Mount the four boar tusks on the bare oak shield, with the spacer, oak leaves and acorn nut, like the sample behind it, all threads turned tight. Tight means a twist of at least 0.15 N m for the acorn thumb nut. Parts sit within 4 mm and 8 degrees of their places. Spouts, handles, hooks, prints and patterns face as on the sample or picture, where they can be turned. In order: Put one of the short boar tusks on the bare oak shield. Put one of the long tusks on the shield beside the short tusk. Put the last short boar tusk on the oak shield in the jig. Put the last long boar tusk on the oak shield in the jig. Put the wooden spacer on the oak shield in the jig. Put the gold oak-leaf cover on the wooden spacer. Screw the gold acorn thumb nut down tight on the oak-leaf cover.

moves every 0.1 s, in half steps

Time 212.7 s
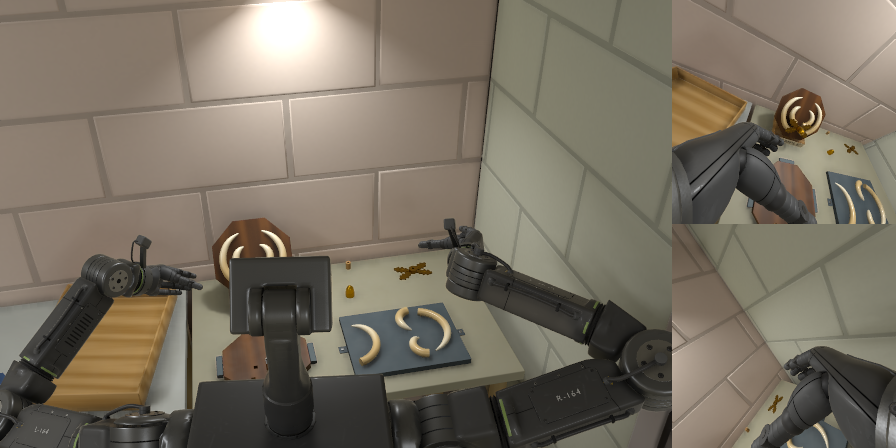C533 R546674507448536577584507553080t513490603i518589604m503590605r489590602l476588586e605667412 L421707520589544515535459416081t513510603i518411604m503411605r489410602l476412586e359712433

R500498497 L500498497
R500496497 L500494497
R500484497e500484500 L500484497e501486502
R500470497e500470500 L500470497e501470502
R500452497e498454501 L499454498e501456502
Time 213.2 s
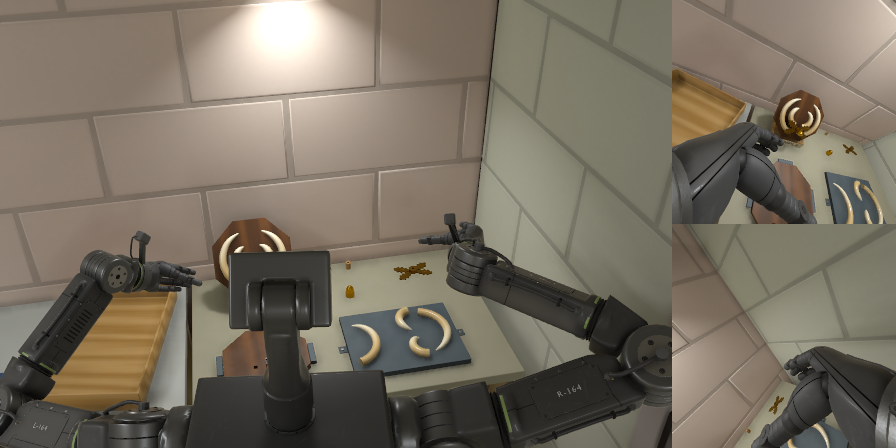C533 R546671507448537577584507553080t513490603i518589604m503590605r489590602l476588586e605665412 L421704520589544515535458416081t513510603i518411604m503411605r489410602l476412586e359710433

R500440497e497444500 L500440497e501450504
R500440497e497442500 L500440497e502450506
R500446497e499444498 L500444497e503450503
R500446497e500446500 L499448498e501450502
R500446497e500446500 L499446498e501448502
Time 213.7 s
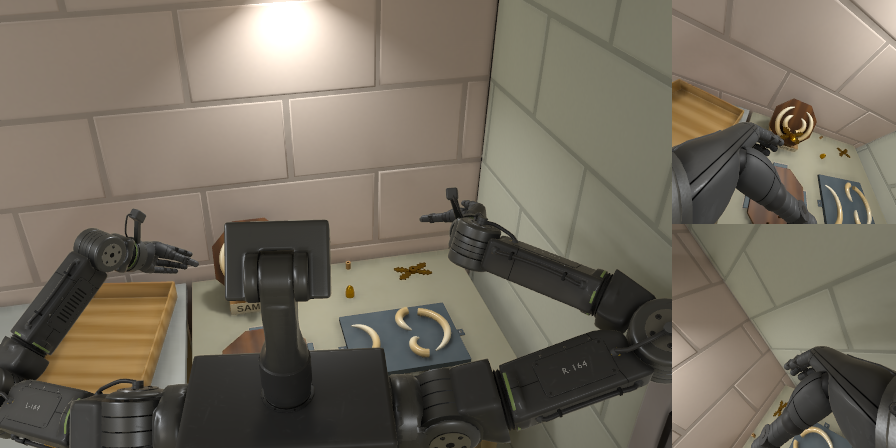C533 R546659507448537577584507553080t513490603i518589604m503590605r489590602l476588586e604653412 L421692520589544515535458416081t513510603i518411604m503411605r489410602l476412586e360699433

R500446497e498446501 L500446497e501448502
R500448497e500448500 L500448497e500450500
R500448497e498448501 L500448497e501450502
R500448497e500448500 L500450497e501450502
R500448497e500448500 L500450497e501450502
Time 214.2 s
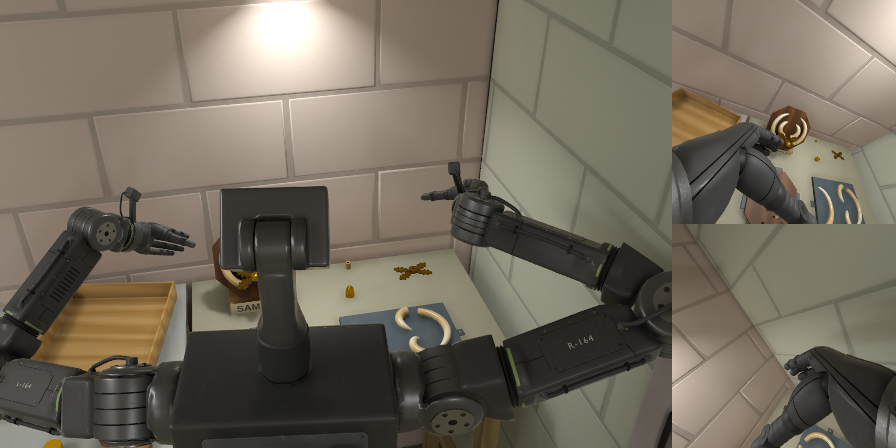C533 R546649507448537577584507553080t513490603i518589604m503590605r489590602l476588586e604642412 L421681520589544515535458416081t513510603i518411604m503411605r489410602l476412586e360688434

R500450497e500448500 L500450497e501450502
R500456497e501454502 L500456497e500452500
R500468497e503462503 L500466497e500460497
Le500476497
hold
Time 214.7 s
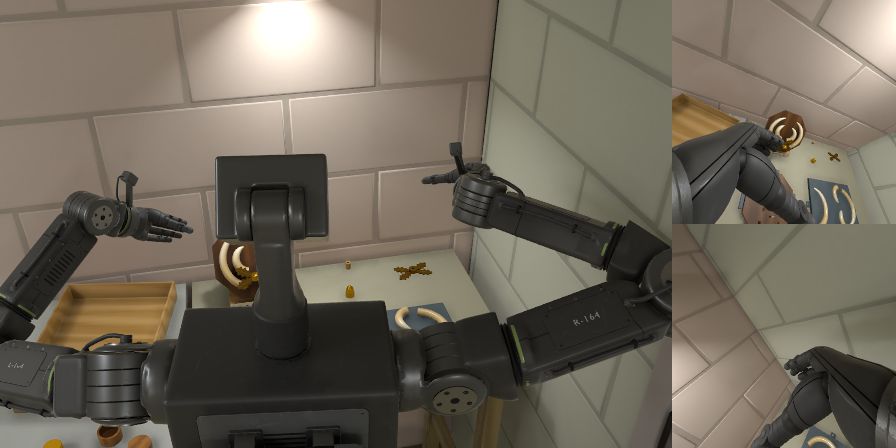C533 R546641507448536577584507553080t513490603i518589604m503590605r489590602l476588586e605633412 L421673520589544515535459416081t513510603i518411604m503411605r489410602l476412586e359678433

hold
hold
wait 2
R500502497
R502516499496498498500
R504540502489494496500e510534510
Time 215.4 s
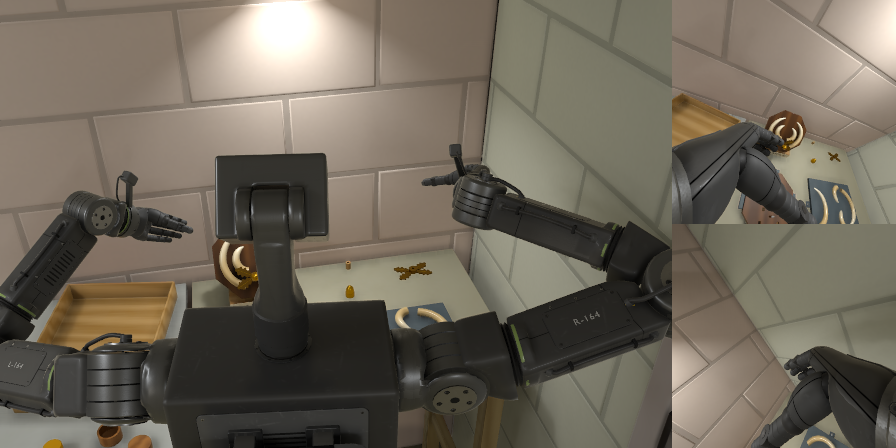C533 R546642508448538577584508553080t513490603i518589604m503590605r489590602l476588586e605634412 L421673520589544515535458416081t513510603i518411604m503411605r489410602l476412586e359678433

R507572502482488494500e513558513
R506604501475482492500e517586515
R505634496468478489500e519610511
R499662486463472489500e511634507 Le501502502
R490684472460464489500e502654493
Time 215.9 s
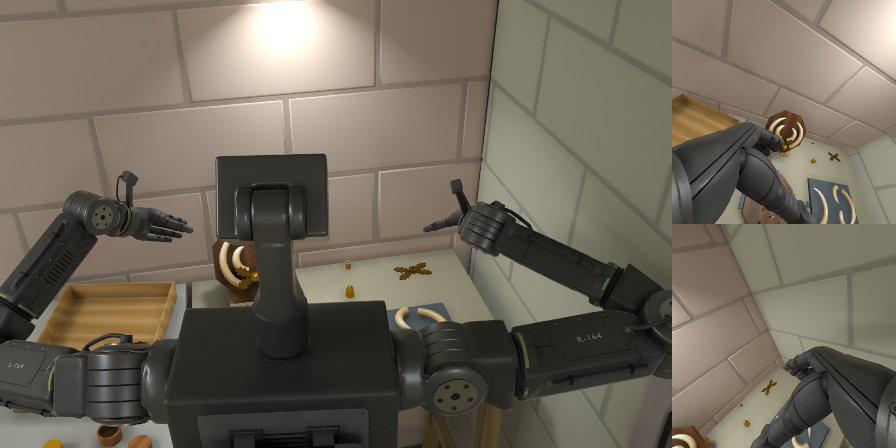C533 R547670507441556558576515563080t513490603i518589604m503590605r489590602l476588586e608653415 L421673520589544515535458416081t513510603i518411604m503411605r489410602l476412586e359678433

R477698452460458491500e487664477
R462708430459452494500e472674453
R450708409462448497500e451674432
R434698392467444501500e431668414
R421682376474444506500e410654395
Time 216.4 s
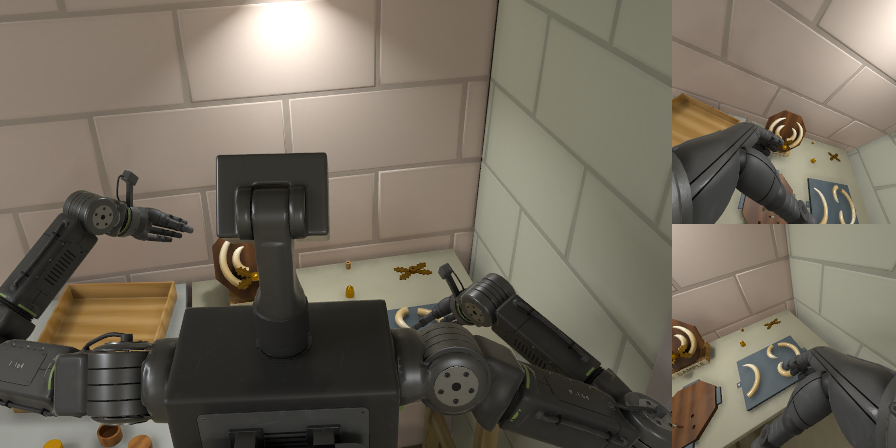C533 R537714489428568515549533581080t513490603i518589604m503590605r489590602l476588586e601691404 L421673520589544515535458416081t513510603i518411604m503411605r489410602l476412586e359678433

R408660366480446511500e392634382
R403634363487448513500e379610374
R401608367494454515500e371582375
R403584376500460516500e368558380
R408560389504466517500e371536391
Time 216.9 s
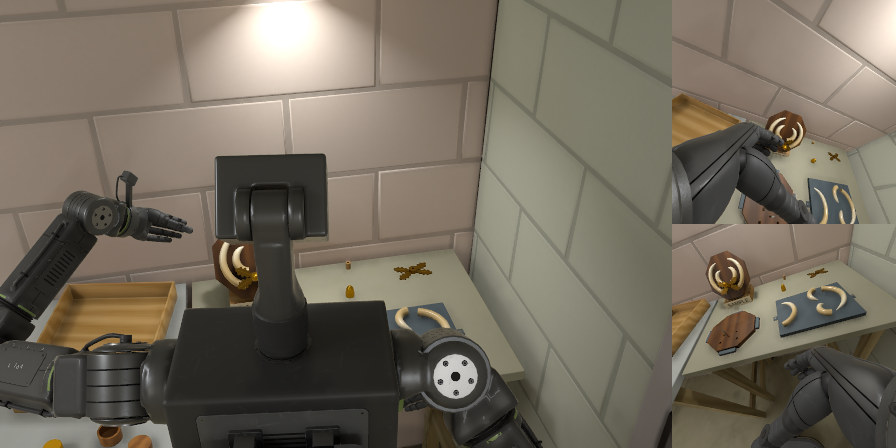C533 R515740459421560484514542590080t513490603i518589604m503590605r489590602l476588586e575714377 L421673520589544515535458416081t513510603i518411604m503411605r489410602l476412586e359678433

R418542404505472516500e381518406
R430528423507478515500e395506423
R445518441506484511500e414498441
R461510457506490508500e435496457
R476504473504494505500e459496474
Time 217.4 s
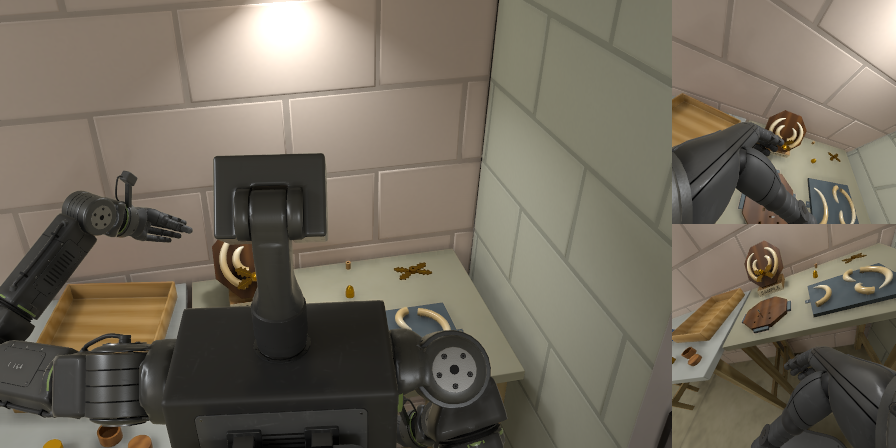C533 R502745445419554476499539592080t513490603i518589604m503590605r489590602l476588586e553716360 L421673520589544515535458416081t513510603i518411604m503411605r489410602l476412586e360678433

Re479498486
R498498494
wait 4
R503500497
hold
hold
hold
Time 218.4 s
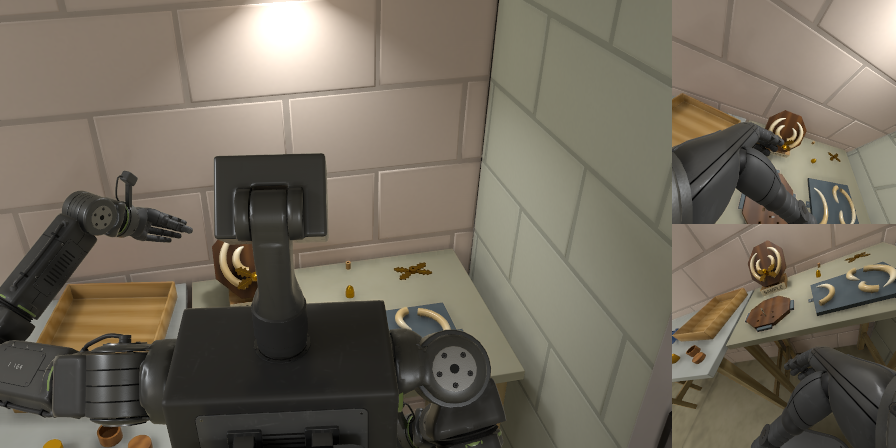C533 R501745444419553476497538592080t513490603i518589604m503590605r489590602l476588586e550715358 L421673520589544515535458416081t513510603i518411604m503411605r489410602l476412586e360678433

hold
B504497499
B512491496
R504500499 B521484492
B530477489
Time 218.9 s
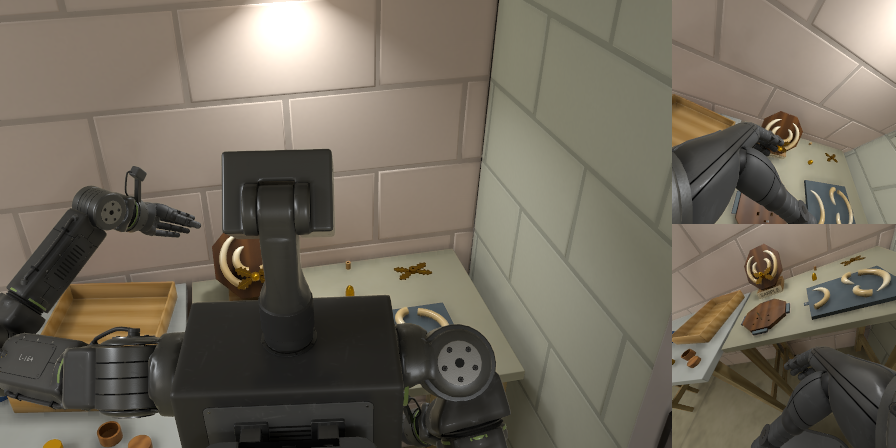C533 R505745448419553477499538593080t513490603i518589604m503590605r489590602l476588586e553715362 L426673526589544514533459415081t513510603i518411604m503411605r489410602l476412586e363678439

B538471487
L506502508 B545466485
B549462483
B553459481
B554457480
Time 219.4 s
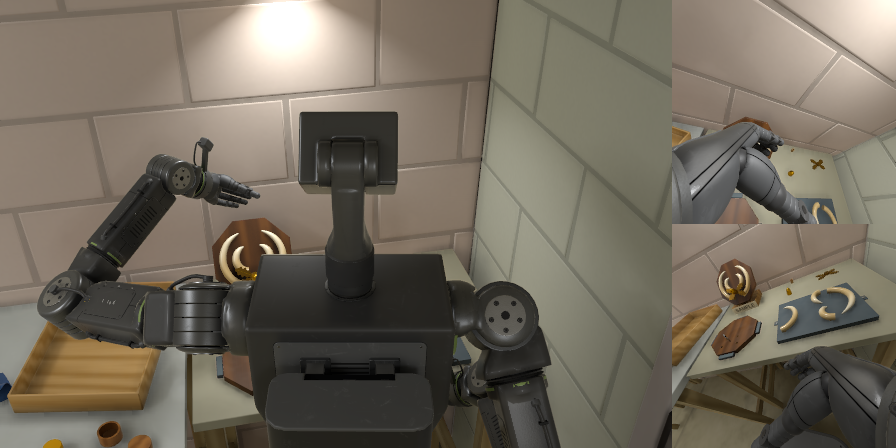C533 R526745470417553481504538592080t513490603i518589604m503590605r489590602l476588586e569715381 L451673552589544509529458414081t513510603i518411604m503411605r489410602l476412586e384678469

B555457480
B553459481
R500498497 B551461482
B546465484
B540470486
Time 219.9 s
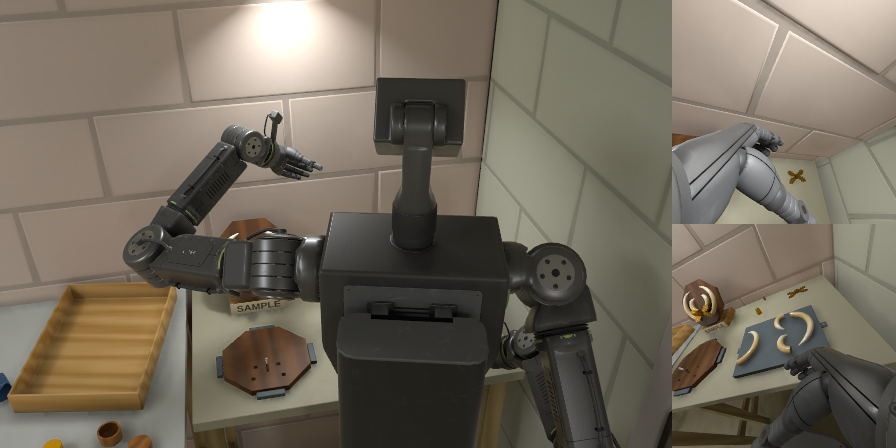C533 R554745496416553487510538592080t513490603i518589604m503590605r489590602l476588586e589715402 L486673583590544502523458412081t513510603i518411604m503411605r489410602l476412586e410678502

B532475489
B524481492
B515489495
hold
hold
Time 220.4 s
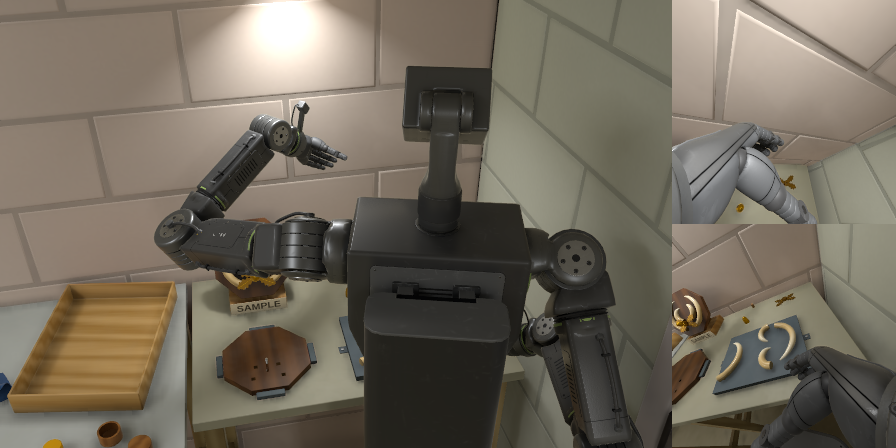C533 R563745503416553489512538592080t513490603i518589604m503590605r489590602l476588586e597715411 L497673592590544500521458411081t513510603i518411604m503411605r489410602l476412586e421678515

hold
hold
hold
hold
hold
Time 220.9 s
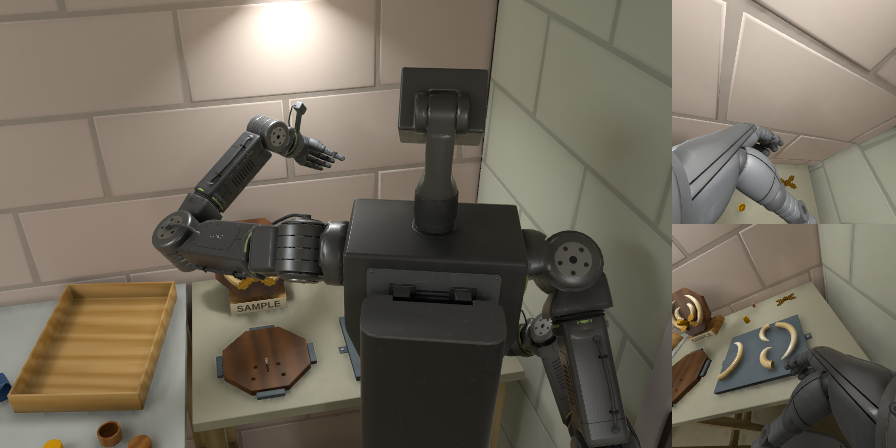C533 R562745503416553489512538592080t513490603i518589604m503590605r489590602l476588586e597715411 L496673592590544500521458411081t513510603i518411604m503411605r489410602l476412586e421678515

hold
hold
hold
Lr500502500
Li501500500m501500500r500521501l501508504
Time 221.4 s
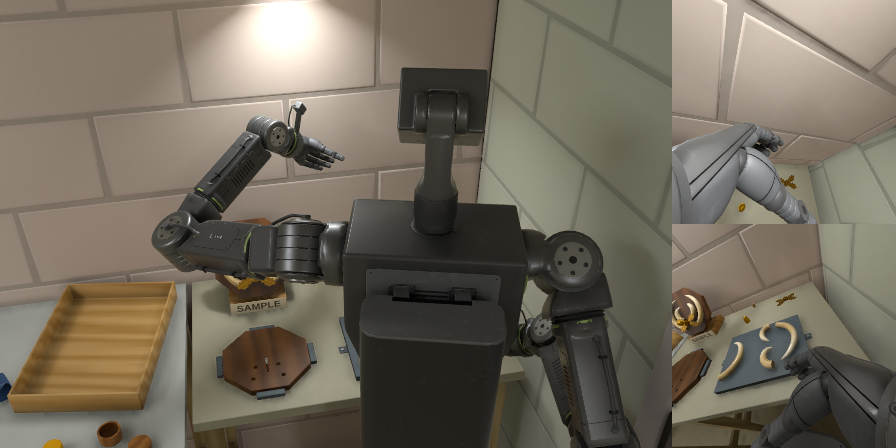C533 R562745503416553489512538592080t513490603i518589604m503590605r489590602l476588586e597715411 L496673592590544500521458411081t513510603i518411604m503411605r489412602l476412586e421678515

Li502500500r501546487l503534504
Lm502500500r502549465l506552486
Lr502531455l505542464
Ll503519464
hold
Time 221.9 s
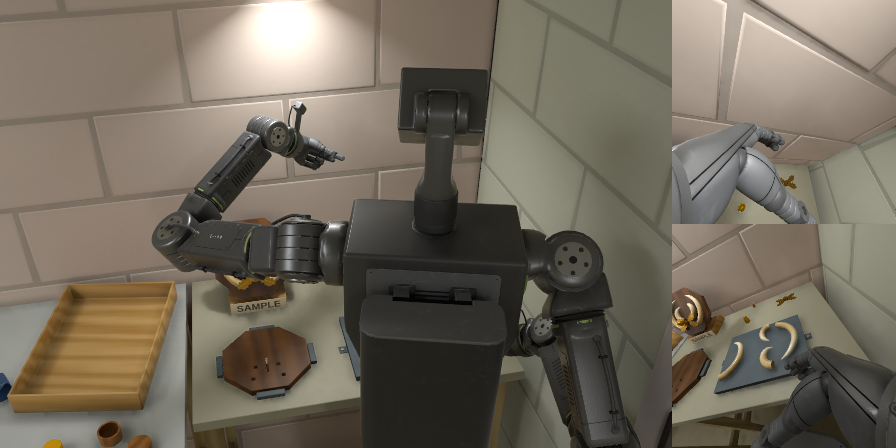C533 R562745503416553489512538592080t513490603i518589604m503590605r489590602l476588586e597715411 L496673592590544500521458411081t513511603i520411604m505411605r492466558l482468555e421678515

Lr500500496
L503502495501502502500t500497501i500506501m500503500l500500496
L513518482501512507500t500491501i500512501m500509500
L525538467501522514500t500489501i500514501m500512500
L536554456502532522500t500488500i500511500m500512500
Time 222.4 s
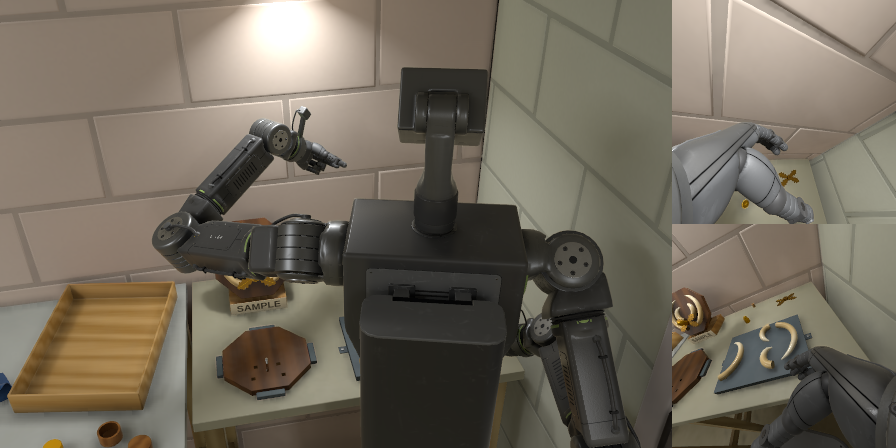C533 R562745503416553489512538592080t513490603i518589604m503590605r489590602l476588586e597715411 L498678588587548494516460410065t513501605i520425606m505421605r492466555l482468550e421679515

L542560451502536524500t500489500i500511500m500512500
L544562447503538526500t500488500i500511500m500512500
L544564447504538525500t500487500i500511500m500512500
L543564445507538525500t500488500i500510500m500512500
L543564445507538525500t500490500m500505500
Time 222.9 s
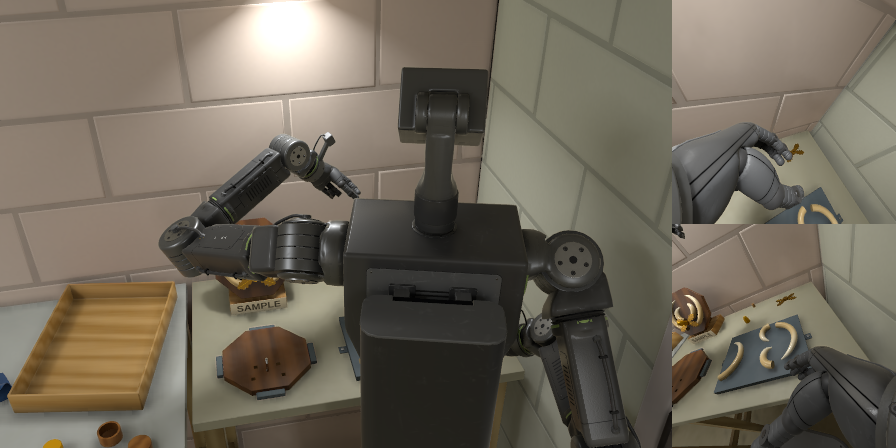C533 R562745503416553489512538592080t513490603i518589604m503590605r489590602l476588586e597715411 L506691578574563475499464407032t513484605i520440606m505438605r492466555l482468550e423682516

L545564444507538525500t500497500m500505500e510502512
L546564445507538525500t500497500m500503500e513500516
L546564445509538524500t500492498i500505499m500506499r500500499l500499499e515506516
L545564444512538524500t500498500i500501500m500502500r500501500l500499500e517506517
L546564442513538523500r500500501e518506519
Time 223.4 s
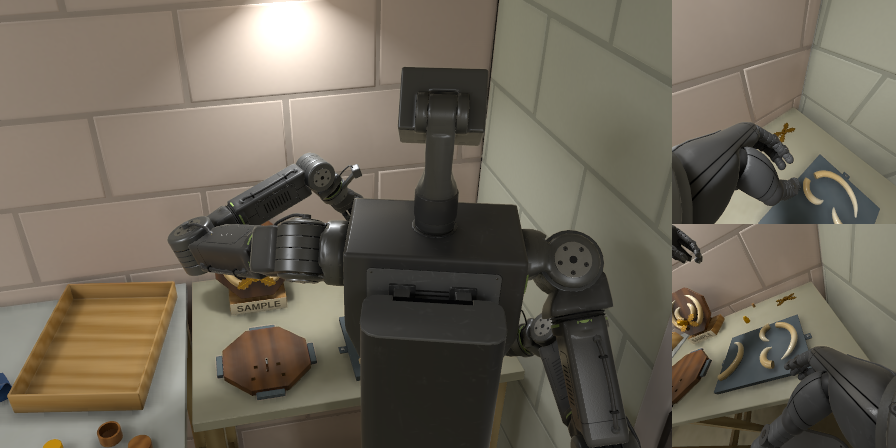C533 R562745503416553489512538592080t513490603i518589604m503590605r489590602l476588586e597715411 L515706566552576461479468408017t513475604i520446605m505445605r492466555l482467550e427684519

L545564444513536523500m500499500r500500501e522510521
L545566441513536523500m500499500e528516521
L545566441516536523500l500501500e530510525
L546566440518536522500e533514525
L546566440518536522500e536518525
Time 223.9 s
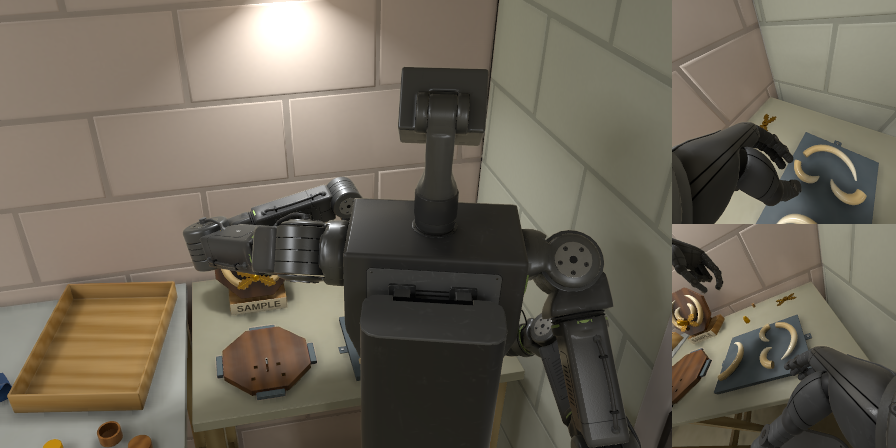C533 R562745503416553489512538592080t513490603i518589604m503590605r489590602l476588586e597715411 L525722552524589460457473414021t513478605i520444606m505444605r492466556l482467550e432686524

L546568440519536521500e540518527
L546568440519536521500e543518527
L545568438519536518500e548516528
L545568438519536518500e554518529
L544570437521536517500e557526523
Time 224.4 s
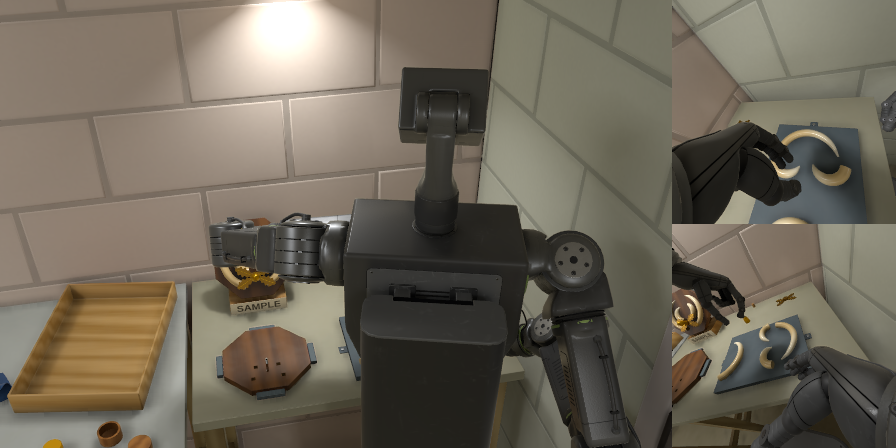C533 R562745503416553489512538592080t513490603i518589604m503590605r489590602l476588586e597715411 L534738540501596470439477424021t513478605i520444606m505444605r492466556l482468550e442690530

L545572438524534517500e559538516
L542578441521532514500e558546505
L536580448520528512500e553548496
L522572464513518507500e535538490
L511556481508510504500
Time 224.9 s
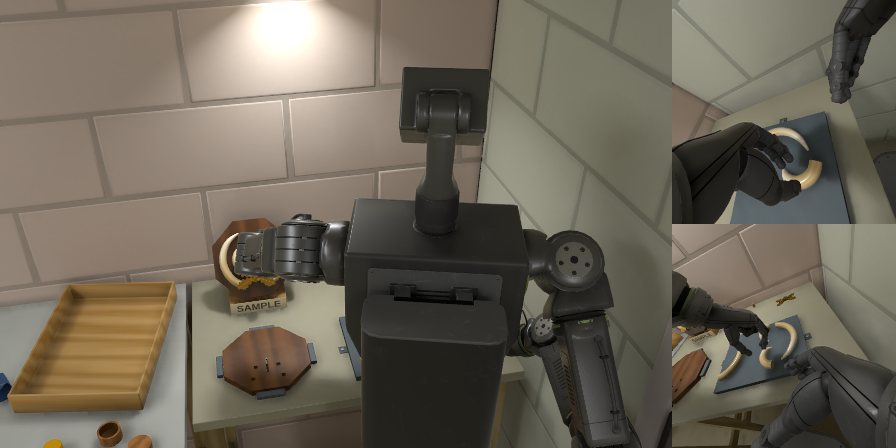C533 R563745503416553489512538592080t513490603i518589604m503590605r489590602l476588586e597715411 L541753530487598485427480435021t513478605i520444606m505444605r492466556l482468550e454699531

L502534493
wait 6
L500498497
hold
hold
hold
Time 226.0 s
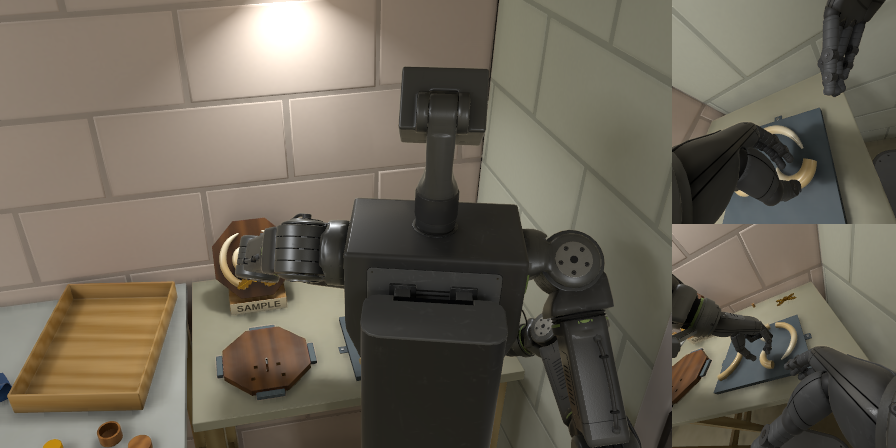C533 R562745503416553489512538592080t513490603i518589604m503590605r489590602l476588586e597715411 L541757529487598486426481436021t513478605i520444606m505444605r492466556l482468550e455701530

L496510498
L493522498
L492530496
L493530495
L495528494
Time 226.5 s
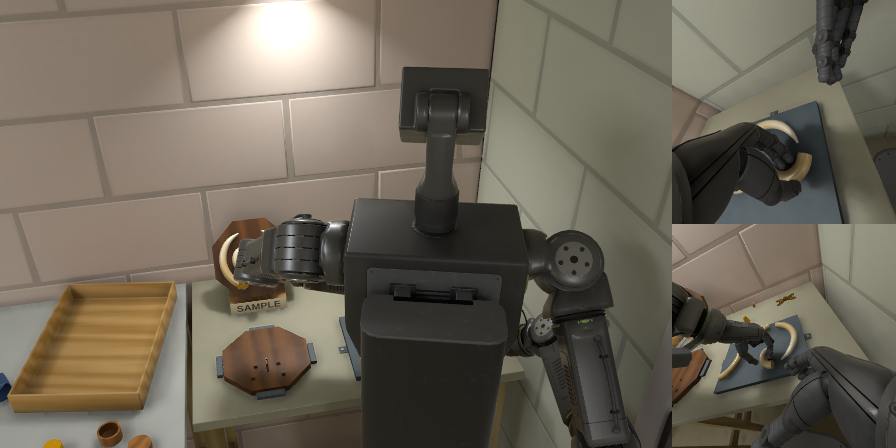C533 R562745503416553489512538592080t513490603i518589604m503590605r489590602l476588586e597715411 L540762529487598486426481436021t513478605i520444606m505444605r492466556l482468550e454702529

L495526494
hold
L497508497
hold
Lt500496500i500504500m500503500
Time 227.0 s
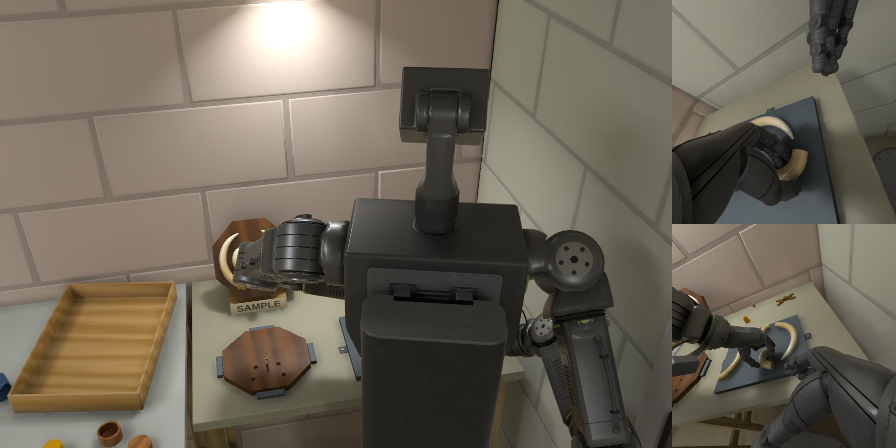C533 R562745503416553489512538592080t513490603i518589604m503590605r489590602l476588586e597715411 L540765529487598486426481436021t513478605i520444605m505444605r492466556l482468550e454704528

Lt500494500i500506500m500505500
Lm500505500
Lt500497499i500502499m500501499
Lt501492498i500503499m500502499r500500499l501499499
Lt501488496i499506498m500504498r500500497l501500498
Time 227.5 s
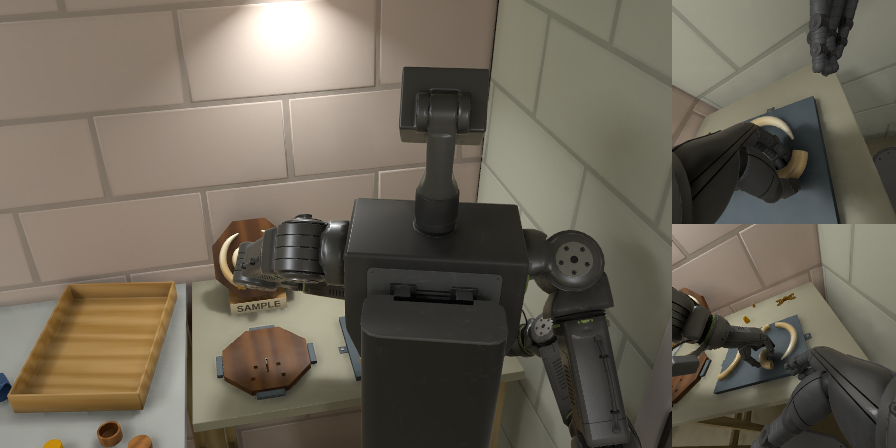C533 R562745503416553489512538592080t513490603i518589604m503590605r489590602l476588586e597715411 L540765529487598486426481436016t513475605i520446606m506446605r492466555l482467550e454704528

Lt501488496l501500498
L500494497i499507498m499505498r500500497l501500498
L500486497t501489497l501500498
L500478497r500500498l500500498
L499472498
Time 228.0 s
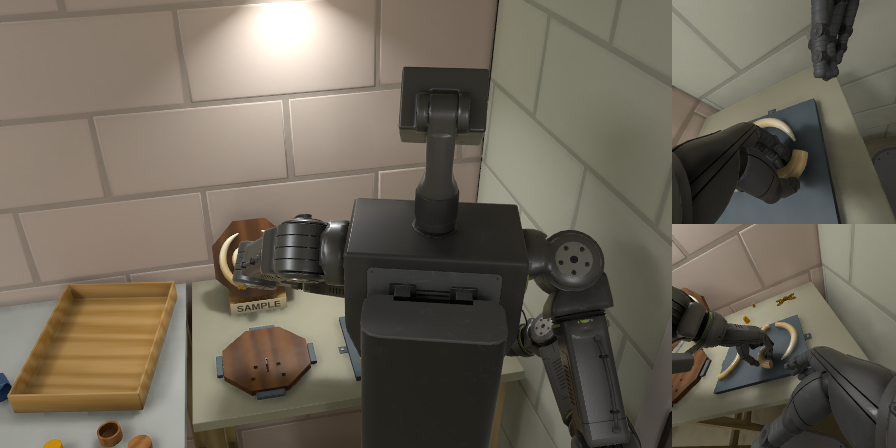C533 R562745503416553489512538592080t513490603i518589604m503590605r489590602l476588586e597715411 L540763529487598486426481436015t513475604i520447606m505447605r492467551l483467546e454703528

L499470498r500500498l500500498
L499468498
L499478498r500500498l500499498
hold
hold
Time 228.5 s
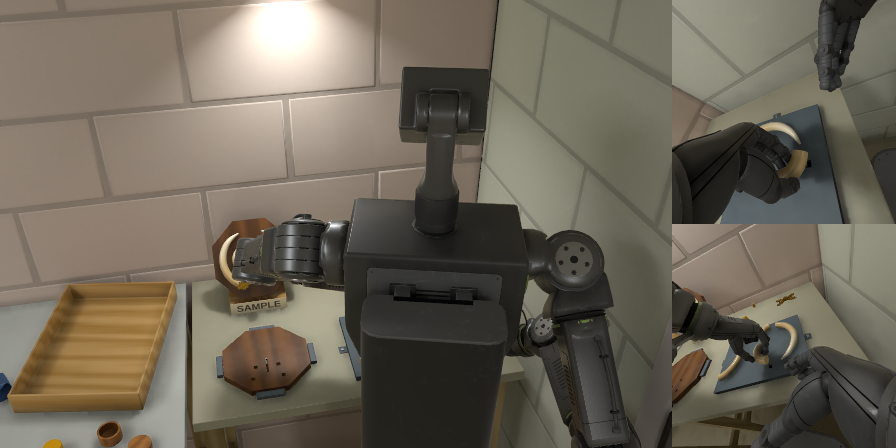C533 R562745503416553489512538592080t513490603i518589604m503590605r489590602l476588586e597715411 L540758529487598486426481436015t513475604i520447606m505447605r492467549l482466544e453701529

Lr500499499l500499499
hold
L500496497
L499480498
L493464501r499499499e492480512
L468450511e465462510
L438446522498502501500
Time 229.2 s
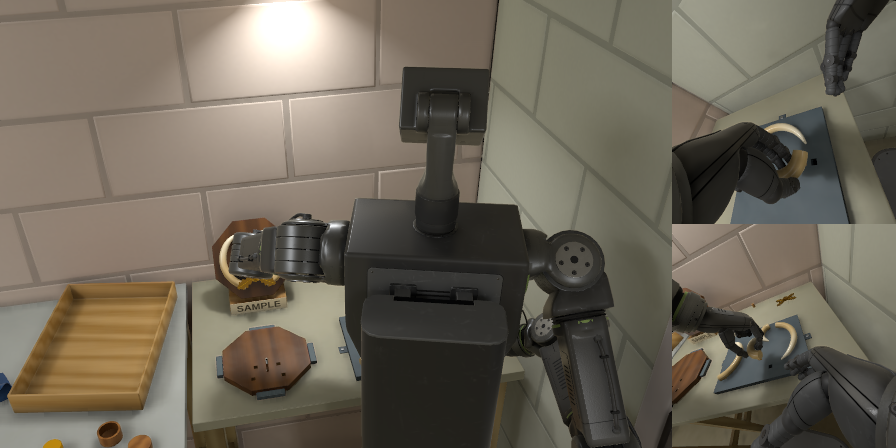C533 R563745503416553489512538592080t513490603i518589604m503590605r489590602l476588586e597715411 L537752530487598486426481436015t513475604i520447606m505447605r491465547l482465543e451699530

L407460531
L388480536497502503500
L378494539
L375498539497500503500
L375500533497500503500
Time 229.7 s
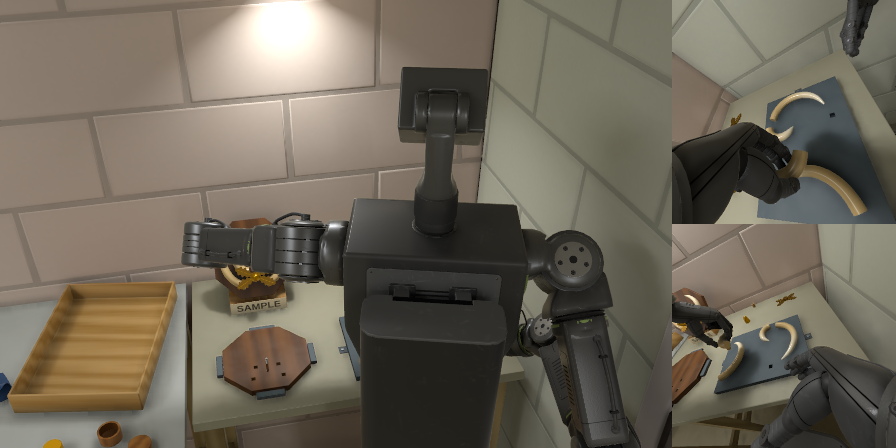C533 R562745503416553489512538592080t513490603i518589604m503590605r489590602l476588586e597715411 L515748537486598485425479437015t513475604i520447606m505447605r491465547l482465543e430685522

L374500525497500503500
L372500513
L370500502497502503500
L370500489
L372500477
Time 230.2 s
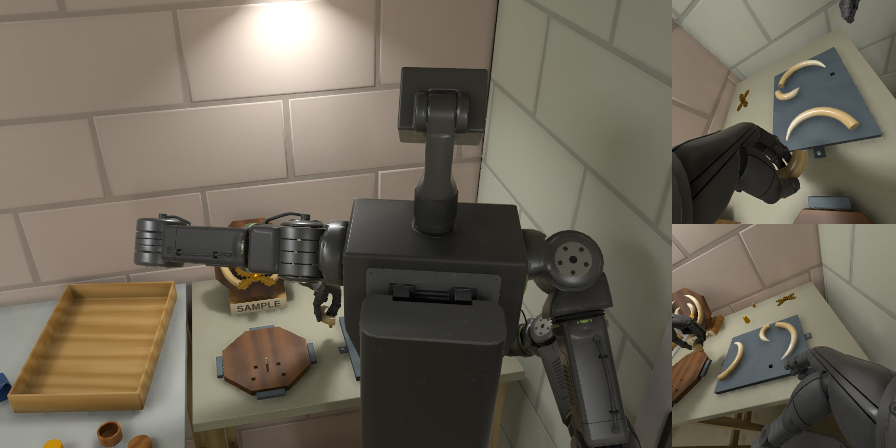C533 R562745503416553489512538592080t513490603i518589604m503590605r489590602l476588586e597715411 L484749539484597483425477438015t513475604i520447606m505447605r491465547l482465543e413672505

L374500465
L378498454500500503500
L381498447498500504500
L384500442
L389510445e490448421
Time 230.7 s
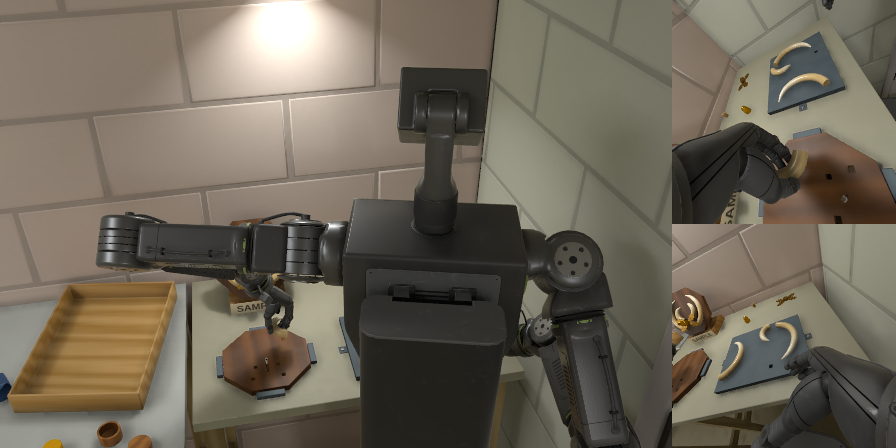C533 R562745503416553489512538592080t513490603i518589604m503590605r489590602l476588586e597715411 L460749531483597482425476438015t513475604i520447606m505447605r491465547l482465543e406657483

L399522448498500501500e497460438
L423538462e499484470
L452552475e499504498
L478554489
L492548496
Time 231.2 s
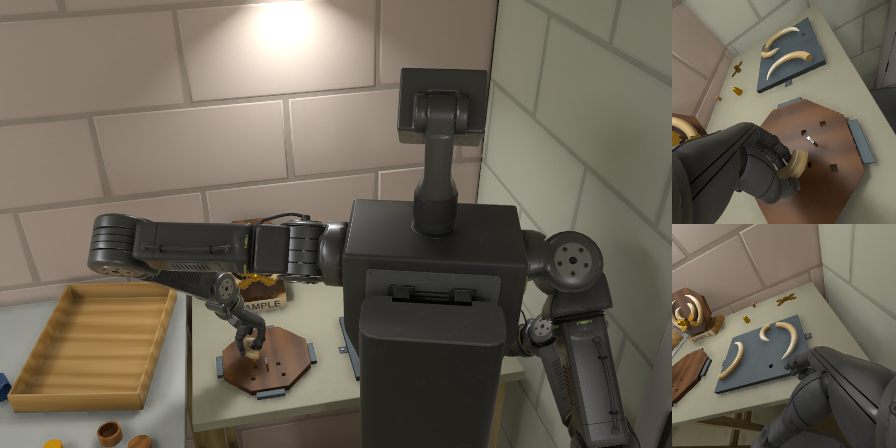C533 R562745503416553489512538592080t513490603i518589604m503590605r489590602l476588586e597715411 L444758523483597481425475438015t513475604i520447606m505447605r491465547l482465543e405654477

L500528500
hold
hold
hold
hold
L502500499
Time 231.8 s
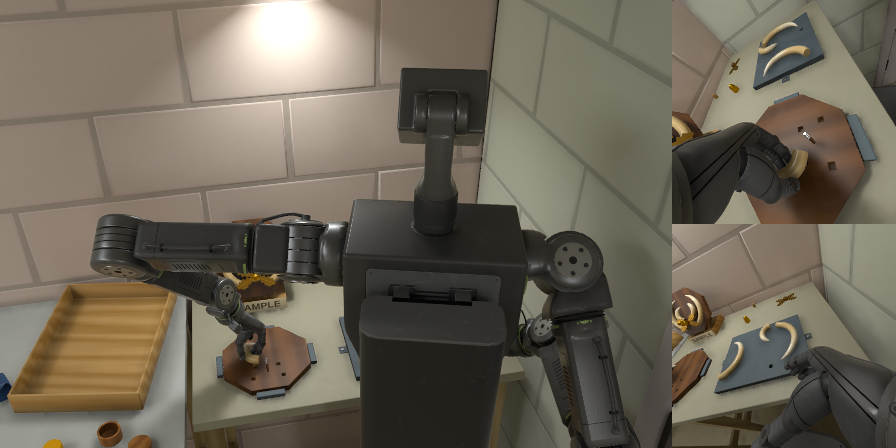C533 R562745503416553489512538592080t513490603i518589604m503590605r489590602l476588586e597715411 L444761523483597481425475439015t513475604i520447606m505447605r491465547l482465543e406656480

hold
L503500500
L504502502
hold
L503504500
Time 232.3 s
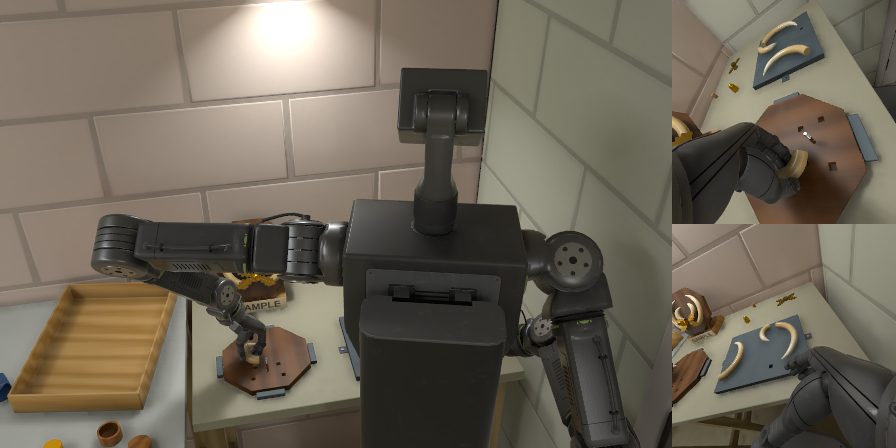C533 R562745503416553489512538592080t513490603i518589604m503590605r489590602l476588586e597715411 L444761523483597481425475439015t513475604i520447606m505447605r491465547l482465543e406656480

L503506497
L503508497
L502508499
L503506500501500502500
hold
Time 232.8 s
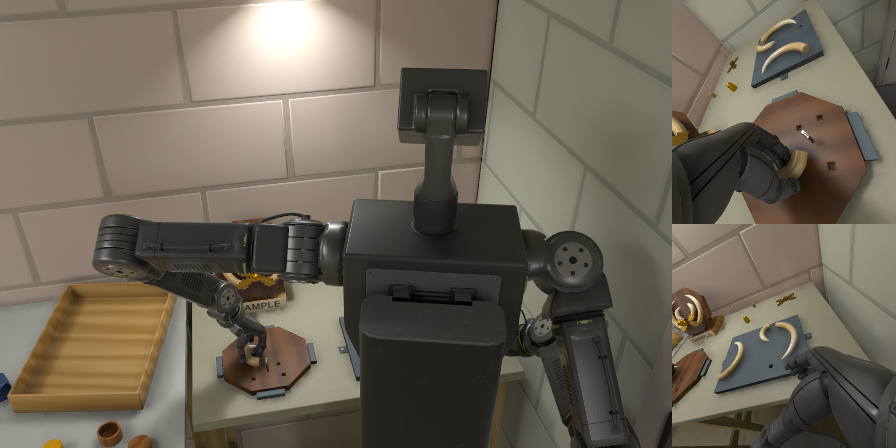C533 R562745503416553489512538592080t513490603i518589604m503590605r489590602l476588586e597715411 L444763523483597481425475439015t512475605i520447605m505447605r491465547l482465543e406657481

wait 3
Lt501494498i500503499m500502499
L502500499t500499500i500500501m500500501
Lt500501500i500499500m500499500
Lt500501500i500498500m500498500
Lt500502500i500498500m500497500
Li500498500m500498500
hold
Li500499500r500501503l500500502
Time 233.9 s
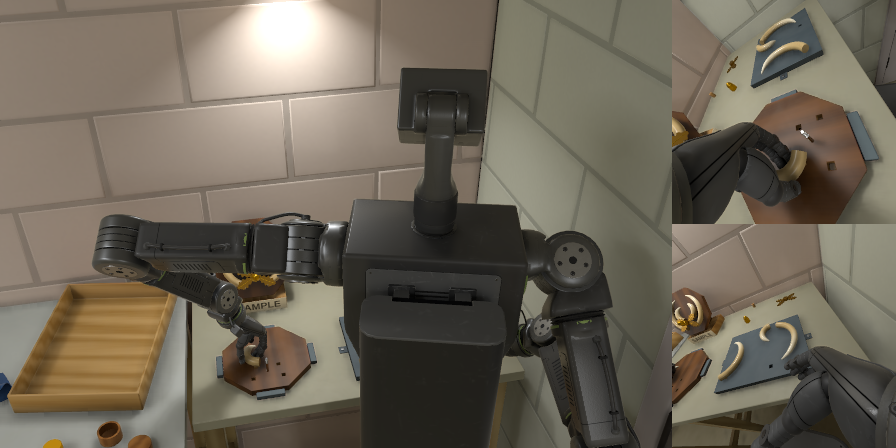C533 R562745503416553489512538592080t513490603i518589604m503590605r489590602l476588586e597715411 L444763523482597482425475438021t512478605i520444606m505444605r491465547l482465543e406657481

Lt501500500l500501503
Lr500501506l500500504
L503490500l501501504
L504478502l500500502
L506470501503496497500t500494500i500507500m500504501r500500502l501501503
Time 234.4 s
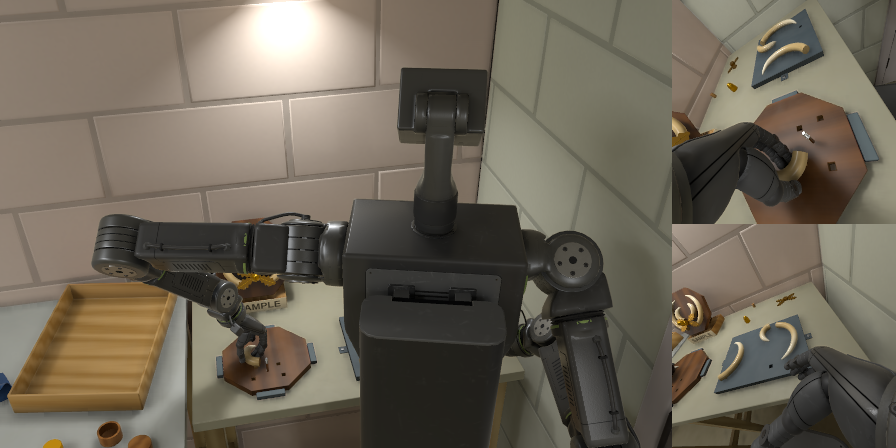C533 R562745503416553489512538592080t513490603i518589604m503590605r489590602l476588586e597715411 L444762523482597482425475438022t513478605i520444606m505444605r491466554l482466548e406656480

L507470497508492491500m500504501
L510478490514484486500t500494500i500507500m500505500
L509488485522478482500t500494499i500507499m500506499
L509496482525476483500t500495499i500507499m500506499
L509498480523478481500t500495500i500506500m500505500
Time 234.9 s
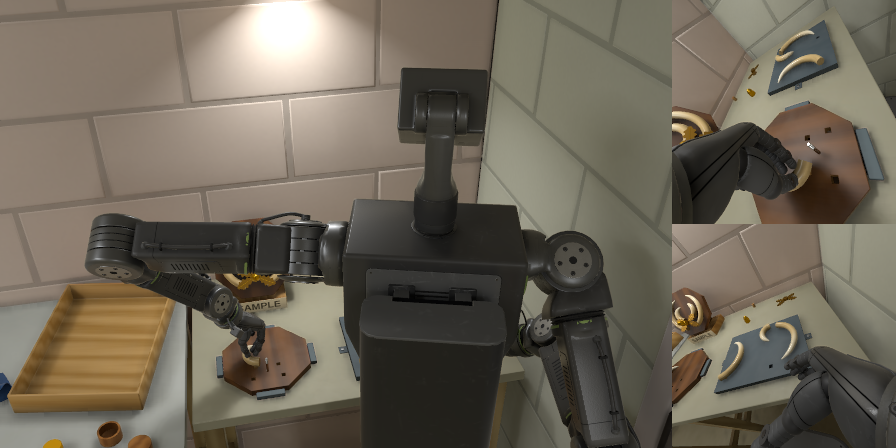C533 R562745503416553489512538592080t513490603i518589604m503590605r489590602l476588586e597715411 L446758522493599492432489428003t513469604i520455605m505452605r491466555l482467550e405653473

L510500484519482485500m500505500
Lt500497500m500505500
L507500497505496496500m500501500
L504500499t500494498i499503499m500502499l500500499
Lt501491497i498505498m500503498r500500497l500500498
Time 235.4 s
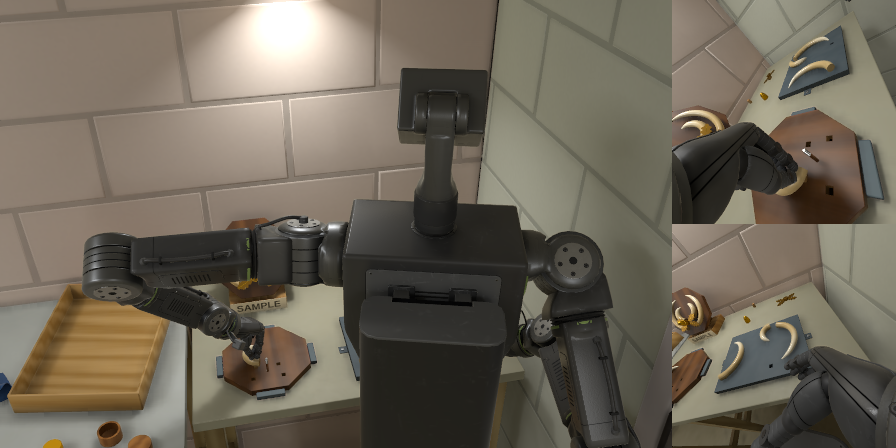C533 R562745503416553489512538592080t513490603i518589604m503590605r489590602l476588586e597715411 L447758520500600500437500422000t513466604i520458606m505457605r491466555l482467550e406656465

hold
Lt501497499i500502499m500501499l501500498
L502500499i500502499r500500498l500500498
L503500500r500499498
Ll500499499
hold
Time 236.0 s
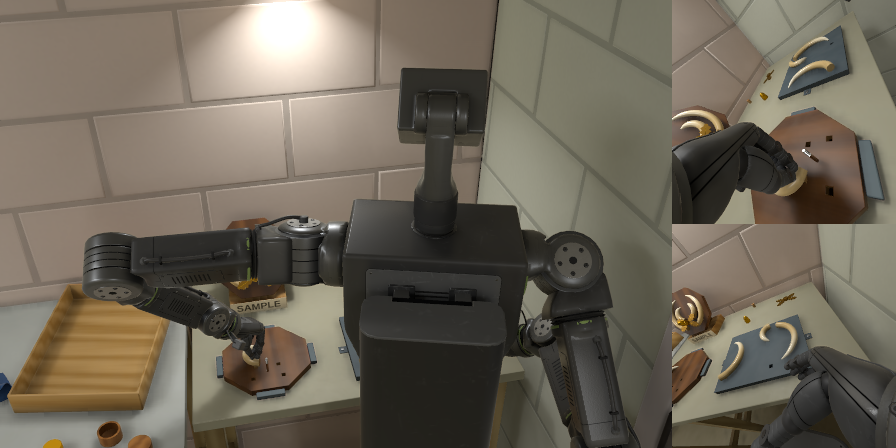C533 R562745503416553489512538592080t513490603i518589604m503590605r489590602l476588586e597715411 L447758520500600500437500422000t513465604i520458605m505457605r491466551l482466546e406656465

hold
L502506499
L502514499
L503518500
L500522500
L498522504
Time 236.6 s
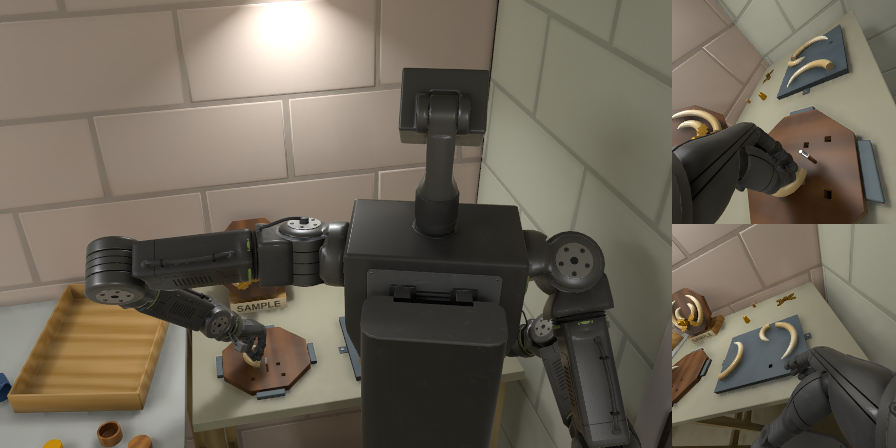C533 R563745503416553489512538592080t513490603i518589604m503590605r489590602l476588586e597715411 L448759520500600500437500422000t512465604i520459605m505457604r491466551l482466546e406658465

L497526503500500500500t501495499m500502500
L495532504t501494498i499504499m500503499l500500499
L494534505r500499499e499522518
L494534505e499518521
L492528506i499502499r500499499e499512518
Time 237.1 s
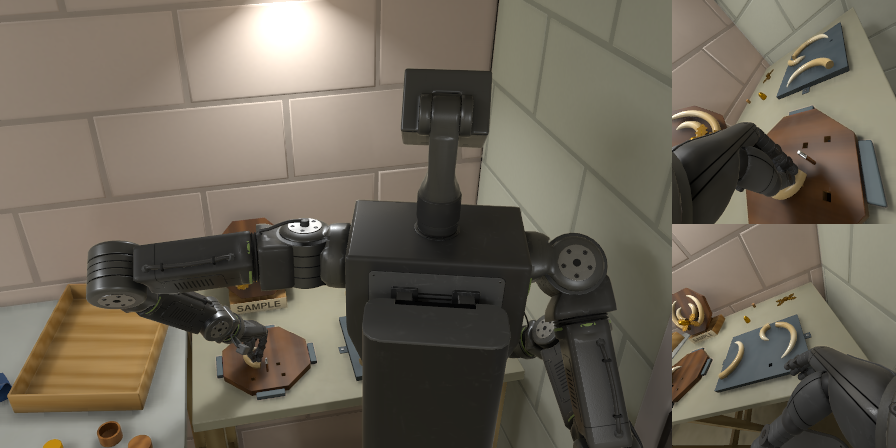C533 R563745502416553489512538592080t513490603i518589604m503590605r489590602l476588586e597715411 L449761520500600501437501422000t510468604i519463604m505458604r492465550l482466545e406660467

L494514505t504489497r500500498l500499499e498500510
L497504505e501500494
R497500505 Le500502500
L499504506502500499500m499502499r500499498l500500498
L500504503
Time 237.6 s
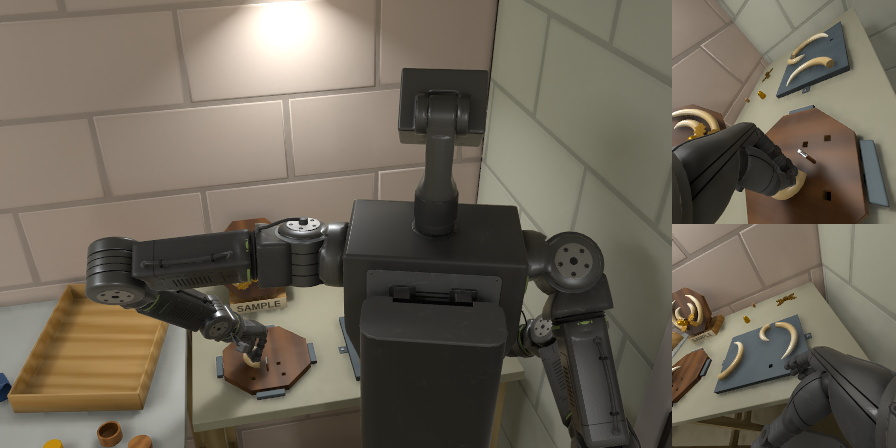C533 R562745503416553489512538592080t513490603i518589604m503590605r489590602l476588586e597715411 L449761521500600500437500422000t510468605i518464603m505458604r492465548l481465544e406659467

hold
hold
L501496504
L501486504
L501478504
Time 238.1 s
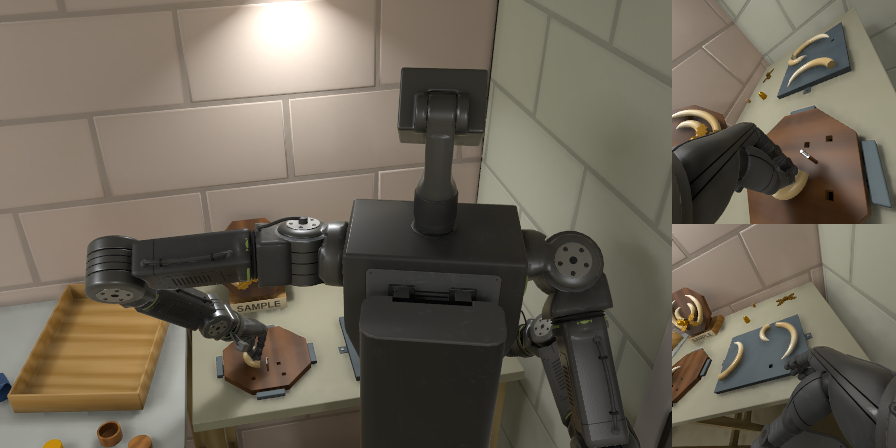C533 R562745503416553489512538592080t513490603i518589604m503590605r489590602l476588586e597715411 L449760521500600500437500422000t511466604i519462604m505458604r492464547l481465543e406659467

L501474502t503491497
L502480499
hold
hold
hold
L500484500
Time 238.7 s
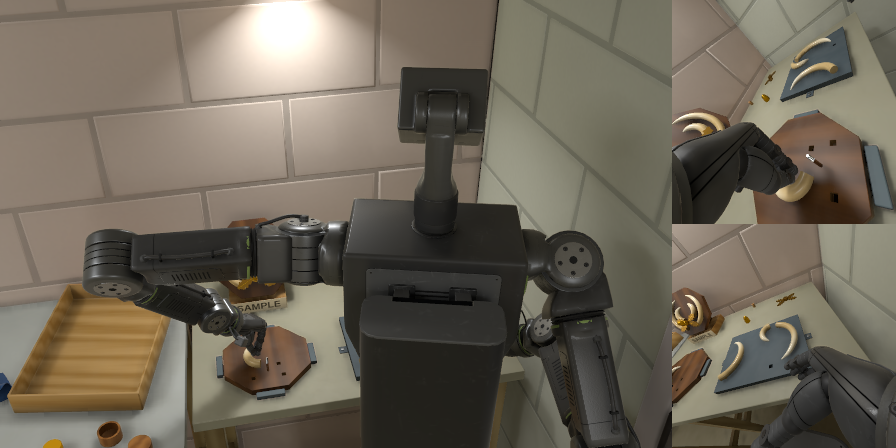C533 R562745503416553489512538592080t513490603i518589604m503590605r489590602l476588586e597715411 L449757521500600500437500422000t511466604i519462604m505458604r492464547l481465543e406655467

L502470499t502496499i500499500m501500500r500500501l501500501
L502460499r500501502l501500502
L503460500m500501500r500501503l501501502
L503472500i501498501l500501502
hold
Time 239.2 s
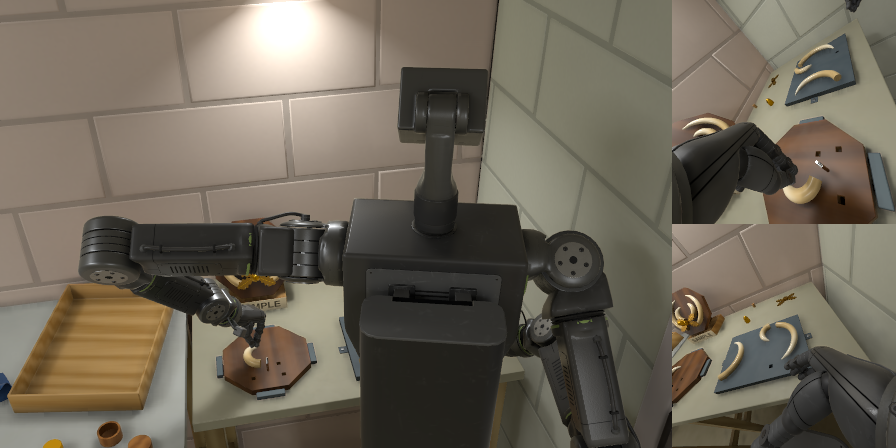C533 R562745503416553489512538592080t513490603i518589604m503590605r489590602l476588586e597715411 L449750521500600500437500422000t511466604i519462604m505457605r492465549l482466545e406648466

Lr500500501l500500501
Li500501500
hold
B500500501
B499502510
B498506526
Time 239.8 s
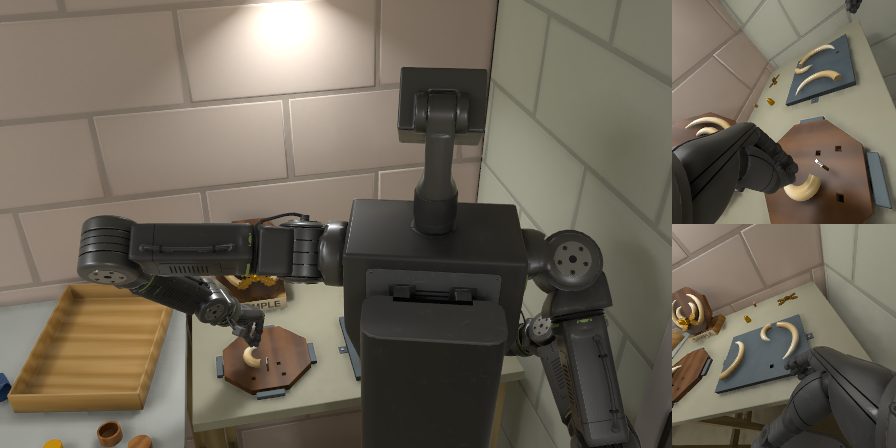C533 R561745503416553488510538592080t513490603i518589604m503590605r489590602l476588586e597715411 L447749520500600500438500421000t511465604i520460605m505457605r492465550l482466546e406648465

B497510544
B497512558
B496514565
B496514566
B496513561
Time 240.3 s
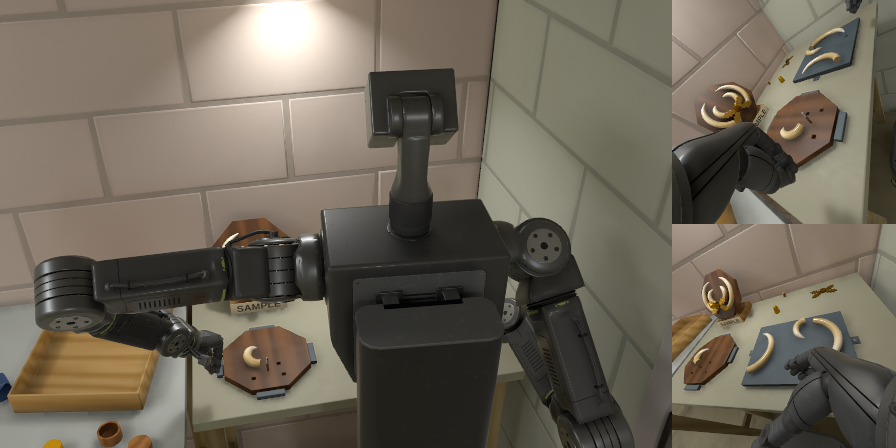C533 R542745507421553470491538592080t513490603i518589604m503590605r489590602l476588586e597715424 L427749499500600501457500410000t511465604i520460605m505457605r492465550l482466546e399648438

R504500499 B497510550
B498507533
B499503515
hold
hold
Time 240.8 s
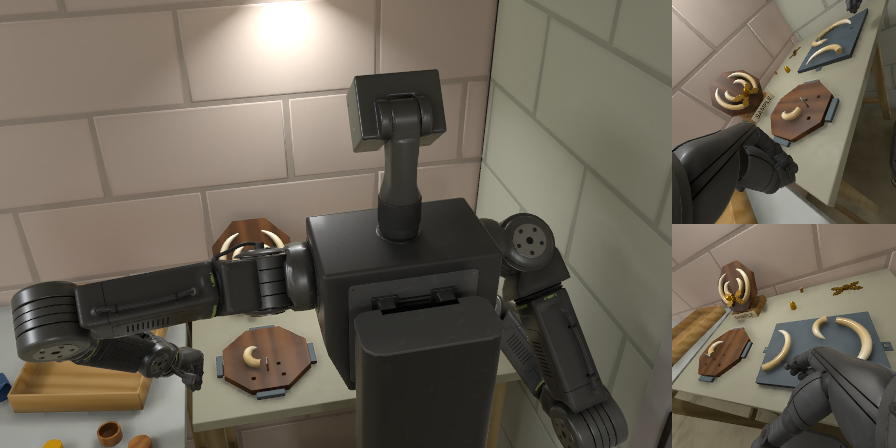C533 R535745507423553464483538591080t513490603i518589604m503590605r489590602l476588586e597715430 L421749489500600501464501407000t511465604i520460605m505457605r492465550l482466546e398648424

hold
hold
hold
L514498514500502500500t502497499i500499500m500500499
L531498532498504501500t502503500i501493501m500495500r500501502l500500501
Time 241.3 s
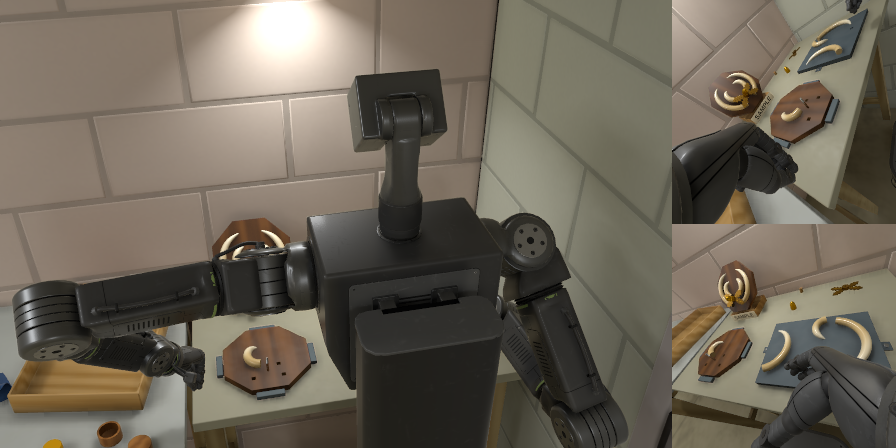C533 R535745507423553464483538591080t513490603i518589604m503590605r489590602l476588586e597715430 L422749490500600500464500407000t511465604i520459605m505457605r492465551l482466546e397648424

L553498560498506501500t501510501i500487501m500489501r500502503l500500502
L571500579497506503500t501512500i501485501m500488500r500501503l500500503
L584498592497508503500t500509500i500490500m500492500r500501502l500500501
L594498594497510503500r500500502l500500501
L600498592496510501500l501501502
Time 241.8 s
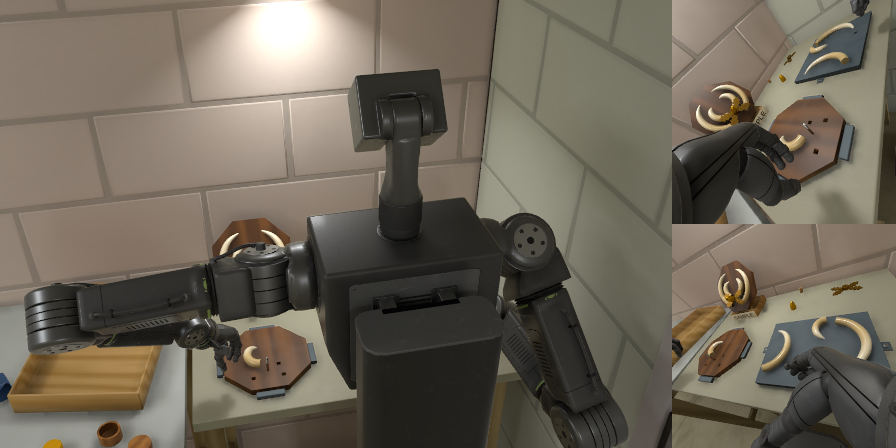C533 R535745507423553464483538591080t513490603i518589604m503590605r489590602l476588586e597715430 L436749506498600498459498409020t513477604i520444606m505444605r492467554l482466548e393659438

L604498588496510501500
L608498583497510503500
L611498578497510503500
L616498574497510503500
L618498570497512503500e542536648
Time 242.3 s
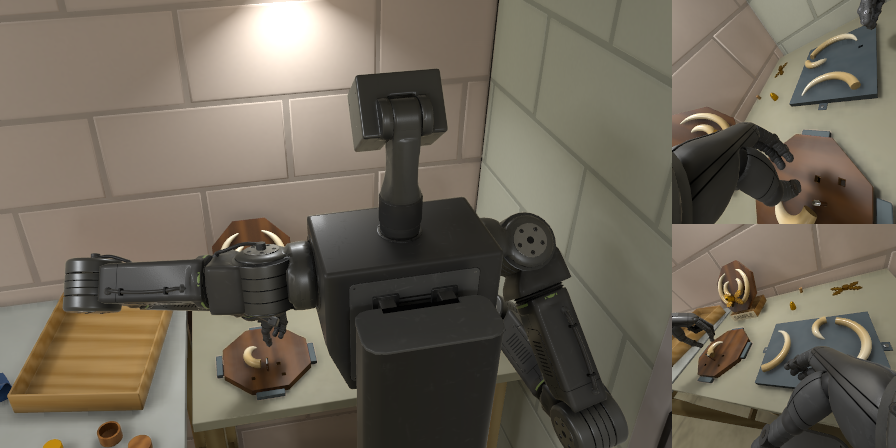C533 R535745507423553464483538591080t513490603i518589604m503590605r489590602l476588586e596715430 L461749525496600494452493413021t513477604i520444606m505444605r492467555l482467550e393669470

L619498566497512503500e554530644
L623498560497512503500e567528638
L625498556497510503500e576528626
L625498551497510503500e587526618
L627498547497510503500e595522609
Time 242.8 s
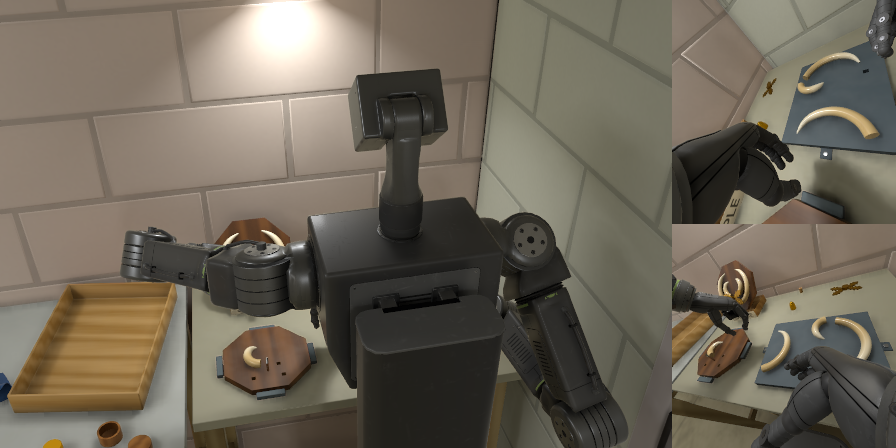C533 R535745507423553464483538591080t513490603i518589604m503590605r489590602l476588586e596715430 L488750538494599491445489417021t513477604i520444606m505444605r492467555l482467550e408675499

L628498544497510503500e603518599
L629498540497510503500e608516590
L630498537497510503500e612514579
L630498534498510501500e616512568
L628496535498510501500
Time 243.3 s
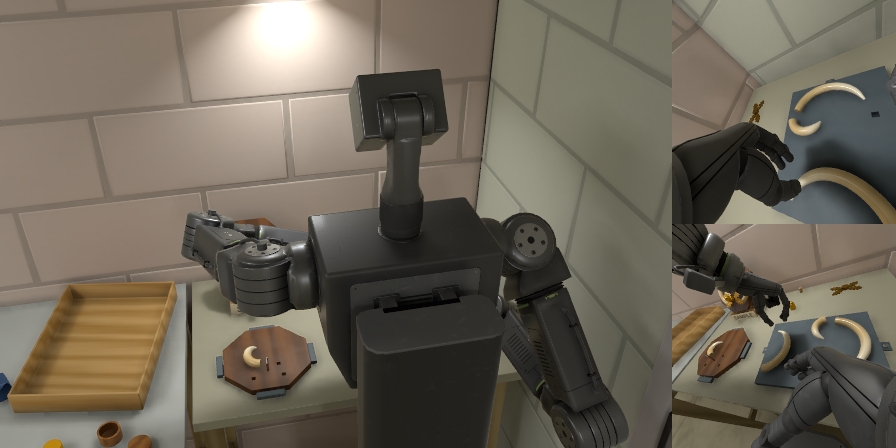C533 R535746507423553464483538591080t513490603i518589604m503590605r489590602l476588586e597715430 L513749546491599489439486422021t513477604i520444606m505444605r492467555l482467550e432679519

L628498535498510501500
L628498535497512503500
L630498534497512503500
L627500534498510501500
L622510533500510503500e624540495
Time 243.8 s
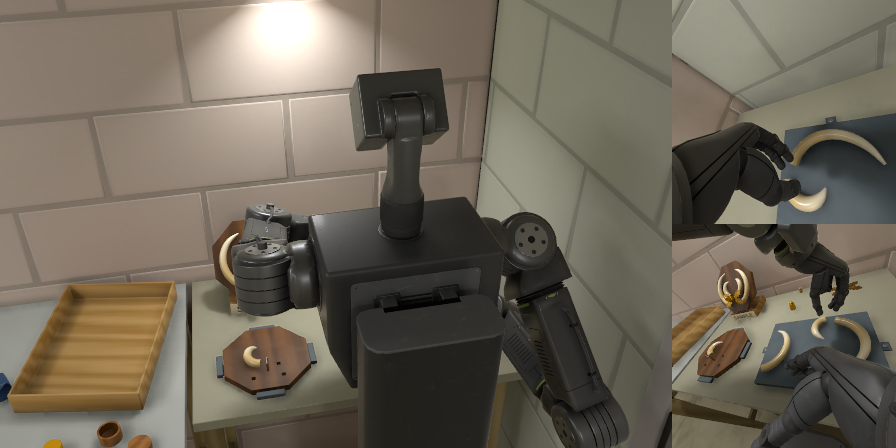C533 R535746507423553464483538591080t513490603i518589604m503590605r489590602l476588586e597715430 L541749554487598487434482427021t513477604i520444606m505444605r492467555l482467550e460681527

L606522530500508503500e614562475
L572536519500506500500e583570466
L536542510e549558468
L508532504e519538479
Le504520489
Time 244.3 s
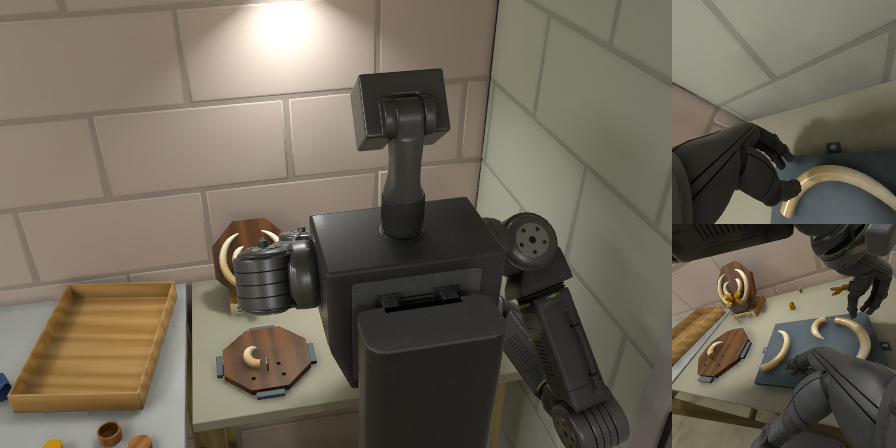C533 R535746507423553464483538591080t513490603i518589604m503590605r489590602l476588586e596715430 L556756559486598486431480430021t513477604i520444606m505444605r492467555l482467550e477692522

hold
hold
hold
hold
hold
L495500497
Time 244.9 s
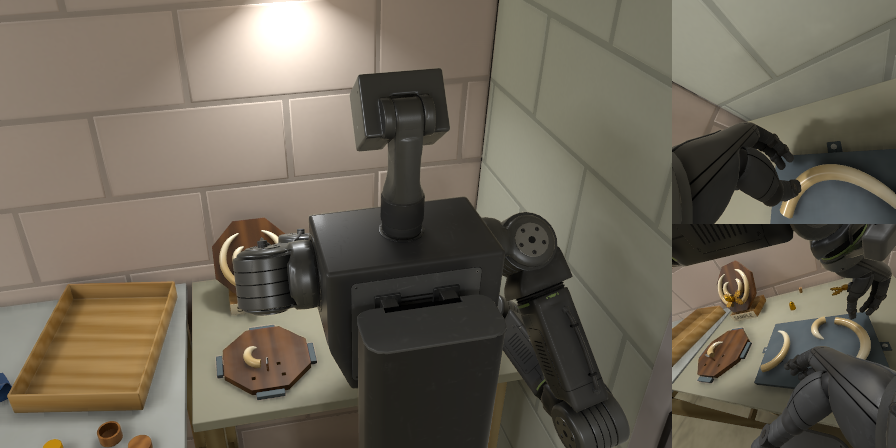C533 R535746507423553464483538591080t513490603i518589604m503590605r489590602l476588586e597715430 L556757559486598487431481430021t513477604i520444606m505444605r492467555l482467550e477693522

hold
L495498497
L497498497
hold
hold
L496512498e504514492
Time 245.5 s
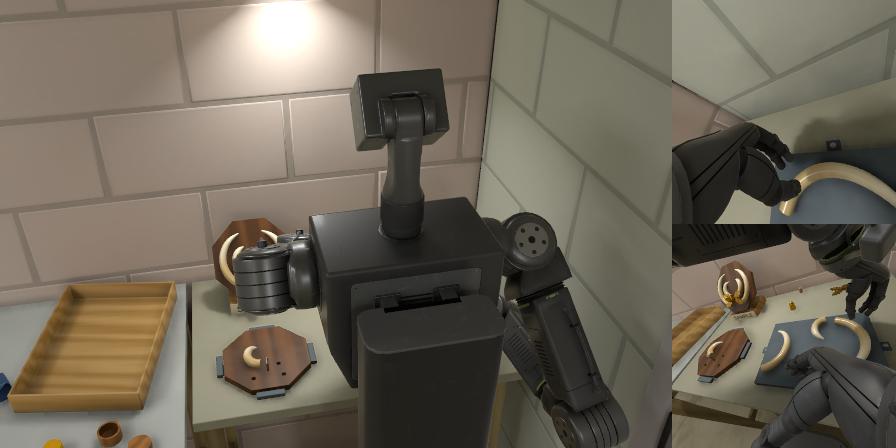C533 R535746507423553464483538591080t513490603i518589604m503590605r489590602l476588586e597715430 L556757559486598487431481430021t513477604i520444606m505444605r492467555l482467550e476693522

L495524497500500503500e506528482
L492534493
L492534493
L492532493
L495526494
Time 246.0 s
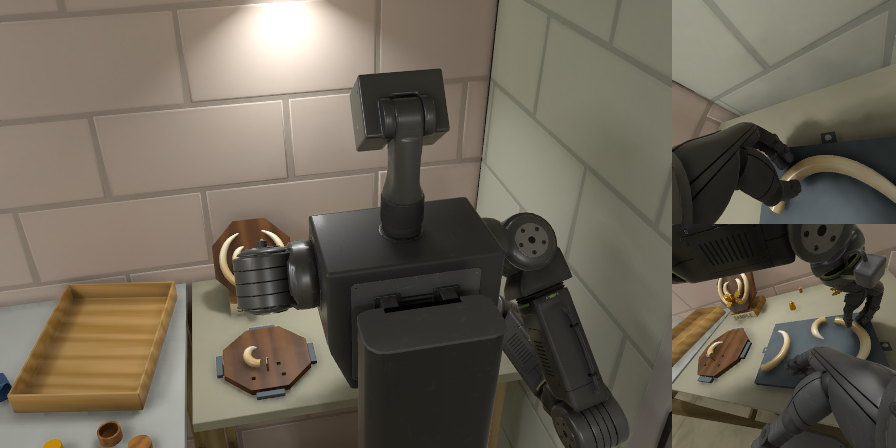C533 R535746507423553464483538591080t513490603i518589604m503590605r489590602l476588586e597715430 L555763558485598487431480430021t513477604i520444606m505444605r492467555l482467550e477698519

L496518495
hold
hold
Li500499500
Lt500495500i500505500m500504500
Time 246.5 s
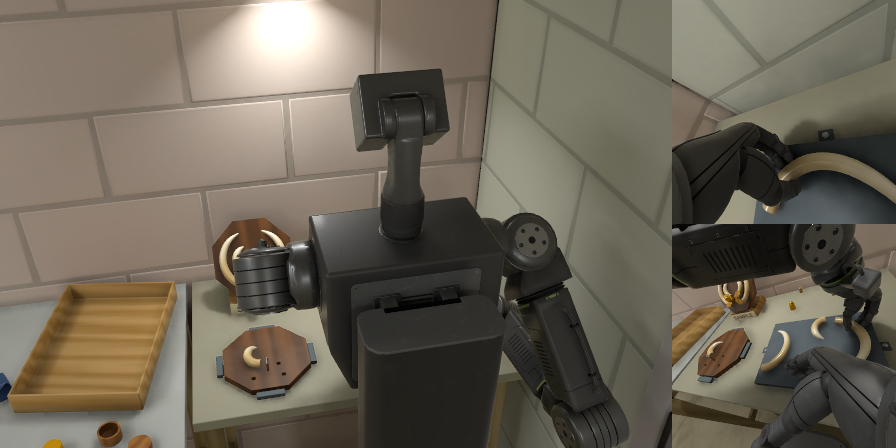C533 R535746507423553464483538591080t513490603i518589604m503590605r489590602l476588586e597715430 L555765558486598487431481430020t513477604i520445605m505444605r492467555l482467550e478699518

hold
Lt500497500m500504500
Li500501500m501500500
Lt501492498i499503499m500502499l500500499
Lt501486496i499505498m500505498r500500498l500500498
Lt502484494i499507497m499507497
Lt501485495i499507498r500500497l501500498
L497498497t501485495i499508498l501500498
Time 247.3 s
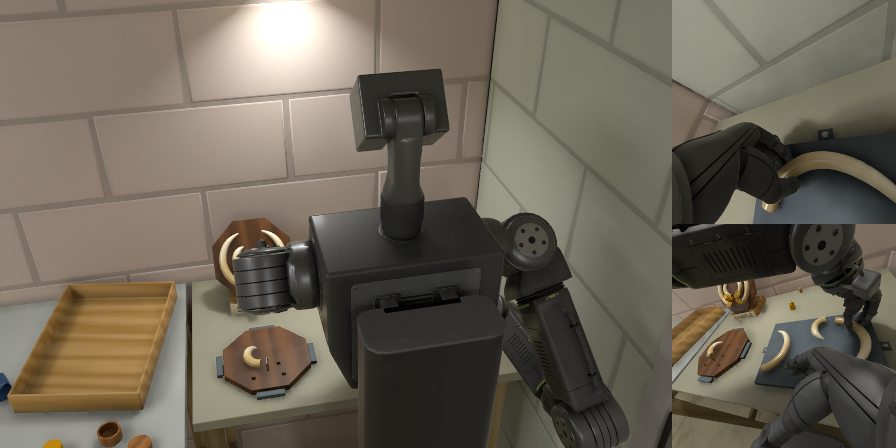C533 R535746507423553464483538591080t513490603i518589604m503590605r489590602l476588586e597715430 L554765558485598487431480430013t513474604i520448605m505448605r492467553l483467548e478699518

L497490497r500500498
L497482497r500500498l500500498
L499474498
L499470498r500500498l500500498
L499468498
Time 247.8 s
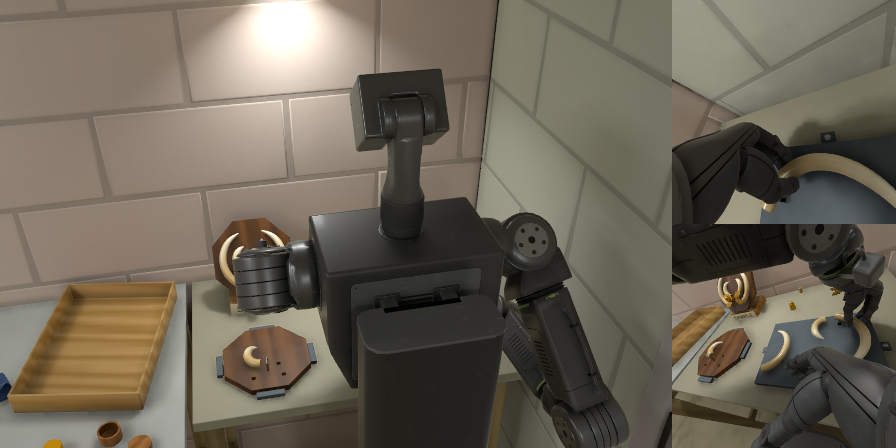C533 R535745507423553464483538591080t513490603i518589604m503590605r489590602l476588586e597715430 L554761558485598487431480430013t512474604i520448605m505448605r492467550l482467545e477698519

L497472497
Lr500499498l500499499
L499490498
L499496498
hold
Lr499499499l500499499
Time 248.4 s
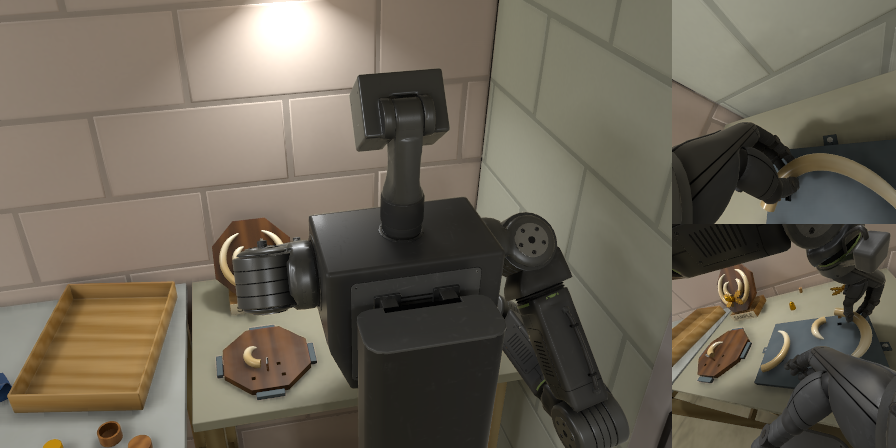C533 R535746507423553464483538591080t513490603i518589604m503590605r489590602l476588586e597715430 L554758558485598487431480430013t512474604i520448605m505448605r492466548l482466544e476697520

L497488497
L496470495500502500500
L487454490500510500500
L470446478499524498500r500499500
L454456468499538498500
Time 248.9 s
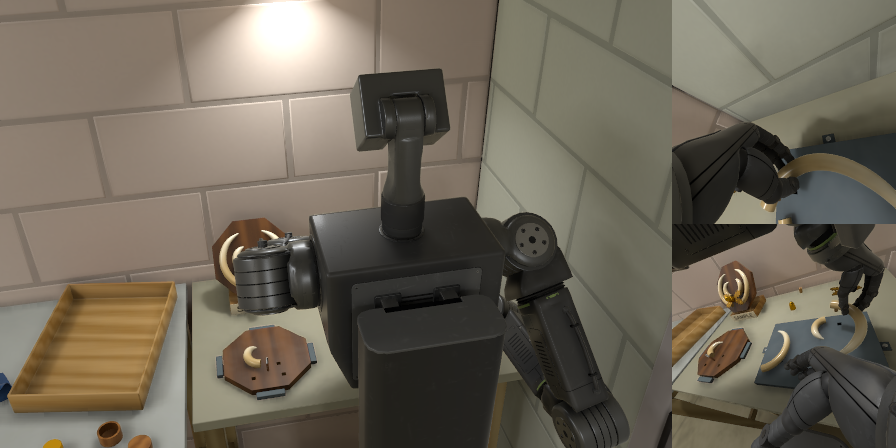C533 R535746507423553464483538591080t513490603i518589604m503590605r489590602l476588586e597715430 L552751556484598488426480436013t512474604i520448605m505448605r491465547l482465543e472695521

L446470461499546498500e428482509
L443486458500548500500e431484504
L443494458498548501500
L443498458498548501500
L445500460497548500500
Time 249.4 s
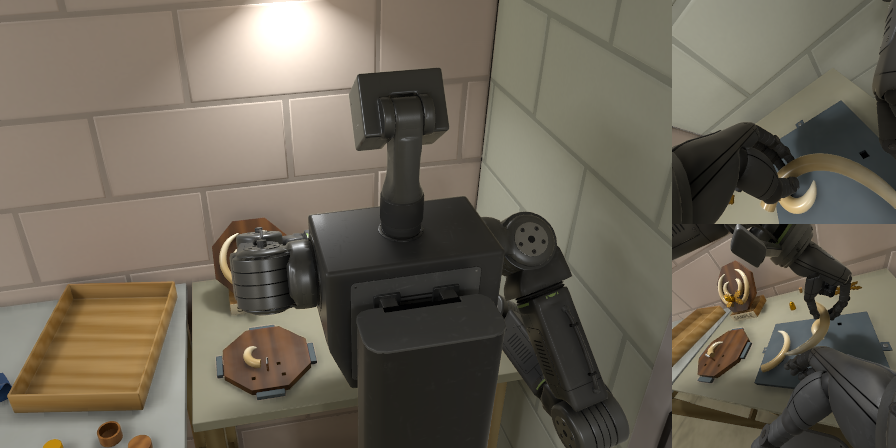C533 R535745507423553464483538591080t513490603i518589604m503590605r489590602l476588586e597714430 L541748548481598494409480463013t512474604i520448605m505448605r492465547l482465543e457692522

L443500461497548500500
L442500462497548500500
L440500464498548501500
L440500466498548501500
L438500468498548501500
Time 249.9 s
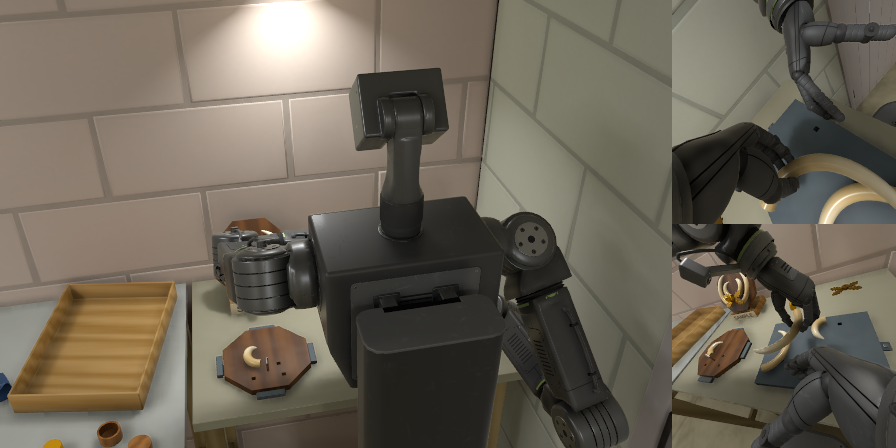C533 R535745507423553464483538591080t513490603i518589604m503590605r489590602l476588586e597714430 L527748540480598501402480500013t512474604i520448605m505448605r492465547l482465543e445690520

L439500469498550501500
L438500470498550501500
L439500472498548501500
L437500473498548501500
L439500475498548501500
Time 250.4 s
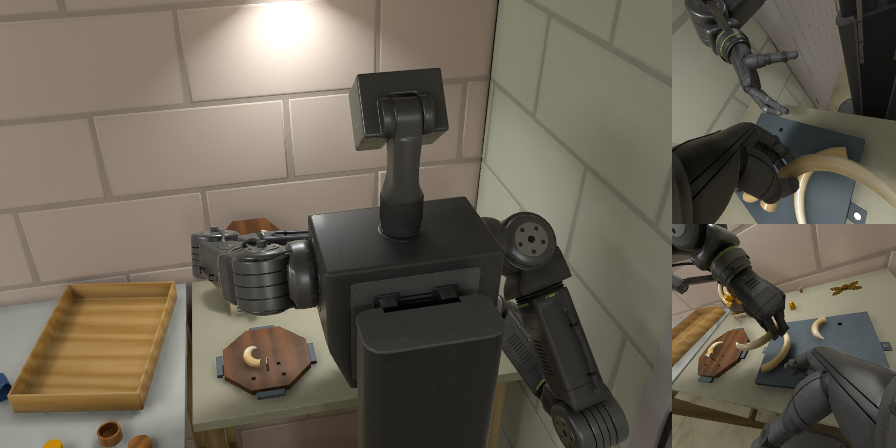C533 R535745507423553464483538591080t513490603i518589604m503590605r489590602l476588586e597715430 L514749535481598508409480535013t512474604i520448605m505448605r492465547l482465543e435687517

L437500476498548501500e463482489
L437498476498548501500
L436498477498548501500
L436498477498548501500
L435500480498548501500e468476489
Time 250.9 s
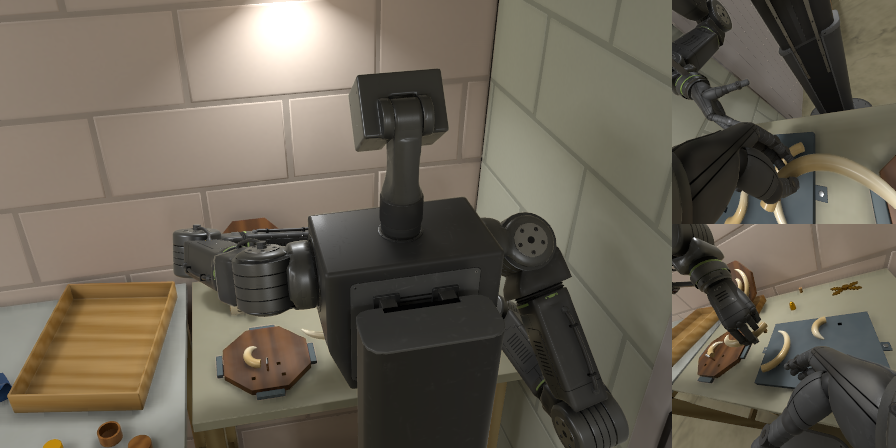C533 R535745507423553464483538591080t513490603i518589604m503590605r489590602l476588586e597715430 L500748530485598513427480565013t512474604i520448605m505448605r492465547l482465543e427684514

L437500479501548502500e473464496
L437500479501548502500e473454498
L435500480500548503500t503485496i498508497r500499500e476452499
L437500482498548501500e480452501
L435498483498548501500e482452499
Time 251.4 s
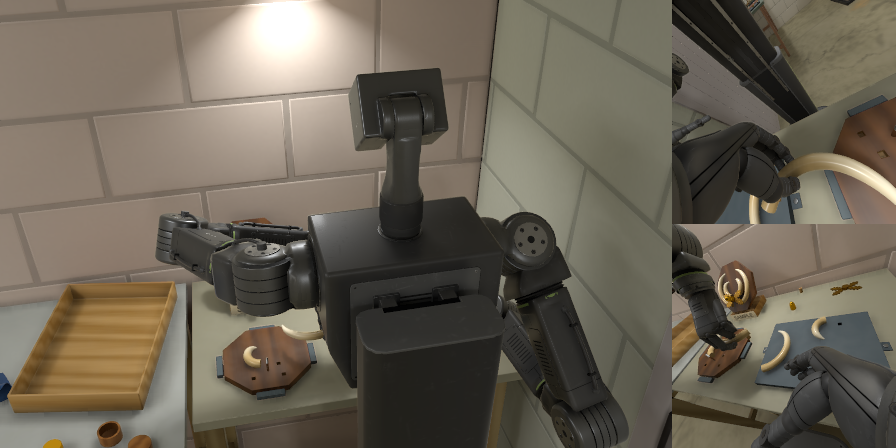C533 R535745507423553464483538591080t513490603i518589604m503590605r489590602l476588586e597715430 L486749527490598518455479587013t513474605i520448605m505448604r492464547l482465543e421675513

L435498483500548503500e480452498
L435498483500546503500e482452497
L435498483500546503500e481462492
L435500483501548502500e482462491
L435500483501548502500e481460489
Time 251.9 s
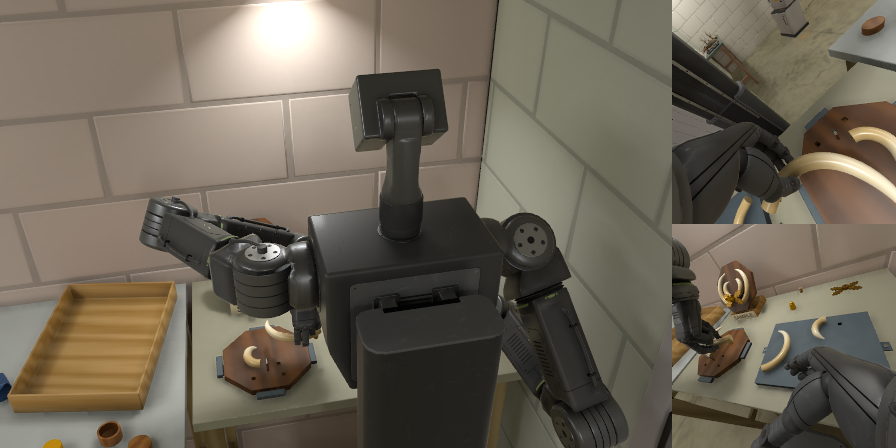C533 R535745507423553464483538591080t513490603i518589604m503590605r489590602l476588586e597715430 L472749523497598522489478597013t513474605i520448605m505448604r492464547l482465543e417666511

L436498485501548502500t501485495e482468487
L436498485498546501500e477476480
L436498485500548503500e477484478
L435500483500548503500e476482476
L435498483501548502500
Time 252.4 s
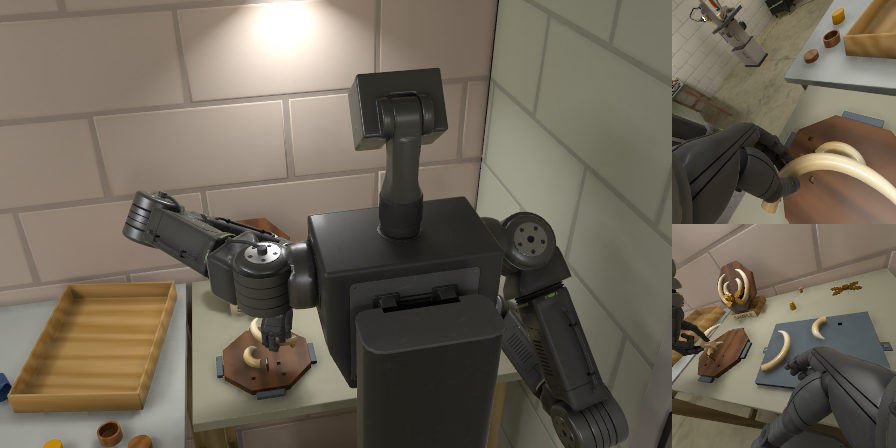C533 R535745507423553464483538591080t513490603i518589604m503590605r489590602l476588586e597715430 L460749521503598522521478595013t513474605i520448605m505448604r492464547l482465543e411660507

L435500483501546502500
L436498485501546502500
L438504483501548502500
L436510485501548502500
L442526485501544502500
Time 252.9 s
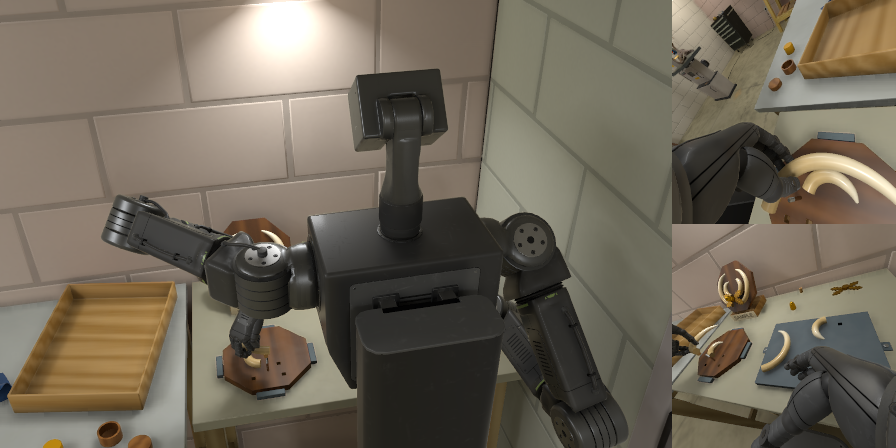C533 R535745507423553464483538591080t513490603i518589604m503590605r489590602l476588586e597715430 L444750517511597520556477580013t513474605i520448605m505448604r492464547l482465543e405658499

L452544488501536502500t501485495m500505499
L468556489501524502500
L482554494
L495540497500506500500
hold
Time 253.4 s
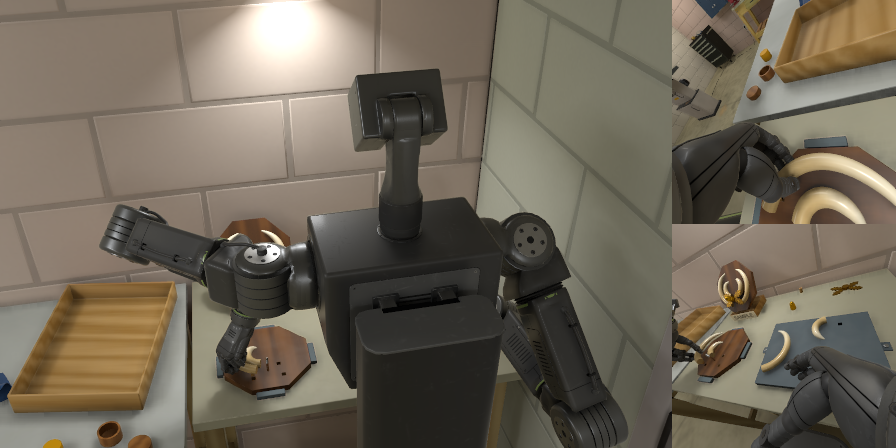C533 R535745507423553464483538591080t513490603i518589604m503590605r489590602l476588586e597715430 L439760516514597518567477571013t512474605i520448605m505448605r492464547l482465543e404662497

hold
hold
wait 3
L504498499
hold
hold
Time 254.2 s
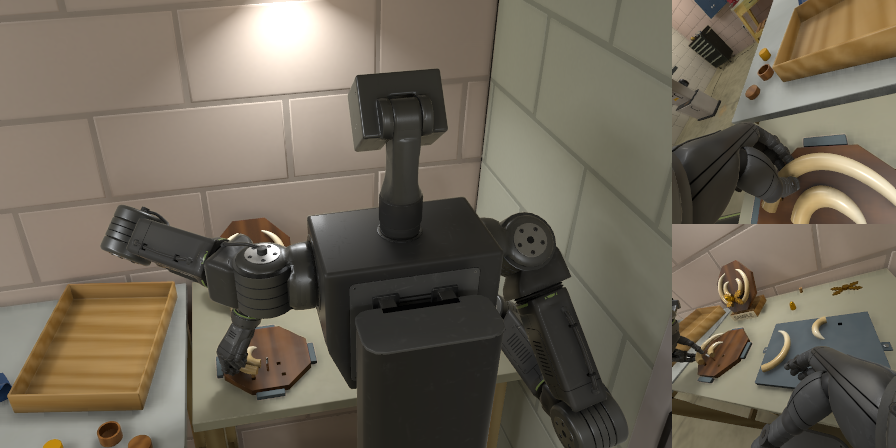C533 R535745507423553464483538591080t513490603i518589604m503590605r489590602l476588586e597715430 L439761516514597518567477571013t512474605i520448605m505448605r492464547l482465543e404663498

hold
hold
L500500497503502497500
L502500496503502495500
L501502494503502495500
L500502497
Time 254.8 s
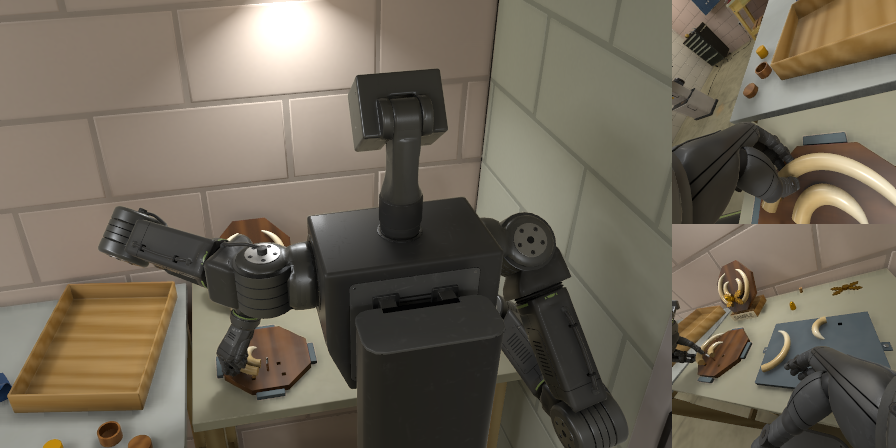C533 R535745507423553464483538591080t513490603i518589604m503590605r489590602l476588586e597715430 L439761516516597519567475570013t512474605i520448605m505448605r492464547l482465543e404663497

L500506497
L502506499
L502508499
L502506499
hold
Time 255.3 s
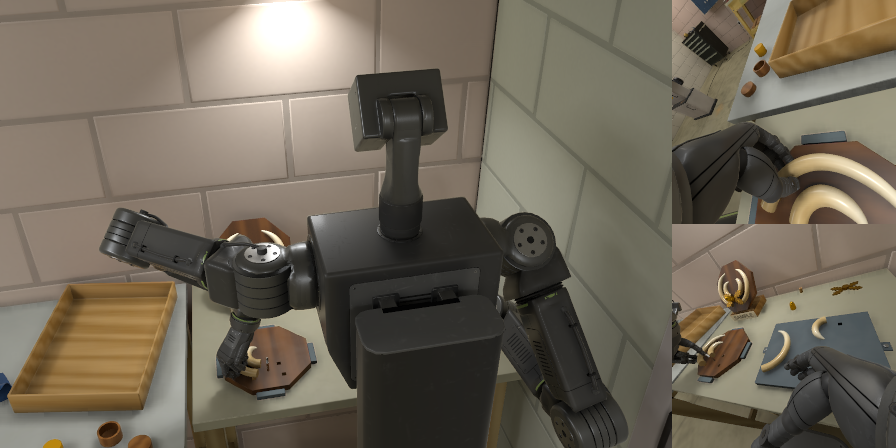C533 R535745507423553464483538591080t513490603i518589604m503590605r489590602l476588586e597715430 L439763516517597519567474569013t512474605i520448605m505448605r492464547l482465543e404664497

hold
Lt500485495i499507498m500506497
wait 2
Lt500492498i500504499m500503499
Lt501500500i500501500m500500501
Lt500501500i500499500m500499500
Lt500501500i500498500m500499500
Lt500502500i500498500m500498500
Lt500503500i500497500m500497500
Li500498500
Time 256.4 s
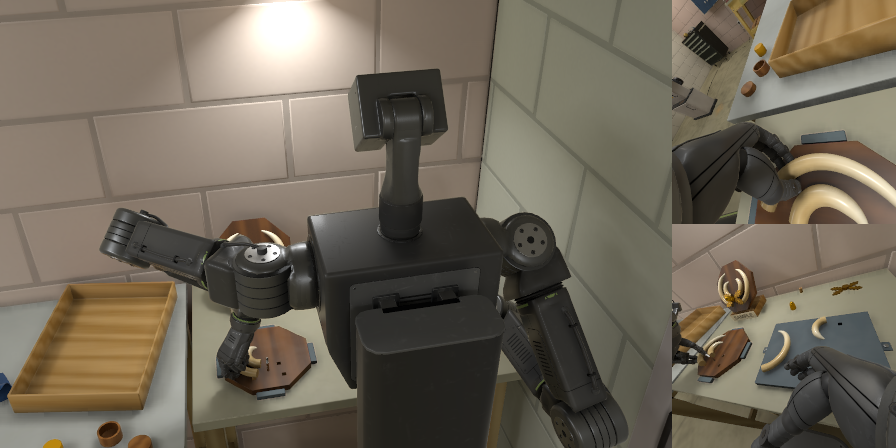C533 R535745507423553464483538591080t513490603i518589604m503590605r489590602l476588586e597715430 L439763516517597519567474569021t512478605i520445605m505444605r492464547l482465543e404664497

Lr500500502l500502502
Lr500502505l500502504
Lr500501503l500501504
Lt500499500r500502503
Li500499500r500502503
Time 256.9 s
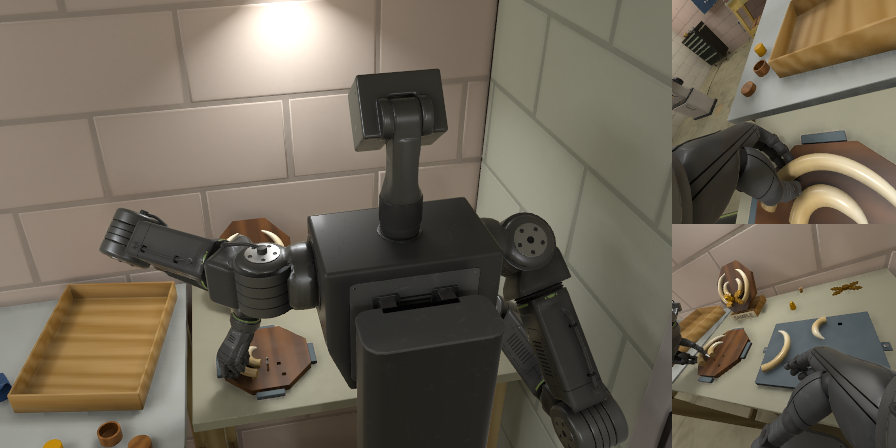C533 R535745507423553464483538591080t513490603i518589604m503590605r489590602l476588586e597715430 L439763516517597519567474569022t512478605i520444605m505443605r492466552l482467547e404664497

L500490497l500500501e501492502
L499478496r500500502l500500501e497484497
L499468493498496501500t500493500i500505500m500505500r500499502l501500503
L502468493497486503500
L508476491493474503500t500493500i500506500m500505500
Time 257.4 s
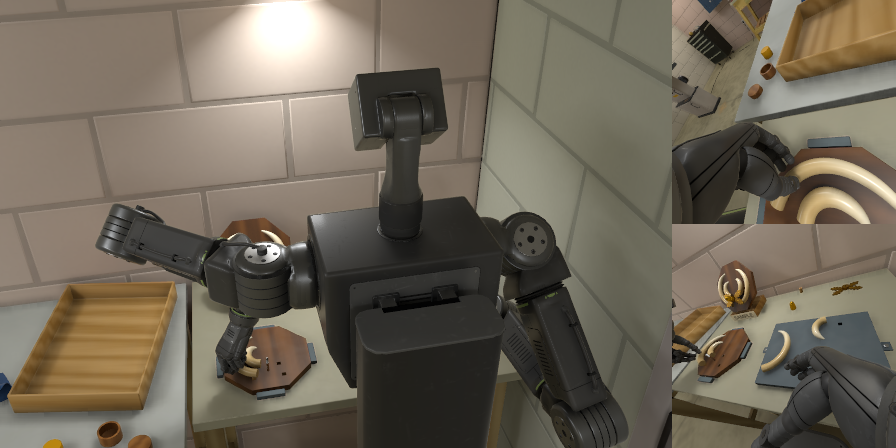C533 R535745507423553464483538591080t513490603i518589604m503590605r489590602l476588586e597714430 L439759515516597519566475571014t512473605i520447606m505447605r492466555l482467550e403661496

L514486492491464505500t500494500i500506500m500505500
L518494493489458506500t500494500i500506500m500505500
L518498493488456507500t500494500i500506500m500505500
L518500493488456507500t500495500i500506500m500505500
L518500493488456504500m500505500
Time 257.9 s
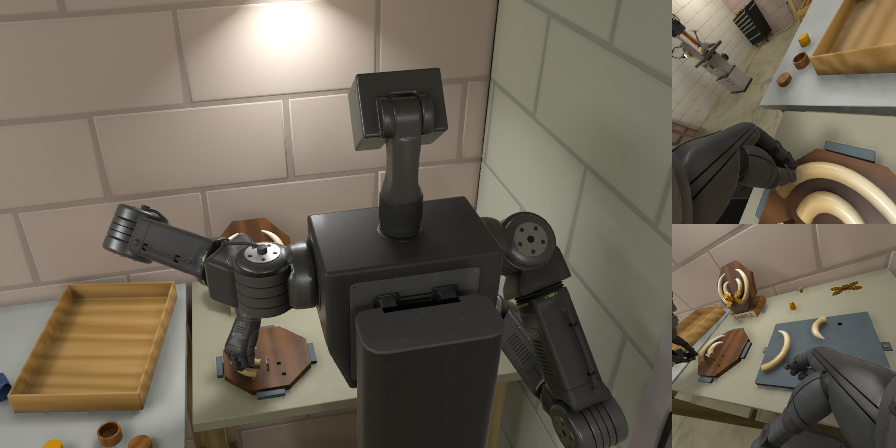C533 R535745507423553464483538591080t513490603i518589604m503590605r489590602l476588586e596714430 L442757513505599514539485591000t513465605i521456606m505455606r492466556l482467550e405662498

L518500493488456504500t500494498i499503499m500502499
L518500493487454503500t500494498i499504499m500502499r500500499l500500499
L518500493487454503500t500496498i499503499m500501499r500500498l500500498
L518500493487454500500t501496498m500502499e501506502
L516500495487456500500t501496499r500500498
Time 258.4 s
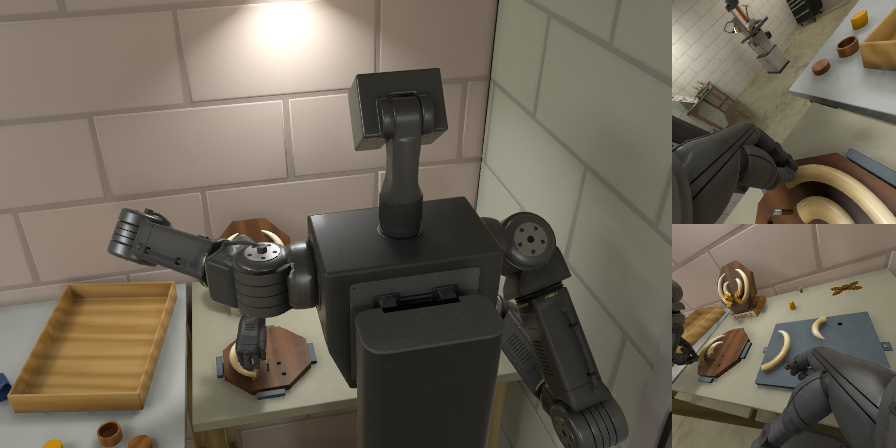C533 R535746507423553464483538591080t513490603i518589604m503590605r489590602l476588586e596715430 L446758512500600505506495600000t512463604i520457606m505456605r492466554l482467548e406665500

L515500493489460499500t501495499l500500499
L512500496492468499500l500500499
L507500497494480499500t501496498
hold
hold
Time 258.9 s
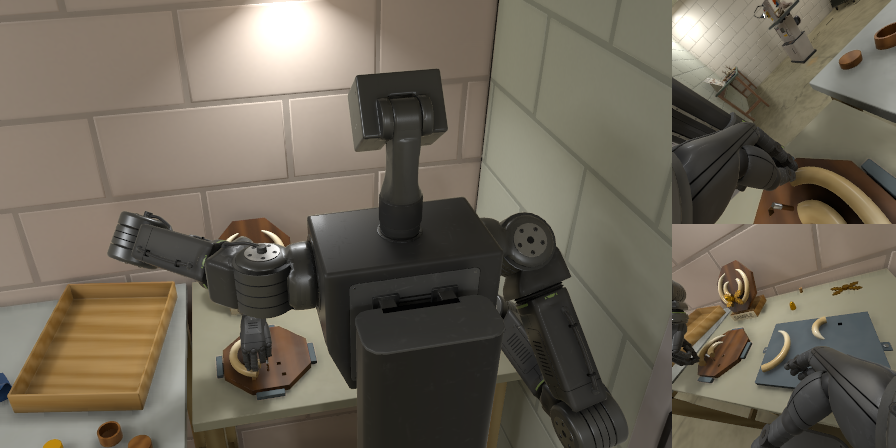C533 R535745507423553464483538591080t513490603i518589604m503590605r489590602l476588586e597715430 L447758511500600499488501599000t512464604i520457606m505456605r492466553l482467547e406666499

Lt501495499
L500498497i499503499r500499499
L500502497l500500499
L500508497502502499500t500496499i499502499
L500516497
L502518499r500500501l500500501
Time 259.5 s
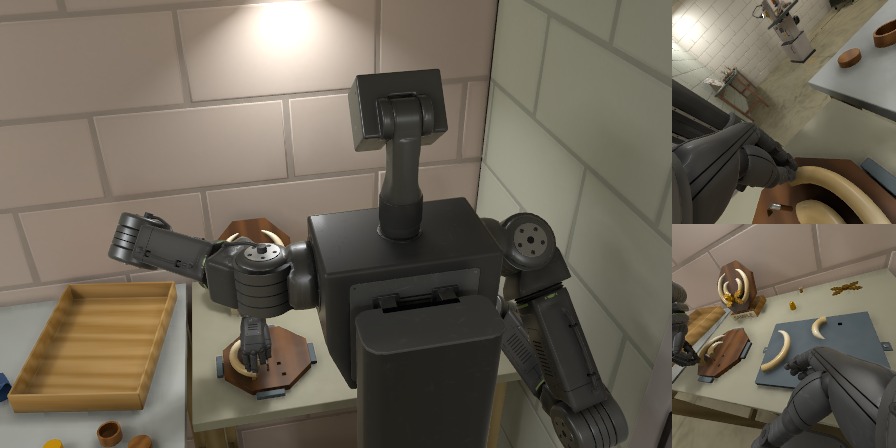C533 R535745507423553464483538591080t513490603i518589604m503590605r489590602l476588586e597715430 L447759511500600500489500599000t512464605i520457606m505457604r492465552l482467547e406667499

L502520499t501493498i499504499m500501500
L502524499t501490496i499505498m500502499r500500499l500500499
L500526497t501491496r500500498
L499530498t501492497i499504498m500502500
L499530498500500500500t501490496i499505498m500503499r500500498l501499498
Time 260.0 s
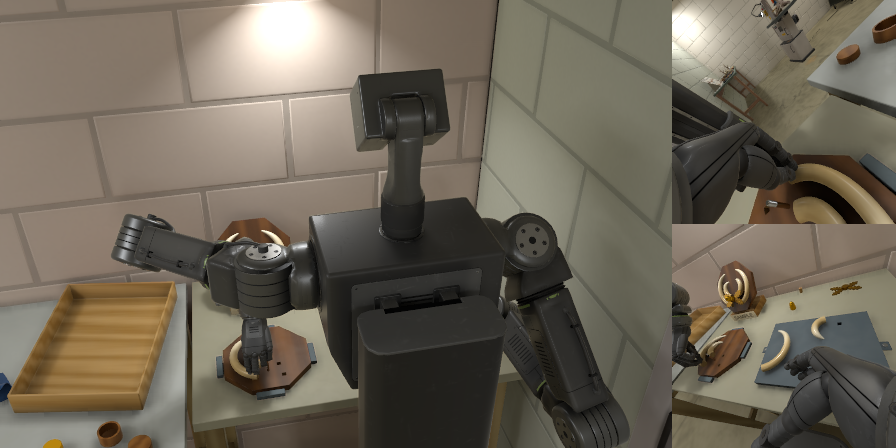C533 R535746507423553464483538591080t513490603i518589604m503590605r489590602l476588586e597715430 L448761511500600501489500599000t513463604i520457606m505458604r492465551l482467546e407668500

L499526498
L499516498t501491497r500500498l500499498
L497502497
L496484498
L497462497r499499499l500499499e492476493
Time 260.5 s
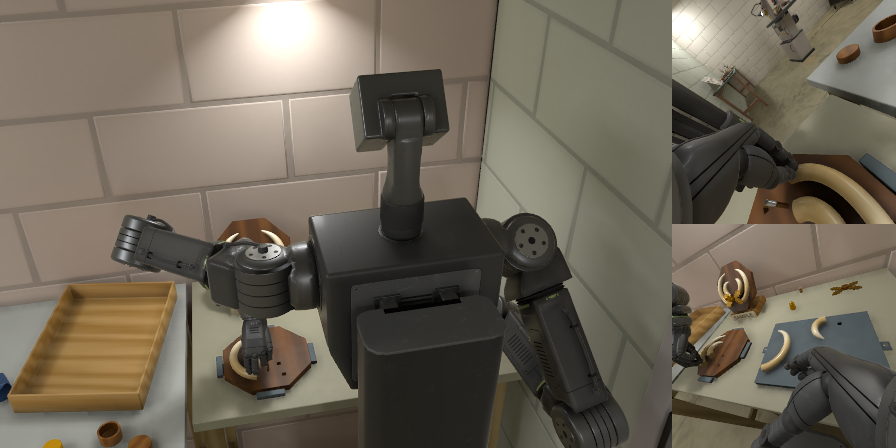C533 R535746507423553464483538591080t513490603i518589604m503590605r489590602l476588586e597715430 L448761511500600501489499599000t513462604i521458605m505457604r492465549l482465544e406668499

L500446497t501492497m500502499e488464492
L502446496
L503460497
Ll500501500
hold
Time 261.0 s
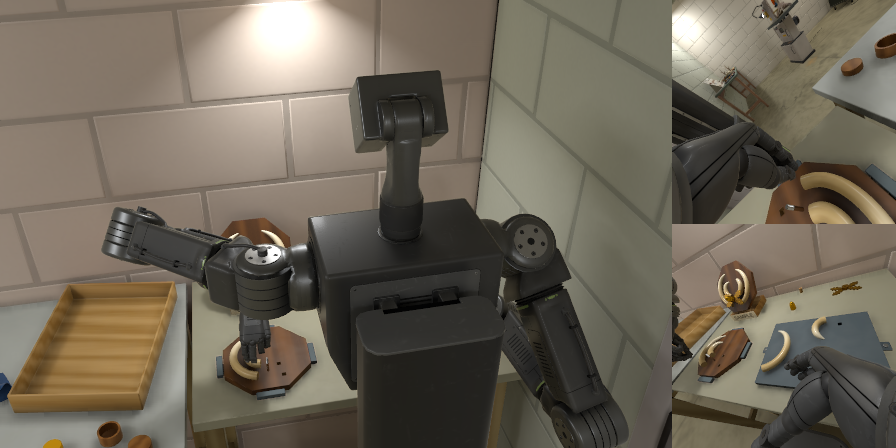C533 R535745507423553464483538591080t513490603i518589604m503590605r489590602l476588586e597715430 L447751511500600501489499599000t513462604i521458605m506457605r491464548l481465543e404663497

L500498497m499503499
Lt500495498i499503499m500502499
Lt500496499m500501500r500500501l501500501
Lr500500502l501500502
Lr500501502l501501502
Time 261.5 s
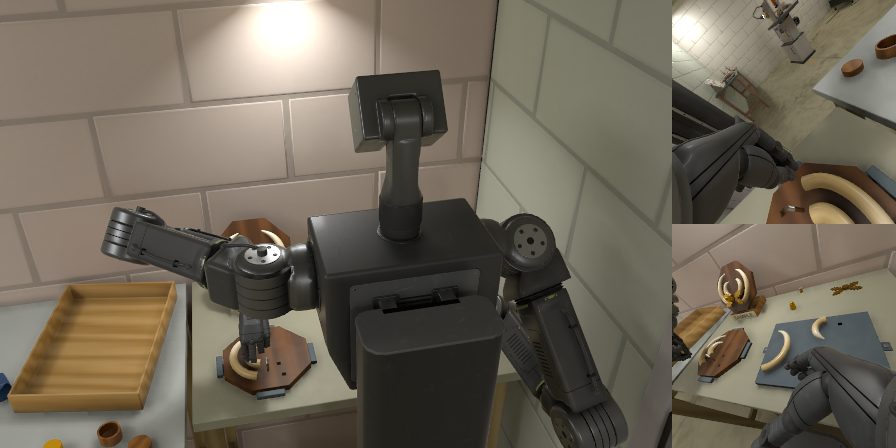C533 R535745507423553464483538591080t513490603i518589604m503590605r489590602l476588586e597715430 L447751511500600500489500599000t513463605i521458605m505456605r491465549l482466544e404662497

Lt500496498i499502499r500501502l500501502
Lr500501502l500501502
hold
L503500500i499503499
L519498508501496502500t500499500i499500500m500499500r500500501l501500501
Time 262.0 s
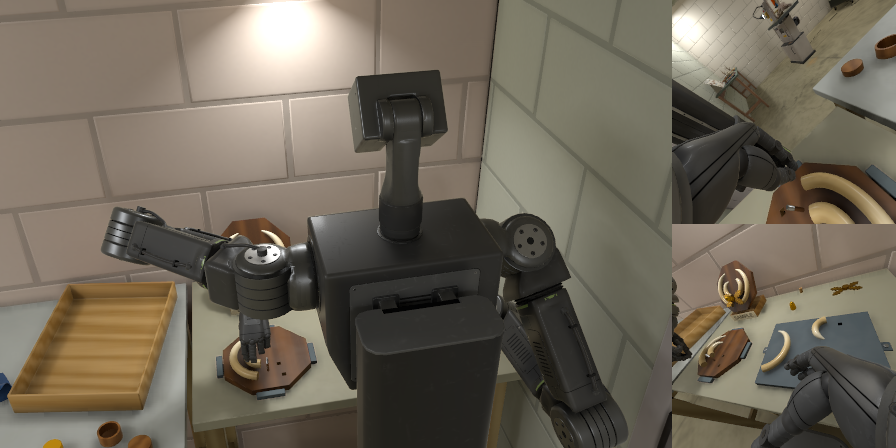C533 R535745507423553464483538591080t513490603i518589604m503590605r489590602l476588586e597715430 L447751511500600500489500599000t513463604i520457605m505456605r491466552l482467547e404663497

L538498518503490500500t500508500i500493500m500493500r500500502l501500501
L569498535504484502500t500513500i501489500m500488500l500500501
L593498549506478501500t500513500i500488500m500489500r500500502l500500501
L612496559507472502500r500500502l500500501e561514566
L620496563508470501500l500500501e565512565
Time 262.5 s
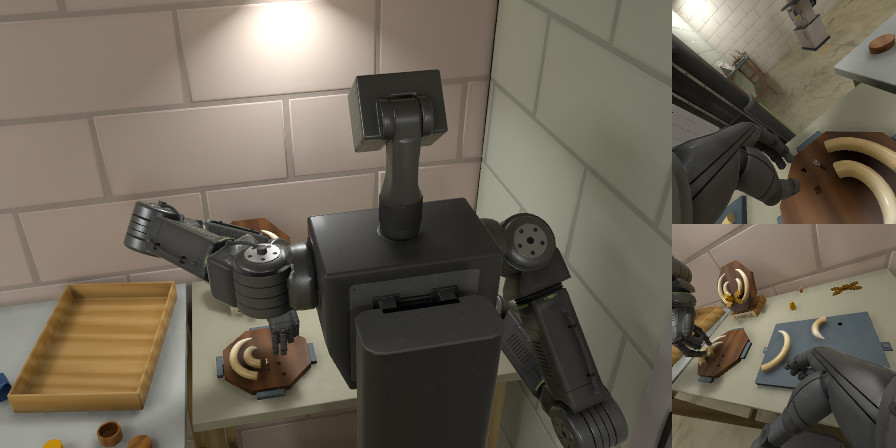C533 R535745507423553464483538591080t513490603i518589604m503590605r489590602l476588586e597715430 L464751521498600503474496597020t512477604i520444605m505444605r491466555l482467548e411665506

L621496564508470501500l500500501e574512566
L623498563508470501500l501500501e579514563
L624496565508468501500e579512557
L624496565508468501500e583514552
L622496566510468502500l500500501e591516550
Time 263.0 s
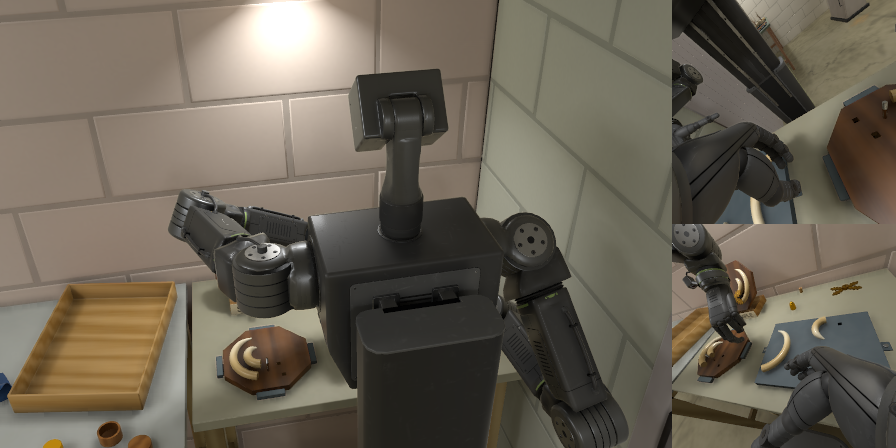C533 R535746507423553464483538591080t513490603i518589604m503590605r489590602l476588586e597715430 L491751535495600508453491588021t512478604i520444605m505443605r491466555l482467549e428668520

L622496566508470504500e593516543
L624496565508470504500e601512539
L624496565508468504500e608512536
L622496566508468504500e609510528
L622498566508468504500e616516520
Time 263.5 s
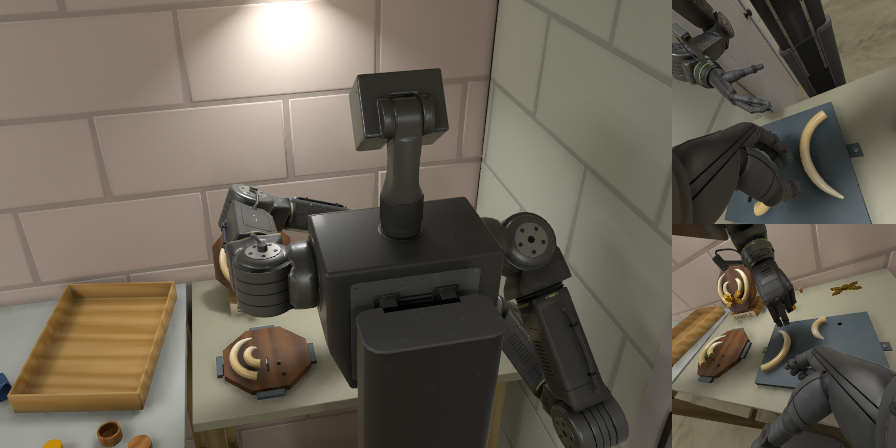C533 R535746507423553464483538591080t513490603i518589604m503590605r489590602l476588586e597715430 L517750550489599511435485574021t512478604i520444605m505443605r491466555l482467550e451671528

L617506563508472504500e616536507
L608516557508474504500e613554494
L577530541507480502500e584562484
L542540523e557558482
L513532507
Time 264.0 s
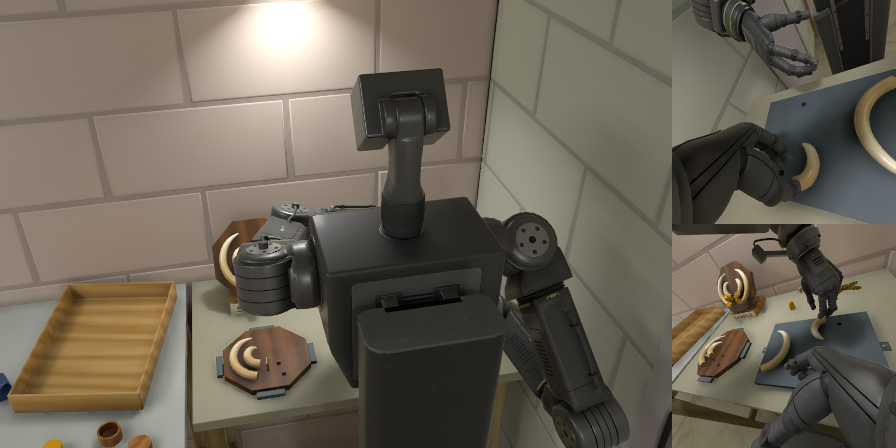C533 R535746507423553464483538591080t513490603i518589604m503590605r489590602l476588586e597715430 L535754560485598512425481563021t512478604i520444605m505443605r491466555l482467550e472681528

L500518500
L497504500
hold
L499500498500500500500
hold
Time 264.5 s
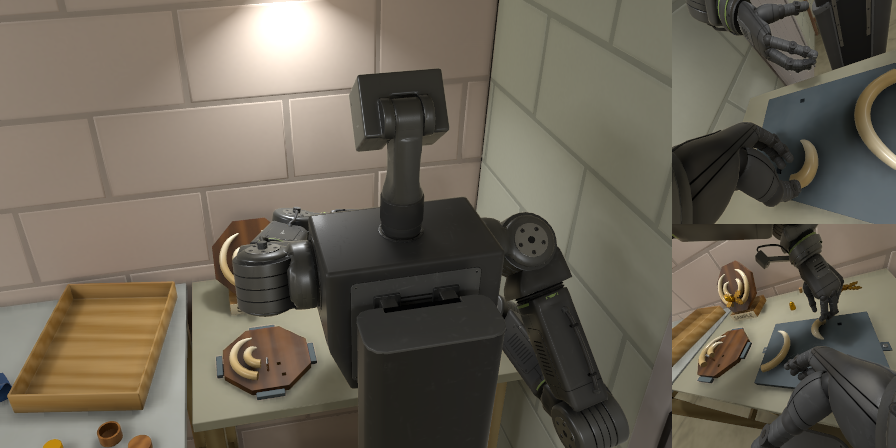C533 R535746507423553464483538591080t513490603i518589604m503590605r489590602l476588586e597715430 L535757560485598512425481563021t512478604i520444605m505443605r491466555l482467550e473683527

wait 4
L496498498
hold
hold
hold
L496510498
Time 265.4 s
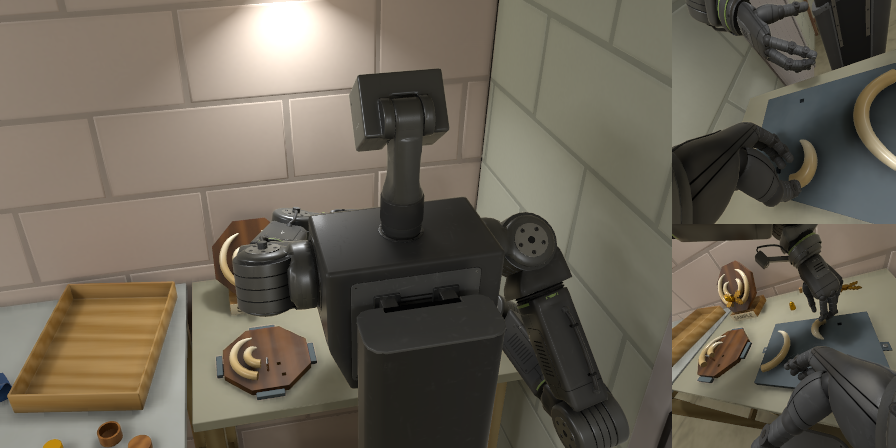C533 R535746507423553464483538591080t513490603i518589604m503590605r489590602l476588586e597715430 L535757560485598512425481563021t512478604i520444605m505443605r491466555l482467550e473683527

L494524499e504526486
L493532501e510534484
L493532501e510534484
L494528502e514526486
L496524501
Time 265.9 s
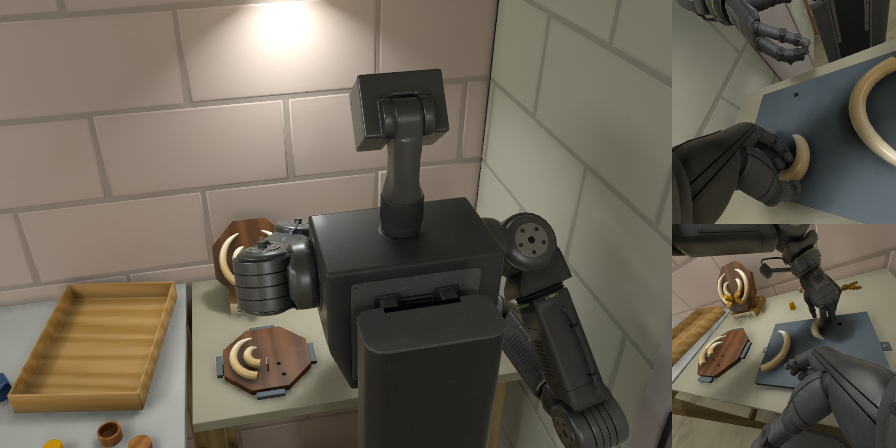C533 R535746507423553464483538591080t513490603i518589604m503590605r489590602l476588586e597715430 L534763561485598512425481563021t512478604i520444605m505443605r491466555l482467550e475689524

L494516499
L496508498
hold
hold
Lt500495500i500505500m500505500
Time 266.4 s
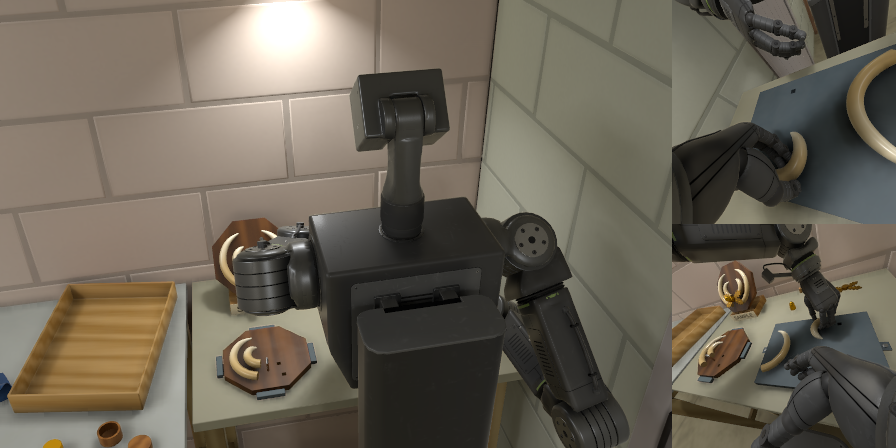C533 R535745507423553464483538591080t513490603i518589604m503590605r489590602l476588586e597715430 L533765561485598512425481563021t512478604i520444605m505443605r491466555l482467550e476690523

hold
Li500506500m500505500
Lt501496499i500502499m500501499
Lt501490497i499504498m499503498r500500498l500500498
Lt502484495i499506498m499506497l501500498
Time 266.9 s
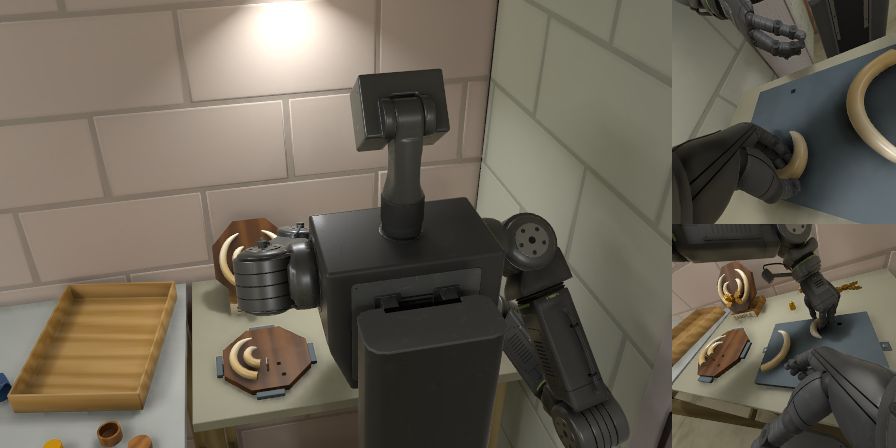C533 R535746507423553464483538591080t513490603i518589604m503590605r489590602l476588586e597715430 L533765561485598512425481563016t513475605i520447605m505446605r491466555l482467550e476690523

L499496498i499507498r500500498l501500498
L499488498i499508498m500508498r500500498l501500498
L499480498m500508497r500500498
L499474498r500500498l500500498
L499470498
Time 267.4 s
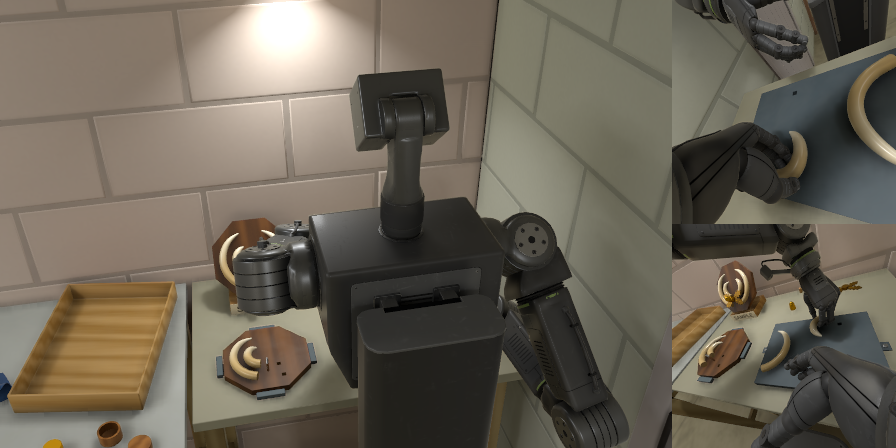C533 R535746507423553464483538591080t513490603i518589604m503590605r489590602l476588586e597715430 L533763561485598512425481563015t513474604i520447605m506447605r492466552l483467547e475689524

L499468498t501485495m499506497r500500498l500500498
L497472497
hold
Lm500507498r500499498l500499498
hold
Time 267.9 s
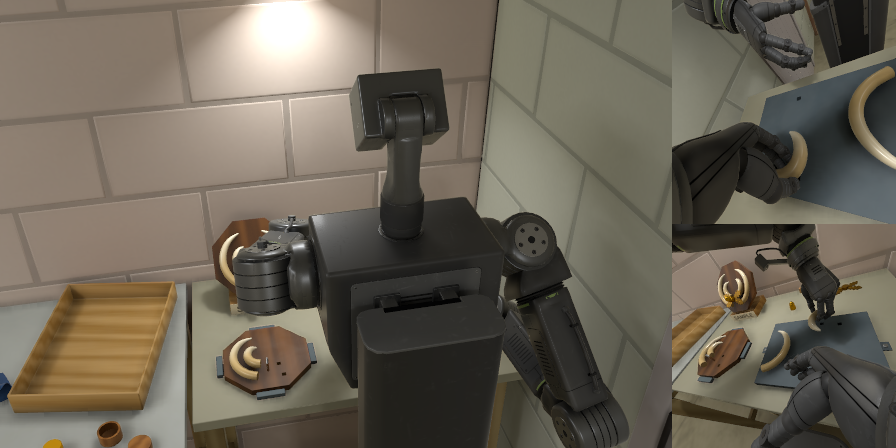C533 R535746507423553464483538591080t513490603i518589604m503590605r489590602l476588586e597715430 L533758561485598512425481563015t512474604i520447605m505446605r492466549l482467544e472687525

hold
L497480497500496500500
L495462497500492500500r500499499l500499500
L485450491500480500500
L475452484500468500500
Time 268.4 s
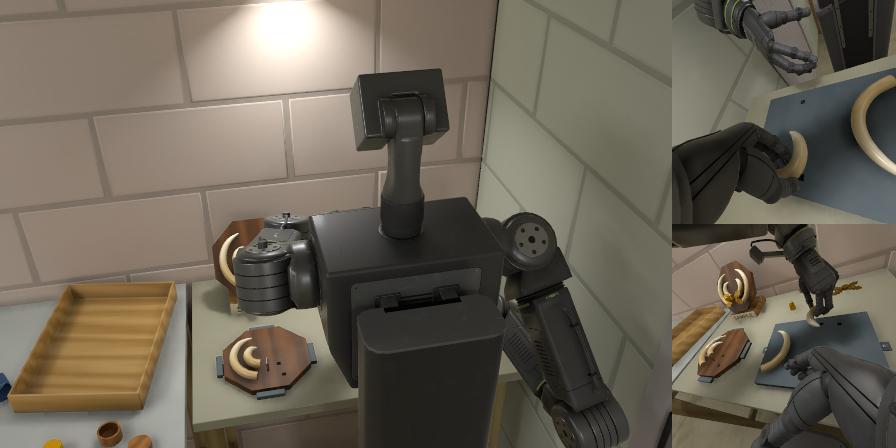C533 R535746507423553464483538591080t513490603i518589604m503590605r489590602l476588586e597715430 L533754561485598512423481561015t512474604i520447605m506446605r492465548l482465543e468685526

L467464481500460500500
L462478479500456500500
L464488480498454501500e431486494
L464494480498454501500
L464496480498454501500
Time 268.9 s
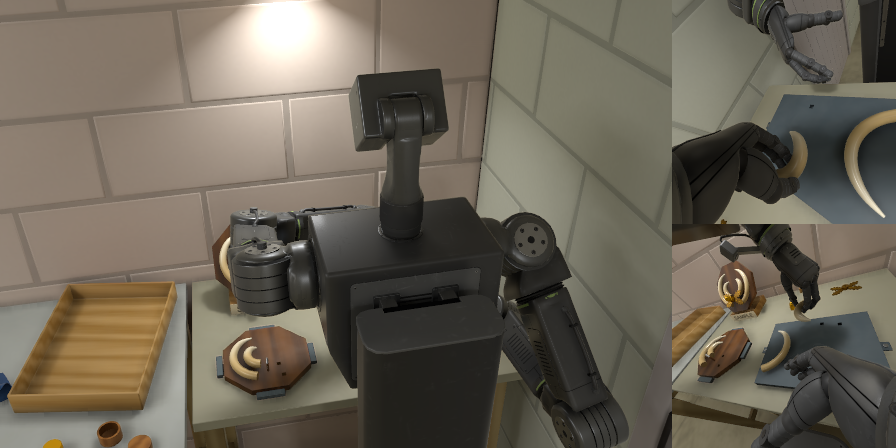C533 R535746507423553464483538591080t513490603i518589604m503590605r489590602l476588586e597715430 L526748557481598507408480534015t512474604i520447605m506446605r492464547l482465543e452682526

L464498480498454501500
L464500480498452501500
L464500480498452501500
L464500480498454501500
L462498479498454501500
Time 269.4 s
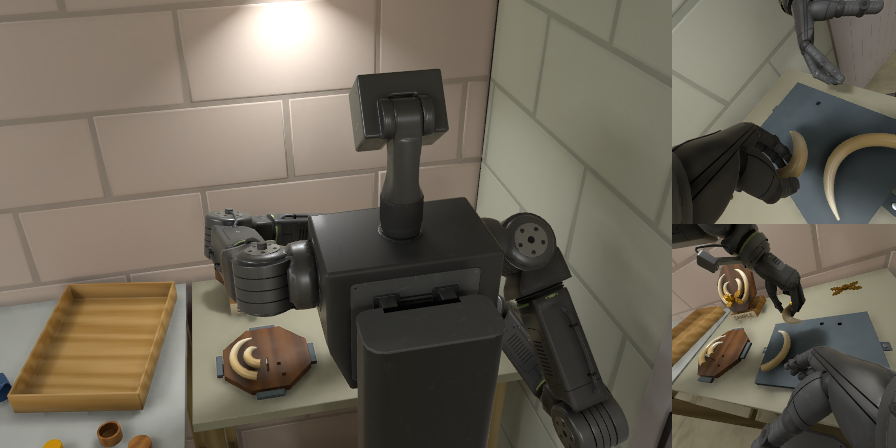C533 R535745507423553464483538591080t513490603i518589604m503590605r489590602l476588586e597715430 L518748553479598499402479500015t512474604i520447605m506446605r492464547l482465543e440681522

L464498480498454501500
L464498480498454501500e458490483
L464500480498454501500
L464500480498454501500
L464500480500454503500
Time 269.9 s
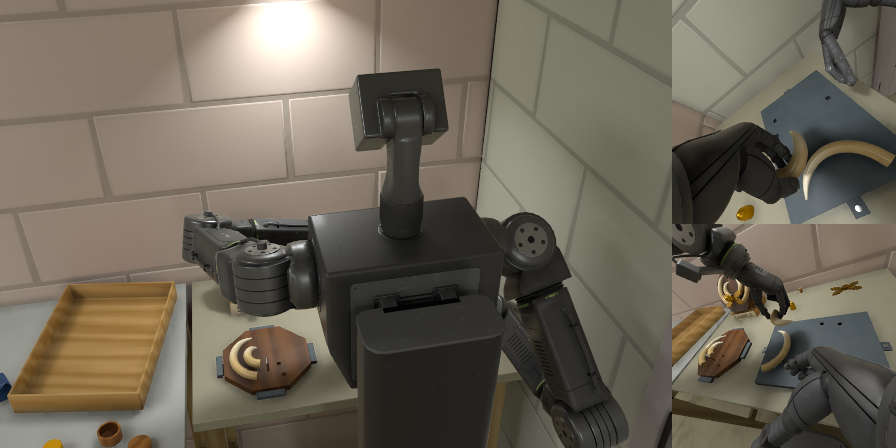C533 R535745507423553464483538591080t513490603i518589604m503590605r489590602l476588586e597715430 L509748548480597490409478464015t512474604i520447605m506446605r492464547l482465543e431679518

L464498480500454503500
L464498480498452501500
L462498482498452501500
L462500482498454501500
L464500480498454501500
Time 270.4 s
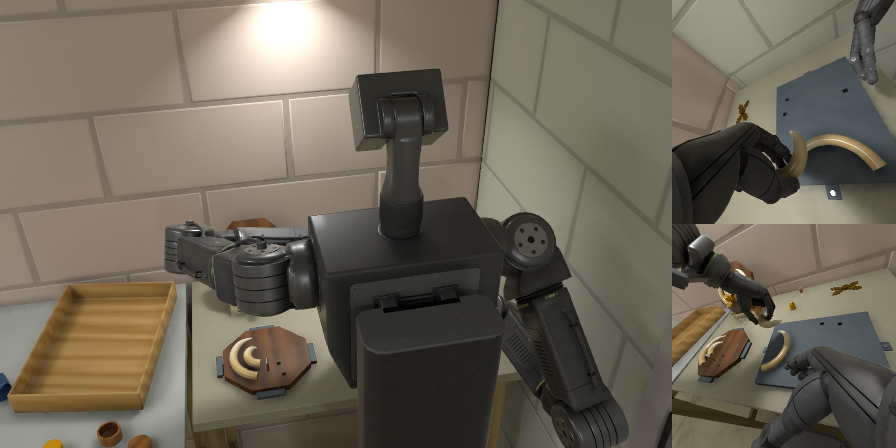C533 R535745507423553464483538591080t513490603i518589604m503590605r489590602l476588586e597715430 L501748544484597483428476435015t512474604i520447605m506446605r492464547l482465543e423681512

L464500480498454501500
L464498480498454501500
L462500479498454501500
L462500479497454500500
L462500479497454500500
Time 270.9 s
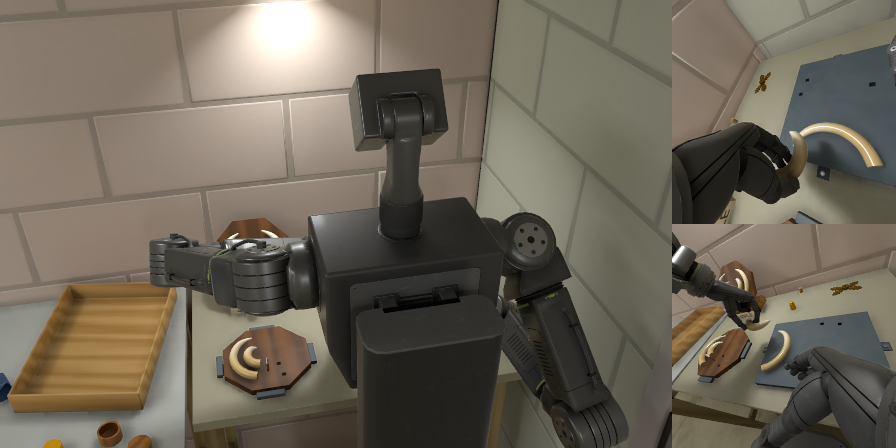C533 R535745507423553464483538591080t513490603i518589604m503590605r489590602l476588586e597715430 L493748540491597477454475415015t512474604i520447605m506446605r492464547l482465543e417684505

L464498480498454501500e477504475
L464500480498454501500e480504475
L464498480500454500500e480502475
L462500479500454500500e480500475
L462500479499454498500e482488484
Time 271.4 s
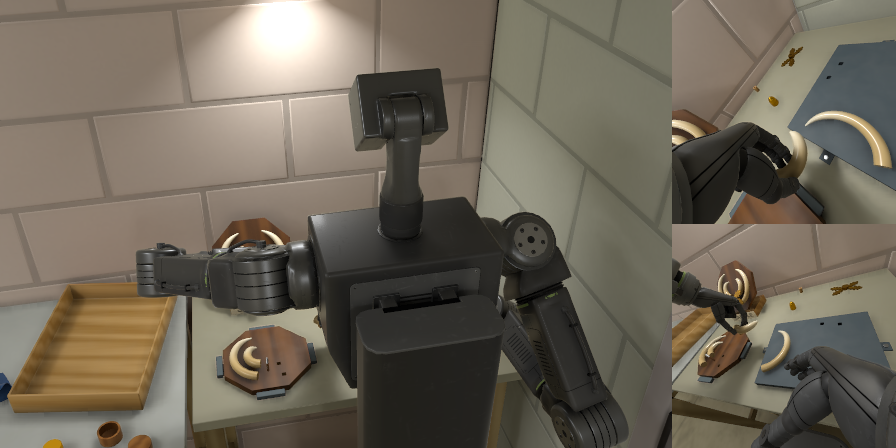C533 R535745507423553464483538591080t513490603i518589604m503590605r489590602l476588586e597715430 L486748537499597474483474405015t512474604i520447605m506446605r492464547l482465543e412685499

L462500479497454500500e483472495
L464498480497454500500e486464501
L464498480498454501500e487464503
L464498480498454501500e488462504
L462500479498454501500e488462504
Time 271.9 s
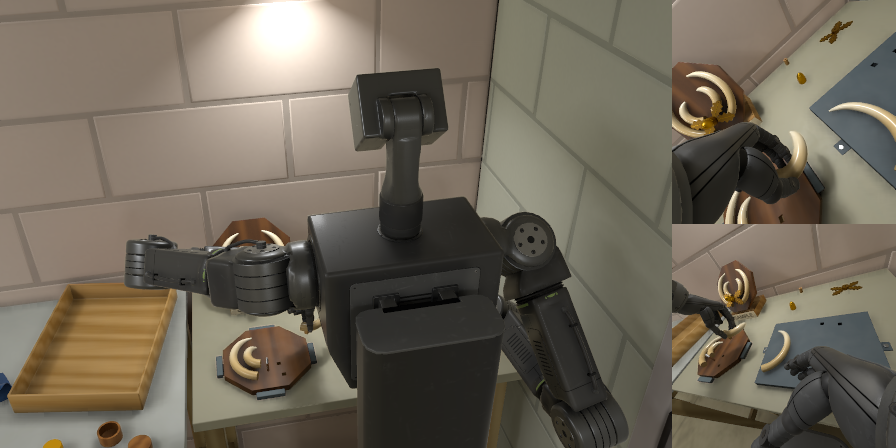C533 R535746507423553464483538591080t513490603i518589604m503590605r489590602l476588586e597715430 L478748532508596474516473405015t512474604i520447605m506446605r492464547l482465543e409679499

L462498479499452498500e490460503
L462498479499452498500e488460502
L464498478499454498500e491462502
L464500478497454500500e495466504
L464504478497454500500e494474499
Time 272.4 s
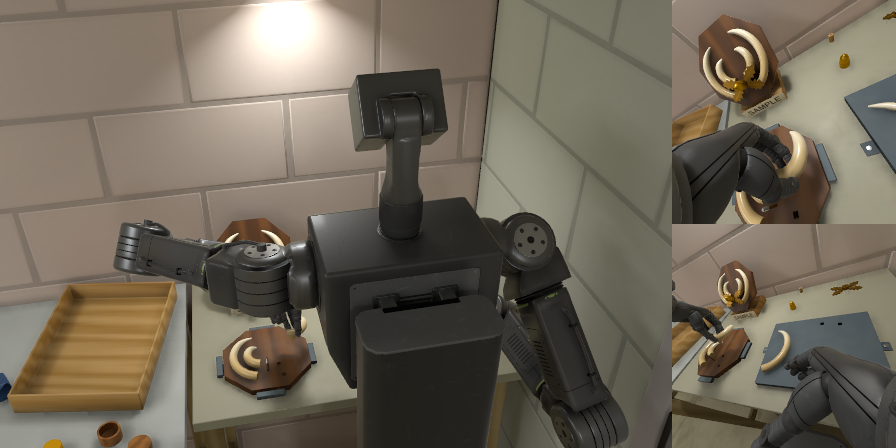C533 R535745507423553464483538591080t513490603i518589604m503590605r489590602l476588586e597715430 L470748528519596479551472419015t512474604i520447605m506446605r492464547l482465543e406670499

L462510479497454500500e491492489
L465520479500454500500e489508483
L468536479500460500500
L475550484500466500500
L484554490
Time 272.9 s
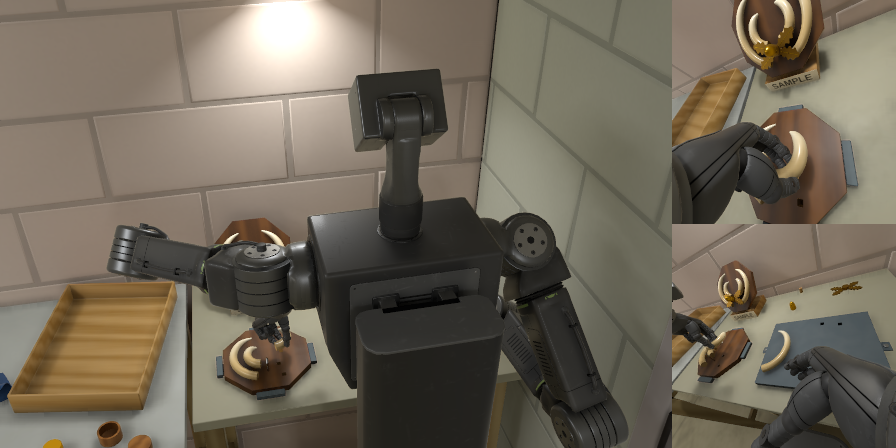C533 R535745507423553464483538591080t513490603i518589604m503590605r489590602l476588586e597715430 L463754524525596485574471439015t512474604i520447605m506446605r492464547l482465543e405672496

L493548495500490500500
L497530497
hold
hold
hold
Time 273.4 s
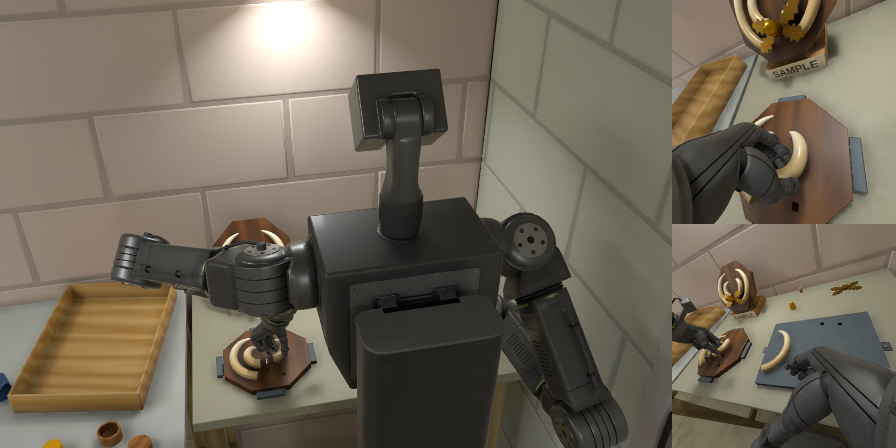C533 R535745507423553464483538591080t513490603i518589604m503590605r489590602l476588586e597715430 L461761523526596486576471442015t512474604i520447605m506446605r492464547l482465543e405676496

hold
hold
L504498499
L506498501
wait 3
L499500498500500503500
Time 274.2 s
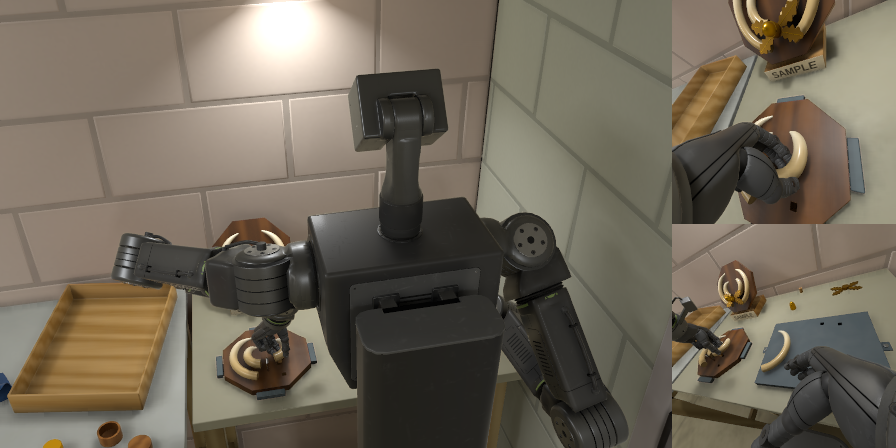C533 R535745507423553464483538591080t513490603i518589604m503590605r489590602l476588586e597715430 L462761524526596486576471442015t512474604i520447605m506446605r492464547l482465543e406676496

L497502500499500506500
L497504500
L498504501
L500504500
L500506500
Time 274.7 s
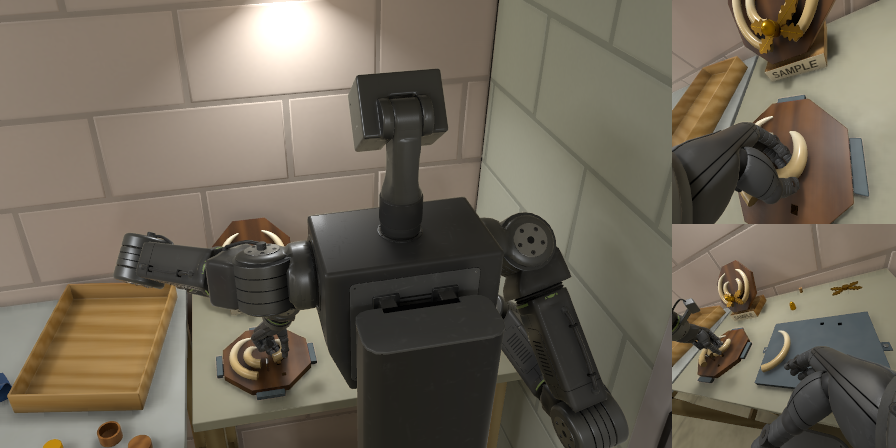C533 R535745507423553464483538591080t513490603i518589604m503590605r489590602l476588586e597715430 L461761524524596485577472442015t512474604i520447605m506446605r492464547l482465543e407676497

L500508497
L500508497
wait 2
Lt501489497i499505499m499506498
Lt500496499i500502499m500502499
Lt500501500i500499500m500499500
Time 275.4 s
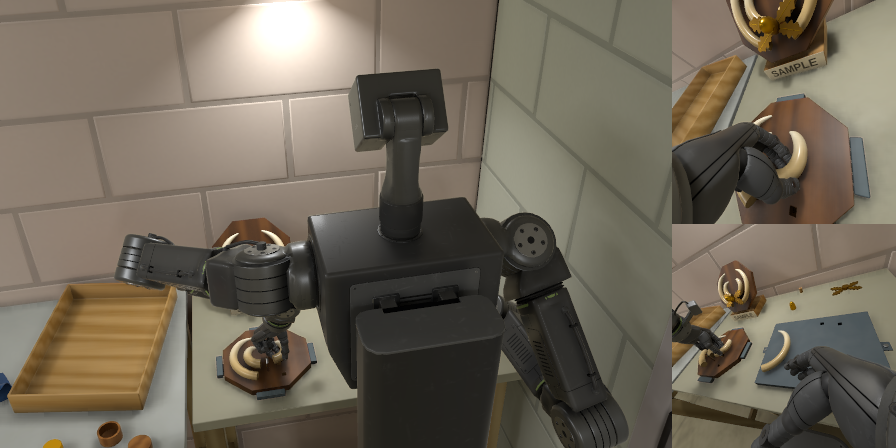C533 R535746507423553464483538591080t513490603i518589604m503590605r489590602l476588586e597715430 L461763524524596486577473442017t512476604i520446605m506446605r492464547l482465543e407677497

Lt500501500i500499500
Lt500501500i500498500m500498500
Lt500502500i500498500m500498500
Li500498500m500498500
L502498499m500499500
Lr500501503l500501503
hold
L502496499r500502504l501502503
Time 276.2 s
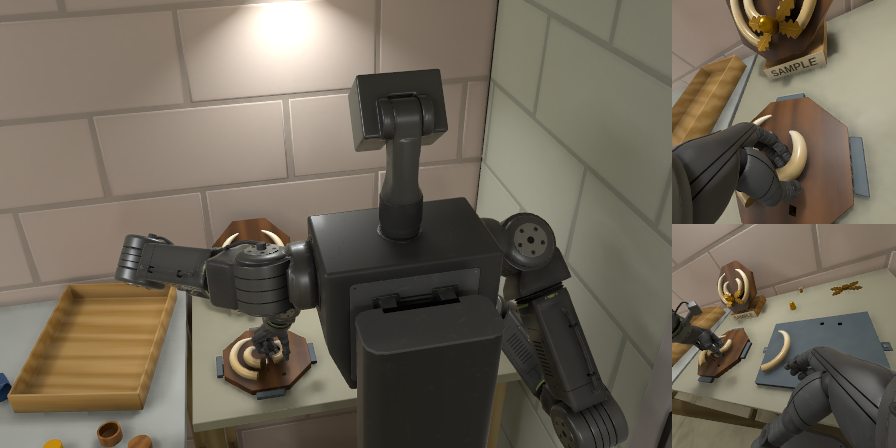C533 R535745507423553464483538591080t513490603i518589604m503590605r489590602l476588586e597715430 L461763524524596486577472442022t512478604i520443606m506443605r492465550l481466546e407677497

L499486498r500501505l501501503e497486503
L496474501t500497500i500504500m500503500r500500505l501501504
L496470501503508503500t500495500i500506500m500505500l500500503
L497472500505516506500i500506500m499500500
L499482496508528509500t500495500i500506500m500498500
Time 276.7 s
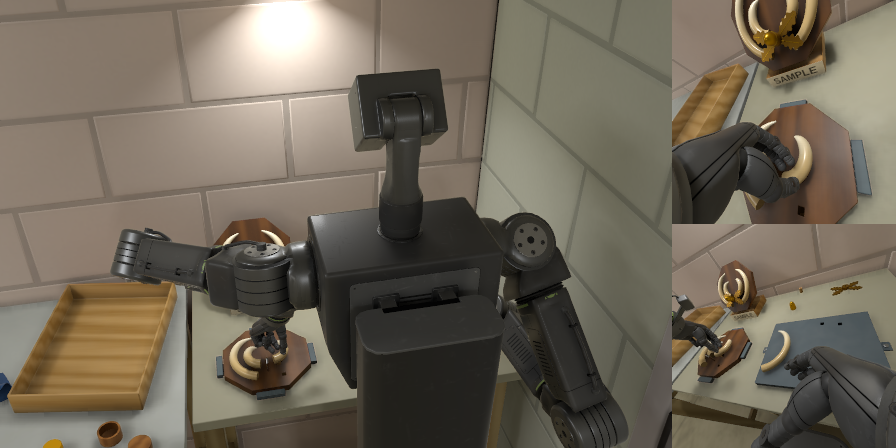C533 R535745507423553464483538591080t513490603i518589604m503590605r489590602l476588586e597715430 L461758524521597486574475438014t512474604i520449606m505445605r492466555l482467550e406674497

L501492494510534512500t500496500i500506500
L504498492510538512500t500496500i500506500
L505500493511540514500t500495500i500506500
L504500492512540511500t500495500i500505499e498494501
L502500493514540512500t500495500e498494501
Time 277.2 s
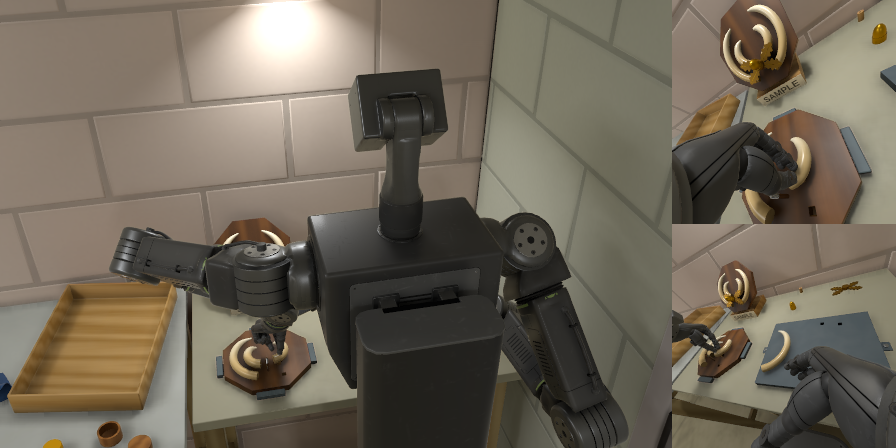C533 R535745507423553464483538591080t513490603i518589604m503590605r489590602l476588586e597715430 L461758523508599490555487417003t512467605i520458605m506444605r492466555l482467550e406674497

L502500493515540509500t500498500m500501500
L504500492515540509500t501495498i499503499m500504499r500500499l500500499e491506482
L502500490513536507500t501491496i498505498m500506498r500500497l501500498e482512468
L501500492513532507500t501492497e480516462
L501500494509522505500t501498499i499502499m500501500r500500498l501500498
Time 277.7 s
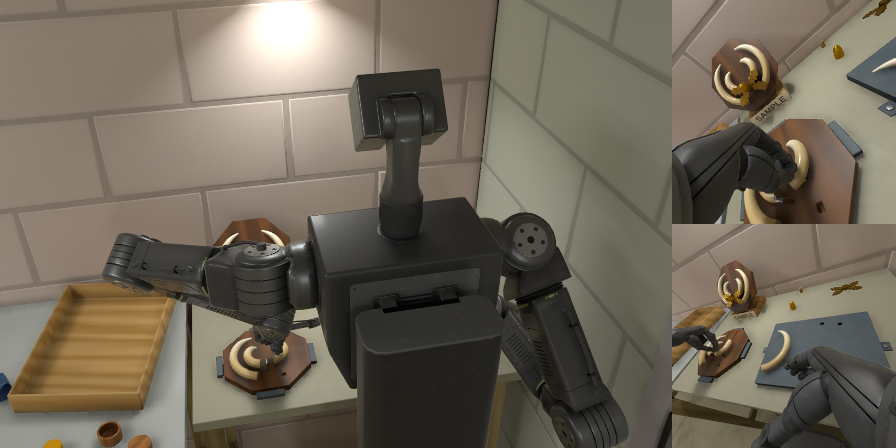C533 R535745507423553464483538591080t513490603i518589604m503590605r489590602l476588586e597715430 L461758522501600498532498405000t512463603i520458605m506449604r492466553l483467548e403675493

Lm500499501r500500498l500500498
Lt501502501i501500500m500499501r500500503l500500502
Lt501499501m500503501
Lt501499501i500501500
Lm500505500l500500501
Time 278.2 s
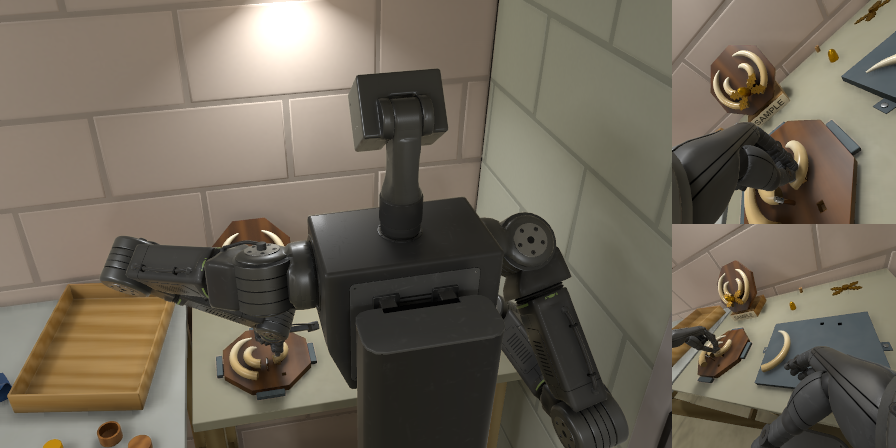C533 R535745507423553464483538591080t513490603i518589604m503590605r489590602l476588586e597715430 L461758522499600500527500404000t512464605i521457606m506451605r492466556l482467550e403675491

L500508497i499501500m500505500
L499516498500500497500m500505500e497514487
L500522500e497520484
L496526501t501495499i499502499m500501499r500500499e499524483
L494532499t501494498i499502499l500500499e501524489
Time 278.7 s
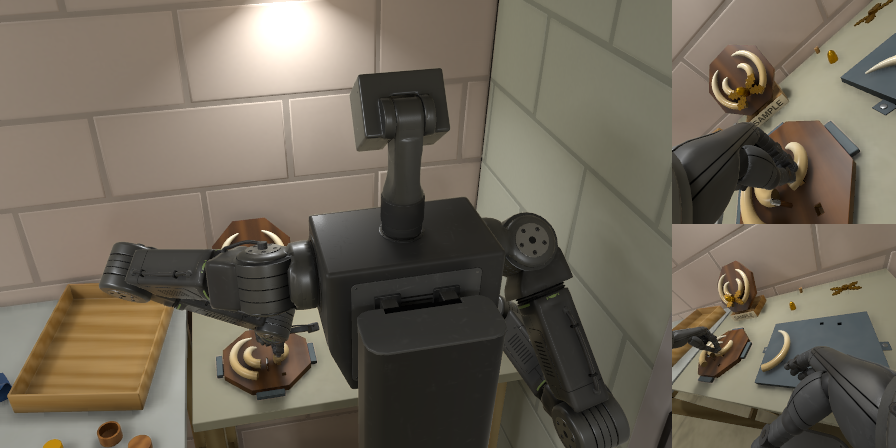C533 R535745507423553464483538591080t513490603i518589604m503590605r489590602l476588586e597715430 L461759523501600501527501404000t511464605i520458606m506455605r492466555l482467550e402677489

L491538502t502491497i499504499m499502499r500500498l500500498e502524490
Lt502490496m499503498r500500497e502520493
L492526499t502489496i499503499l501500498
L493510501i500501499m500502499r500500498l501500498e498508491
L494494499r500500498e496502488
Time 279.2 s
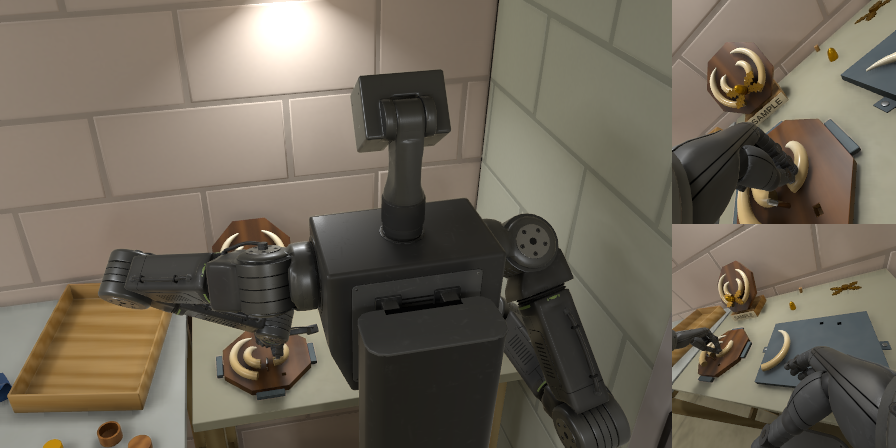C533 R535746507423553464483538591080t513490603i518589604m503590605r489590602l476588586e597715430 L460761523501600501527500404000t511464605i519461604m505456604r492466552l483467547e402679487

L494474499r500500498l500500498e490490488
L496454498r500500498
L500446497t502491497r500500498l500500498
L503450497r500500498l500499498
L502468499
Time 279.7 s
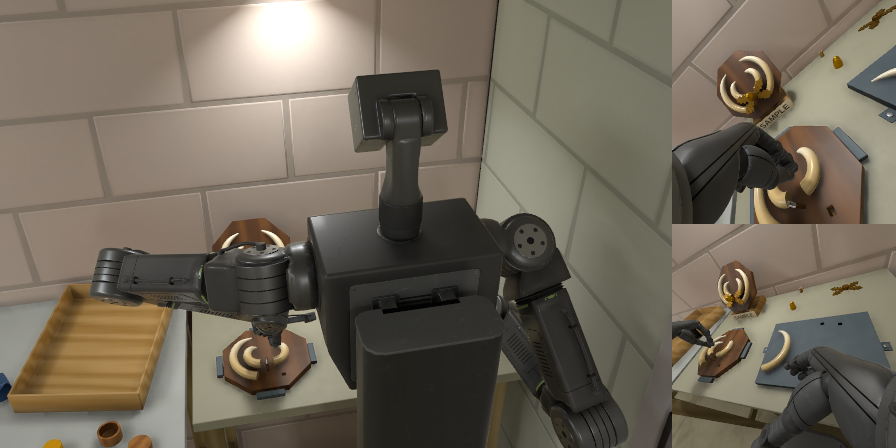C533 R535745507423553464483538591080t513490603i518589604m503590605r489590602l476588586e597715430 L460752523501600500527500404000t512462604i520459605m505455605r492466549l482467544e399676484

Lr499499499
Lr499499499l500499499
hold
L502500499t501496499i499502500m500501500r500499500l500499500
Lr500499501l500500501
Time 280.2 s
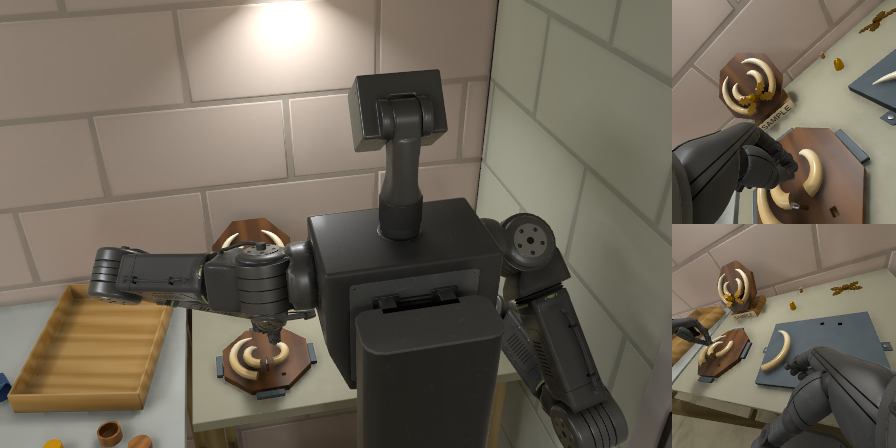C533 R535745507423553464483538591080t513490603i518589604m503590605r489590602l476588586e597715430 L460751523501600500527500404000t512463604i520458605m505455605r491465548l482465543e399675484

Lr500500502l500501502
Lt501497499i499502499r500501502
L502500499r500501503l501501502
Ll501500502
Lr500500502
Ll500500502
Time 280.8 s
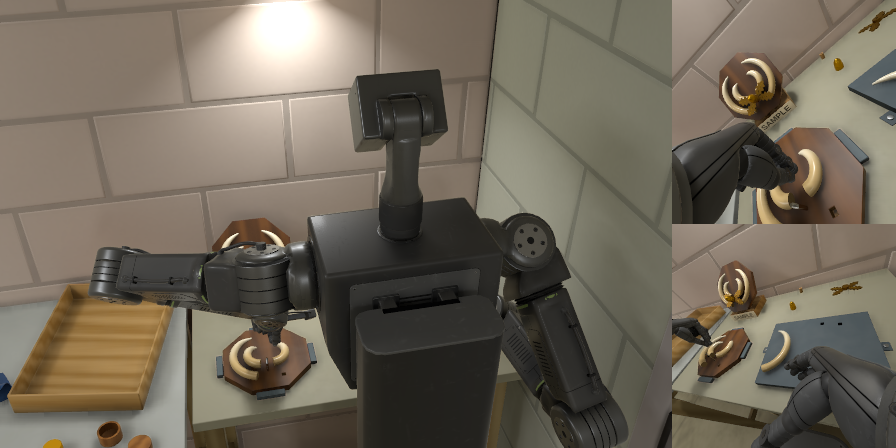C533 R535745507423553464483538591080t513490603i518589604m503590605r489590602l476588586e597715430 L460751523501600500527500404000t511464605i519460605m505455605r492466552l482466547e399675484

Lr500500501
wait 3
Li501499500
hold
Lt502496498
hold
hold
Lt501495498m500501499
Lr500500499l500500499
B500499493
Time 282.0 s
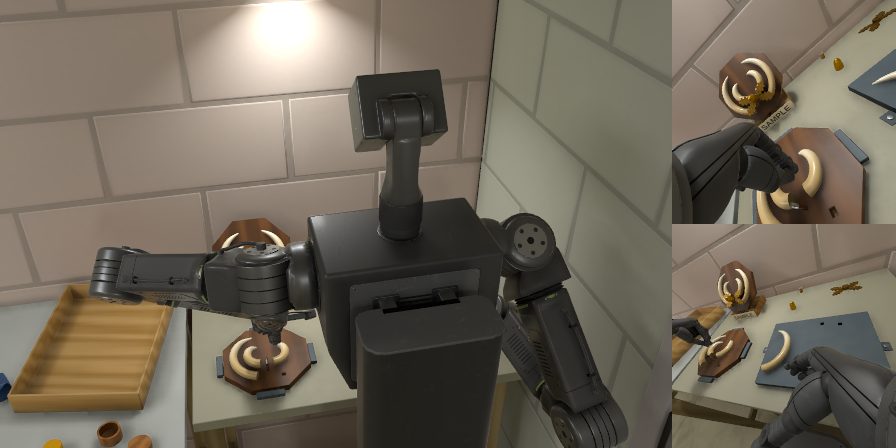C533 R535745507423553464483538591080t513490603i518589604m503590605r489590602l476588586e597715430 L460751523501600500527500404000t511464604i520461605m505455605r492466553l482467548e399675484

Lr500500499 B500496478
Lr500500499l501500499 B501492460
B501490445
B501488436
B500488432
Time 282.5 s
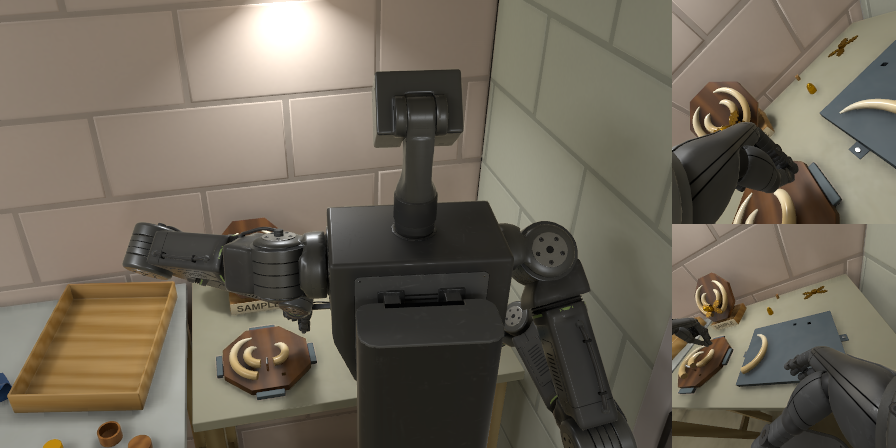C533 R548746506419553476497538592080t513490603i518589604m503590605r489590602l476588586e597715420 L476751533501600500513500401000t511464604i520461605m505455605r492466551l482467546e410675503

B500488435
B500490444
B501492459
B501496477
hold
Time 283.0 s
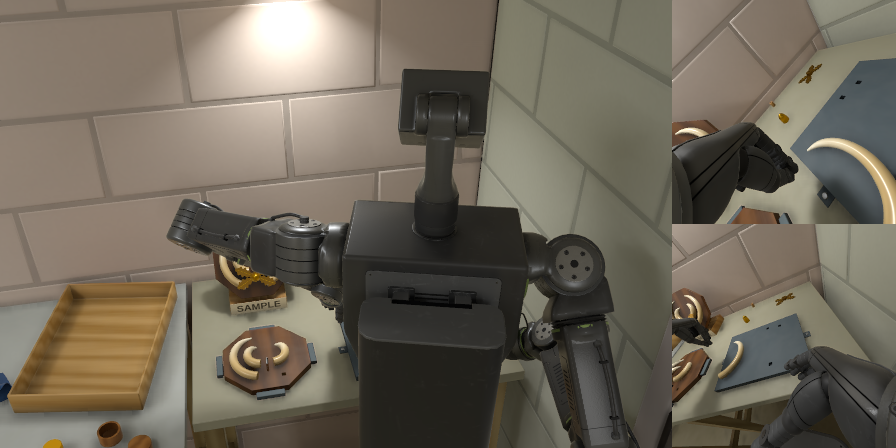C533 R563746501416553490513538592080t513490603i518589604m503590605r489590602l476588586e596715409 L497751541500600500495500400000t511464604i520460605m505455605r492466551l482467546e426675523

hold
hold
hold
hold
hold
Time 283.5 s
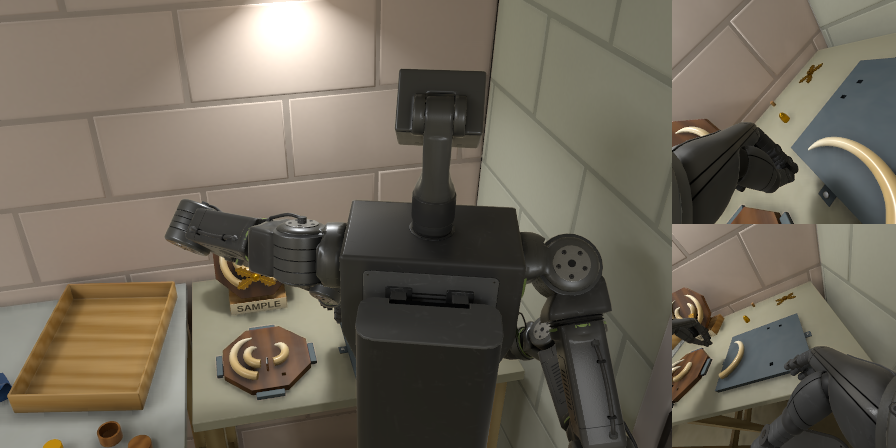C533 R562745501416553490513538592080t513490603i518589604m503590605r489590602l476588586e596715409 L496751540501600500495500400000t511464604i520460605m505455605r492466551l482467546e426675523

L507498497498514501500t501497499i500498500m501500500
L512498493497528500500t501504500i501493501m500495500r500500502l500500501
L517498492496540501500t501512500i501486501m500490500l500501502
L518498491496544501500t501514500i501484501m500490500l500501502
L521498491496544501500i500487500m500493501r500500502l500501502e488492489
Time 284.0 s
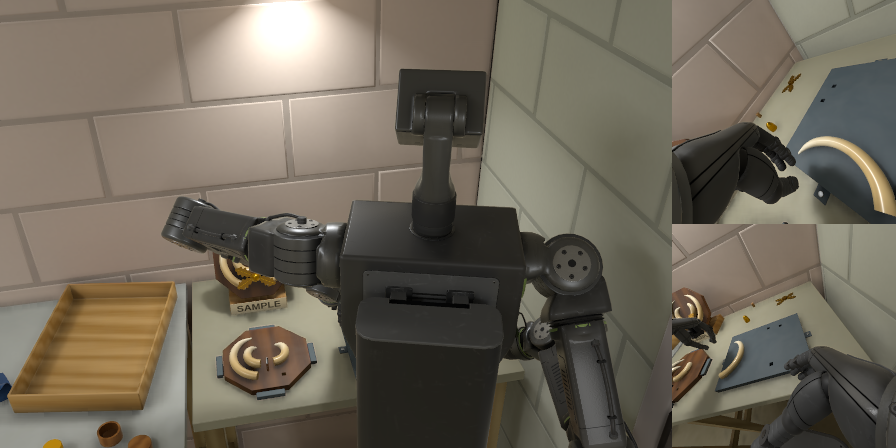C533 R562745501416553490513538592080t513490603i518589604m503590605r489590602l476588586e596715409 L499751539500600497473497404016t512475604i521447606m505446605r492466553l482468548e424673522

L521496491496544501500t501505501i499494500
L521496491496544501500i499498499r500500502l500500501
L521496491496546501500l500499501
L520498489496546501500t500499500
L520498489496546501500e498490501
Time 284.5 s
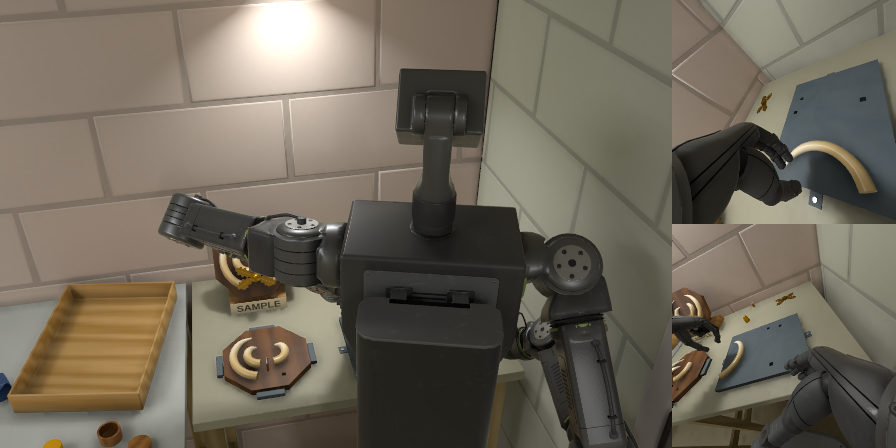C533 R562745501416553490513538592080t513490603i518589604m503590605r489590602l476588586e596715409 L503751537497600495442494419022t513478605i520443605m505444605r492466555l482467550e423671521

L521498488497544503500e502492506
L521496491497544503500e509490511
L521496491495544504500e511486517
L521498491495546504500e511488517
L521498491498546504500e513494516
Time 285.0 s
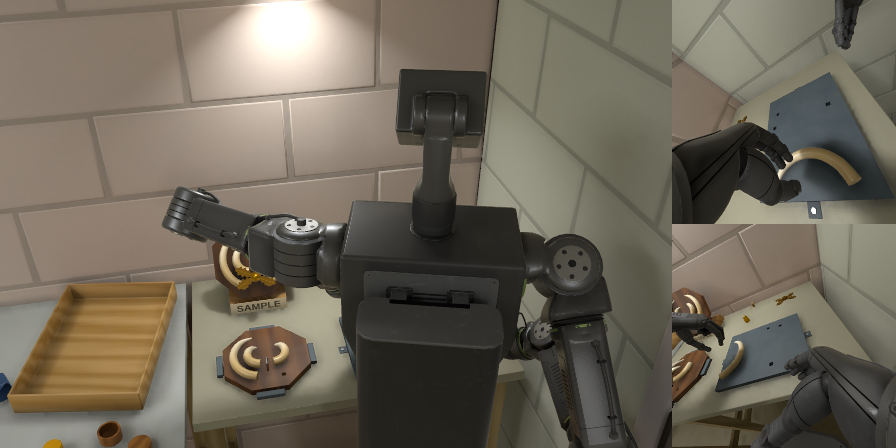C533 R562745501416553490513538592080t513490603i518589604m503590605r489590602l476588586e596715409 L507750535492599493419490443021t513478605i520443605m505444605r492466555l482467550e425668524

L522498490498546504500e515494519
L521496488498544504500e522488524
L521498488498544504500e524486527
L520498489498544504500e530488527
L520500489498546504500e526492526
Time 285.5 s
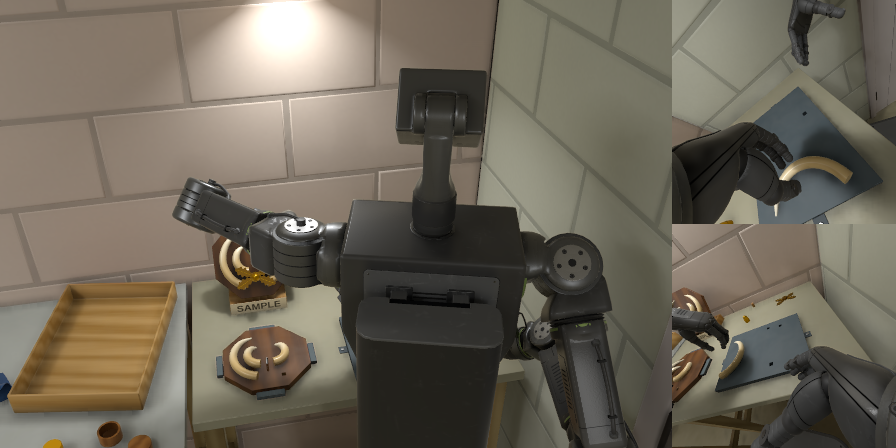C533 R562745501416553490513538592080t513490603i518589604m503590605r489590602l476588586e596715409 L511750534487599496405487473021t513478605i520443605m505444605r492466555l482467550e429666529

L520500489498546504500e527496524
L521502488499546506500e533496528
L521502488499544506500e534500526
L521506488499544506500e533504525
L521510488501546504500e537510524
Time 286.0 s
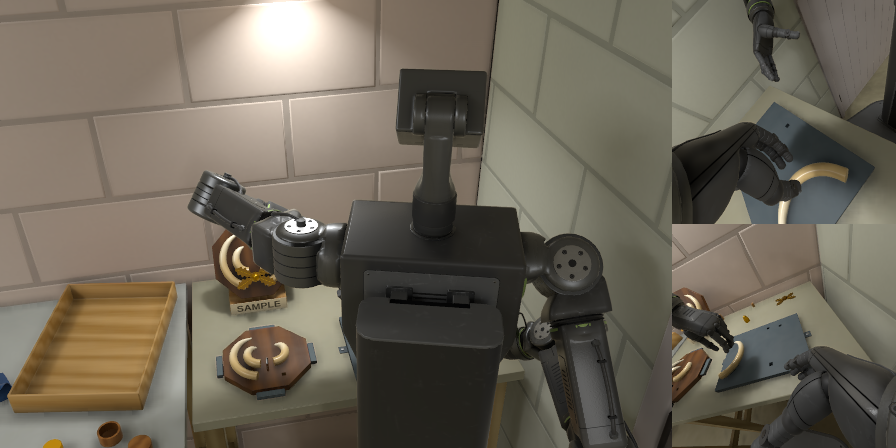C533 R562746501416553490513538592080t513490603i518589604m503590605r489590602l476588586e596715409 L516751532483598500402483507021t513478605i520443605m505444605r492466555l482467550e436666534

L521516488501544504500e538508526
L515526490500534503500
L509532492500524503500
L505526496
hold
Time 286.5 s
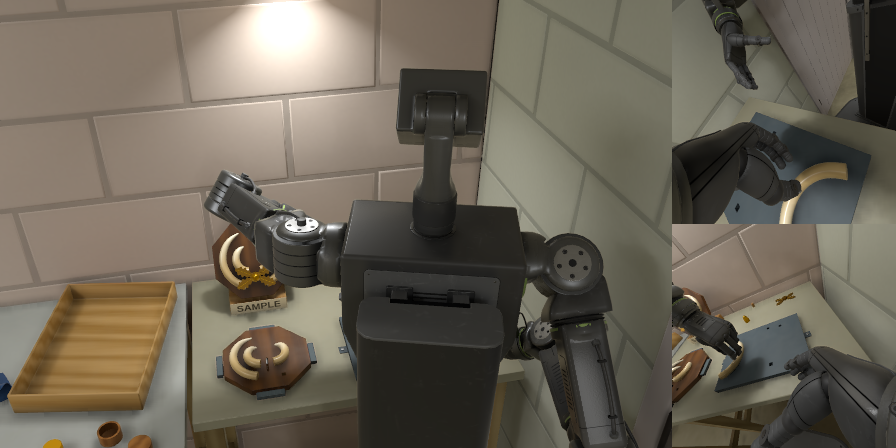C533 R562746501416553490513538592080t513490603i518589604m503590605r489590602l476588586e596715409 L518756531481598504406481527021t513478605i520443605m505444605r492466555l482467550e443668539

L500504497
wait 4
L499498498
hold
hold
L496512498
L494524499502500499500
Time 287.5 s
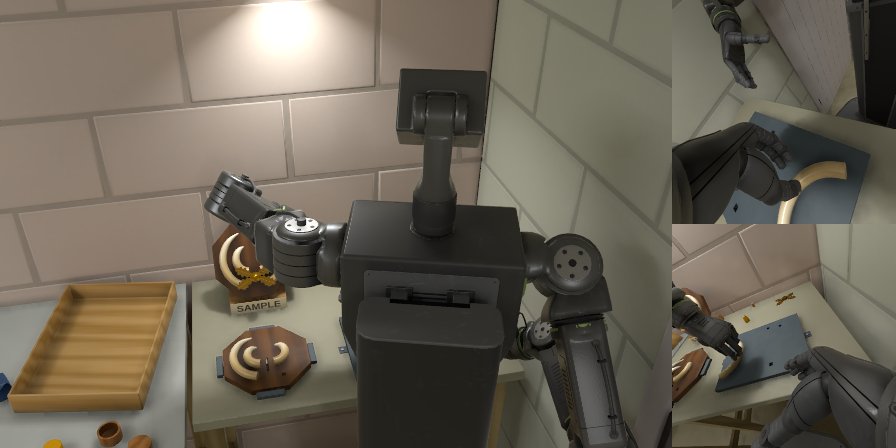C533 R562745501416553490513538592080t513490603i518589604m503590605r489590602l476588586e596715409 L518757531481598504406481527021t513478605i520443605m505444605r492466555l482467550e443669539

L492534499
L492534499
L492532499
L494528499
Le499516496
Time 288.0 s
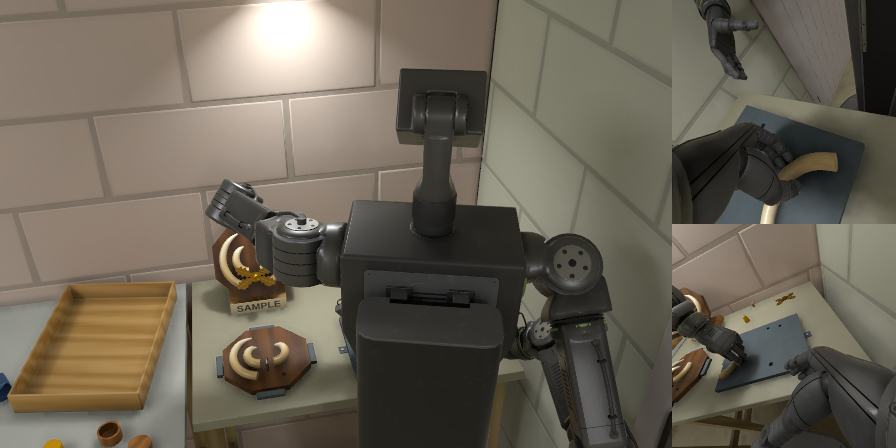C533 R562745501416553490513538592080t513490603i518589604m503590605r489590602l476588586e596715409 L516765531482598504406481527021t513478605i520443605m505444605r492466555l482467550e444673538

L499508498
hold
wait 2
Lt500494500i500503501m500505500
hold
Lt500494500i500504500m500505500
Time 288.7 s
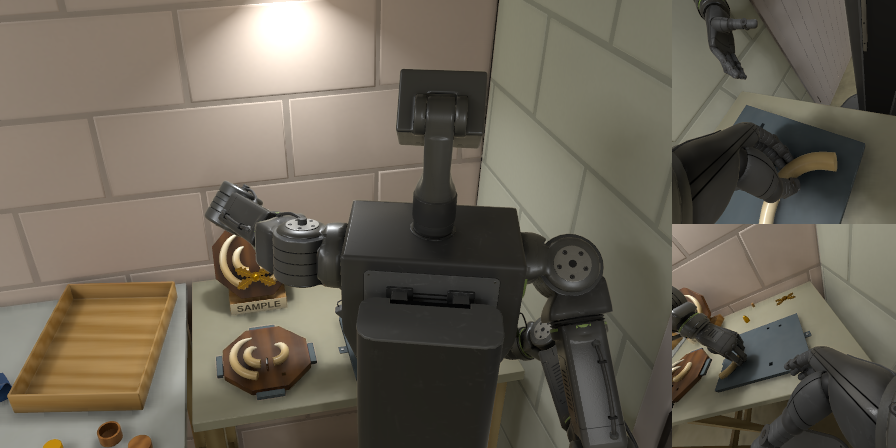C533 R562745501416553490513538592080t513490603i518589604m503590605r489590602l476588586e596715409 L516765531482598504406481527016t513475605i520446606m505447606r492466555l482467550e443674537

Lt500499500i500506500m500500499
Li500504499m500500499
Lt500492498i500502499m500503499
Lt501486496i500503498m500506498r500500498l501500498
Lt501485495i499504498
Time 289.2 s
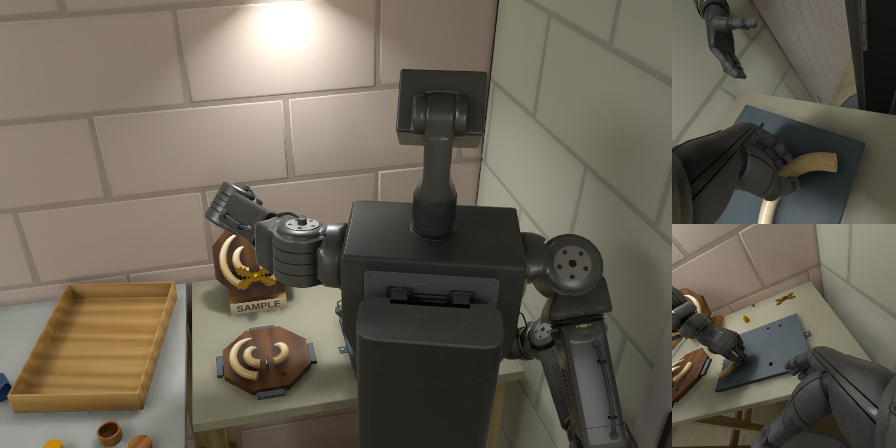C533 R562745501416553490513538592080t513490603i518589604m503590605r489590602l476588586e596715409 L516765531482598505406481527013t513473605i520448605m506447605r492466554l482467549e443674537

L499496498t501487496i499505499m499506498r500500497l501500498
L499490498l501500498
L499482498m499507498r500500498
L500476497i499506498r500500498l500500498
L500470497
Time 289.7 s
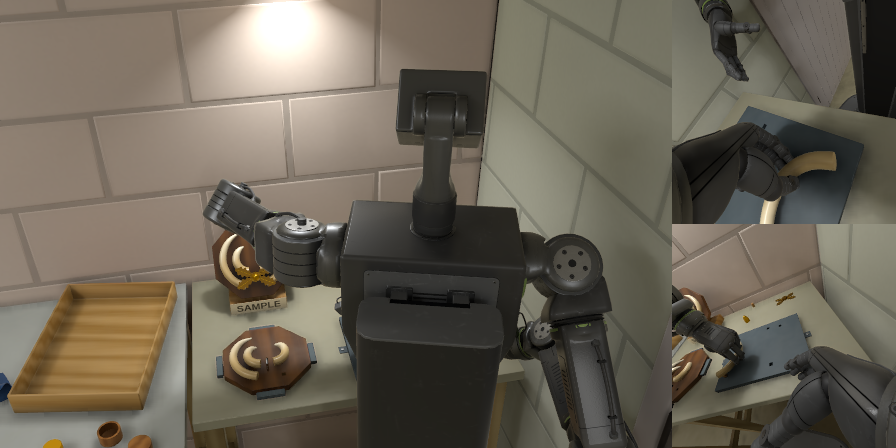C533 R562745501416553490513538592080t513490603i518589604m503590605r489590602l476588586e596715409 L516763531482598504406481527013t513473605i520447605m505448606r492466552l483467547e442673537

L502466499r500500498l500500498
L502472499
L500482497r500500498l500500498
hold
hold
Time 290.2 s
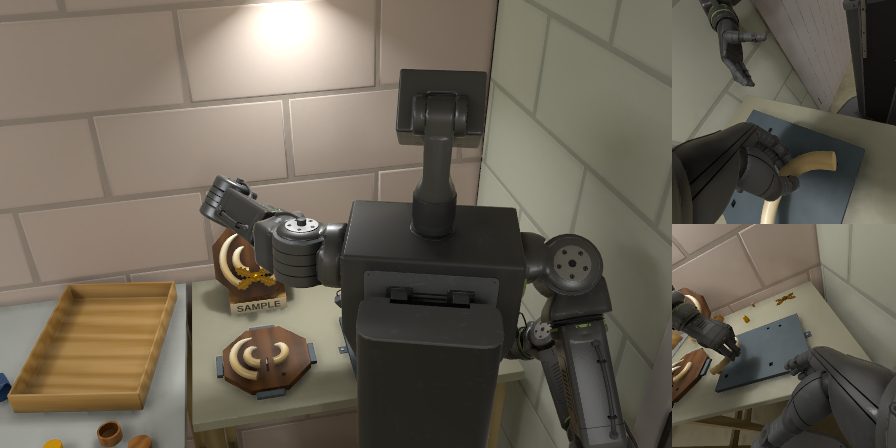C533 R562745501416553490513538592080t513490603i518589604m503590605r489590602l476588586e596715409 L516758531482598505406481527013t513473605i520448605m505448606r492466549l482467544e441670537

Lm500507497r500499499l500499499
hold
L499490498
L499472498
L481454495r499499499l500499500
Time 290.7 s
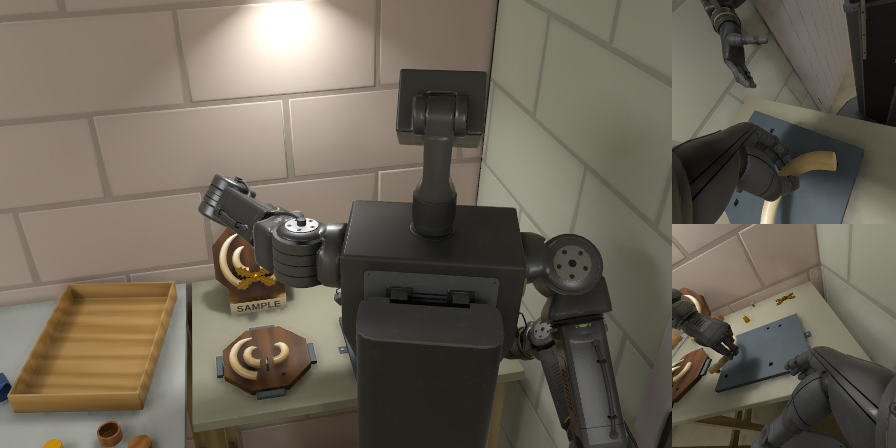C533 R562745501416553490513538592080t513490603i518589604m503590605r489590602l476588586e596715409 L516756531482598504406481527013t513473605i520448605m505448605r492465548l482466543e440669537

L450446489501500502500e437468460
L414454482503502500500e410476429
L387472478504502502500e391488400
L372488475e391494380
L366498474503500503500e398492367
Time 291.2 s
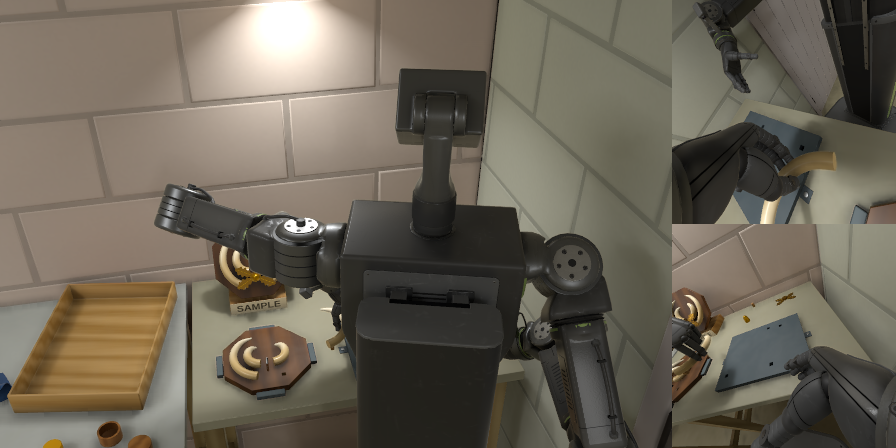C533 R562745501416553490513538592080t513490603i518589604m503590605r489590602l476588586e596715409 L495748527481598507406480527013t513473605i520448605m505448605r491464547l482465543e422665521

L369504477504500502500e415492363
L373512476e433490369
L393528481503502503500
L423548485
L457558491
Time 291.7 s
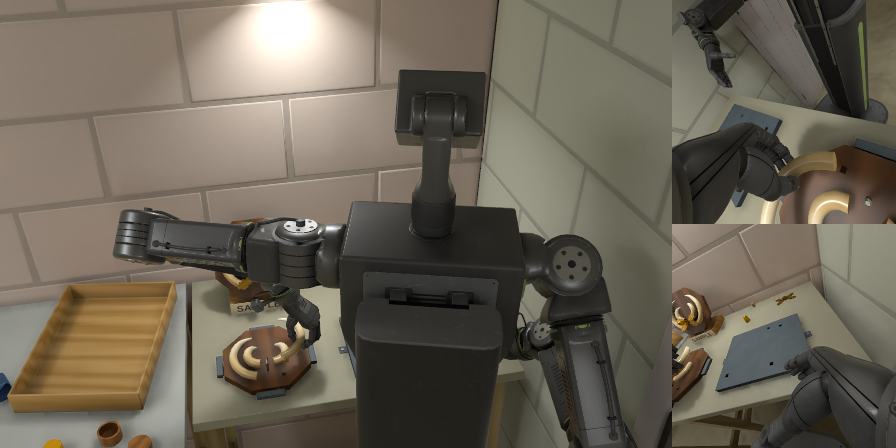C533 R562745501416553490513538592080t513490603i518589604m503590605r489590602l476588586e596715409 L473752524481598509406479527013t513473605i520448605m505448605r491464547l482465543e409663497

L482556497
L494540499501500502500
hold
hold
hold
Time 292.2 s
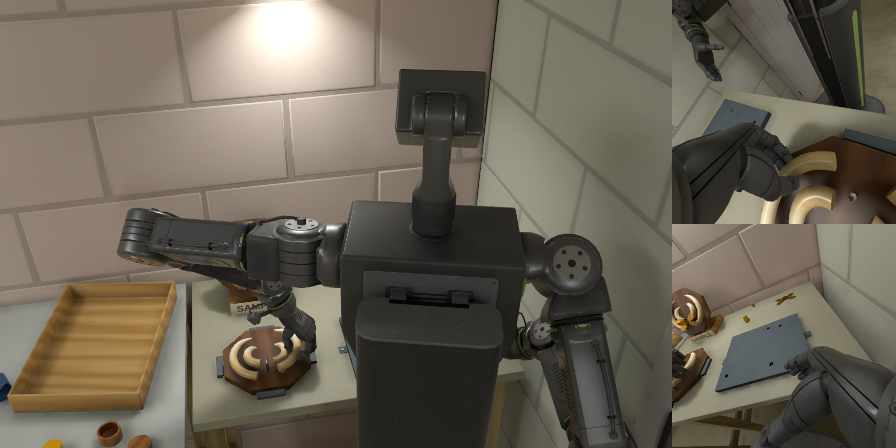C533 R562745501416553490513538592080t513490603i518589604m503590605r489590602l476588586e596715409 L470761523480598509406478527013t513473605i520448605m505448605r491464547l482465543e410665500

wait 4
L503498500
hold
hold
hold
L503502500501498502500
L503504500500498503500t500488496i500504499m500508496
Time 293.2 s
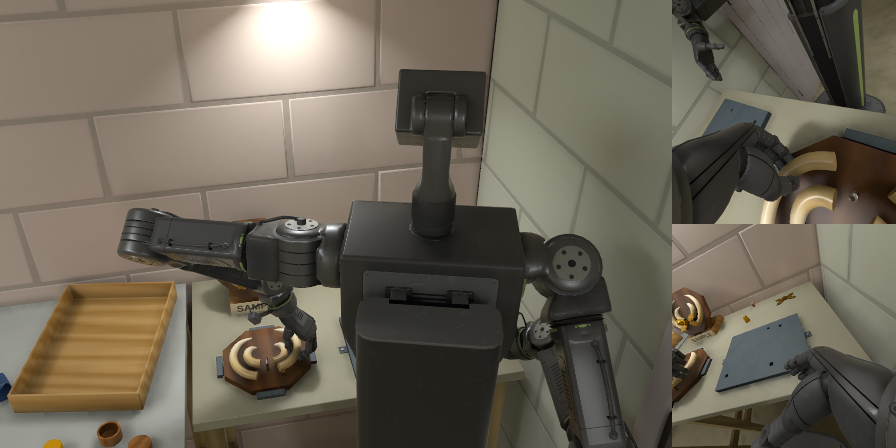C533 R562745501416553490513538592080t513490603i518589604m503590605r489590602l476588586e596715409 L471761524480597510406478527013t513473605i520448605m505448605r491464547l482465543e410665500

L504504499500498503500
L502504499
L502506499
L502508499
L502508499e500510497
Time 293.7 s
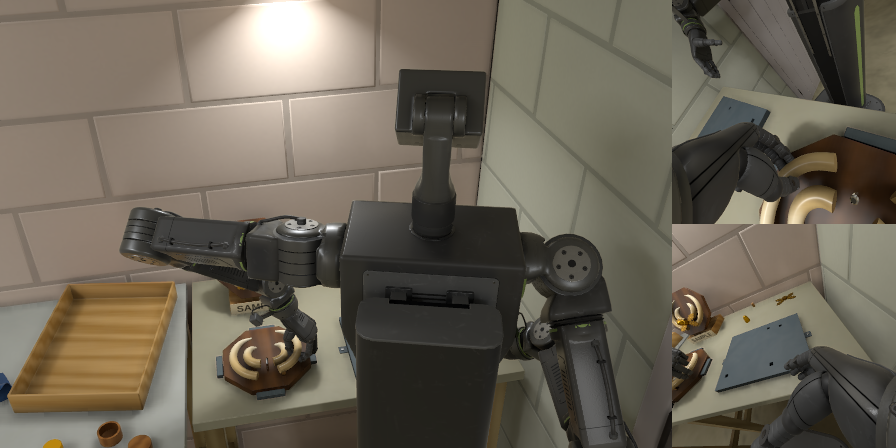C533 R562745501416553490513538592080t513490603i518589604m503590605r489590602l476588586e596715409 L471762524479597509406477526013t512474605i520448605m506449605r491464547l482465543e410666501

L502506499e503510500
L502504499
hold
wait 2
Lt501494499i499502500m500504499
Lt501500500i500501500m500501500
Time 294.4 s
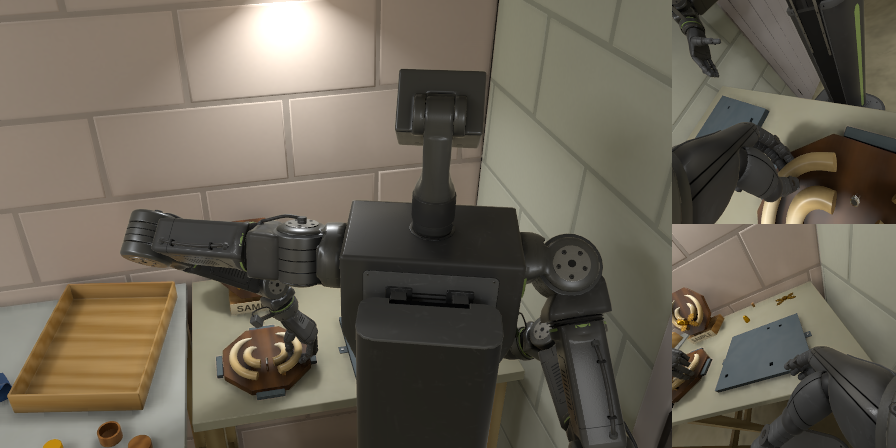C533 R562745501416553490513538592080t513490603i518589604m503590605r489590602l476588586e596715409 L471763524479597509406477526013t512474605i520448605m506448605r491464547l482465543e411667501

Lt500501500i500499500m500499500
Lt500501500i500498500m500498500
Lt500502500i500497500m500498500
Lt500502500i500497500m500497500
Lt500503500
L502498499r500501504l500500502
Lt500501499i500499500r500501503l500501503
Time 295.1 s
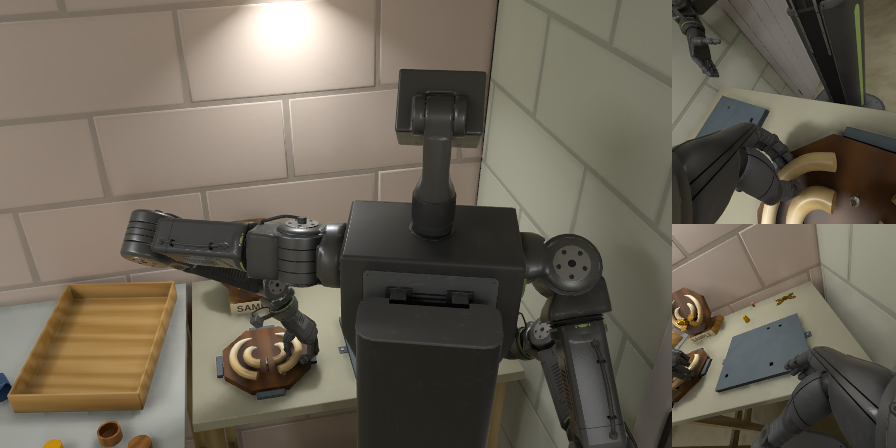C533 R562745501416553490513538592080t513490603i518589604m503590605r489590602l476588586e596715409 L471763524479597509406477526022t512479605i520444605m506444605r491465549l482465544e411667501

Lr501502504l501502505
Lm500499500r500501504l500501503
Lr500500504l500500502
L502490499l500500501
L503478497t500499500r500500502l500500501
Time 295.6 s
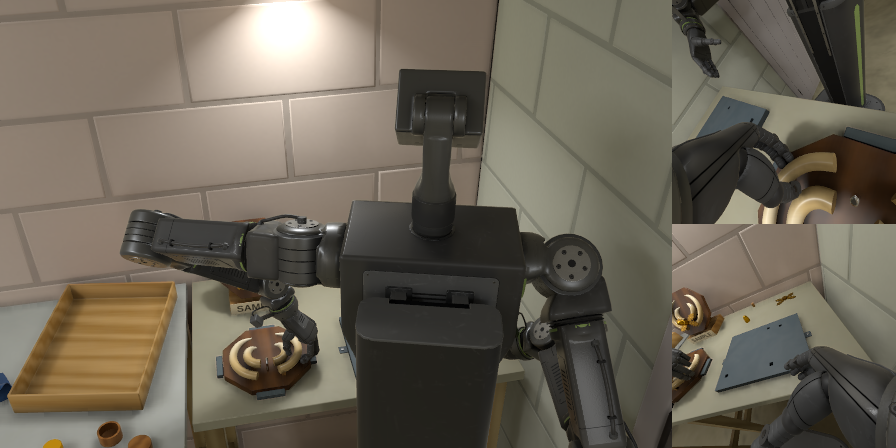C533 R562745501416553490513538592080t513490603i518589604m503590605r489590602l476588586e596715409 L471762524479597509406477526023t512479604i520444605m506443605r492466554l482467548e410667501

L501468494499502498500t500495500i500505500m500505500l501501502
L498468488498506494500
L491474482495512491500t500496500i500506500m500505500
L481486477493520485500t500496500i500506500m500505500
L475494472489526483500i500506500m500505500
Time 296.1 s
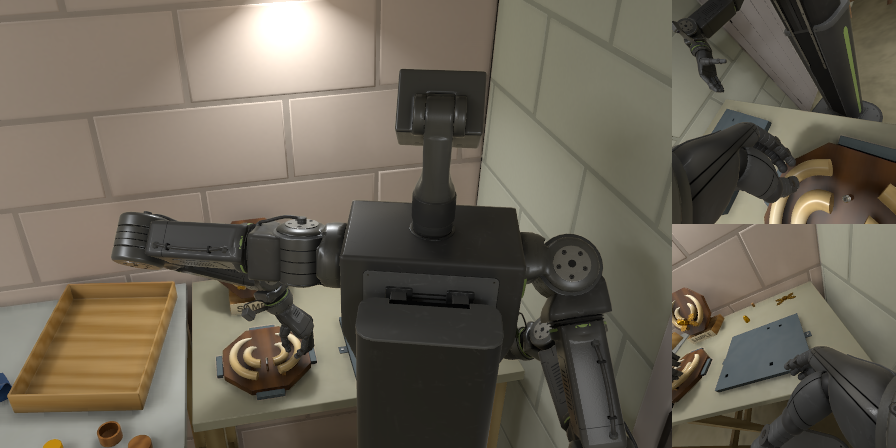C533 R562745501416553490513538592080t513490603i518589604m503590605r489590602l476588586e596715409 L470757521484598508407482533011t512473604i520450606m506449605r492466556l482468550e408664495

L471500470488528482500t500496500i500506500m500506500
L471500470488528482500t500496500i500506500m500506500
L473500470488526482500t500496500m500506499
L481500477490520485500t500496500
L489500486t500496500m499502500
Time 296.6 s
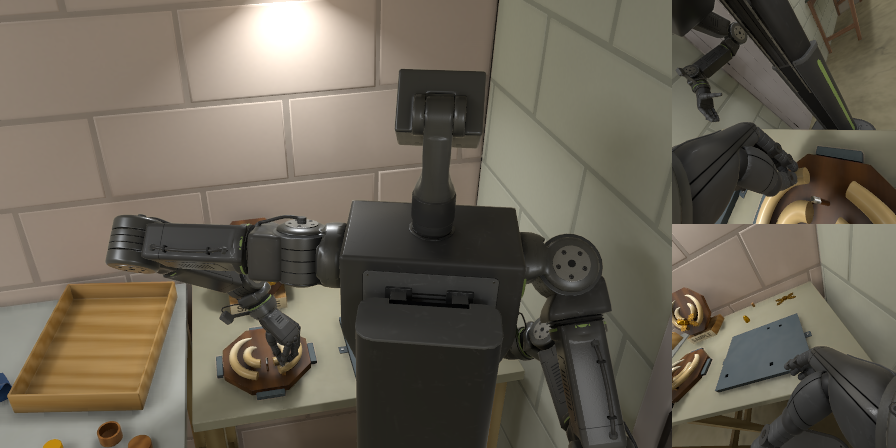C533 R562745501416553490513538592080t513490603i518589604m503590605r489590602l476588586e596715409 L464757514500600501415499552000t513467604i520458606m506458605r492466556l482468550e407663491

Lt500496500
Lt500496499i499502499m499502499
Lt501492497i498505498m500504498r500500498l500500498
Lt501495498i499503499m500503498
L502500499t501496499m500502499r500500497l500500498
L503506500l500499498
L503514500498502501500r500500498
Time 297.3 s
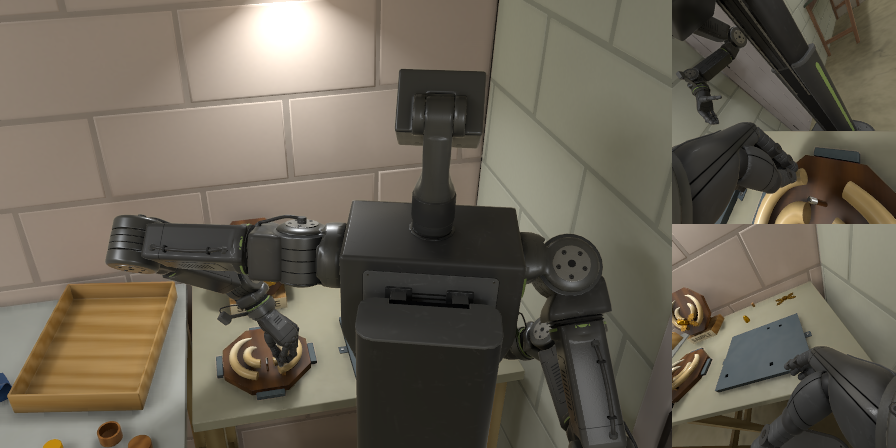C533 R562745501416553490513538592080t513490603i518589604m503590605r489590602l476588586e596715409 L463758514500600500415500553000t513465604i520459605m505459605r492466553l482467547e407663492

L503518500r500499498
L502520499t500497498i499502499r500499499
L502520499t500495498m500501500
L499522498t501491497i499504498m500503499r500499499l500500499
L500526500t501492498i499506498r500499498l500499498
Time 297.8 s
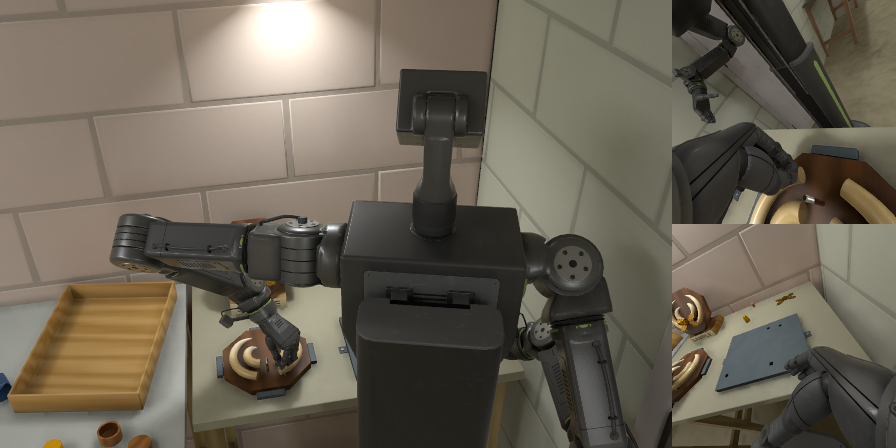C533 R562745501416553490513538592080t513490603i518589604m503590605r489590602l476588586e596715409 L464760514500600500415500553000t513467604i520459605m505461604r492466551l482466546e408665494

L498528501m500502500
Lt501491497i499503499m500501500r500500498
hold
L500508500500500500500
L500492500
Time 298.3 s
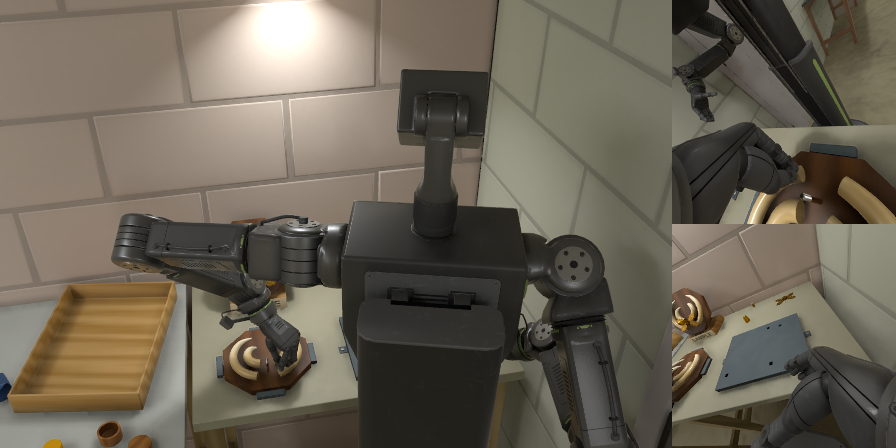C533 R562746501416553490513538592080t513490603i518589604m503590605r489590602l476588586e596715409 L464761514499600500415499553000t513466604i520460605m505462603r492465549l482465544e408665495

L500472500r500499499l500500499
L500452500
L502444499
L503450497
L503468497
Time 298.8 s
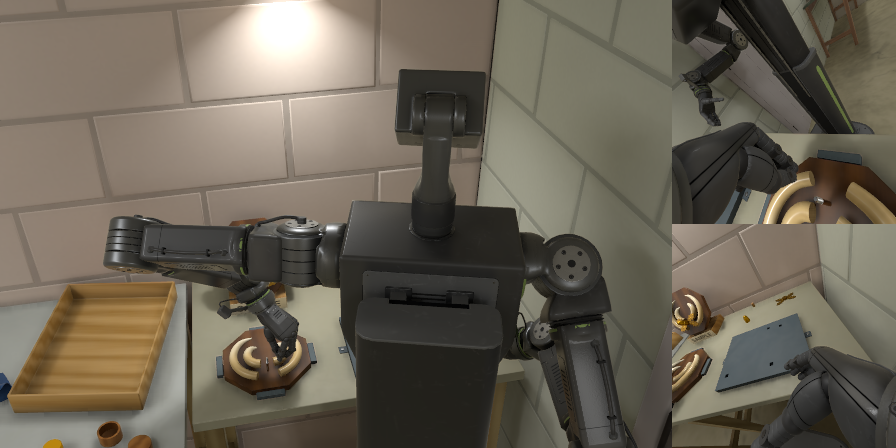C533 R562745501416553490513538592080t513490603i518589604m503590605r489590602l476588586e596715409 L463754514499600500415500553000t513465604i520460605m505460604r492464548l482465544e406662489

L502484499
hold
Lt500495498i499502499m500501499
Lt500496499i499501500m499500500r500500501l501500501
Lr500501502
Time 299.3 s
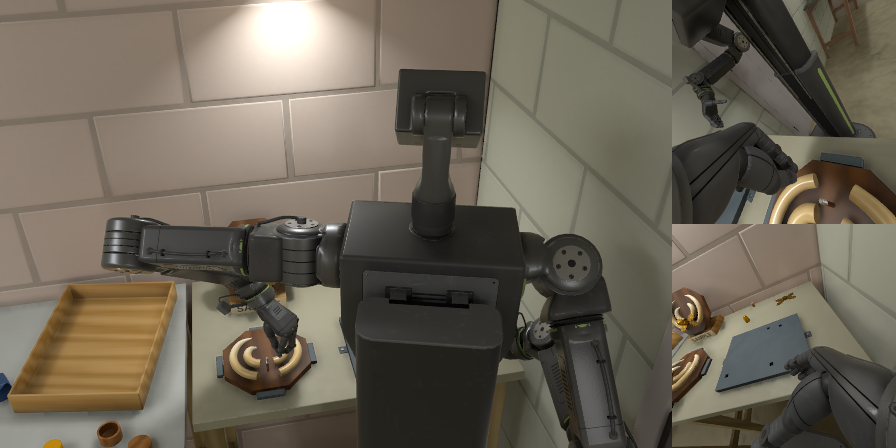C533 R562745501416553490513538592080t513490603i518589604m503590605r489590602l476588586e596715409 L463751514500600500415500553000t513466604i519460605m505460605r492464548l482466544e406661488

L502502499m500501500l500501502
L502512499r500501502
L502522499
L502528499t500497499i500501500
L502530499m500501500r500500501l501500501
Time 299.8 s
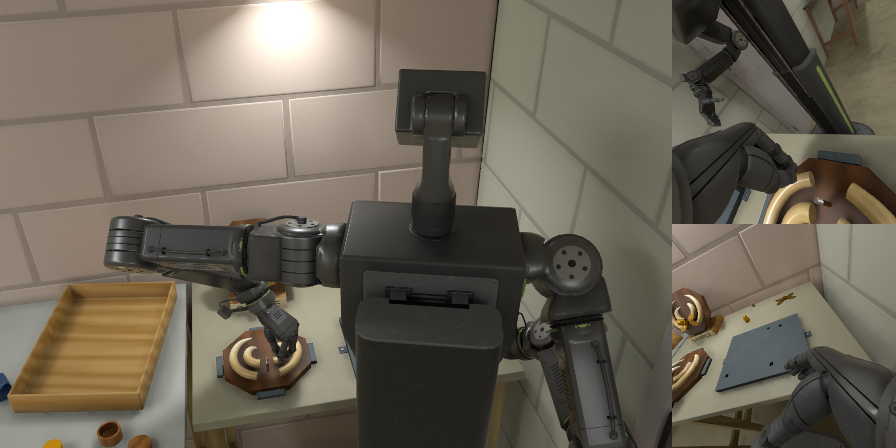C533 R562745501416553490513538592080t513490603i518589604m503590605r489590602l476588586e596715409 L463755514500600500415500553000t513466605i520459605m505460605r492465551l482467546e407662490

L503530497502500499500m500501499
L503528497
L502526499
L500522500t500496498
L500520503
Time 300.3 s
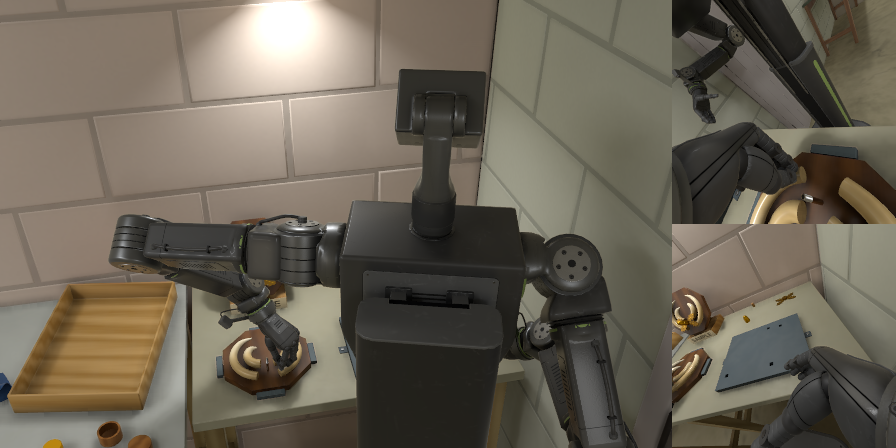C533 R562745501416553490513538592080t513490603i518589604m503590605r489590602l476588586e596715409 L463761514500600500415500553000t513466604i520459605m506460605r492465551l482466547e408665493

L498518507
L496518508
L493522511t500496499
hold
L492516509
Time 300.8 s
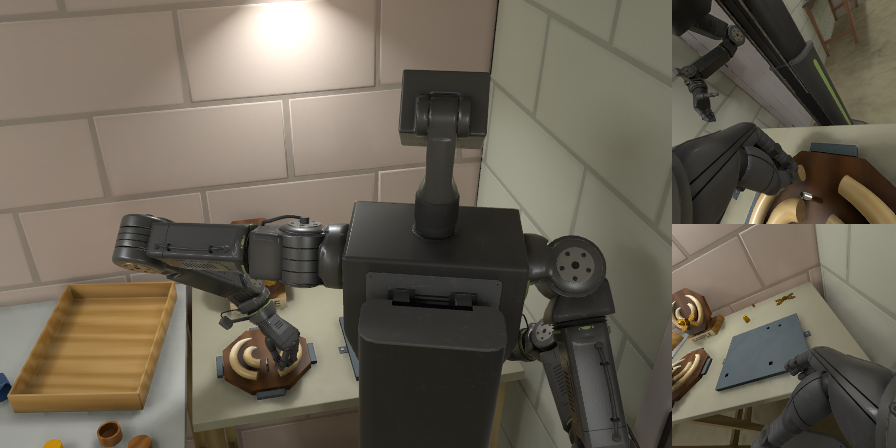C533 R562745500416553490513538592080t513490603i518589604m503590605r489590602l476588586e596715409 L464761515500600500415501553000t513466604i520459605m505460604r492465551l482466547e408665495

L493504508i499502499
L493486508t501491497i498505498m499503499r499500499l500500499
L495466507r499500498l500500498
L498448504
L502446499r500499498l500499498
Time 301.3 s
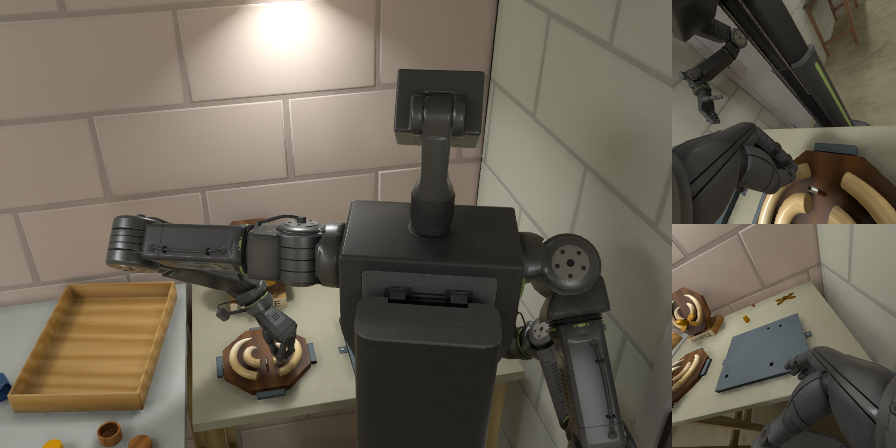C533 R561745501416553490513538591080t513490603i518589604m503590605r489590602l476588586e596715409 L462755516500600500415500553000t513464604i520458605m505460605r491465550l482466545e407663491

L502454496r500499498
L503472497
Lt500497499i500502499m500500499r500499499l500499499
Lr500500501l500500501
Lm500501500
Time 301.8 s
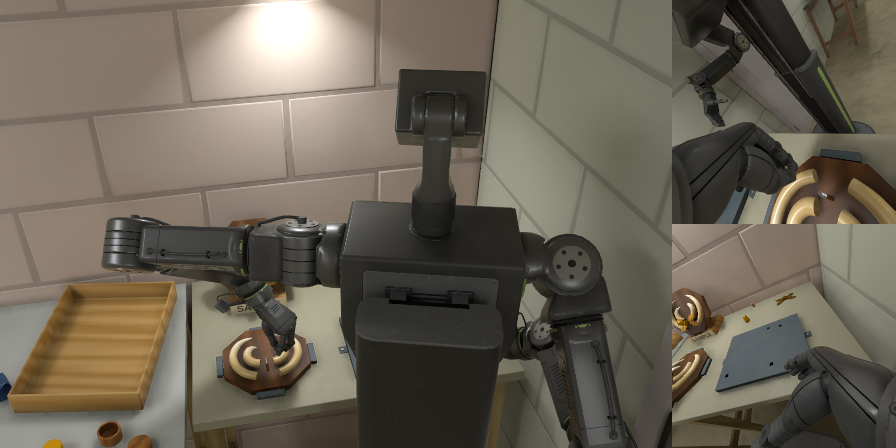C533 R562745501416553490513538592080t513490603i518589604m503590605r489590602l476588586e596715409 L462751516500600500415500553000t513465604i520458605m505459604r491464548l482465544e406661488

Lr500501502l501501502
Lt500497499i499502499
Lt500504501i501493502m500504496
Lt499520503i500478503m499509483r500500501
Lt499528503i497464502m500508469r500501502l500500501
Lt500536499i495465498m500500465r500501504l500500502
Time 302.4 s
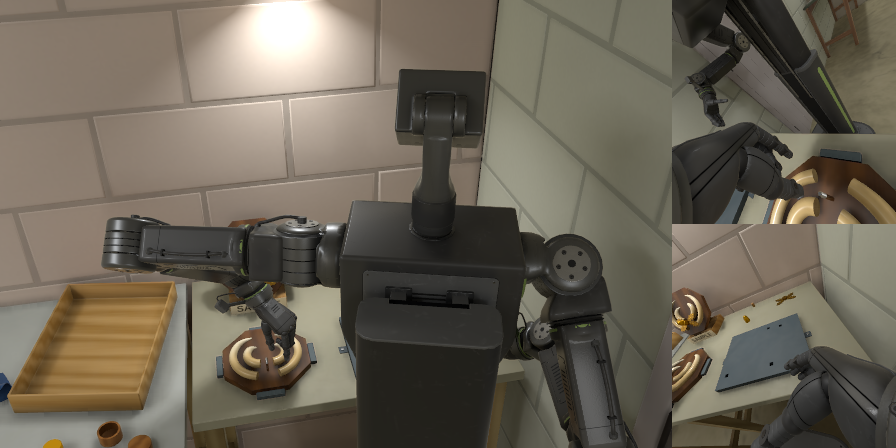C533 R562745501416553490513538592080t513490603i518589604m503590605r489590602l476588586e596715409 L462751516500600500415500553025t512487607i519429608m504469579r492466551l482466546e406661488

Lt500529496i495476496m501495477r500501504l500500503
Li495487496r500500503
hold
Lm500499499r500500501l500500501
Li499498499
hold
Ll500501501
L505498503498496501500t500491502i499504501
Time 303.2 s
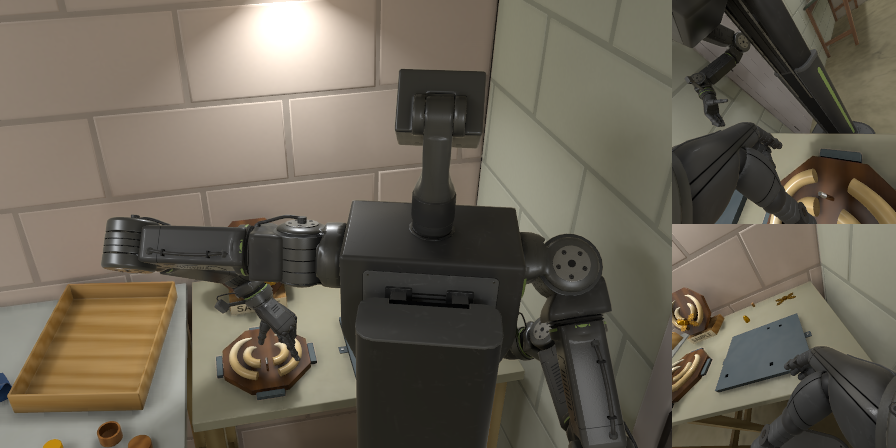C533 R562745501416553490513538592080t513490603i518589604m503590605r489590602l476588586e596715409 L462751516500600500415500553060t512511603i513413605m505463562r492466555l482466549e406661488

L515498519497484503500t500485502i499510501
L524498537497472503500t500485501i500512500l501500500
L533500551494462502500t500490500
L536498558494458502500t500492499
L539498561493456503500t500490499i500505499
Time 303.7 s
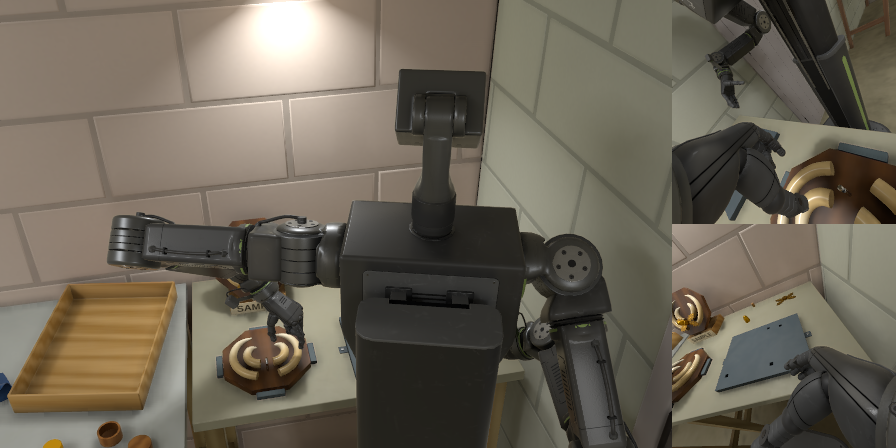C533 R562745501416553490513538592080t513490603i518589604m503590605r489590602l476588586e596715409 L467751523499600496406500535035t512493605i513427605m505463562r492466556l482467550e407663493

L539498561494456502500t500489500i500511500e511502542
L538498560493454501500t500490500i500512500e515500544
L537498562493454501500t500492500i500511500e514500540
L534498562493454501500t500497499i500504499m500500499r500500499
L534498562493456501500t500502500i500501500m501500500r500499500
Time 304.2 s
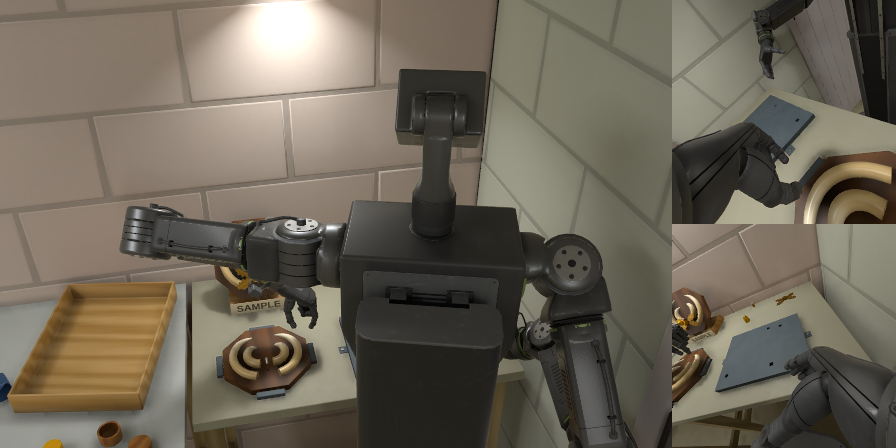C533 R562745501416553490513538592080t513490603i518589604m503590605r489590602l476588586e596715409 L474751536499600490400500505015t513480604i513441605m505463562r492466556l482467550e411664502

L533498561494454499500t500501500i500501500r500500501
L534498562494454499500t500497500i500504500r500500499
L533498561493454498500t500500501i500501500r500501500
L532498562493456498500t500499500i500501500
L530498563493456498500t500495499i500505499m499500499r500500499l500500499
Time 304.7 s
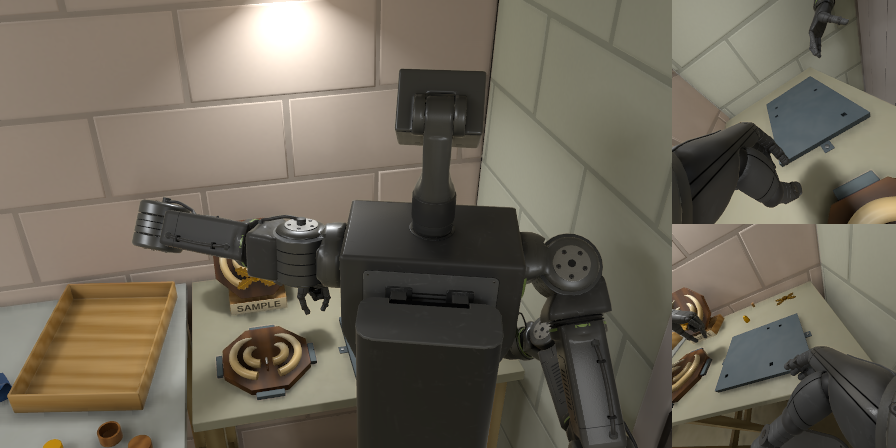C533 R562745501416553490513538592080t513490603i518589604m503590605r489590602l476588586e596715409 L482751550505599485405500468014t512480605i513443605m506463562r492467556l482467550e414665510

L530498563495456497500t500498500i499500500m499500500r500499500l500501500
L527498563495454497500t500495499i500503499m500500499r500499499l500500499
L526498561496454495500t500501501i500499501m500500501r500500501l500500501e526494538
L524496562495454497500t500501500
L524496562495454494500
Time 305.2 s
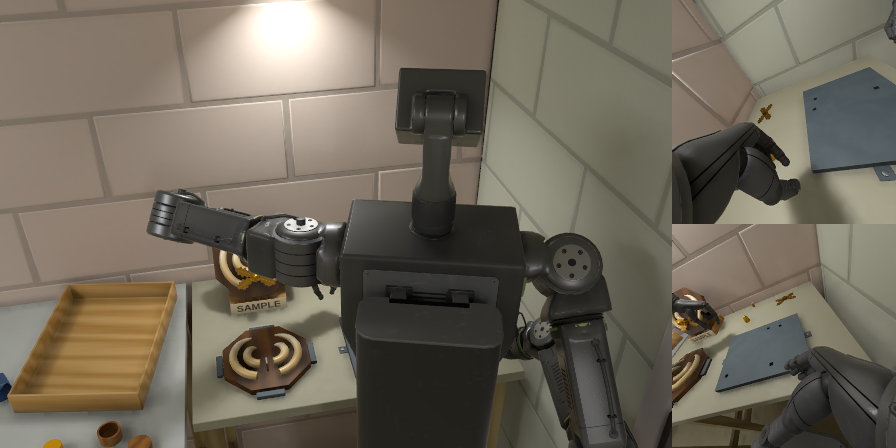C533 R562745501416553490513538592080t513490603i518589604m503590605r489590602l476588586e596714409 L488750564513598483421499438010t512477604i513444605m505464562r492466556l482467550e420665518

L524498562495454494500t500501500e529502536
L523498564495454494500e523508528
L523498564495454494500e522514524
L519498565498454494500
L517496566498454494500
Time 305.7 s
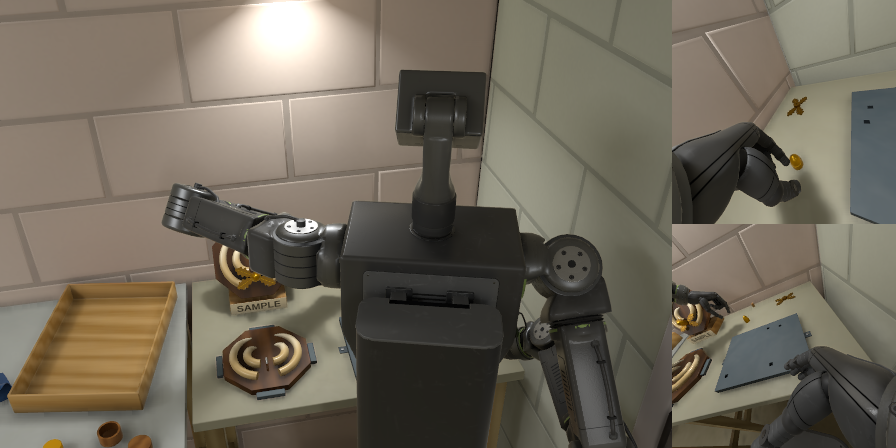C533 R562746501416553490513538591080t513490603i518589604m503590605r489590602l476588586e596715409 L493750577522596484443499418011t512478604i513444606m505464563r492466556l482467550e425666525

L515498567499454493500
L513498567498454491500
L511498565498454491500
L511498565498454491500
L511498565499452493500
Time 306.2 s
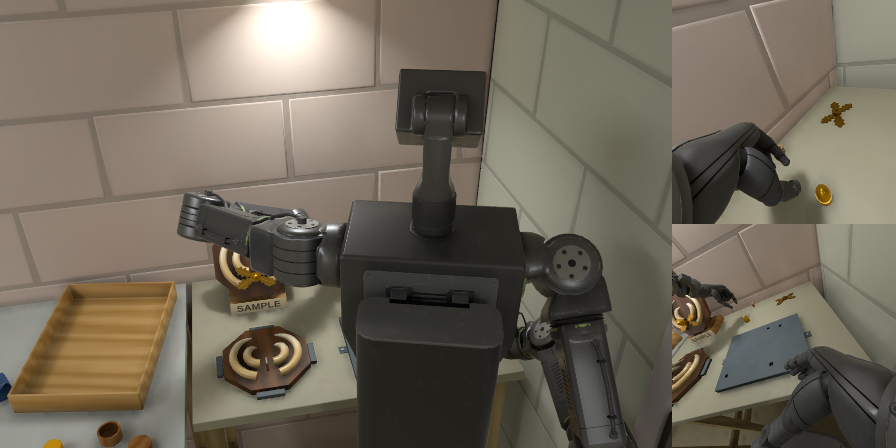C533 R562745501416553490513538592080t513490603i518589604m503590605r489590602l476588586e596715409 L497750594533594492477500403011t512478604i513444606m505464563r492466556l482467550e430673528

L511498565499452493500
L511498565499452493500
L513500567501454492500
L511508565502454493500e549532522
L512522562502456493500e556534525
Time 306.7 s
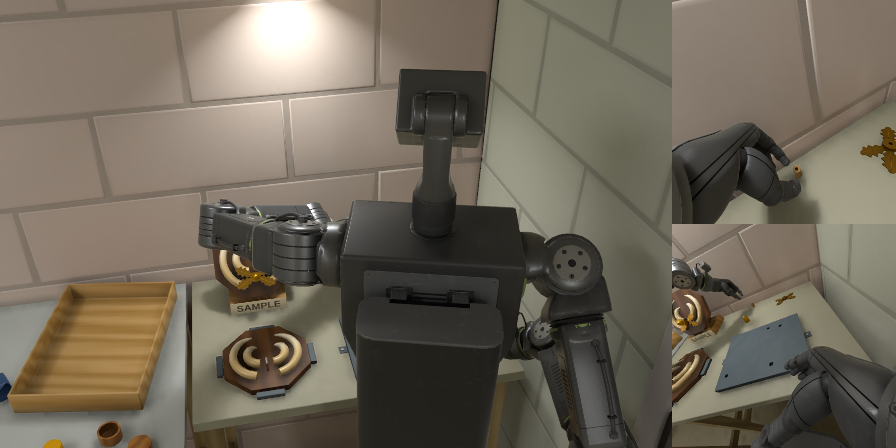C533 R562745501416553490513538592080t513490603i518589604m503590605r489590602l476588586e596715409 L499750607539592502508499400011t512478604i513444606m505464563r492466556l482467550e438681532

L510534554503462495500
L508544535502474496500
L503542516502486499500
L500528503
hold
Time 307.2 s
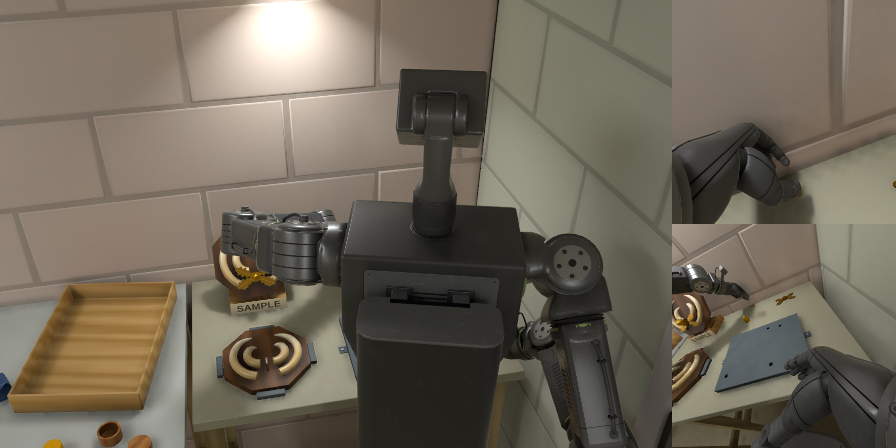C533 R562745501416553490513538592080t513490603i518589604m503590605r489590602l476588586e596715409 L501758617540591512529500404011t512478604i513444606m505464563r492466556l482467550e447687535

hold
hold
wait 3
L499498496
hold
hold
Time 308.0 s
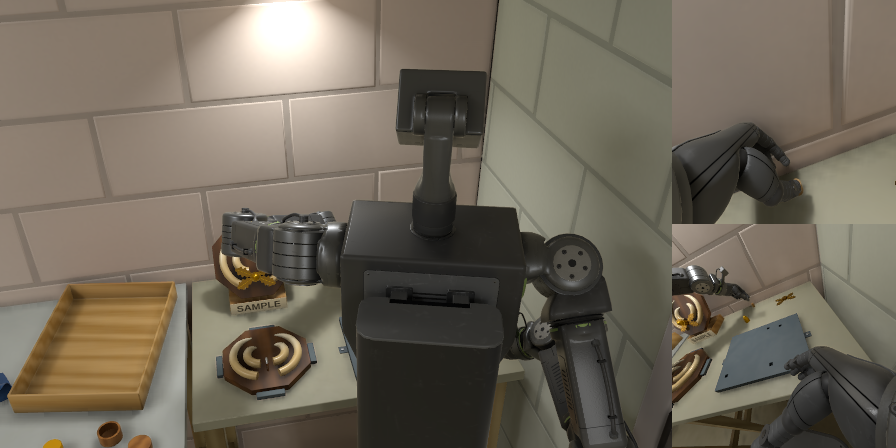C533 R562745501416553490513538592080t513490603i518589604m503590605r489590602l476588586e596715409 L501758617540591512529500404011t512478604i513444606m505464563r492466556l482467550e447688535

hold
L502512499
L503526500
L504536499
L503534500
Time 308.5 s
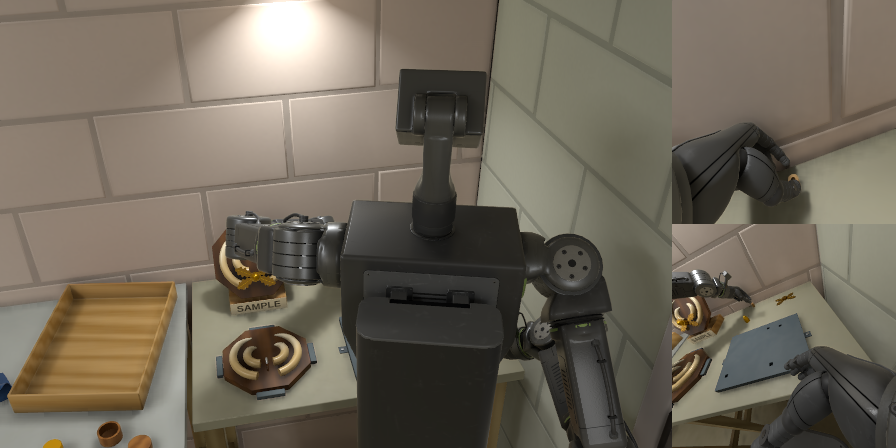C533 R562745501416553490513538592080t513490603i518589604m503590605r489590602l476588586e596715409 L501763617540591512529500404011t512478604i513444606m505464563r492466556l482467550e449690535

L500532497
L500528497
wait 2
L502500499
hold
Lt500495500i500506500
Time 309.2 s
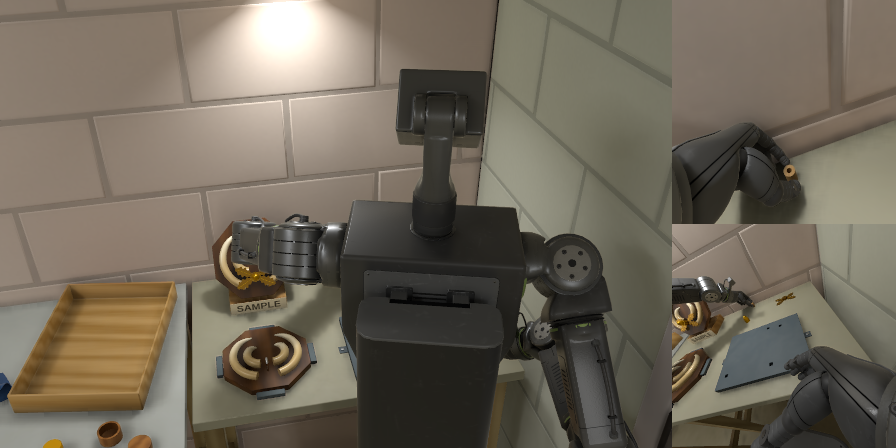C533 R562745501416553490513538592080t513490603i518589604m503590605r489590602l476588586e596715409 L501768617540591512529500404011t512478604i513444606m505464563r492466556l482467550e452693534

hold
Lt500495500i500507500
Lt500495500i501507500
Lt501497499i501505498r500500499l500500499
Lt501492497i502509496m500500498r500500498l500500498
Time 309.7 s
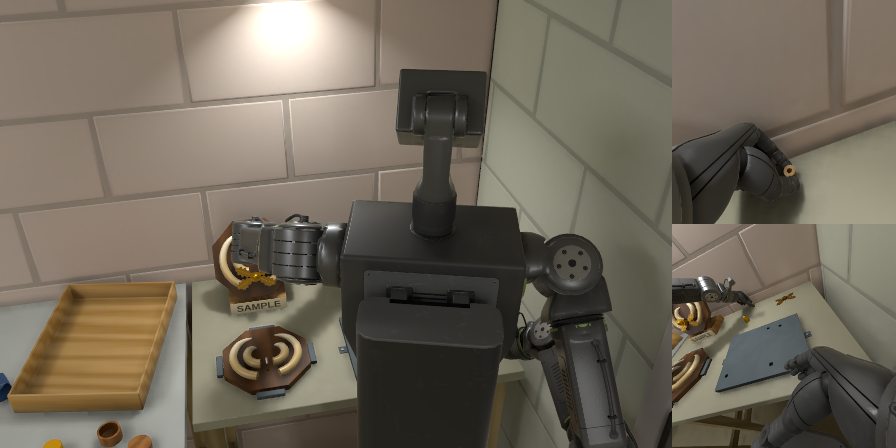C533 R562745501416553490513538592080t513490603i518589604m503590605r489590602l476588586e596715409 L501767617540591512529500404004t512474605i513451607m505464563r492466556l482467550e452693534

L499496498t501490497i502509496m500500497r500500497l501500498
L499488498t500489497i501509497l501500498
L499480498m500500497r500500498l501500498
L500474497r500500498l500500498
L500470497i502510497m500500497r500500498l500500498
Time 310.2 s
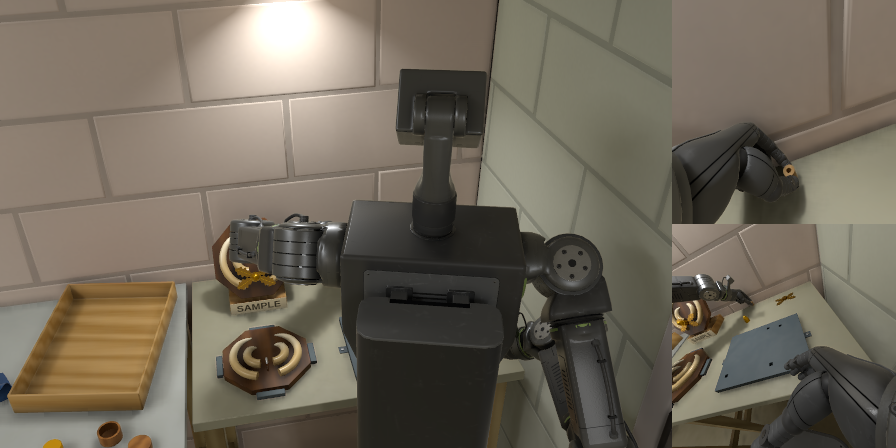C533 R562745501416553490513538592080t513490603i518589604m503590605r489590602l476588586e596715409 L501765617540591512529500404003t513473604i513451606m505463559r492466552l483467547e451692534

L500468497
L502472499t501490497m500500497r500500498l500500498
hold
Lm500500498r500500498l500499498
L500498497
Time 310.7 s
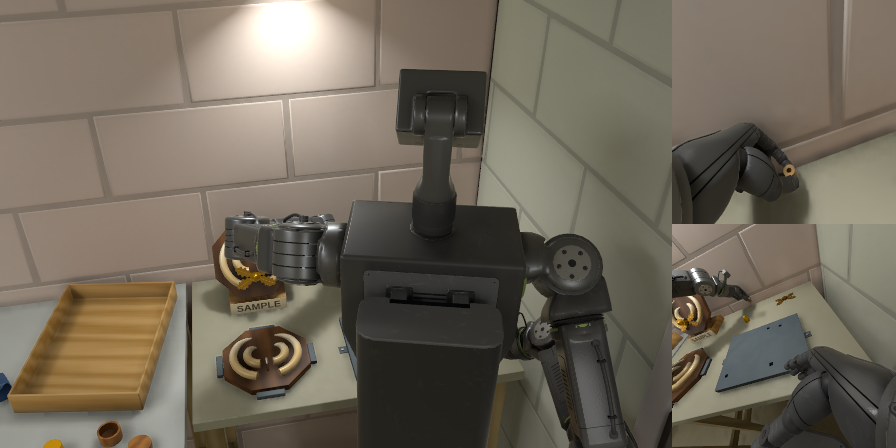C533 R562745501416553490513538592080t513490603i518589604m503590605r489590602l476588586e596715409 L501760617540591512529500404003t513473604i514451606m505463555r492467550l482467545e449690534

L500498497m500499498r500499499
hold
L500488497e497490503
L500470497r499499499l500499499e490480503
L496448485e469470497
L491430463e446464484
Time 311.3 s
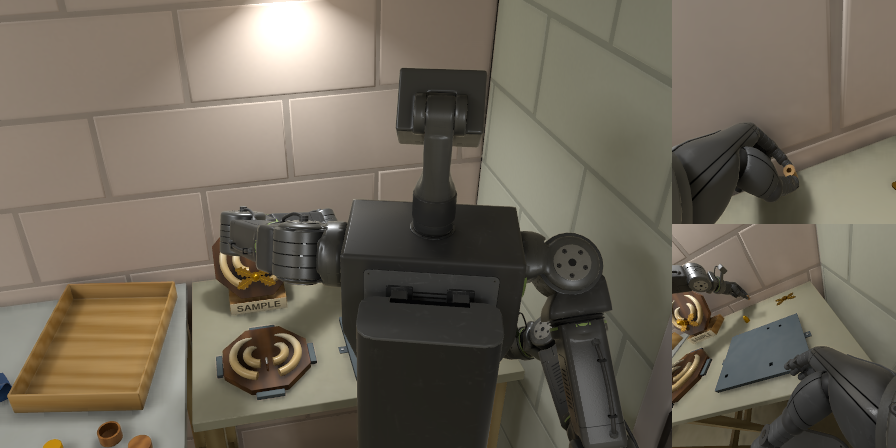C533 R562746501416553490513538592080t513490603i518589604m503590605r489590602l476588586e596715409 L501755616540591512529500404003t513473604i514451606m505462553r491465547l482465543e447687535

L480434431500502500500e425466468
L474454400t502490497r500499499e416474450
L468478380500504500500e416486437
L467494370e421490430
L466500368500506500500e426488426
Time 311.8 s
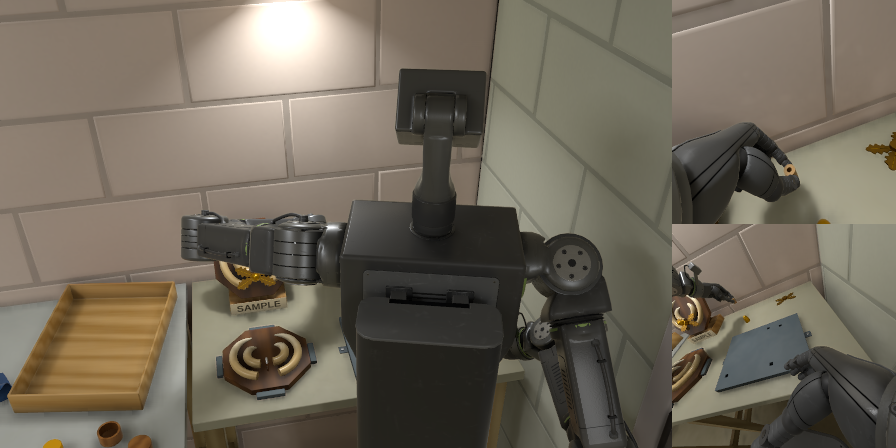C533 R562745501416553490513538592080t513490603i518589604m503590605r489590602l476588586e596715409 L496748597540591512528501404003t514473604i514451606m505462553r491464547l482465543e430682524

L463502368497506500500e430480425
L459500369497506500500e433472423
L454500370
L451500372500504500500
L447500373498506501500
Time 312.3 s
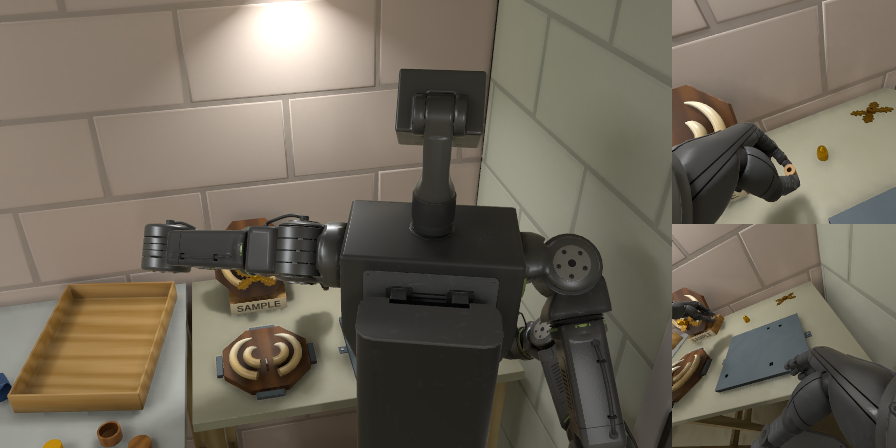C533 R562745501416553490513538592080t513490603i518589604m503590605r489590602l476588586e596715409 L485748566540591511525501403003t514473604i514451606m505462553r491464547l482465542e415677507

L442500377
L438500378498506501500
L433502382
L429502383500506500500
L426502385
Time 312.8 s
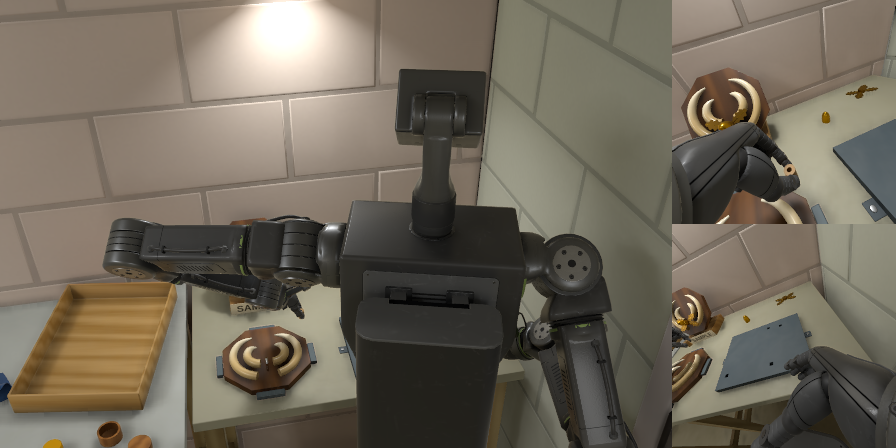C533 R562745501416553490513538592080t513490603i518589604m503590605r489590602l476588586e596715409 L471748541540591510521501402003t514473604i514451606m505462553r491464547l482465542e406664489

L424500386497504500500
L426502392497504500500e494426435
L430508397e498440440
L442516415498504501500
L461526442
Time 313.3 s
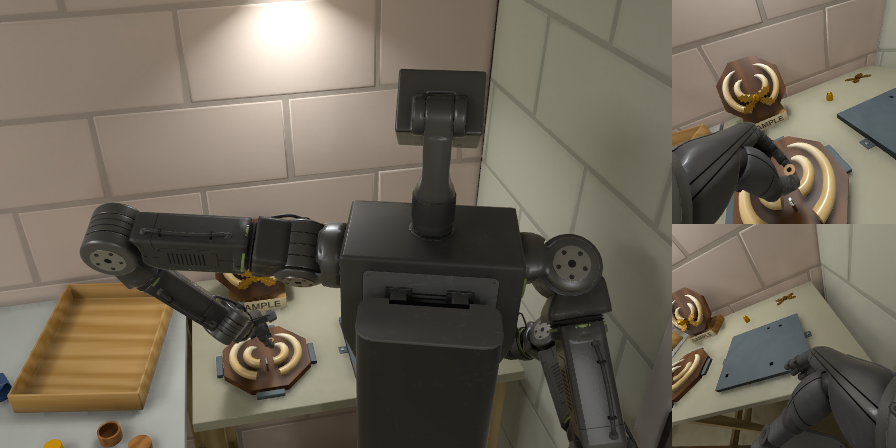C533 R562745501416553490513538592080t513490603i518589604m503590605r489590602l476588586e596715409 L456750519540591508519500402003t514473604i514451606m505462553r491464547l482465542e405649475

L481526469
L493518488
hold
hold
hold
hold
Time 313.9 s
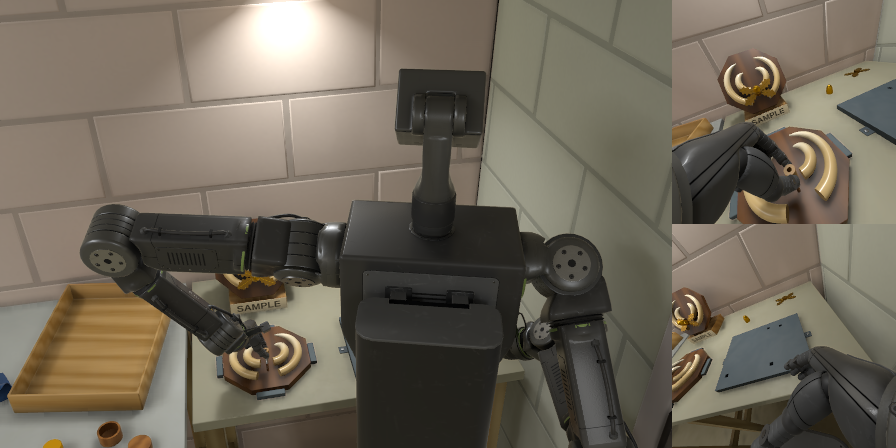C533 R562745501416553490513538592080t513490603i518589604m503590605r489590602l476588586e596715409 L454753517540591507518500402003t514473604i514451606m505462553r491464547l482465542e405650475

hold
L503500503
hold
hold
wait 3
L503500500503500500500t500491497
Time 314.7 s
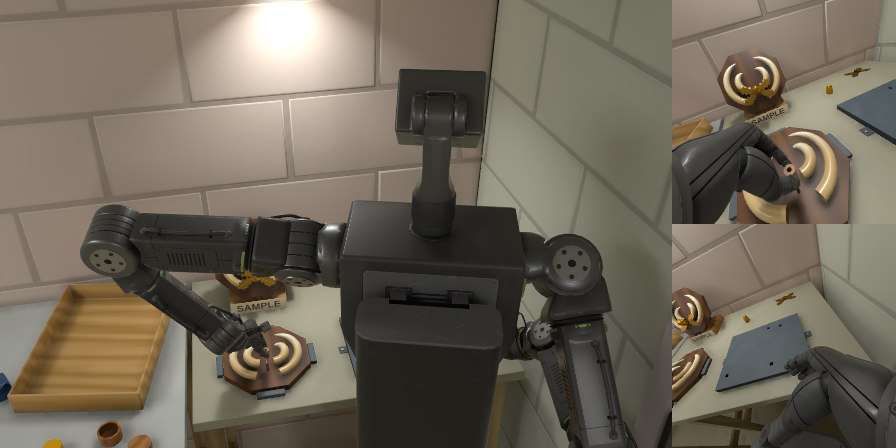C533 R562745501416553490513538592080t513490603i518589604m503590605r489590602l476588586e596715409 L454753517540591507518500402003t514473604i514451606m505462553r491464547l482465542e405650475

L503502500504500502500
hold
L500506500
L500508500
L502510499
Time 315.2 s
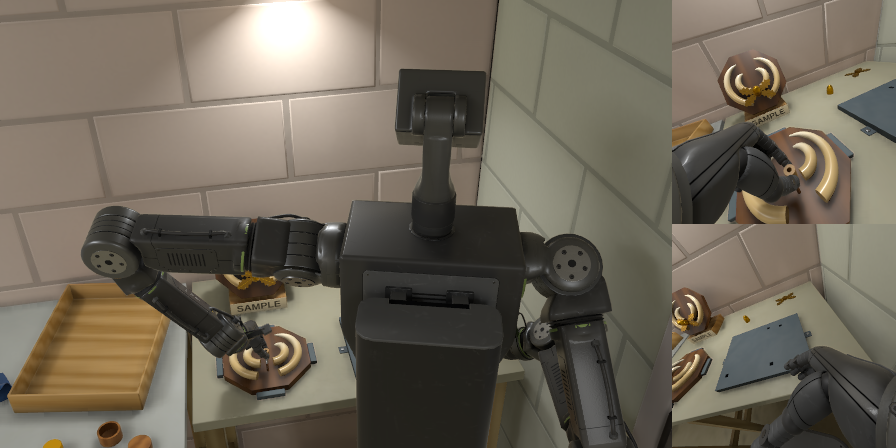C533 R562745501416553490513538592080t513490603i518589604m503590605r489590602l476588586e596715409 L454754517539592509518502402003t514473604i514451606m505462553r491464547l482465542e405651476

L502512499
L503512500
L503514500
L503514500
L502514499
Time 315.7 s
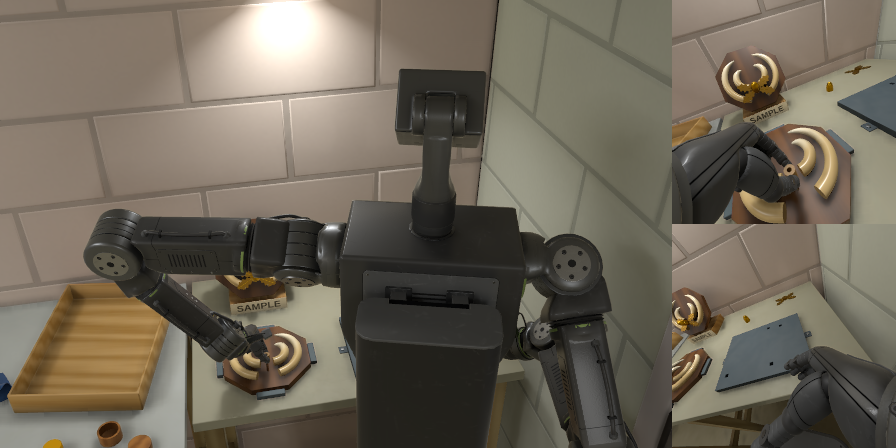C533 R562745501416553490513538592080t513490603i518589604m503590605r489590602l476588586e596715409 L454756517539592509518502402003t514473604i514451606m505462553r491464547l482465542e405654478

L502512499
L500512500
L503514500
L503514500
L503514500
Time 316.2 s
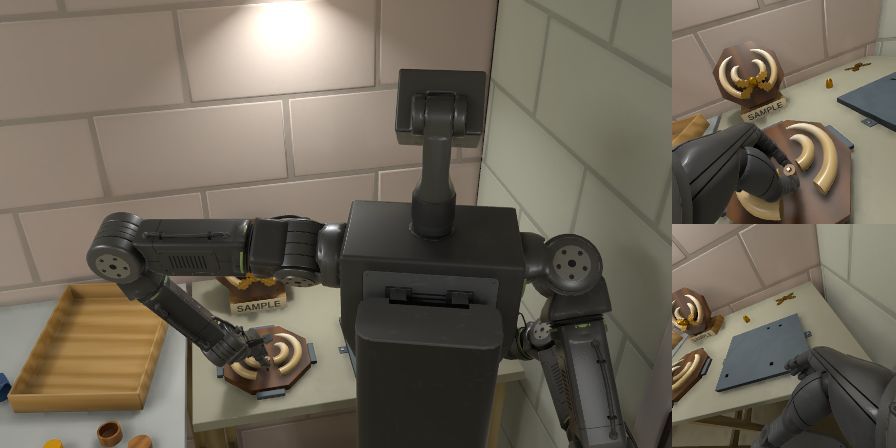C533 R562745501416553490513538592080t513490603i518589604m503590605r489590602l476588586e596715409 L454760517539592509518502402003t513473604i514451606m505462553r491464547l482465542e405657480

L500512500
L502512499
L502512499
L502514499
L502512499
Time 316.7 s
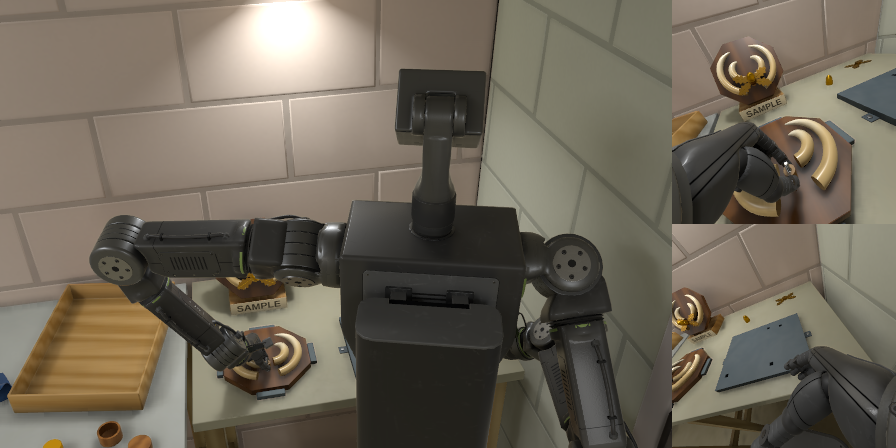C533 R562745501416553490513538592080t513490603i518589604m503590605r489590602l476588586e596715409 L454763517539592509518502402003t513473604i514451606m505462553r491464547l482465542e405660482

hold
hold
hold
Lt500493498i501508497
Lt500498499i500503499
Lt500501500i500499500
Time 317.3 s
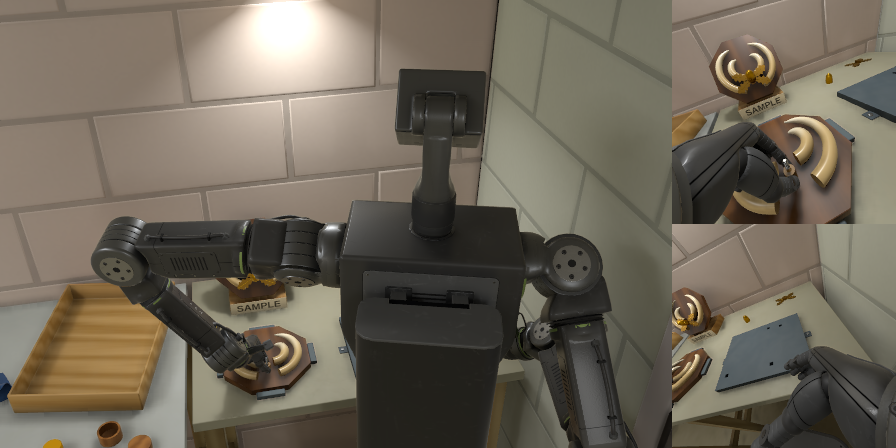C533 R562745501416553490513538592080t513490603i518589604m503590605r489590602l476588586e596715409 L454764517539592509518502402004t513474604i514451606m505462553r491464547l482465542e405660482

Lt500501500i500499500
Lt500502500i500498500
Lt500502500i500498500
Lt500505500i500493500m500500501r500501501l500500501
Lt500507500i499491499m500499503r500502503
Lt500504500m500501505r500501505l500501503
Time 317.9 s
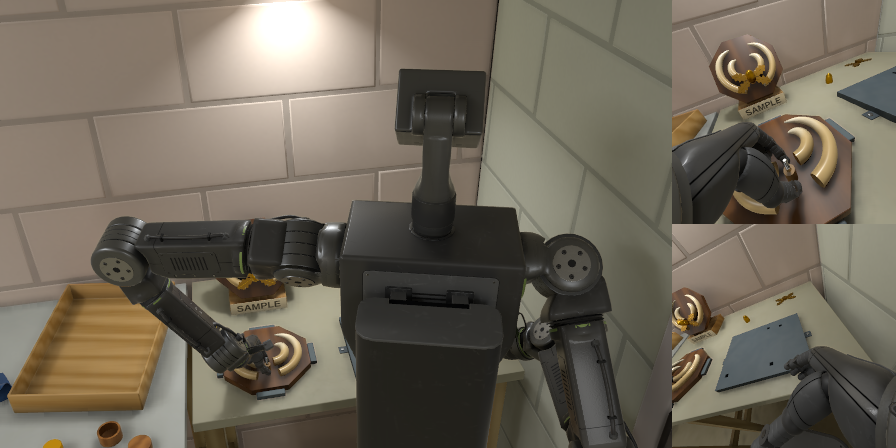C533 R562745501416553490513538592080t513490603i518589604m503590605r489590602l476588586e596715409 L454764517539592509518502402014t513479604i514443606m505462554r492466548l482465543e405660482

Li499497500m500500505l501503504
Lm500500504r500500502l501501505
Lm500500502r500500502
L501496502m500500502
L501478502r500500502l500500502
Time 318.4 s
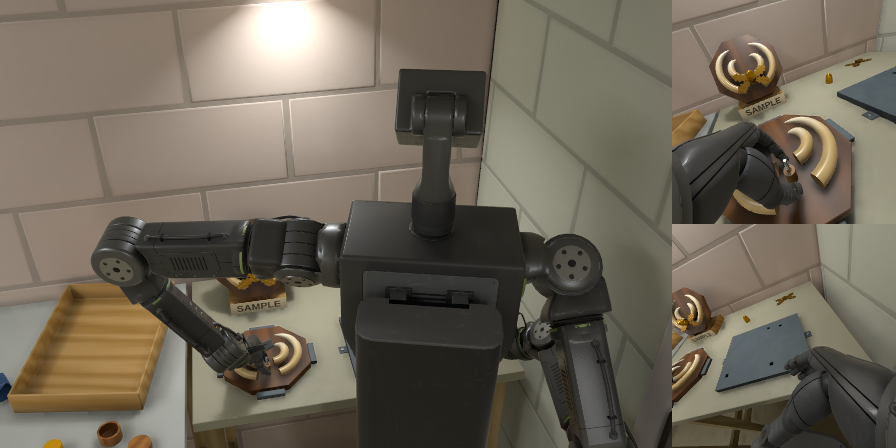C533 R562745501416553490513538592080t513490603i518589604m503590605r489590602l476588586e596715409 L454763517539592509518502402017t513481604i513440606m505463560r492466553l482467549e405660482

L501454502r500500502
L507430505500502500500m500500501
L514418517r500500501
L534436552502504499500
L555464587500504497500m500501501
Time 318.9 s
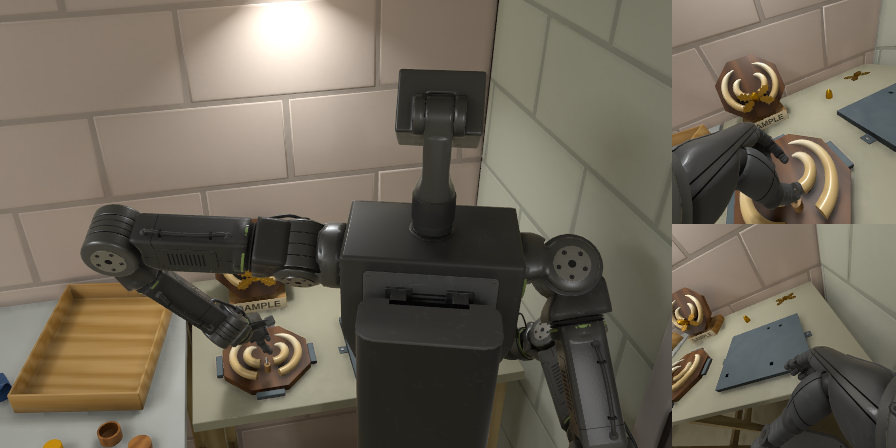C533 R562745501416553490513538592080t513490603i518589604m503590605r489590602l476588586e596715409 L457750522539592509517502402017t513481604i513440606m505463561r492466555l482467550e405650476

L570488613500506497500
L575496622499508498500
L581498620
L586498613500506497500
L591498607500504497500
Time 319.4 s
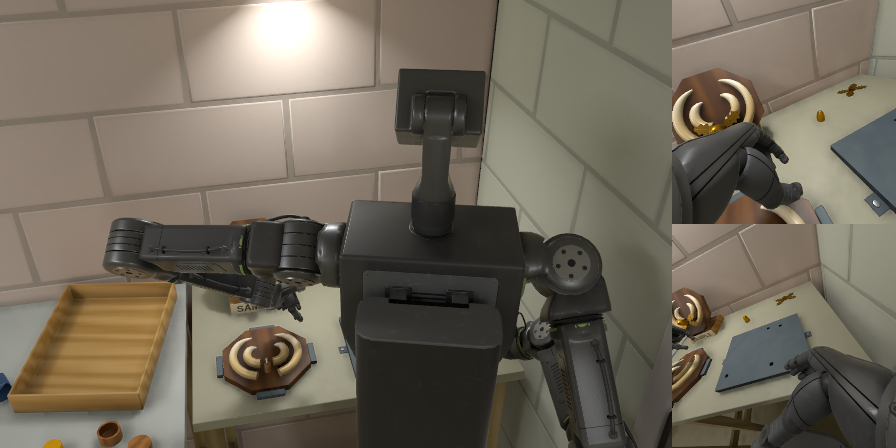C533 R562745501416553490513538592080t513490603i518589604m503590605r489590602l476588586e596715409 L472750545541591506513501401016t513481604i513440606m505464562r492466555l482467550e406664489

L594498604502504499500
L600498602500504500500e548568595
L601498601500504500500e557558600
L603498597500504500500
L604498594500504500500
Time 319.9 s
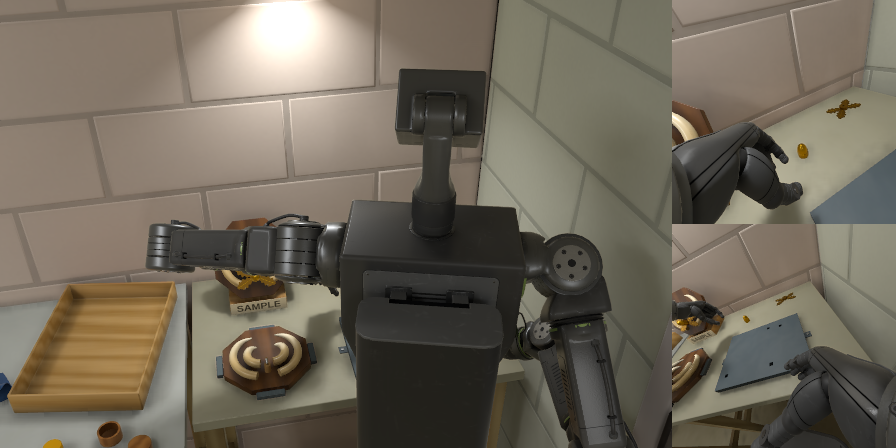C533 R562745501416553490513538592080t513490603i518589604m503590605r489590602l476588586e596715409 L493749568542591504509500400016t513481604i513440606m505464562r492466555l482467550e417678509

L607498591
L608498590502502499500
L609500587502502499500
L609498587502502499500e601520581
L609498587502502499500
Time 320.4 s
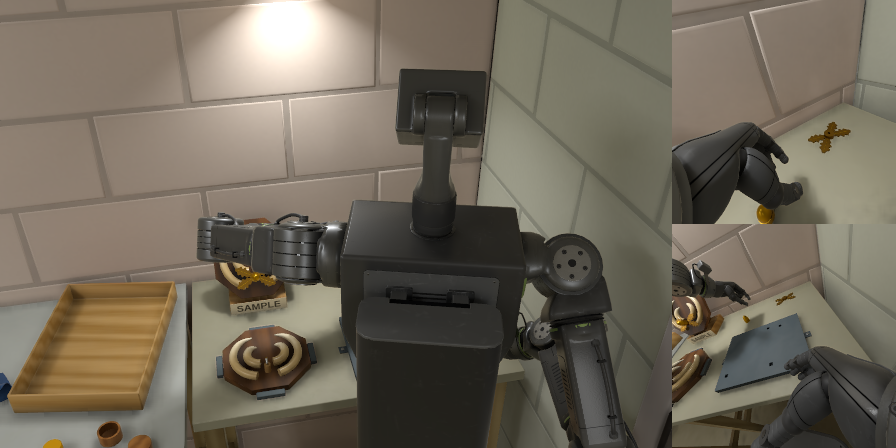C533 R562746501416553490513538592080t513490603i518589604m503590605r489590602l476588586e596715409 L519749589543590502506500400016t513481604i513440606m505464562r492466555l482467550e436686528

L609498587502502499500
L609500587502502499500
L604504585500502500500
L593522577e628506538
L576542562
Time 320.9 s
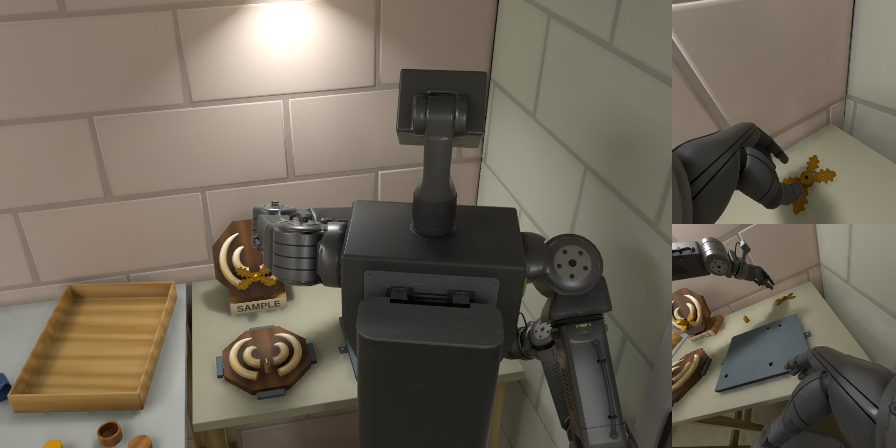C533 R562745501416553490513538592080t513490603i518589604m503590605r489590602l476588586e596715409 L541751608544590501504499400016t513481604i513440606m505464562r492466555l482467550e462688541

L547552539503500500500
L522554518
L503538503
hold
hold
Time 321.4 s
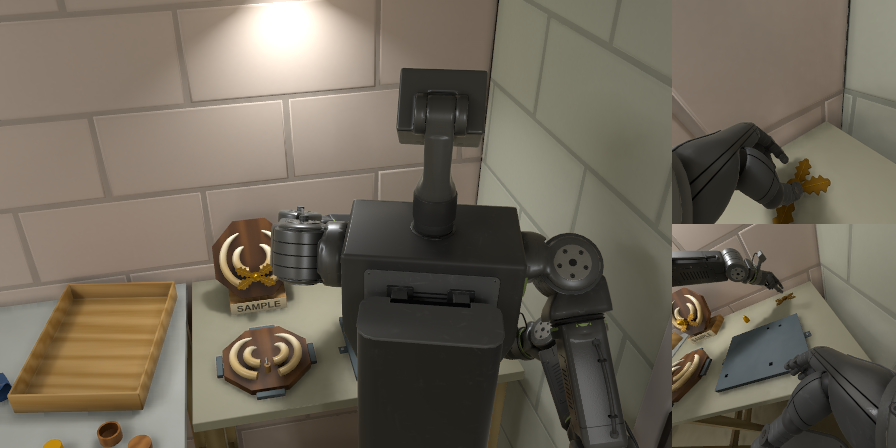C533 R562745501416553490513538592080t513490603i518589604m503590605r489590602l476588586e596715408 L546759612544590501504500400016t513481604i513440606m505464562r492466555l482467550e475692541

L497500500
hold
hold
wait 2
L497498497
L496498495
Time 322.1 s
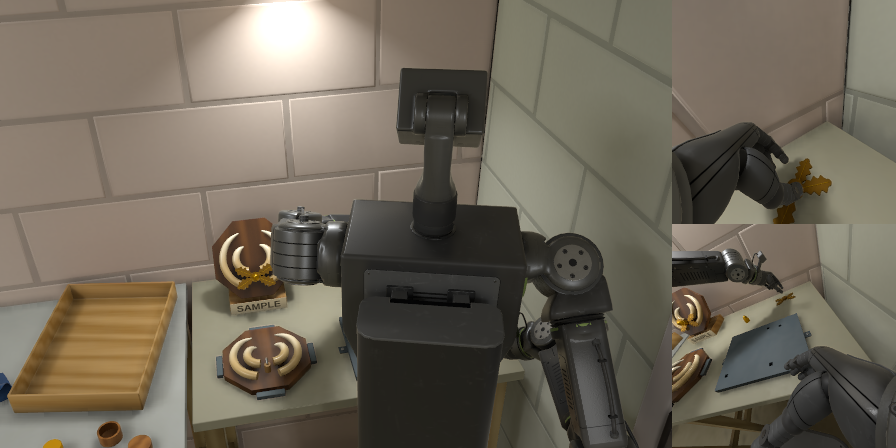C533 R562745501416553490513538592080t513490603i518589604m503590605r489590602l476588586e596715409 L546760612543590502504500400016t513481604i513440606m505464562r492466555l482467550e475692541

hold
hold
hold
L499514498
L499528498
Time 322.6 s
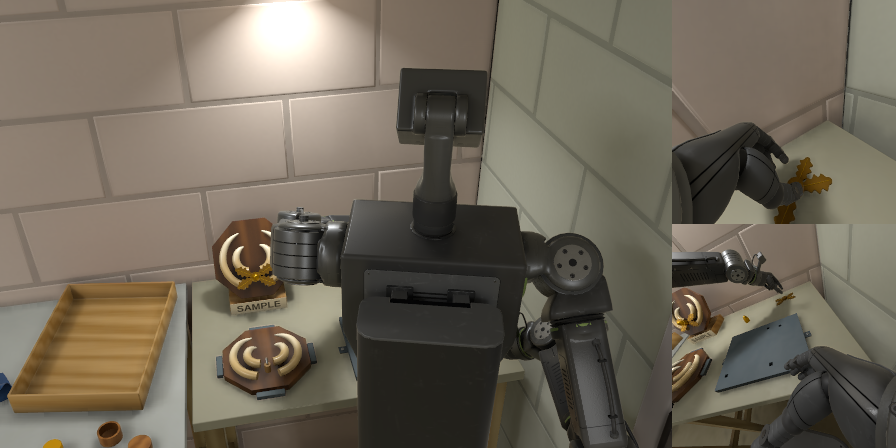C533 R562745501416553490513538592080t513490603i518589604m503590605r489590602l476588586e596715409 L545761612544590502504500400016t513481604i513440606m505464562r492466555l482467550e475692541

L499536498
L499536498
L499532498
L499528498502500499500
L499518496
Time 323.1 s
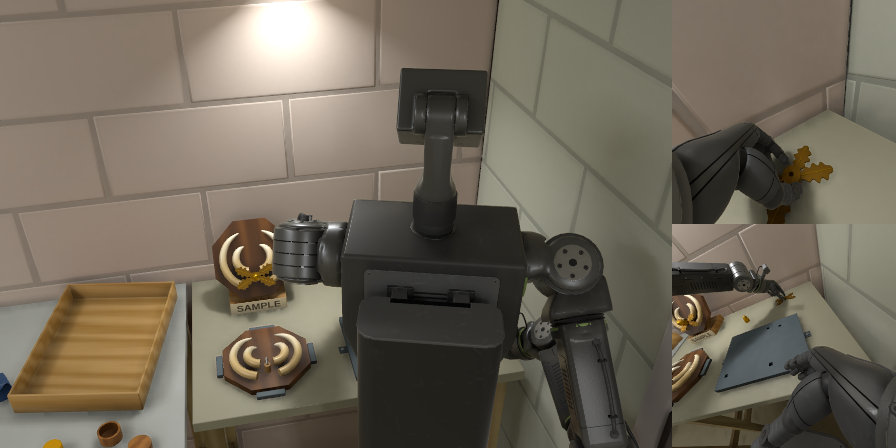C533 R562745501416553490513538592080t513490603i518589604m503590605r489590602l476588586e596715409 L545768612544590502504500400016t513481604i513440606m505464562r492466555l482467550e479696539

L500508497
L499500498500500500500
hold
L499498498
Lt500498500i500504500
Lt500496500i500506500
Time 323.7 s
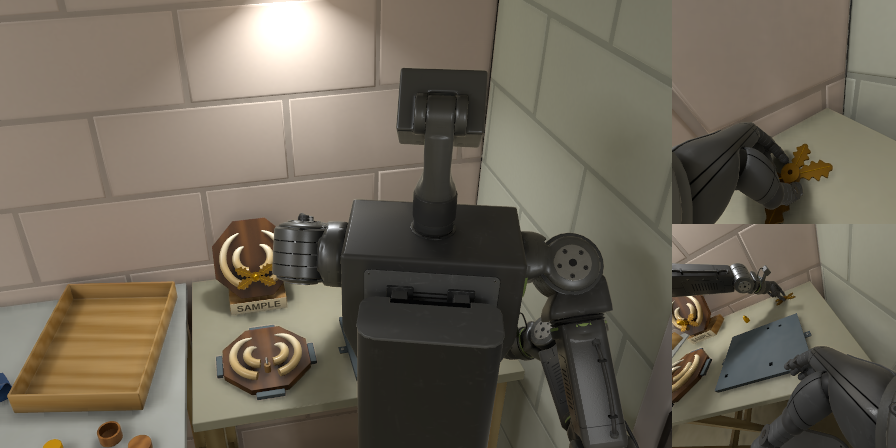C533 R562745501416553490513538592080t513490603i518589604m503590605r489590602l476588586e596715409 L545769612544590502504500400015t513480604i513441606m505464562r492466555l482467550e480696539

Lt499496500i500506500
Lt499496500i500507500
Lt500499500i500502499
Lt501496499i501506498l500500499
Lt501492498i501508497m500500497r500500498l500500498
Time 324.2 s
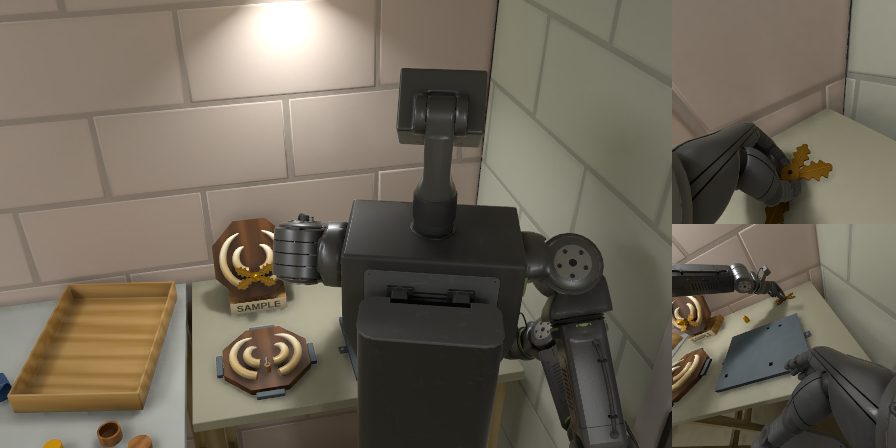C533 R562746501416553490513538592080t513490603i518589604m503590605r489590602l476588586e596715409 L545769612544590502504500400010t513478605i513446605m505464562r492466555l482467550e480696539

Lt501494498i501507498
Lt500496499i501505499r500500498l501500498
L499490498m500500497r500500498l501500498
L499484498
L499476498t500495499r500499498
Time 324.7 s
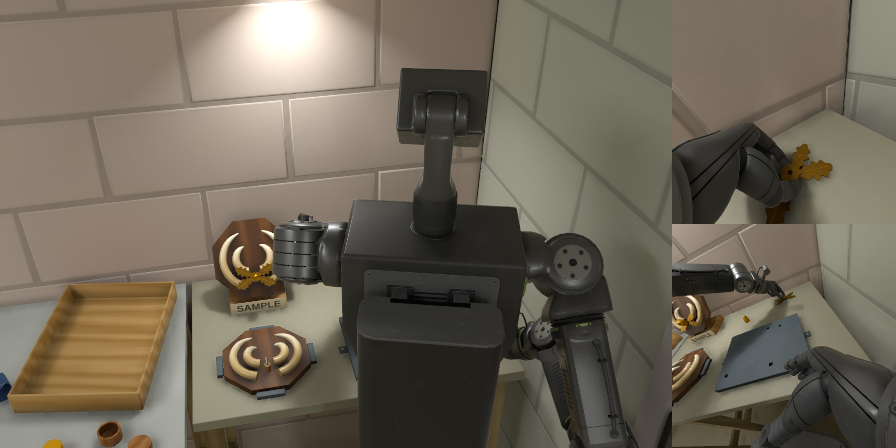C533 R562745501416553490513538592080t513490603i518589604m503590605r489590602l476588586e596715409 L545768612544590502504500400010t513478604i513447605m506463557r492466552l482467547e479696539

L499472498
L500466497e483480511
L500466497
L497476497
Lt501494499i500506499l500499499
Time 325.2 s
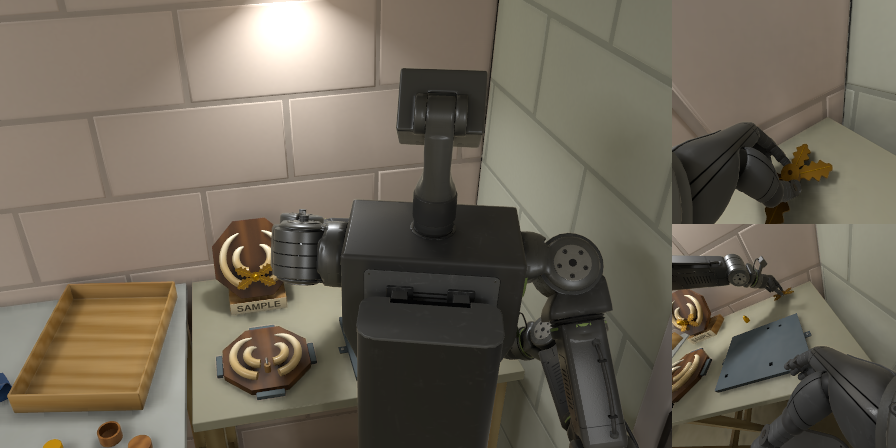C533 R562746501416553490513538592080t513490603i518589604m503590605r489590602l476588586e596715409 L545763612544590502504500400010t513478604i513447605m506463557r492465551l483467547e476693541

Lt501493498m500500499r500500499
Lt501492498i501508498l500499499
L500498497t501491498i501509497m500499498r500499498l500500499
L500494497l500500498
L500480497t501492499
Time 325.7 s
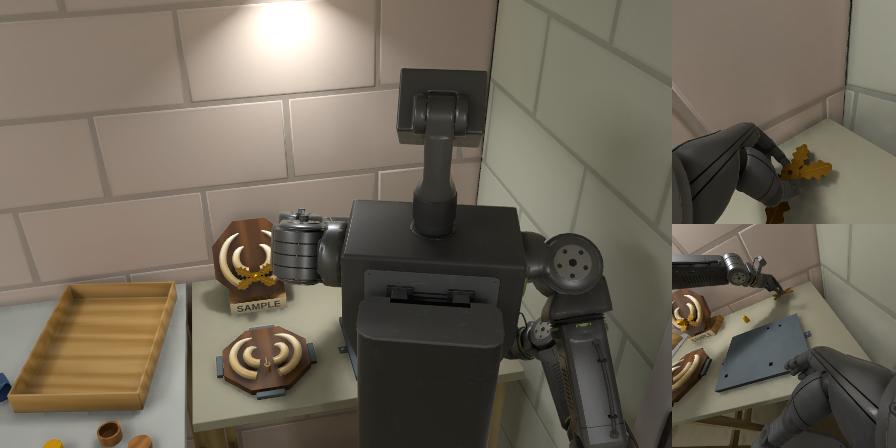C533 R562745501416553490513538592080t513490603i518589604m503590605r489590602l476588586e596715409 L545762612544590502504500400010t513477604i513447606m506463555r492464549l482466545e475693541

L496460495i501508498m500500499
L482438484
L462428469
L433442446500502500500
L414466428e381478473
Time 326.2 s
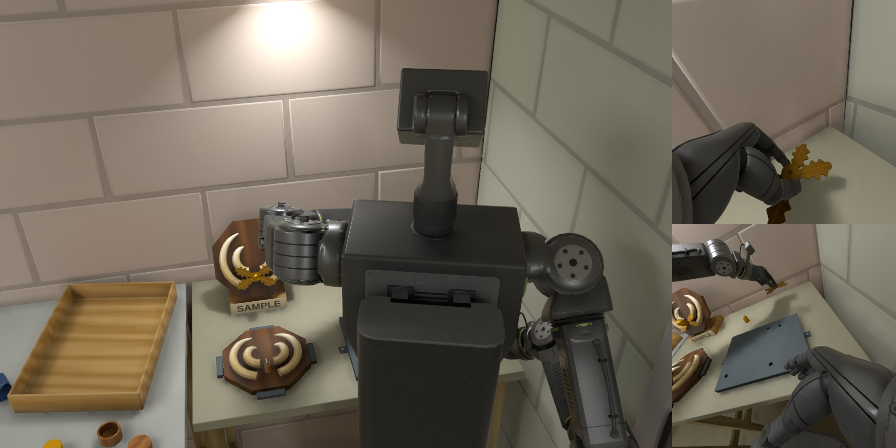C533 R562746501416553490513538592080t513490603i518589604m503590605r489590602l476588586e596715409 L542752609544590502504500400010t513477605i513447606m506463554r492464549l482466544e463688541

L400486416
L397496413500502500500
L397500413
L399500412500504500500
L399500412
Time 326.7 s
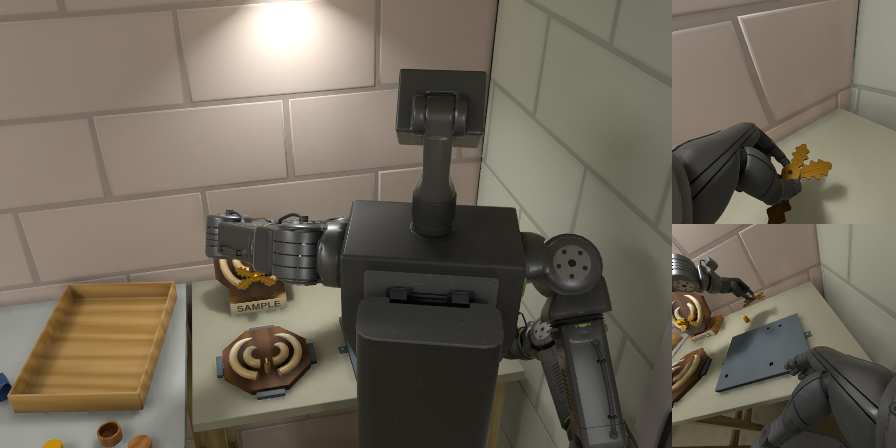C533 R562745501416553490513538592080t513490603i518589604m503590605r489590602l476588586e596715409 L518749590544590503503501400010t513477605i513447606m506463554r492464549l482466544e438686529

L397500411e405472423
L397500411500502500500e411466418
L399500409e417458416
L400502408500502500500
L402502407
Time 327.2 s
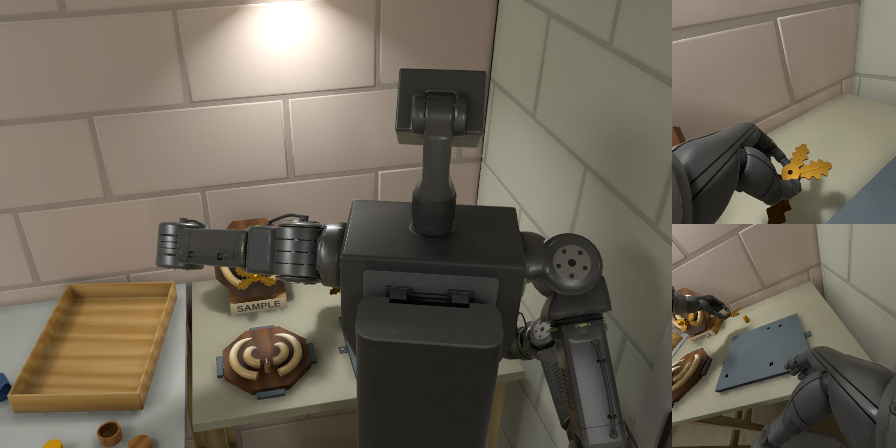C533 R562745501416553490513538592080t513490603i518589604m503590605r489590602l476588586e596715409 L496749571544590503502502400010t513477605i513447606m506463554r492464549l482466544e419679512

L404500406500502497500
L407500403
L410500401500504500500
L413500398
L417500397
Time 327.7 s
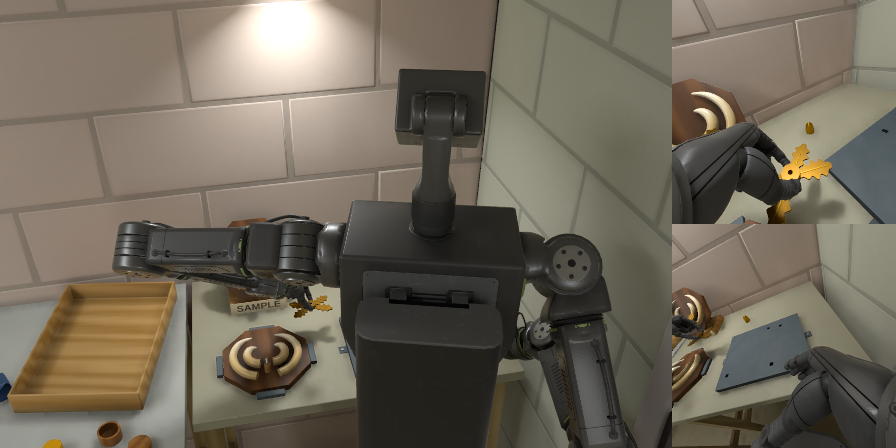C533 R562745501416553490513538592080t513490603i518589604m503590605r489590602l476588586e596715409 L476749551544590503500503400010t513477605i513447606m506463554r492464549l482466544e407666492

L422500393500502500500
L427500390
L432500390
L449502410500502500500e496456444
L463502435
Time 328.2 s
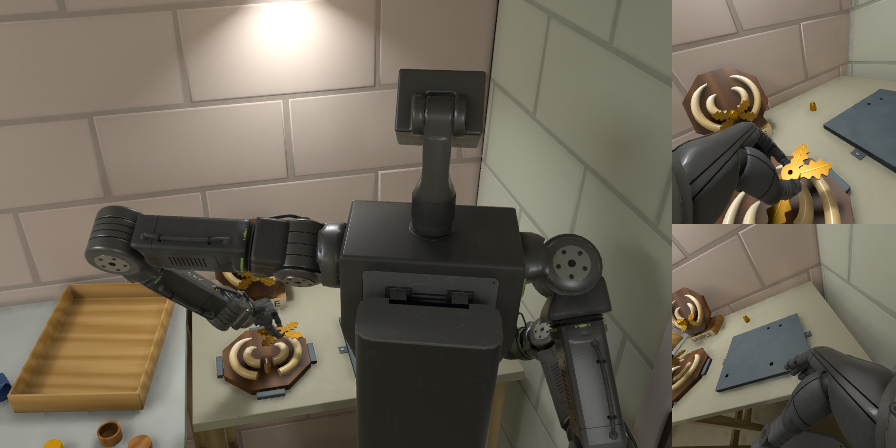C533 R562745501416553490513538592080t513490603i518589604m503590605r489590602l476588586e596715409 L460749528544590503500503400010t513477605i513447606m506463554r492464549l482466544e405652478

L475504453
L475504459500502500500e500488462
L477506462e501506435
L481516469e502528416
L488524476e505544419
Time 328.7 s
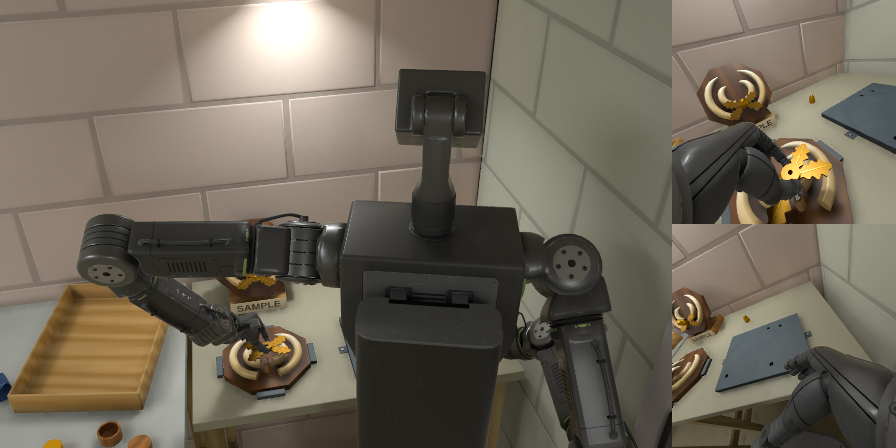C533 R562745501416553490513538592080t513490603i518589604m503590605r489590602l476588586e596715409 L454751519544590503499504400010t513477605i513447606m506463554r492464549l482466544e405651466

L497522487e504540448
L501512494e504524473
Le501506492
hold
hold
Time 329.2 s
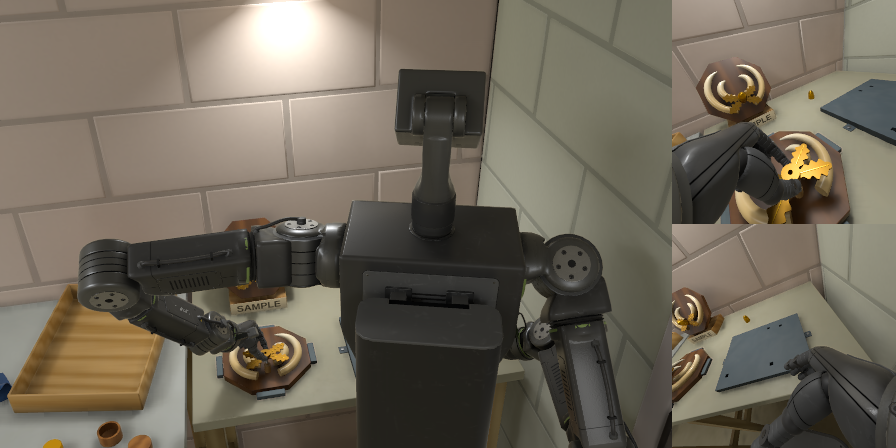C533 R562745501416553490513538592080t513490603i518589604m503590605r489590602l476588586e596715409 L454754517545589503499503400010t513477605i513447606m506463554r492464549l482466544e406656460

Lt500491498
L503498500496504501500
L504500502493508501500
L504502502
L503504503e499508498
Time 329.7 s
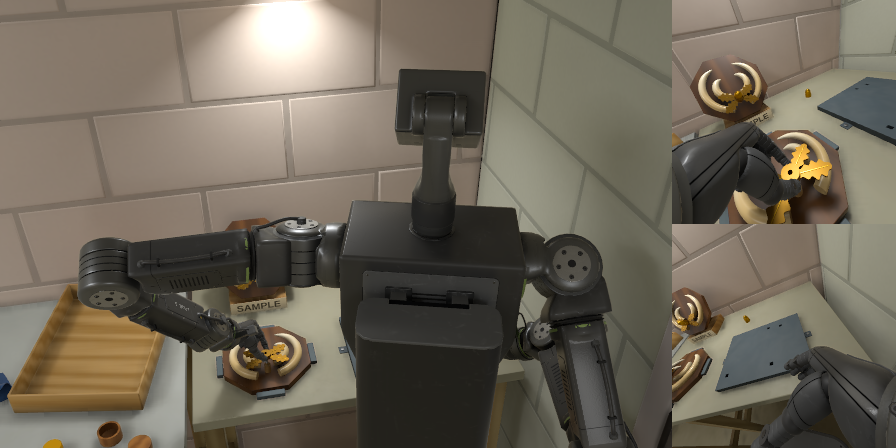C533 R562745501416553490513538592080t513490603i518589604m503590605r489590602l476588586e596715409 L454754517544590498495501400009t513477605i513447606m506463554r492464549l482466544e405656461

L501506502e499510496
L503510500e503512495
L502512499e502512499
L502512499e500510500
L501512502e500510503
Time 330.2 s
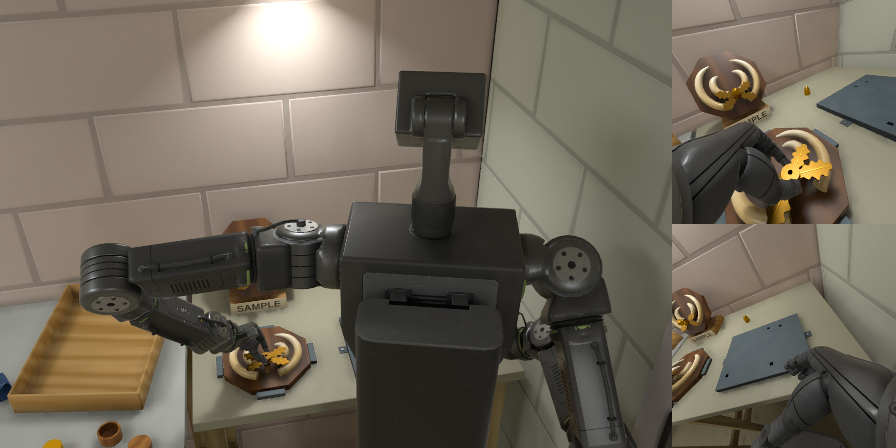C533 R562745501416553490513538592080t513490603i518589604m503590605r489590602l476588586e596715409 L454756517544590498495500400009t513477605i513447606m506463554r492464549l482466544e405659460

L503512500e499508511
L503512500e497504525
L503512500
L503510500
L503506500
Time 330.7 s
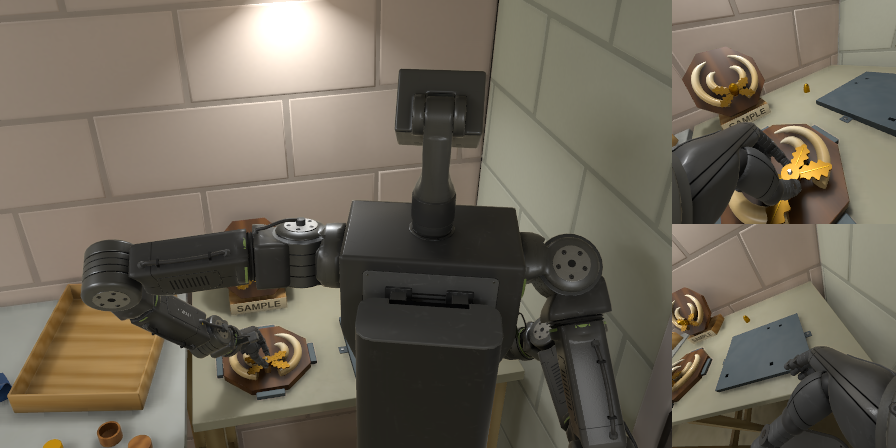C533 R562745501416553490513538592080t513490603i518589604m503590605r489590602l476588586e596715409 L454759517544590498495500400009t513477605i513447606m506463554r492464549l482466544e405660464

hold
L503500500498500501500
hold
hold
hold
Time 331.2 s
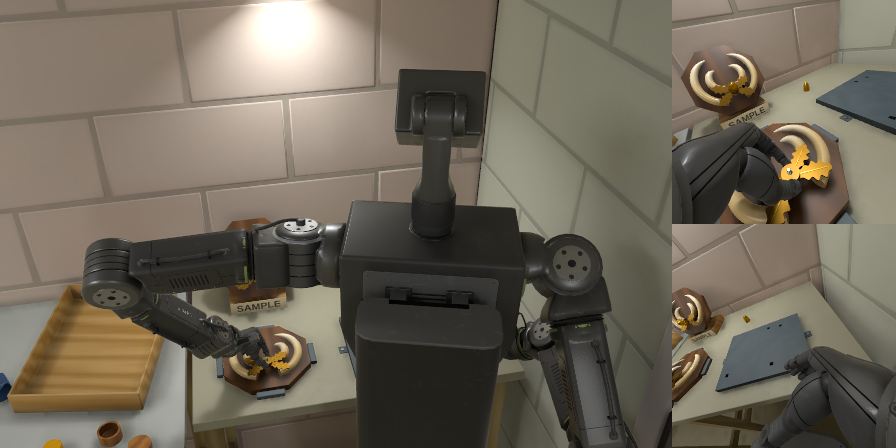C533 R562745501416553490513538592080t513490603i518589604m503590605r489590602l476588586e596715409 L454760517544590498495500400009t513477605i513447606m506463554r492464549l482466544e405660465

Lt501494498i501506498
Lt500498500i500502500
Lt500501500i500499500
Lt500501500i500499500
Lt500502500i500498500
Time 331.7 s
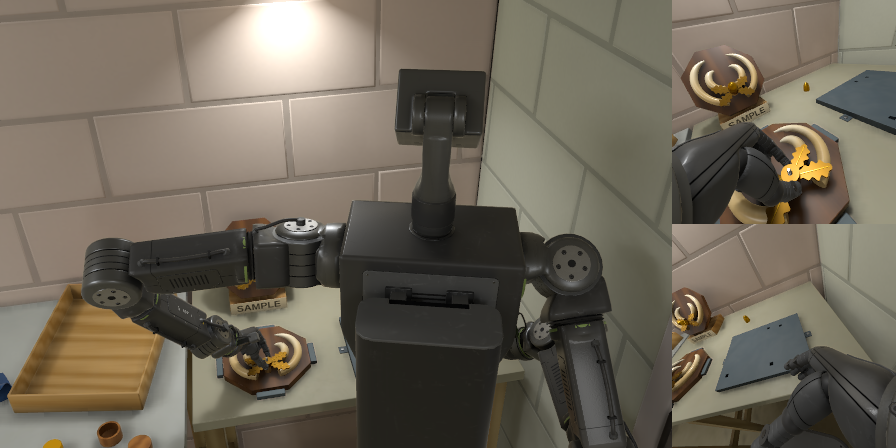C533 R562745501416553490513538592080t513490603i518589604m503590605r489590602l476588586e596715409 L454760518544590498495500400012t512479605i513446606m506463554r492464549l482466544e405660465

Li500497500
Lt501504500i500494500m500500502r500500501l500500501
Lt500502500m500502503r500501504l500500502
Li500498500m500501506r500500503l500501502
Lt500499500r500500503l501502503
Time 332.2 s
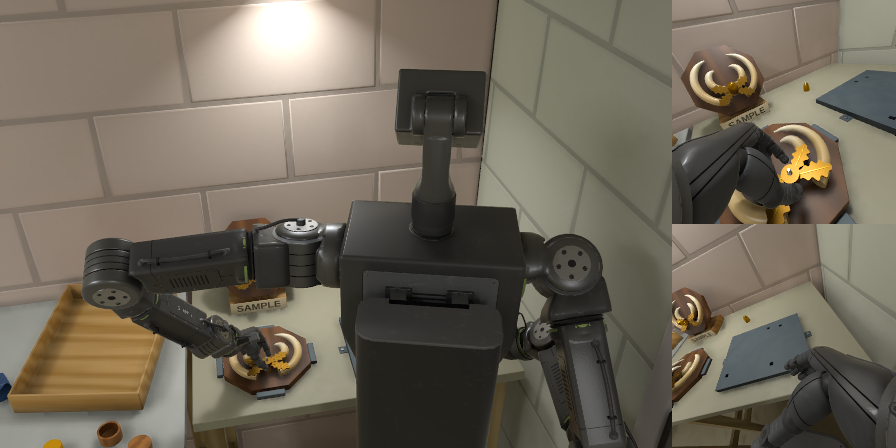C533 R562745501416553490513538592080t513490603i518589604m503590605r489590602l476588586e596715409 L454760517544590498495500400017t512482605i513440606m506464559r492465552l482467546e405660465

Lm500499504
Li500500499m500500502r500500502l501501502
L500498500m500500502
L500490500l500500501
L500480500502500499500r500501501e504496461
L500464500l500500501e506488449
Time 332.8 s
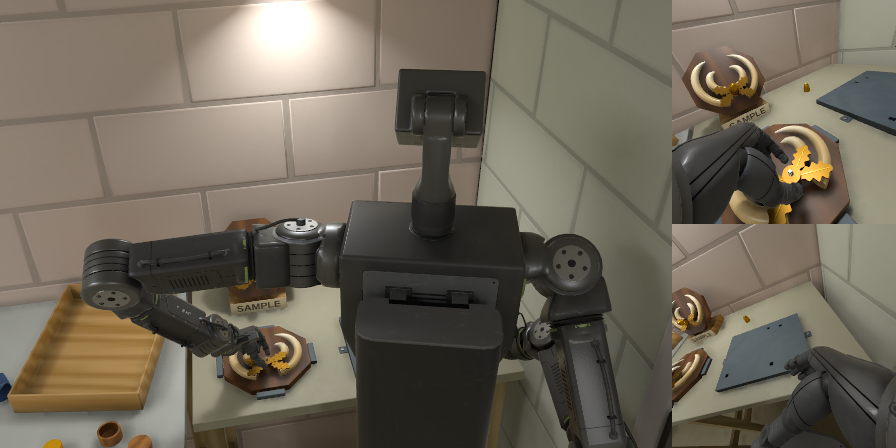C533 R562745501416553490513538592080t513490603i518589604m503590605r489590602l476588586e596715409 L454758518544590498495500400016t513481605i513440605m506464562r492465554l482468549e405659463

L502452499e507482445
L502446499r500501501
L504450499l500499501
L504466499
hold
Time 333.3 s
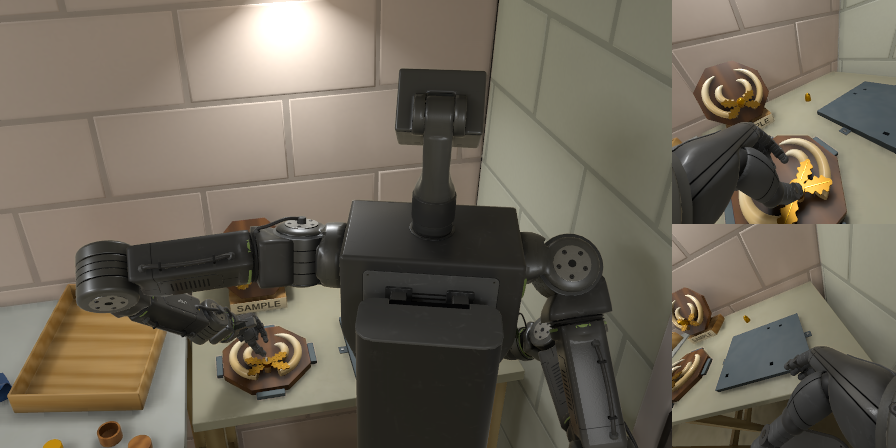C533 R562745501416553490513538592080t513490603i518589604m503590605r489590602l476588586e596715409 L454748517544590498495500400016t513481605i513440605m506464562r492466555l482467550e407653456

hold
hold
hold
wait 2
L504500502
hold
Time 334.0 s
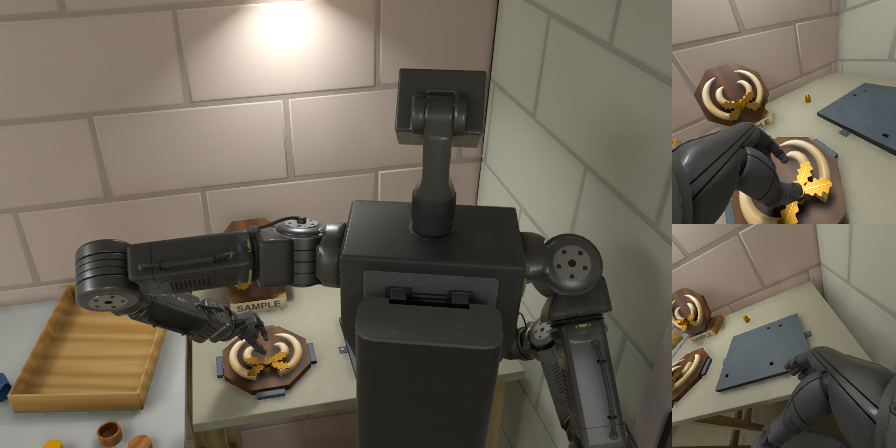C533 R562745501416553490513538592080t513490603i518589604m503590605r489590602l476588586e596715409 L454748517545589498495500400016t513481605i513440605m506464562r492466555l482467550e407653455

L504500502
hold
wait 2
Lt500501500i500498501m499500501
Lt500508501i501490502m499499511
Lt500518501i503481501m498488529
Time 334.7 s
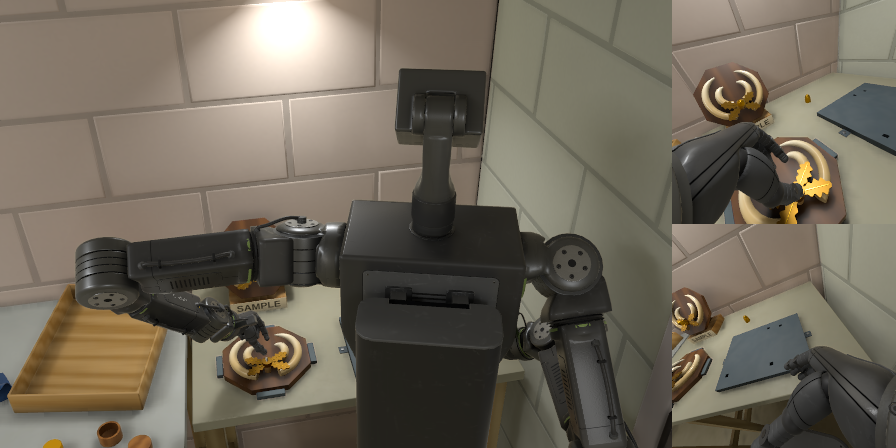C533 R562745501416553490513538592080t513490603i518589604m503590605r489590602l476588586e596715409 L454748518545589498495500400020t513483605i513436606m505464566r492466555l482467550e406653456

Lt500525499i505477499m498462539
Lt500521497i505482498m501454529
Li504490497m502462512
Lm502479501
hold
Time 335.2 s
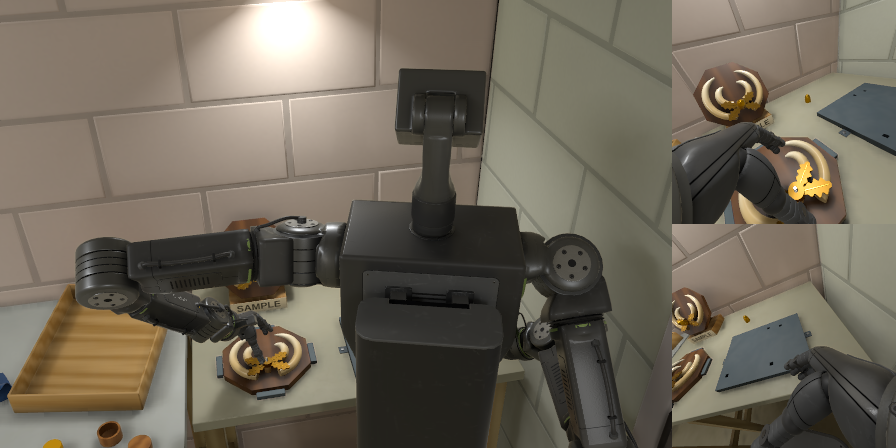C533 R562745501416553490513538592080t513490603i518589604m503590605r489590602l476588586e596715409 L454748518545589498495500400081t512509603i519414605m505414606r492466555l482467550e406653456

Lt500501500i501497499
hold
hold
L516498523501506504500t500495501i500501500m500501500
L534498549500510510500t500489501i500507500m500507500
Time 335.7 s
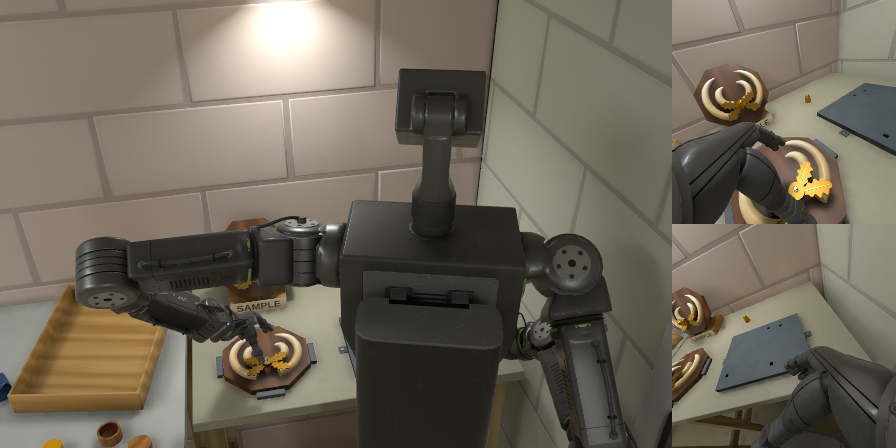C533 R562745501416553490513538592080t513490603i518589604m503590605r489590602l476588586e596715409 L454748518545590498495500400081t512510603i520413605m505411605r492466555l482467550e406652458

L560500580501514514500t500489501i500511500m500512500
L575504599502516519500t500488500i500509499m500512500
L584504607503518520500t500488500i500509499m500512500
L584500607503518520500t500488500i500512500m500512500
L584498607505520522500t500487500i500513500m500512500
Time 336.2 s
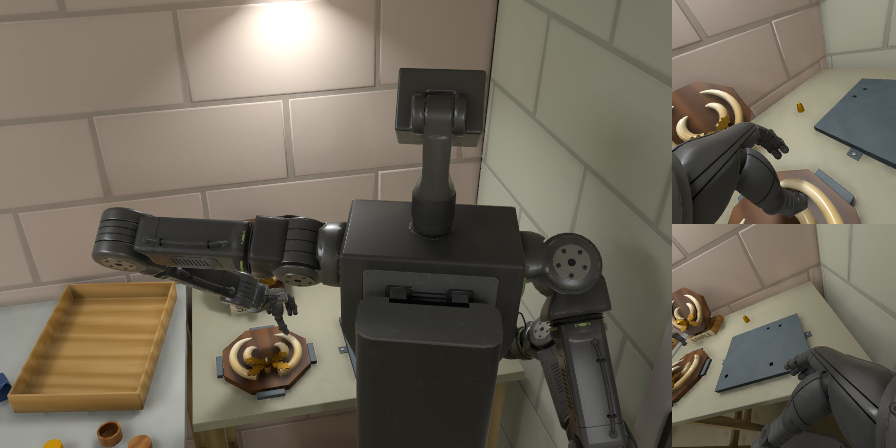C533 R562746501416553490513538592080t513490603i518589604m503590605r489590602l476588586e596715409 L467749536533594495483501401052t512492605i520428605m505427605r492466555l482467550e405657485

L584496607505520522500t500489500i500512500m500512500
L583496610506522521500t500498500i500501500m500501500
L583498610506522521500t501494499i500503500m500503499r500500498l500500498
L585498612508520519500t500498500m500504500r499500500l500501500e559578596
L583498610509520521500t500498500i500502500m500503500l501500500e567564600
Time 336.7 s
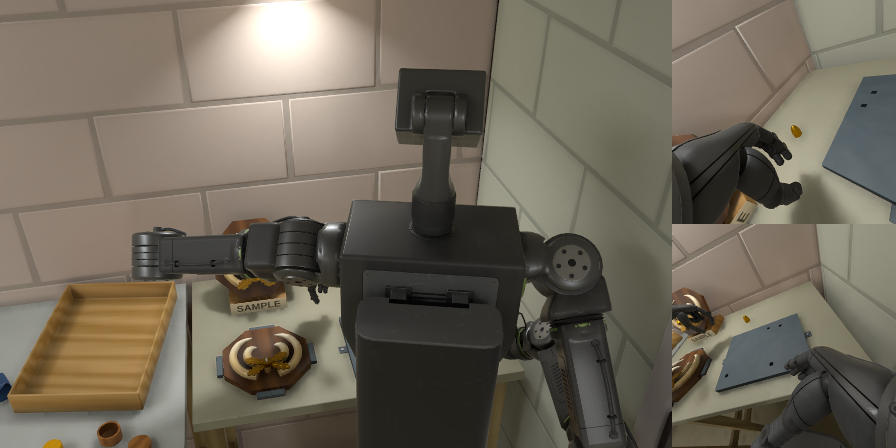C533 R562745501416553490513538592080t513490603i518589604m503590605r489590602l476588586e596715409 L485749562516598494467500406027t513479604i520441605m505439605r492466555l482467549e414678502

L582498611511520520500i500502500r500500501l500500501
L579502608511520520500t500499500i500501500m500501500
L570520593509518518500t500494498i500503499m500503499r500500499l500500499
L556540576510514515500t500499500i500501500m500501500r500499500l501500500
L535552546t500501500m500501500r500500501l501500500
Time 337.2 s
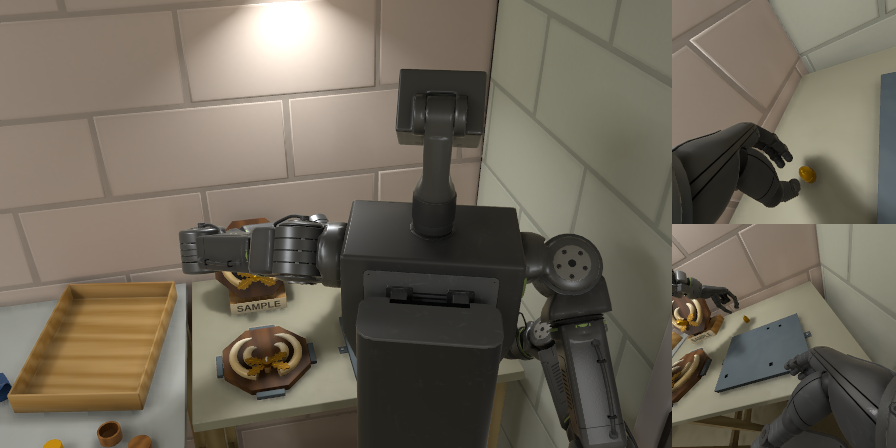C533 R562746501416553490513538592080t513490603i518589604m503590605r489590602l476588586e596715409 L501752584502600498454500411021t513476604i520443605m505442605r492466555l482467550e431688522

L516550523t500503501i500499501r500500501l500500501
L502534506i500499500
hold
hold
L500500497
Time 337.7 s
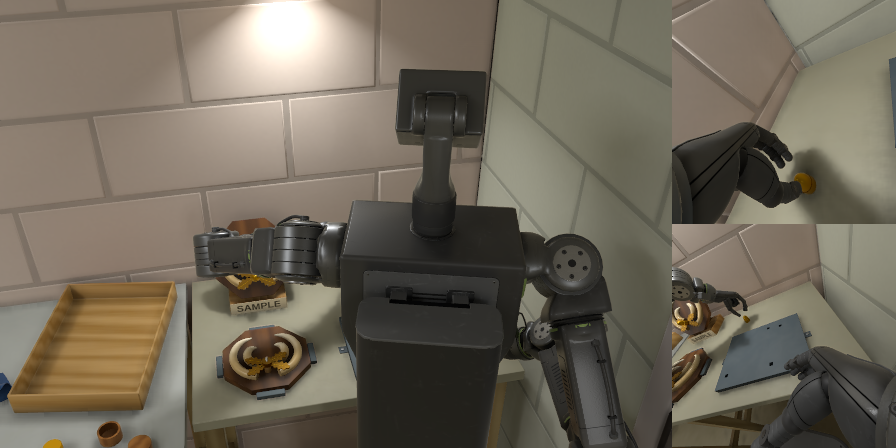C533 R562745501416553490513538592080t513490603i518589604m503590605r489590602l476588586e596715409 L503759587501600500453501412024t512479604i520442605m505442605r492466556l482467550e435692523

hold
L500502497
L497514497
L497528497500500503500
L497536497
L497538497
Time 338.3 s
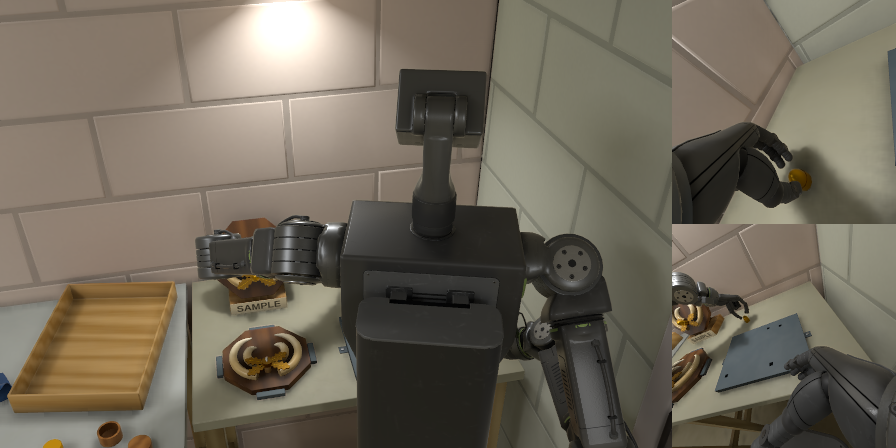C533 R562745501416553490513538592080t513490603i518589604m503590605r489590602l476588586e596715409 L503763587500600500453500412024t512479604i520442605m505442605r492466556l482467550e436694523

L499534498
L500530497
L500520497
L500508497
hold
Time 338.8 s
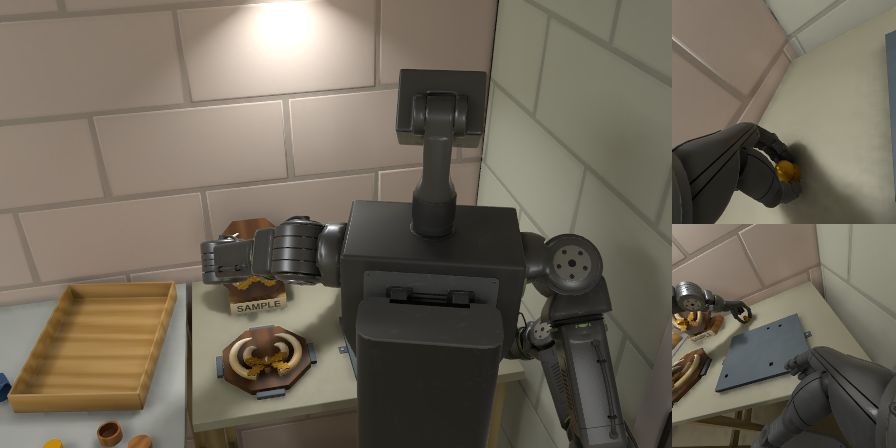C533 R562745501416553490513538592080t513490603i518589604m503590605r489590602l476588586e596715409 L503769587500600500453500412024t512479605i520442605m505442605r492466556l482467550e438696523

hold
Lt500495500i500504500m500504500
hold
Lt500495500i500504500m500504500
Lt500499500i500501500m500499500
Lt500494498i500502499m500502499r500500499l500500499
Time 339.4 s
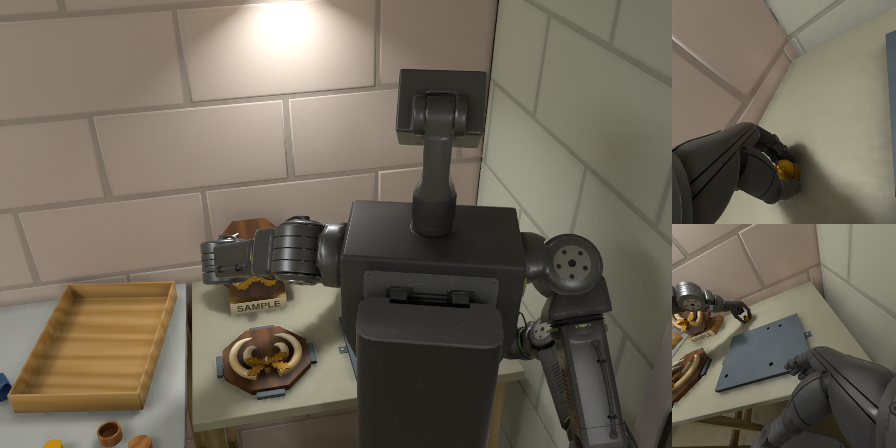C533 R562745501416553490513538592080t513490603i518589604m503590605r489590602l476588586e596715409 L503769587500600500453500412019t513477605i520445605m505445605r492466556l482467550e438696523

Lt501490497i499504499m500504498r500500497l500500498
Lt501487496i499505498m500506498l501500498
Lt501489497i499506498r500500497l501499498
Ll501499498
Lr500500498
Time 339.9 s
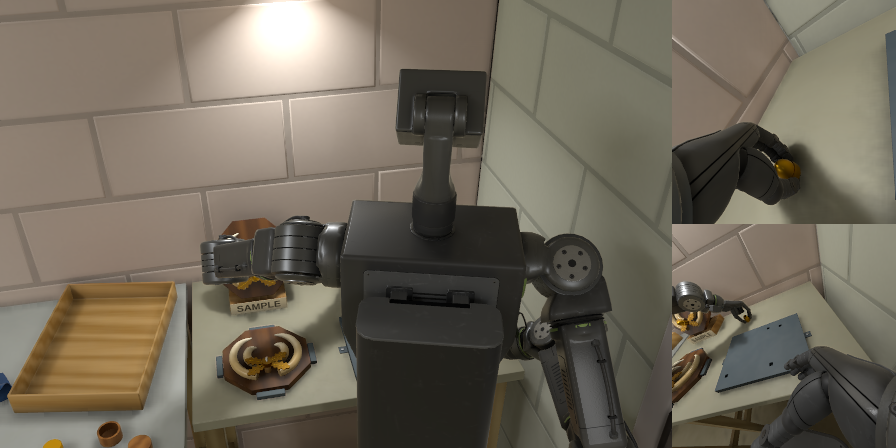C533 R562745501416553490513538592080t513490603i518589604m503590605r489590602l476588586e596715409 L503769587499600500453500412017t513475604i520445605m505446605r492466552l483467547e438696523

L500494497r500500498l500500498
L500488497
L500480500r500500498l500500498
L502474499e492482506
L502470499r500499498l500499498
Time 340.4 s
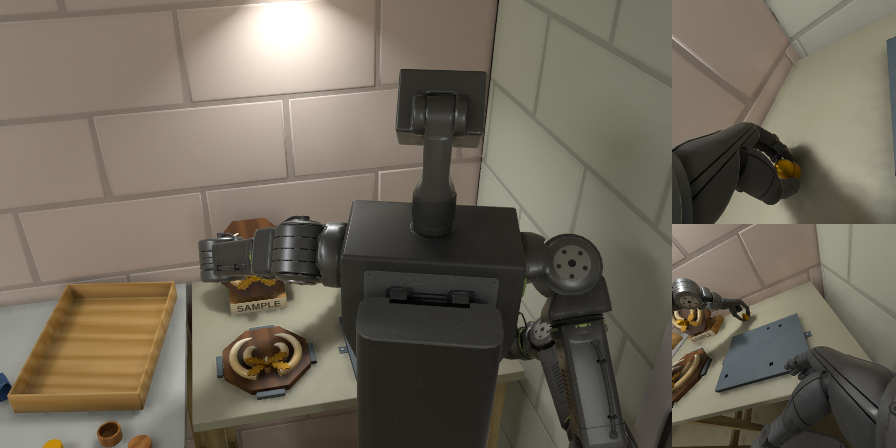C533 R562745501416553490513538592080t513490603i518589604m503590605r489590602l476588586e596715409 L503766587499600500453500412017t513475604i520445605m505446605r492466549l482466545e437695523

L500468497
L500472497
hold
Lr500499499l500499499
hold
hold
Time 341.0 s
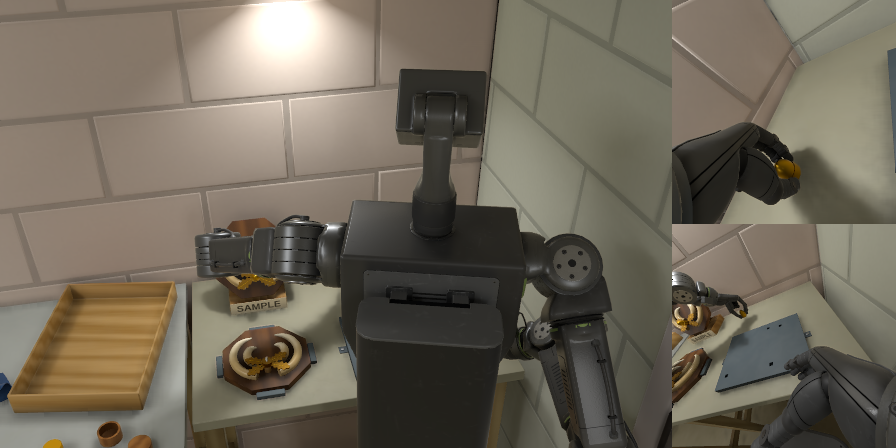C533 R562745501416553490513538592080t513490603i518589604m503590605r489590602l476588586e596715409 L503762587499600500453500412017t513475604i520445605m505446605r492465548l482465543e435692523

hold
hold
L500498497
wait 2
L500480497
L498460494
L487436480
L473428460
L455442431
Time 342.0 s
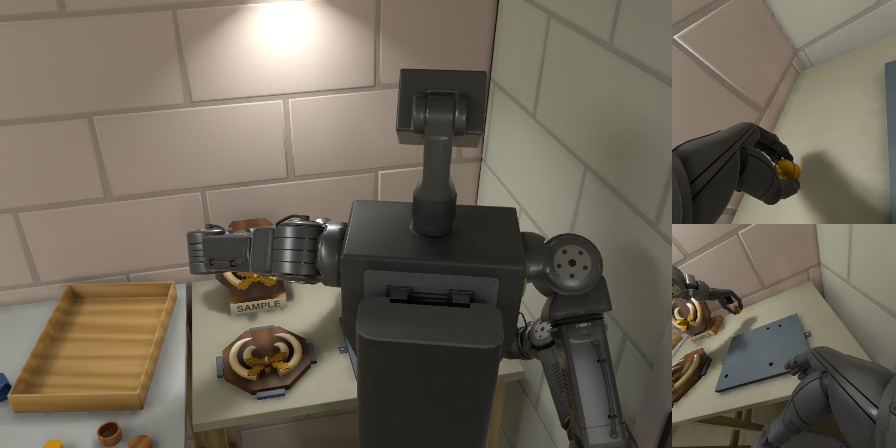C533 R562746501416553490513538592080t513490603i518589604m503590605r489590602l476588586e596715409 L501753584499600501453500412017t513475604i520445605m505446605r492465547l482465543e431688521

L439466408
L429488393
L427496390
L427498390
L427500390
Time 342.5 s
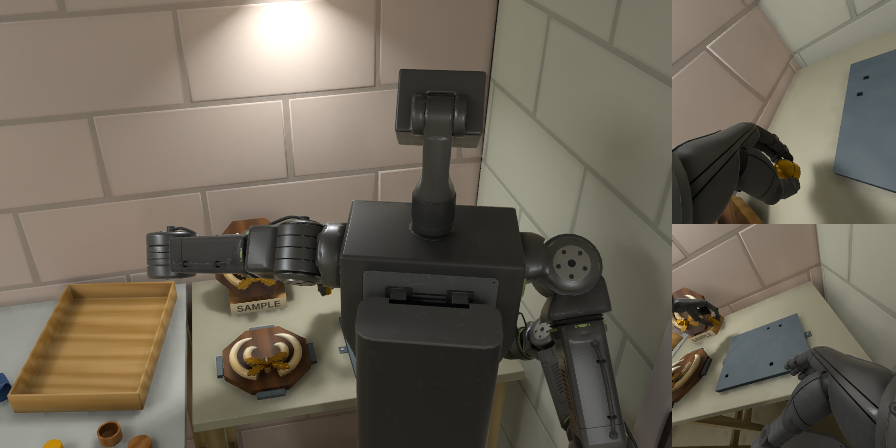C533 R562745501416553490513538592080t513490603i518589604m503590605r489590602l476588586e596715409 L488749566500600501453501412017t513475604i520445605m505446605r492465547l482465543e415679505

L427500390
L427500390
L427500390
L427500390
L427500390
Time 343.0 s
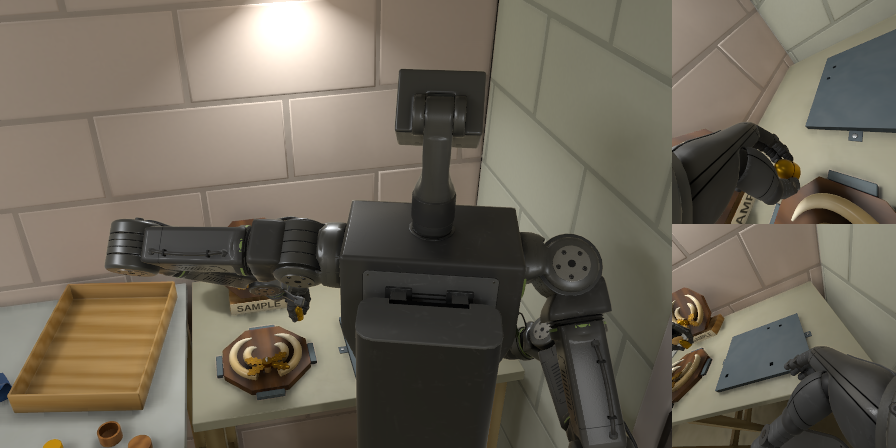C533 R562745501416553490513538592080t513490603i518589604m503590605r489590602l476588586e596715409 L470749540500600501453501412017t513475604i520445605m505446605r492465547l482465543e406662488

L428500391e491414438
L432504396e496428437
L438510404497500500500e498448437
L455520428e500478459
L472528456
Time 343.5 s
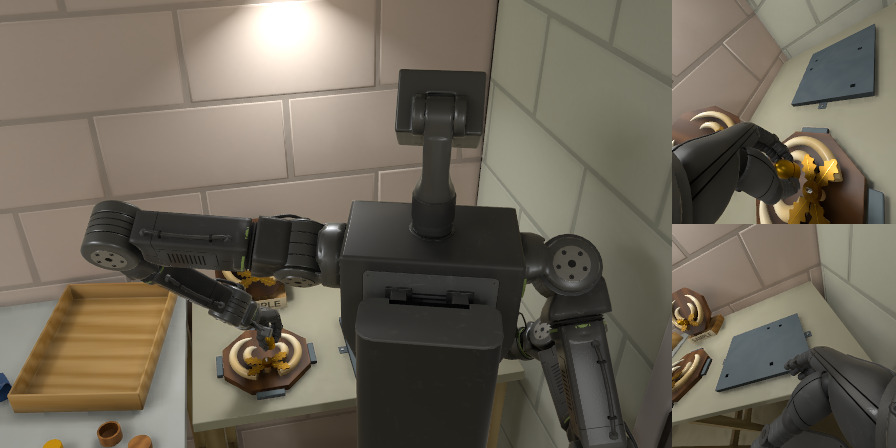C533 R562745501416553490513538592080t513490603i518589604m503590605r489590602l476588586e596715409 L456751519500600500453500412017t513475604i520445605m505446605r492465547l482465543e405648475

L488524482
hold
hold
hold
hold
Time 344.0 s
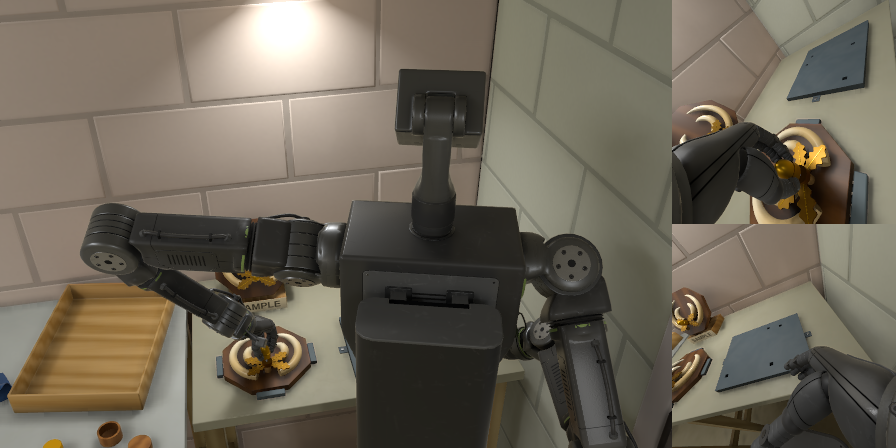C533 R562745501416553490513538592080t513490603i518589604m503590605r489590602l476588586e596715409 L454754517500600500453500412017t513475604i520445605m505446605r492465547l482465543e405649475

L503500500
L504502502
L504504502
L504506502
L503506500
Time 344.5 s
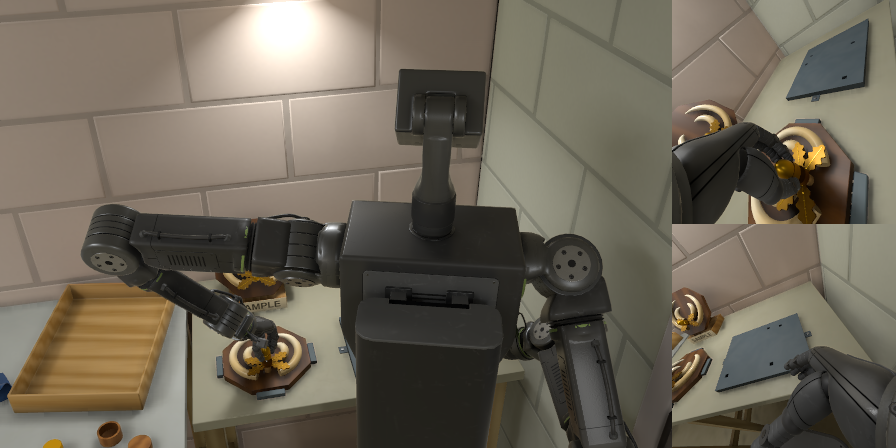C533 R562745501416553490513538592080t513490603i518589604m503590605r489590602l476588586e596715409 L454755517500600500453500412017t513475604i520445605m505446605r492465547l482465543e405650476

L503508500
L502508499
L502510499
hold
hold
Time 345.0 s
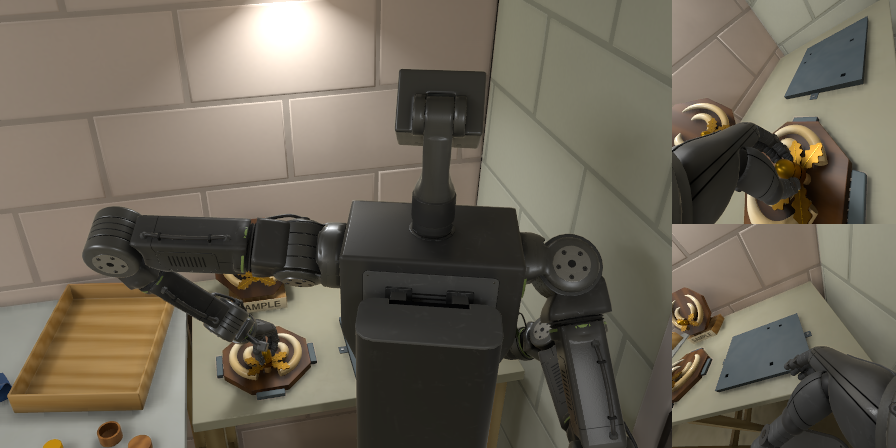C533 R562745501416553490513538592080t513490603i518589604m503590605r489590602l476588586e596715409 L454757517500600500453500412017t513475604i520445605m505446605r492465547l482465543e405652477

hold
L503500500502508499500
L501500502502518499500
L501500502500538500500
L501500502500558500500
L503500503500584500500
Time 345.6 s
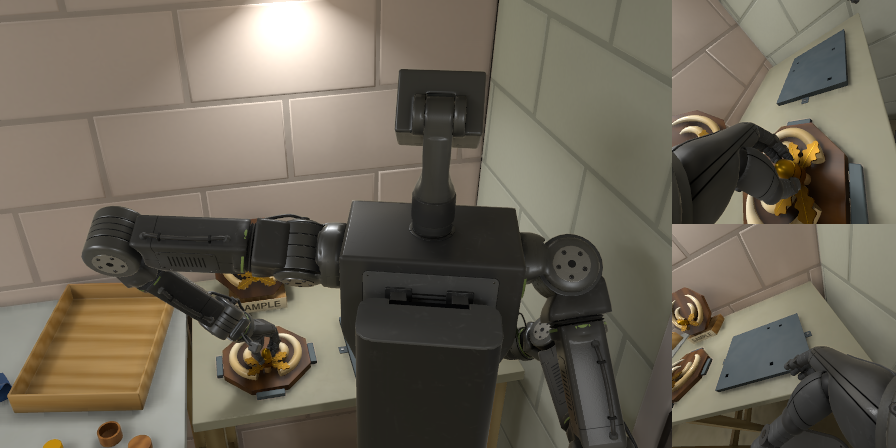C533 R562745501416553490513538592080t513490603i518589604m503590605r489590602l476588586e596715409 L454757517500600500437500422017t513475604i520445605m505446605r492465547l482465543e405651477

L503500503500606500500
L501500502501620502500
L501500502501626502500t499489497i500504499r499499499
L503500503500628500500
L504500502498628501500
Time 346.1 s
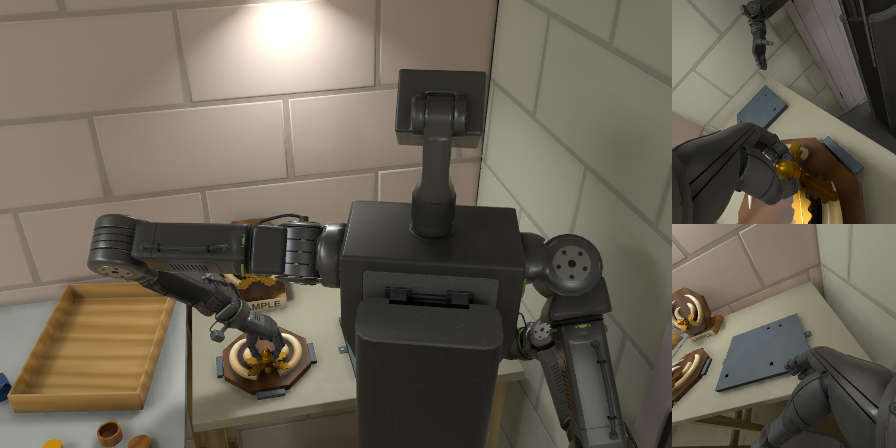C533 R562745501416553490513538592080t513490603i518589604m503590605r489590602l476588586e596715409 L455757517500600501400500497017t513475604i520445605m505447604r491464547l482465543e405656480

L504500502498626501500
L504500502501626502500
L503500500500626500500
L503500500501628502500
L504500499500628503500e526538571
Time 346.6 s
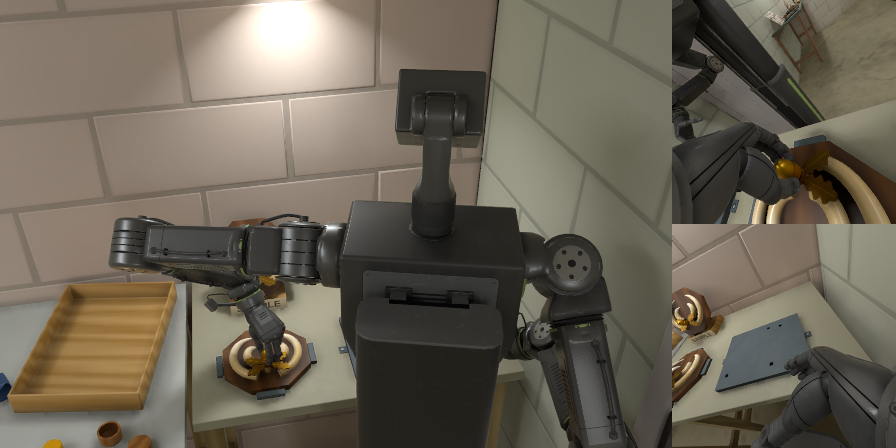C533 R562745501416553490513538592080t513490603i518589604m503590605r489590602l476588586e596715409 L455757517501600501439500579017t512475604i520445605m505446605r491464547l482465543e408666494

L504500499500624503500
L504500499498610501500
L504500499500590500500e526504558
L504500499500562500500
L503500500501538502500t501492498i499504499m500503499e514484537
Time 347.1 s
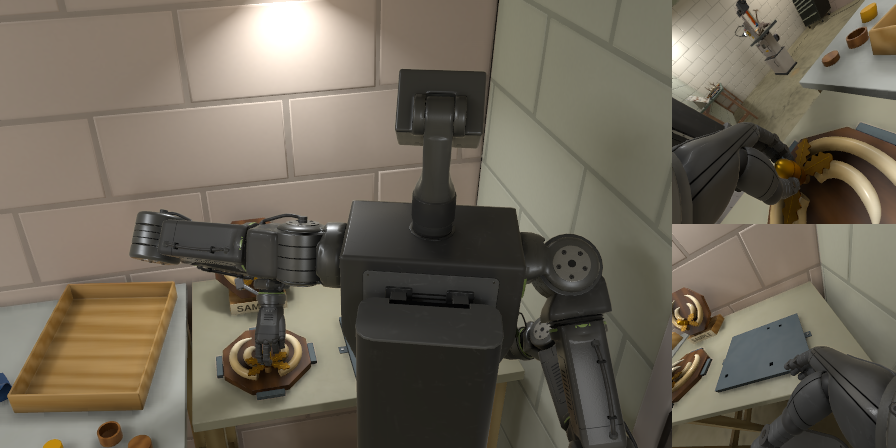C533 R562745501416553490513538592080t513490603i518589604m503590605r489590602l476588586e596715409 L455757517501600500511500599017t512475604i520445605m505446605r491464547l482465543e413669506

L502500499501512502500t500498500i500502500m500501500
L500500500500492500500t500501500i500499500m500499500
L500500500500466500500t499502500m500499500
L500500500500442500500t499502500i500498500m500498500
L500500497500414500500t500502500i500498500m500498500
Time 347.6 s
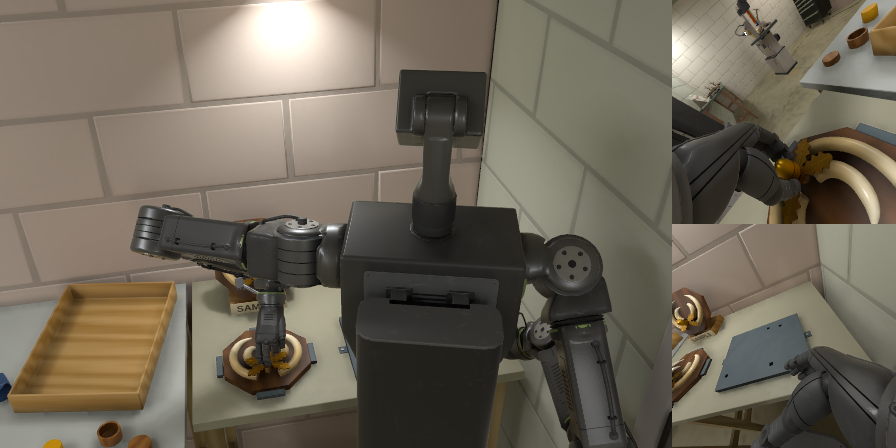C533 R562745501416553490513538592080t513490603i518589604m503590605r489590602l476588586e596715409 L455757517500600501501499600021t512477604i521443605m505444605r491464547l482465543e413667506

L500500497499392498500t500505500i500496500m500496500r500501501l500501501
L500500497499380498500l501502502
L500498500500374500500m500497500r500500504l501502504
L499498498500374500500r500501503l500501503
L499498498502372499500i499500500r500501505
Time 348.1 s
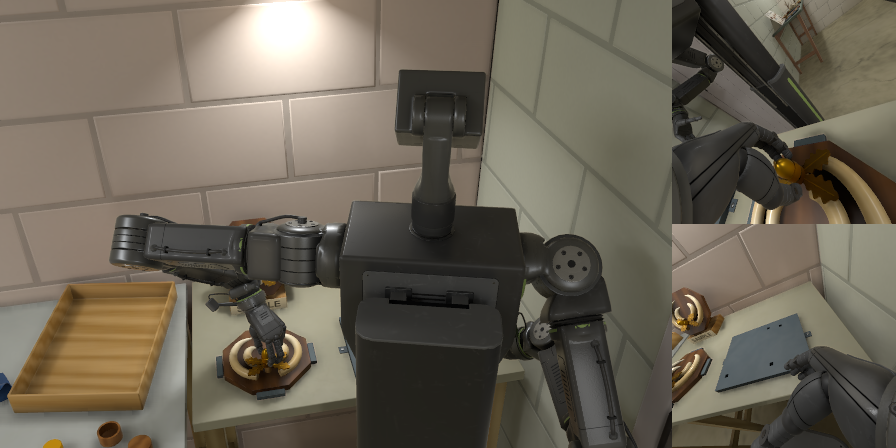C533 R562745501416553490513538592080t513490603i518589604m503590605r489590602l476588586e596715409 L455757517500600500425500566030t512482604i521439605m505439605r491465550l482467546e407664492

L500498497502374499500r500501504l500500504
L500498497502374499500r500501504
Re500498500 L500498497499374498500r500500502l501501502e491472422
L500498497499378498500r500500501l501500501
L503498497502404499500r500500501
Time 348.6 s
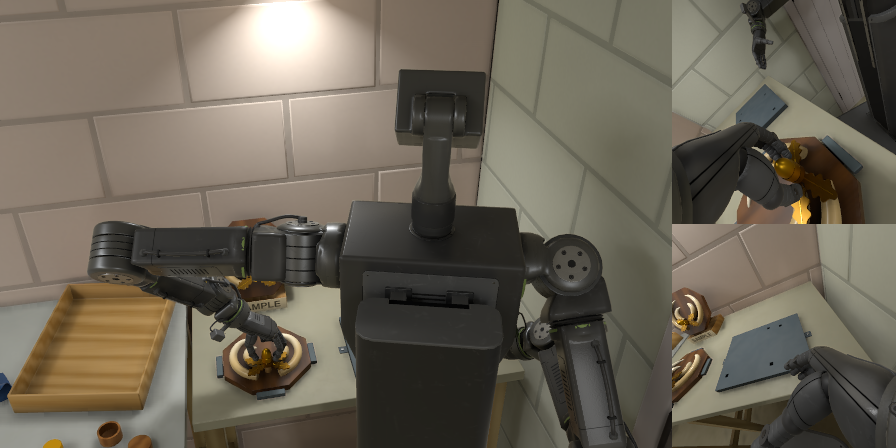C533 R562745501416553490513538592080t513490603i518589604m503590605r489590602l476588586e596715409 L454757517500600500401500487030t512482604i520439605m505439605r491466555l482467550e404657476

L503498497502436499500
L504498499502460499500
L503498500500468500500
L500498500501470502500
L503498500500470500500e503474536
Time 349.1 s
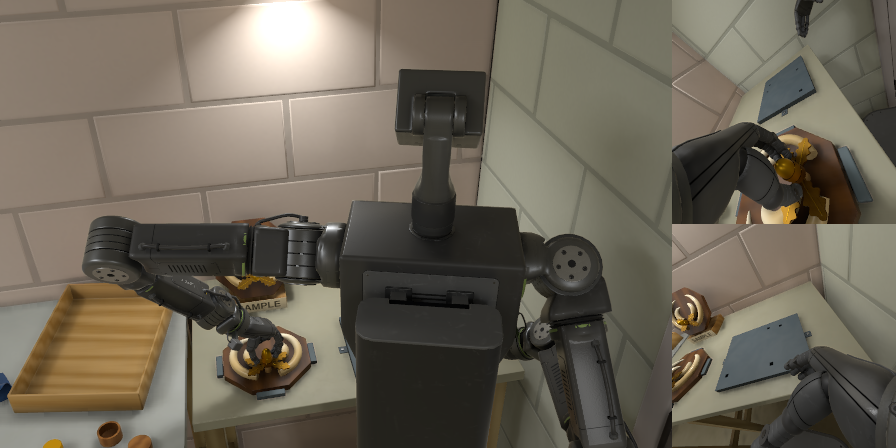C533 R562745501416553490513538592080t513490603i518589604m503590605r489590602l476588586e596715409 L454757517500600500416500446030t512482604i520439605m505439605r491466556l482467550e405653474

L504498499502470499500e505476545
L507500499500470500500t501500500
L504500499500462500500t501495500i500504500m500505500
L503500497500448500500
L500500497500446500500t500495500i500504500m500505500
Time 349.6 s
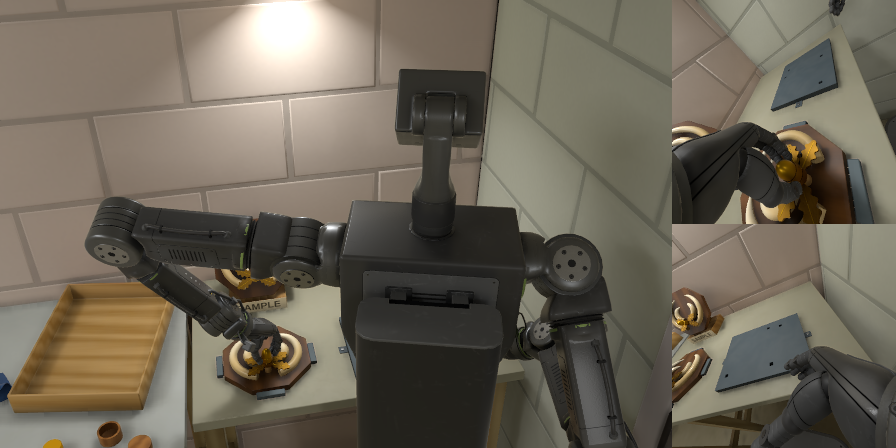C533 R562745501416553490513538592080t513490603i518589604m503590605r489590602l476588586e596715409 L455757517501600500436501423024t513479605i520442605m505443605r491466556l482467550e405650481

L502500496500456500500t500501500i500504500m500505500
L502500499500478500500i500504500m500505500
L502500499500500500500i500499500m500502500
L502500499500526500500t500495499i500501500m500501499r500500499
L502500499501548502500t501489498i500503499m500503498r500500498l500500498
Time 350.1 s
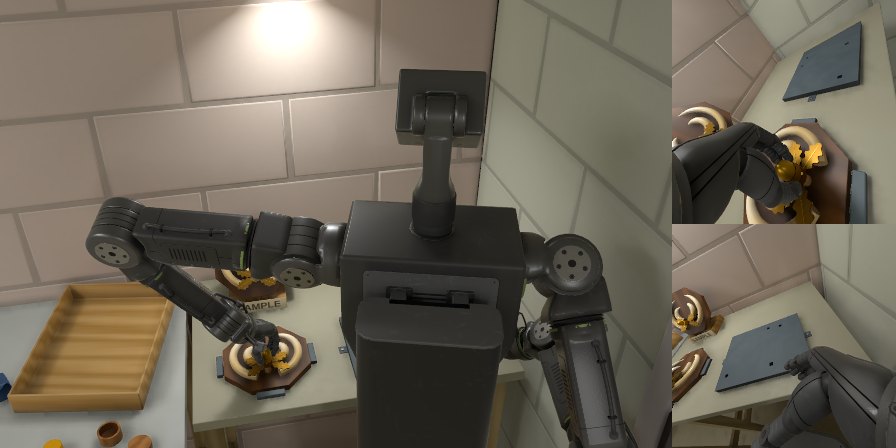C533 R562745501416553490513538592080t513490603i518589604m503590605r489590602l476588586e596715409 L455757517501600500447501415021t513479604i520444605m505446605r491466555l482467550e405650481

L502500499501556502500t501488497i499505499m500504498r500500497
L502498499500548500500t500493498i500502499m500503499l501500498
L500498500498538501500t500493498r500500498l501500498
Re498500501 L497500500498532504500t500494499r500500498e495516465
L500500500500530503500r500500498l500500498
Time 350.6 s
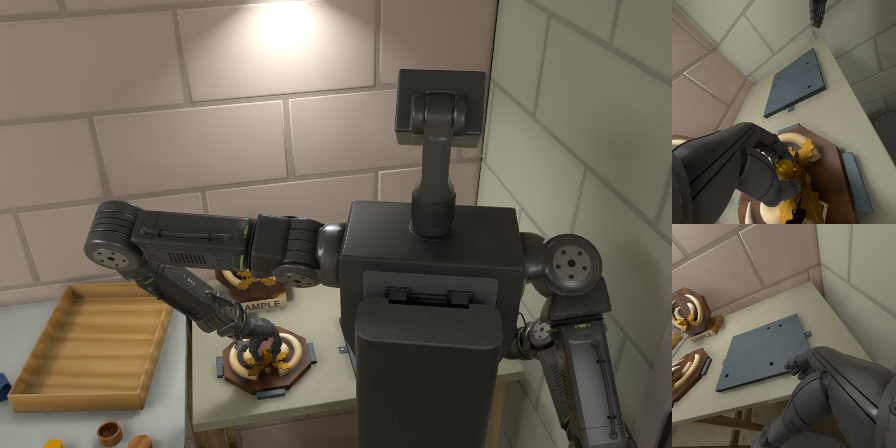C533 R562745501416553490513538592080t513490603i518589604m503590605r489590602l476588586e596715409 L454757517500600500422500438018t513476604i520445605m505446605r492466552l483467547e405651479

L502498499500530500500r500500498l500500498
L504498499500530497500t499494498i499504499m500504498r500500498
L503498500500530497500t499493498r500500498l500499498
L504500502500542500500r500499498
L503500500500572500500
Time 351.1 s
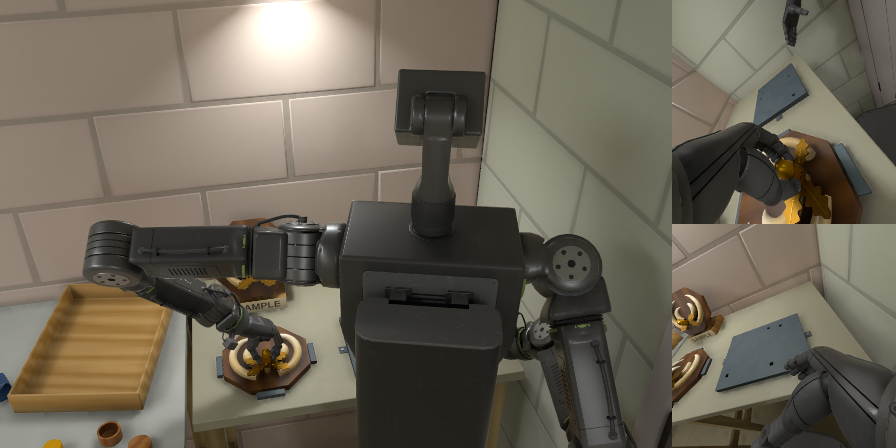C533 R562745501416553490513538592080t513490603i518589604m503590605r489590602l476588586e596715409 L454757517500600500409501458018t513476604i520446605m506446604r492466549l482466544e404655473

L504498502500602500500t499494499i500502500m500503499r500499499l500499499
L503498503500620500500r500499499
L501498502500624500500t500492498m500504499
L501500502501626502500t500491497i499503499r500499499
L503500500501626502500i499504499m499505499
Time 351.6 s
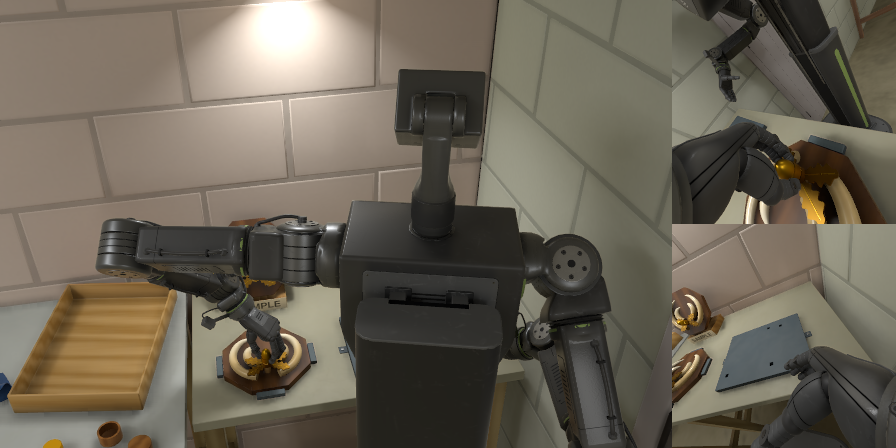C533 R562745501416553490513538592080t513490603i518589604m503590605r489590602l476588586e596715409 L455757517501600501408501540018t513476604i520445605m506446605r492465547l482465543e406661486

L504500502500626503500m499506498
L504500502500626503500t499491498i499505499
L504500502500626503500m500506498e530528579
L503500500501620502500
L503498500501604502500
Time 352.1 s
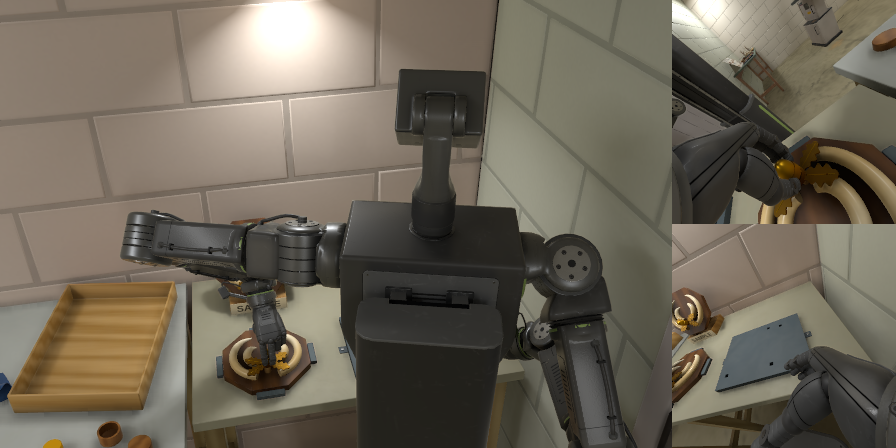C533 R562745501416553490513538592080t513490603i518589604m503590605r489590602l476588586e596715409 L455757517501600500478500597017t513476604i519446605m505446605r492464547l482465543e411667502

L503500500501582502500e522506546
L504500502501554502500
L503500500501532502500
hold
L503500500500506500500
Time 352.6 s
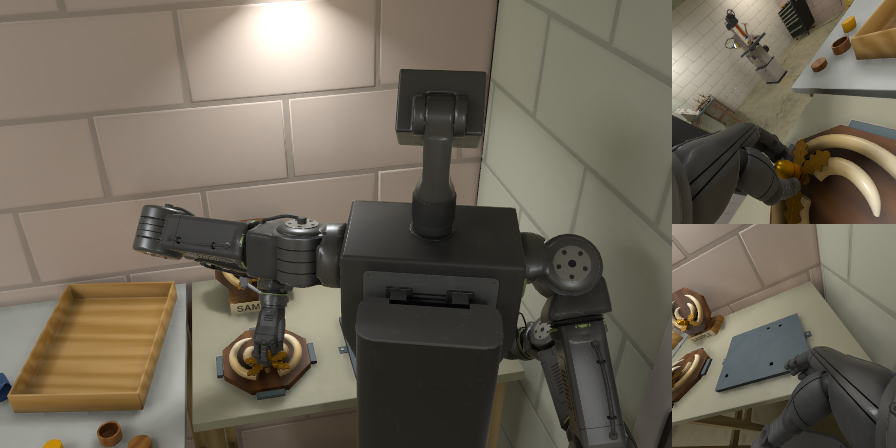C533 R562745501416553490513538592080t513490603i518589604m503590605r489590602l476588586e596715409 L455757517500600500519500598017t513475604i519445605m505446605r492464547l482465543e414668508

hold
hold
hold
L503500500503492500500t499495499i500503499m500504499
L502500499503482500500t500499500i500501500m500501500
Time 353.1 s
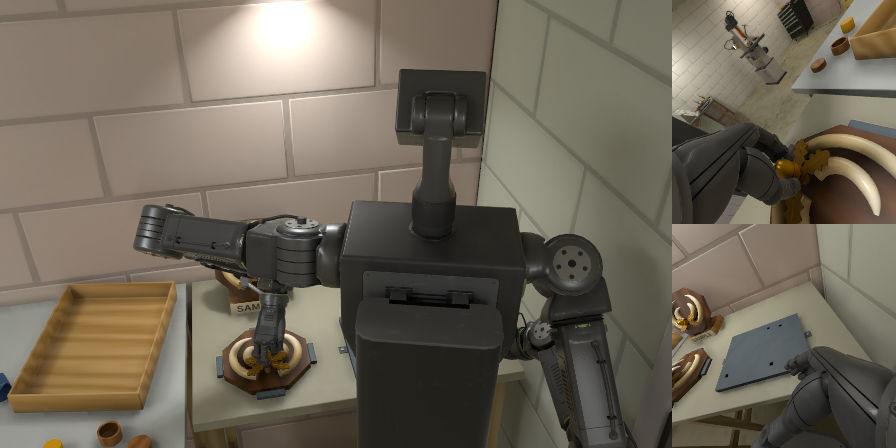C533 R562745501416553490513538592080t513490603i518589604m503590605r489590602l476588586e596715409 L455757517500600500518500598018t513476604i520445605m505445605r492464547l482465543e414668508

L502500499501462502500t500501500i500499500m500499500
L500500500500442500500t500501500i500498500m500499500
L500500500500414500500t500502500i500498500m500498500
L500500500502392499500t500503500i500497500m500497500
L502498499500380500500t500505500i499495500m500495500r500500501l500500501
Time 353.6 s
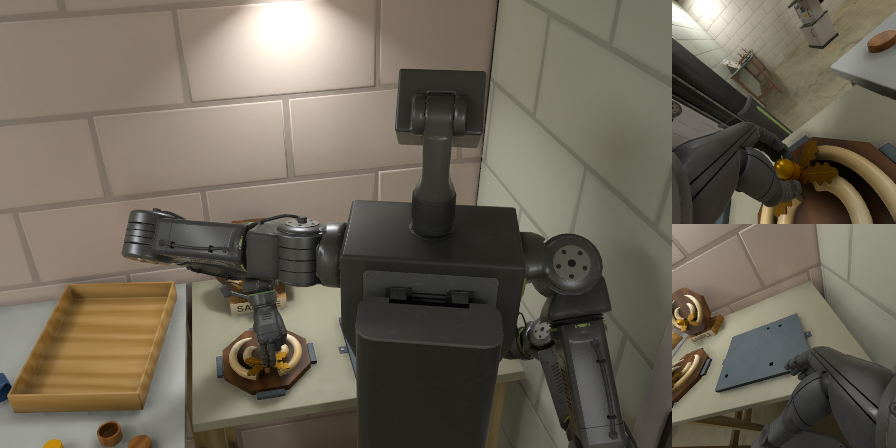C533 R562745501416553490513538592080t513490603i518589604m503590605r489590602l476588586e596715409 L455757517500600500463500593024t513479604i520442605m505442606r492464547l482465543e411666501

L500498497500376500500i500497500r500501503l501502503
L500498497499374498500r500503504l500502504
L500500500502372499500r500501505l500501502
L500498500502372499500l500500501
Re501500502 L502498499502374499500r500499503l500500501e488472415
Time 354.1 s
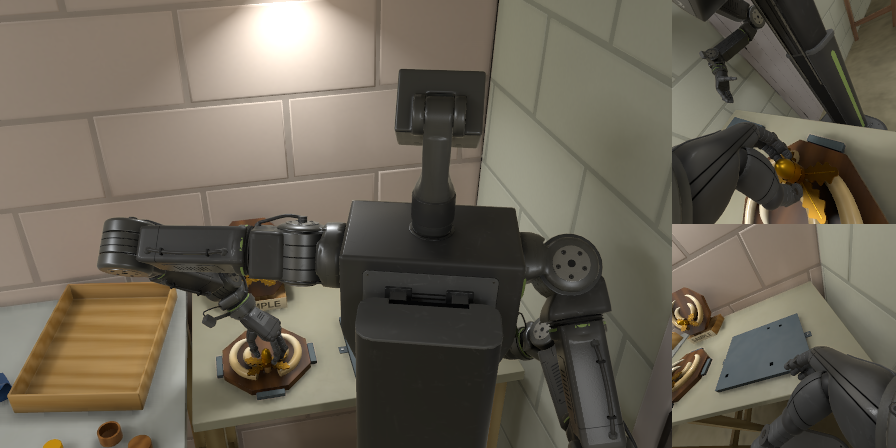C533 R562745501416553490513538592080t513490603i518589604m503590605r489590602l476588586e596715409 L455757517500600500403500524030t512482604i520439605m505439606r492466553l482467547e406661485

L500498497502374499500r500500502
L503498497502378499500l500500501
L502498496500406497500r500500501l501500501
L503498497500438497500l501500503
L503498497500460500500l500500501
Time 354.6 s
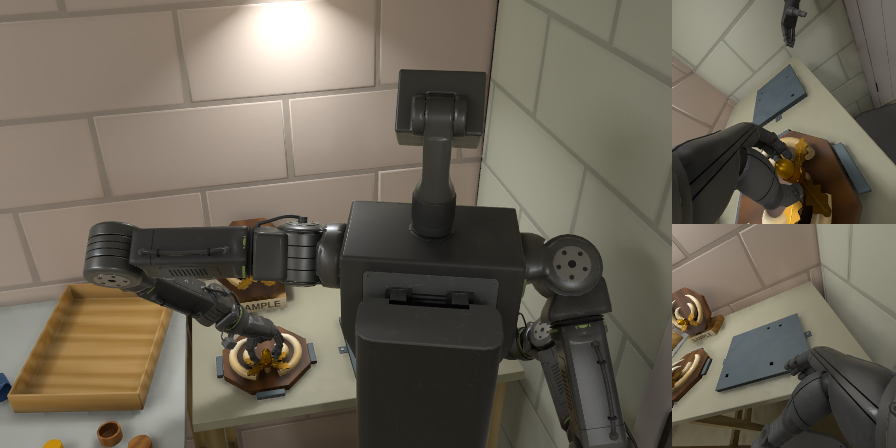C533 R562745501416553490513538592080t513490603i518589604m503590605r489590602l476588586e596715409 L454757517501600500411501454030t512482604i520439605m505439606r492466555l482467549e404656473

L504500499500470500500l500500501
L500498500501472502500
L503498500500472500500e504476533
L504498499500472500500e504474543
L507500499500472500500
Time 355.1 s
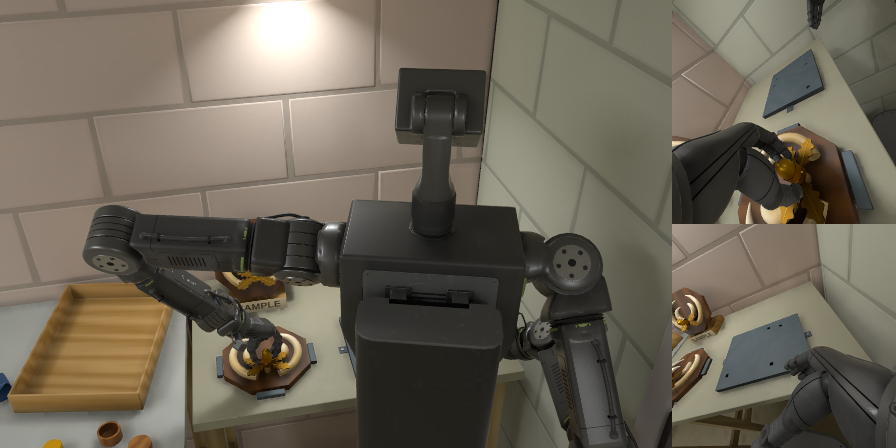C533 R562745501416553490513538592080t513490603i518589604m503590605r489590602l476588586e596715409 L454757517500600500422500437030t512482604i520439605m505439606r492466555l482467550e405651477

L504500499500470500500t500497500i500504500m500504500
L503500497500456500500t500495500i500505500m500506500
L500500497500446500500i500506500m500506500
L500500497500450500500t500496500i500506500m500506499
L502500499500466500500t500496500i500506500m500506499
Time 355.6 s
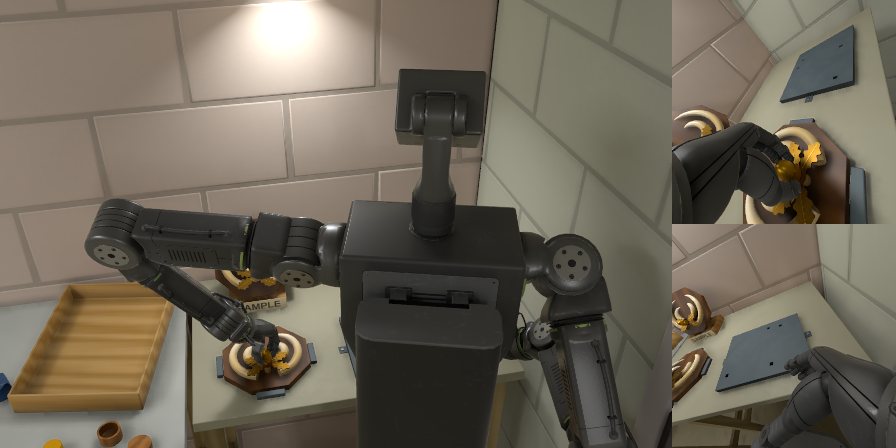C533 R562745501416553490513538592080t513490603i518589604m503590605r489590602l476588586e596715409 L455757517501600500446501416020t512478604i520445606m505445606r492466555l482467550e405650481

L502500499501490502500t500501500i500501500m500506500
L502500499501512502500t501498500i499503499m500501500
L502500499500536500500t502493498i499505498m500502498r500500499
L502500499500554500500t502488497i499507498m500504497r500500497l500500498
L502498499500552500500t502488497l501500498
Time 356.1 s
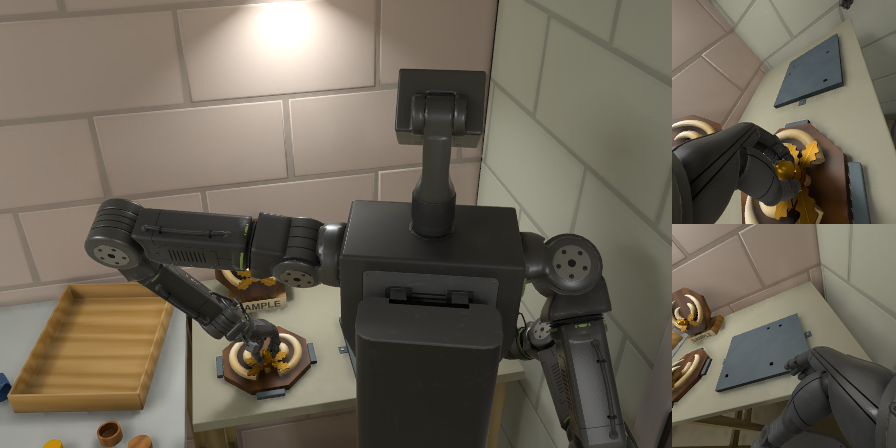C533 R562745501416553490513538592080t513490603i518589604m503590605r489590602l476588586e596715409 L455757517501600501433501425017t512477604i520447606m505448605r492466553l482467548e405650481

L502498499500542500500t501488497i499507498
L500498500498532501500r500500498l501500498
Re502500499 L499500498500528503500r500500498e498516468
L500500497500528503500r500500498l500500498
L502500499500528500500
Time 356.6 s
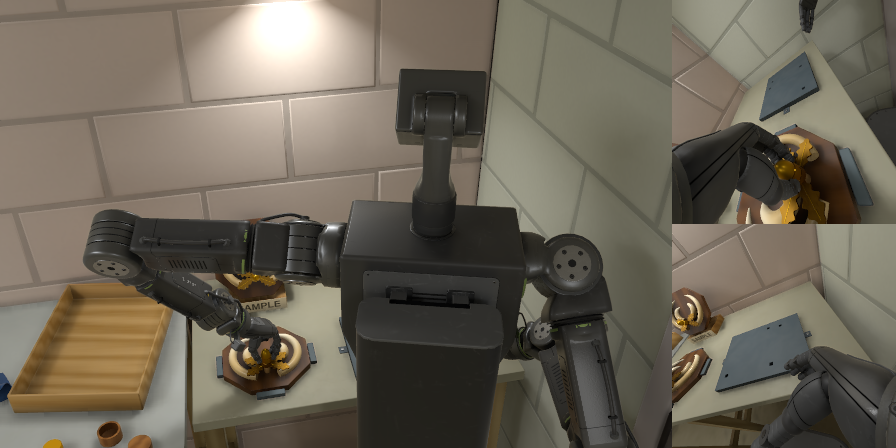C533 R562745501416553490513538592080t513490603i518589604m503590605r489590602l476588586e596715409 L454757517499600500417500444016t512476604i520447606m505448605r492466550l483467546e405652476

L503498500499528498500r500500498l500500498
L503498500500528497500
L503498500502536499500
L503500500500564500500r499499499l500499499
L503500500501594502500
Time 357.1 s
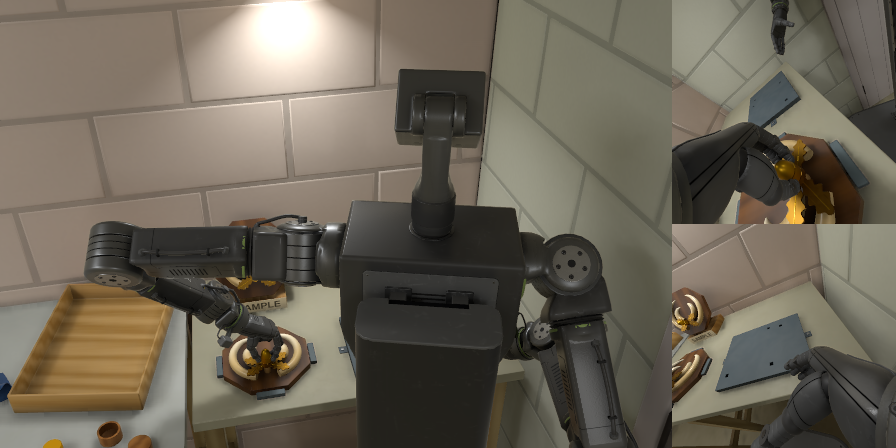C533 R562745501416553490513538592080t513490603i518589604m503590605r489590602l476588586e596715409 L455757517500600500404501473016t512476604i520447606m505448605r492466548l482466544e404656474

L501498502501616502500
L501498502500624500500
L501500502498626501500t502489497r500499499l500499499
L501500502500626503500
L503500500501626502500
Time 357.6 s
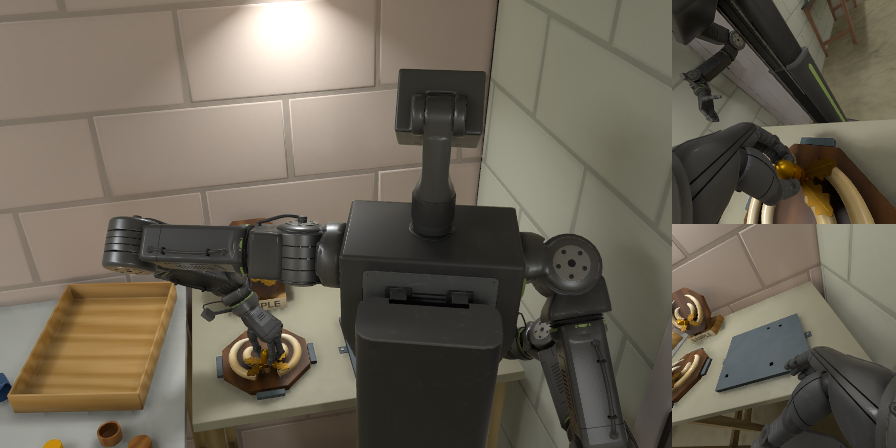C533 R562745501416553490513538592080t513490603i518589604m503590605r489590602l476588586e596715409 L455757517501600500421500561016t512476604i520446606m505448605r491465547l482465543e406662489

L503498500501626502500
L503500500501626502500e528522580
L503500500500622503500
L503498503500608503500
L503498503500586503500
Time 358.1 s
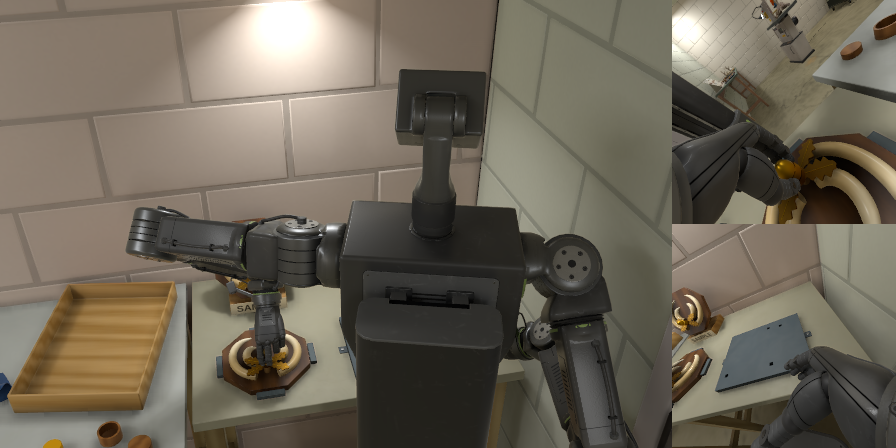C533 R562745501416553490513538592080t513490603i518589604m503590605r489590602l476588586e596715409 L455757517501600500490500600016t513476604i520446606m505448605r492465547l482465543e412667504

L503500500501560502500
L503500500503536500500t500493498i499506498m500504499
L503500500503510500500t500498500i500502500m500501500
L503500500500488500500t500501500i500499500m500499500
L501500502500462500500t500502500i500499500
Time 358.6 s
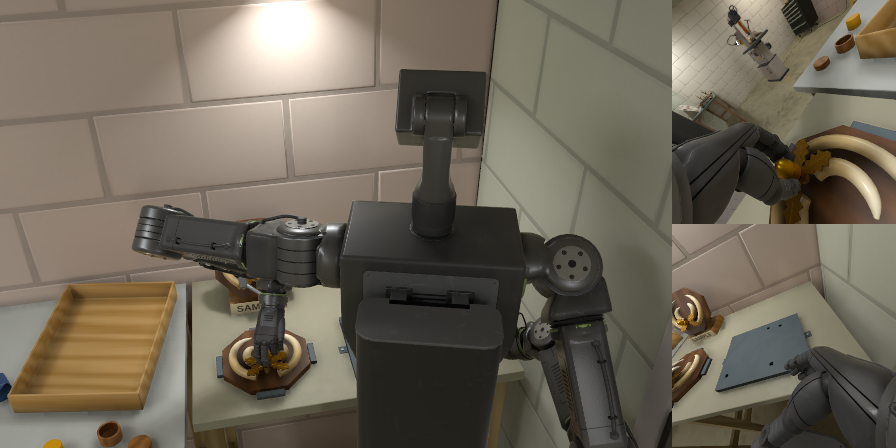C533 R562745501416553490513538592080t513490603i518589604m503590605r489590602l476588586e596715409 L455757517500600500515500599018t512476604i521444606m505446605r492465547l482465543e414668508

L503500500500440500500t500502500i500498500m500499500
L502500499500412500500t500503500i500498500m500498500
L502500499500392500500t500505500i499494499m500494499r500500501l500500501
L499498498500378500500i499496499r500500503l500501503
L499498498502374499500m500496500r500501503
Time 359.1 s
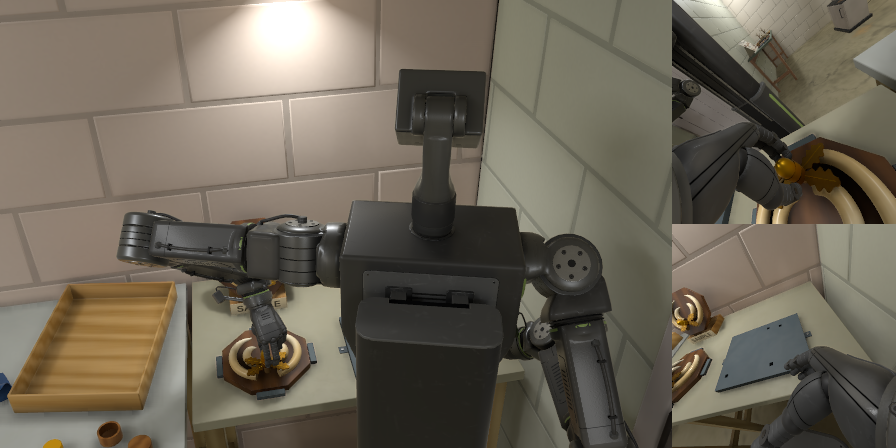C533 R562745501416553490513538592080t513490603i518589604m503590605r489590602l476588586e596715409 L455757517500600500445500584030t512482604i520439605m505440605r492465549l482466545e409666498

L500498497502372499500r500501505l501502504
L502498499502372499500r500501504l500500503
L502498499500372500500r500501504
Re498500501 L502498499500374500500r500500502l500500501e487470420
L502498499500374500500r500500502l500500501
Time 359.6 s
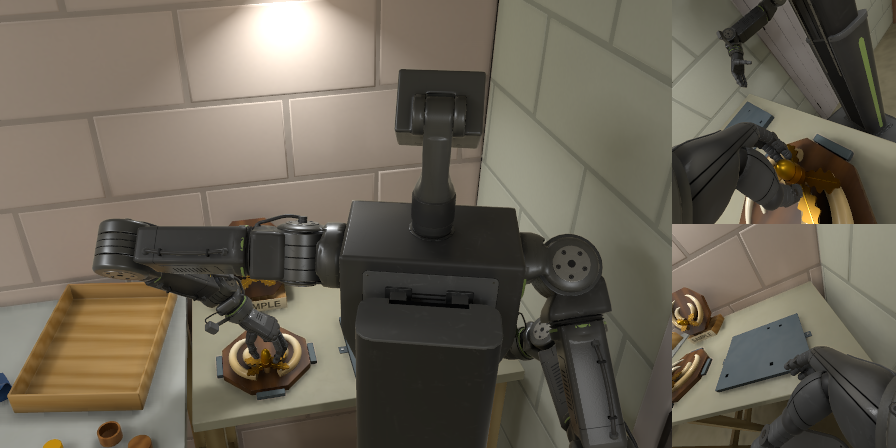C533 R562745501416553490513538592080t513490603i518589604m503590605r489590602l476588586e596715409 L455757517499600500401499513031t512482604i520439605m505439605r492466554l482466548e405659482

L502498499502380499500
L502498496500406497500l500500501
L503498497502436499500
L502498499502458499500l501501501
L500500500500464500500
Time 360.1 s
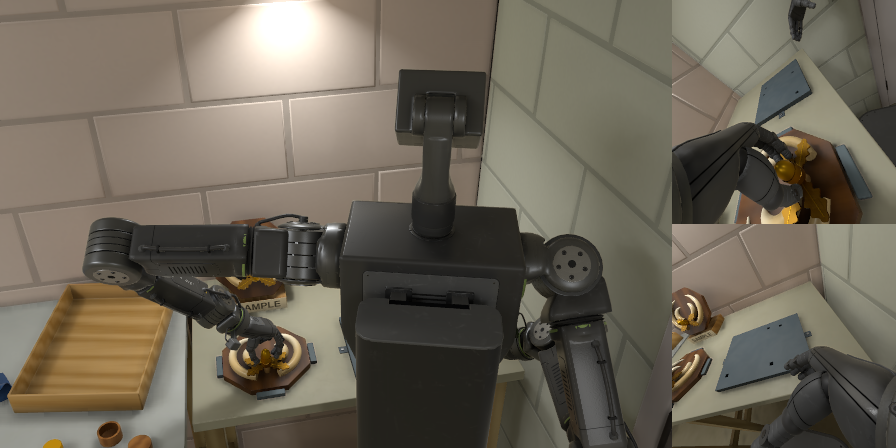C533 R562745501416553490513538592080t513490603i518589604m503590605r489590602l476588586e596715409 L454757517500600500415500448031t512482604i520439605m505439605r492466556l482467550e404654474

L503498500500466500500e503476529
L504498499502466499500e505476542
L504500499500468500500
L507500499502460499500t501495500i500504500m500505500
L504500499500446500500
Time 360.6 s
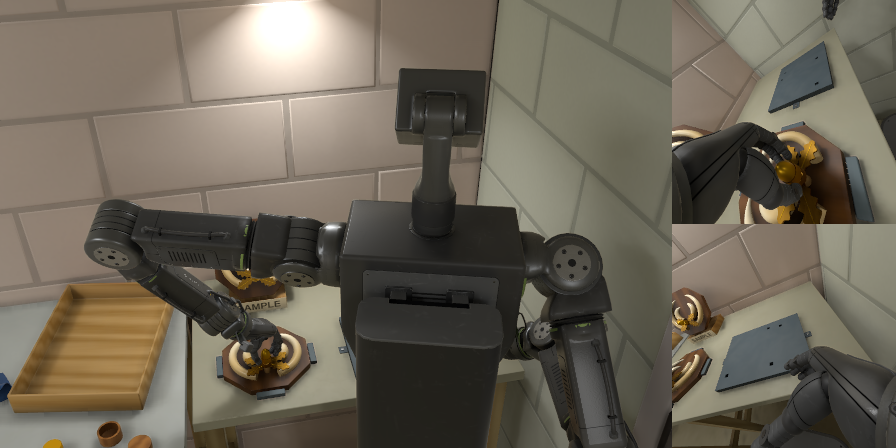C533 R562745501416553490513538592080t513490603i518589604m503590605r489590602l476588586e596715409 L455757517501600500432501427027t512480604i520441605m505441605r492466556l482467550e405650480

L502500496500444500500i500504500m500505500
L500500497498456501500t500501500i500504500m500505500
L503500497500478500500i500504500m500505500
L503498500501500502500i500504500m500505500
L502498499501524502500i500505500m500499500
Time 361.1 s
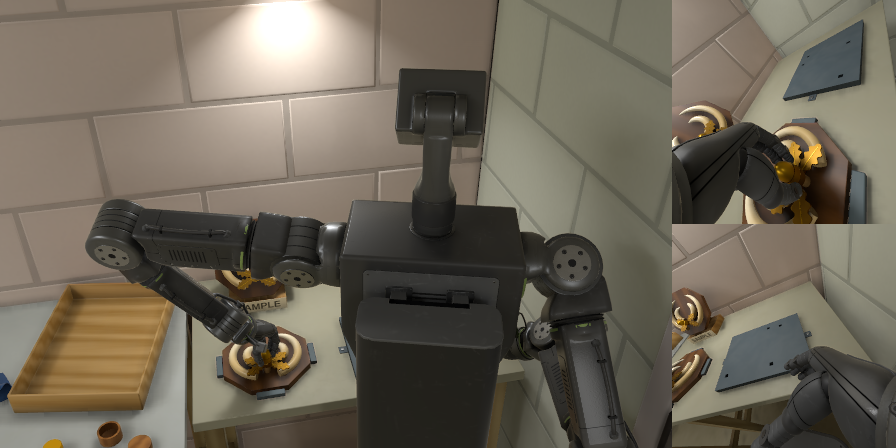C533 R562745501416553490513538592080t513490603i518589604m503590605r489590602l476588586e596715409 L455757517500600501449501414021t512481604i520447605m505447606r492466556l482467550e405651481

L500498500500548500500i500505500m500499500
L502500499500556500500i500503500
L502500499500548500500t501494499i500501499m500504499r500500499
L500500497498538501500t501490498i499503498m500506498r500500498l500500498
Re500502500 L496500498500532503500r500500497e498514468
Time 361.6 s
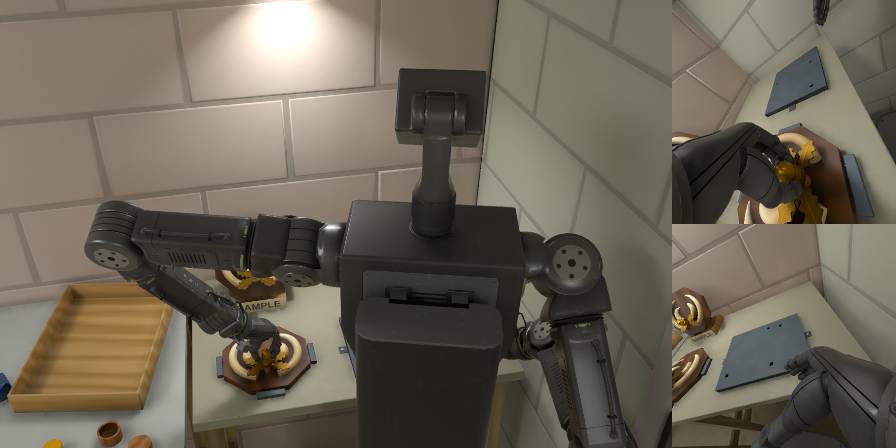C533 R562745501416553490513538592080t513490603i518589604m503590605r489590602l476588586e596715409 L455757517501600501425501434018t512479604i520448605m505448605r492466555l482467549e405651480

L499500498500530503500t501494499m500503499l501500498
L502498499500530500500t500494499i499505499r500500498l501500498
L502498499499528498500t499493499i499506499m500504499r500500498
L503498500500530497500t499494499i499505499r500500498l500500498
L503500500500536500500r500500498l500500498
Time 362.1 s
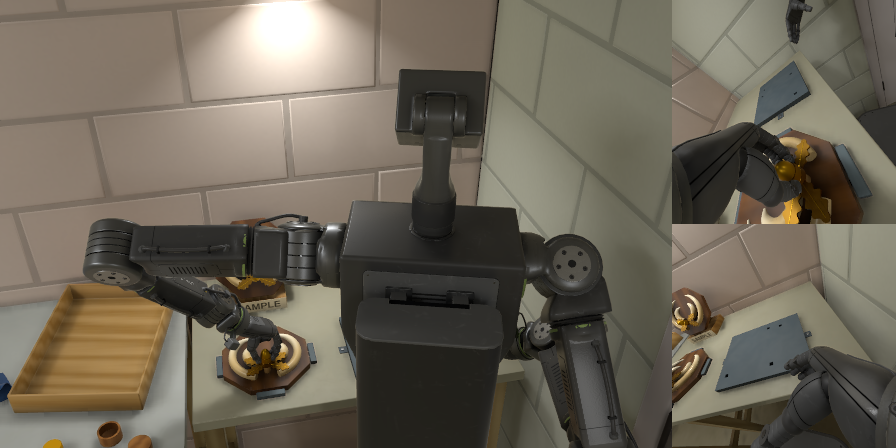C533 R562745501416553490513538592080t513490603i518589604m503590605r489590602l476588586e596715409 L455757517500600500411501455017t513478604i519448605m505449605r492467551l483467546e404655473

L503500500500564500500r500500498
L501500502500596500500r500499498l500499499
L501500502500618500500
L501500502500624500500t499492498i500505498m500504498l500499499
L501500502501626502500t499491498i500506498r500499498l500499499
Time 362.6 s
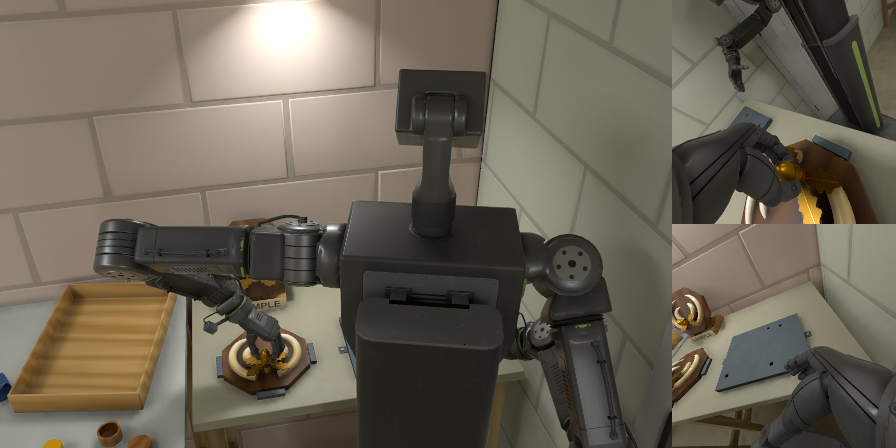C533 R562745501416553490513538592080t513490603i518589604m503590605r489590602l476588586e596715409 L455757517501600500402501518017t513478604i520448605m505449605r492466549l482466544e405659482

L501500502501626502500t499490497
L501500502501626502500l500499499
L503500503500626503500m499505498r499499499e525528582
L503500503500626503500t500492498
L503498503500622503500
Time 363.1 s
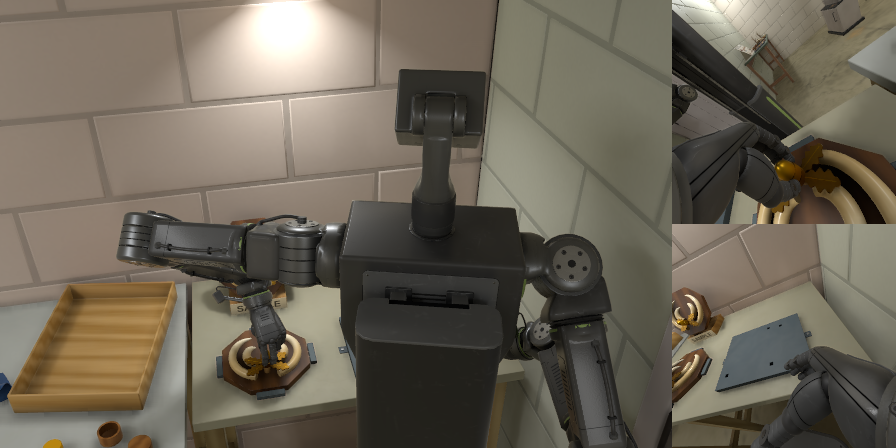C533 R562745501416553490513538592080t513490603i518589604m503590605r489590602l476588586e596715409 L455757517501600500466500594017t512477604i520448605m505448605r491464547l482465543e409666499

L503498503501608502500e529516561
L503500503501586502500
L503500503501560502500
L504500502501538502500
hold
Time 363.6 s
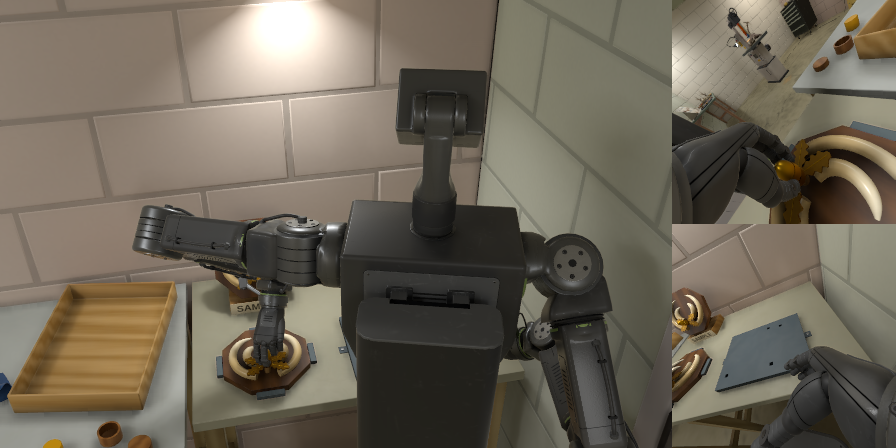C533 R562745501416553490513538592080t513490603i518589604m503590605r489590602l476588586e596715409 L455757517500600500518500598017t512477604i520447605m505448605r491464547l482465543e414668508

hold
hold
L501500502502492499500t500495499i499505499m500504498
L501500502502482499500t500498500i500501500m500501500
L501500502502462499500t500501500i500499500m500499500
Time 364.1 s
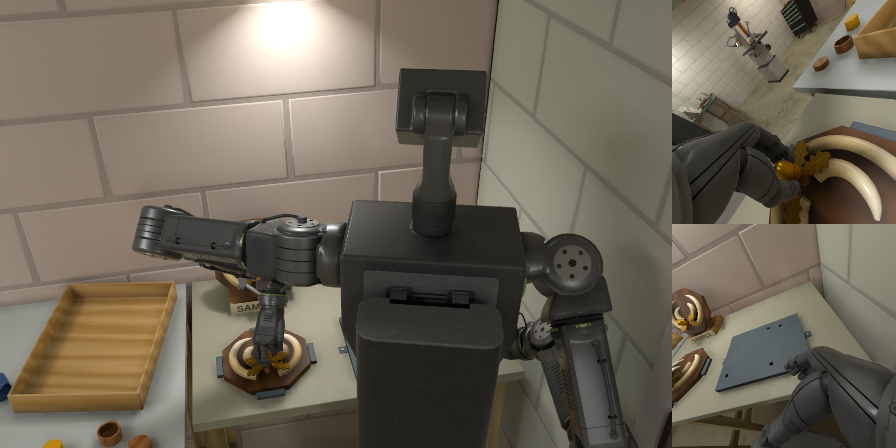C533 R562745501416553490513538592080t513490603i518589604m503590605r489590602l476588586e596715409 L455757517500600500514500599018t511478604i521447606m505447606r491464547l482465543e414668508

L503500500500442500500t500501500i500499500m500499500
L501500502500414500500t501502500i500498500m500499500
L502500499500392500500t501503500i500498500m500498500
L500500500501378502500t501505500i500493499m500493499r500500501l500500501
L502498499500374500500t500503500m500493499r500500503l500502502
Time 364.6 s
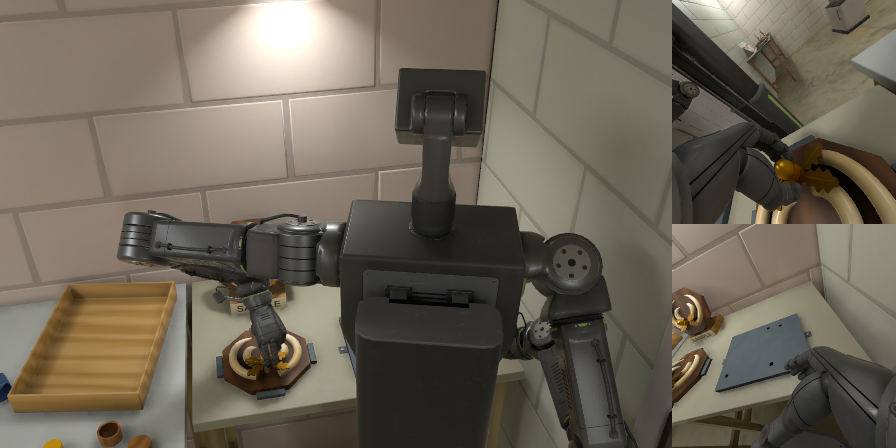C533 R562745501416553490513538592080t513490603i518589604m503590605r489590602l476588586e596715409 L455757517500600500446500584028t512482604i521441605m505441605r491464548l482465544e409666498

L502498499502374499500i499496500m500496500r500501503l501503503
L502498499502374499500r500502505l500501503
L502498499502374499500r500500503l500500503e483468419
L502498499500374500500r500500503
Re500502500 L500500497500372500500e491474422
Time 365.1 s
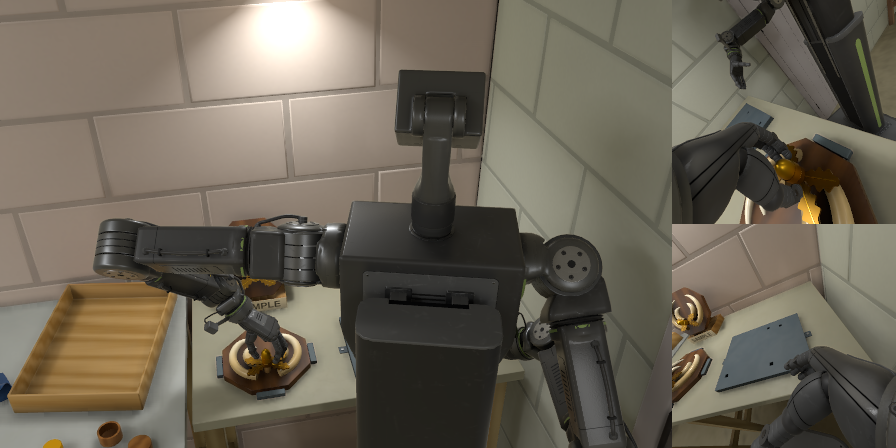C533 R562745501416553490513538592080t513490603i518589604m503590605r489590602l476588586e596715409 L454757517500600500400500506031t512483604i520439605m505438606r491465553l481467548e405659482

L502498499500378500500r500500502l501500501
L503498497502404499500l501500501
L503498497502434499500r500500501l500500501
L503498497502456499500l500500501
L503498500502464499500r500501501
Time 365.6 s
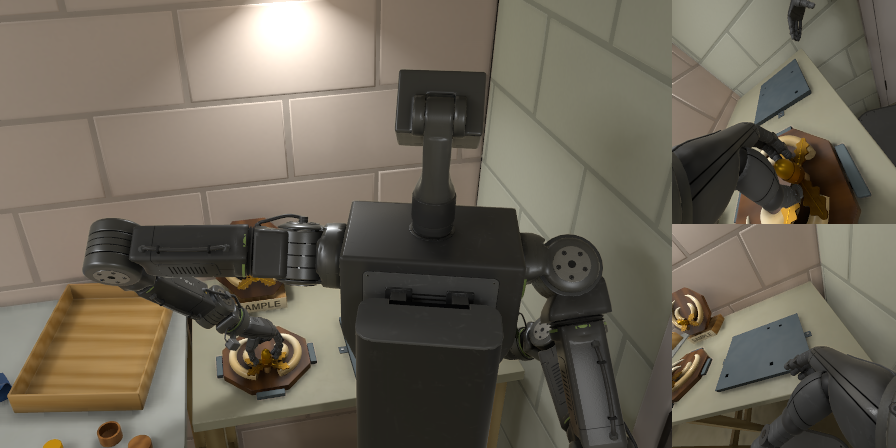C533 R562745501416553490513538592080t513490603i518589604m503590605r489590602l476588586e596715409 L454757517500600500414500448031t512483604i520439605m505438606r491466555l482467549e405655474

Re498500501 L504498502502466499500e503478529
L504498499500466500500
L506500498500466500500i500501500m501501500
L506500498500458500500t500496501i500505500m501506500
L503500497500446500500i500505500
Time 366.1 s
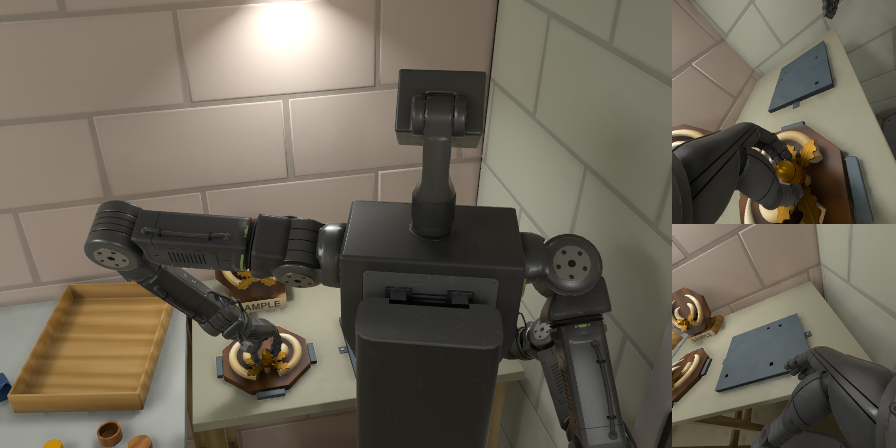C533 R562745501416553490513538592080t513490603i518589604m503590605r489590602l476588586e596715409 L455757517501600500432501426027t512481605i520442606m506442606r491466556l482467550e405650480

L502500499500446500500t500495500i500506500m500506500
L500500497500458500500t500494500i500506500m500506500
L502500499t500494500i500506500m500506500
L502500499500500500500t501500500m500501500
L502500499500524500500t501495498i500503499m499504498
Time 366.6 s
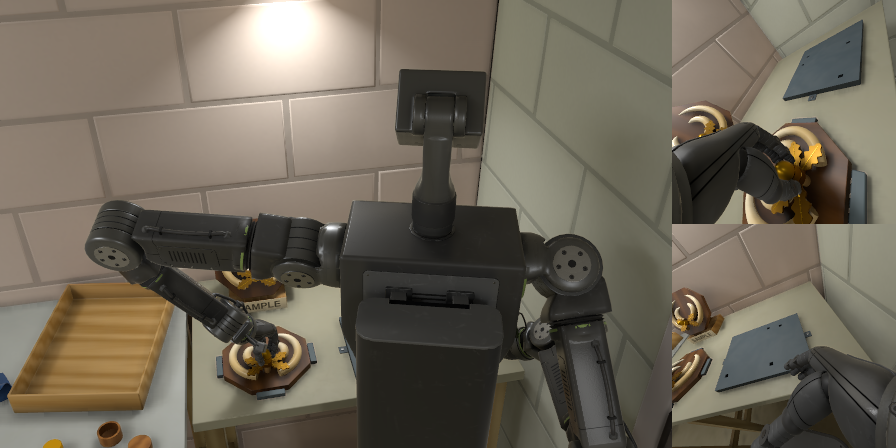C533 R562745501416553490513538592080t513490603i518589604m503590605r489590602l476588586e596715409 L455757517501600500450501413019t512478605i520447606m506446606r491466556l482467550e405651480

L502500499500548500500t502490497i499504498m499506497r500500498l501500499
L502498499501554502500t502487496i499505498l501500498
L502498499501548502500r500500497
L502498499500536500500t500488497m500506498l501500498
L497498500498532501500t499490498r500500498l500500498e496514473
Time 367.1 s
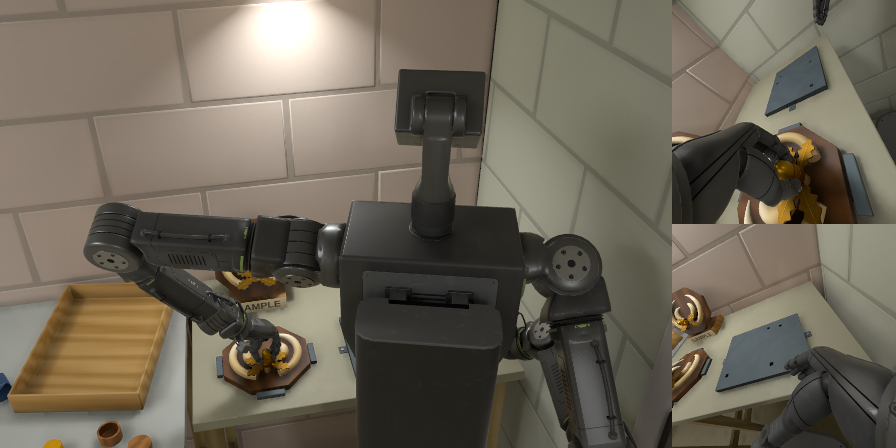C533 R562745501416553490513538592080t513490603i518589604m503590605r489590602l476588586e596715409 L455757517501600501424501436017t513477604i520448605m505447606r492466553l483467547e405651479

L500500500498530501500t499492498i499504499m500505498r500500498l500500498
L500500500500530500500r500500498l500500498
L503498500500528500500t499490498i499505499r500500498
L503498500500528500500t499489497r500500498l500499498
L503498500500534500500r500499498
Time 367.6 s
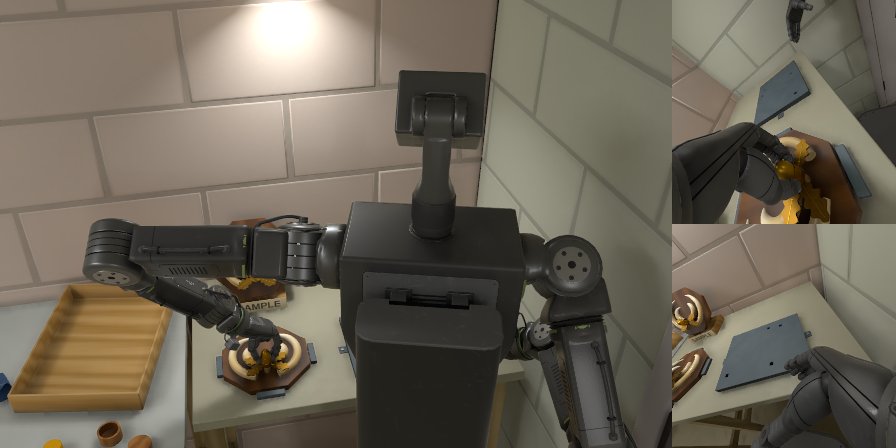C533 R562745501416553490513538592080t513490603i518589604m503590605r489590602l476588586e596715409 L454757517500600500412500452017t513477605i520447606m505447606r492467550l482466545e404655474

L501500502500562500500
L501500502500592500500
L501498502500616500500t499489497i499505498m500506498r500499499l500499499
L501498502500624500500t499488497i499506498
L501500502500626500500
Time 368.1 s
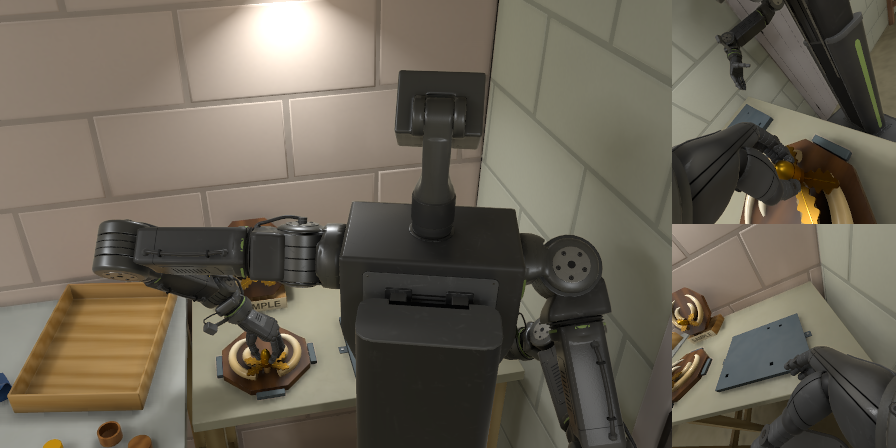C533 R562745501416553490513538592080t513490603i518589604m503590605r489590602l476588586e596715409 L454757517501600500403501525017t512477605i520448605m505447606r492465548l482465543e405659481

L501500502501626502500r500499499
L503500503501628502500m500507497e519528585
L503500503501628502500
L503498503500628503500
L503500500500624503500
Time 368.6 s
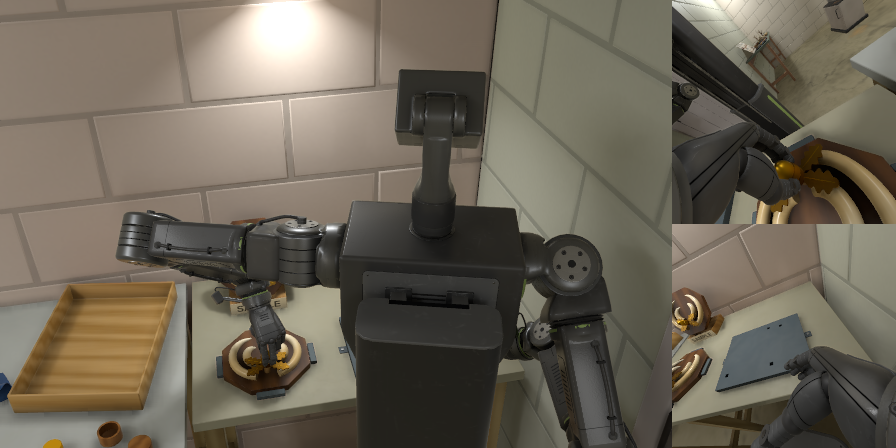C533 R562745501416553490513538592080t513490603i518589604m503590605r489590602l476588586e596715409 L454757517501600500464500593017t512476605i520447606m506447606r492464547l482465543e409665498

L503500500500610503500e527514563
L503500500501590502500
L504498502501562502500
L503498500501538502500t500492498i500505499m499506498
L503498500500512500500t500497499i500502499m500502499
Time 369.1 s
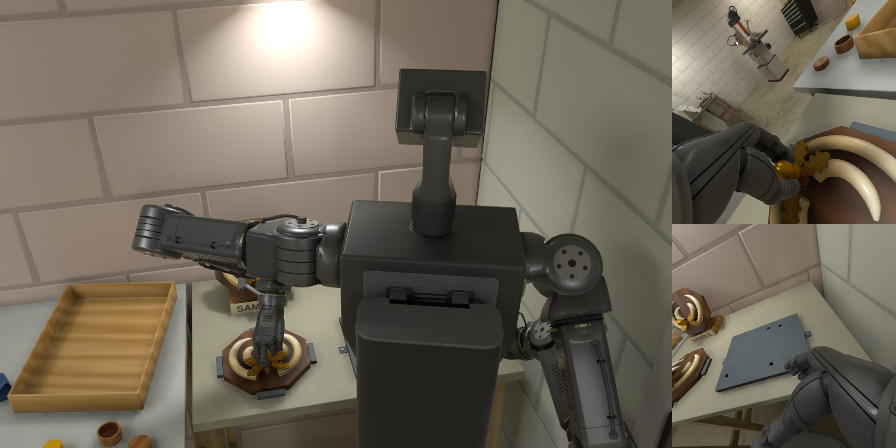C533 R562745501416553490513538592080t513490603i518589604m503590605r489590602l476588586e596715409 L454757517500600500516500599017t512476605i520447606m506446606r492464547l482465543e414668508

L503500500500492500500t500501500i500499500m500499500
L503500500500466500500t500501500
L503500500500442500500t500502500i499498500m500499500
L502500499500414500500t500503500i499498500m500498500
L502500499500392500500t500506500i499494500m500494500r500501501l500500501
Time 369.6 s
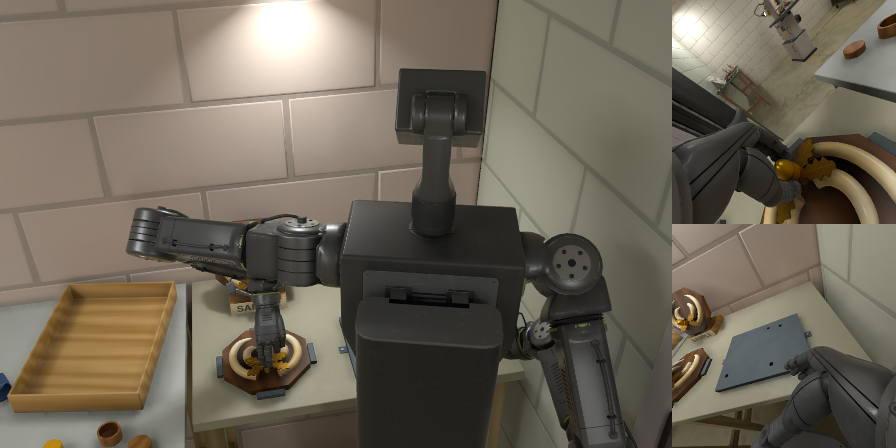C533 R562745501416553490513538592080t513490603i518589604m503590605r489590602l476588586e596715409 L455757517500600500480500598023t512479605i520444606m506443606r492464547l482465543e412667504

L502498499500380500500t500504500i500493499m500494499r500502503
L502498499500376500500t501502500m500497499r500501505l500502504
L500498500502374499500i501499500r500501504l501503504
L499498498502374499500l501501504
L500498497502374499500r500500502l501500503
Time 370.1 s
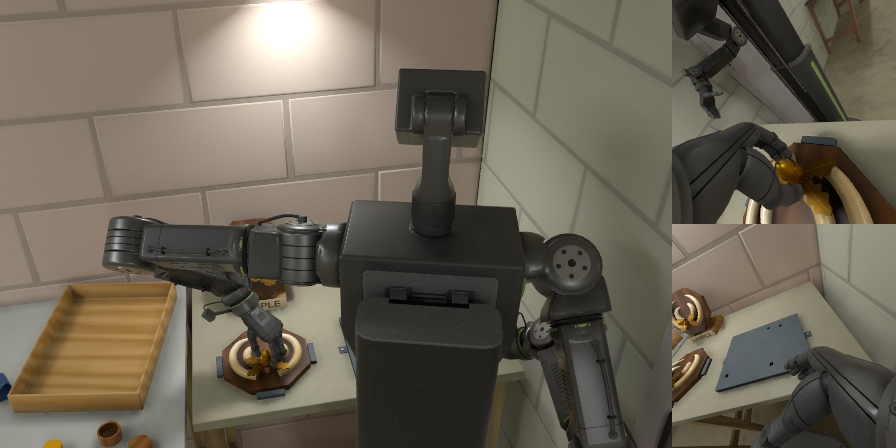C533 R562745501416553490513538592080t513490603i518589604m503590605r489590602l476588586e596715409 L455757517500600500409500542031t513482605i520439605m506439605r492466552l482467548e406662489

Re502500499 L500498497500374500500r500500502l500500502e486472416
L502498499500372500500
L503498497502378499500r500500502l500500501
L503498497500404497500
L503498497502436499500
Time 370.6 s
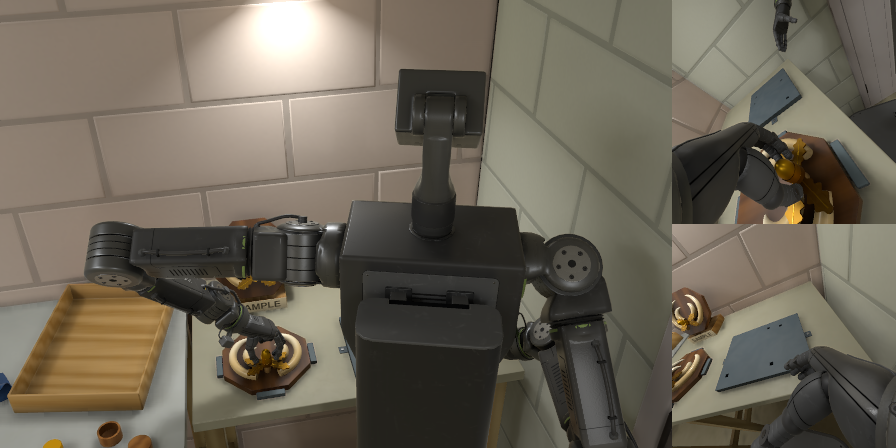C533 R562745501416553490513538592080t513490603i518589604m503590605r489590602l476588586e596715409 L454757517500600500407500464031t513482605i520439605m506439605r492466555l482467550e404656474

L504500499502458499500
L503500500500466500500
L503498500500468500500
L504498499500468500500e503476536
L504498499502468499500e504476540
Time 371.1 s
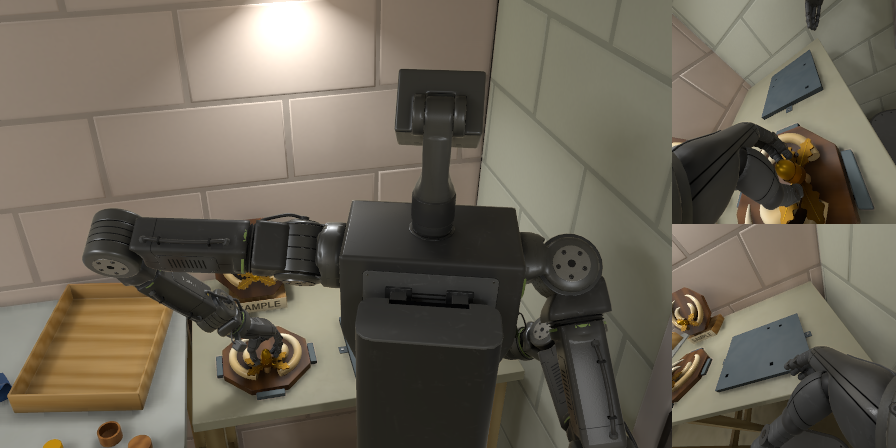C533 R562745501416553490513538592080t513490603i518589604m503590605r489590602l476588586e596715409 L454757517501600500421500439031t513482605i520439605m506439605r492466555l482467550e405652476

L504500499500464500500t500496500i500505500m500504500
L504500499500452500500t500495500i500506500m500505500
L503500497500444500500t500495500i500506500m500505500
L502500496500452500500t500500499i500506500m500505500
L502500496500470500500t500501500i500506500m500505500
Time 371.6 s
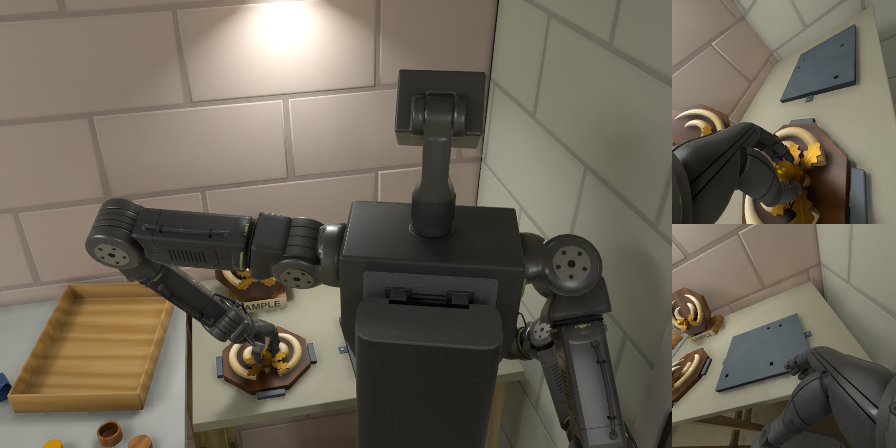C533 R562745501416553490513538592080t513490603i518589604m503590605r489590602l476588586e596715409 L455757517501600500449501414020t512479604i521446606m506445605r492466555l482467550e405651481

L502500499501492502500m500505500
L502500499500514503500t501498500i499503499m500501499
L502500499500540500500t501492498i499504498m499502498r500500499l500500499
L502498499500554500500t501488497i499505498m499504498r500500497l500500498
L499498498500550500500i499505498l501500498
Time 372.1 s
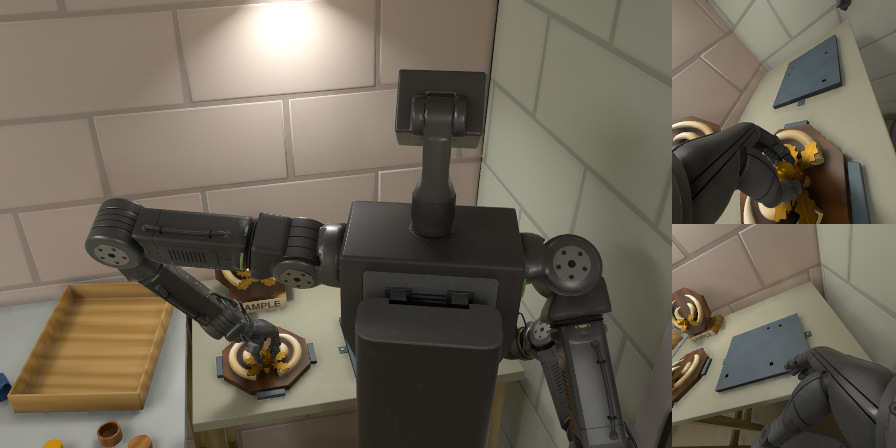C533 R562745501416553490513538592080t513490603i518589604m503590605r489590602l476588586e596715409 L455757517501600501436501423017t513478604i520449605m505448604r492466554l482467549e405650481

L500498500500538500500i499506499m500504499r500500498l501500498
L500498500500528500500i499507498r500500498l501500498
Re500498500 L497498500500524503500m500505498r500500498l500500498e498514468
Re502498499 L499500498500524503500t499490498r500500498l500500498e496524457
L500500500500524500500
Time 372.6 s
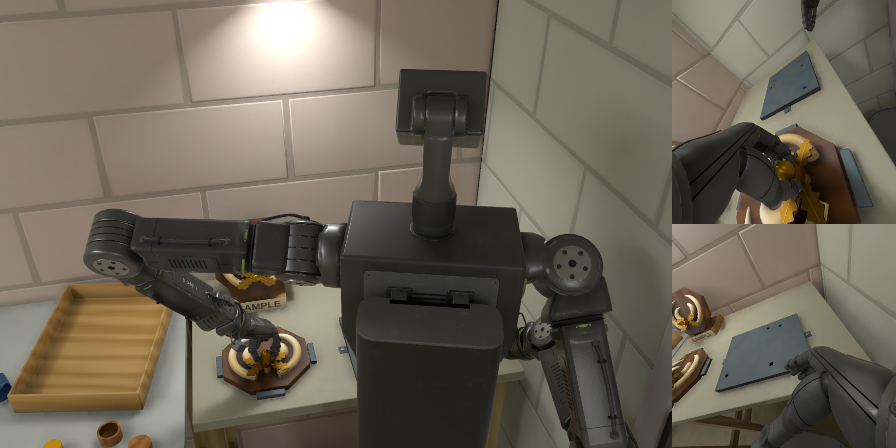C533 R562745501416553490513538592080t513490603i518589604m503590605r489590602l476588586e596715409 L454757517500600500419500442016t513477604i521449606m505448605r492466550l482467545e405652476

L503500500500524500500r500500498l500500498
L502500499499524498500
L500498500500524500500
L501498502500528500500r499499499l500499499
L501500502500556500500
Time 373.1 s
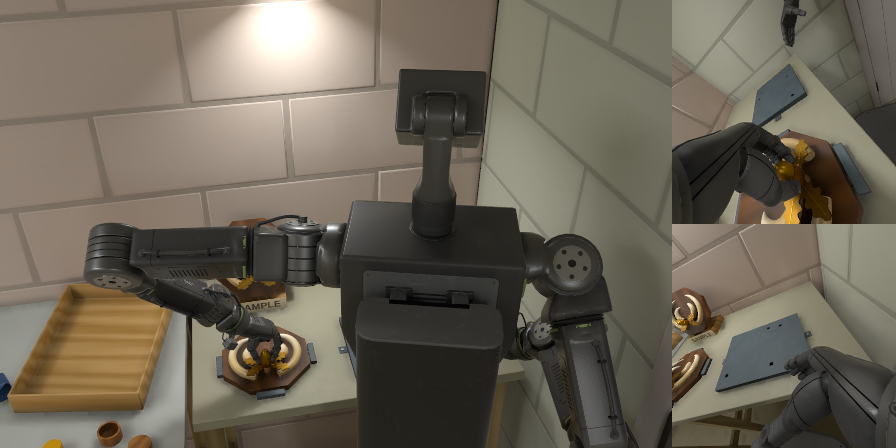C533 R562745501416553490513538592080t513490603i518589604m503590605r489590602l476588586e596715409 L455757517500600500410500456016t512477604i521449605m505448605r492466549l482467544e404656472

L501500502500588500500
L501500502500614500500
L501498502500624500500m500504499r500499499l500499499
L501500502500626500500
L500500503500628500500
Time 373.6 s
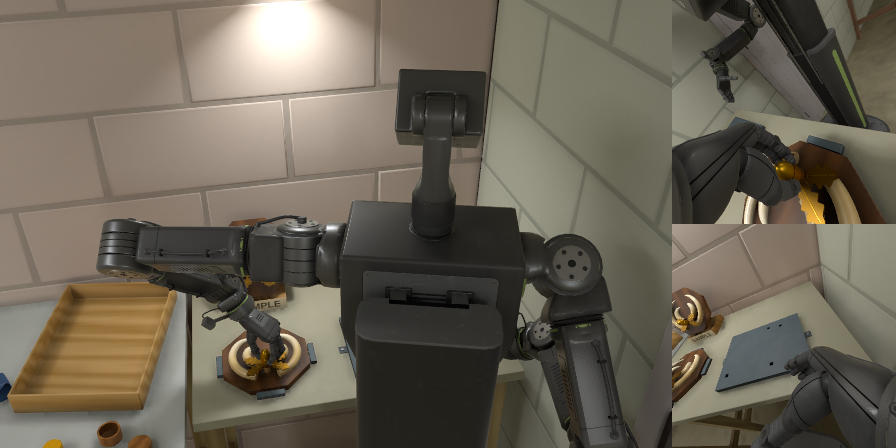C533 R562745501416553490513538592080t513490603i518589604m503590605r489590602l476588586e596715409 L455757517501600500409500541016t512477604i521449605m505447605r491465547l482465543e405661484

L501500502500628500500
L503500503501628502500
L503500503501626502500e529520584
L503500503501624502500
L503498503501612502500
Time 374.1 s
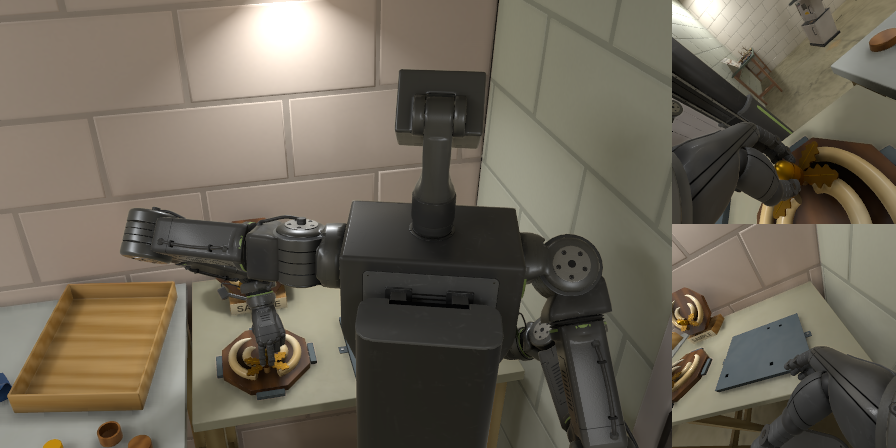C533 R562745501416553490513538592080t513490603i518589604m503590605r489590602l476588586e596715409 L454757517501600501479499598016t512477604i521448605m505447605r491465547l482465542e410666501

L504500502498594501500
L504500502498566501500
L504500502500542500500t499492498m500506498r500499500
L503500500500522500500
hold
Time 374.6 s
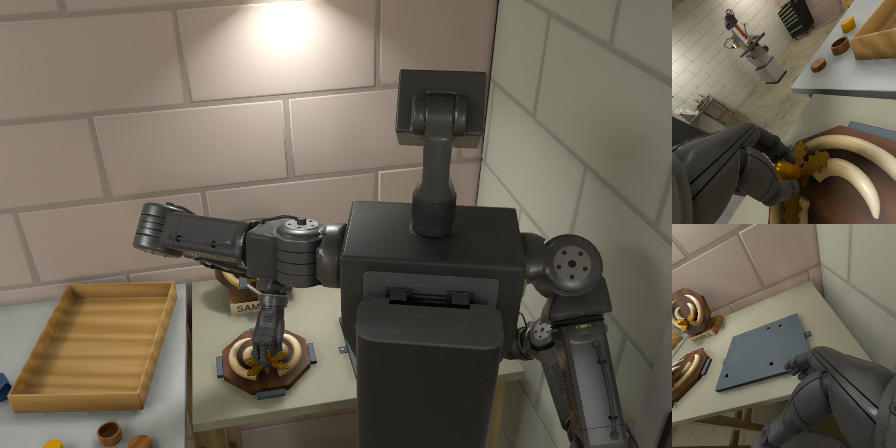C533 R562745501416553490513538592080t513490603i518589604m503590605r489590602l476588586e596715409 L454757517500600500519500598016t511476604i521449605m505446605r492464547l482465542e414667509

hold
Lt502492498i498507498
hold
L506500501502498499500t502493498i498506498m500505498
L504500499502492499500t500497499i499502499m500502499
L504500499502484499500t499500500i501500500m500499500e496492495
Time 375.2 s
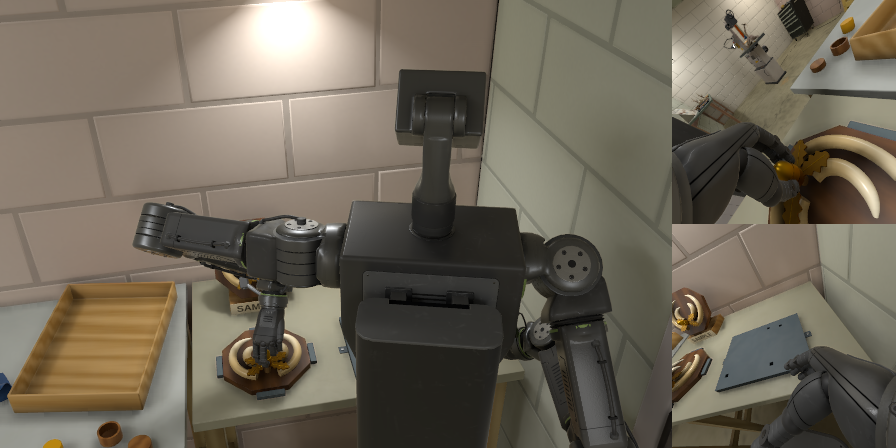C533 R562745501416553490513538592080t513490603i518589604m503590605r489590602l476588586e596715409 L454757517500600501518500598017t511477604i521448606m505446605r492464547l482465542e414667509

L504500499499466498500t500501500i500499500m500499500
L504500499499444498500t500502500i500498500m500498500
L504500499500416500500t500503500i500498500m500498500
L502498499502394499500t500505500i500495500m500495500r500500501l500500501
L502498499502380499500t501504500i499492499m500495500l500501503
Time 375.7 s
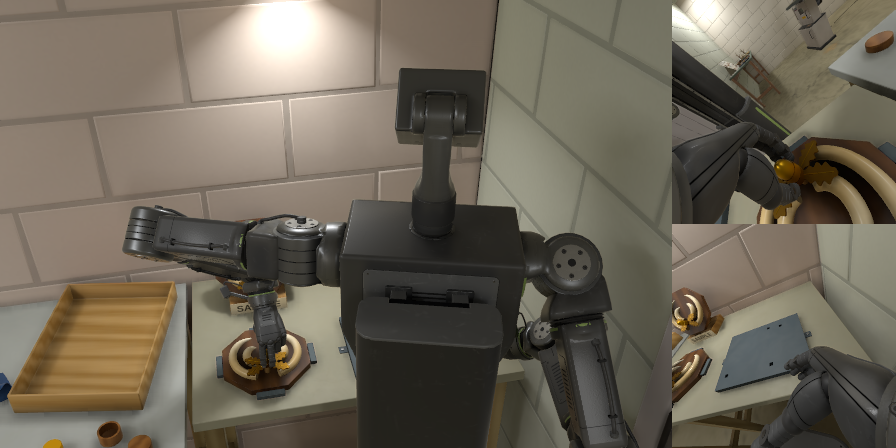C533 R562745501416553490513538592080t513490603i518589604m503590605r489590602l476588586e596715409 L455757517500600500464500593026t510481604i521443606m505441606r492464548l482465543e411666503

L500498500502376499500t502502500r500502505l501502503
L502500499499374498500i499497500r500501503l500501503
L502498499499374498500
L502498499499374498500i500501500r500502503l500500501
L502498499502374499500i500501500r500502503l500500501e487476410
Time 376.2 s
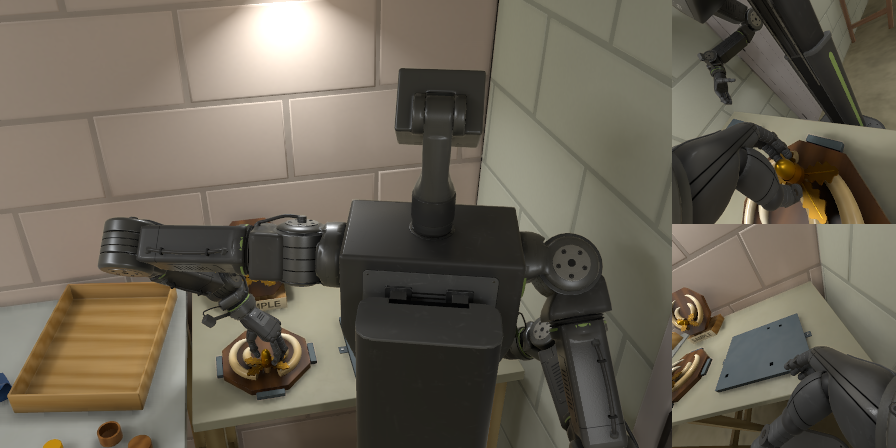C533 R562745501416553490513538592080t513490603i518589604m503590605r489590602l476588586e596715409 L455757517500600500404500526031t512482604i520439605m505439606r492467553l482467547e406661486

L500500497502374499500
L502498499502376499500r500500501l500500501
L503496497500404500500r500499501l501500501e497480451
L503496497502438499500r500499502l501501503
L504498499502464499500r500499501l500500501
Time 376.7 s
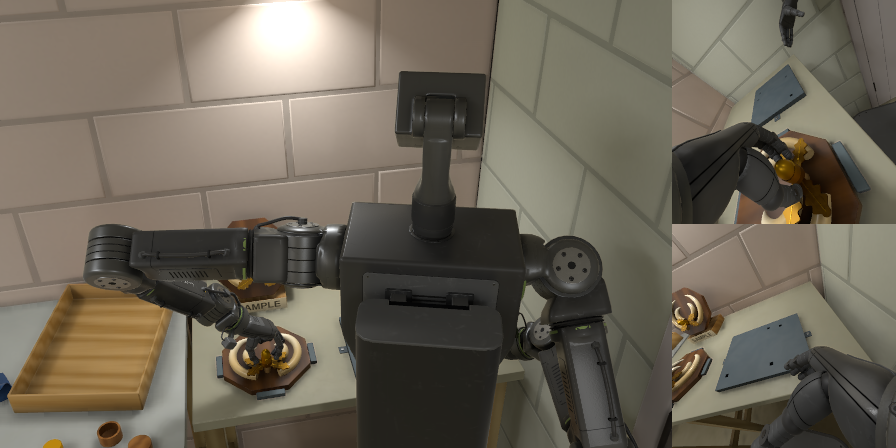C533 R562745501416553490513538592080t513490603i518589604m503590605r489590602l476588586e596716409 L454757517500600500410500456031t512482604i520439605m505439606r492466555l482467549e404656472

L503500500500474500500l500500501
L502500499500478500500l500500501
L500498500500478500500
L500498500501478502500e502474532
L504498499500478500500e504472546
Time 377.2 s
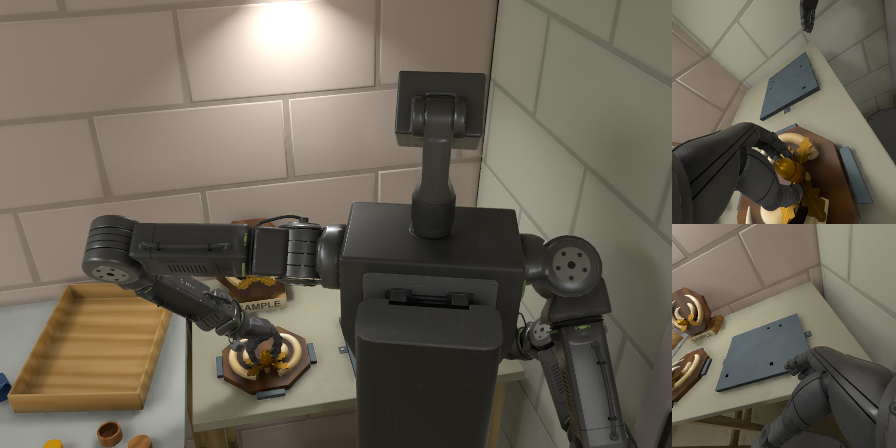C533 R562745501416553490513538592080t513490603i518589604m503590605r489590602l476588586e596716409 L454757517500600500419500442031t512482604i520439605m505439606r492466555l482467550e405653474

L507500499500478500500e504476550
L507500499500478500500
L503502497500476500500t501499500i500502500m500503500
L503500497500462500500t501496500i500505500m500506500
L502498499500448500500i500505500
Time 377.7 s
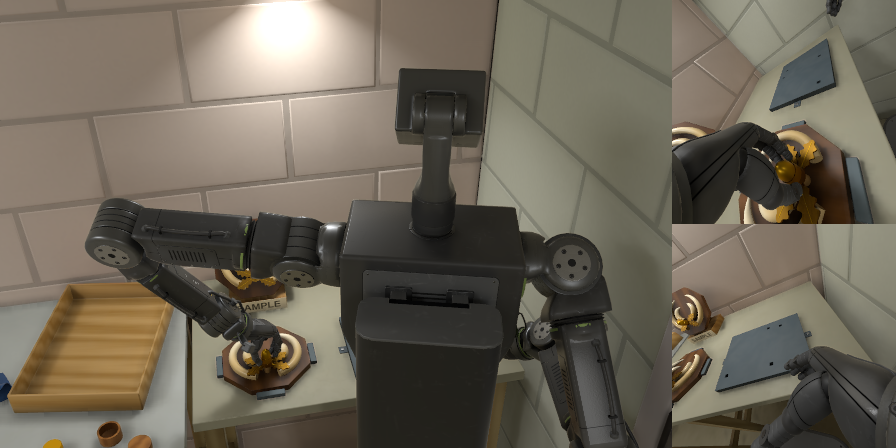C533 R562745501416553490513538592080t513490603i518589604m503590605r489590602l476588586e596715409 L455757517501600500434501425025t513480604i520442605m505443606r492466555l482467550e405650481

L502500499500448500500t500496501i500505500m500506500
L500500497500462500500t500497501i500505500m500506500
L502500499500486500500t500502500i500505500m500506500
L502498499500506500500i500506500m500501500
L502500499500532500500t501494498i499502499m500503498
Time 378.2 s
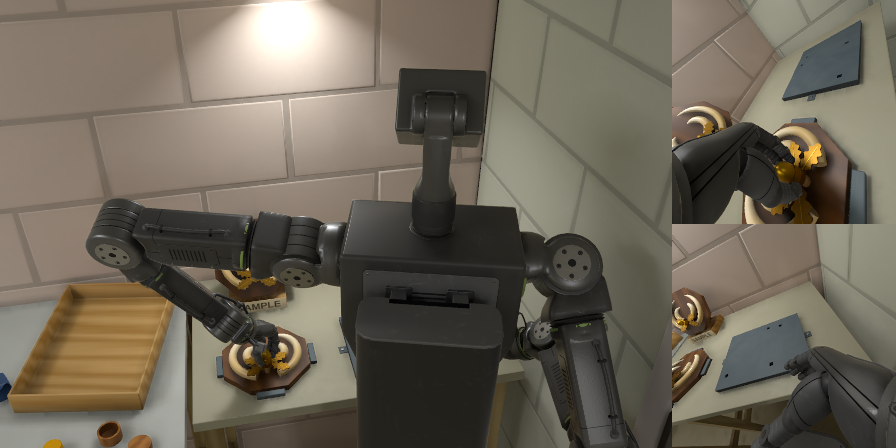C533 R562745501416553490513538592080t513490603i518589604m503590605r489590602l476588586e596715409 L455757517501600500448501415020t512480605i520448606m505448606r492466555l482467550e405651482

L502500499501552502500t501488498i499503499m500504498r500500498l500500498
L502500499501554502500t501490498l501500498
L502498499500542500500i499503499r500500497
L502498499500530500500t500493499l501500498
Re500502500 L497500500500526503500r500500498e497512474
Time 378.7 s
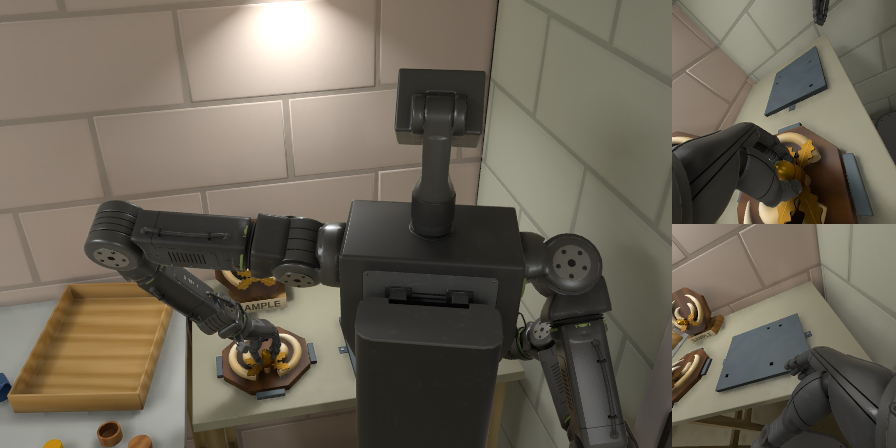C533 R562745501416553490513538592080t513490603i518589604m503590605r489590602l476588586e596715409 L455757517501600501424501436017t513478605i519447606m505448606r492466552l483467547e405651480

Re499502498 L499500498500526503500r500500498l500500498e497520461
L500500500500526500500r500500498
L503500500499526498500t499493498i500505498m500504498
L503500500499526498500t499492498i500506498r500499498l500499499
L503498500500526500500t499491498m500505498l500499498
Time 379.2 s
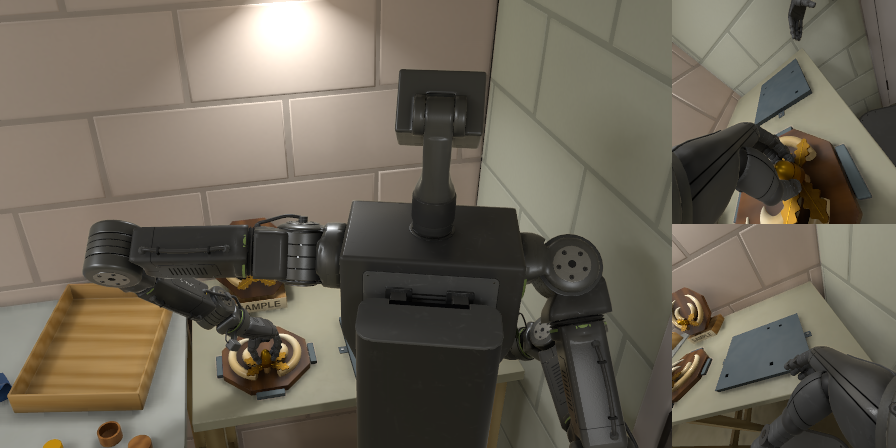C533 R562745501416553490513538592080t513490603i518589604m503590605r489590602l476588586e596715409 L454757517500600500413500450017t513477605i520447605m505448605r492466550l482467546e404655473

L503498500500534500500r500499498
L503498500500562500500t499492498i499504499m500504498l500499499
L501500502500594500500t499493498
L501500502500616500500
L501498502500624500500t500492498m500504499
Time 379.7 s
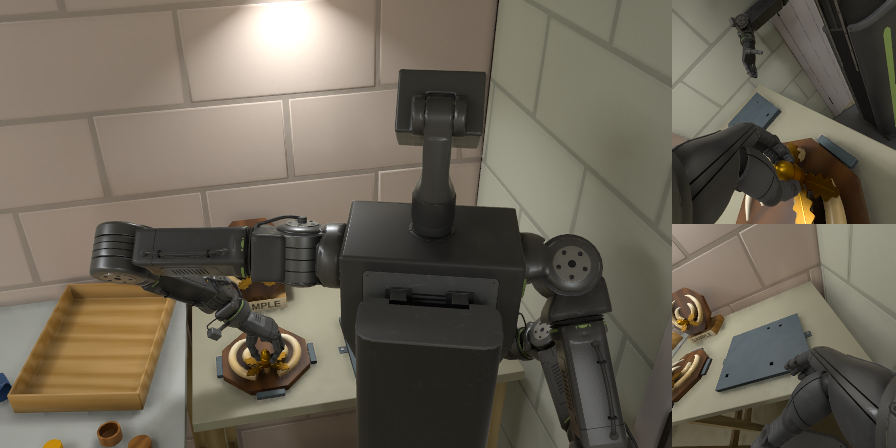C533 R562745501416553490513538592080t513490603i518589604m503590605r489590602l476588586e596715409 L455757517500600500400500499017t512477604i520447605m505448605r492465548l482465544e405659479

L501498502500626500500t500491498i499505499
L501500502501626502500m500505498r499499499
L501500502501626502500t500491498l500500499
L503500500501626502500
L503500500500626503500e528522580
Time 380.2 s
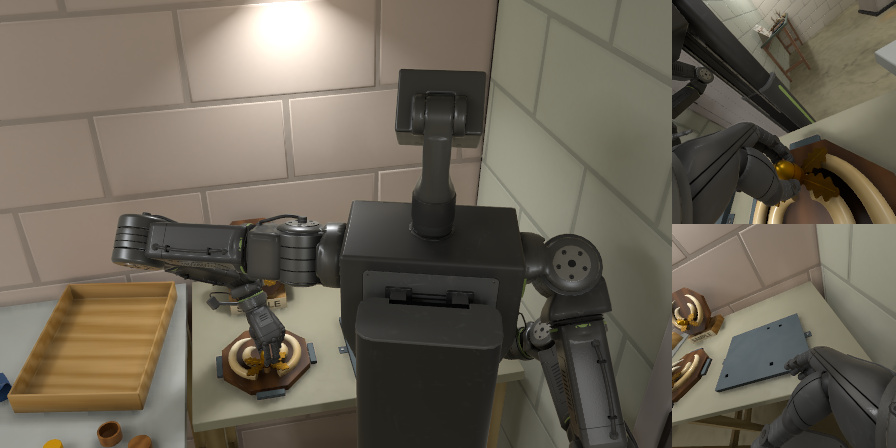C533 R562745501416553490513538592080t513490603i518589604m503590605r489590602l476588586e596715409 L454757517501600501441500581017t512477604i520447606m505448605r491464547l482465543e408665495

L503500500500622503500
L501498502500608503500
L503498500501586502500
L503500500501560502500
L503500500501538502500
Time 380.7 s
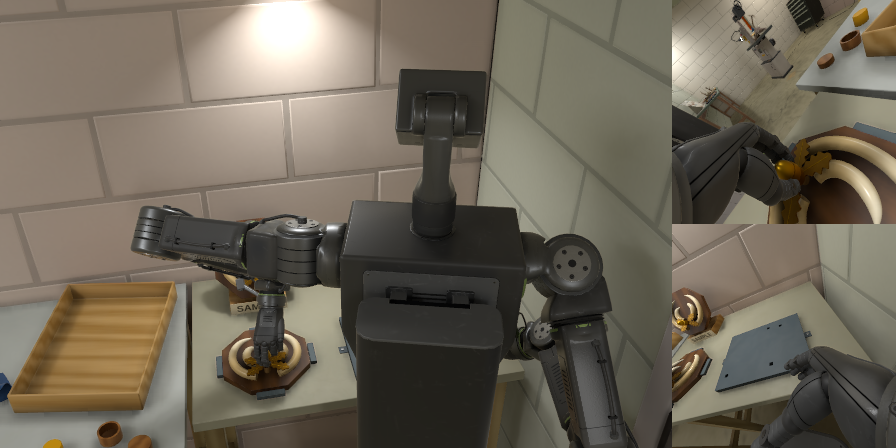C533 R562745501416553490513538592080t513490603i518589604m503590605r489590602l476588586e596715409 L454757517501600500511500599017t512476604i520447606m505447605r491464547l482465543e413668507

hold
hold
hold
L502500499502494499500t500494499i500504499m500504499
L502500499502482499500t500498500i500501500m500501500
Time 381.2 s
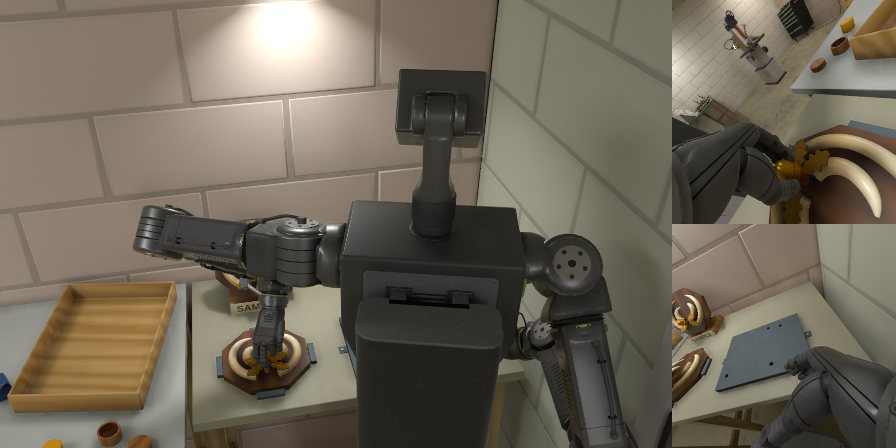C533 R562745501416553490513538592080t513490603i518589604m503590605r489590602l476588586e596715409 L454757517500600500518500598017t512477605i520447606m505447606r491464547l482465543e414668508

L502500499500462500500t500501500i500499500m500499500
L503500500500440500500t500501500i500498500m500499500
L502500499500414500500t500502500i500498500m500498500
L502500499500394500500t501502500i500497500m500498500
L500498500500380500500t501506500i499493500m500493500r500500501l500500501
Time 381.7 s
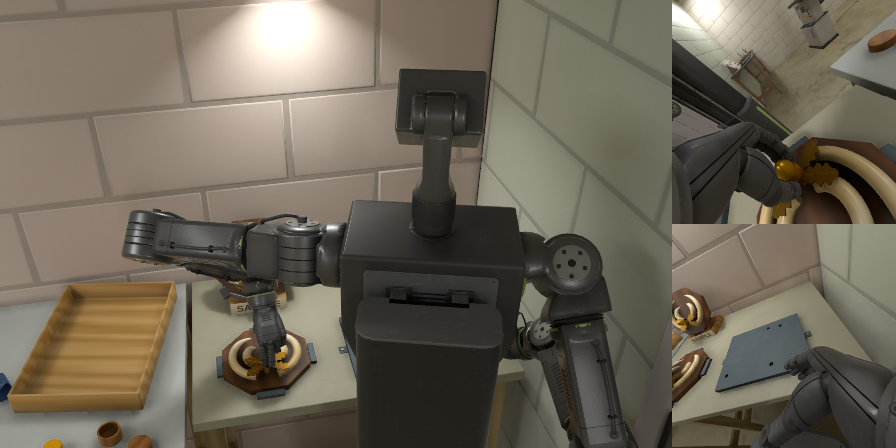C533 R562745501416553490513538592080t513490603i518589604m503590605r489590602l476588586e596715409 L455758517500600500463500593023t512480605i520443606m505444606r491464547l482465543e411667501

L500498500500374500500t501504500i500495500l500501503
L500498500502374499500t500502500r500502505l500501502
L502498499502374499500m500499499r500501503l501501504
L502498499502374499500
Re501500502 L502498499500372500500r500500502e488472418
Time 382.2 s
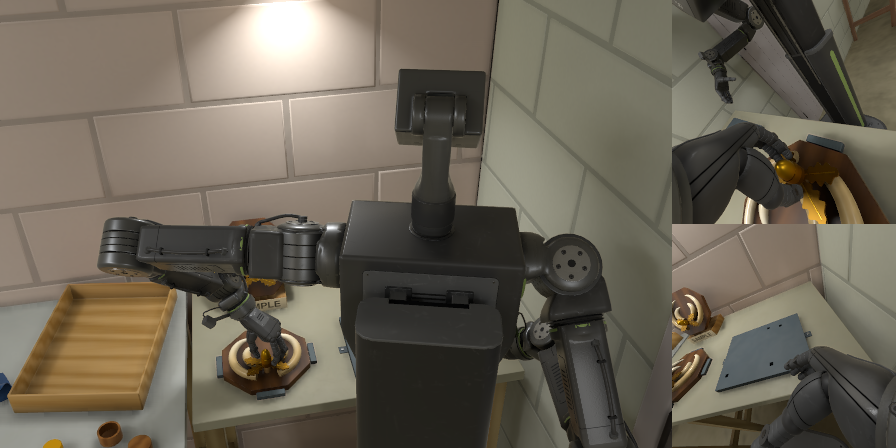C533 R562745501416553490513538592080t513490603i518589604m503590605r489590602l476588586e596715409 L455758517500600500403500525031t512483605i520439606m505439605r491465551l482467548e406661485

L502500499500372500500i500500499l500500501
L502498499502378499500l500500501
L503498497500404497500r500500502l500500501
L503496497502434499500l500500501
L504498499502456499500
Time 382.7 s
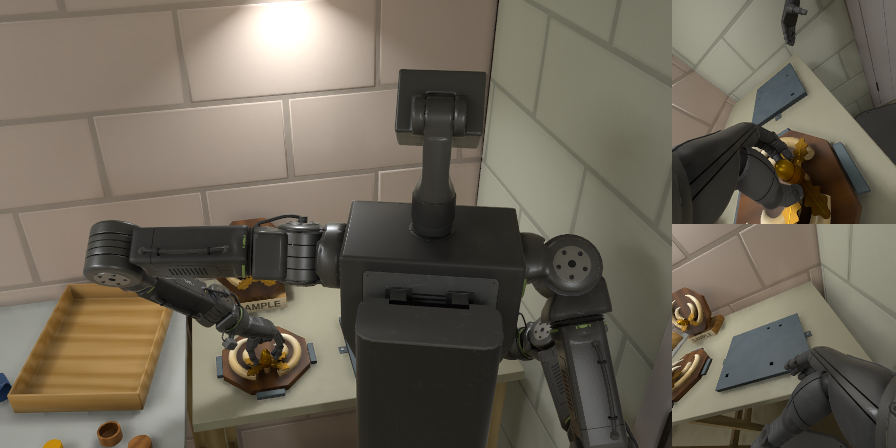C533 R562745501416553490513538592080t513490603i518589604m503590605r489590602l476588586e596715409 L454757517500600500410500456031t512483605i520439605m505439605r491466554l482467549e404655474

L503498500500464500500r500500501l501500501
L503500500500466500500e503476529
L504498499500466500500e504474540
L504500499502466499500t500498499
L504500499502458499500t500494499i500504500m500505500
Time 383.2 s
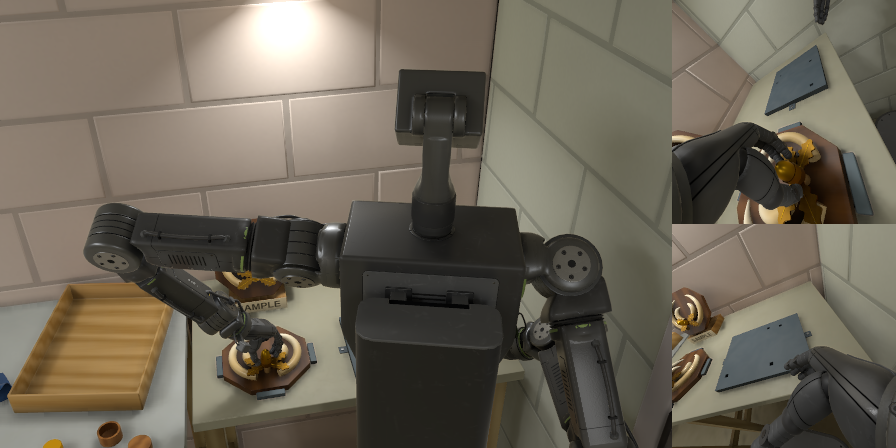C533 R562745501416553490513538592080t513490603i518589604m503590605r489590602l476588586e596715409 L455757517501600500427501432030t512481604i520439605m505439605r491466555l482467550e405651479

L504500499500446500500t500495500
L502500496498446501500i500504500m500505500
L502500496498456501500t501502500i500504500m500505500
L503500497500478500500i500504500m500505500
L503500500500500500500i500504500m500505500
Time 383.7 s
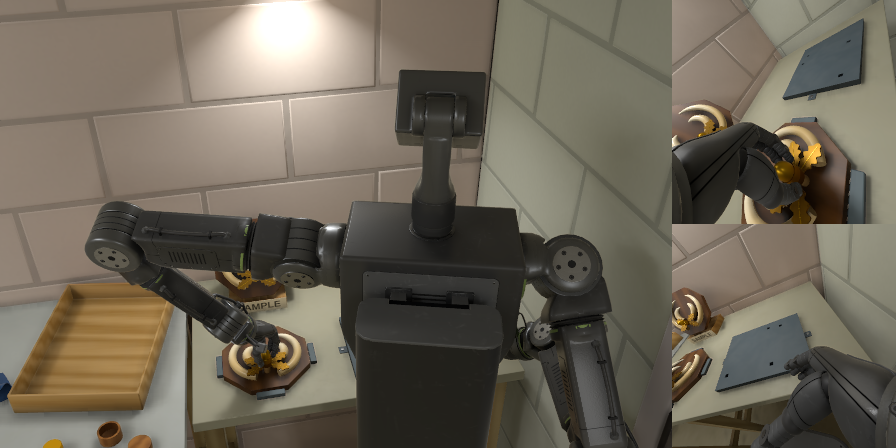C533 R562745501416553490513538592080t513490603i518589604m503590605r489590602l476588586e596715409 L455757517501600500451501413022t512481604i520446605m505446606r491466555l482467550e405651480

L500500500500524500500i500504500m500499500
L500498500501548502500i500504500
L502498499501554502500i500504500
L502498499500548500500t500497500i499500500m500503500
L502500499500538500500t501492499i499502499m500505499r500500499l500500499
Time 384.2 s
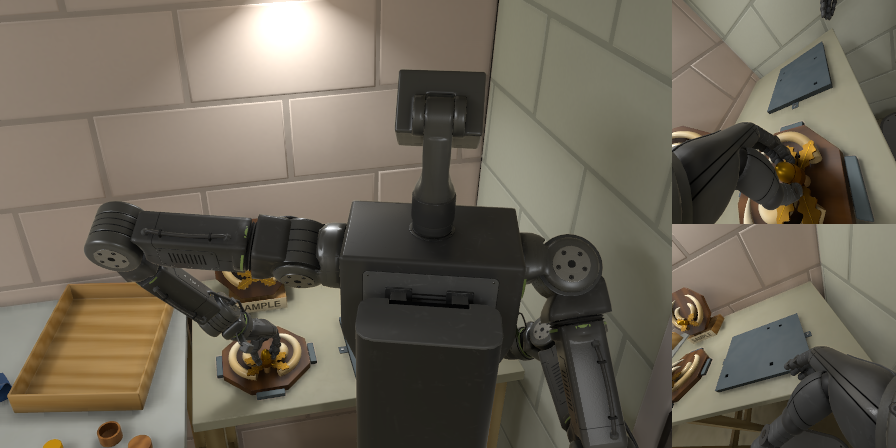C533 R562745501416553490513538592080t513490603i518589604m503590605r489590602l476588586e596715409 L455757517500600501429501430021t513481604i520448606m505446606r491466555l482467550e405651479

L496500498498530501500t501490498i499503498m500506498r500500498l500500498
L499500498500528503500t500494499i499504499m500504499e495520465
L502500499500528500500i499505499r500500498l500500498
L502500499500530500500i499506499r500500498l500500498
L502500499499530498500t499494499m500504498r500500498
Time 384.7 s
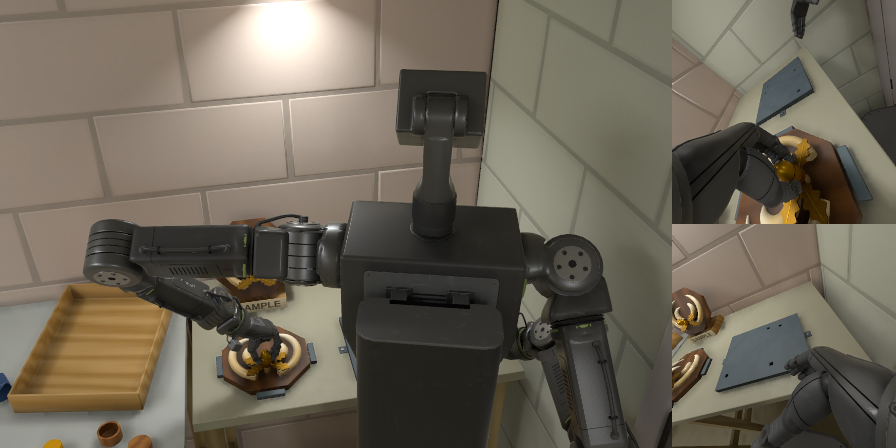C533 R562745501416553490513538592080t513490603i518589604m503590605r489590602l476588586e596715409 L455757517500600501413500450018t513478604i520448606m506448605r491466552l482467547e404655473

L502500499500532500500t500492498i499506498m500505498r500500498l501499498
L501500502500558500500r500500498
L500500500500590500500r500500498l500499498
L500498500500614500500r500499498
L500500500500624500500
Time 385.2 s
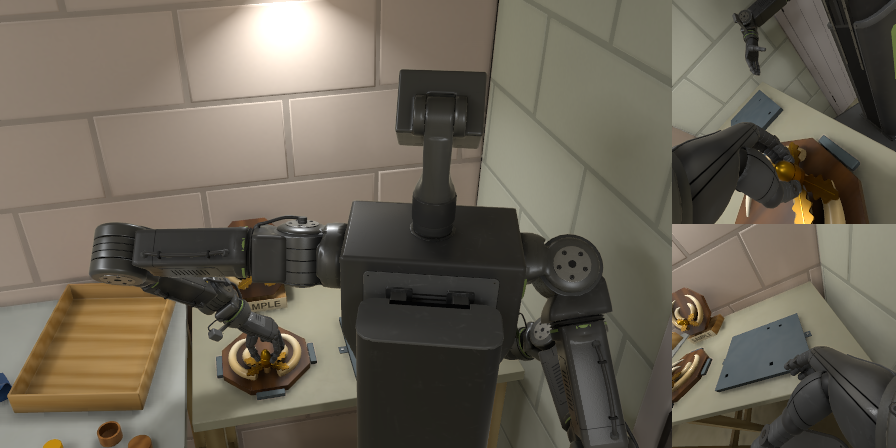C533 R562745501416553490513538592080t513490603i518589604m503590605r489590602l476588586e596715409 L455757517500600500400500495017t513478604i520448605m506448605r492466549l482466544e405659478

L500500500500626500500r500499498l500499498
L500500500500626500500
L500500500501626502500
L500500500501626502500
L501500502500626503500e528520583
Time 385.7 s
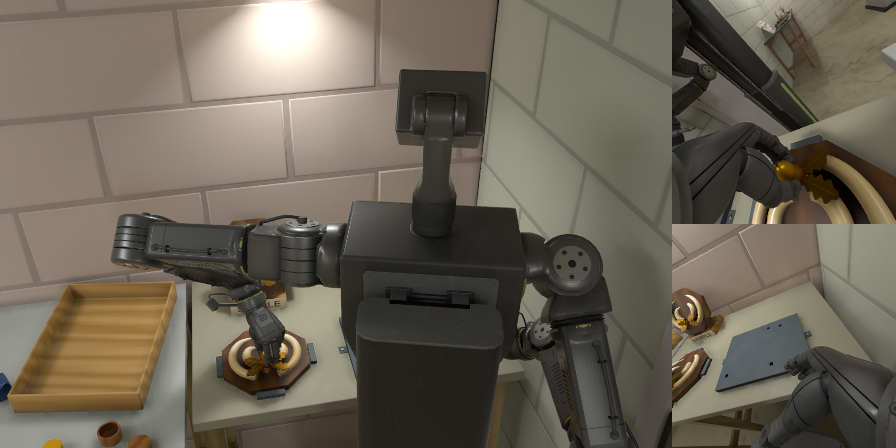C533 R562745501416553490513538592080t513490603i518589604m503590605r489590602l476588586e596715409 L455757517501600501438500578017t513478604i520448605m506448605r492465547l482465543e408664495

L501500502500624503500
L501500502501610502500
L501500502501592502500
L503500500501564502500
L503500500501542502500
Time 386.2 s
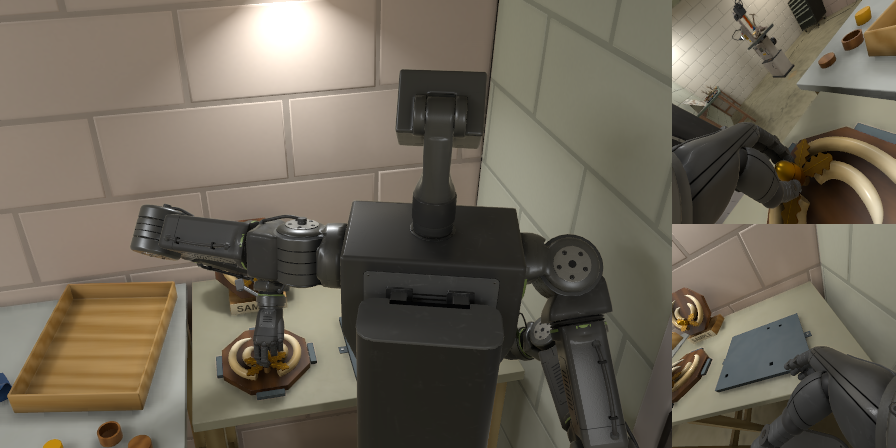C533 R562745501416553490513538592080t513490603i518589604m503590605r489590602l476588586e596715409 L454757516501600500510500599017t513478604i520448605m506448605r492465547l482465543e413668507

L503500500501522502500
hold
hold
hold
L503500500502492499500t500496499i500503499m500503499
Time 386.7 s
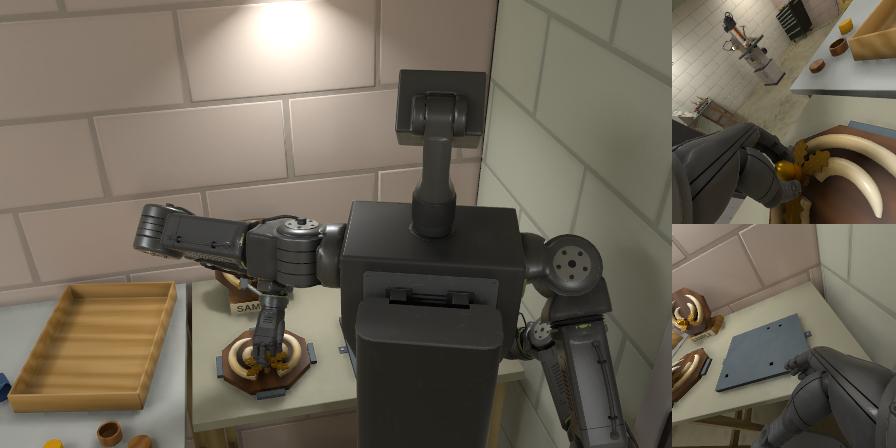C533 R562745501416553490513538592080t513490603i518589604m503590605r489590602l476588586e596715409 L454757516500600500520500598017t513478604i520448605m506448605r492465547l482465543e414668509

L503500500502482499500t500499500i500501500m500501500
L503500500502462499500t500501500i500499500m500499500
L503500500500440500500t500502500i500498500m500499500
L503500500500412500500t500502500i500498500m500498500
L501500502500392500500t500503500i500497500m500498500
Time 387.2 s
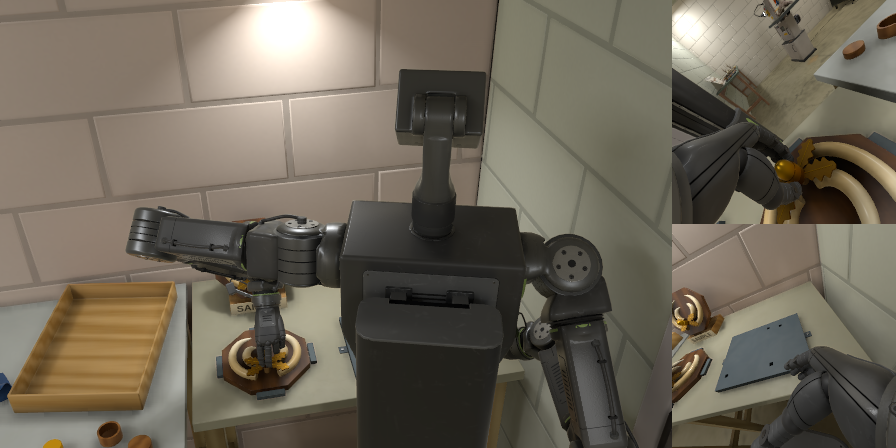C533 R562745501416553490513538592080t513490603i518589604m503590605r489590602l476588586e596715409 L455758517500600500480500598023t512480604i520445606m506445606r492465547l482465543e412667504

L502500499500380500500t500504500i500493500m500492499r500501502l500501501
L500498500502374499500t500502500r500501505l501502504
L502498499502374499500i500496500m499496500l500501503
L500498500502372499500i500499500l501502503
L503498500500374500500r500500502l501502503
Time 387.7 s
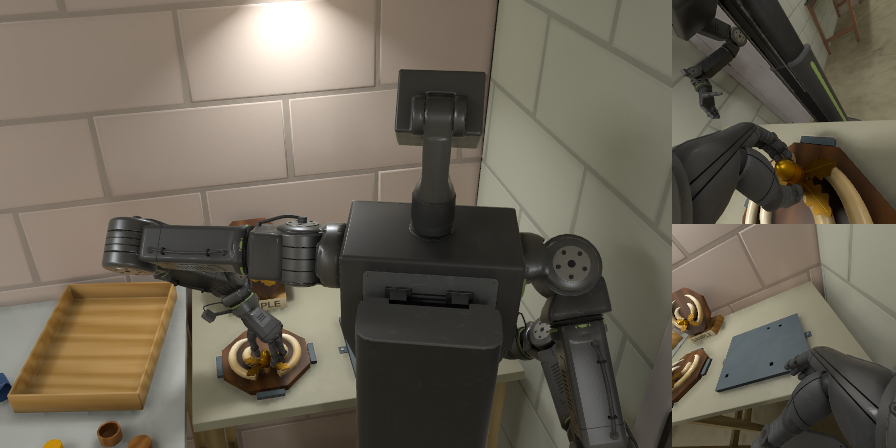C533 R562745501416553490513538592080t513490603i518589604m503590605r489590602l476588586e596715409 L454758517500600500409500542032t512483604i520439606m505439606r492466552l482467547e406662489

Re500498500 L502498499500374500500e488472418
L502498499502374499500r500500502
L503498497502378499500r500500502
L503498497500404497500l500499501
L504498499500436497500
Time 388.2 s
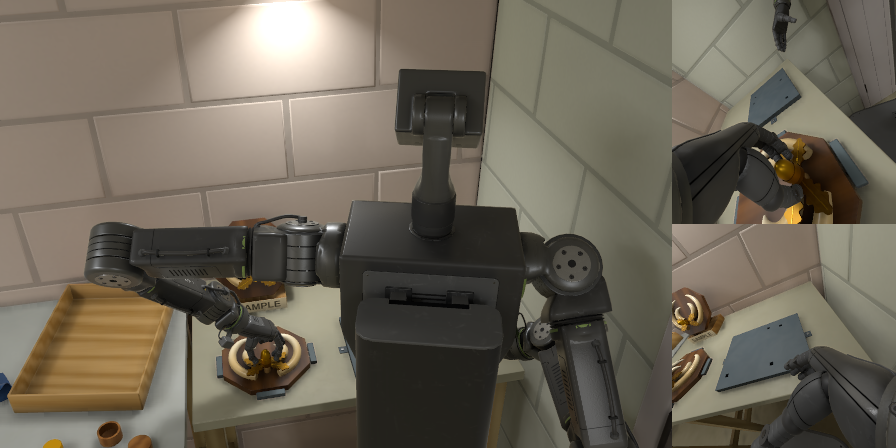C533 R562745501416553490513538592080t513490603i518589604m503590605r489590602l476588586e596715409 L454758517500600500409500459031t512483604i520439606m505439606r492466555l482468549e404656474

L504498499502460499500
L503498500501468502500l500500501
L502498499501470502500
L504498499500470500500e504478533
L506498501502472499500e503478536
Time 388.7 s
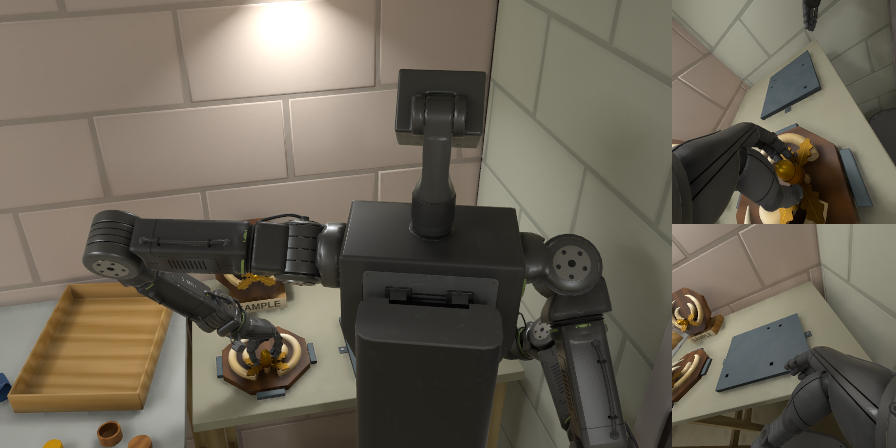C533 R562745501416553490513538592080t513490603i518589604m503590605r489590602l476588586e596715409 L454757517500600500420500440031t512483604i520439606m505439606r492466555l482468550e405652476

L504500499500470500500i500502500m500501500
L504500499500462500500t500496501i500506500m500506500
L503502497500448500500i500506500
L502500499500446500500t500496500i500506499m500506499
L500500497500456500500t500494500i500506500m500506500
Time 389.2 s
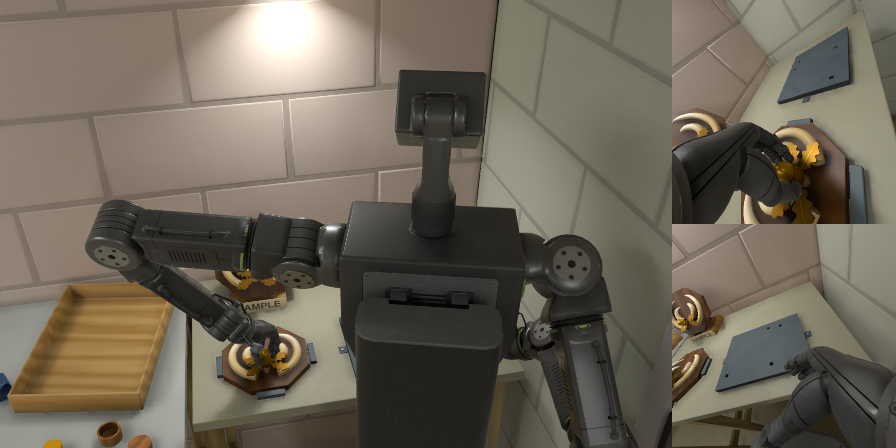C533 R562745501416553490513538592080t513490603i518589604m503590605r489590602l476588586e596715409 L455758517501600500443501418022t512480605i520445605m505445605r492466555l482468550e405651481

L502498499500478500500t500494500i500505500m500505500
L502500499500500500500t501500500i500505500m501500500
L502500499500524500500t501495498i499502499m500503498
L502500499500548500500t502490497i499503498m500505497r500500498l500499498
L502500499500554500500t501491498i499502499m500504499l501500498
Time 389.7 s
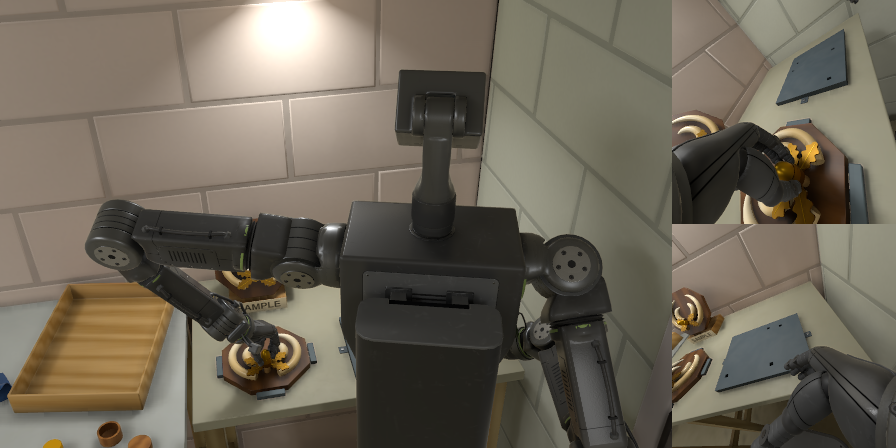C533 R562745501416553490513538592080t513490603i518589604m503590605r489590602l476588586e596715409 L455758517501600500441501419017t512478605i520448605m505447605r492466555l482467550e405651481

L502498499501546502500t501493498m500503499r500500498l501500498
L502498499501534502500t500492498r500500498l500500498
L500498500500528503500t500493499r500500498l500500498
Re500498500 L498500501498524501500r500500498e497518464
L500500500498524501500t499493499r500500498l500499498
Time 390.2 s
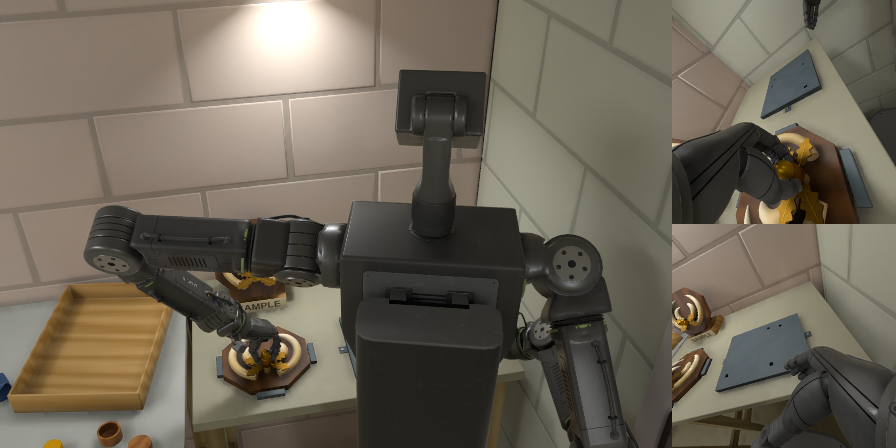C533 R562745501416553490513538592080t513490603i518589604m503590605r489590602l476588586e596715409 L454758517500600500421500439017t514477605i520447606m505447605r492466551l482467546e405652478

L503500500500524500500i500505498
L502500499500526500500t498492498m500504499r500499498
L503500500500526500500t499493498i500504499l500499499
L503498500499526498500t499494498i499503499
L503498500500546500500
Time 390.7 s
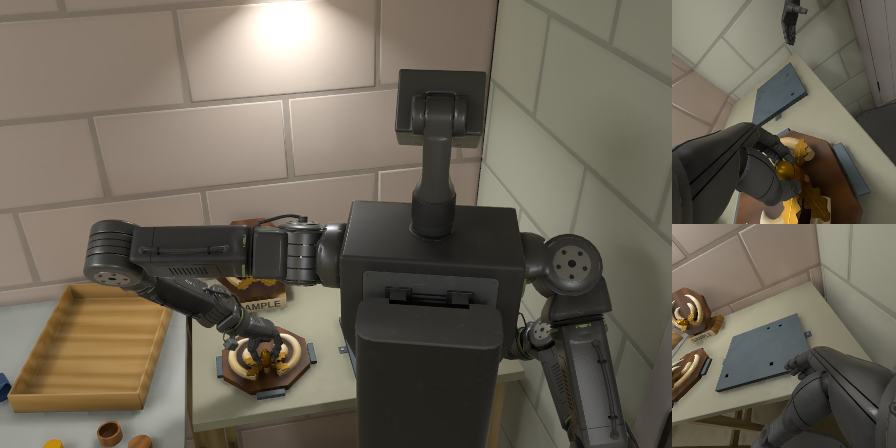C533 R562745501416553490513538592080t513490603i518589604m503590605r489590602l476588586e596715409 L455758517500600500410500457017t513478605i520448605m506447605r492465549l482466544e404655474

L501500502500578500500
L500500500500608500500
L501498502500622500500t499492498
L501498502500626500500t499491498i500504499m499504498r500499499
L501500502500626500500m499505498l500500499
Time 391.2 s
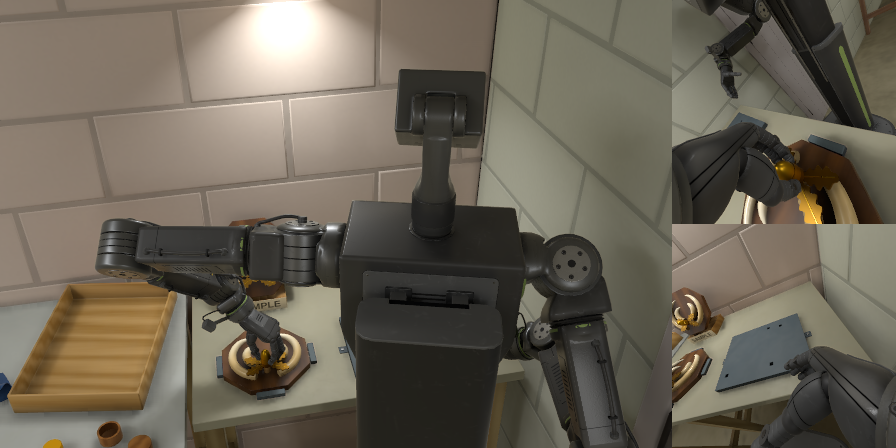C533 R562745501416553490513538592080t513490603i518589604m503590605r489590602l476588586e596715409 L454758517501600501407501536017t513477604i520448605m505447605r492464548l482465544e405660484

L501500502501626502500i499504499r499499499
L503498500500626503500r499500499e523524586
L503498500500628503500
L503498500500628503500
L503500500501616502500
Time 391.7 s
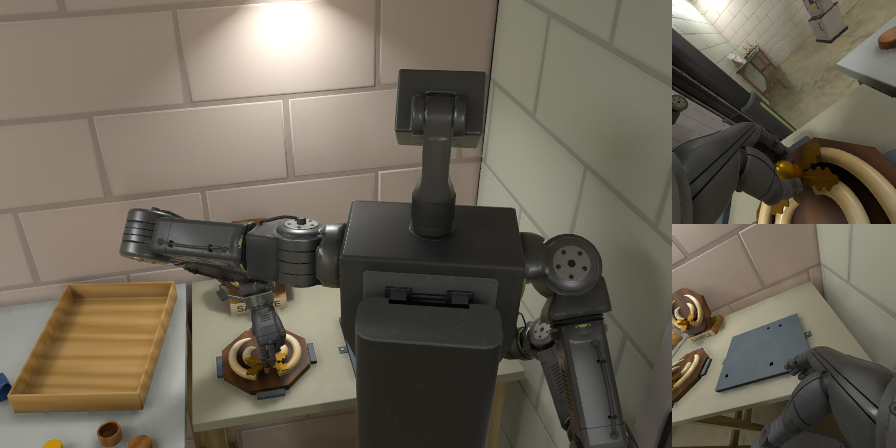C533 R562745501416553490513538592080t513490603i518589604m503590605r489590602l476588586e596715409 L454758517501600500466500594017t515477604i520447605m504448605r491464548l482465543e410665501

L503500500501598502500t495491498i500505499m501504499r500499499l500499499e529512559
L502500499501572502500
L502498499501550502500
L499500498501528502500t496493498i499508498m500502499
hold
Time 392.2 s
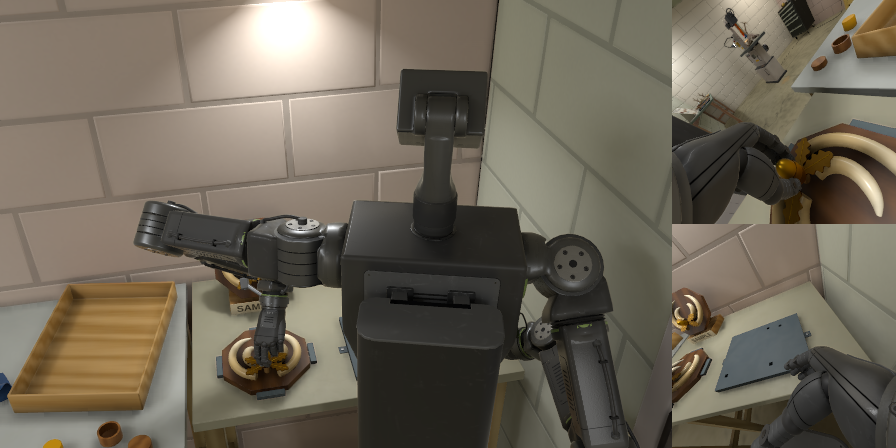C533 R562745501416553490513538592080t513490603i518589604m503590605r489590602l476588586e596715409 L455758517500600501519499598016t513476605i520446606m505449605r491463547l481464542e414667509

hold
L498500501
hold
L500500500500500500500
Li499507498
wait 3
L500500500500492500500t498496499i500504499m500501500
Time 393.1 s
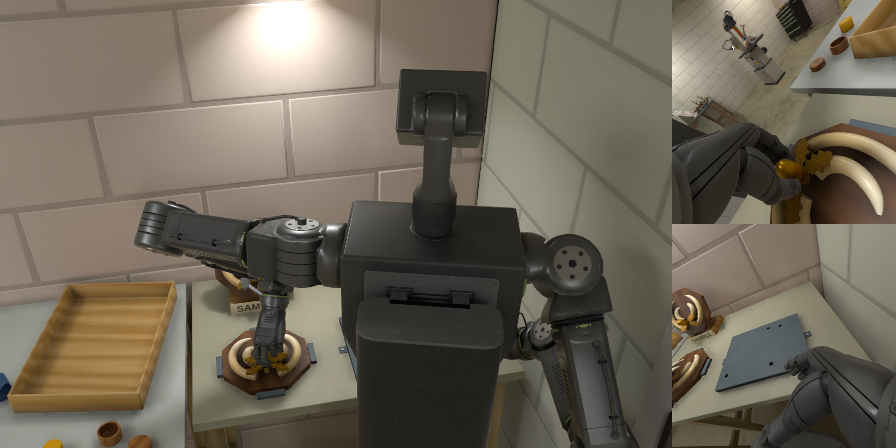C533 R562745501416553490513538592080t513490603i518589604m503590605r489590602l476588586e596715409 L455758517500600500520500598016t513476605i520446606m505449605r491463547l481464542e415667510

L498500501500480500500t500499500i500501500m500501500
L497500500500458500500t500501500i500499500m500499500
L497500500500436500500t500502500i500499500m500498500
L499500498500406500500t500502500i500498500m500498500
L500500500500382500500t500503500i500497500m500497500
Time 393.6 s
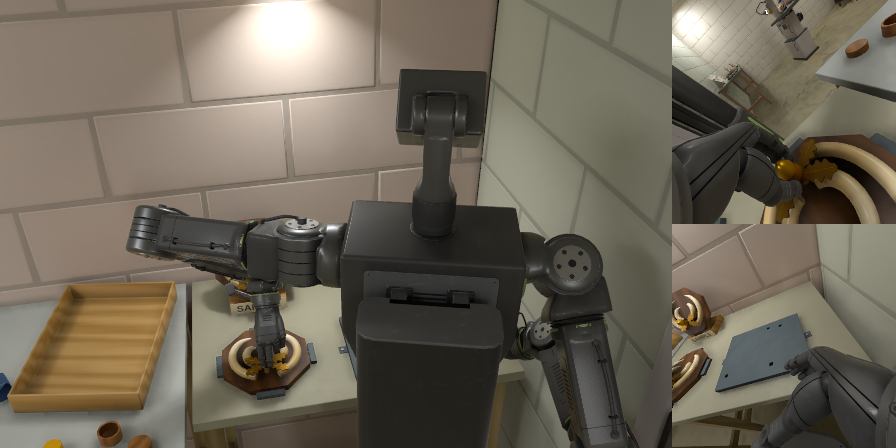C533 R562745501416553490513538592080t513490603i518589604m503590605r489590602l476588586e596715409 L455758517500600500478500598021t513479605i520444606m505446606r491463547l481464542e412666505

L500500500500366500500t500506500i500493500m500492500r500500501l500500501
L500500500500364500500t500495500i500507499m501503500r500503509l501503508
L500498500500378500500t500493500
L500498500500400500500
L500498500500428500500t500498499i500502499m500502499
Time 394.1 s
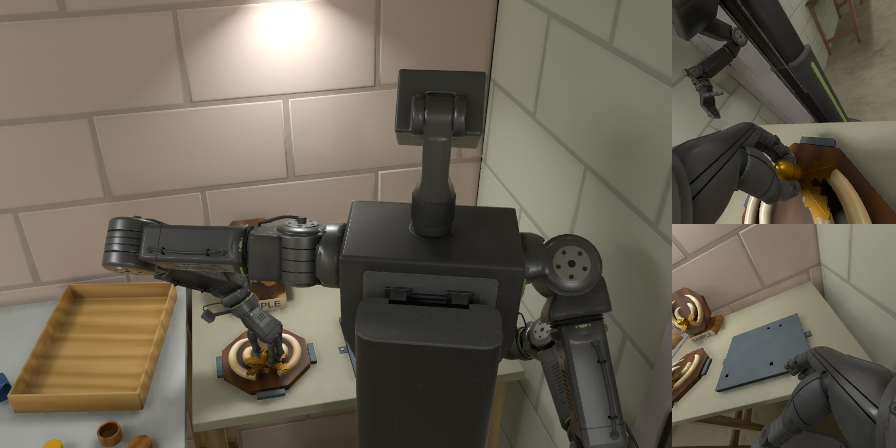C533 R562745501416553490513538592080t513490603i518589604m503590605r489590602l476588586e596715409 L454758517500600500414500550018t511478605i521447606m506446606r491466555l482468550e406662489

L501498502502454499500t503487496i499506498m499507497r500500499l500500499
L503500500502476499500t505477492i498511496m499512494r500500497l501500498
hold
L501498502t505477492i497512496m499514494r500500498l501500498
L501498502t505474489i497513495m499515493r500500498l501500498
Lt506471487i497514494m498516492r500500498
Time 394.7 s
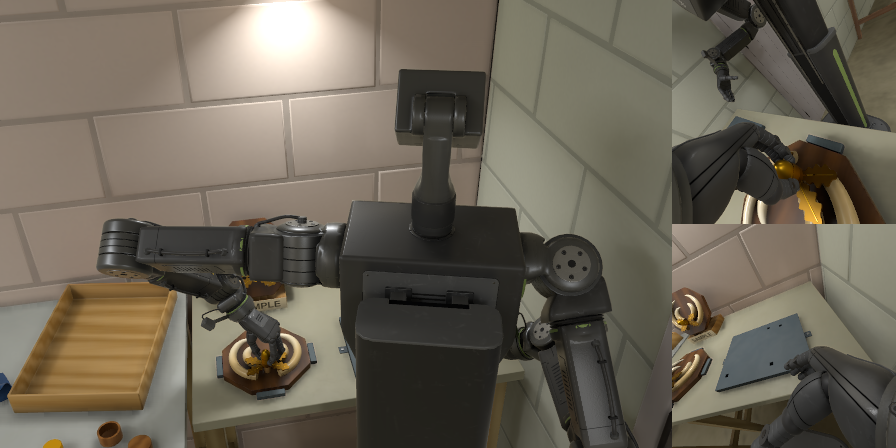C533 R562745501416553490513538592080t513490603i518589604m503590605r489590602l476588586e596715409 L454758517501600500405501532015t511475604i521448605m506446606r491467552l483468547e405661485

Lt506470487i497515494m498517492r500500498l500500498
L501498502500504500500t506470486m498518491r500500498l500500498
L501498502501508502500r500500498
L503498500501520502500t506470486i496516494m501516492r500499498l500499498
L503498500500528500500
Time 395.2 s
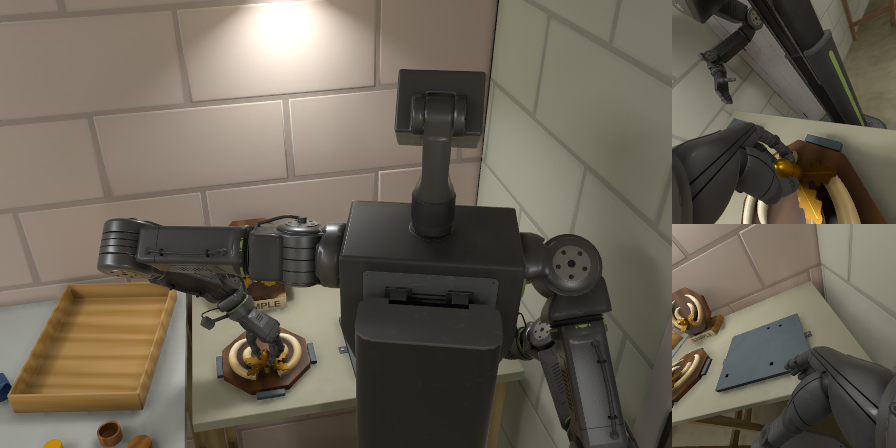C533 R562745501416553490513538592080t513490603i518589604m503590605r489590602l476588586e596715409 L454758517501600501406500534012t512474604i521448605m500450604r492467550l482467545e406661485

L503498500498536501500i496518493m504512494
L502498499498538501500t502477491i498515494m503509496r500499499l500499499
L503498497501540502500t500479492m503508496
L503498497501540502500t497479492r500499499
L500498497500540500500t497476490i496518493m501509495r500499499l500499499
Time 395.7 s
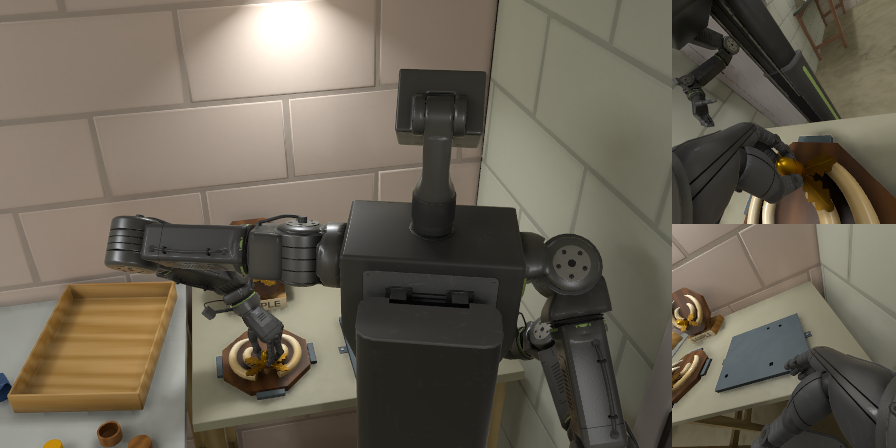C533 R562745501416553490513538592080t513490603i518589604m503590605r489590602l476588586e596715409 L455758517500600501419500558013t518474604i522446606m504450605r492465548l482466543e407663491

L500498497500490500500t495474489i495519492
hold
Lt496475489i495520492m501508496
hold
hold
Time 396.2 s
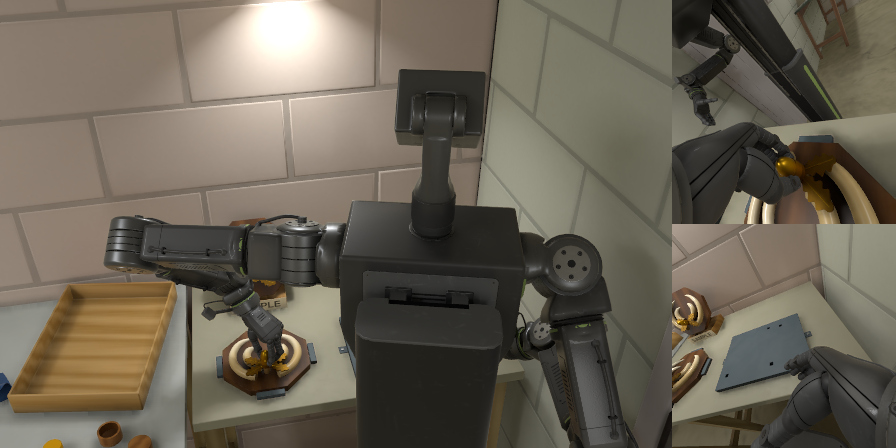C533 R562745501416553490513538592080t513490603i518589604m503590605r489590602l476588586e596715409 L455758517501600501418500557014t514474604i521445606m504450604r492464547l481465542e407663490

L501498494498506501500t499472488i496521492m500511495
L499496493497512503500t499471486i496522491
L499496493497518503500t498474488i497521492m501509495r500499500
L501496494498520501500t499471486i498522491m501511494
Lt499472487
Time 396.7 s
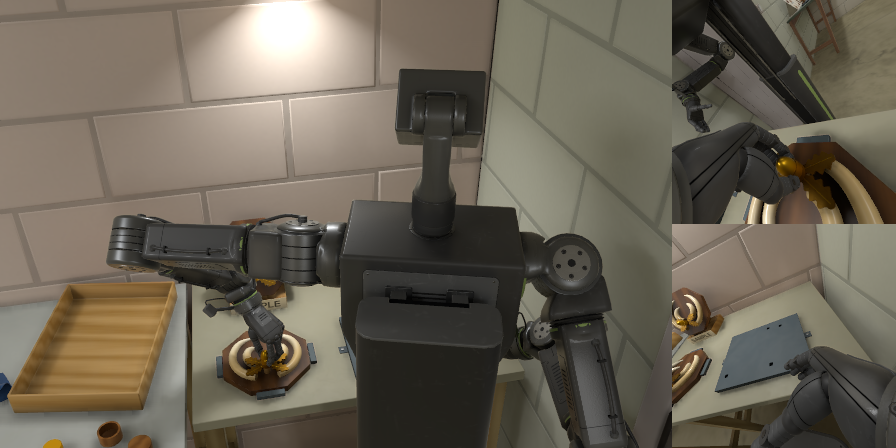C533 R562746501416553490513538591080t513490603i518589604m503590605r489590602l476588586e596715409 L455758517500600500423500564013t514473604i521445606m504451604r492464547l482465542e407663492

L499496493498508501500t499471486i496524490m501512494
hold
hold
Lt498471487m500510495
L500498497500500500500
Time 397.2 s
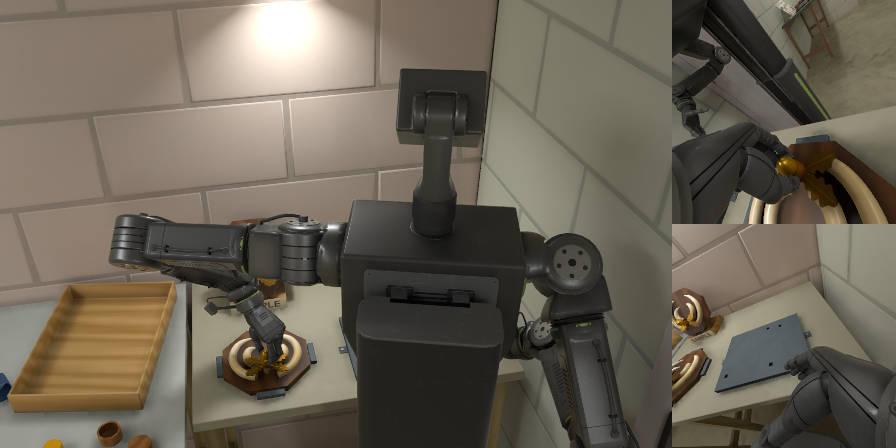C533 R562746501416553490513538591080t513490603i518589604m503590605r489590602l476588586e596715409 L455758518500600500425500566012t514473604i519445606m505452605r492463547l482465542e407664492

hold
hold
hold
L502498499500500500500
Lt498471486
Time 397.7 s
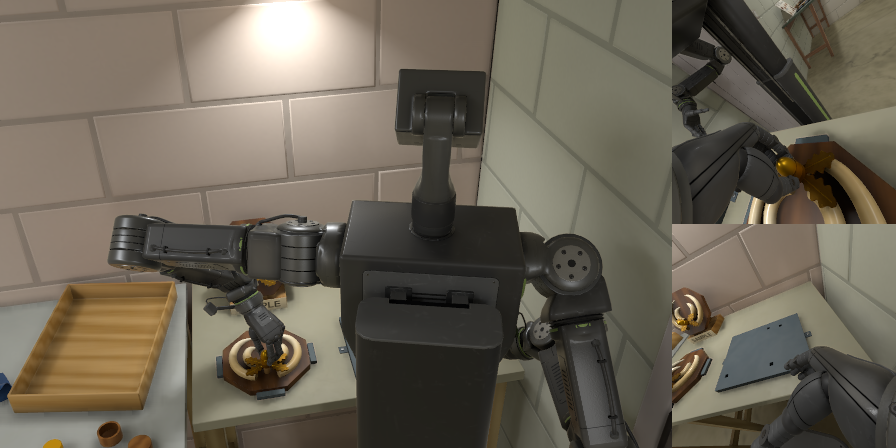C533 R562745501416553490513538592080t513490603i518589604m503590605r489590602l476588586e596715409 L455758517501600500425501566012t513473604i519445606m503452605r492463547l482465542e407664492

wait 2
Lt499472488i498523491m501510495
Lt498486495i499511497m501505498
L501496494500502503500t501500500i500499500m500499500
L499494493t500501500
Lt500501500i499499500m500498500
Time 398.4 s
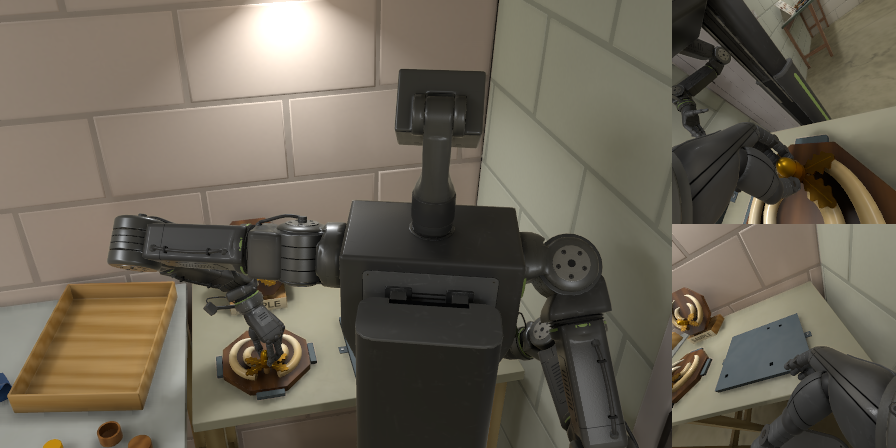C533 R562745501416553490513538592080t513490603i518589604m503590605r489590602l476588586e596715409 L455757517500600500426500567016t513476605i519443606m503450605r492463547l482465542e407664492

Lt499501500i499498500m500498500
Lt499502500i499497500m500497500
Lt499508499i500492499m501488499r500500502l500500502
Lt500511499i501493499m501485499r500502505l500501503
Lt500507500i501496500m502490500r500503504l501502505
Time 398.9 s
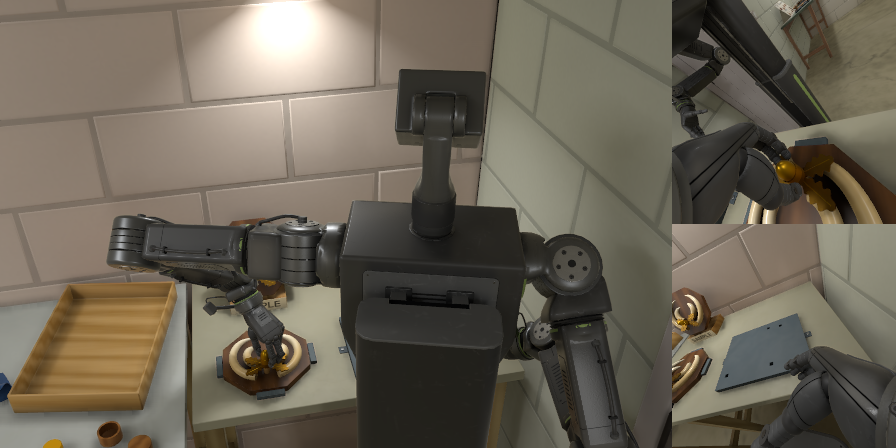C533 R562745501416553490513538592080t513490603i518589604m503590605r489590602l476588586e596715409 L454757516500600500426500567033t512483604i519436605m504439605r492464549l481465544e407663492

Lm501497501r500502504l500501503
Lr500499503l501502503
Lr500499503l501501502
L502484499r500500502l501501502
L502462499m501500500l500500501
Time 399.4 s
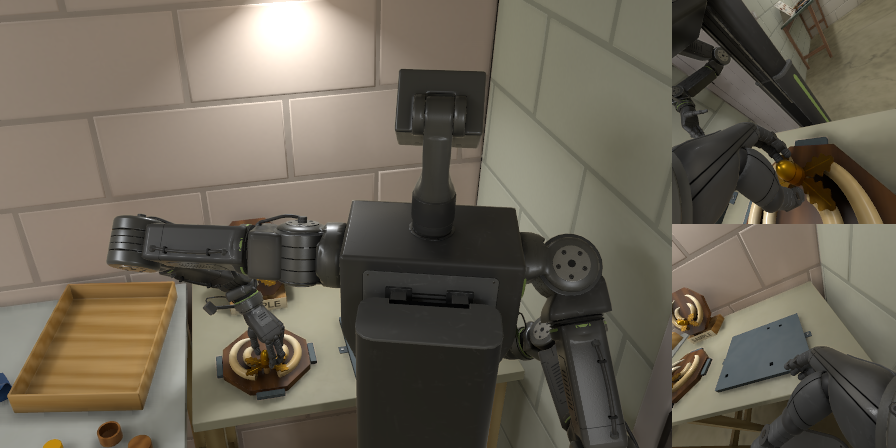C533 R562745501416553490513538592080t513490603i518589604m503590605r489590602l476588586e596715409 L454757517500600500426500567038t512486604i519435606m505436605r492465555l482468549e407663492

L502440499r500501501
L502426499l500499501
L502424499
L502428499
L503446500
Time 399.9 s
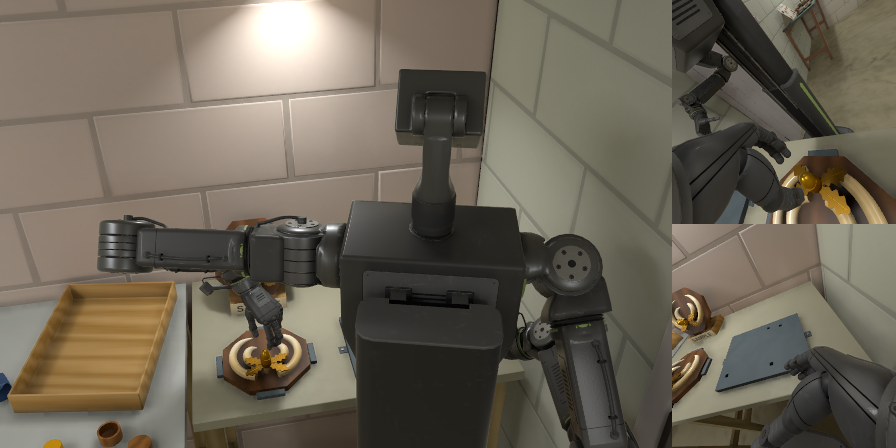C533 R562745501416553490513538592080t513490603i518589604m503590605r489590602l476588586e596715409 L454742517499600500426500567038t512486604i519435606m506436605r492466556l482467550e405659483

hold
hold
L502498499
hold
Li500502500m500501500
L502504499500492500500t501498500
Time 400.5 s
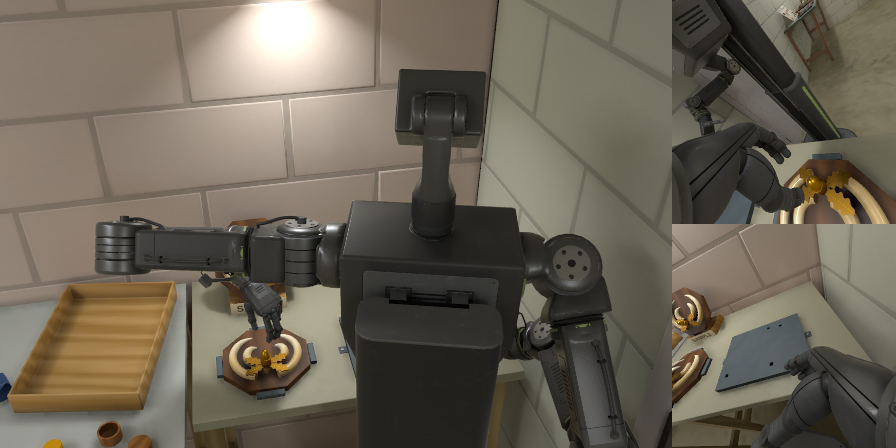C533 R562745501416553490513538592080t513490603i518589604m503590605r489590602l476588586e596715409 L454739517500600500426500567038t512486604i519436606m506436605r492466556l482467550e405658482

L502514499500482500500t501490499i500506499m500505499r500500499l500500499
L502524499500472500500t500497500i500502500m500503500r499500500l500501500
L502530499500466500500t500492499i500505499m500505499r500500499l500500499
L502532499500462500500t500502500i500499500m500499500r500500501l500500501
L502534499500460500500m500499500
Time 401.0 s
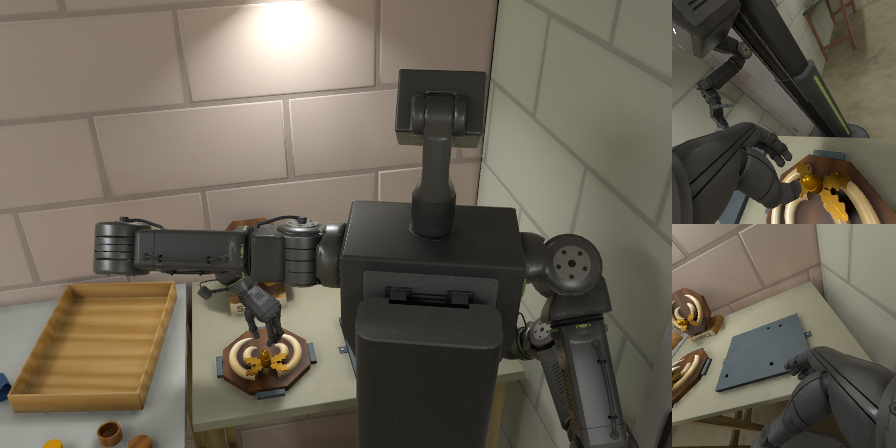C533 R562745501416553490513538592080t513490603i518589604m503590605r489590602l476588586e596715409 L454744517500600499414500551025t513479604i519441605m506441605r492466555l482467550e405658480

L502536499501462502500
L502540499501468502500
L503540500500478500500
L503538500500488500500
L503536500
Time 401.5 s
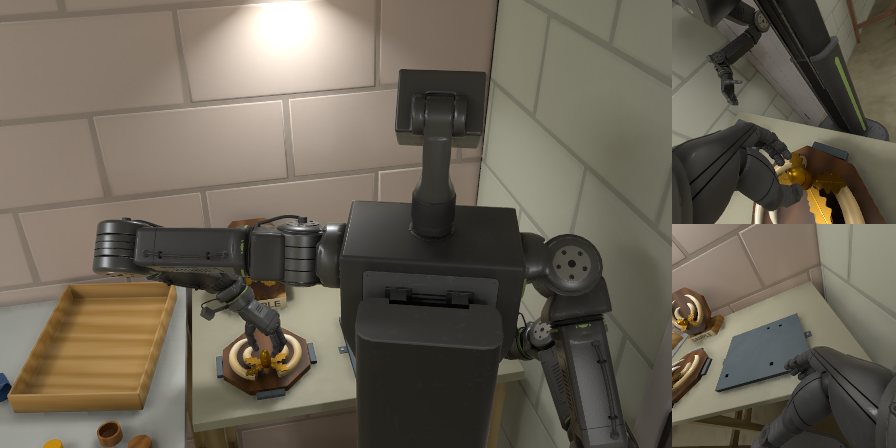C533 R562745501416553490513538592080t513490603i518589604m503590605r489590602l476588586e596715409 L454752517500600499405500531030t513482604i519439605m506439605r492466556l482467551e405659482

L502534499
L500526497
hold
L502504499
Li500501500
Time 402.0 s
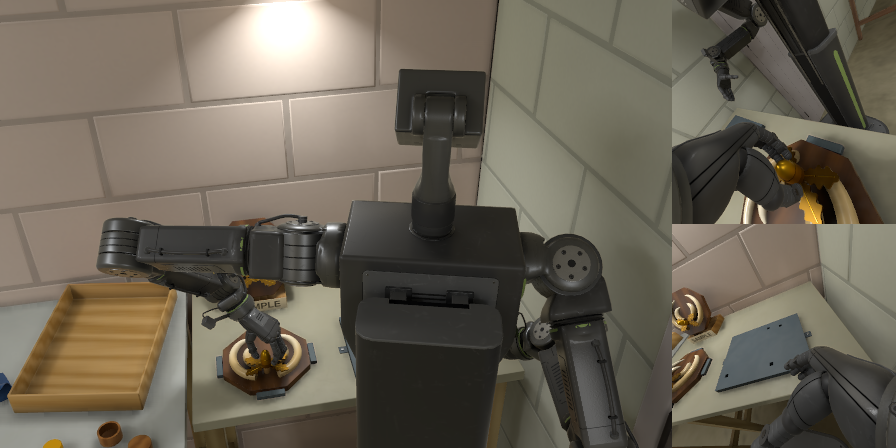C533 R562745501416553490513538592080t513490603i518589604m503590605r489590602l476588586e596715409 L454757517500600499405500531030t513482604i519439605m506439605r492466556l482467551e405660485

Lt500496500i500505500m500504500
hold
Li500505500m500505500
Lt500497500i500505500m500505500
Lt500497500i500505500m500505500
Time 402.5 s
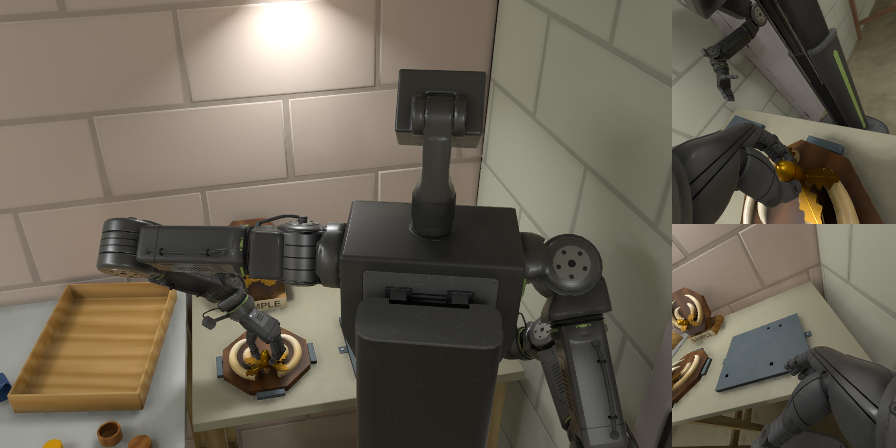C533 R562745501416553490513538592080t513490603i518589604m503590605r489590602l476588586e596715409 L454757517500600499405500531019t513478604i520446606m506446605r492466556l482467551e405660485

Li500500499m500505500
Lt500494499i500504499m499503499r500500499l500500499
Lt501482495i499510497m499508496r500500498l500500498
Lt502478492i498513496m499510495r500500497l501500498
Ll501500498
Lt502479493i498513496m500511496r500500498l501500498
Lr500500498
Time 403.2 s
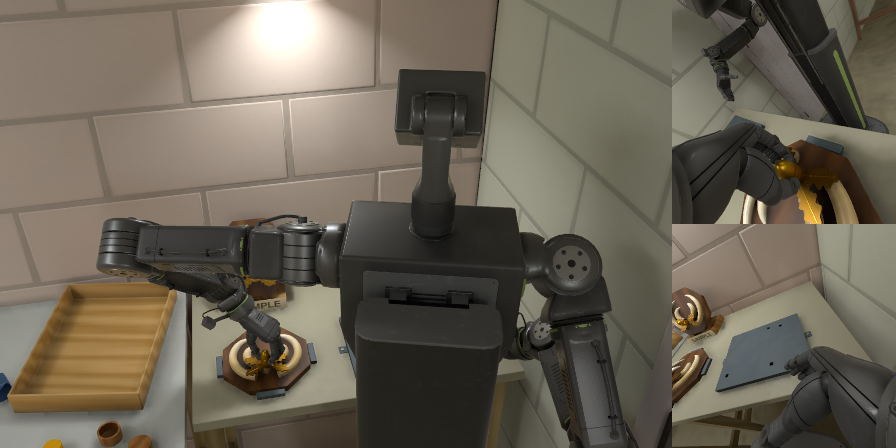C533 R562745501416553490513538592080t513490603i518589604m503590605r489590602l476588586e596715409 L454757517500600499405500531015t513475604i520447605m505448605r492467553l483467547e405660485

Lr500500498l500500498
hold
Lt502478492r500500498l500500498
hold
L502498499500502500500r500500498l500499498
L502498499500506500500
L502498499500516500500
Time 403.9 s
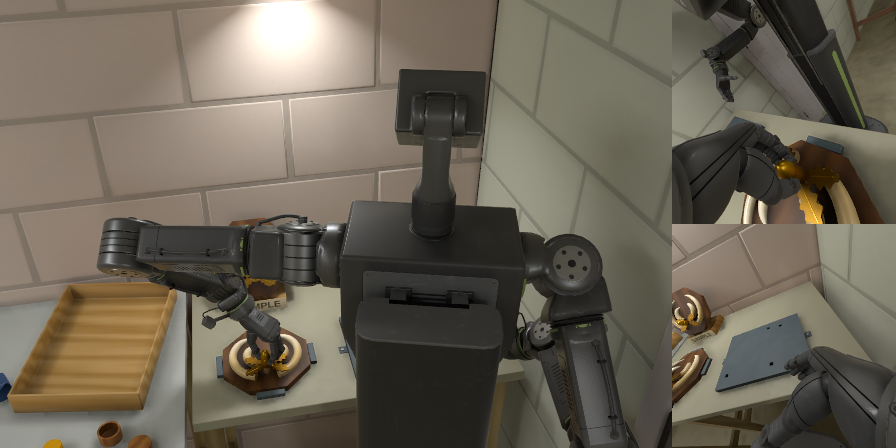C533 R562745501416553490513538592080t513490603i518589604m503590605r489590602l476588586e596715409 L454757517500600499406500533015t513476604i520448606m505448605r492467549l482466544e405660485

L502500499500526500500m500510495r500499499l500499499
L502500499500534500500
L502498499500536500500t501476490i497514495m500511495
L502498499500538500500t501472488i497516494m499512494r499499499
L502498499500538500500t500470486i497517493m499514493
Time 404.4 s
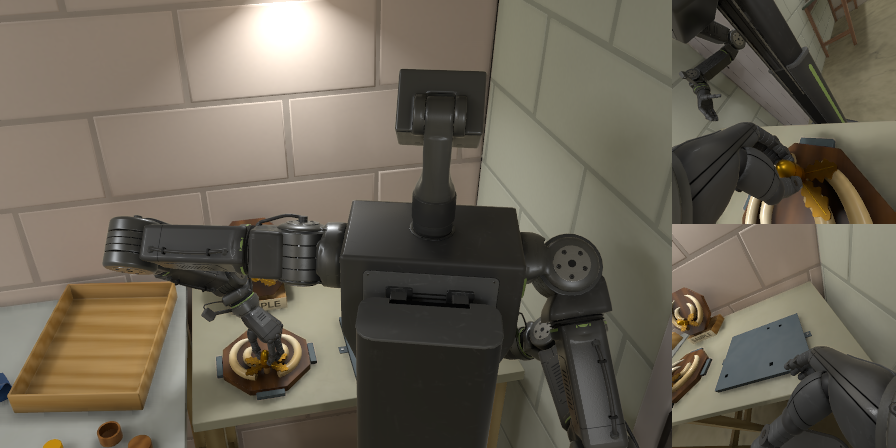C533 R562745501416553490513538592080t513490603i518589604m503590605r489590602l476588586e596715409 L454757517500600499417500555015t516475604i519447606m504449605r492465548l482465543e406662489

L502498499500534500500r500499499
L502498499500526500500t498471487i498518493r500499499
L502498499500518500500t497471487
L502498499500494500500
Lt495471487r500499500
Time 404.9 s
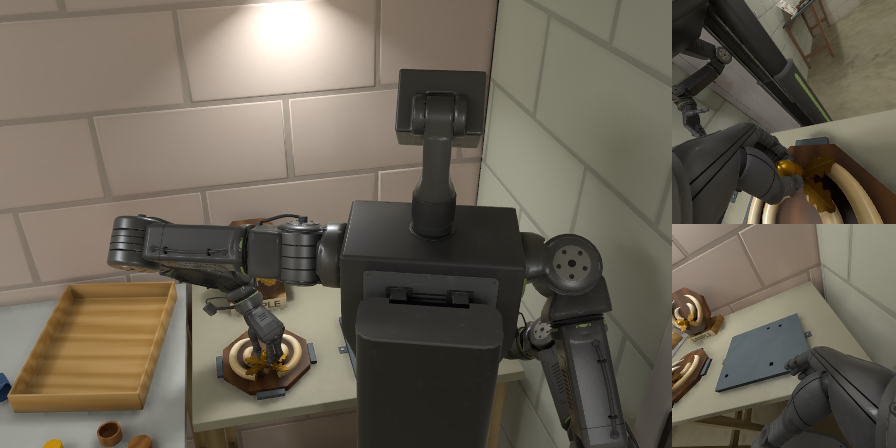C533 R562745501416553490513538592080t513490603i518589604m503590605r489590602l476588586e596715409 L455757517500600499423501564014t518475604i518447606m504449605r492464547l482465543e407664492

hold
hold
Lt494471486
hold
L502498499501506502500
L500500500501516502500
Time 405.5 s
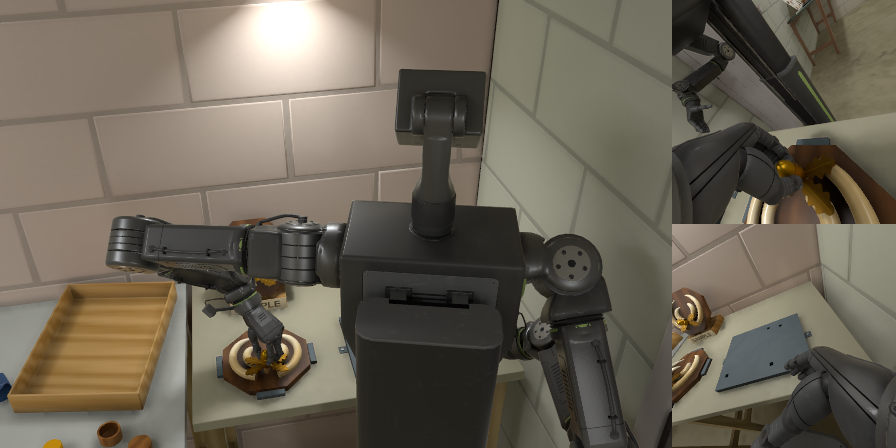C533 R562745501416553490513538592080t513490603i518589604m503590605r489590602l476588586e596715409 L454757517500600499423500563014t516475604i518447606m504449605r492464547l482465543e407663491

L501500502501528502500t493471486
L500498500500538500500
L500498500500542500500
L503500500500538500500
L503500500501528502500t492471486
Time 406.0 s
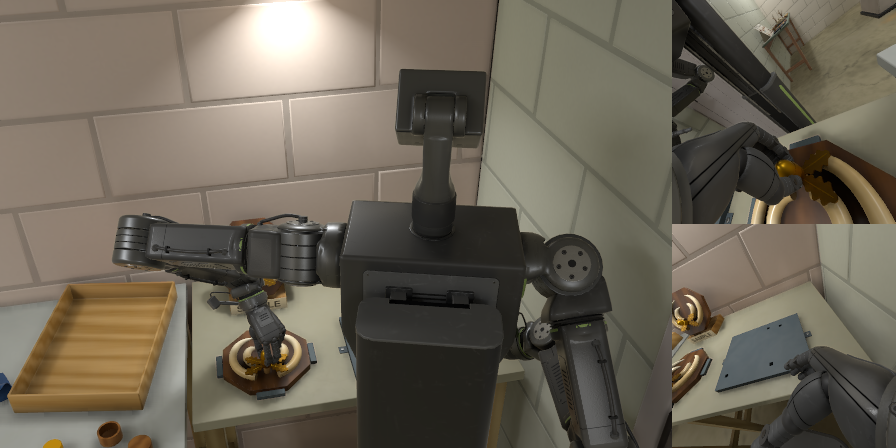C533 R562745501416553490513538592080t513490603i518589604m503590605r489590602l476588586e596715409 L454757517500600500442500581014t516475604i518447606m504449605r492464547l482465543e408665495

hold
L502498499500492500500
Lt491471486i499518493
hold
hold
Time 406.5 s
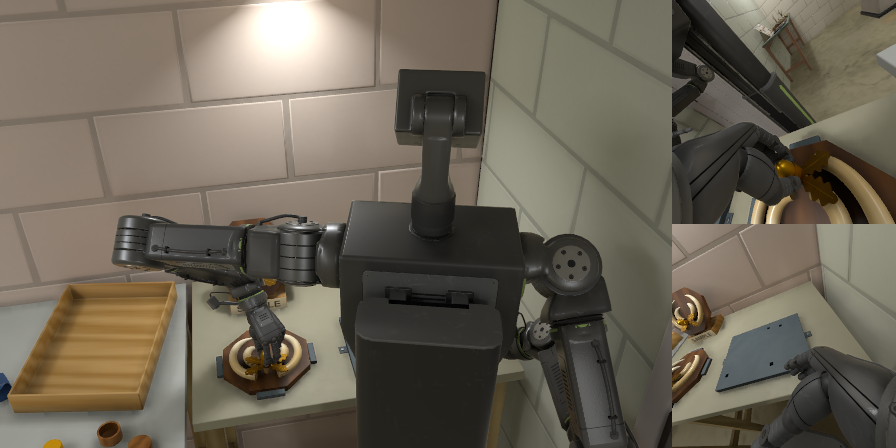C533 R562745501416553490513538592080t513490603i518589604m503590605r489590602l476588586e596715409 L454757517500600500440500580014t515475604i520447606m504448605r492464547l482465543e408665495

Lt491471486i498516493
Lt495485495i499508497m501507497
Lt501500500i499500500m500501500
L503496500t500501500i499499500m500499500
Lt499501500i499498500m499498500
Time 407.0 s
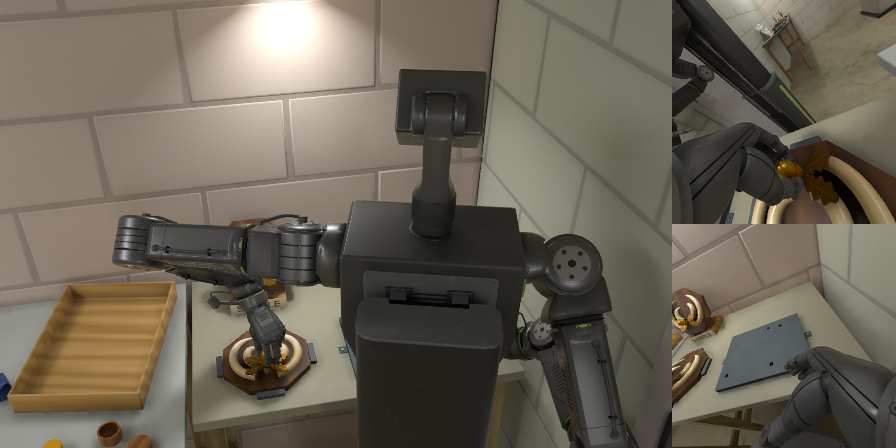C533 R562745501416553490513538592080t513490603i518589604m503590605r489590602l476588586e596715409 L455757517500600500440500580018t517477604i520446606m504447605r492464547l482465543e408665495

L500484500t498501500i500498500m500498500
L502466499t498502500i500498500m500498500
L502442499t498508500i500492500m500492500r500502502l500500502
L502426499i500492500m501491500r500502503l500501503
L503422497t498506500r500502506l500502505
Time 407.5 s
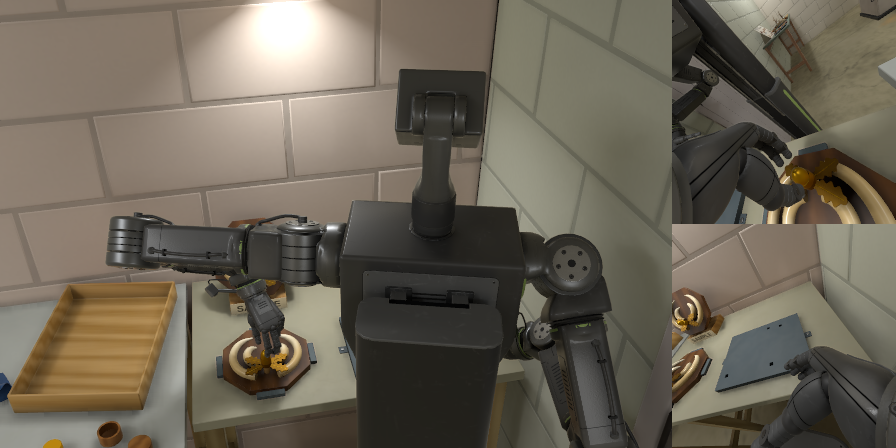C533 R562745501416553490513538592080t513490603i518589604m503590605r489590602l476588586e596715409 L454749517500600500440500580032t514483604i520438606m504439605r492465549l482466545e407662491

L503428497t499502500
L503446497500500500500l500500502
L502468499r500500502l501500501
Lr500500502l501500501
hold
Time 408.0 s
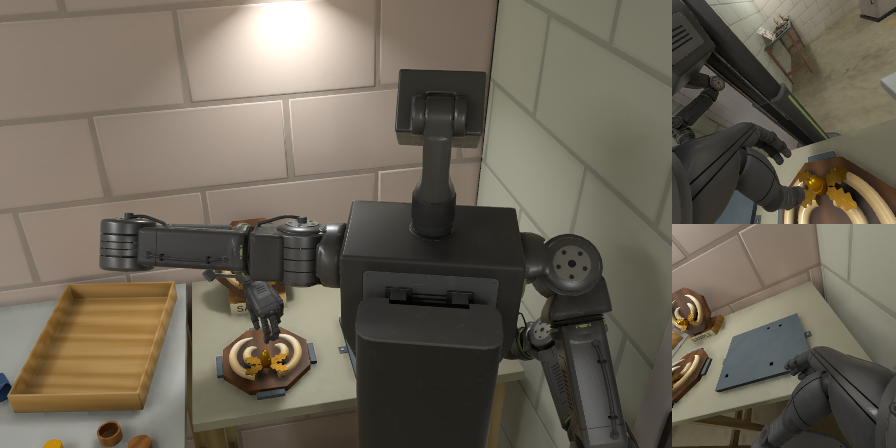C533 R562745501416553490513538592080t513490603i518589604m503590605r489590602l476588586e596715409 L454739517500600500440500580037t513485604i520436606m505436605r492466555l482467549e406659486

Ll500500501
Ll500500501
hold
hold
L503500500
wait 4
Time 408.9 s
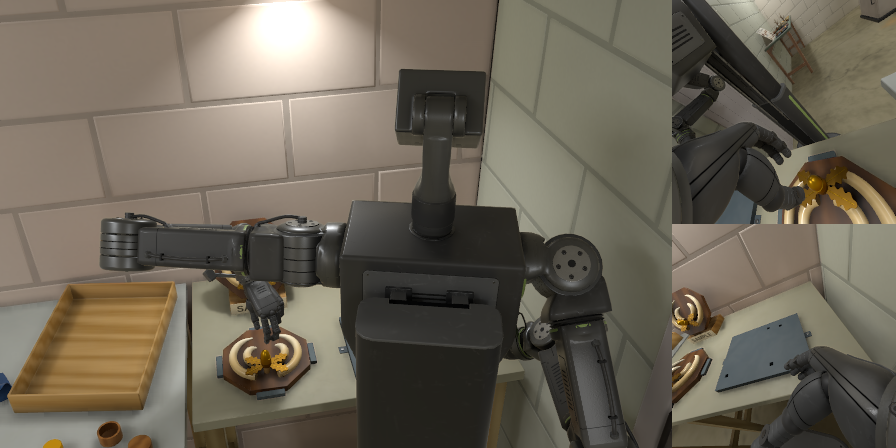C533 R562745501416553490513538592080t513490603i518589604m503590605r489590602l476588586e596715409 L455739517500600500440500580037t513485604i520436606m505436605r492466555l482467550e406659486

hold
hold
hold
hold
hold
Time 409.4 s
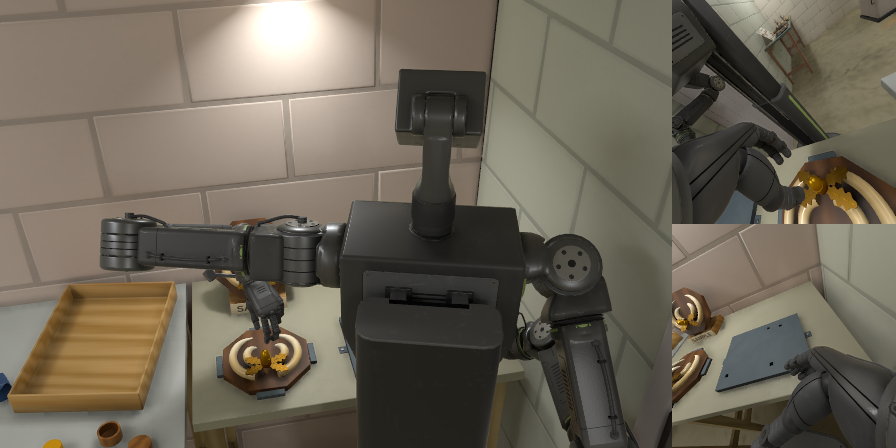C533 R562745501416553490513538592080t513490603i518589604m503590605r489590602l476588586e596715409 L455739517500600500440500580037t513485604i520436606m505436605r492466555l482467550e406659486

done
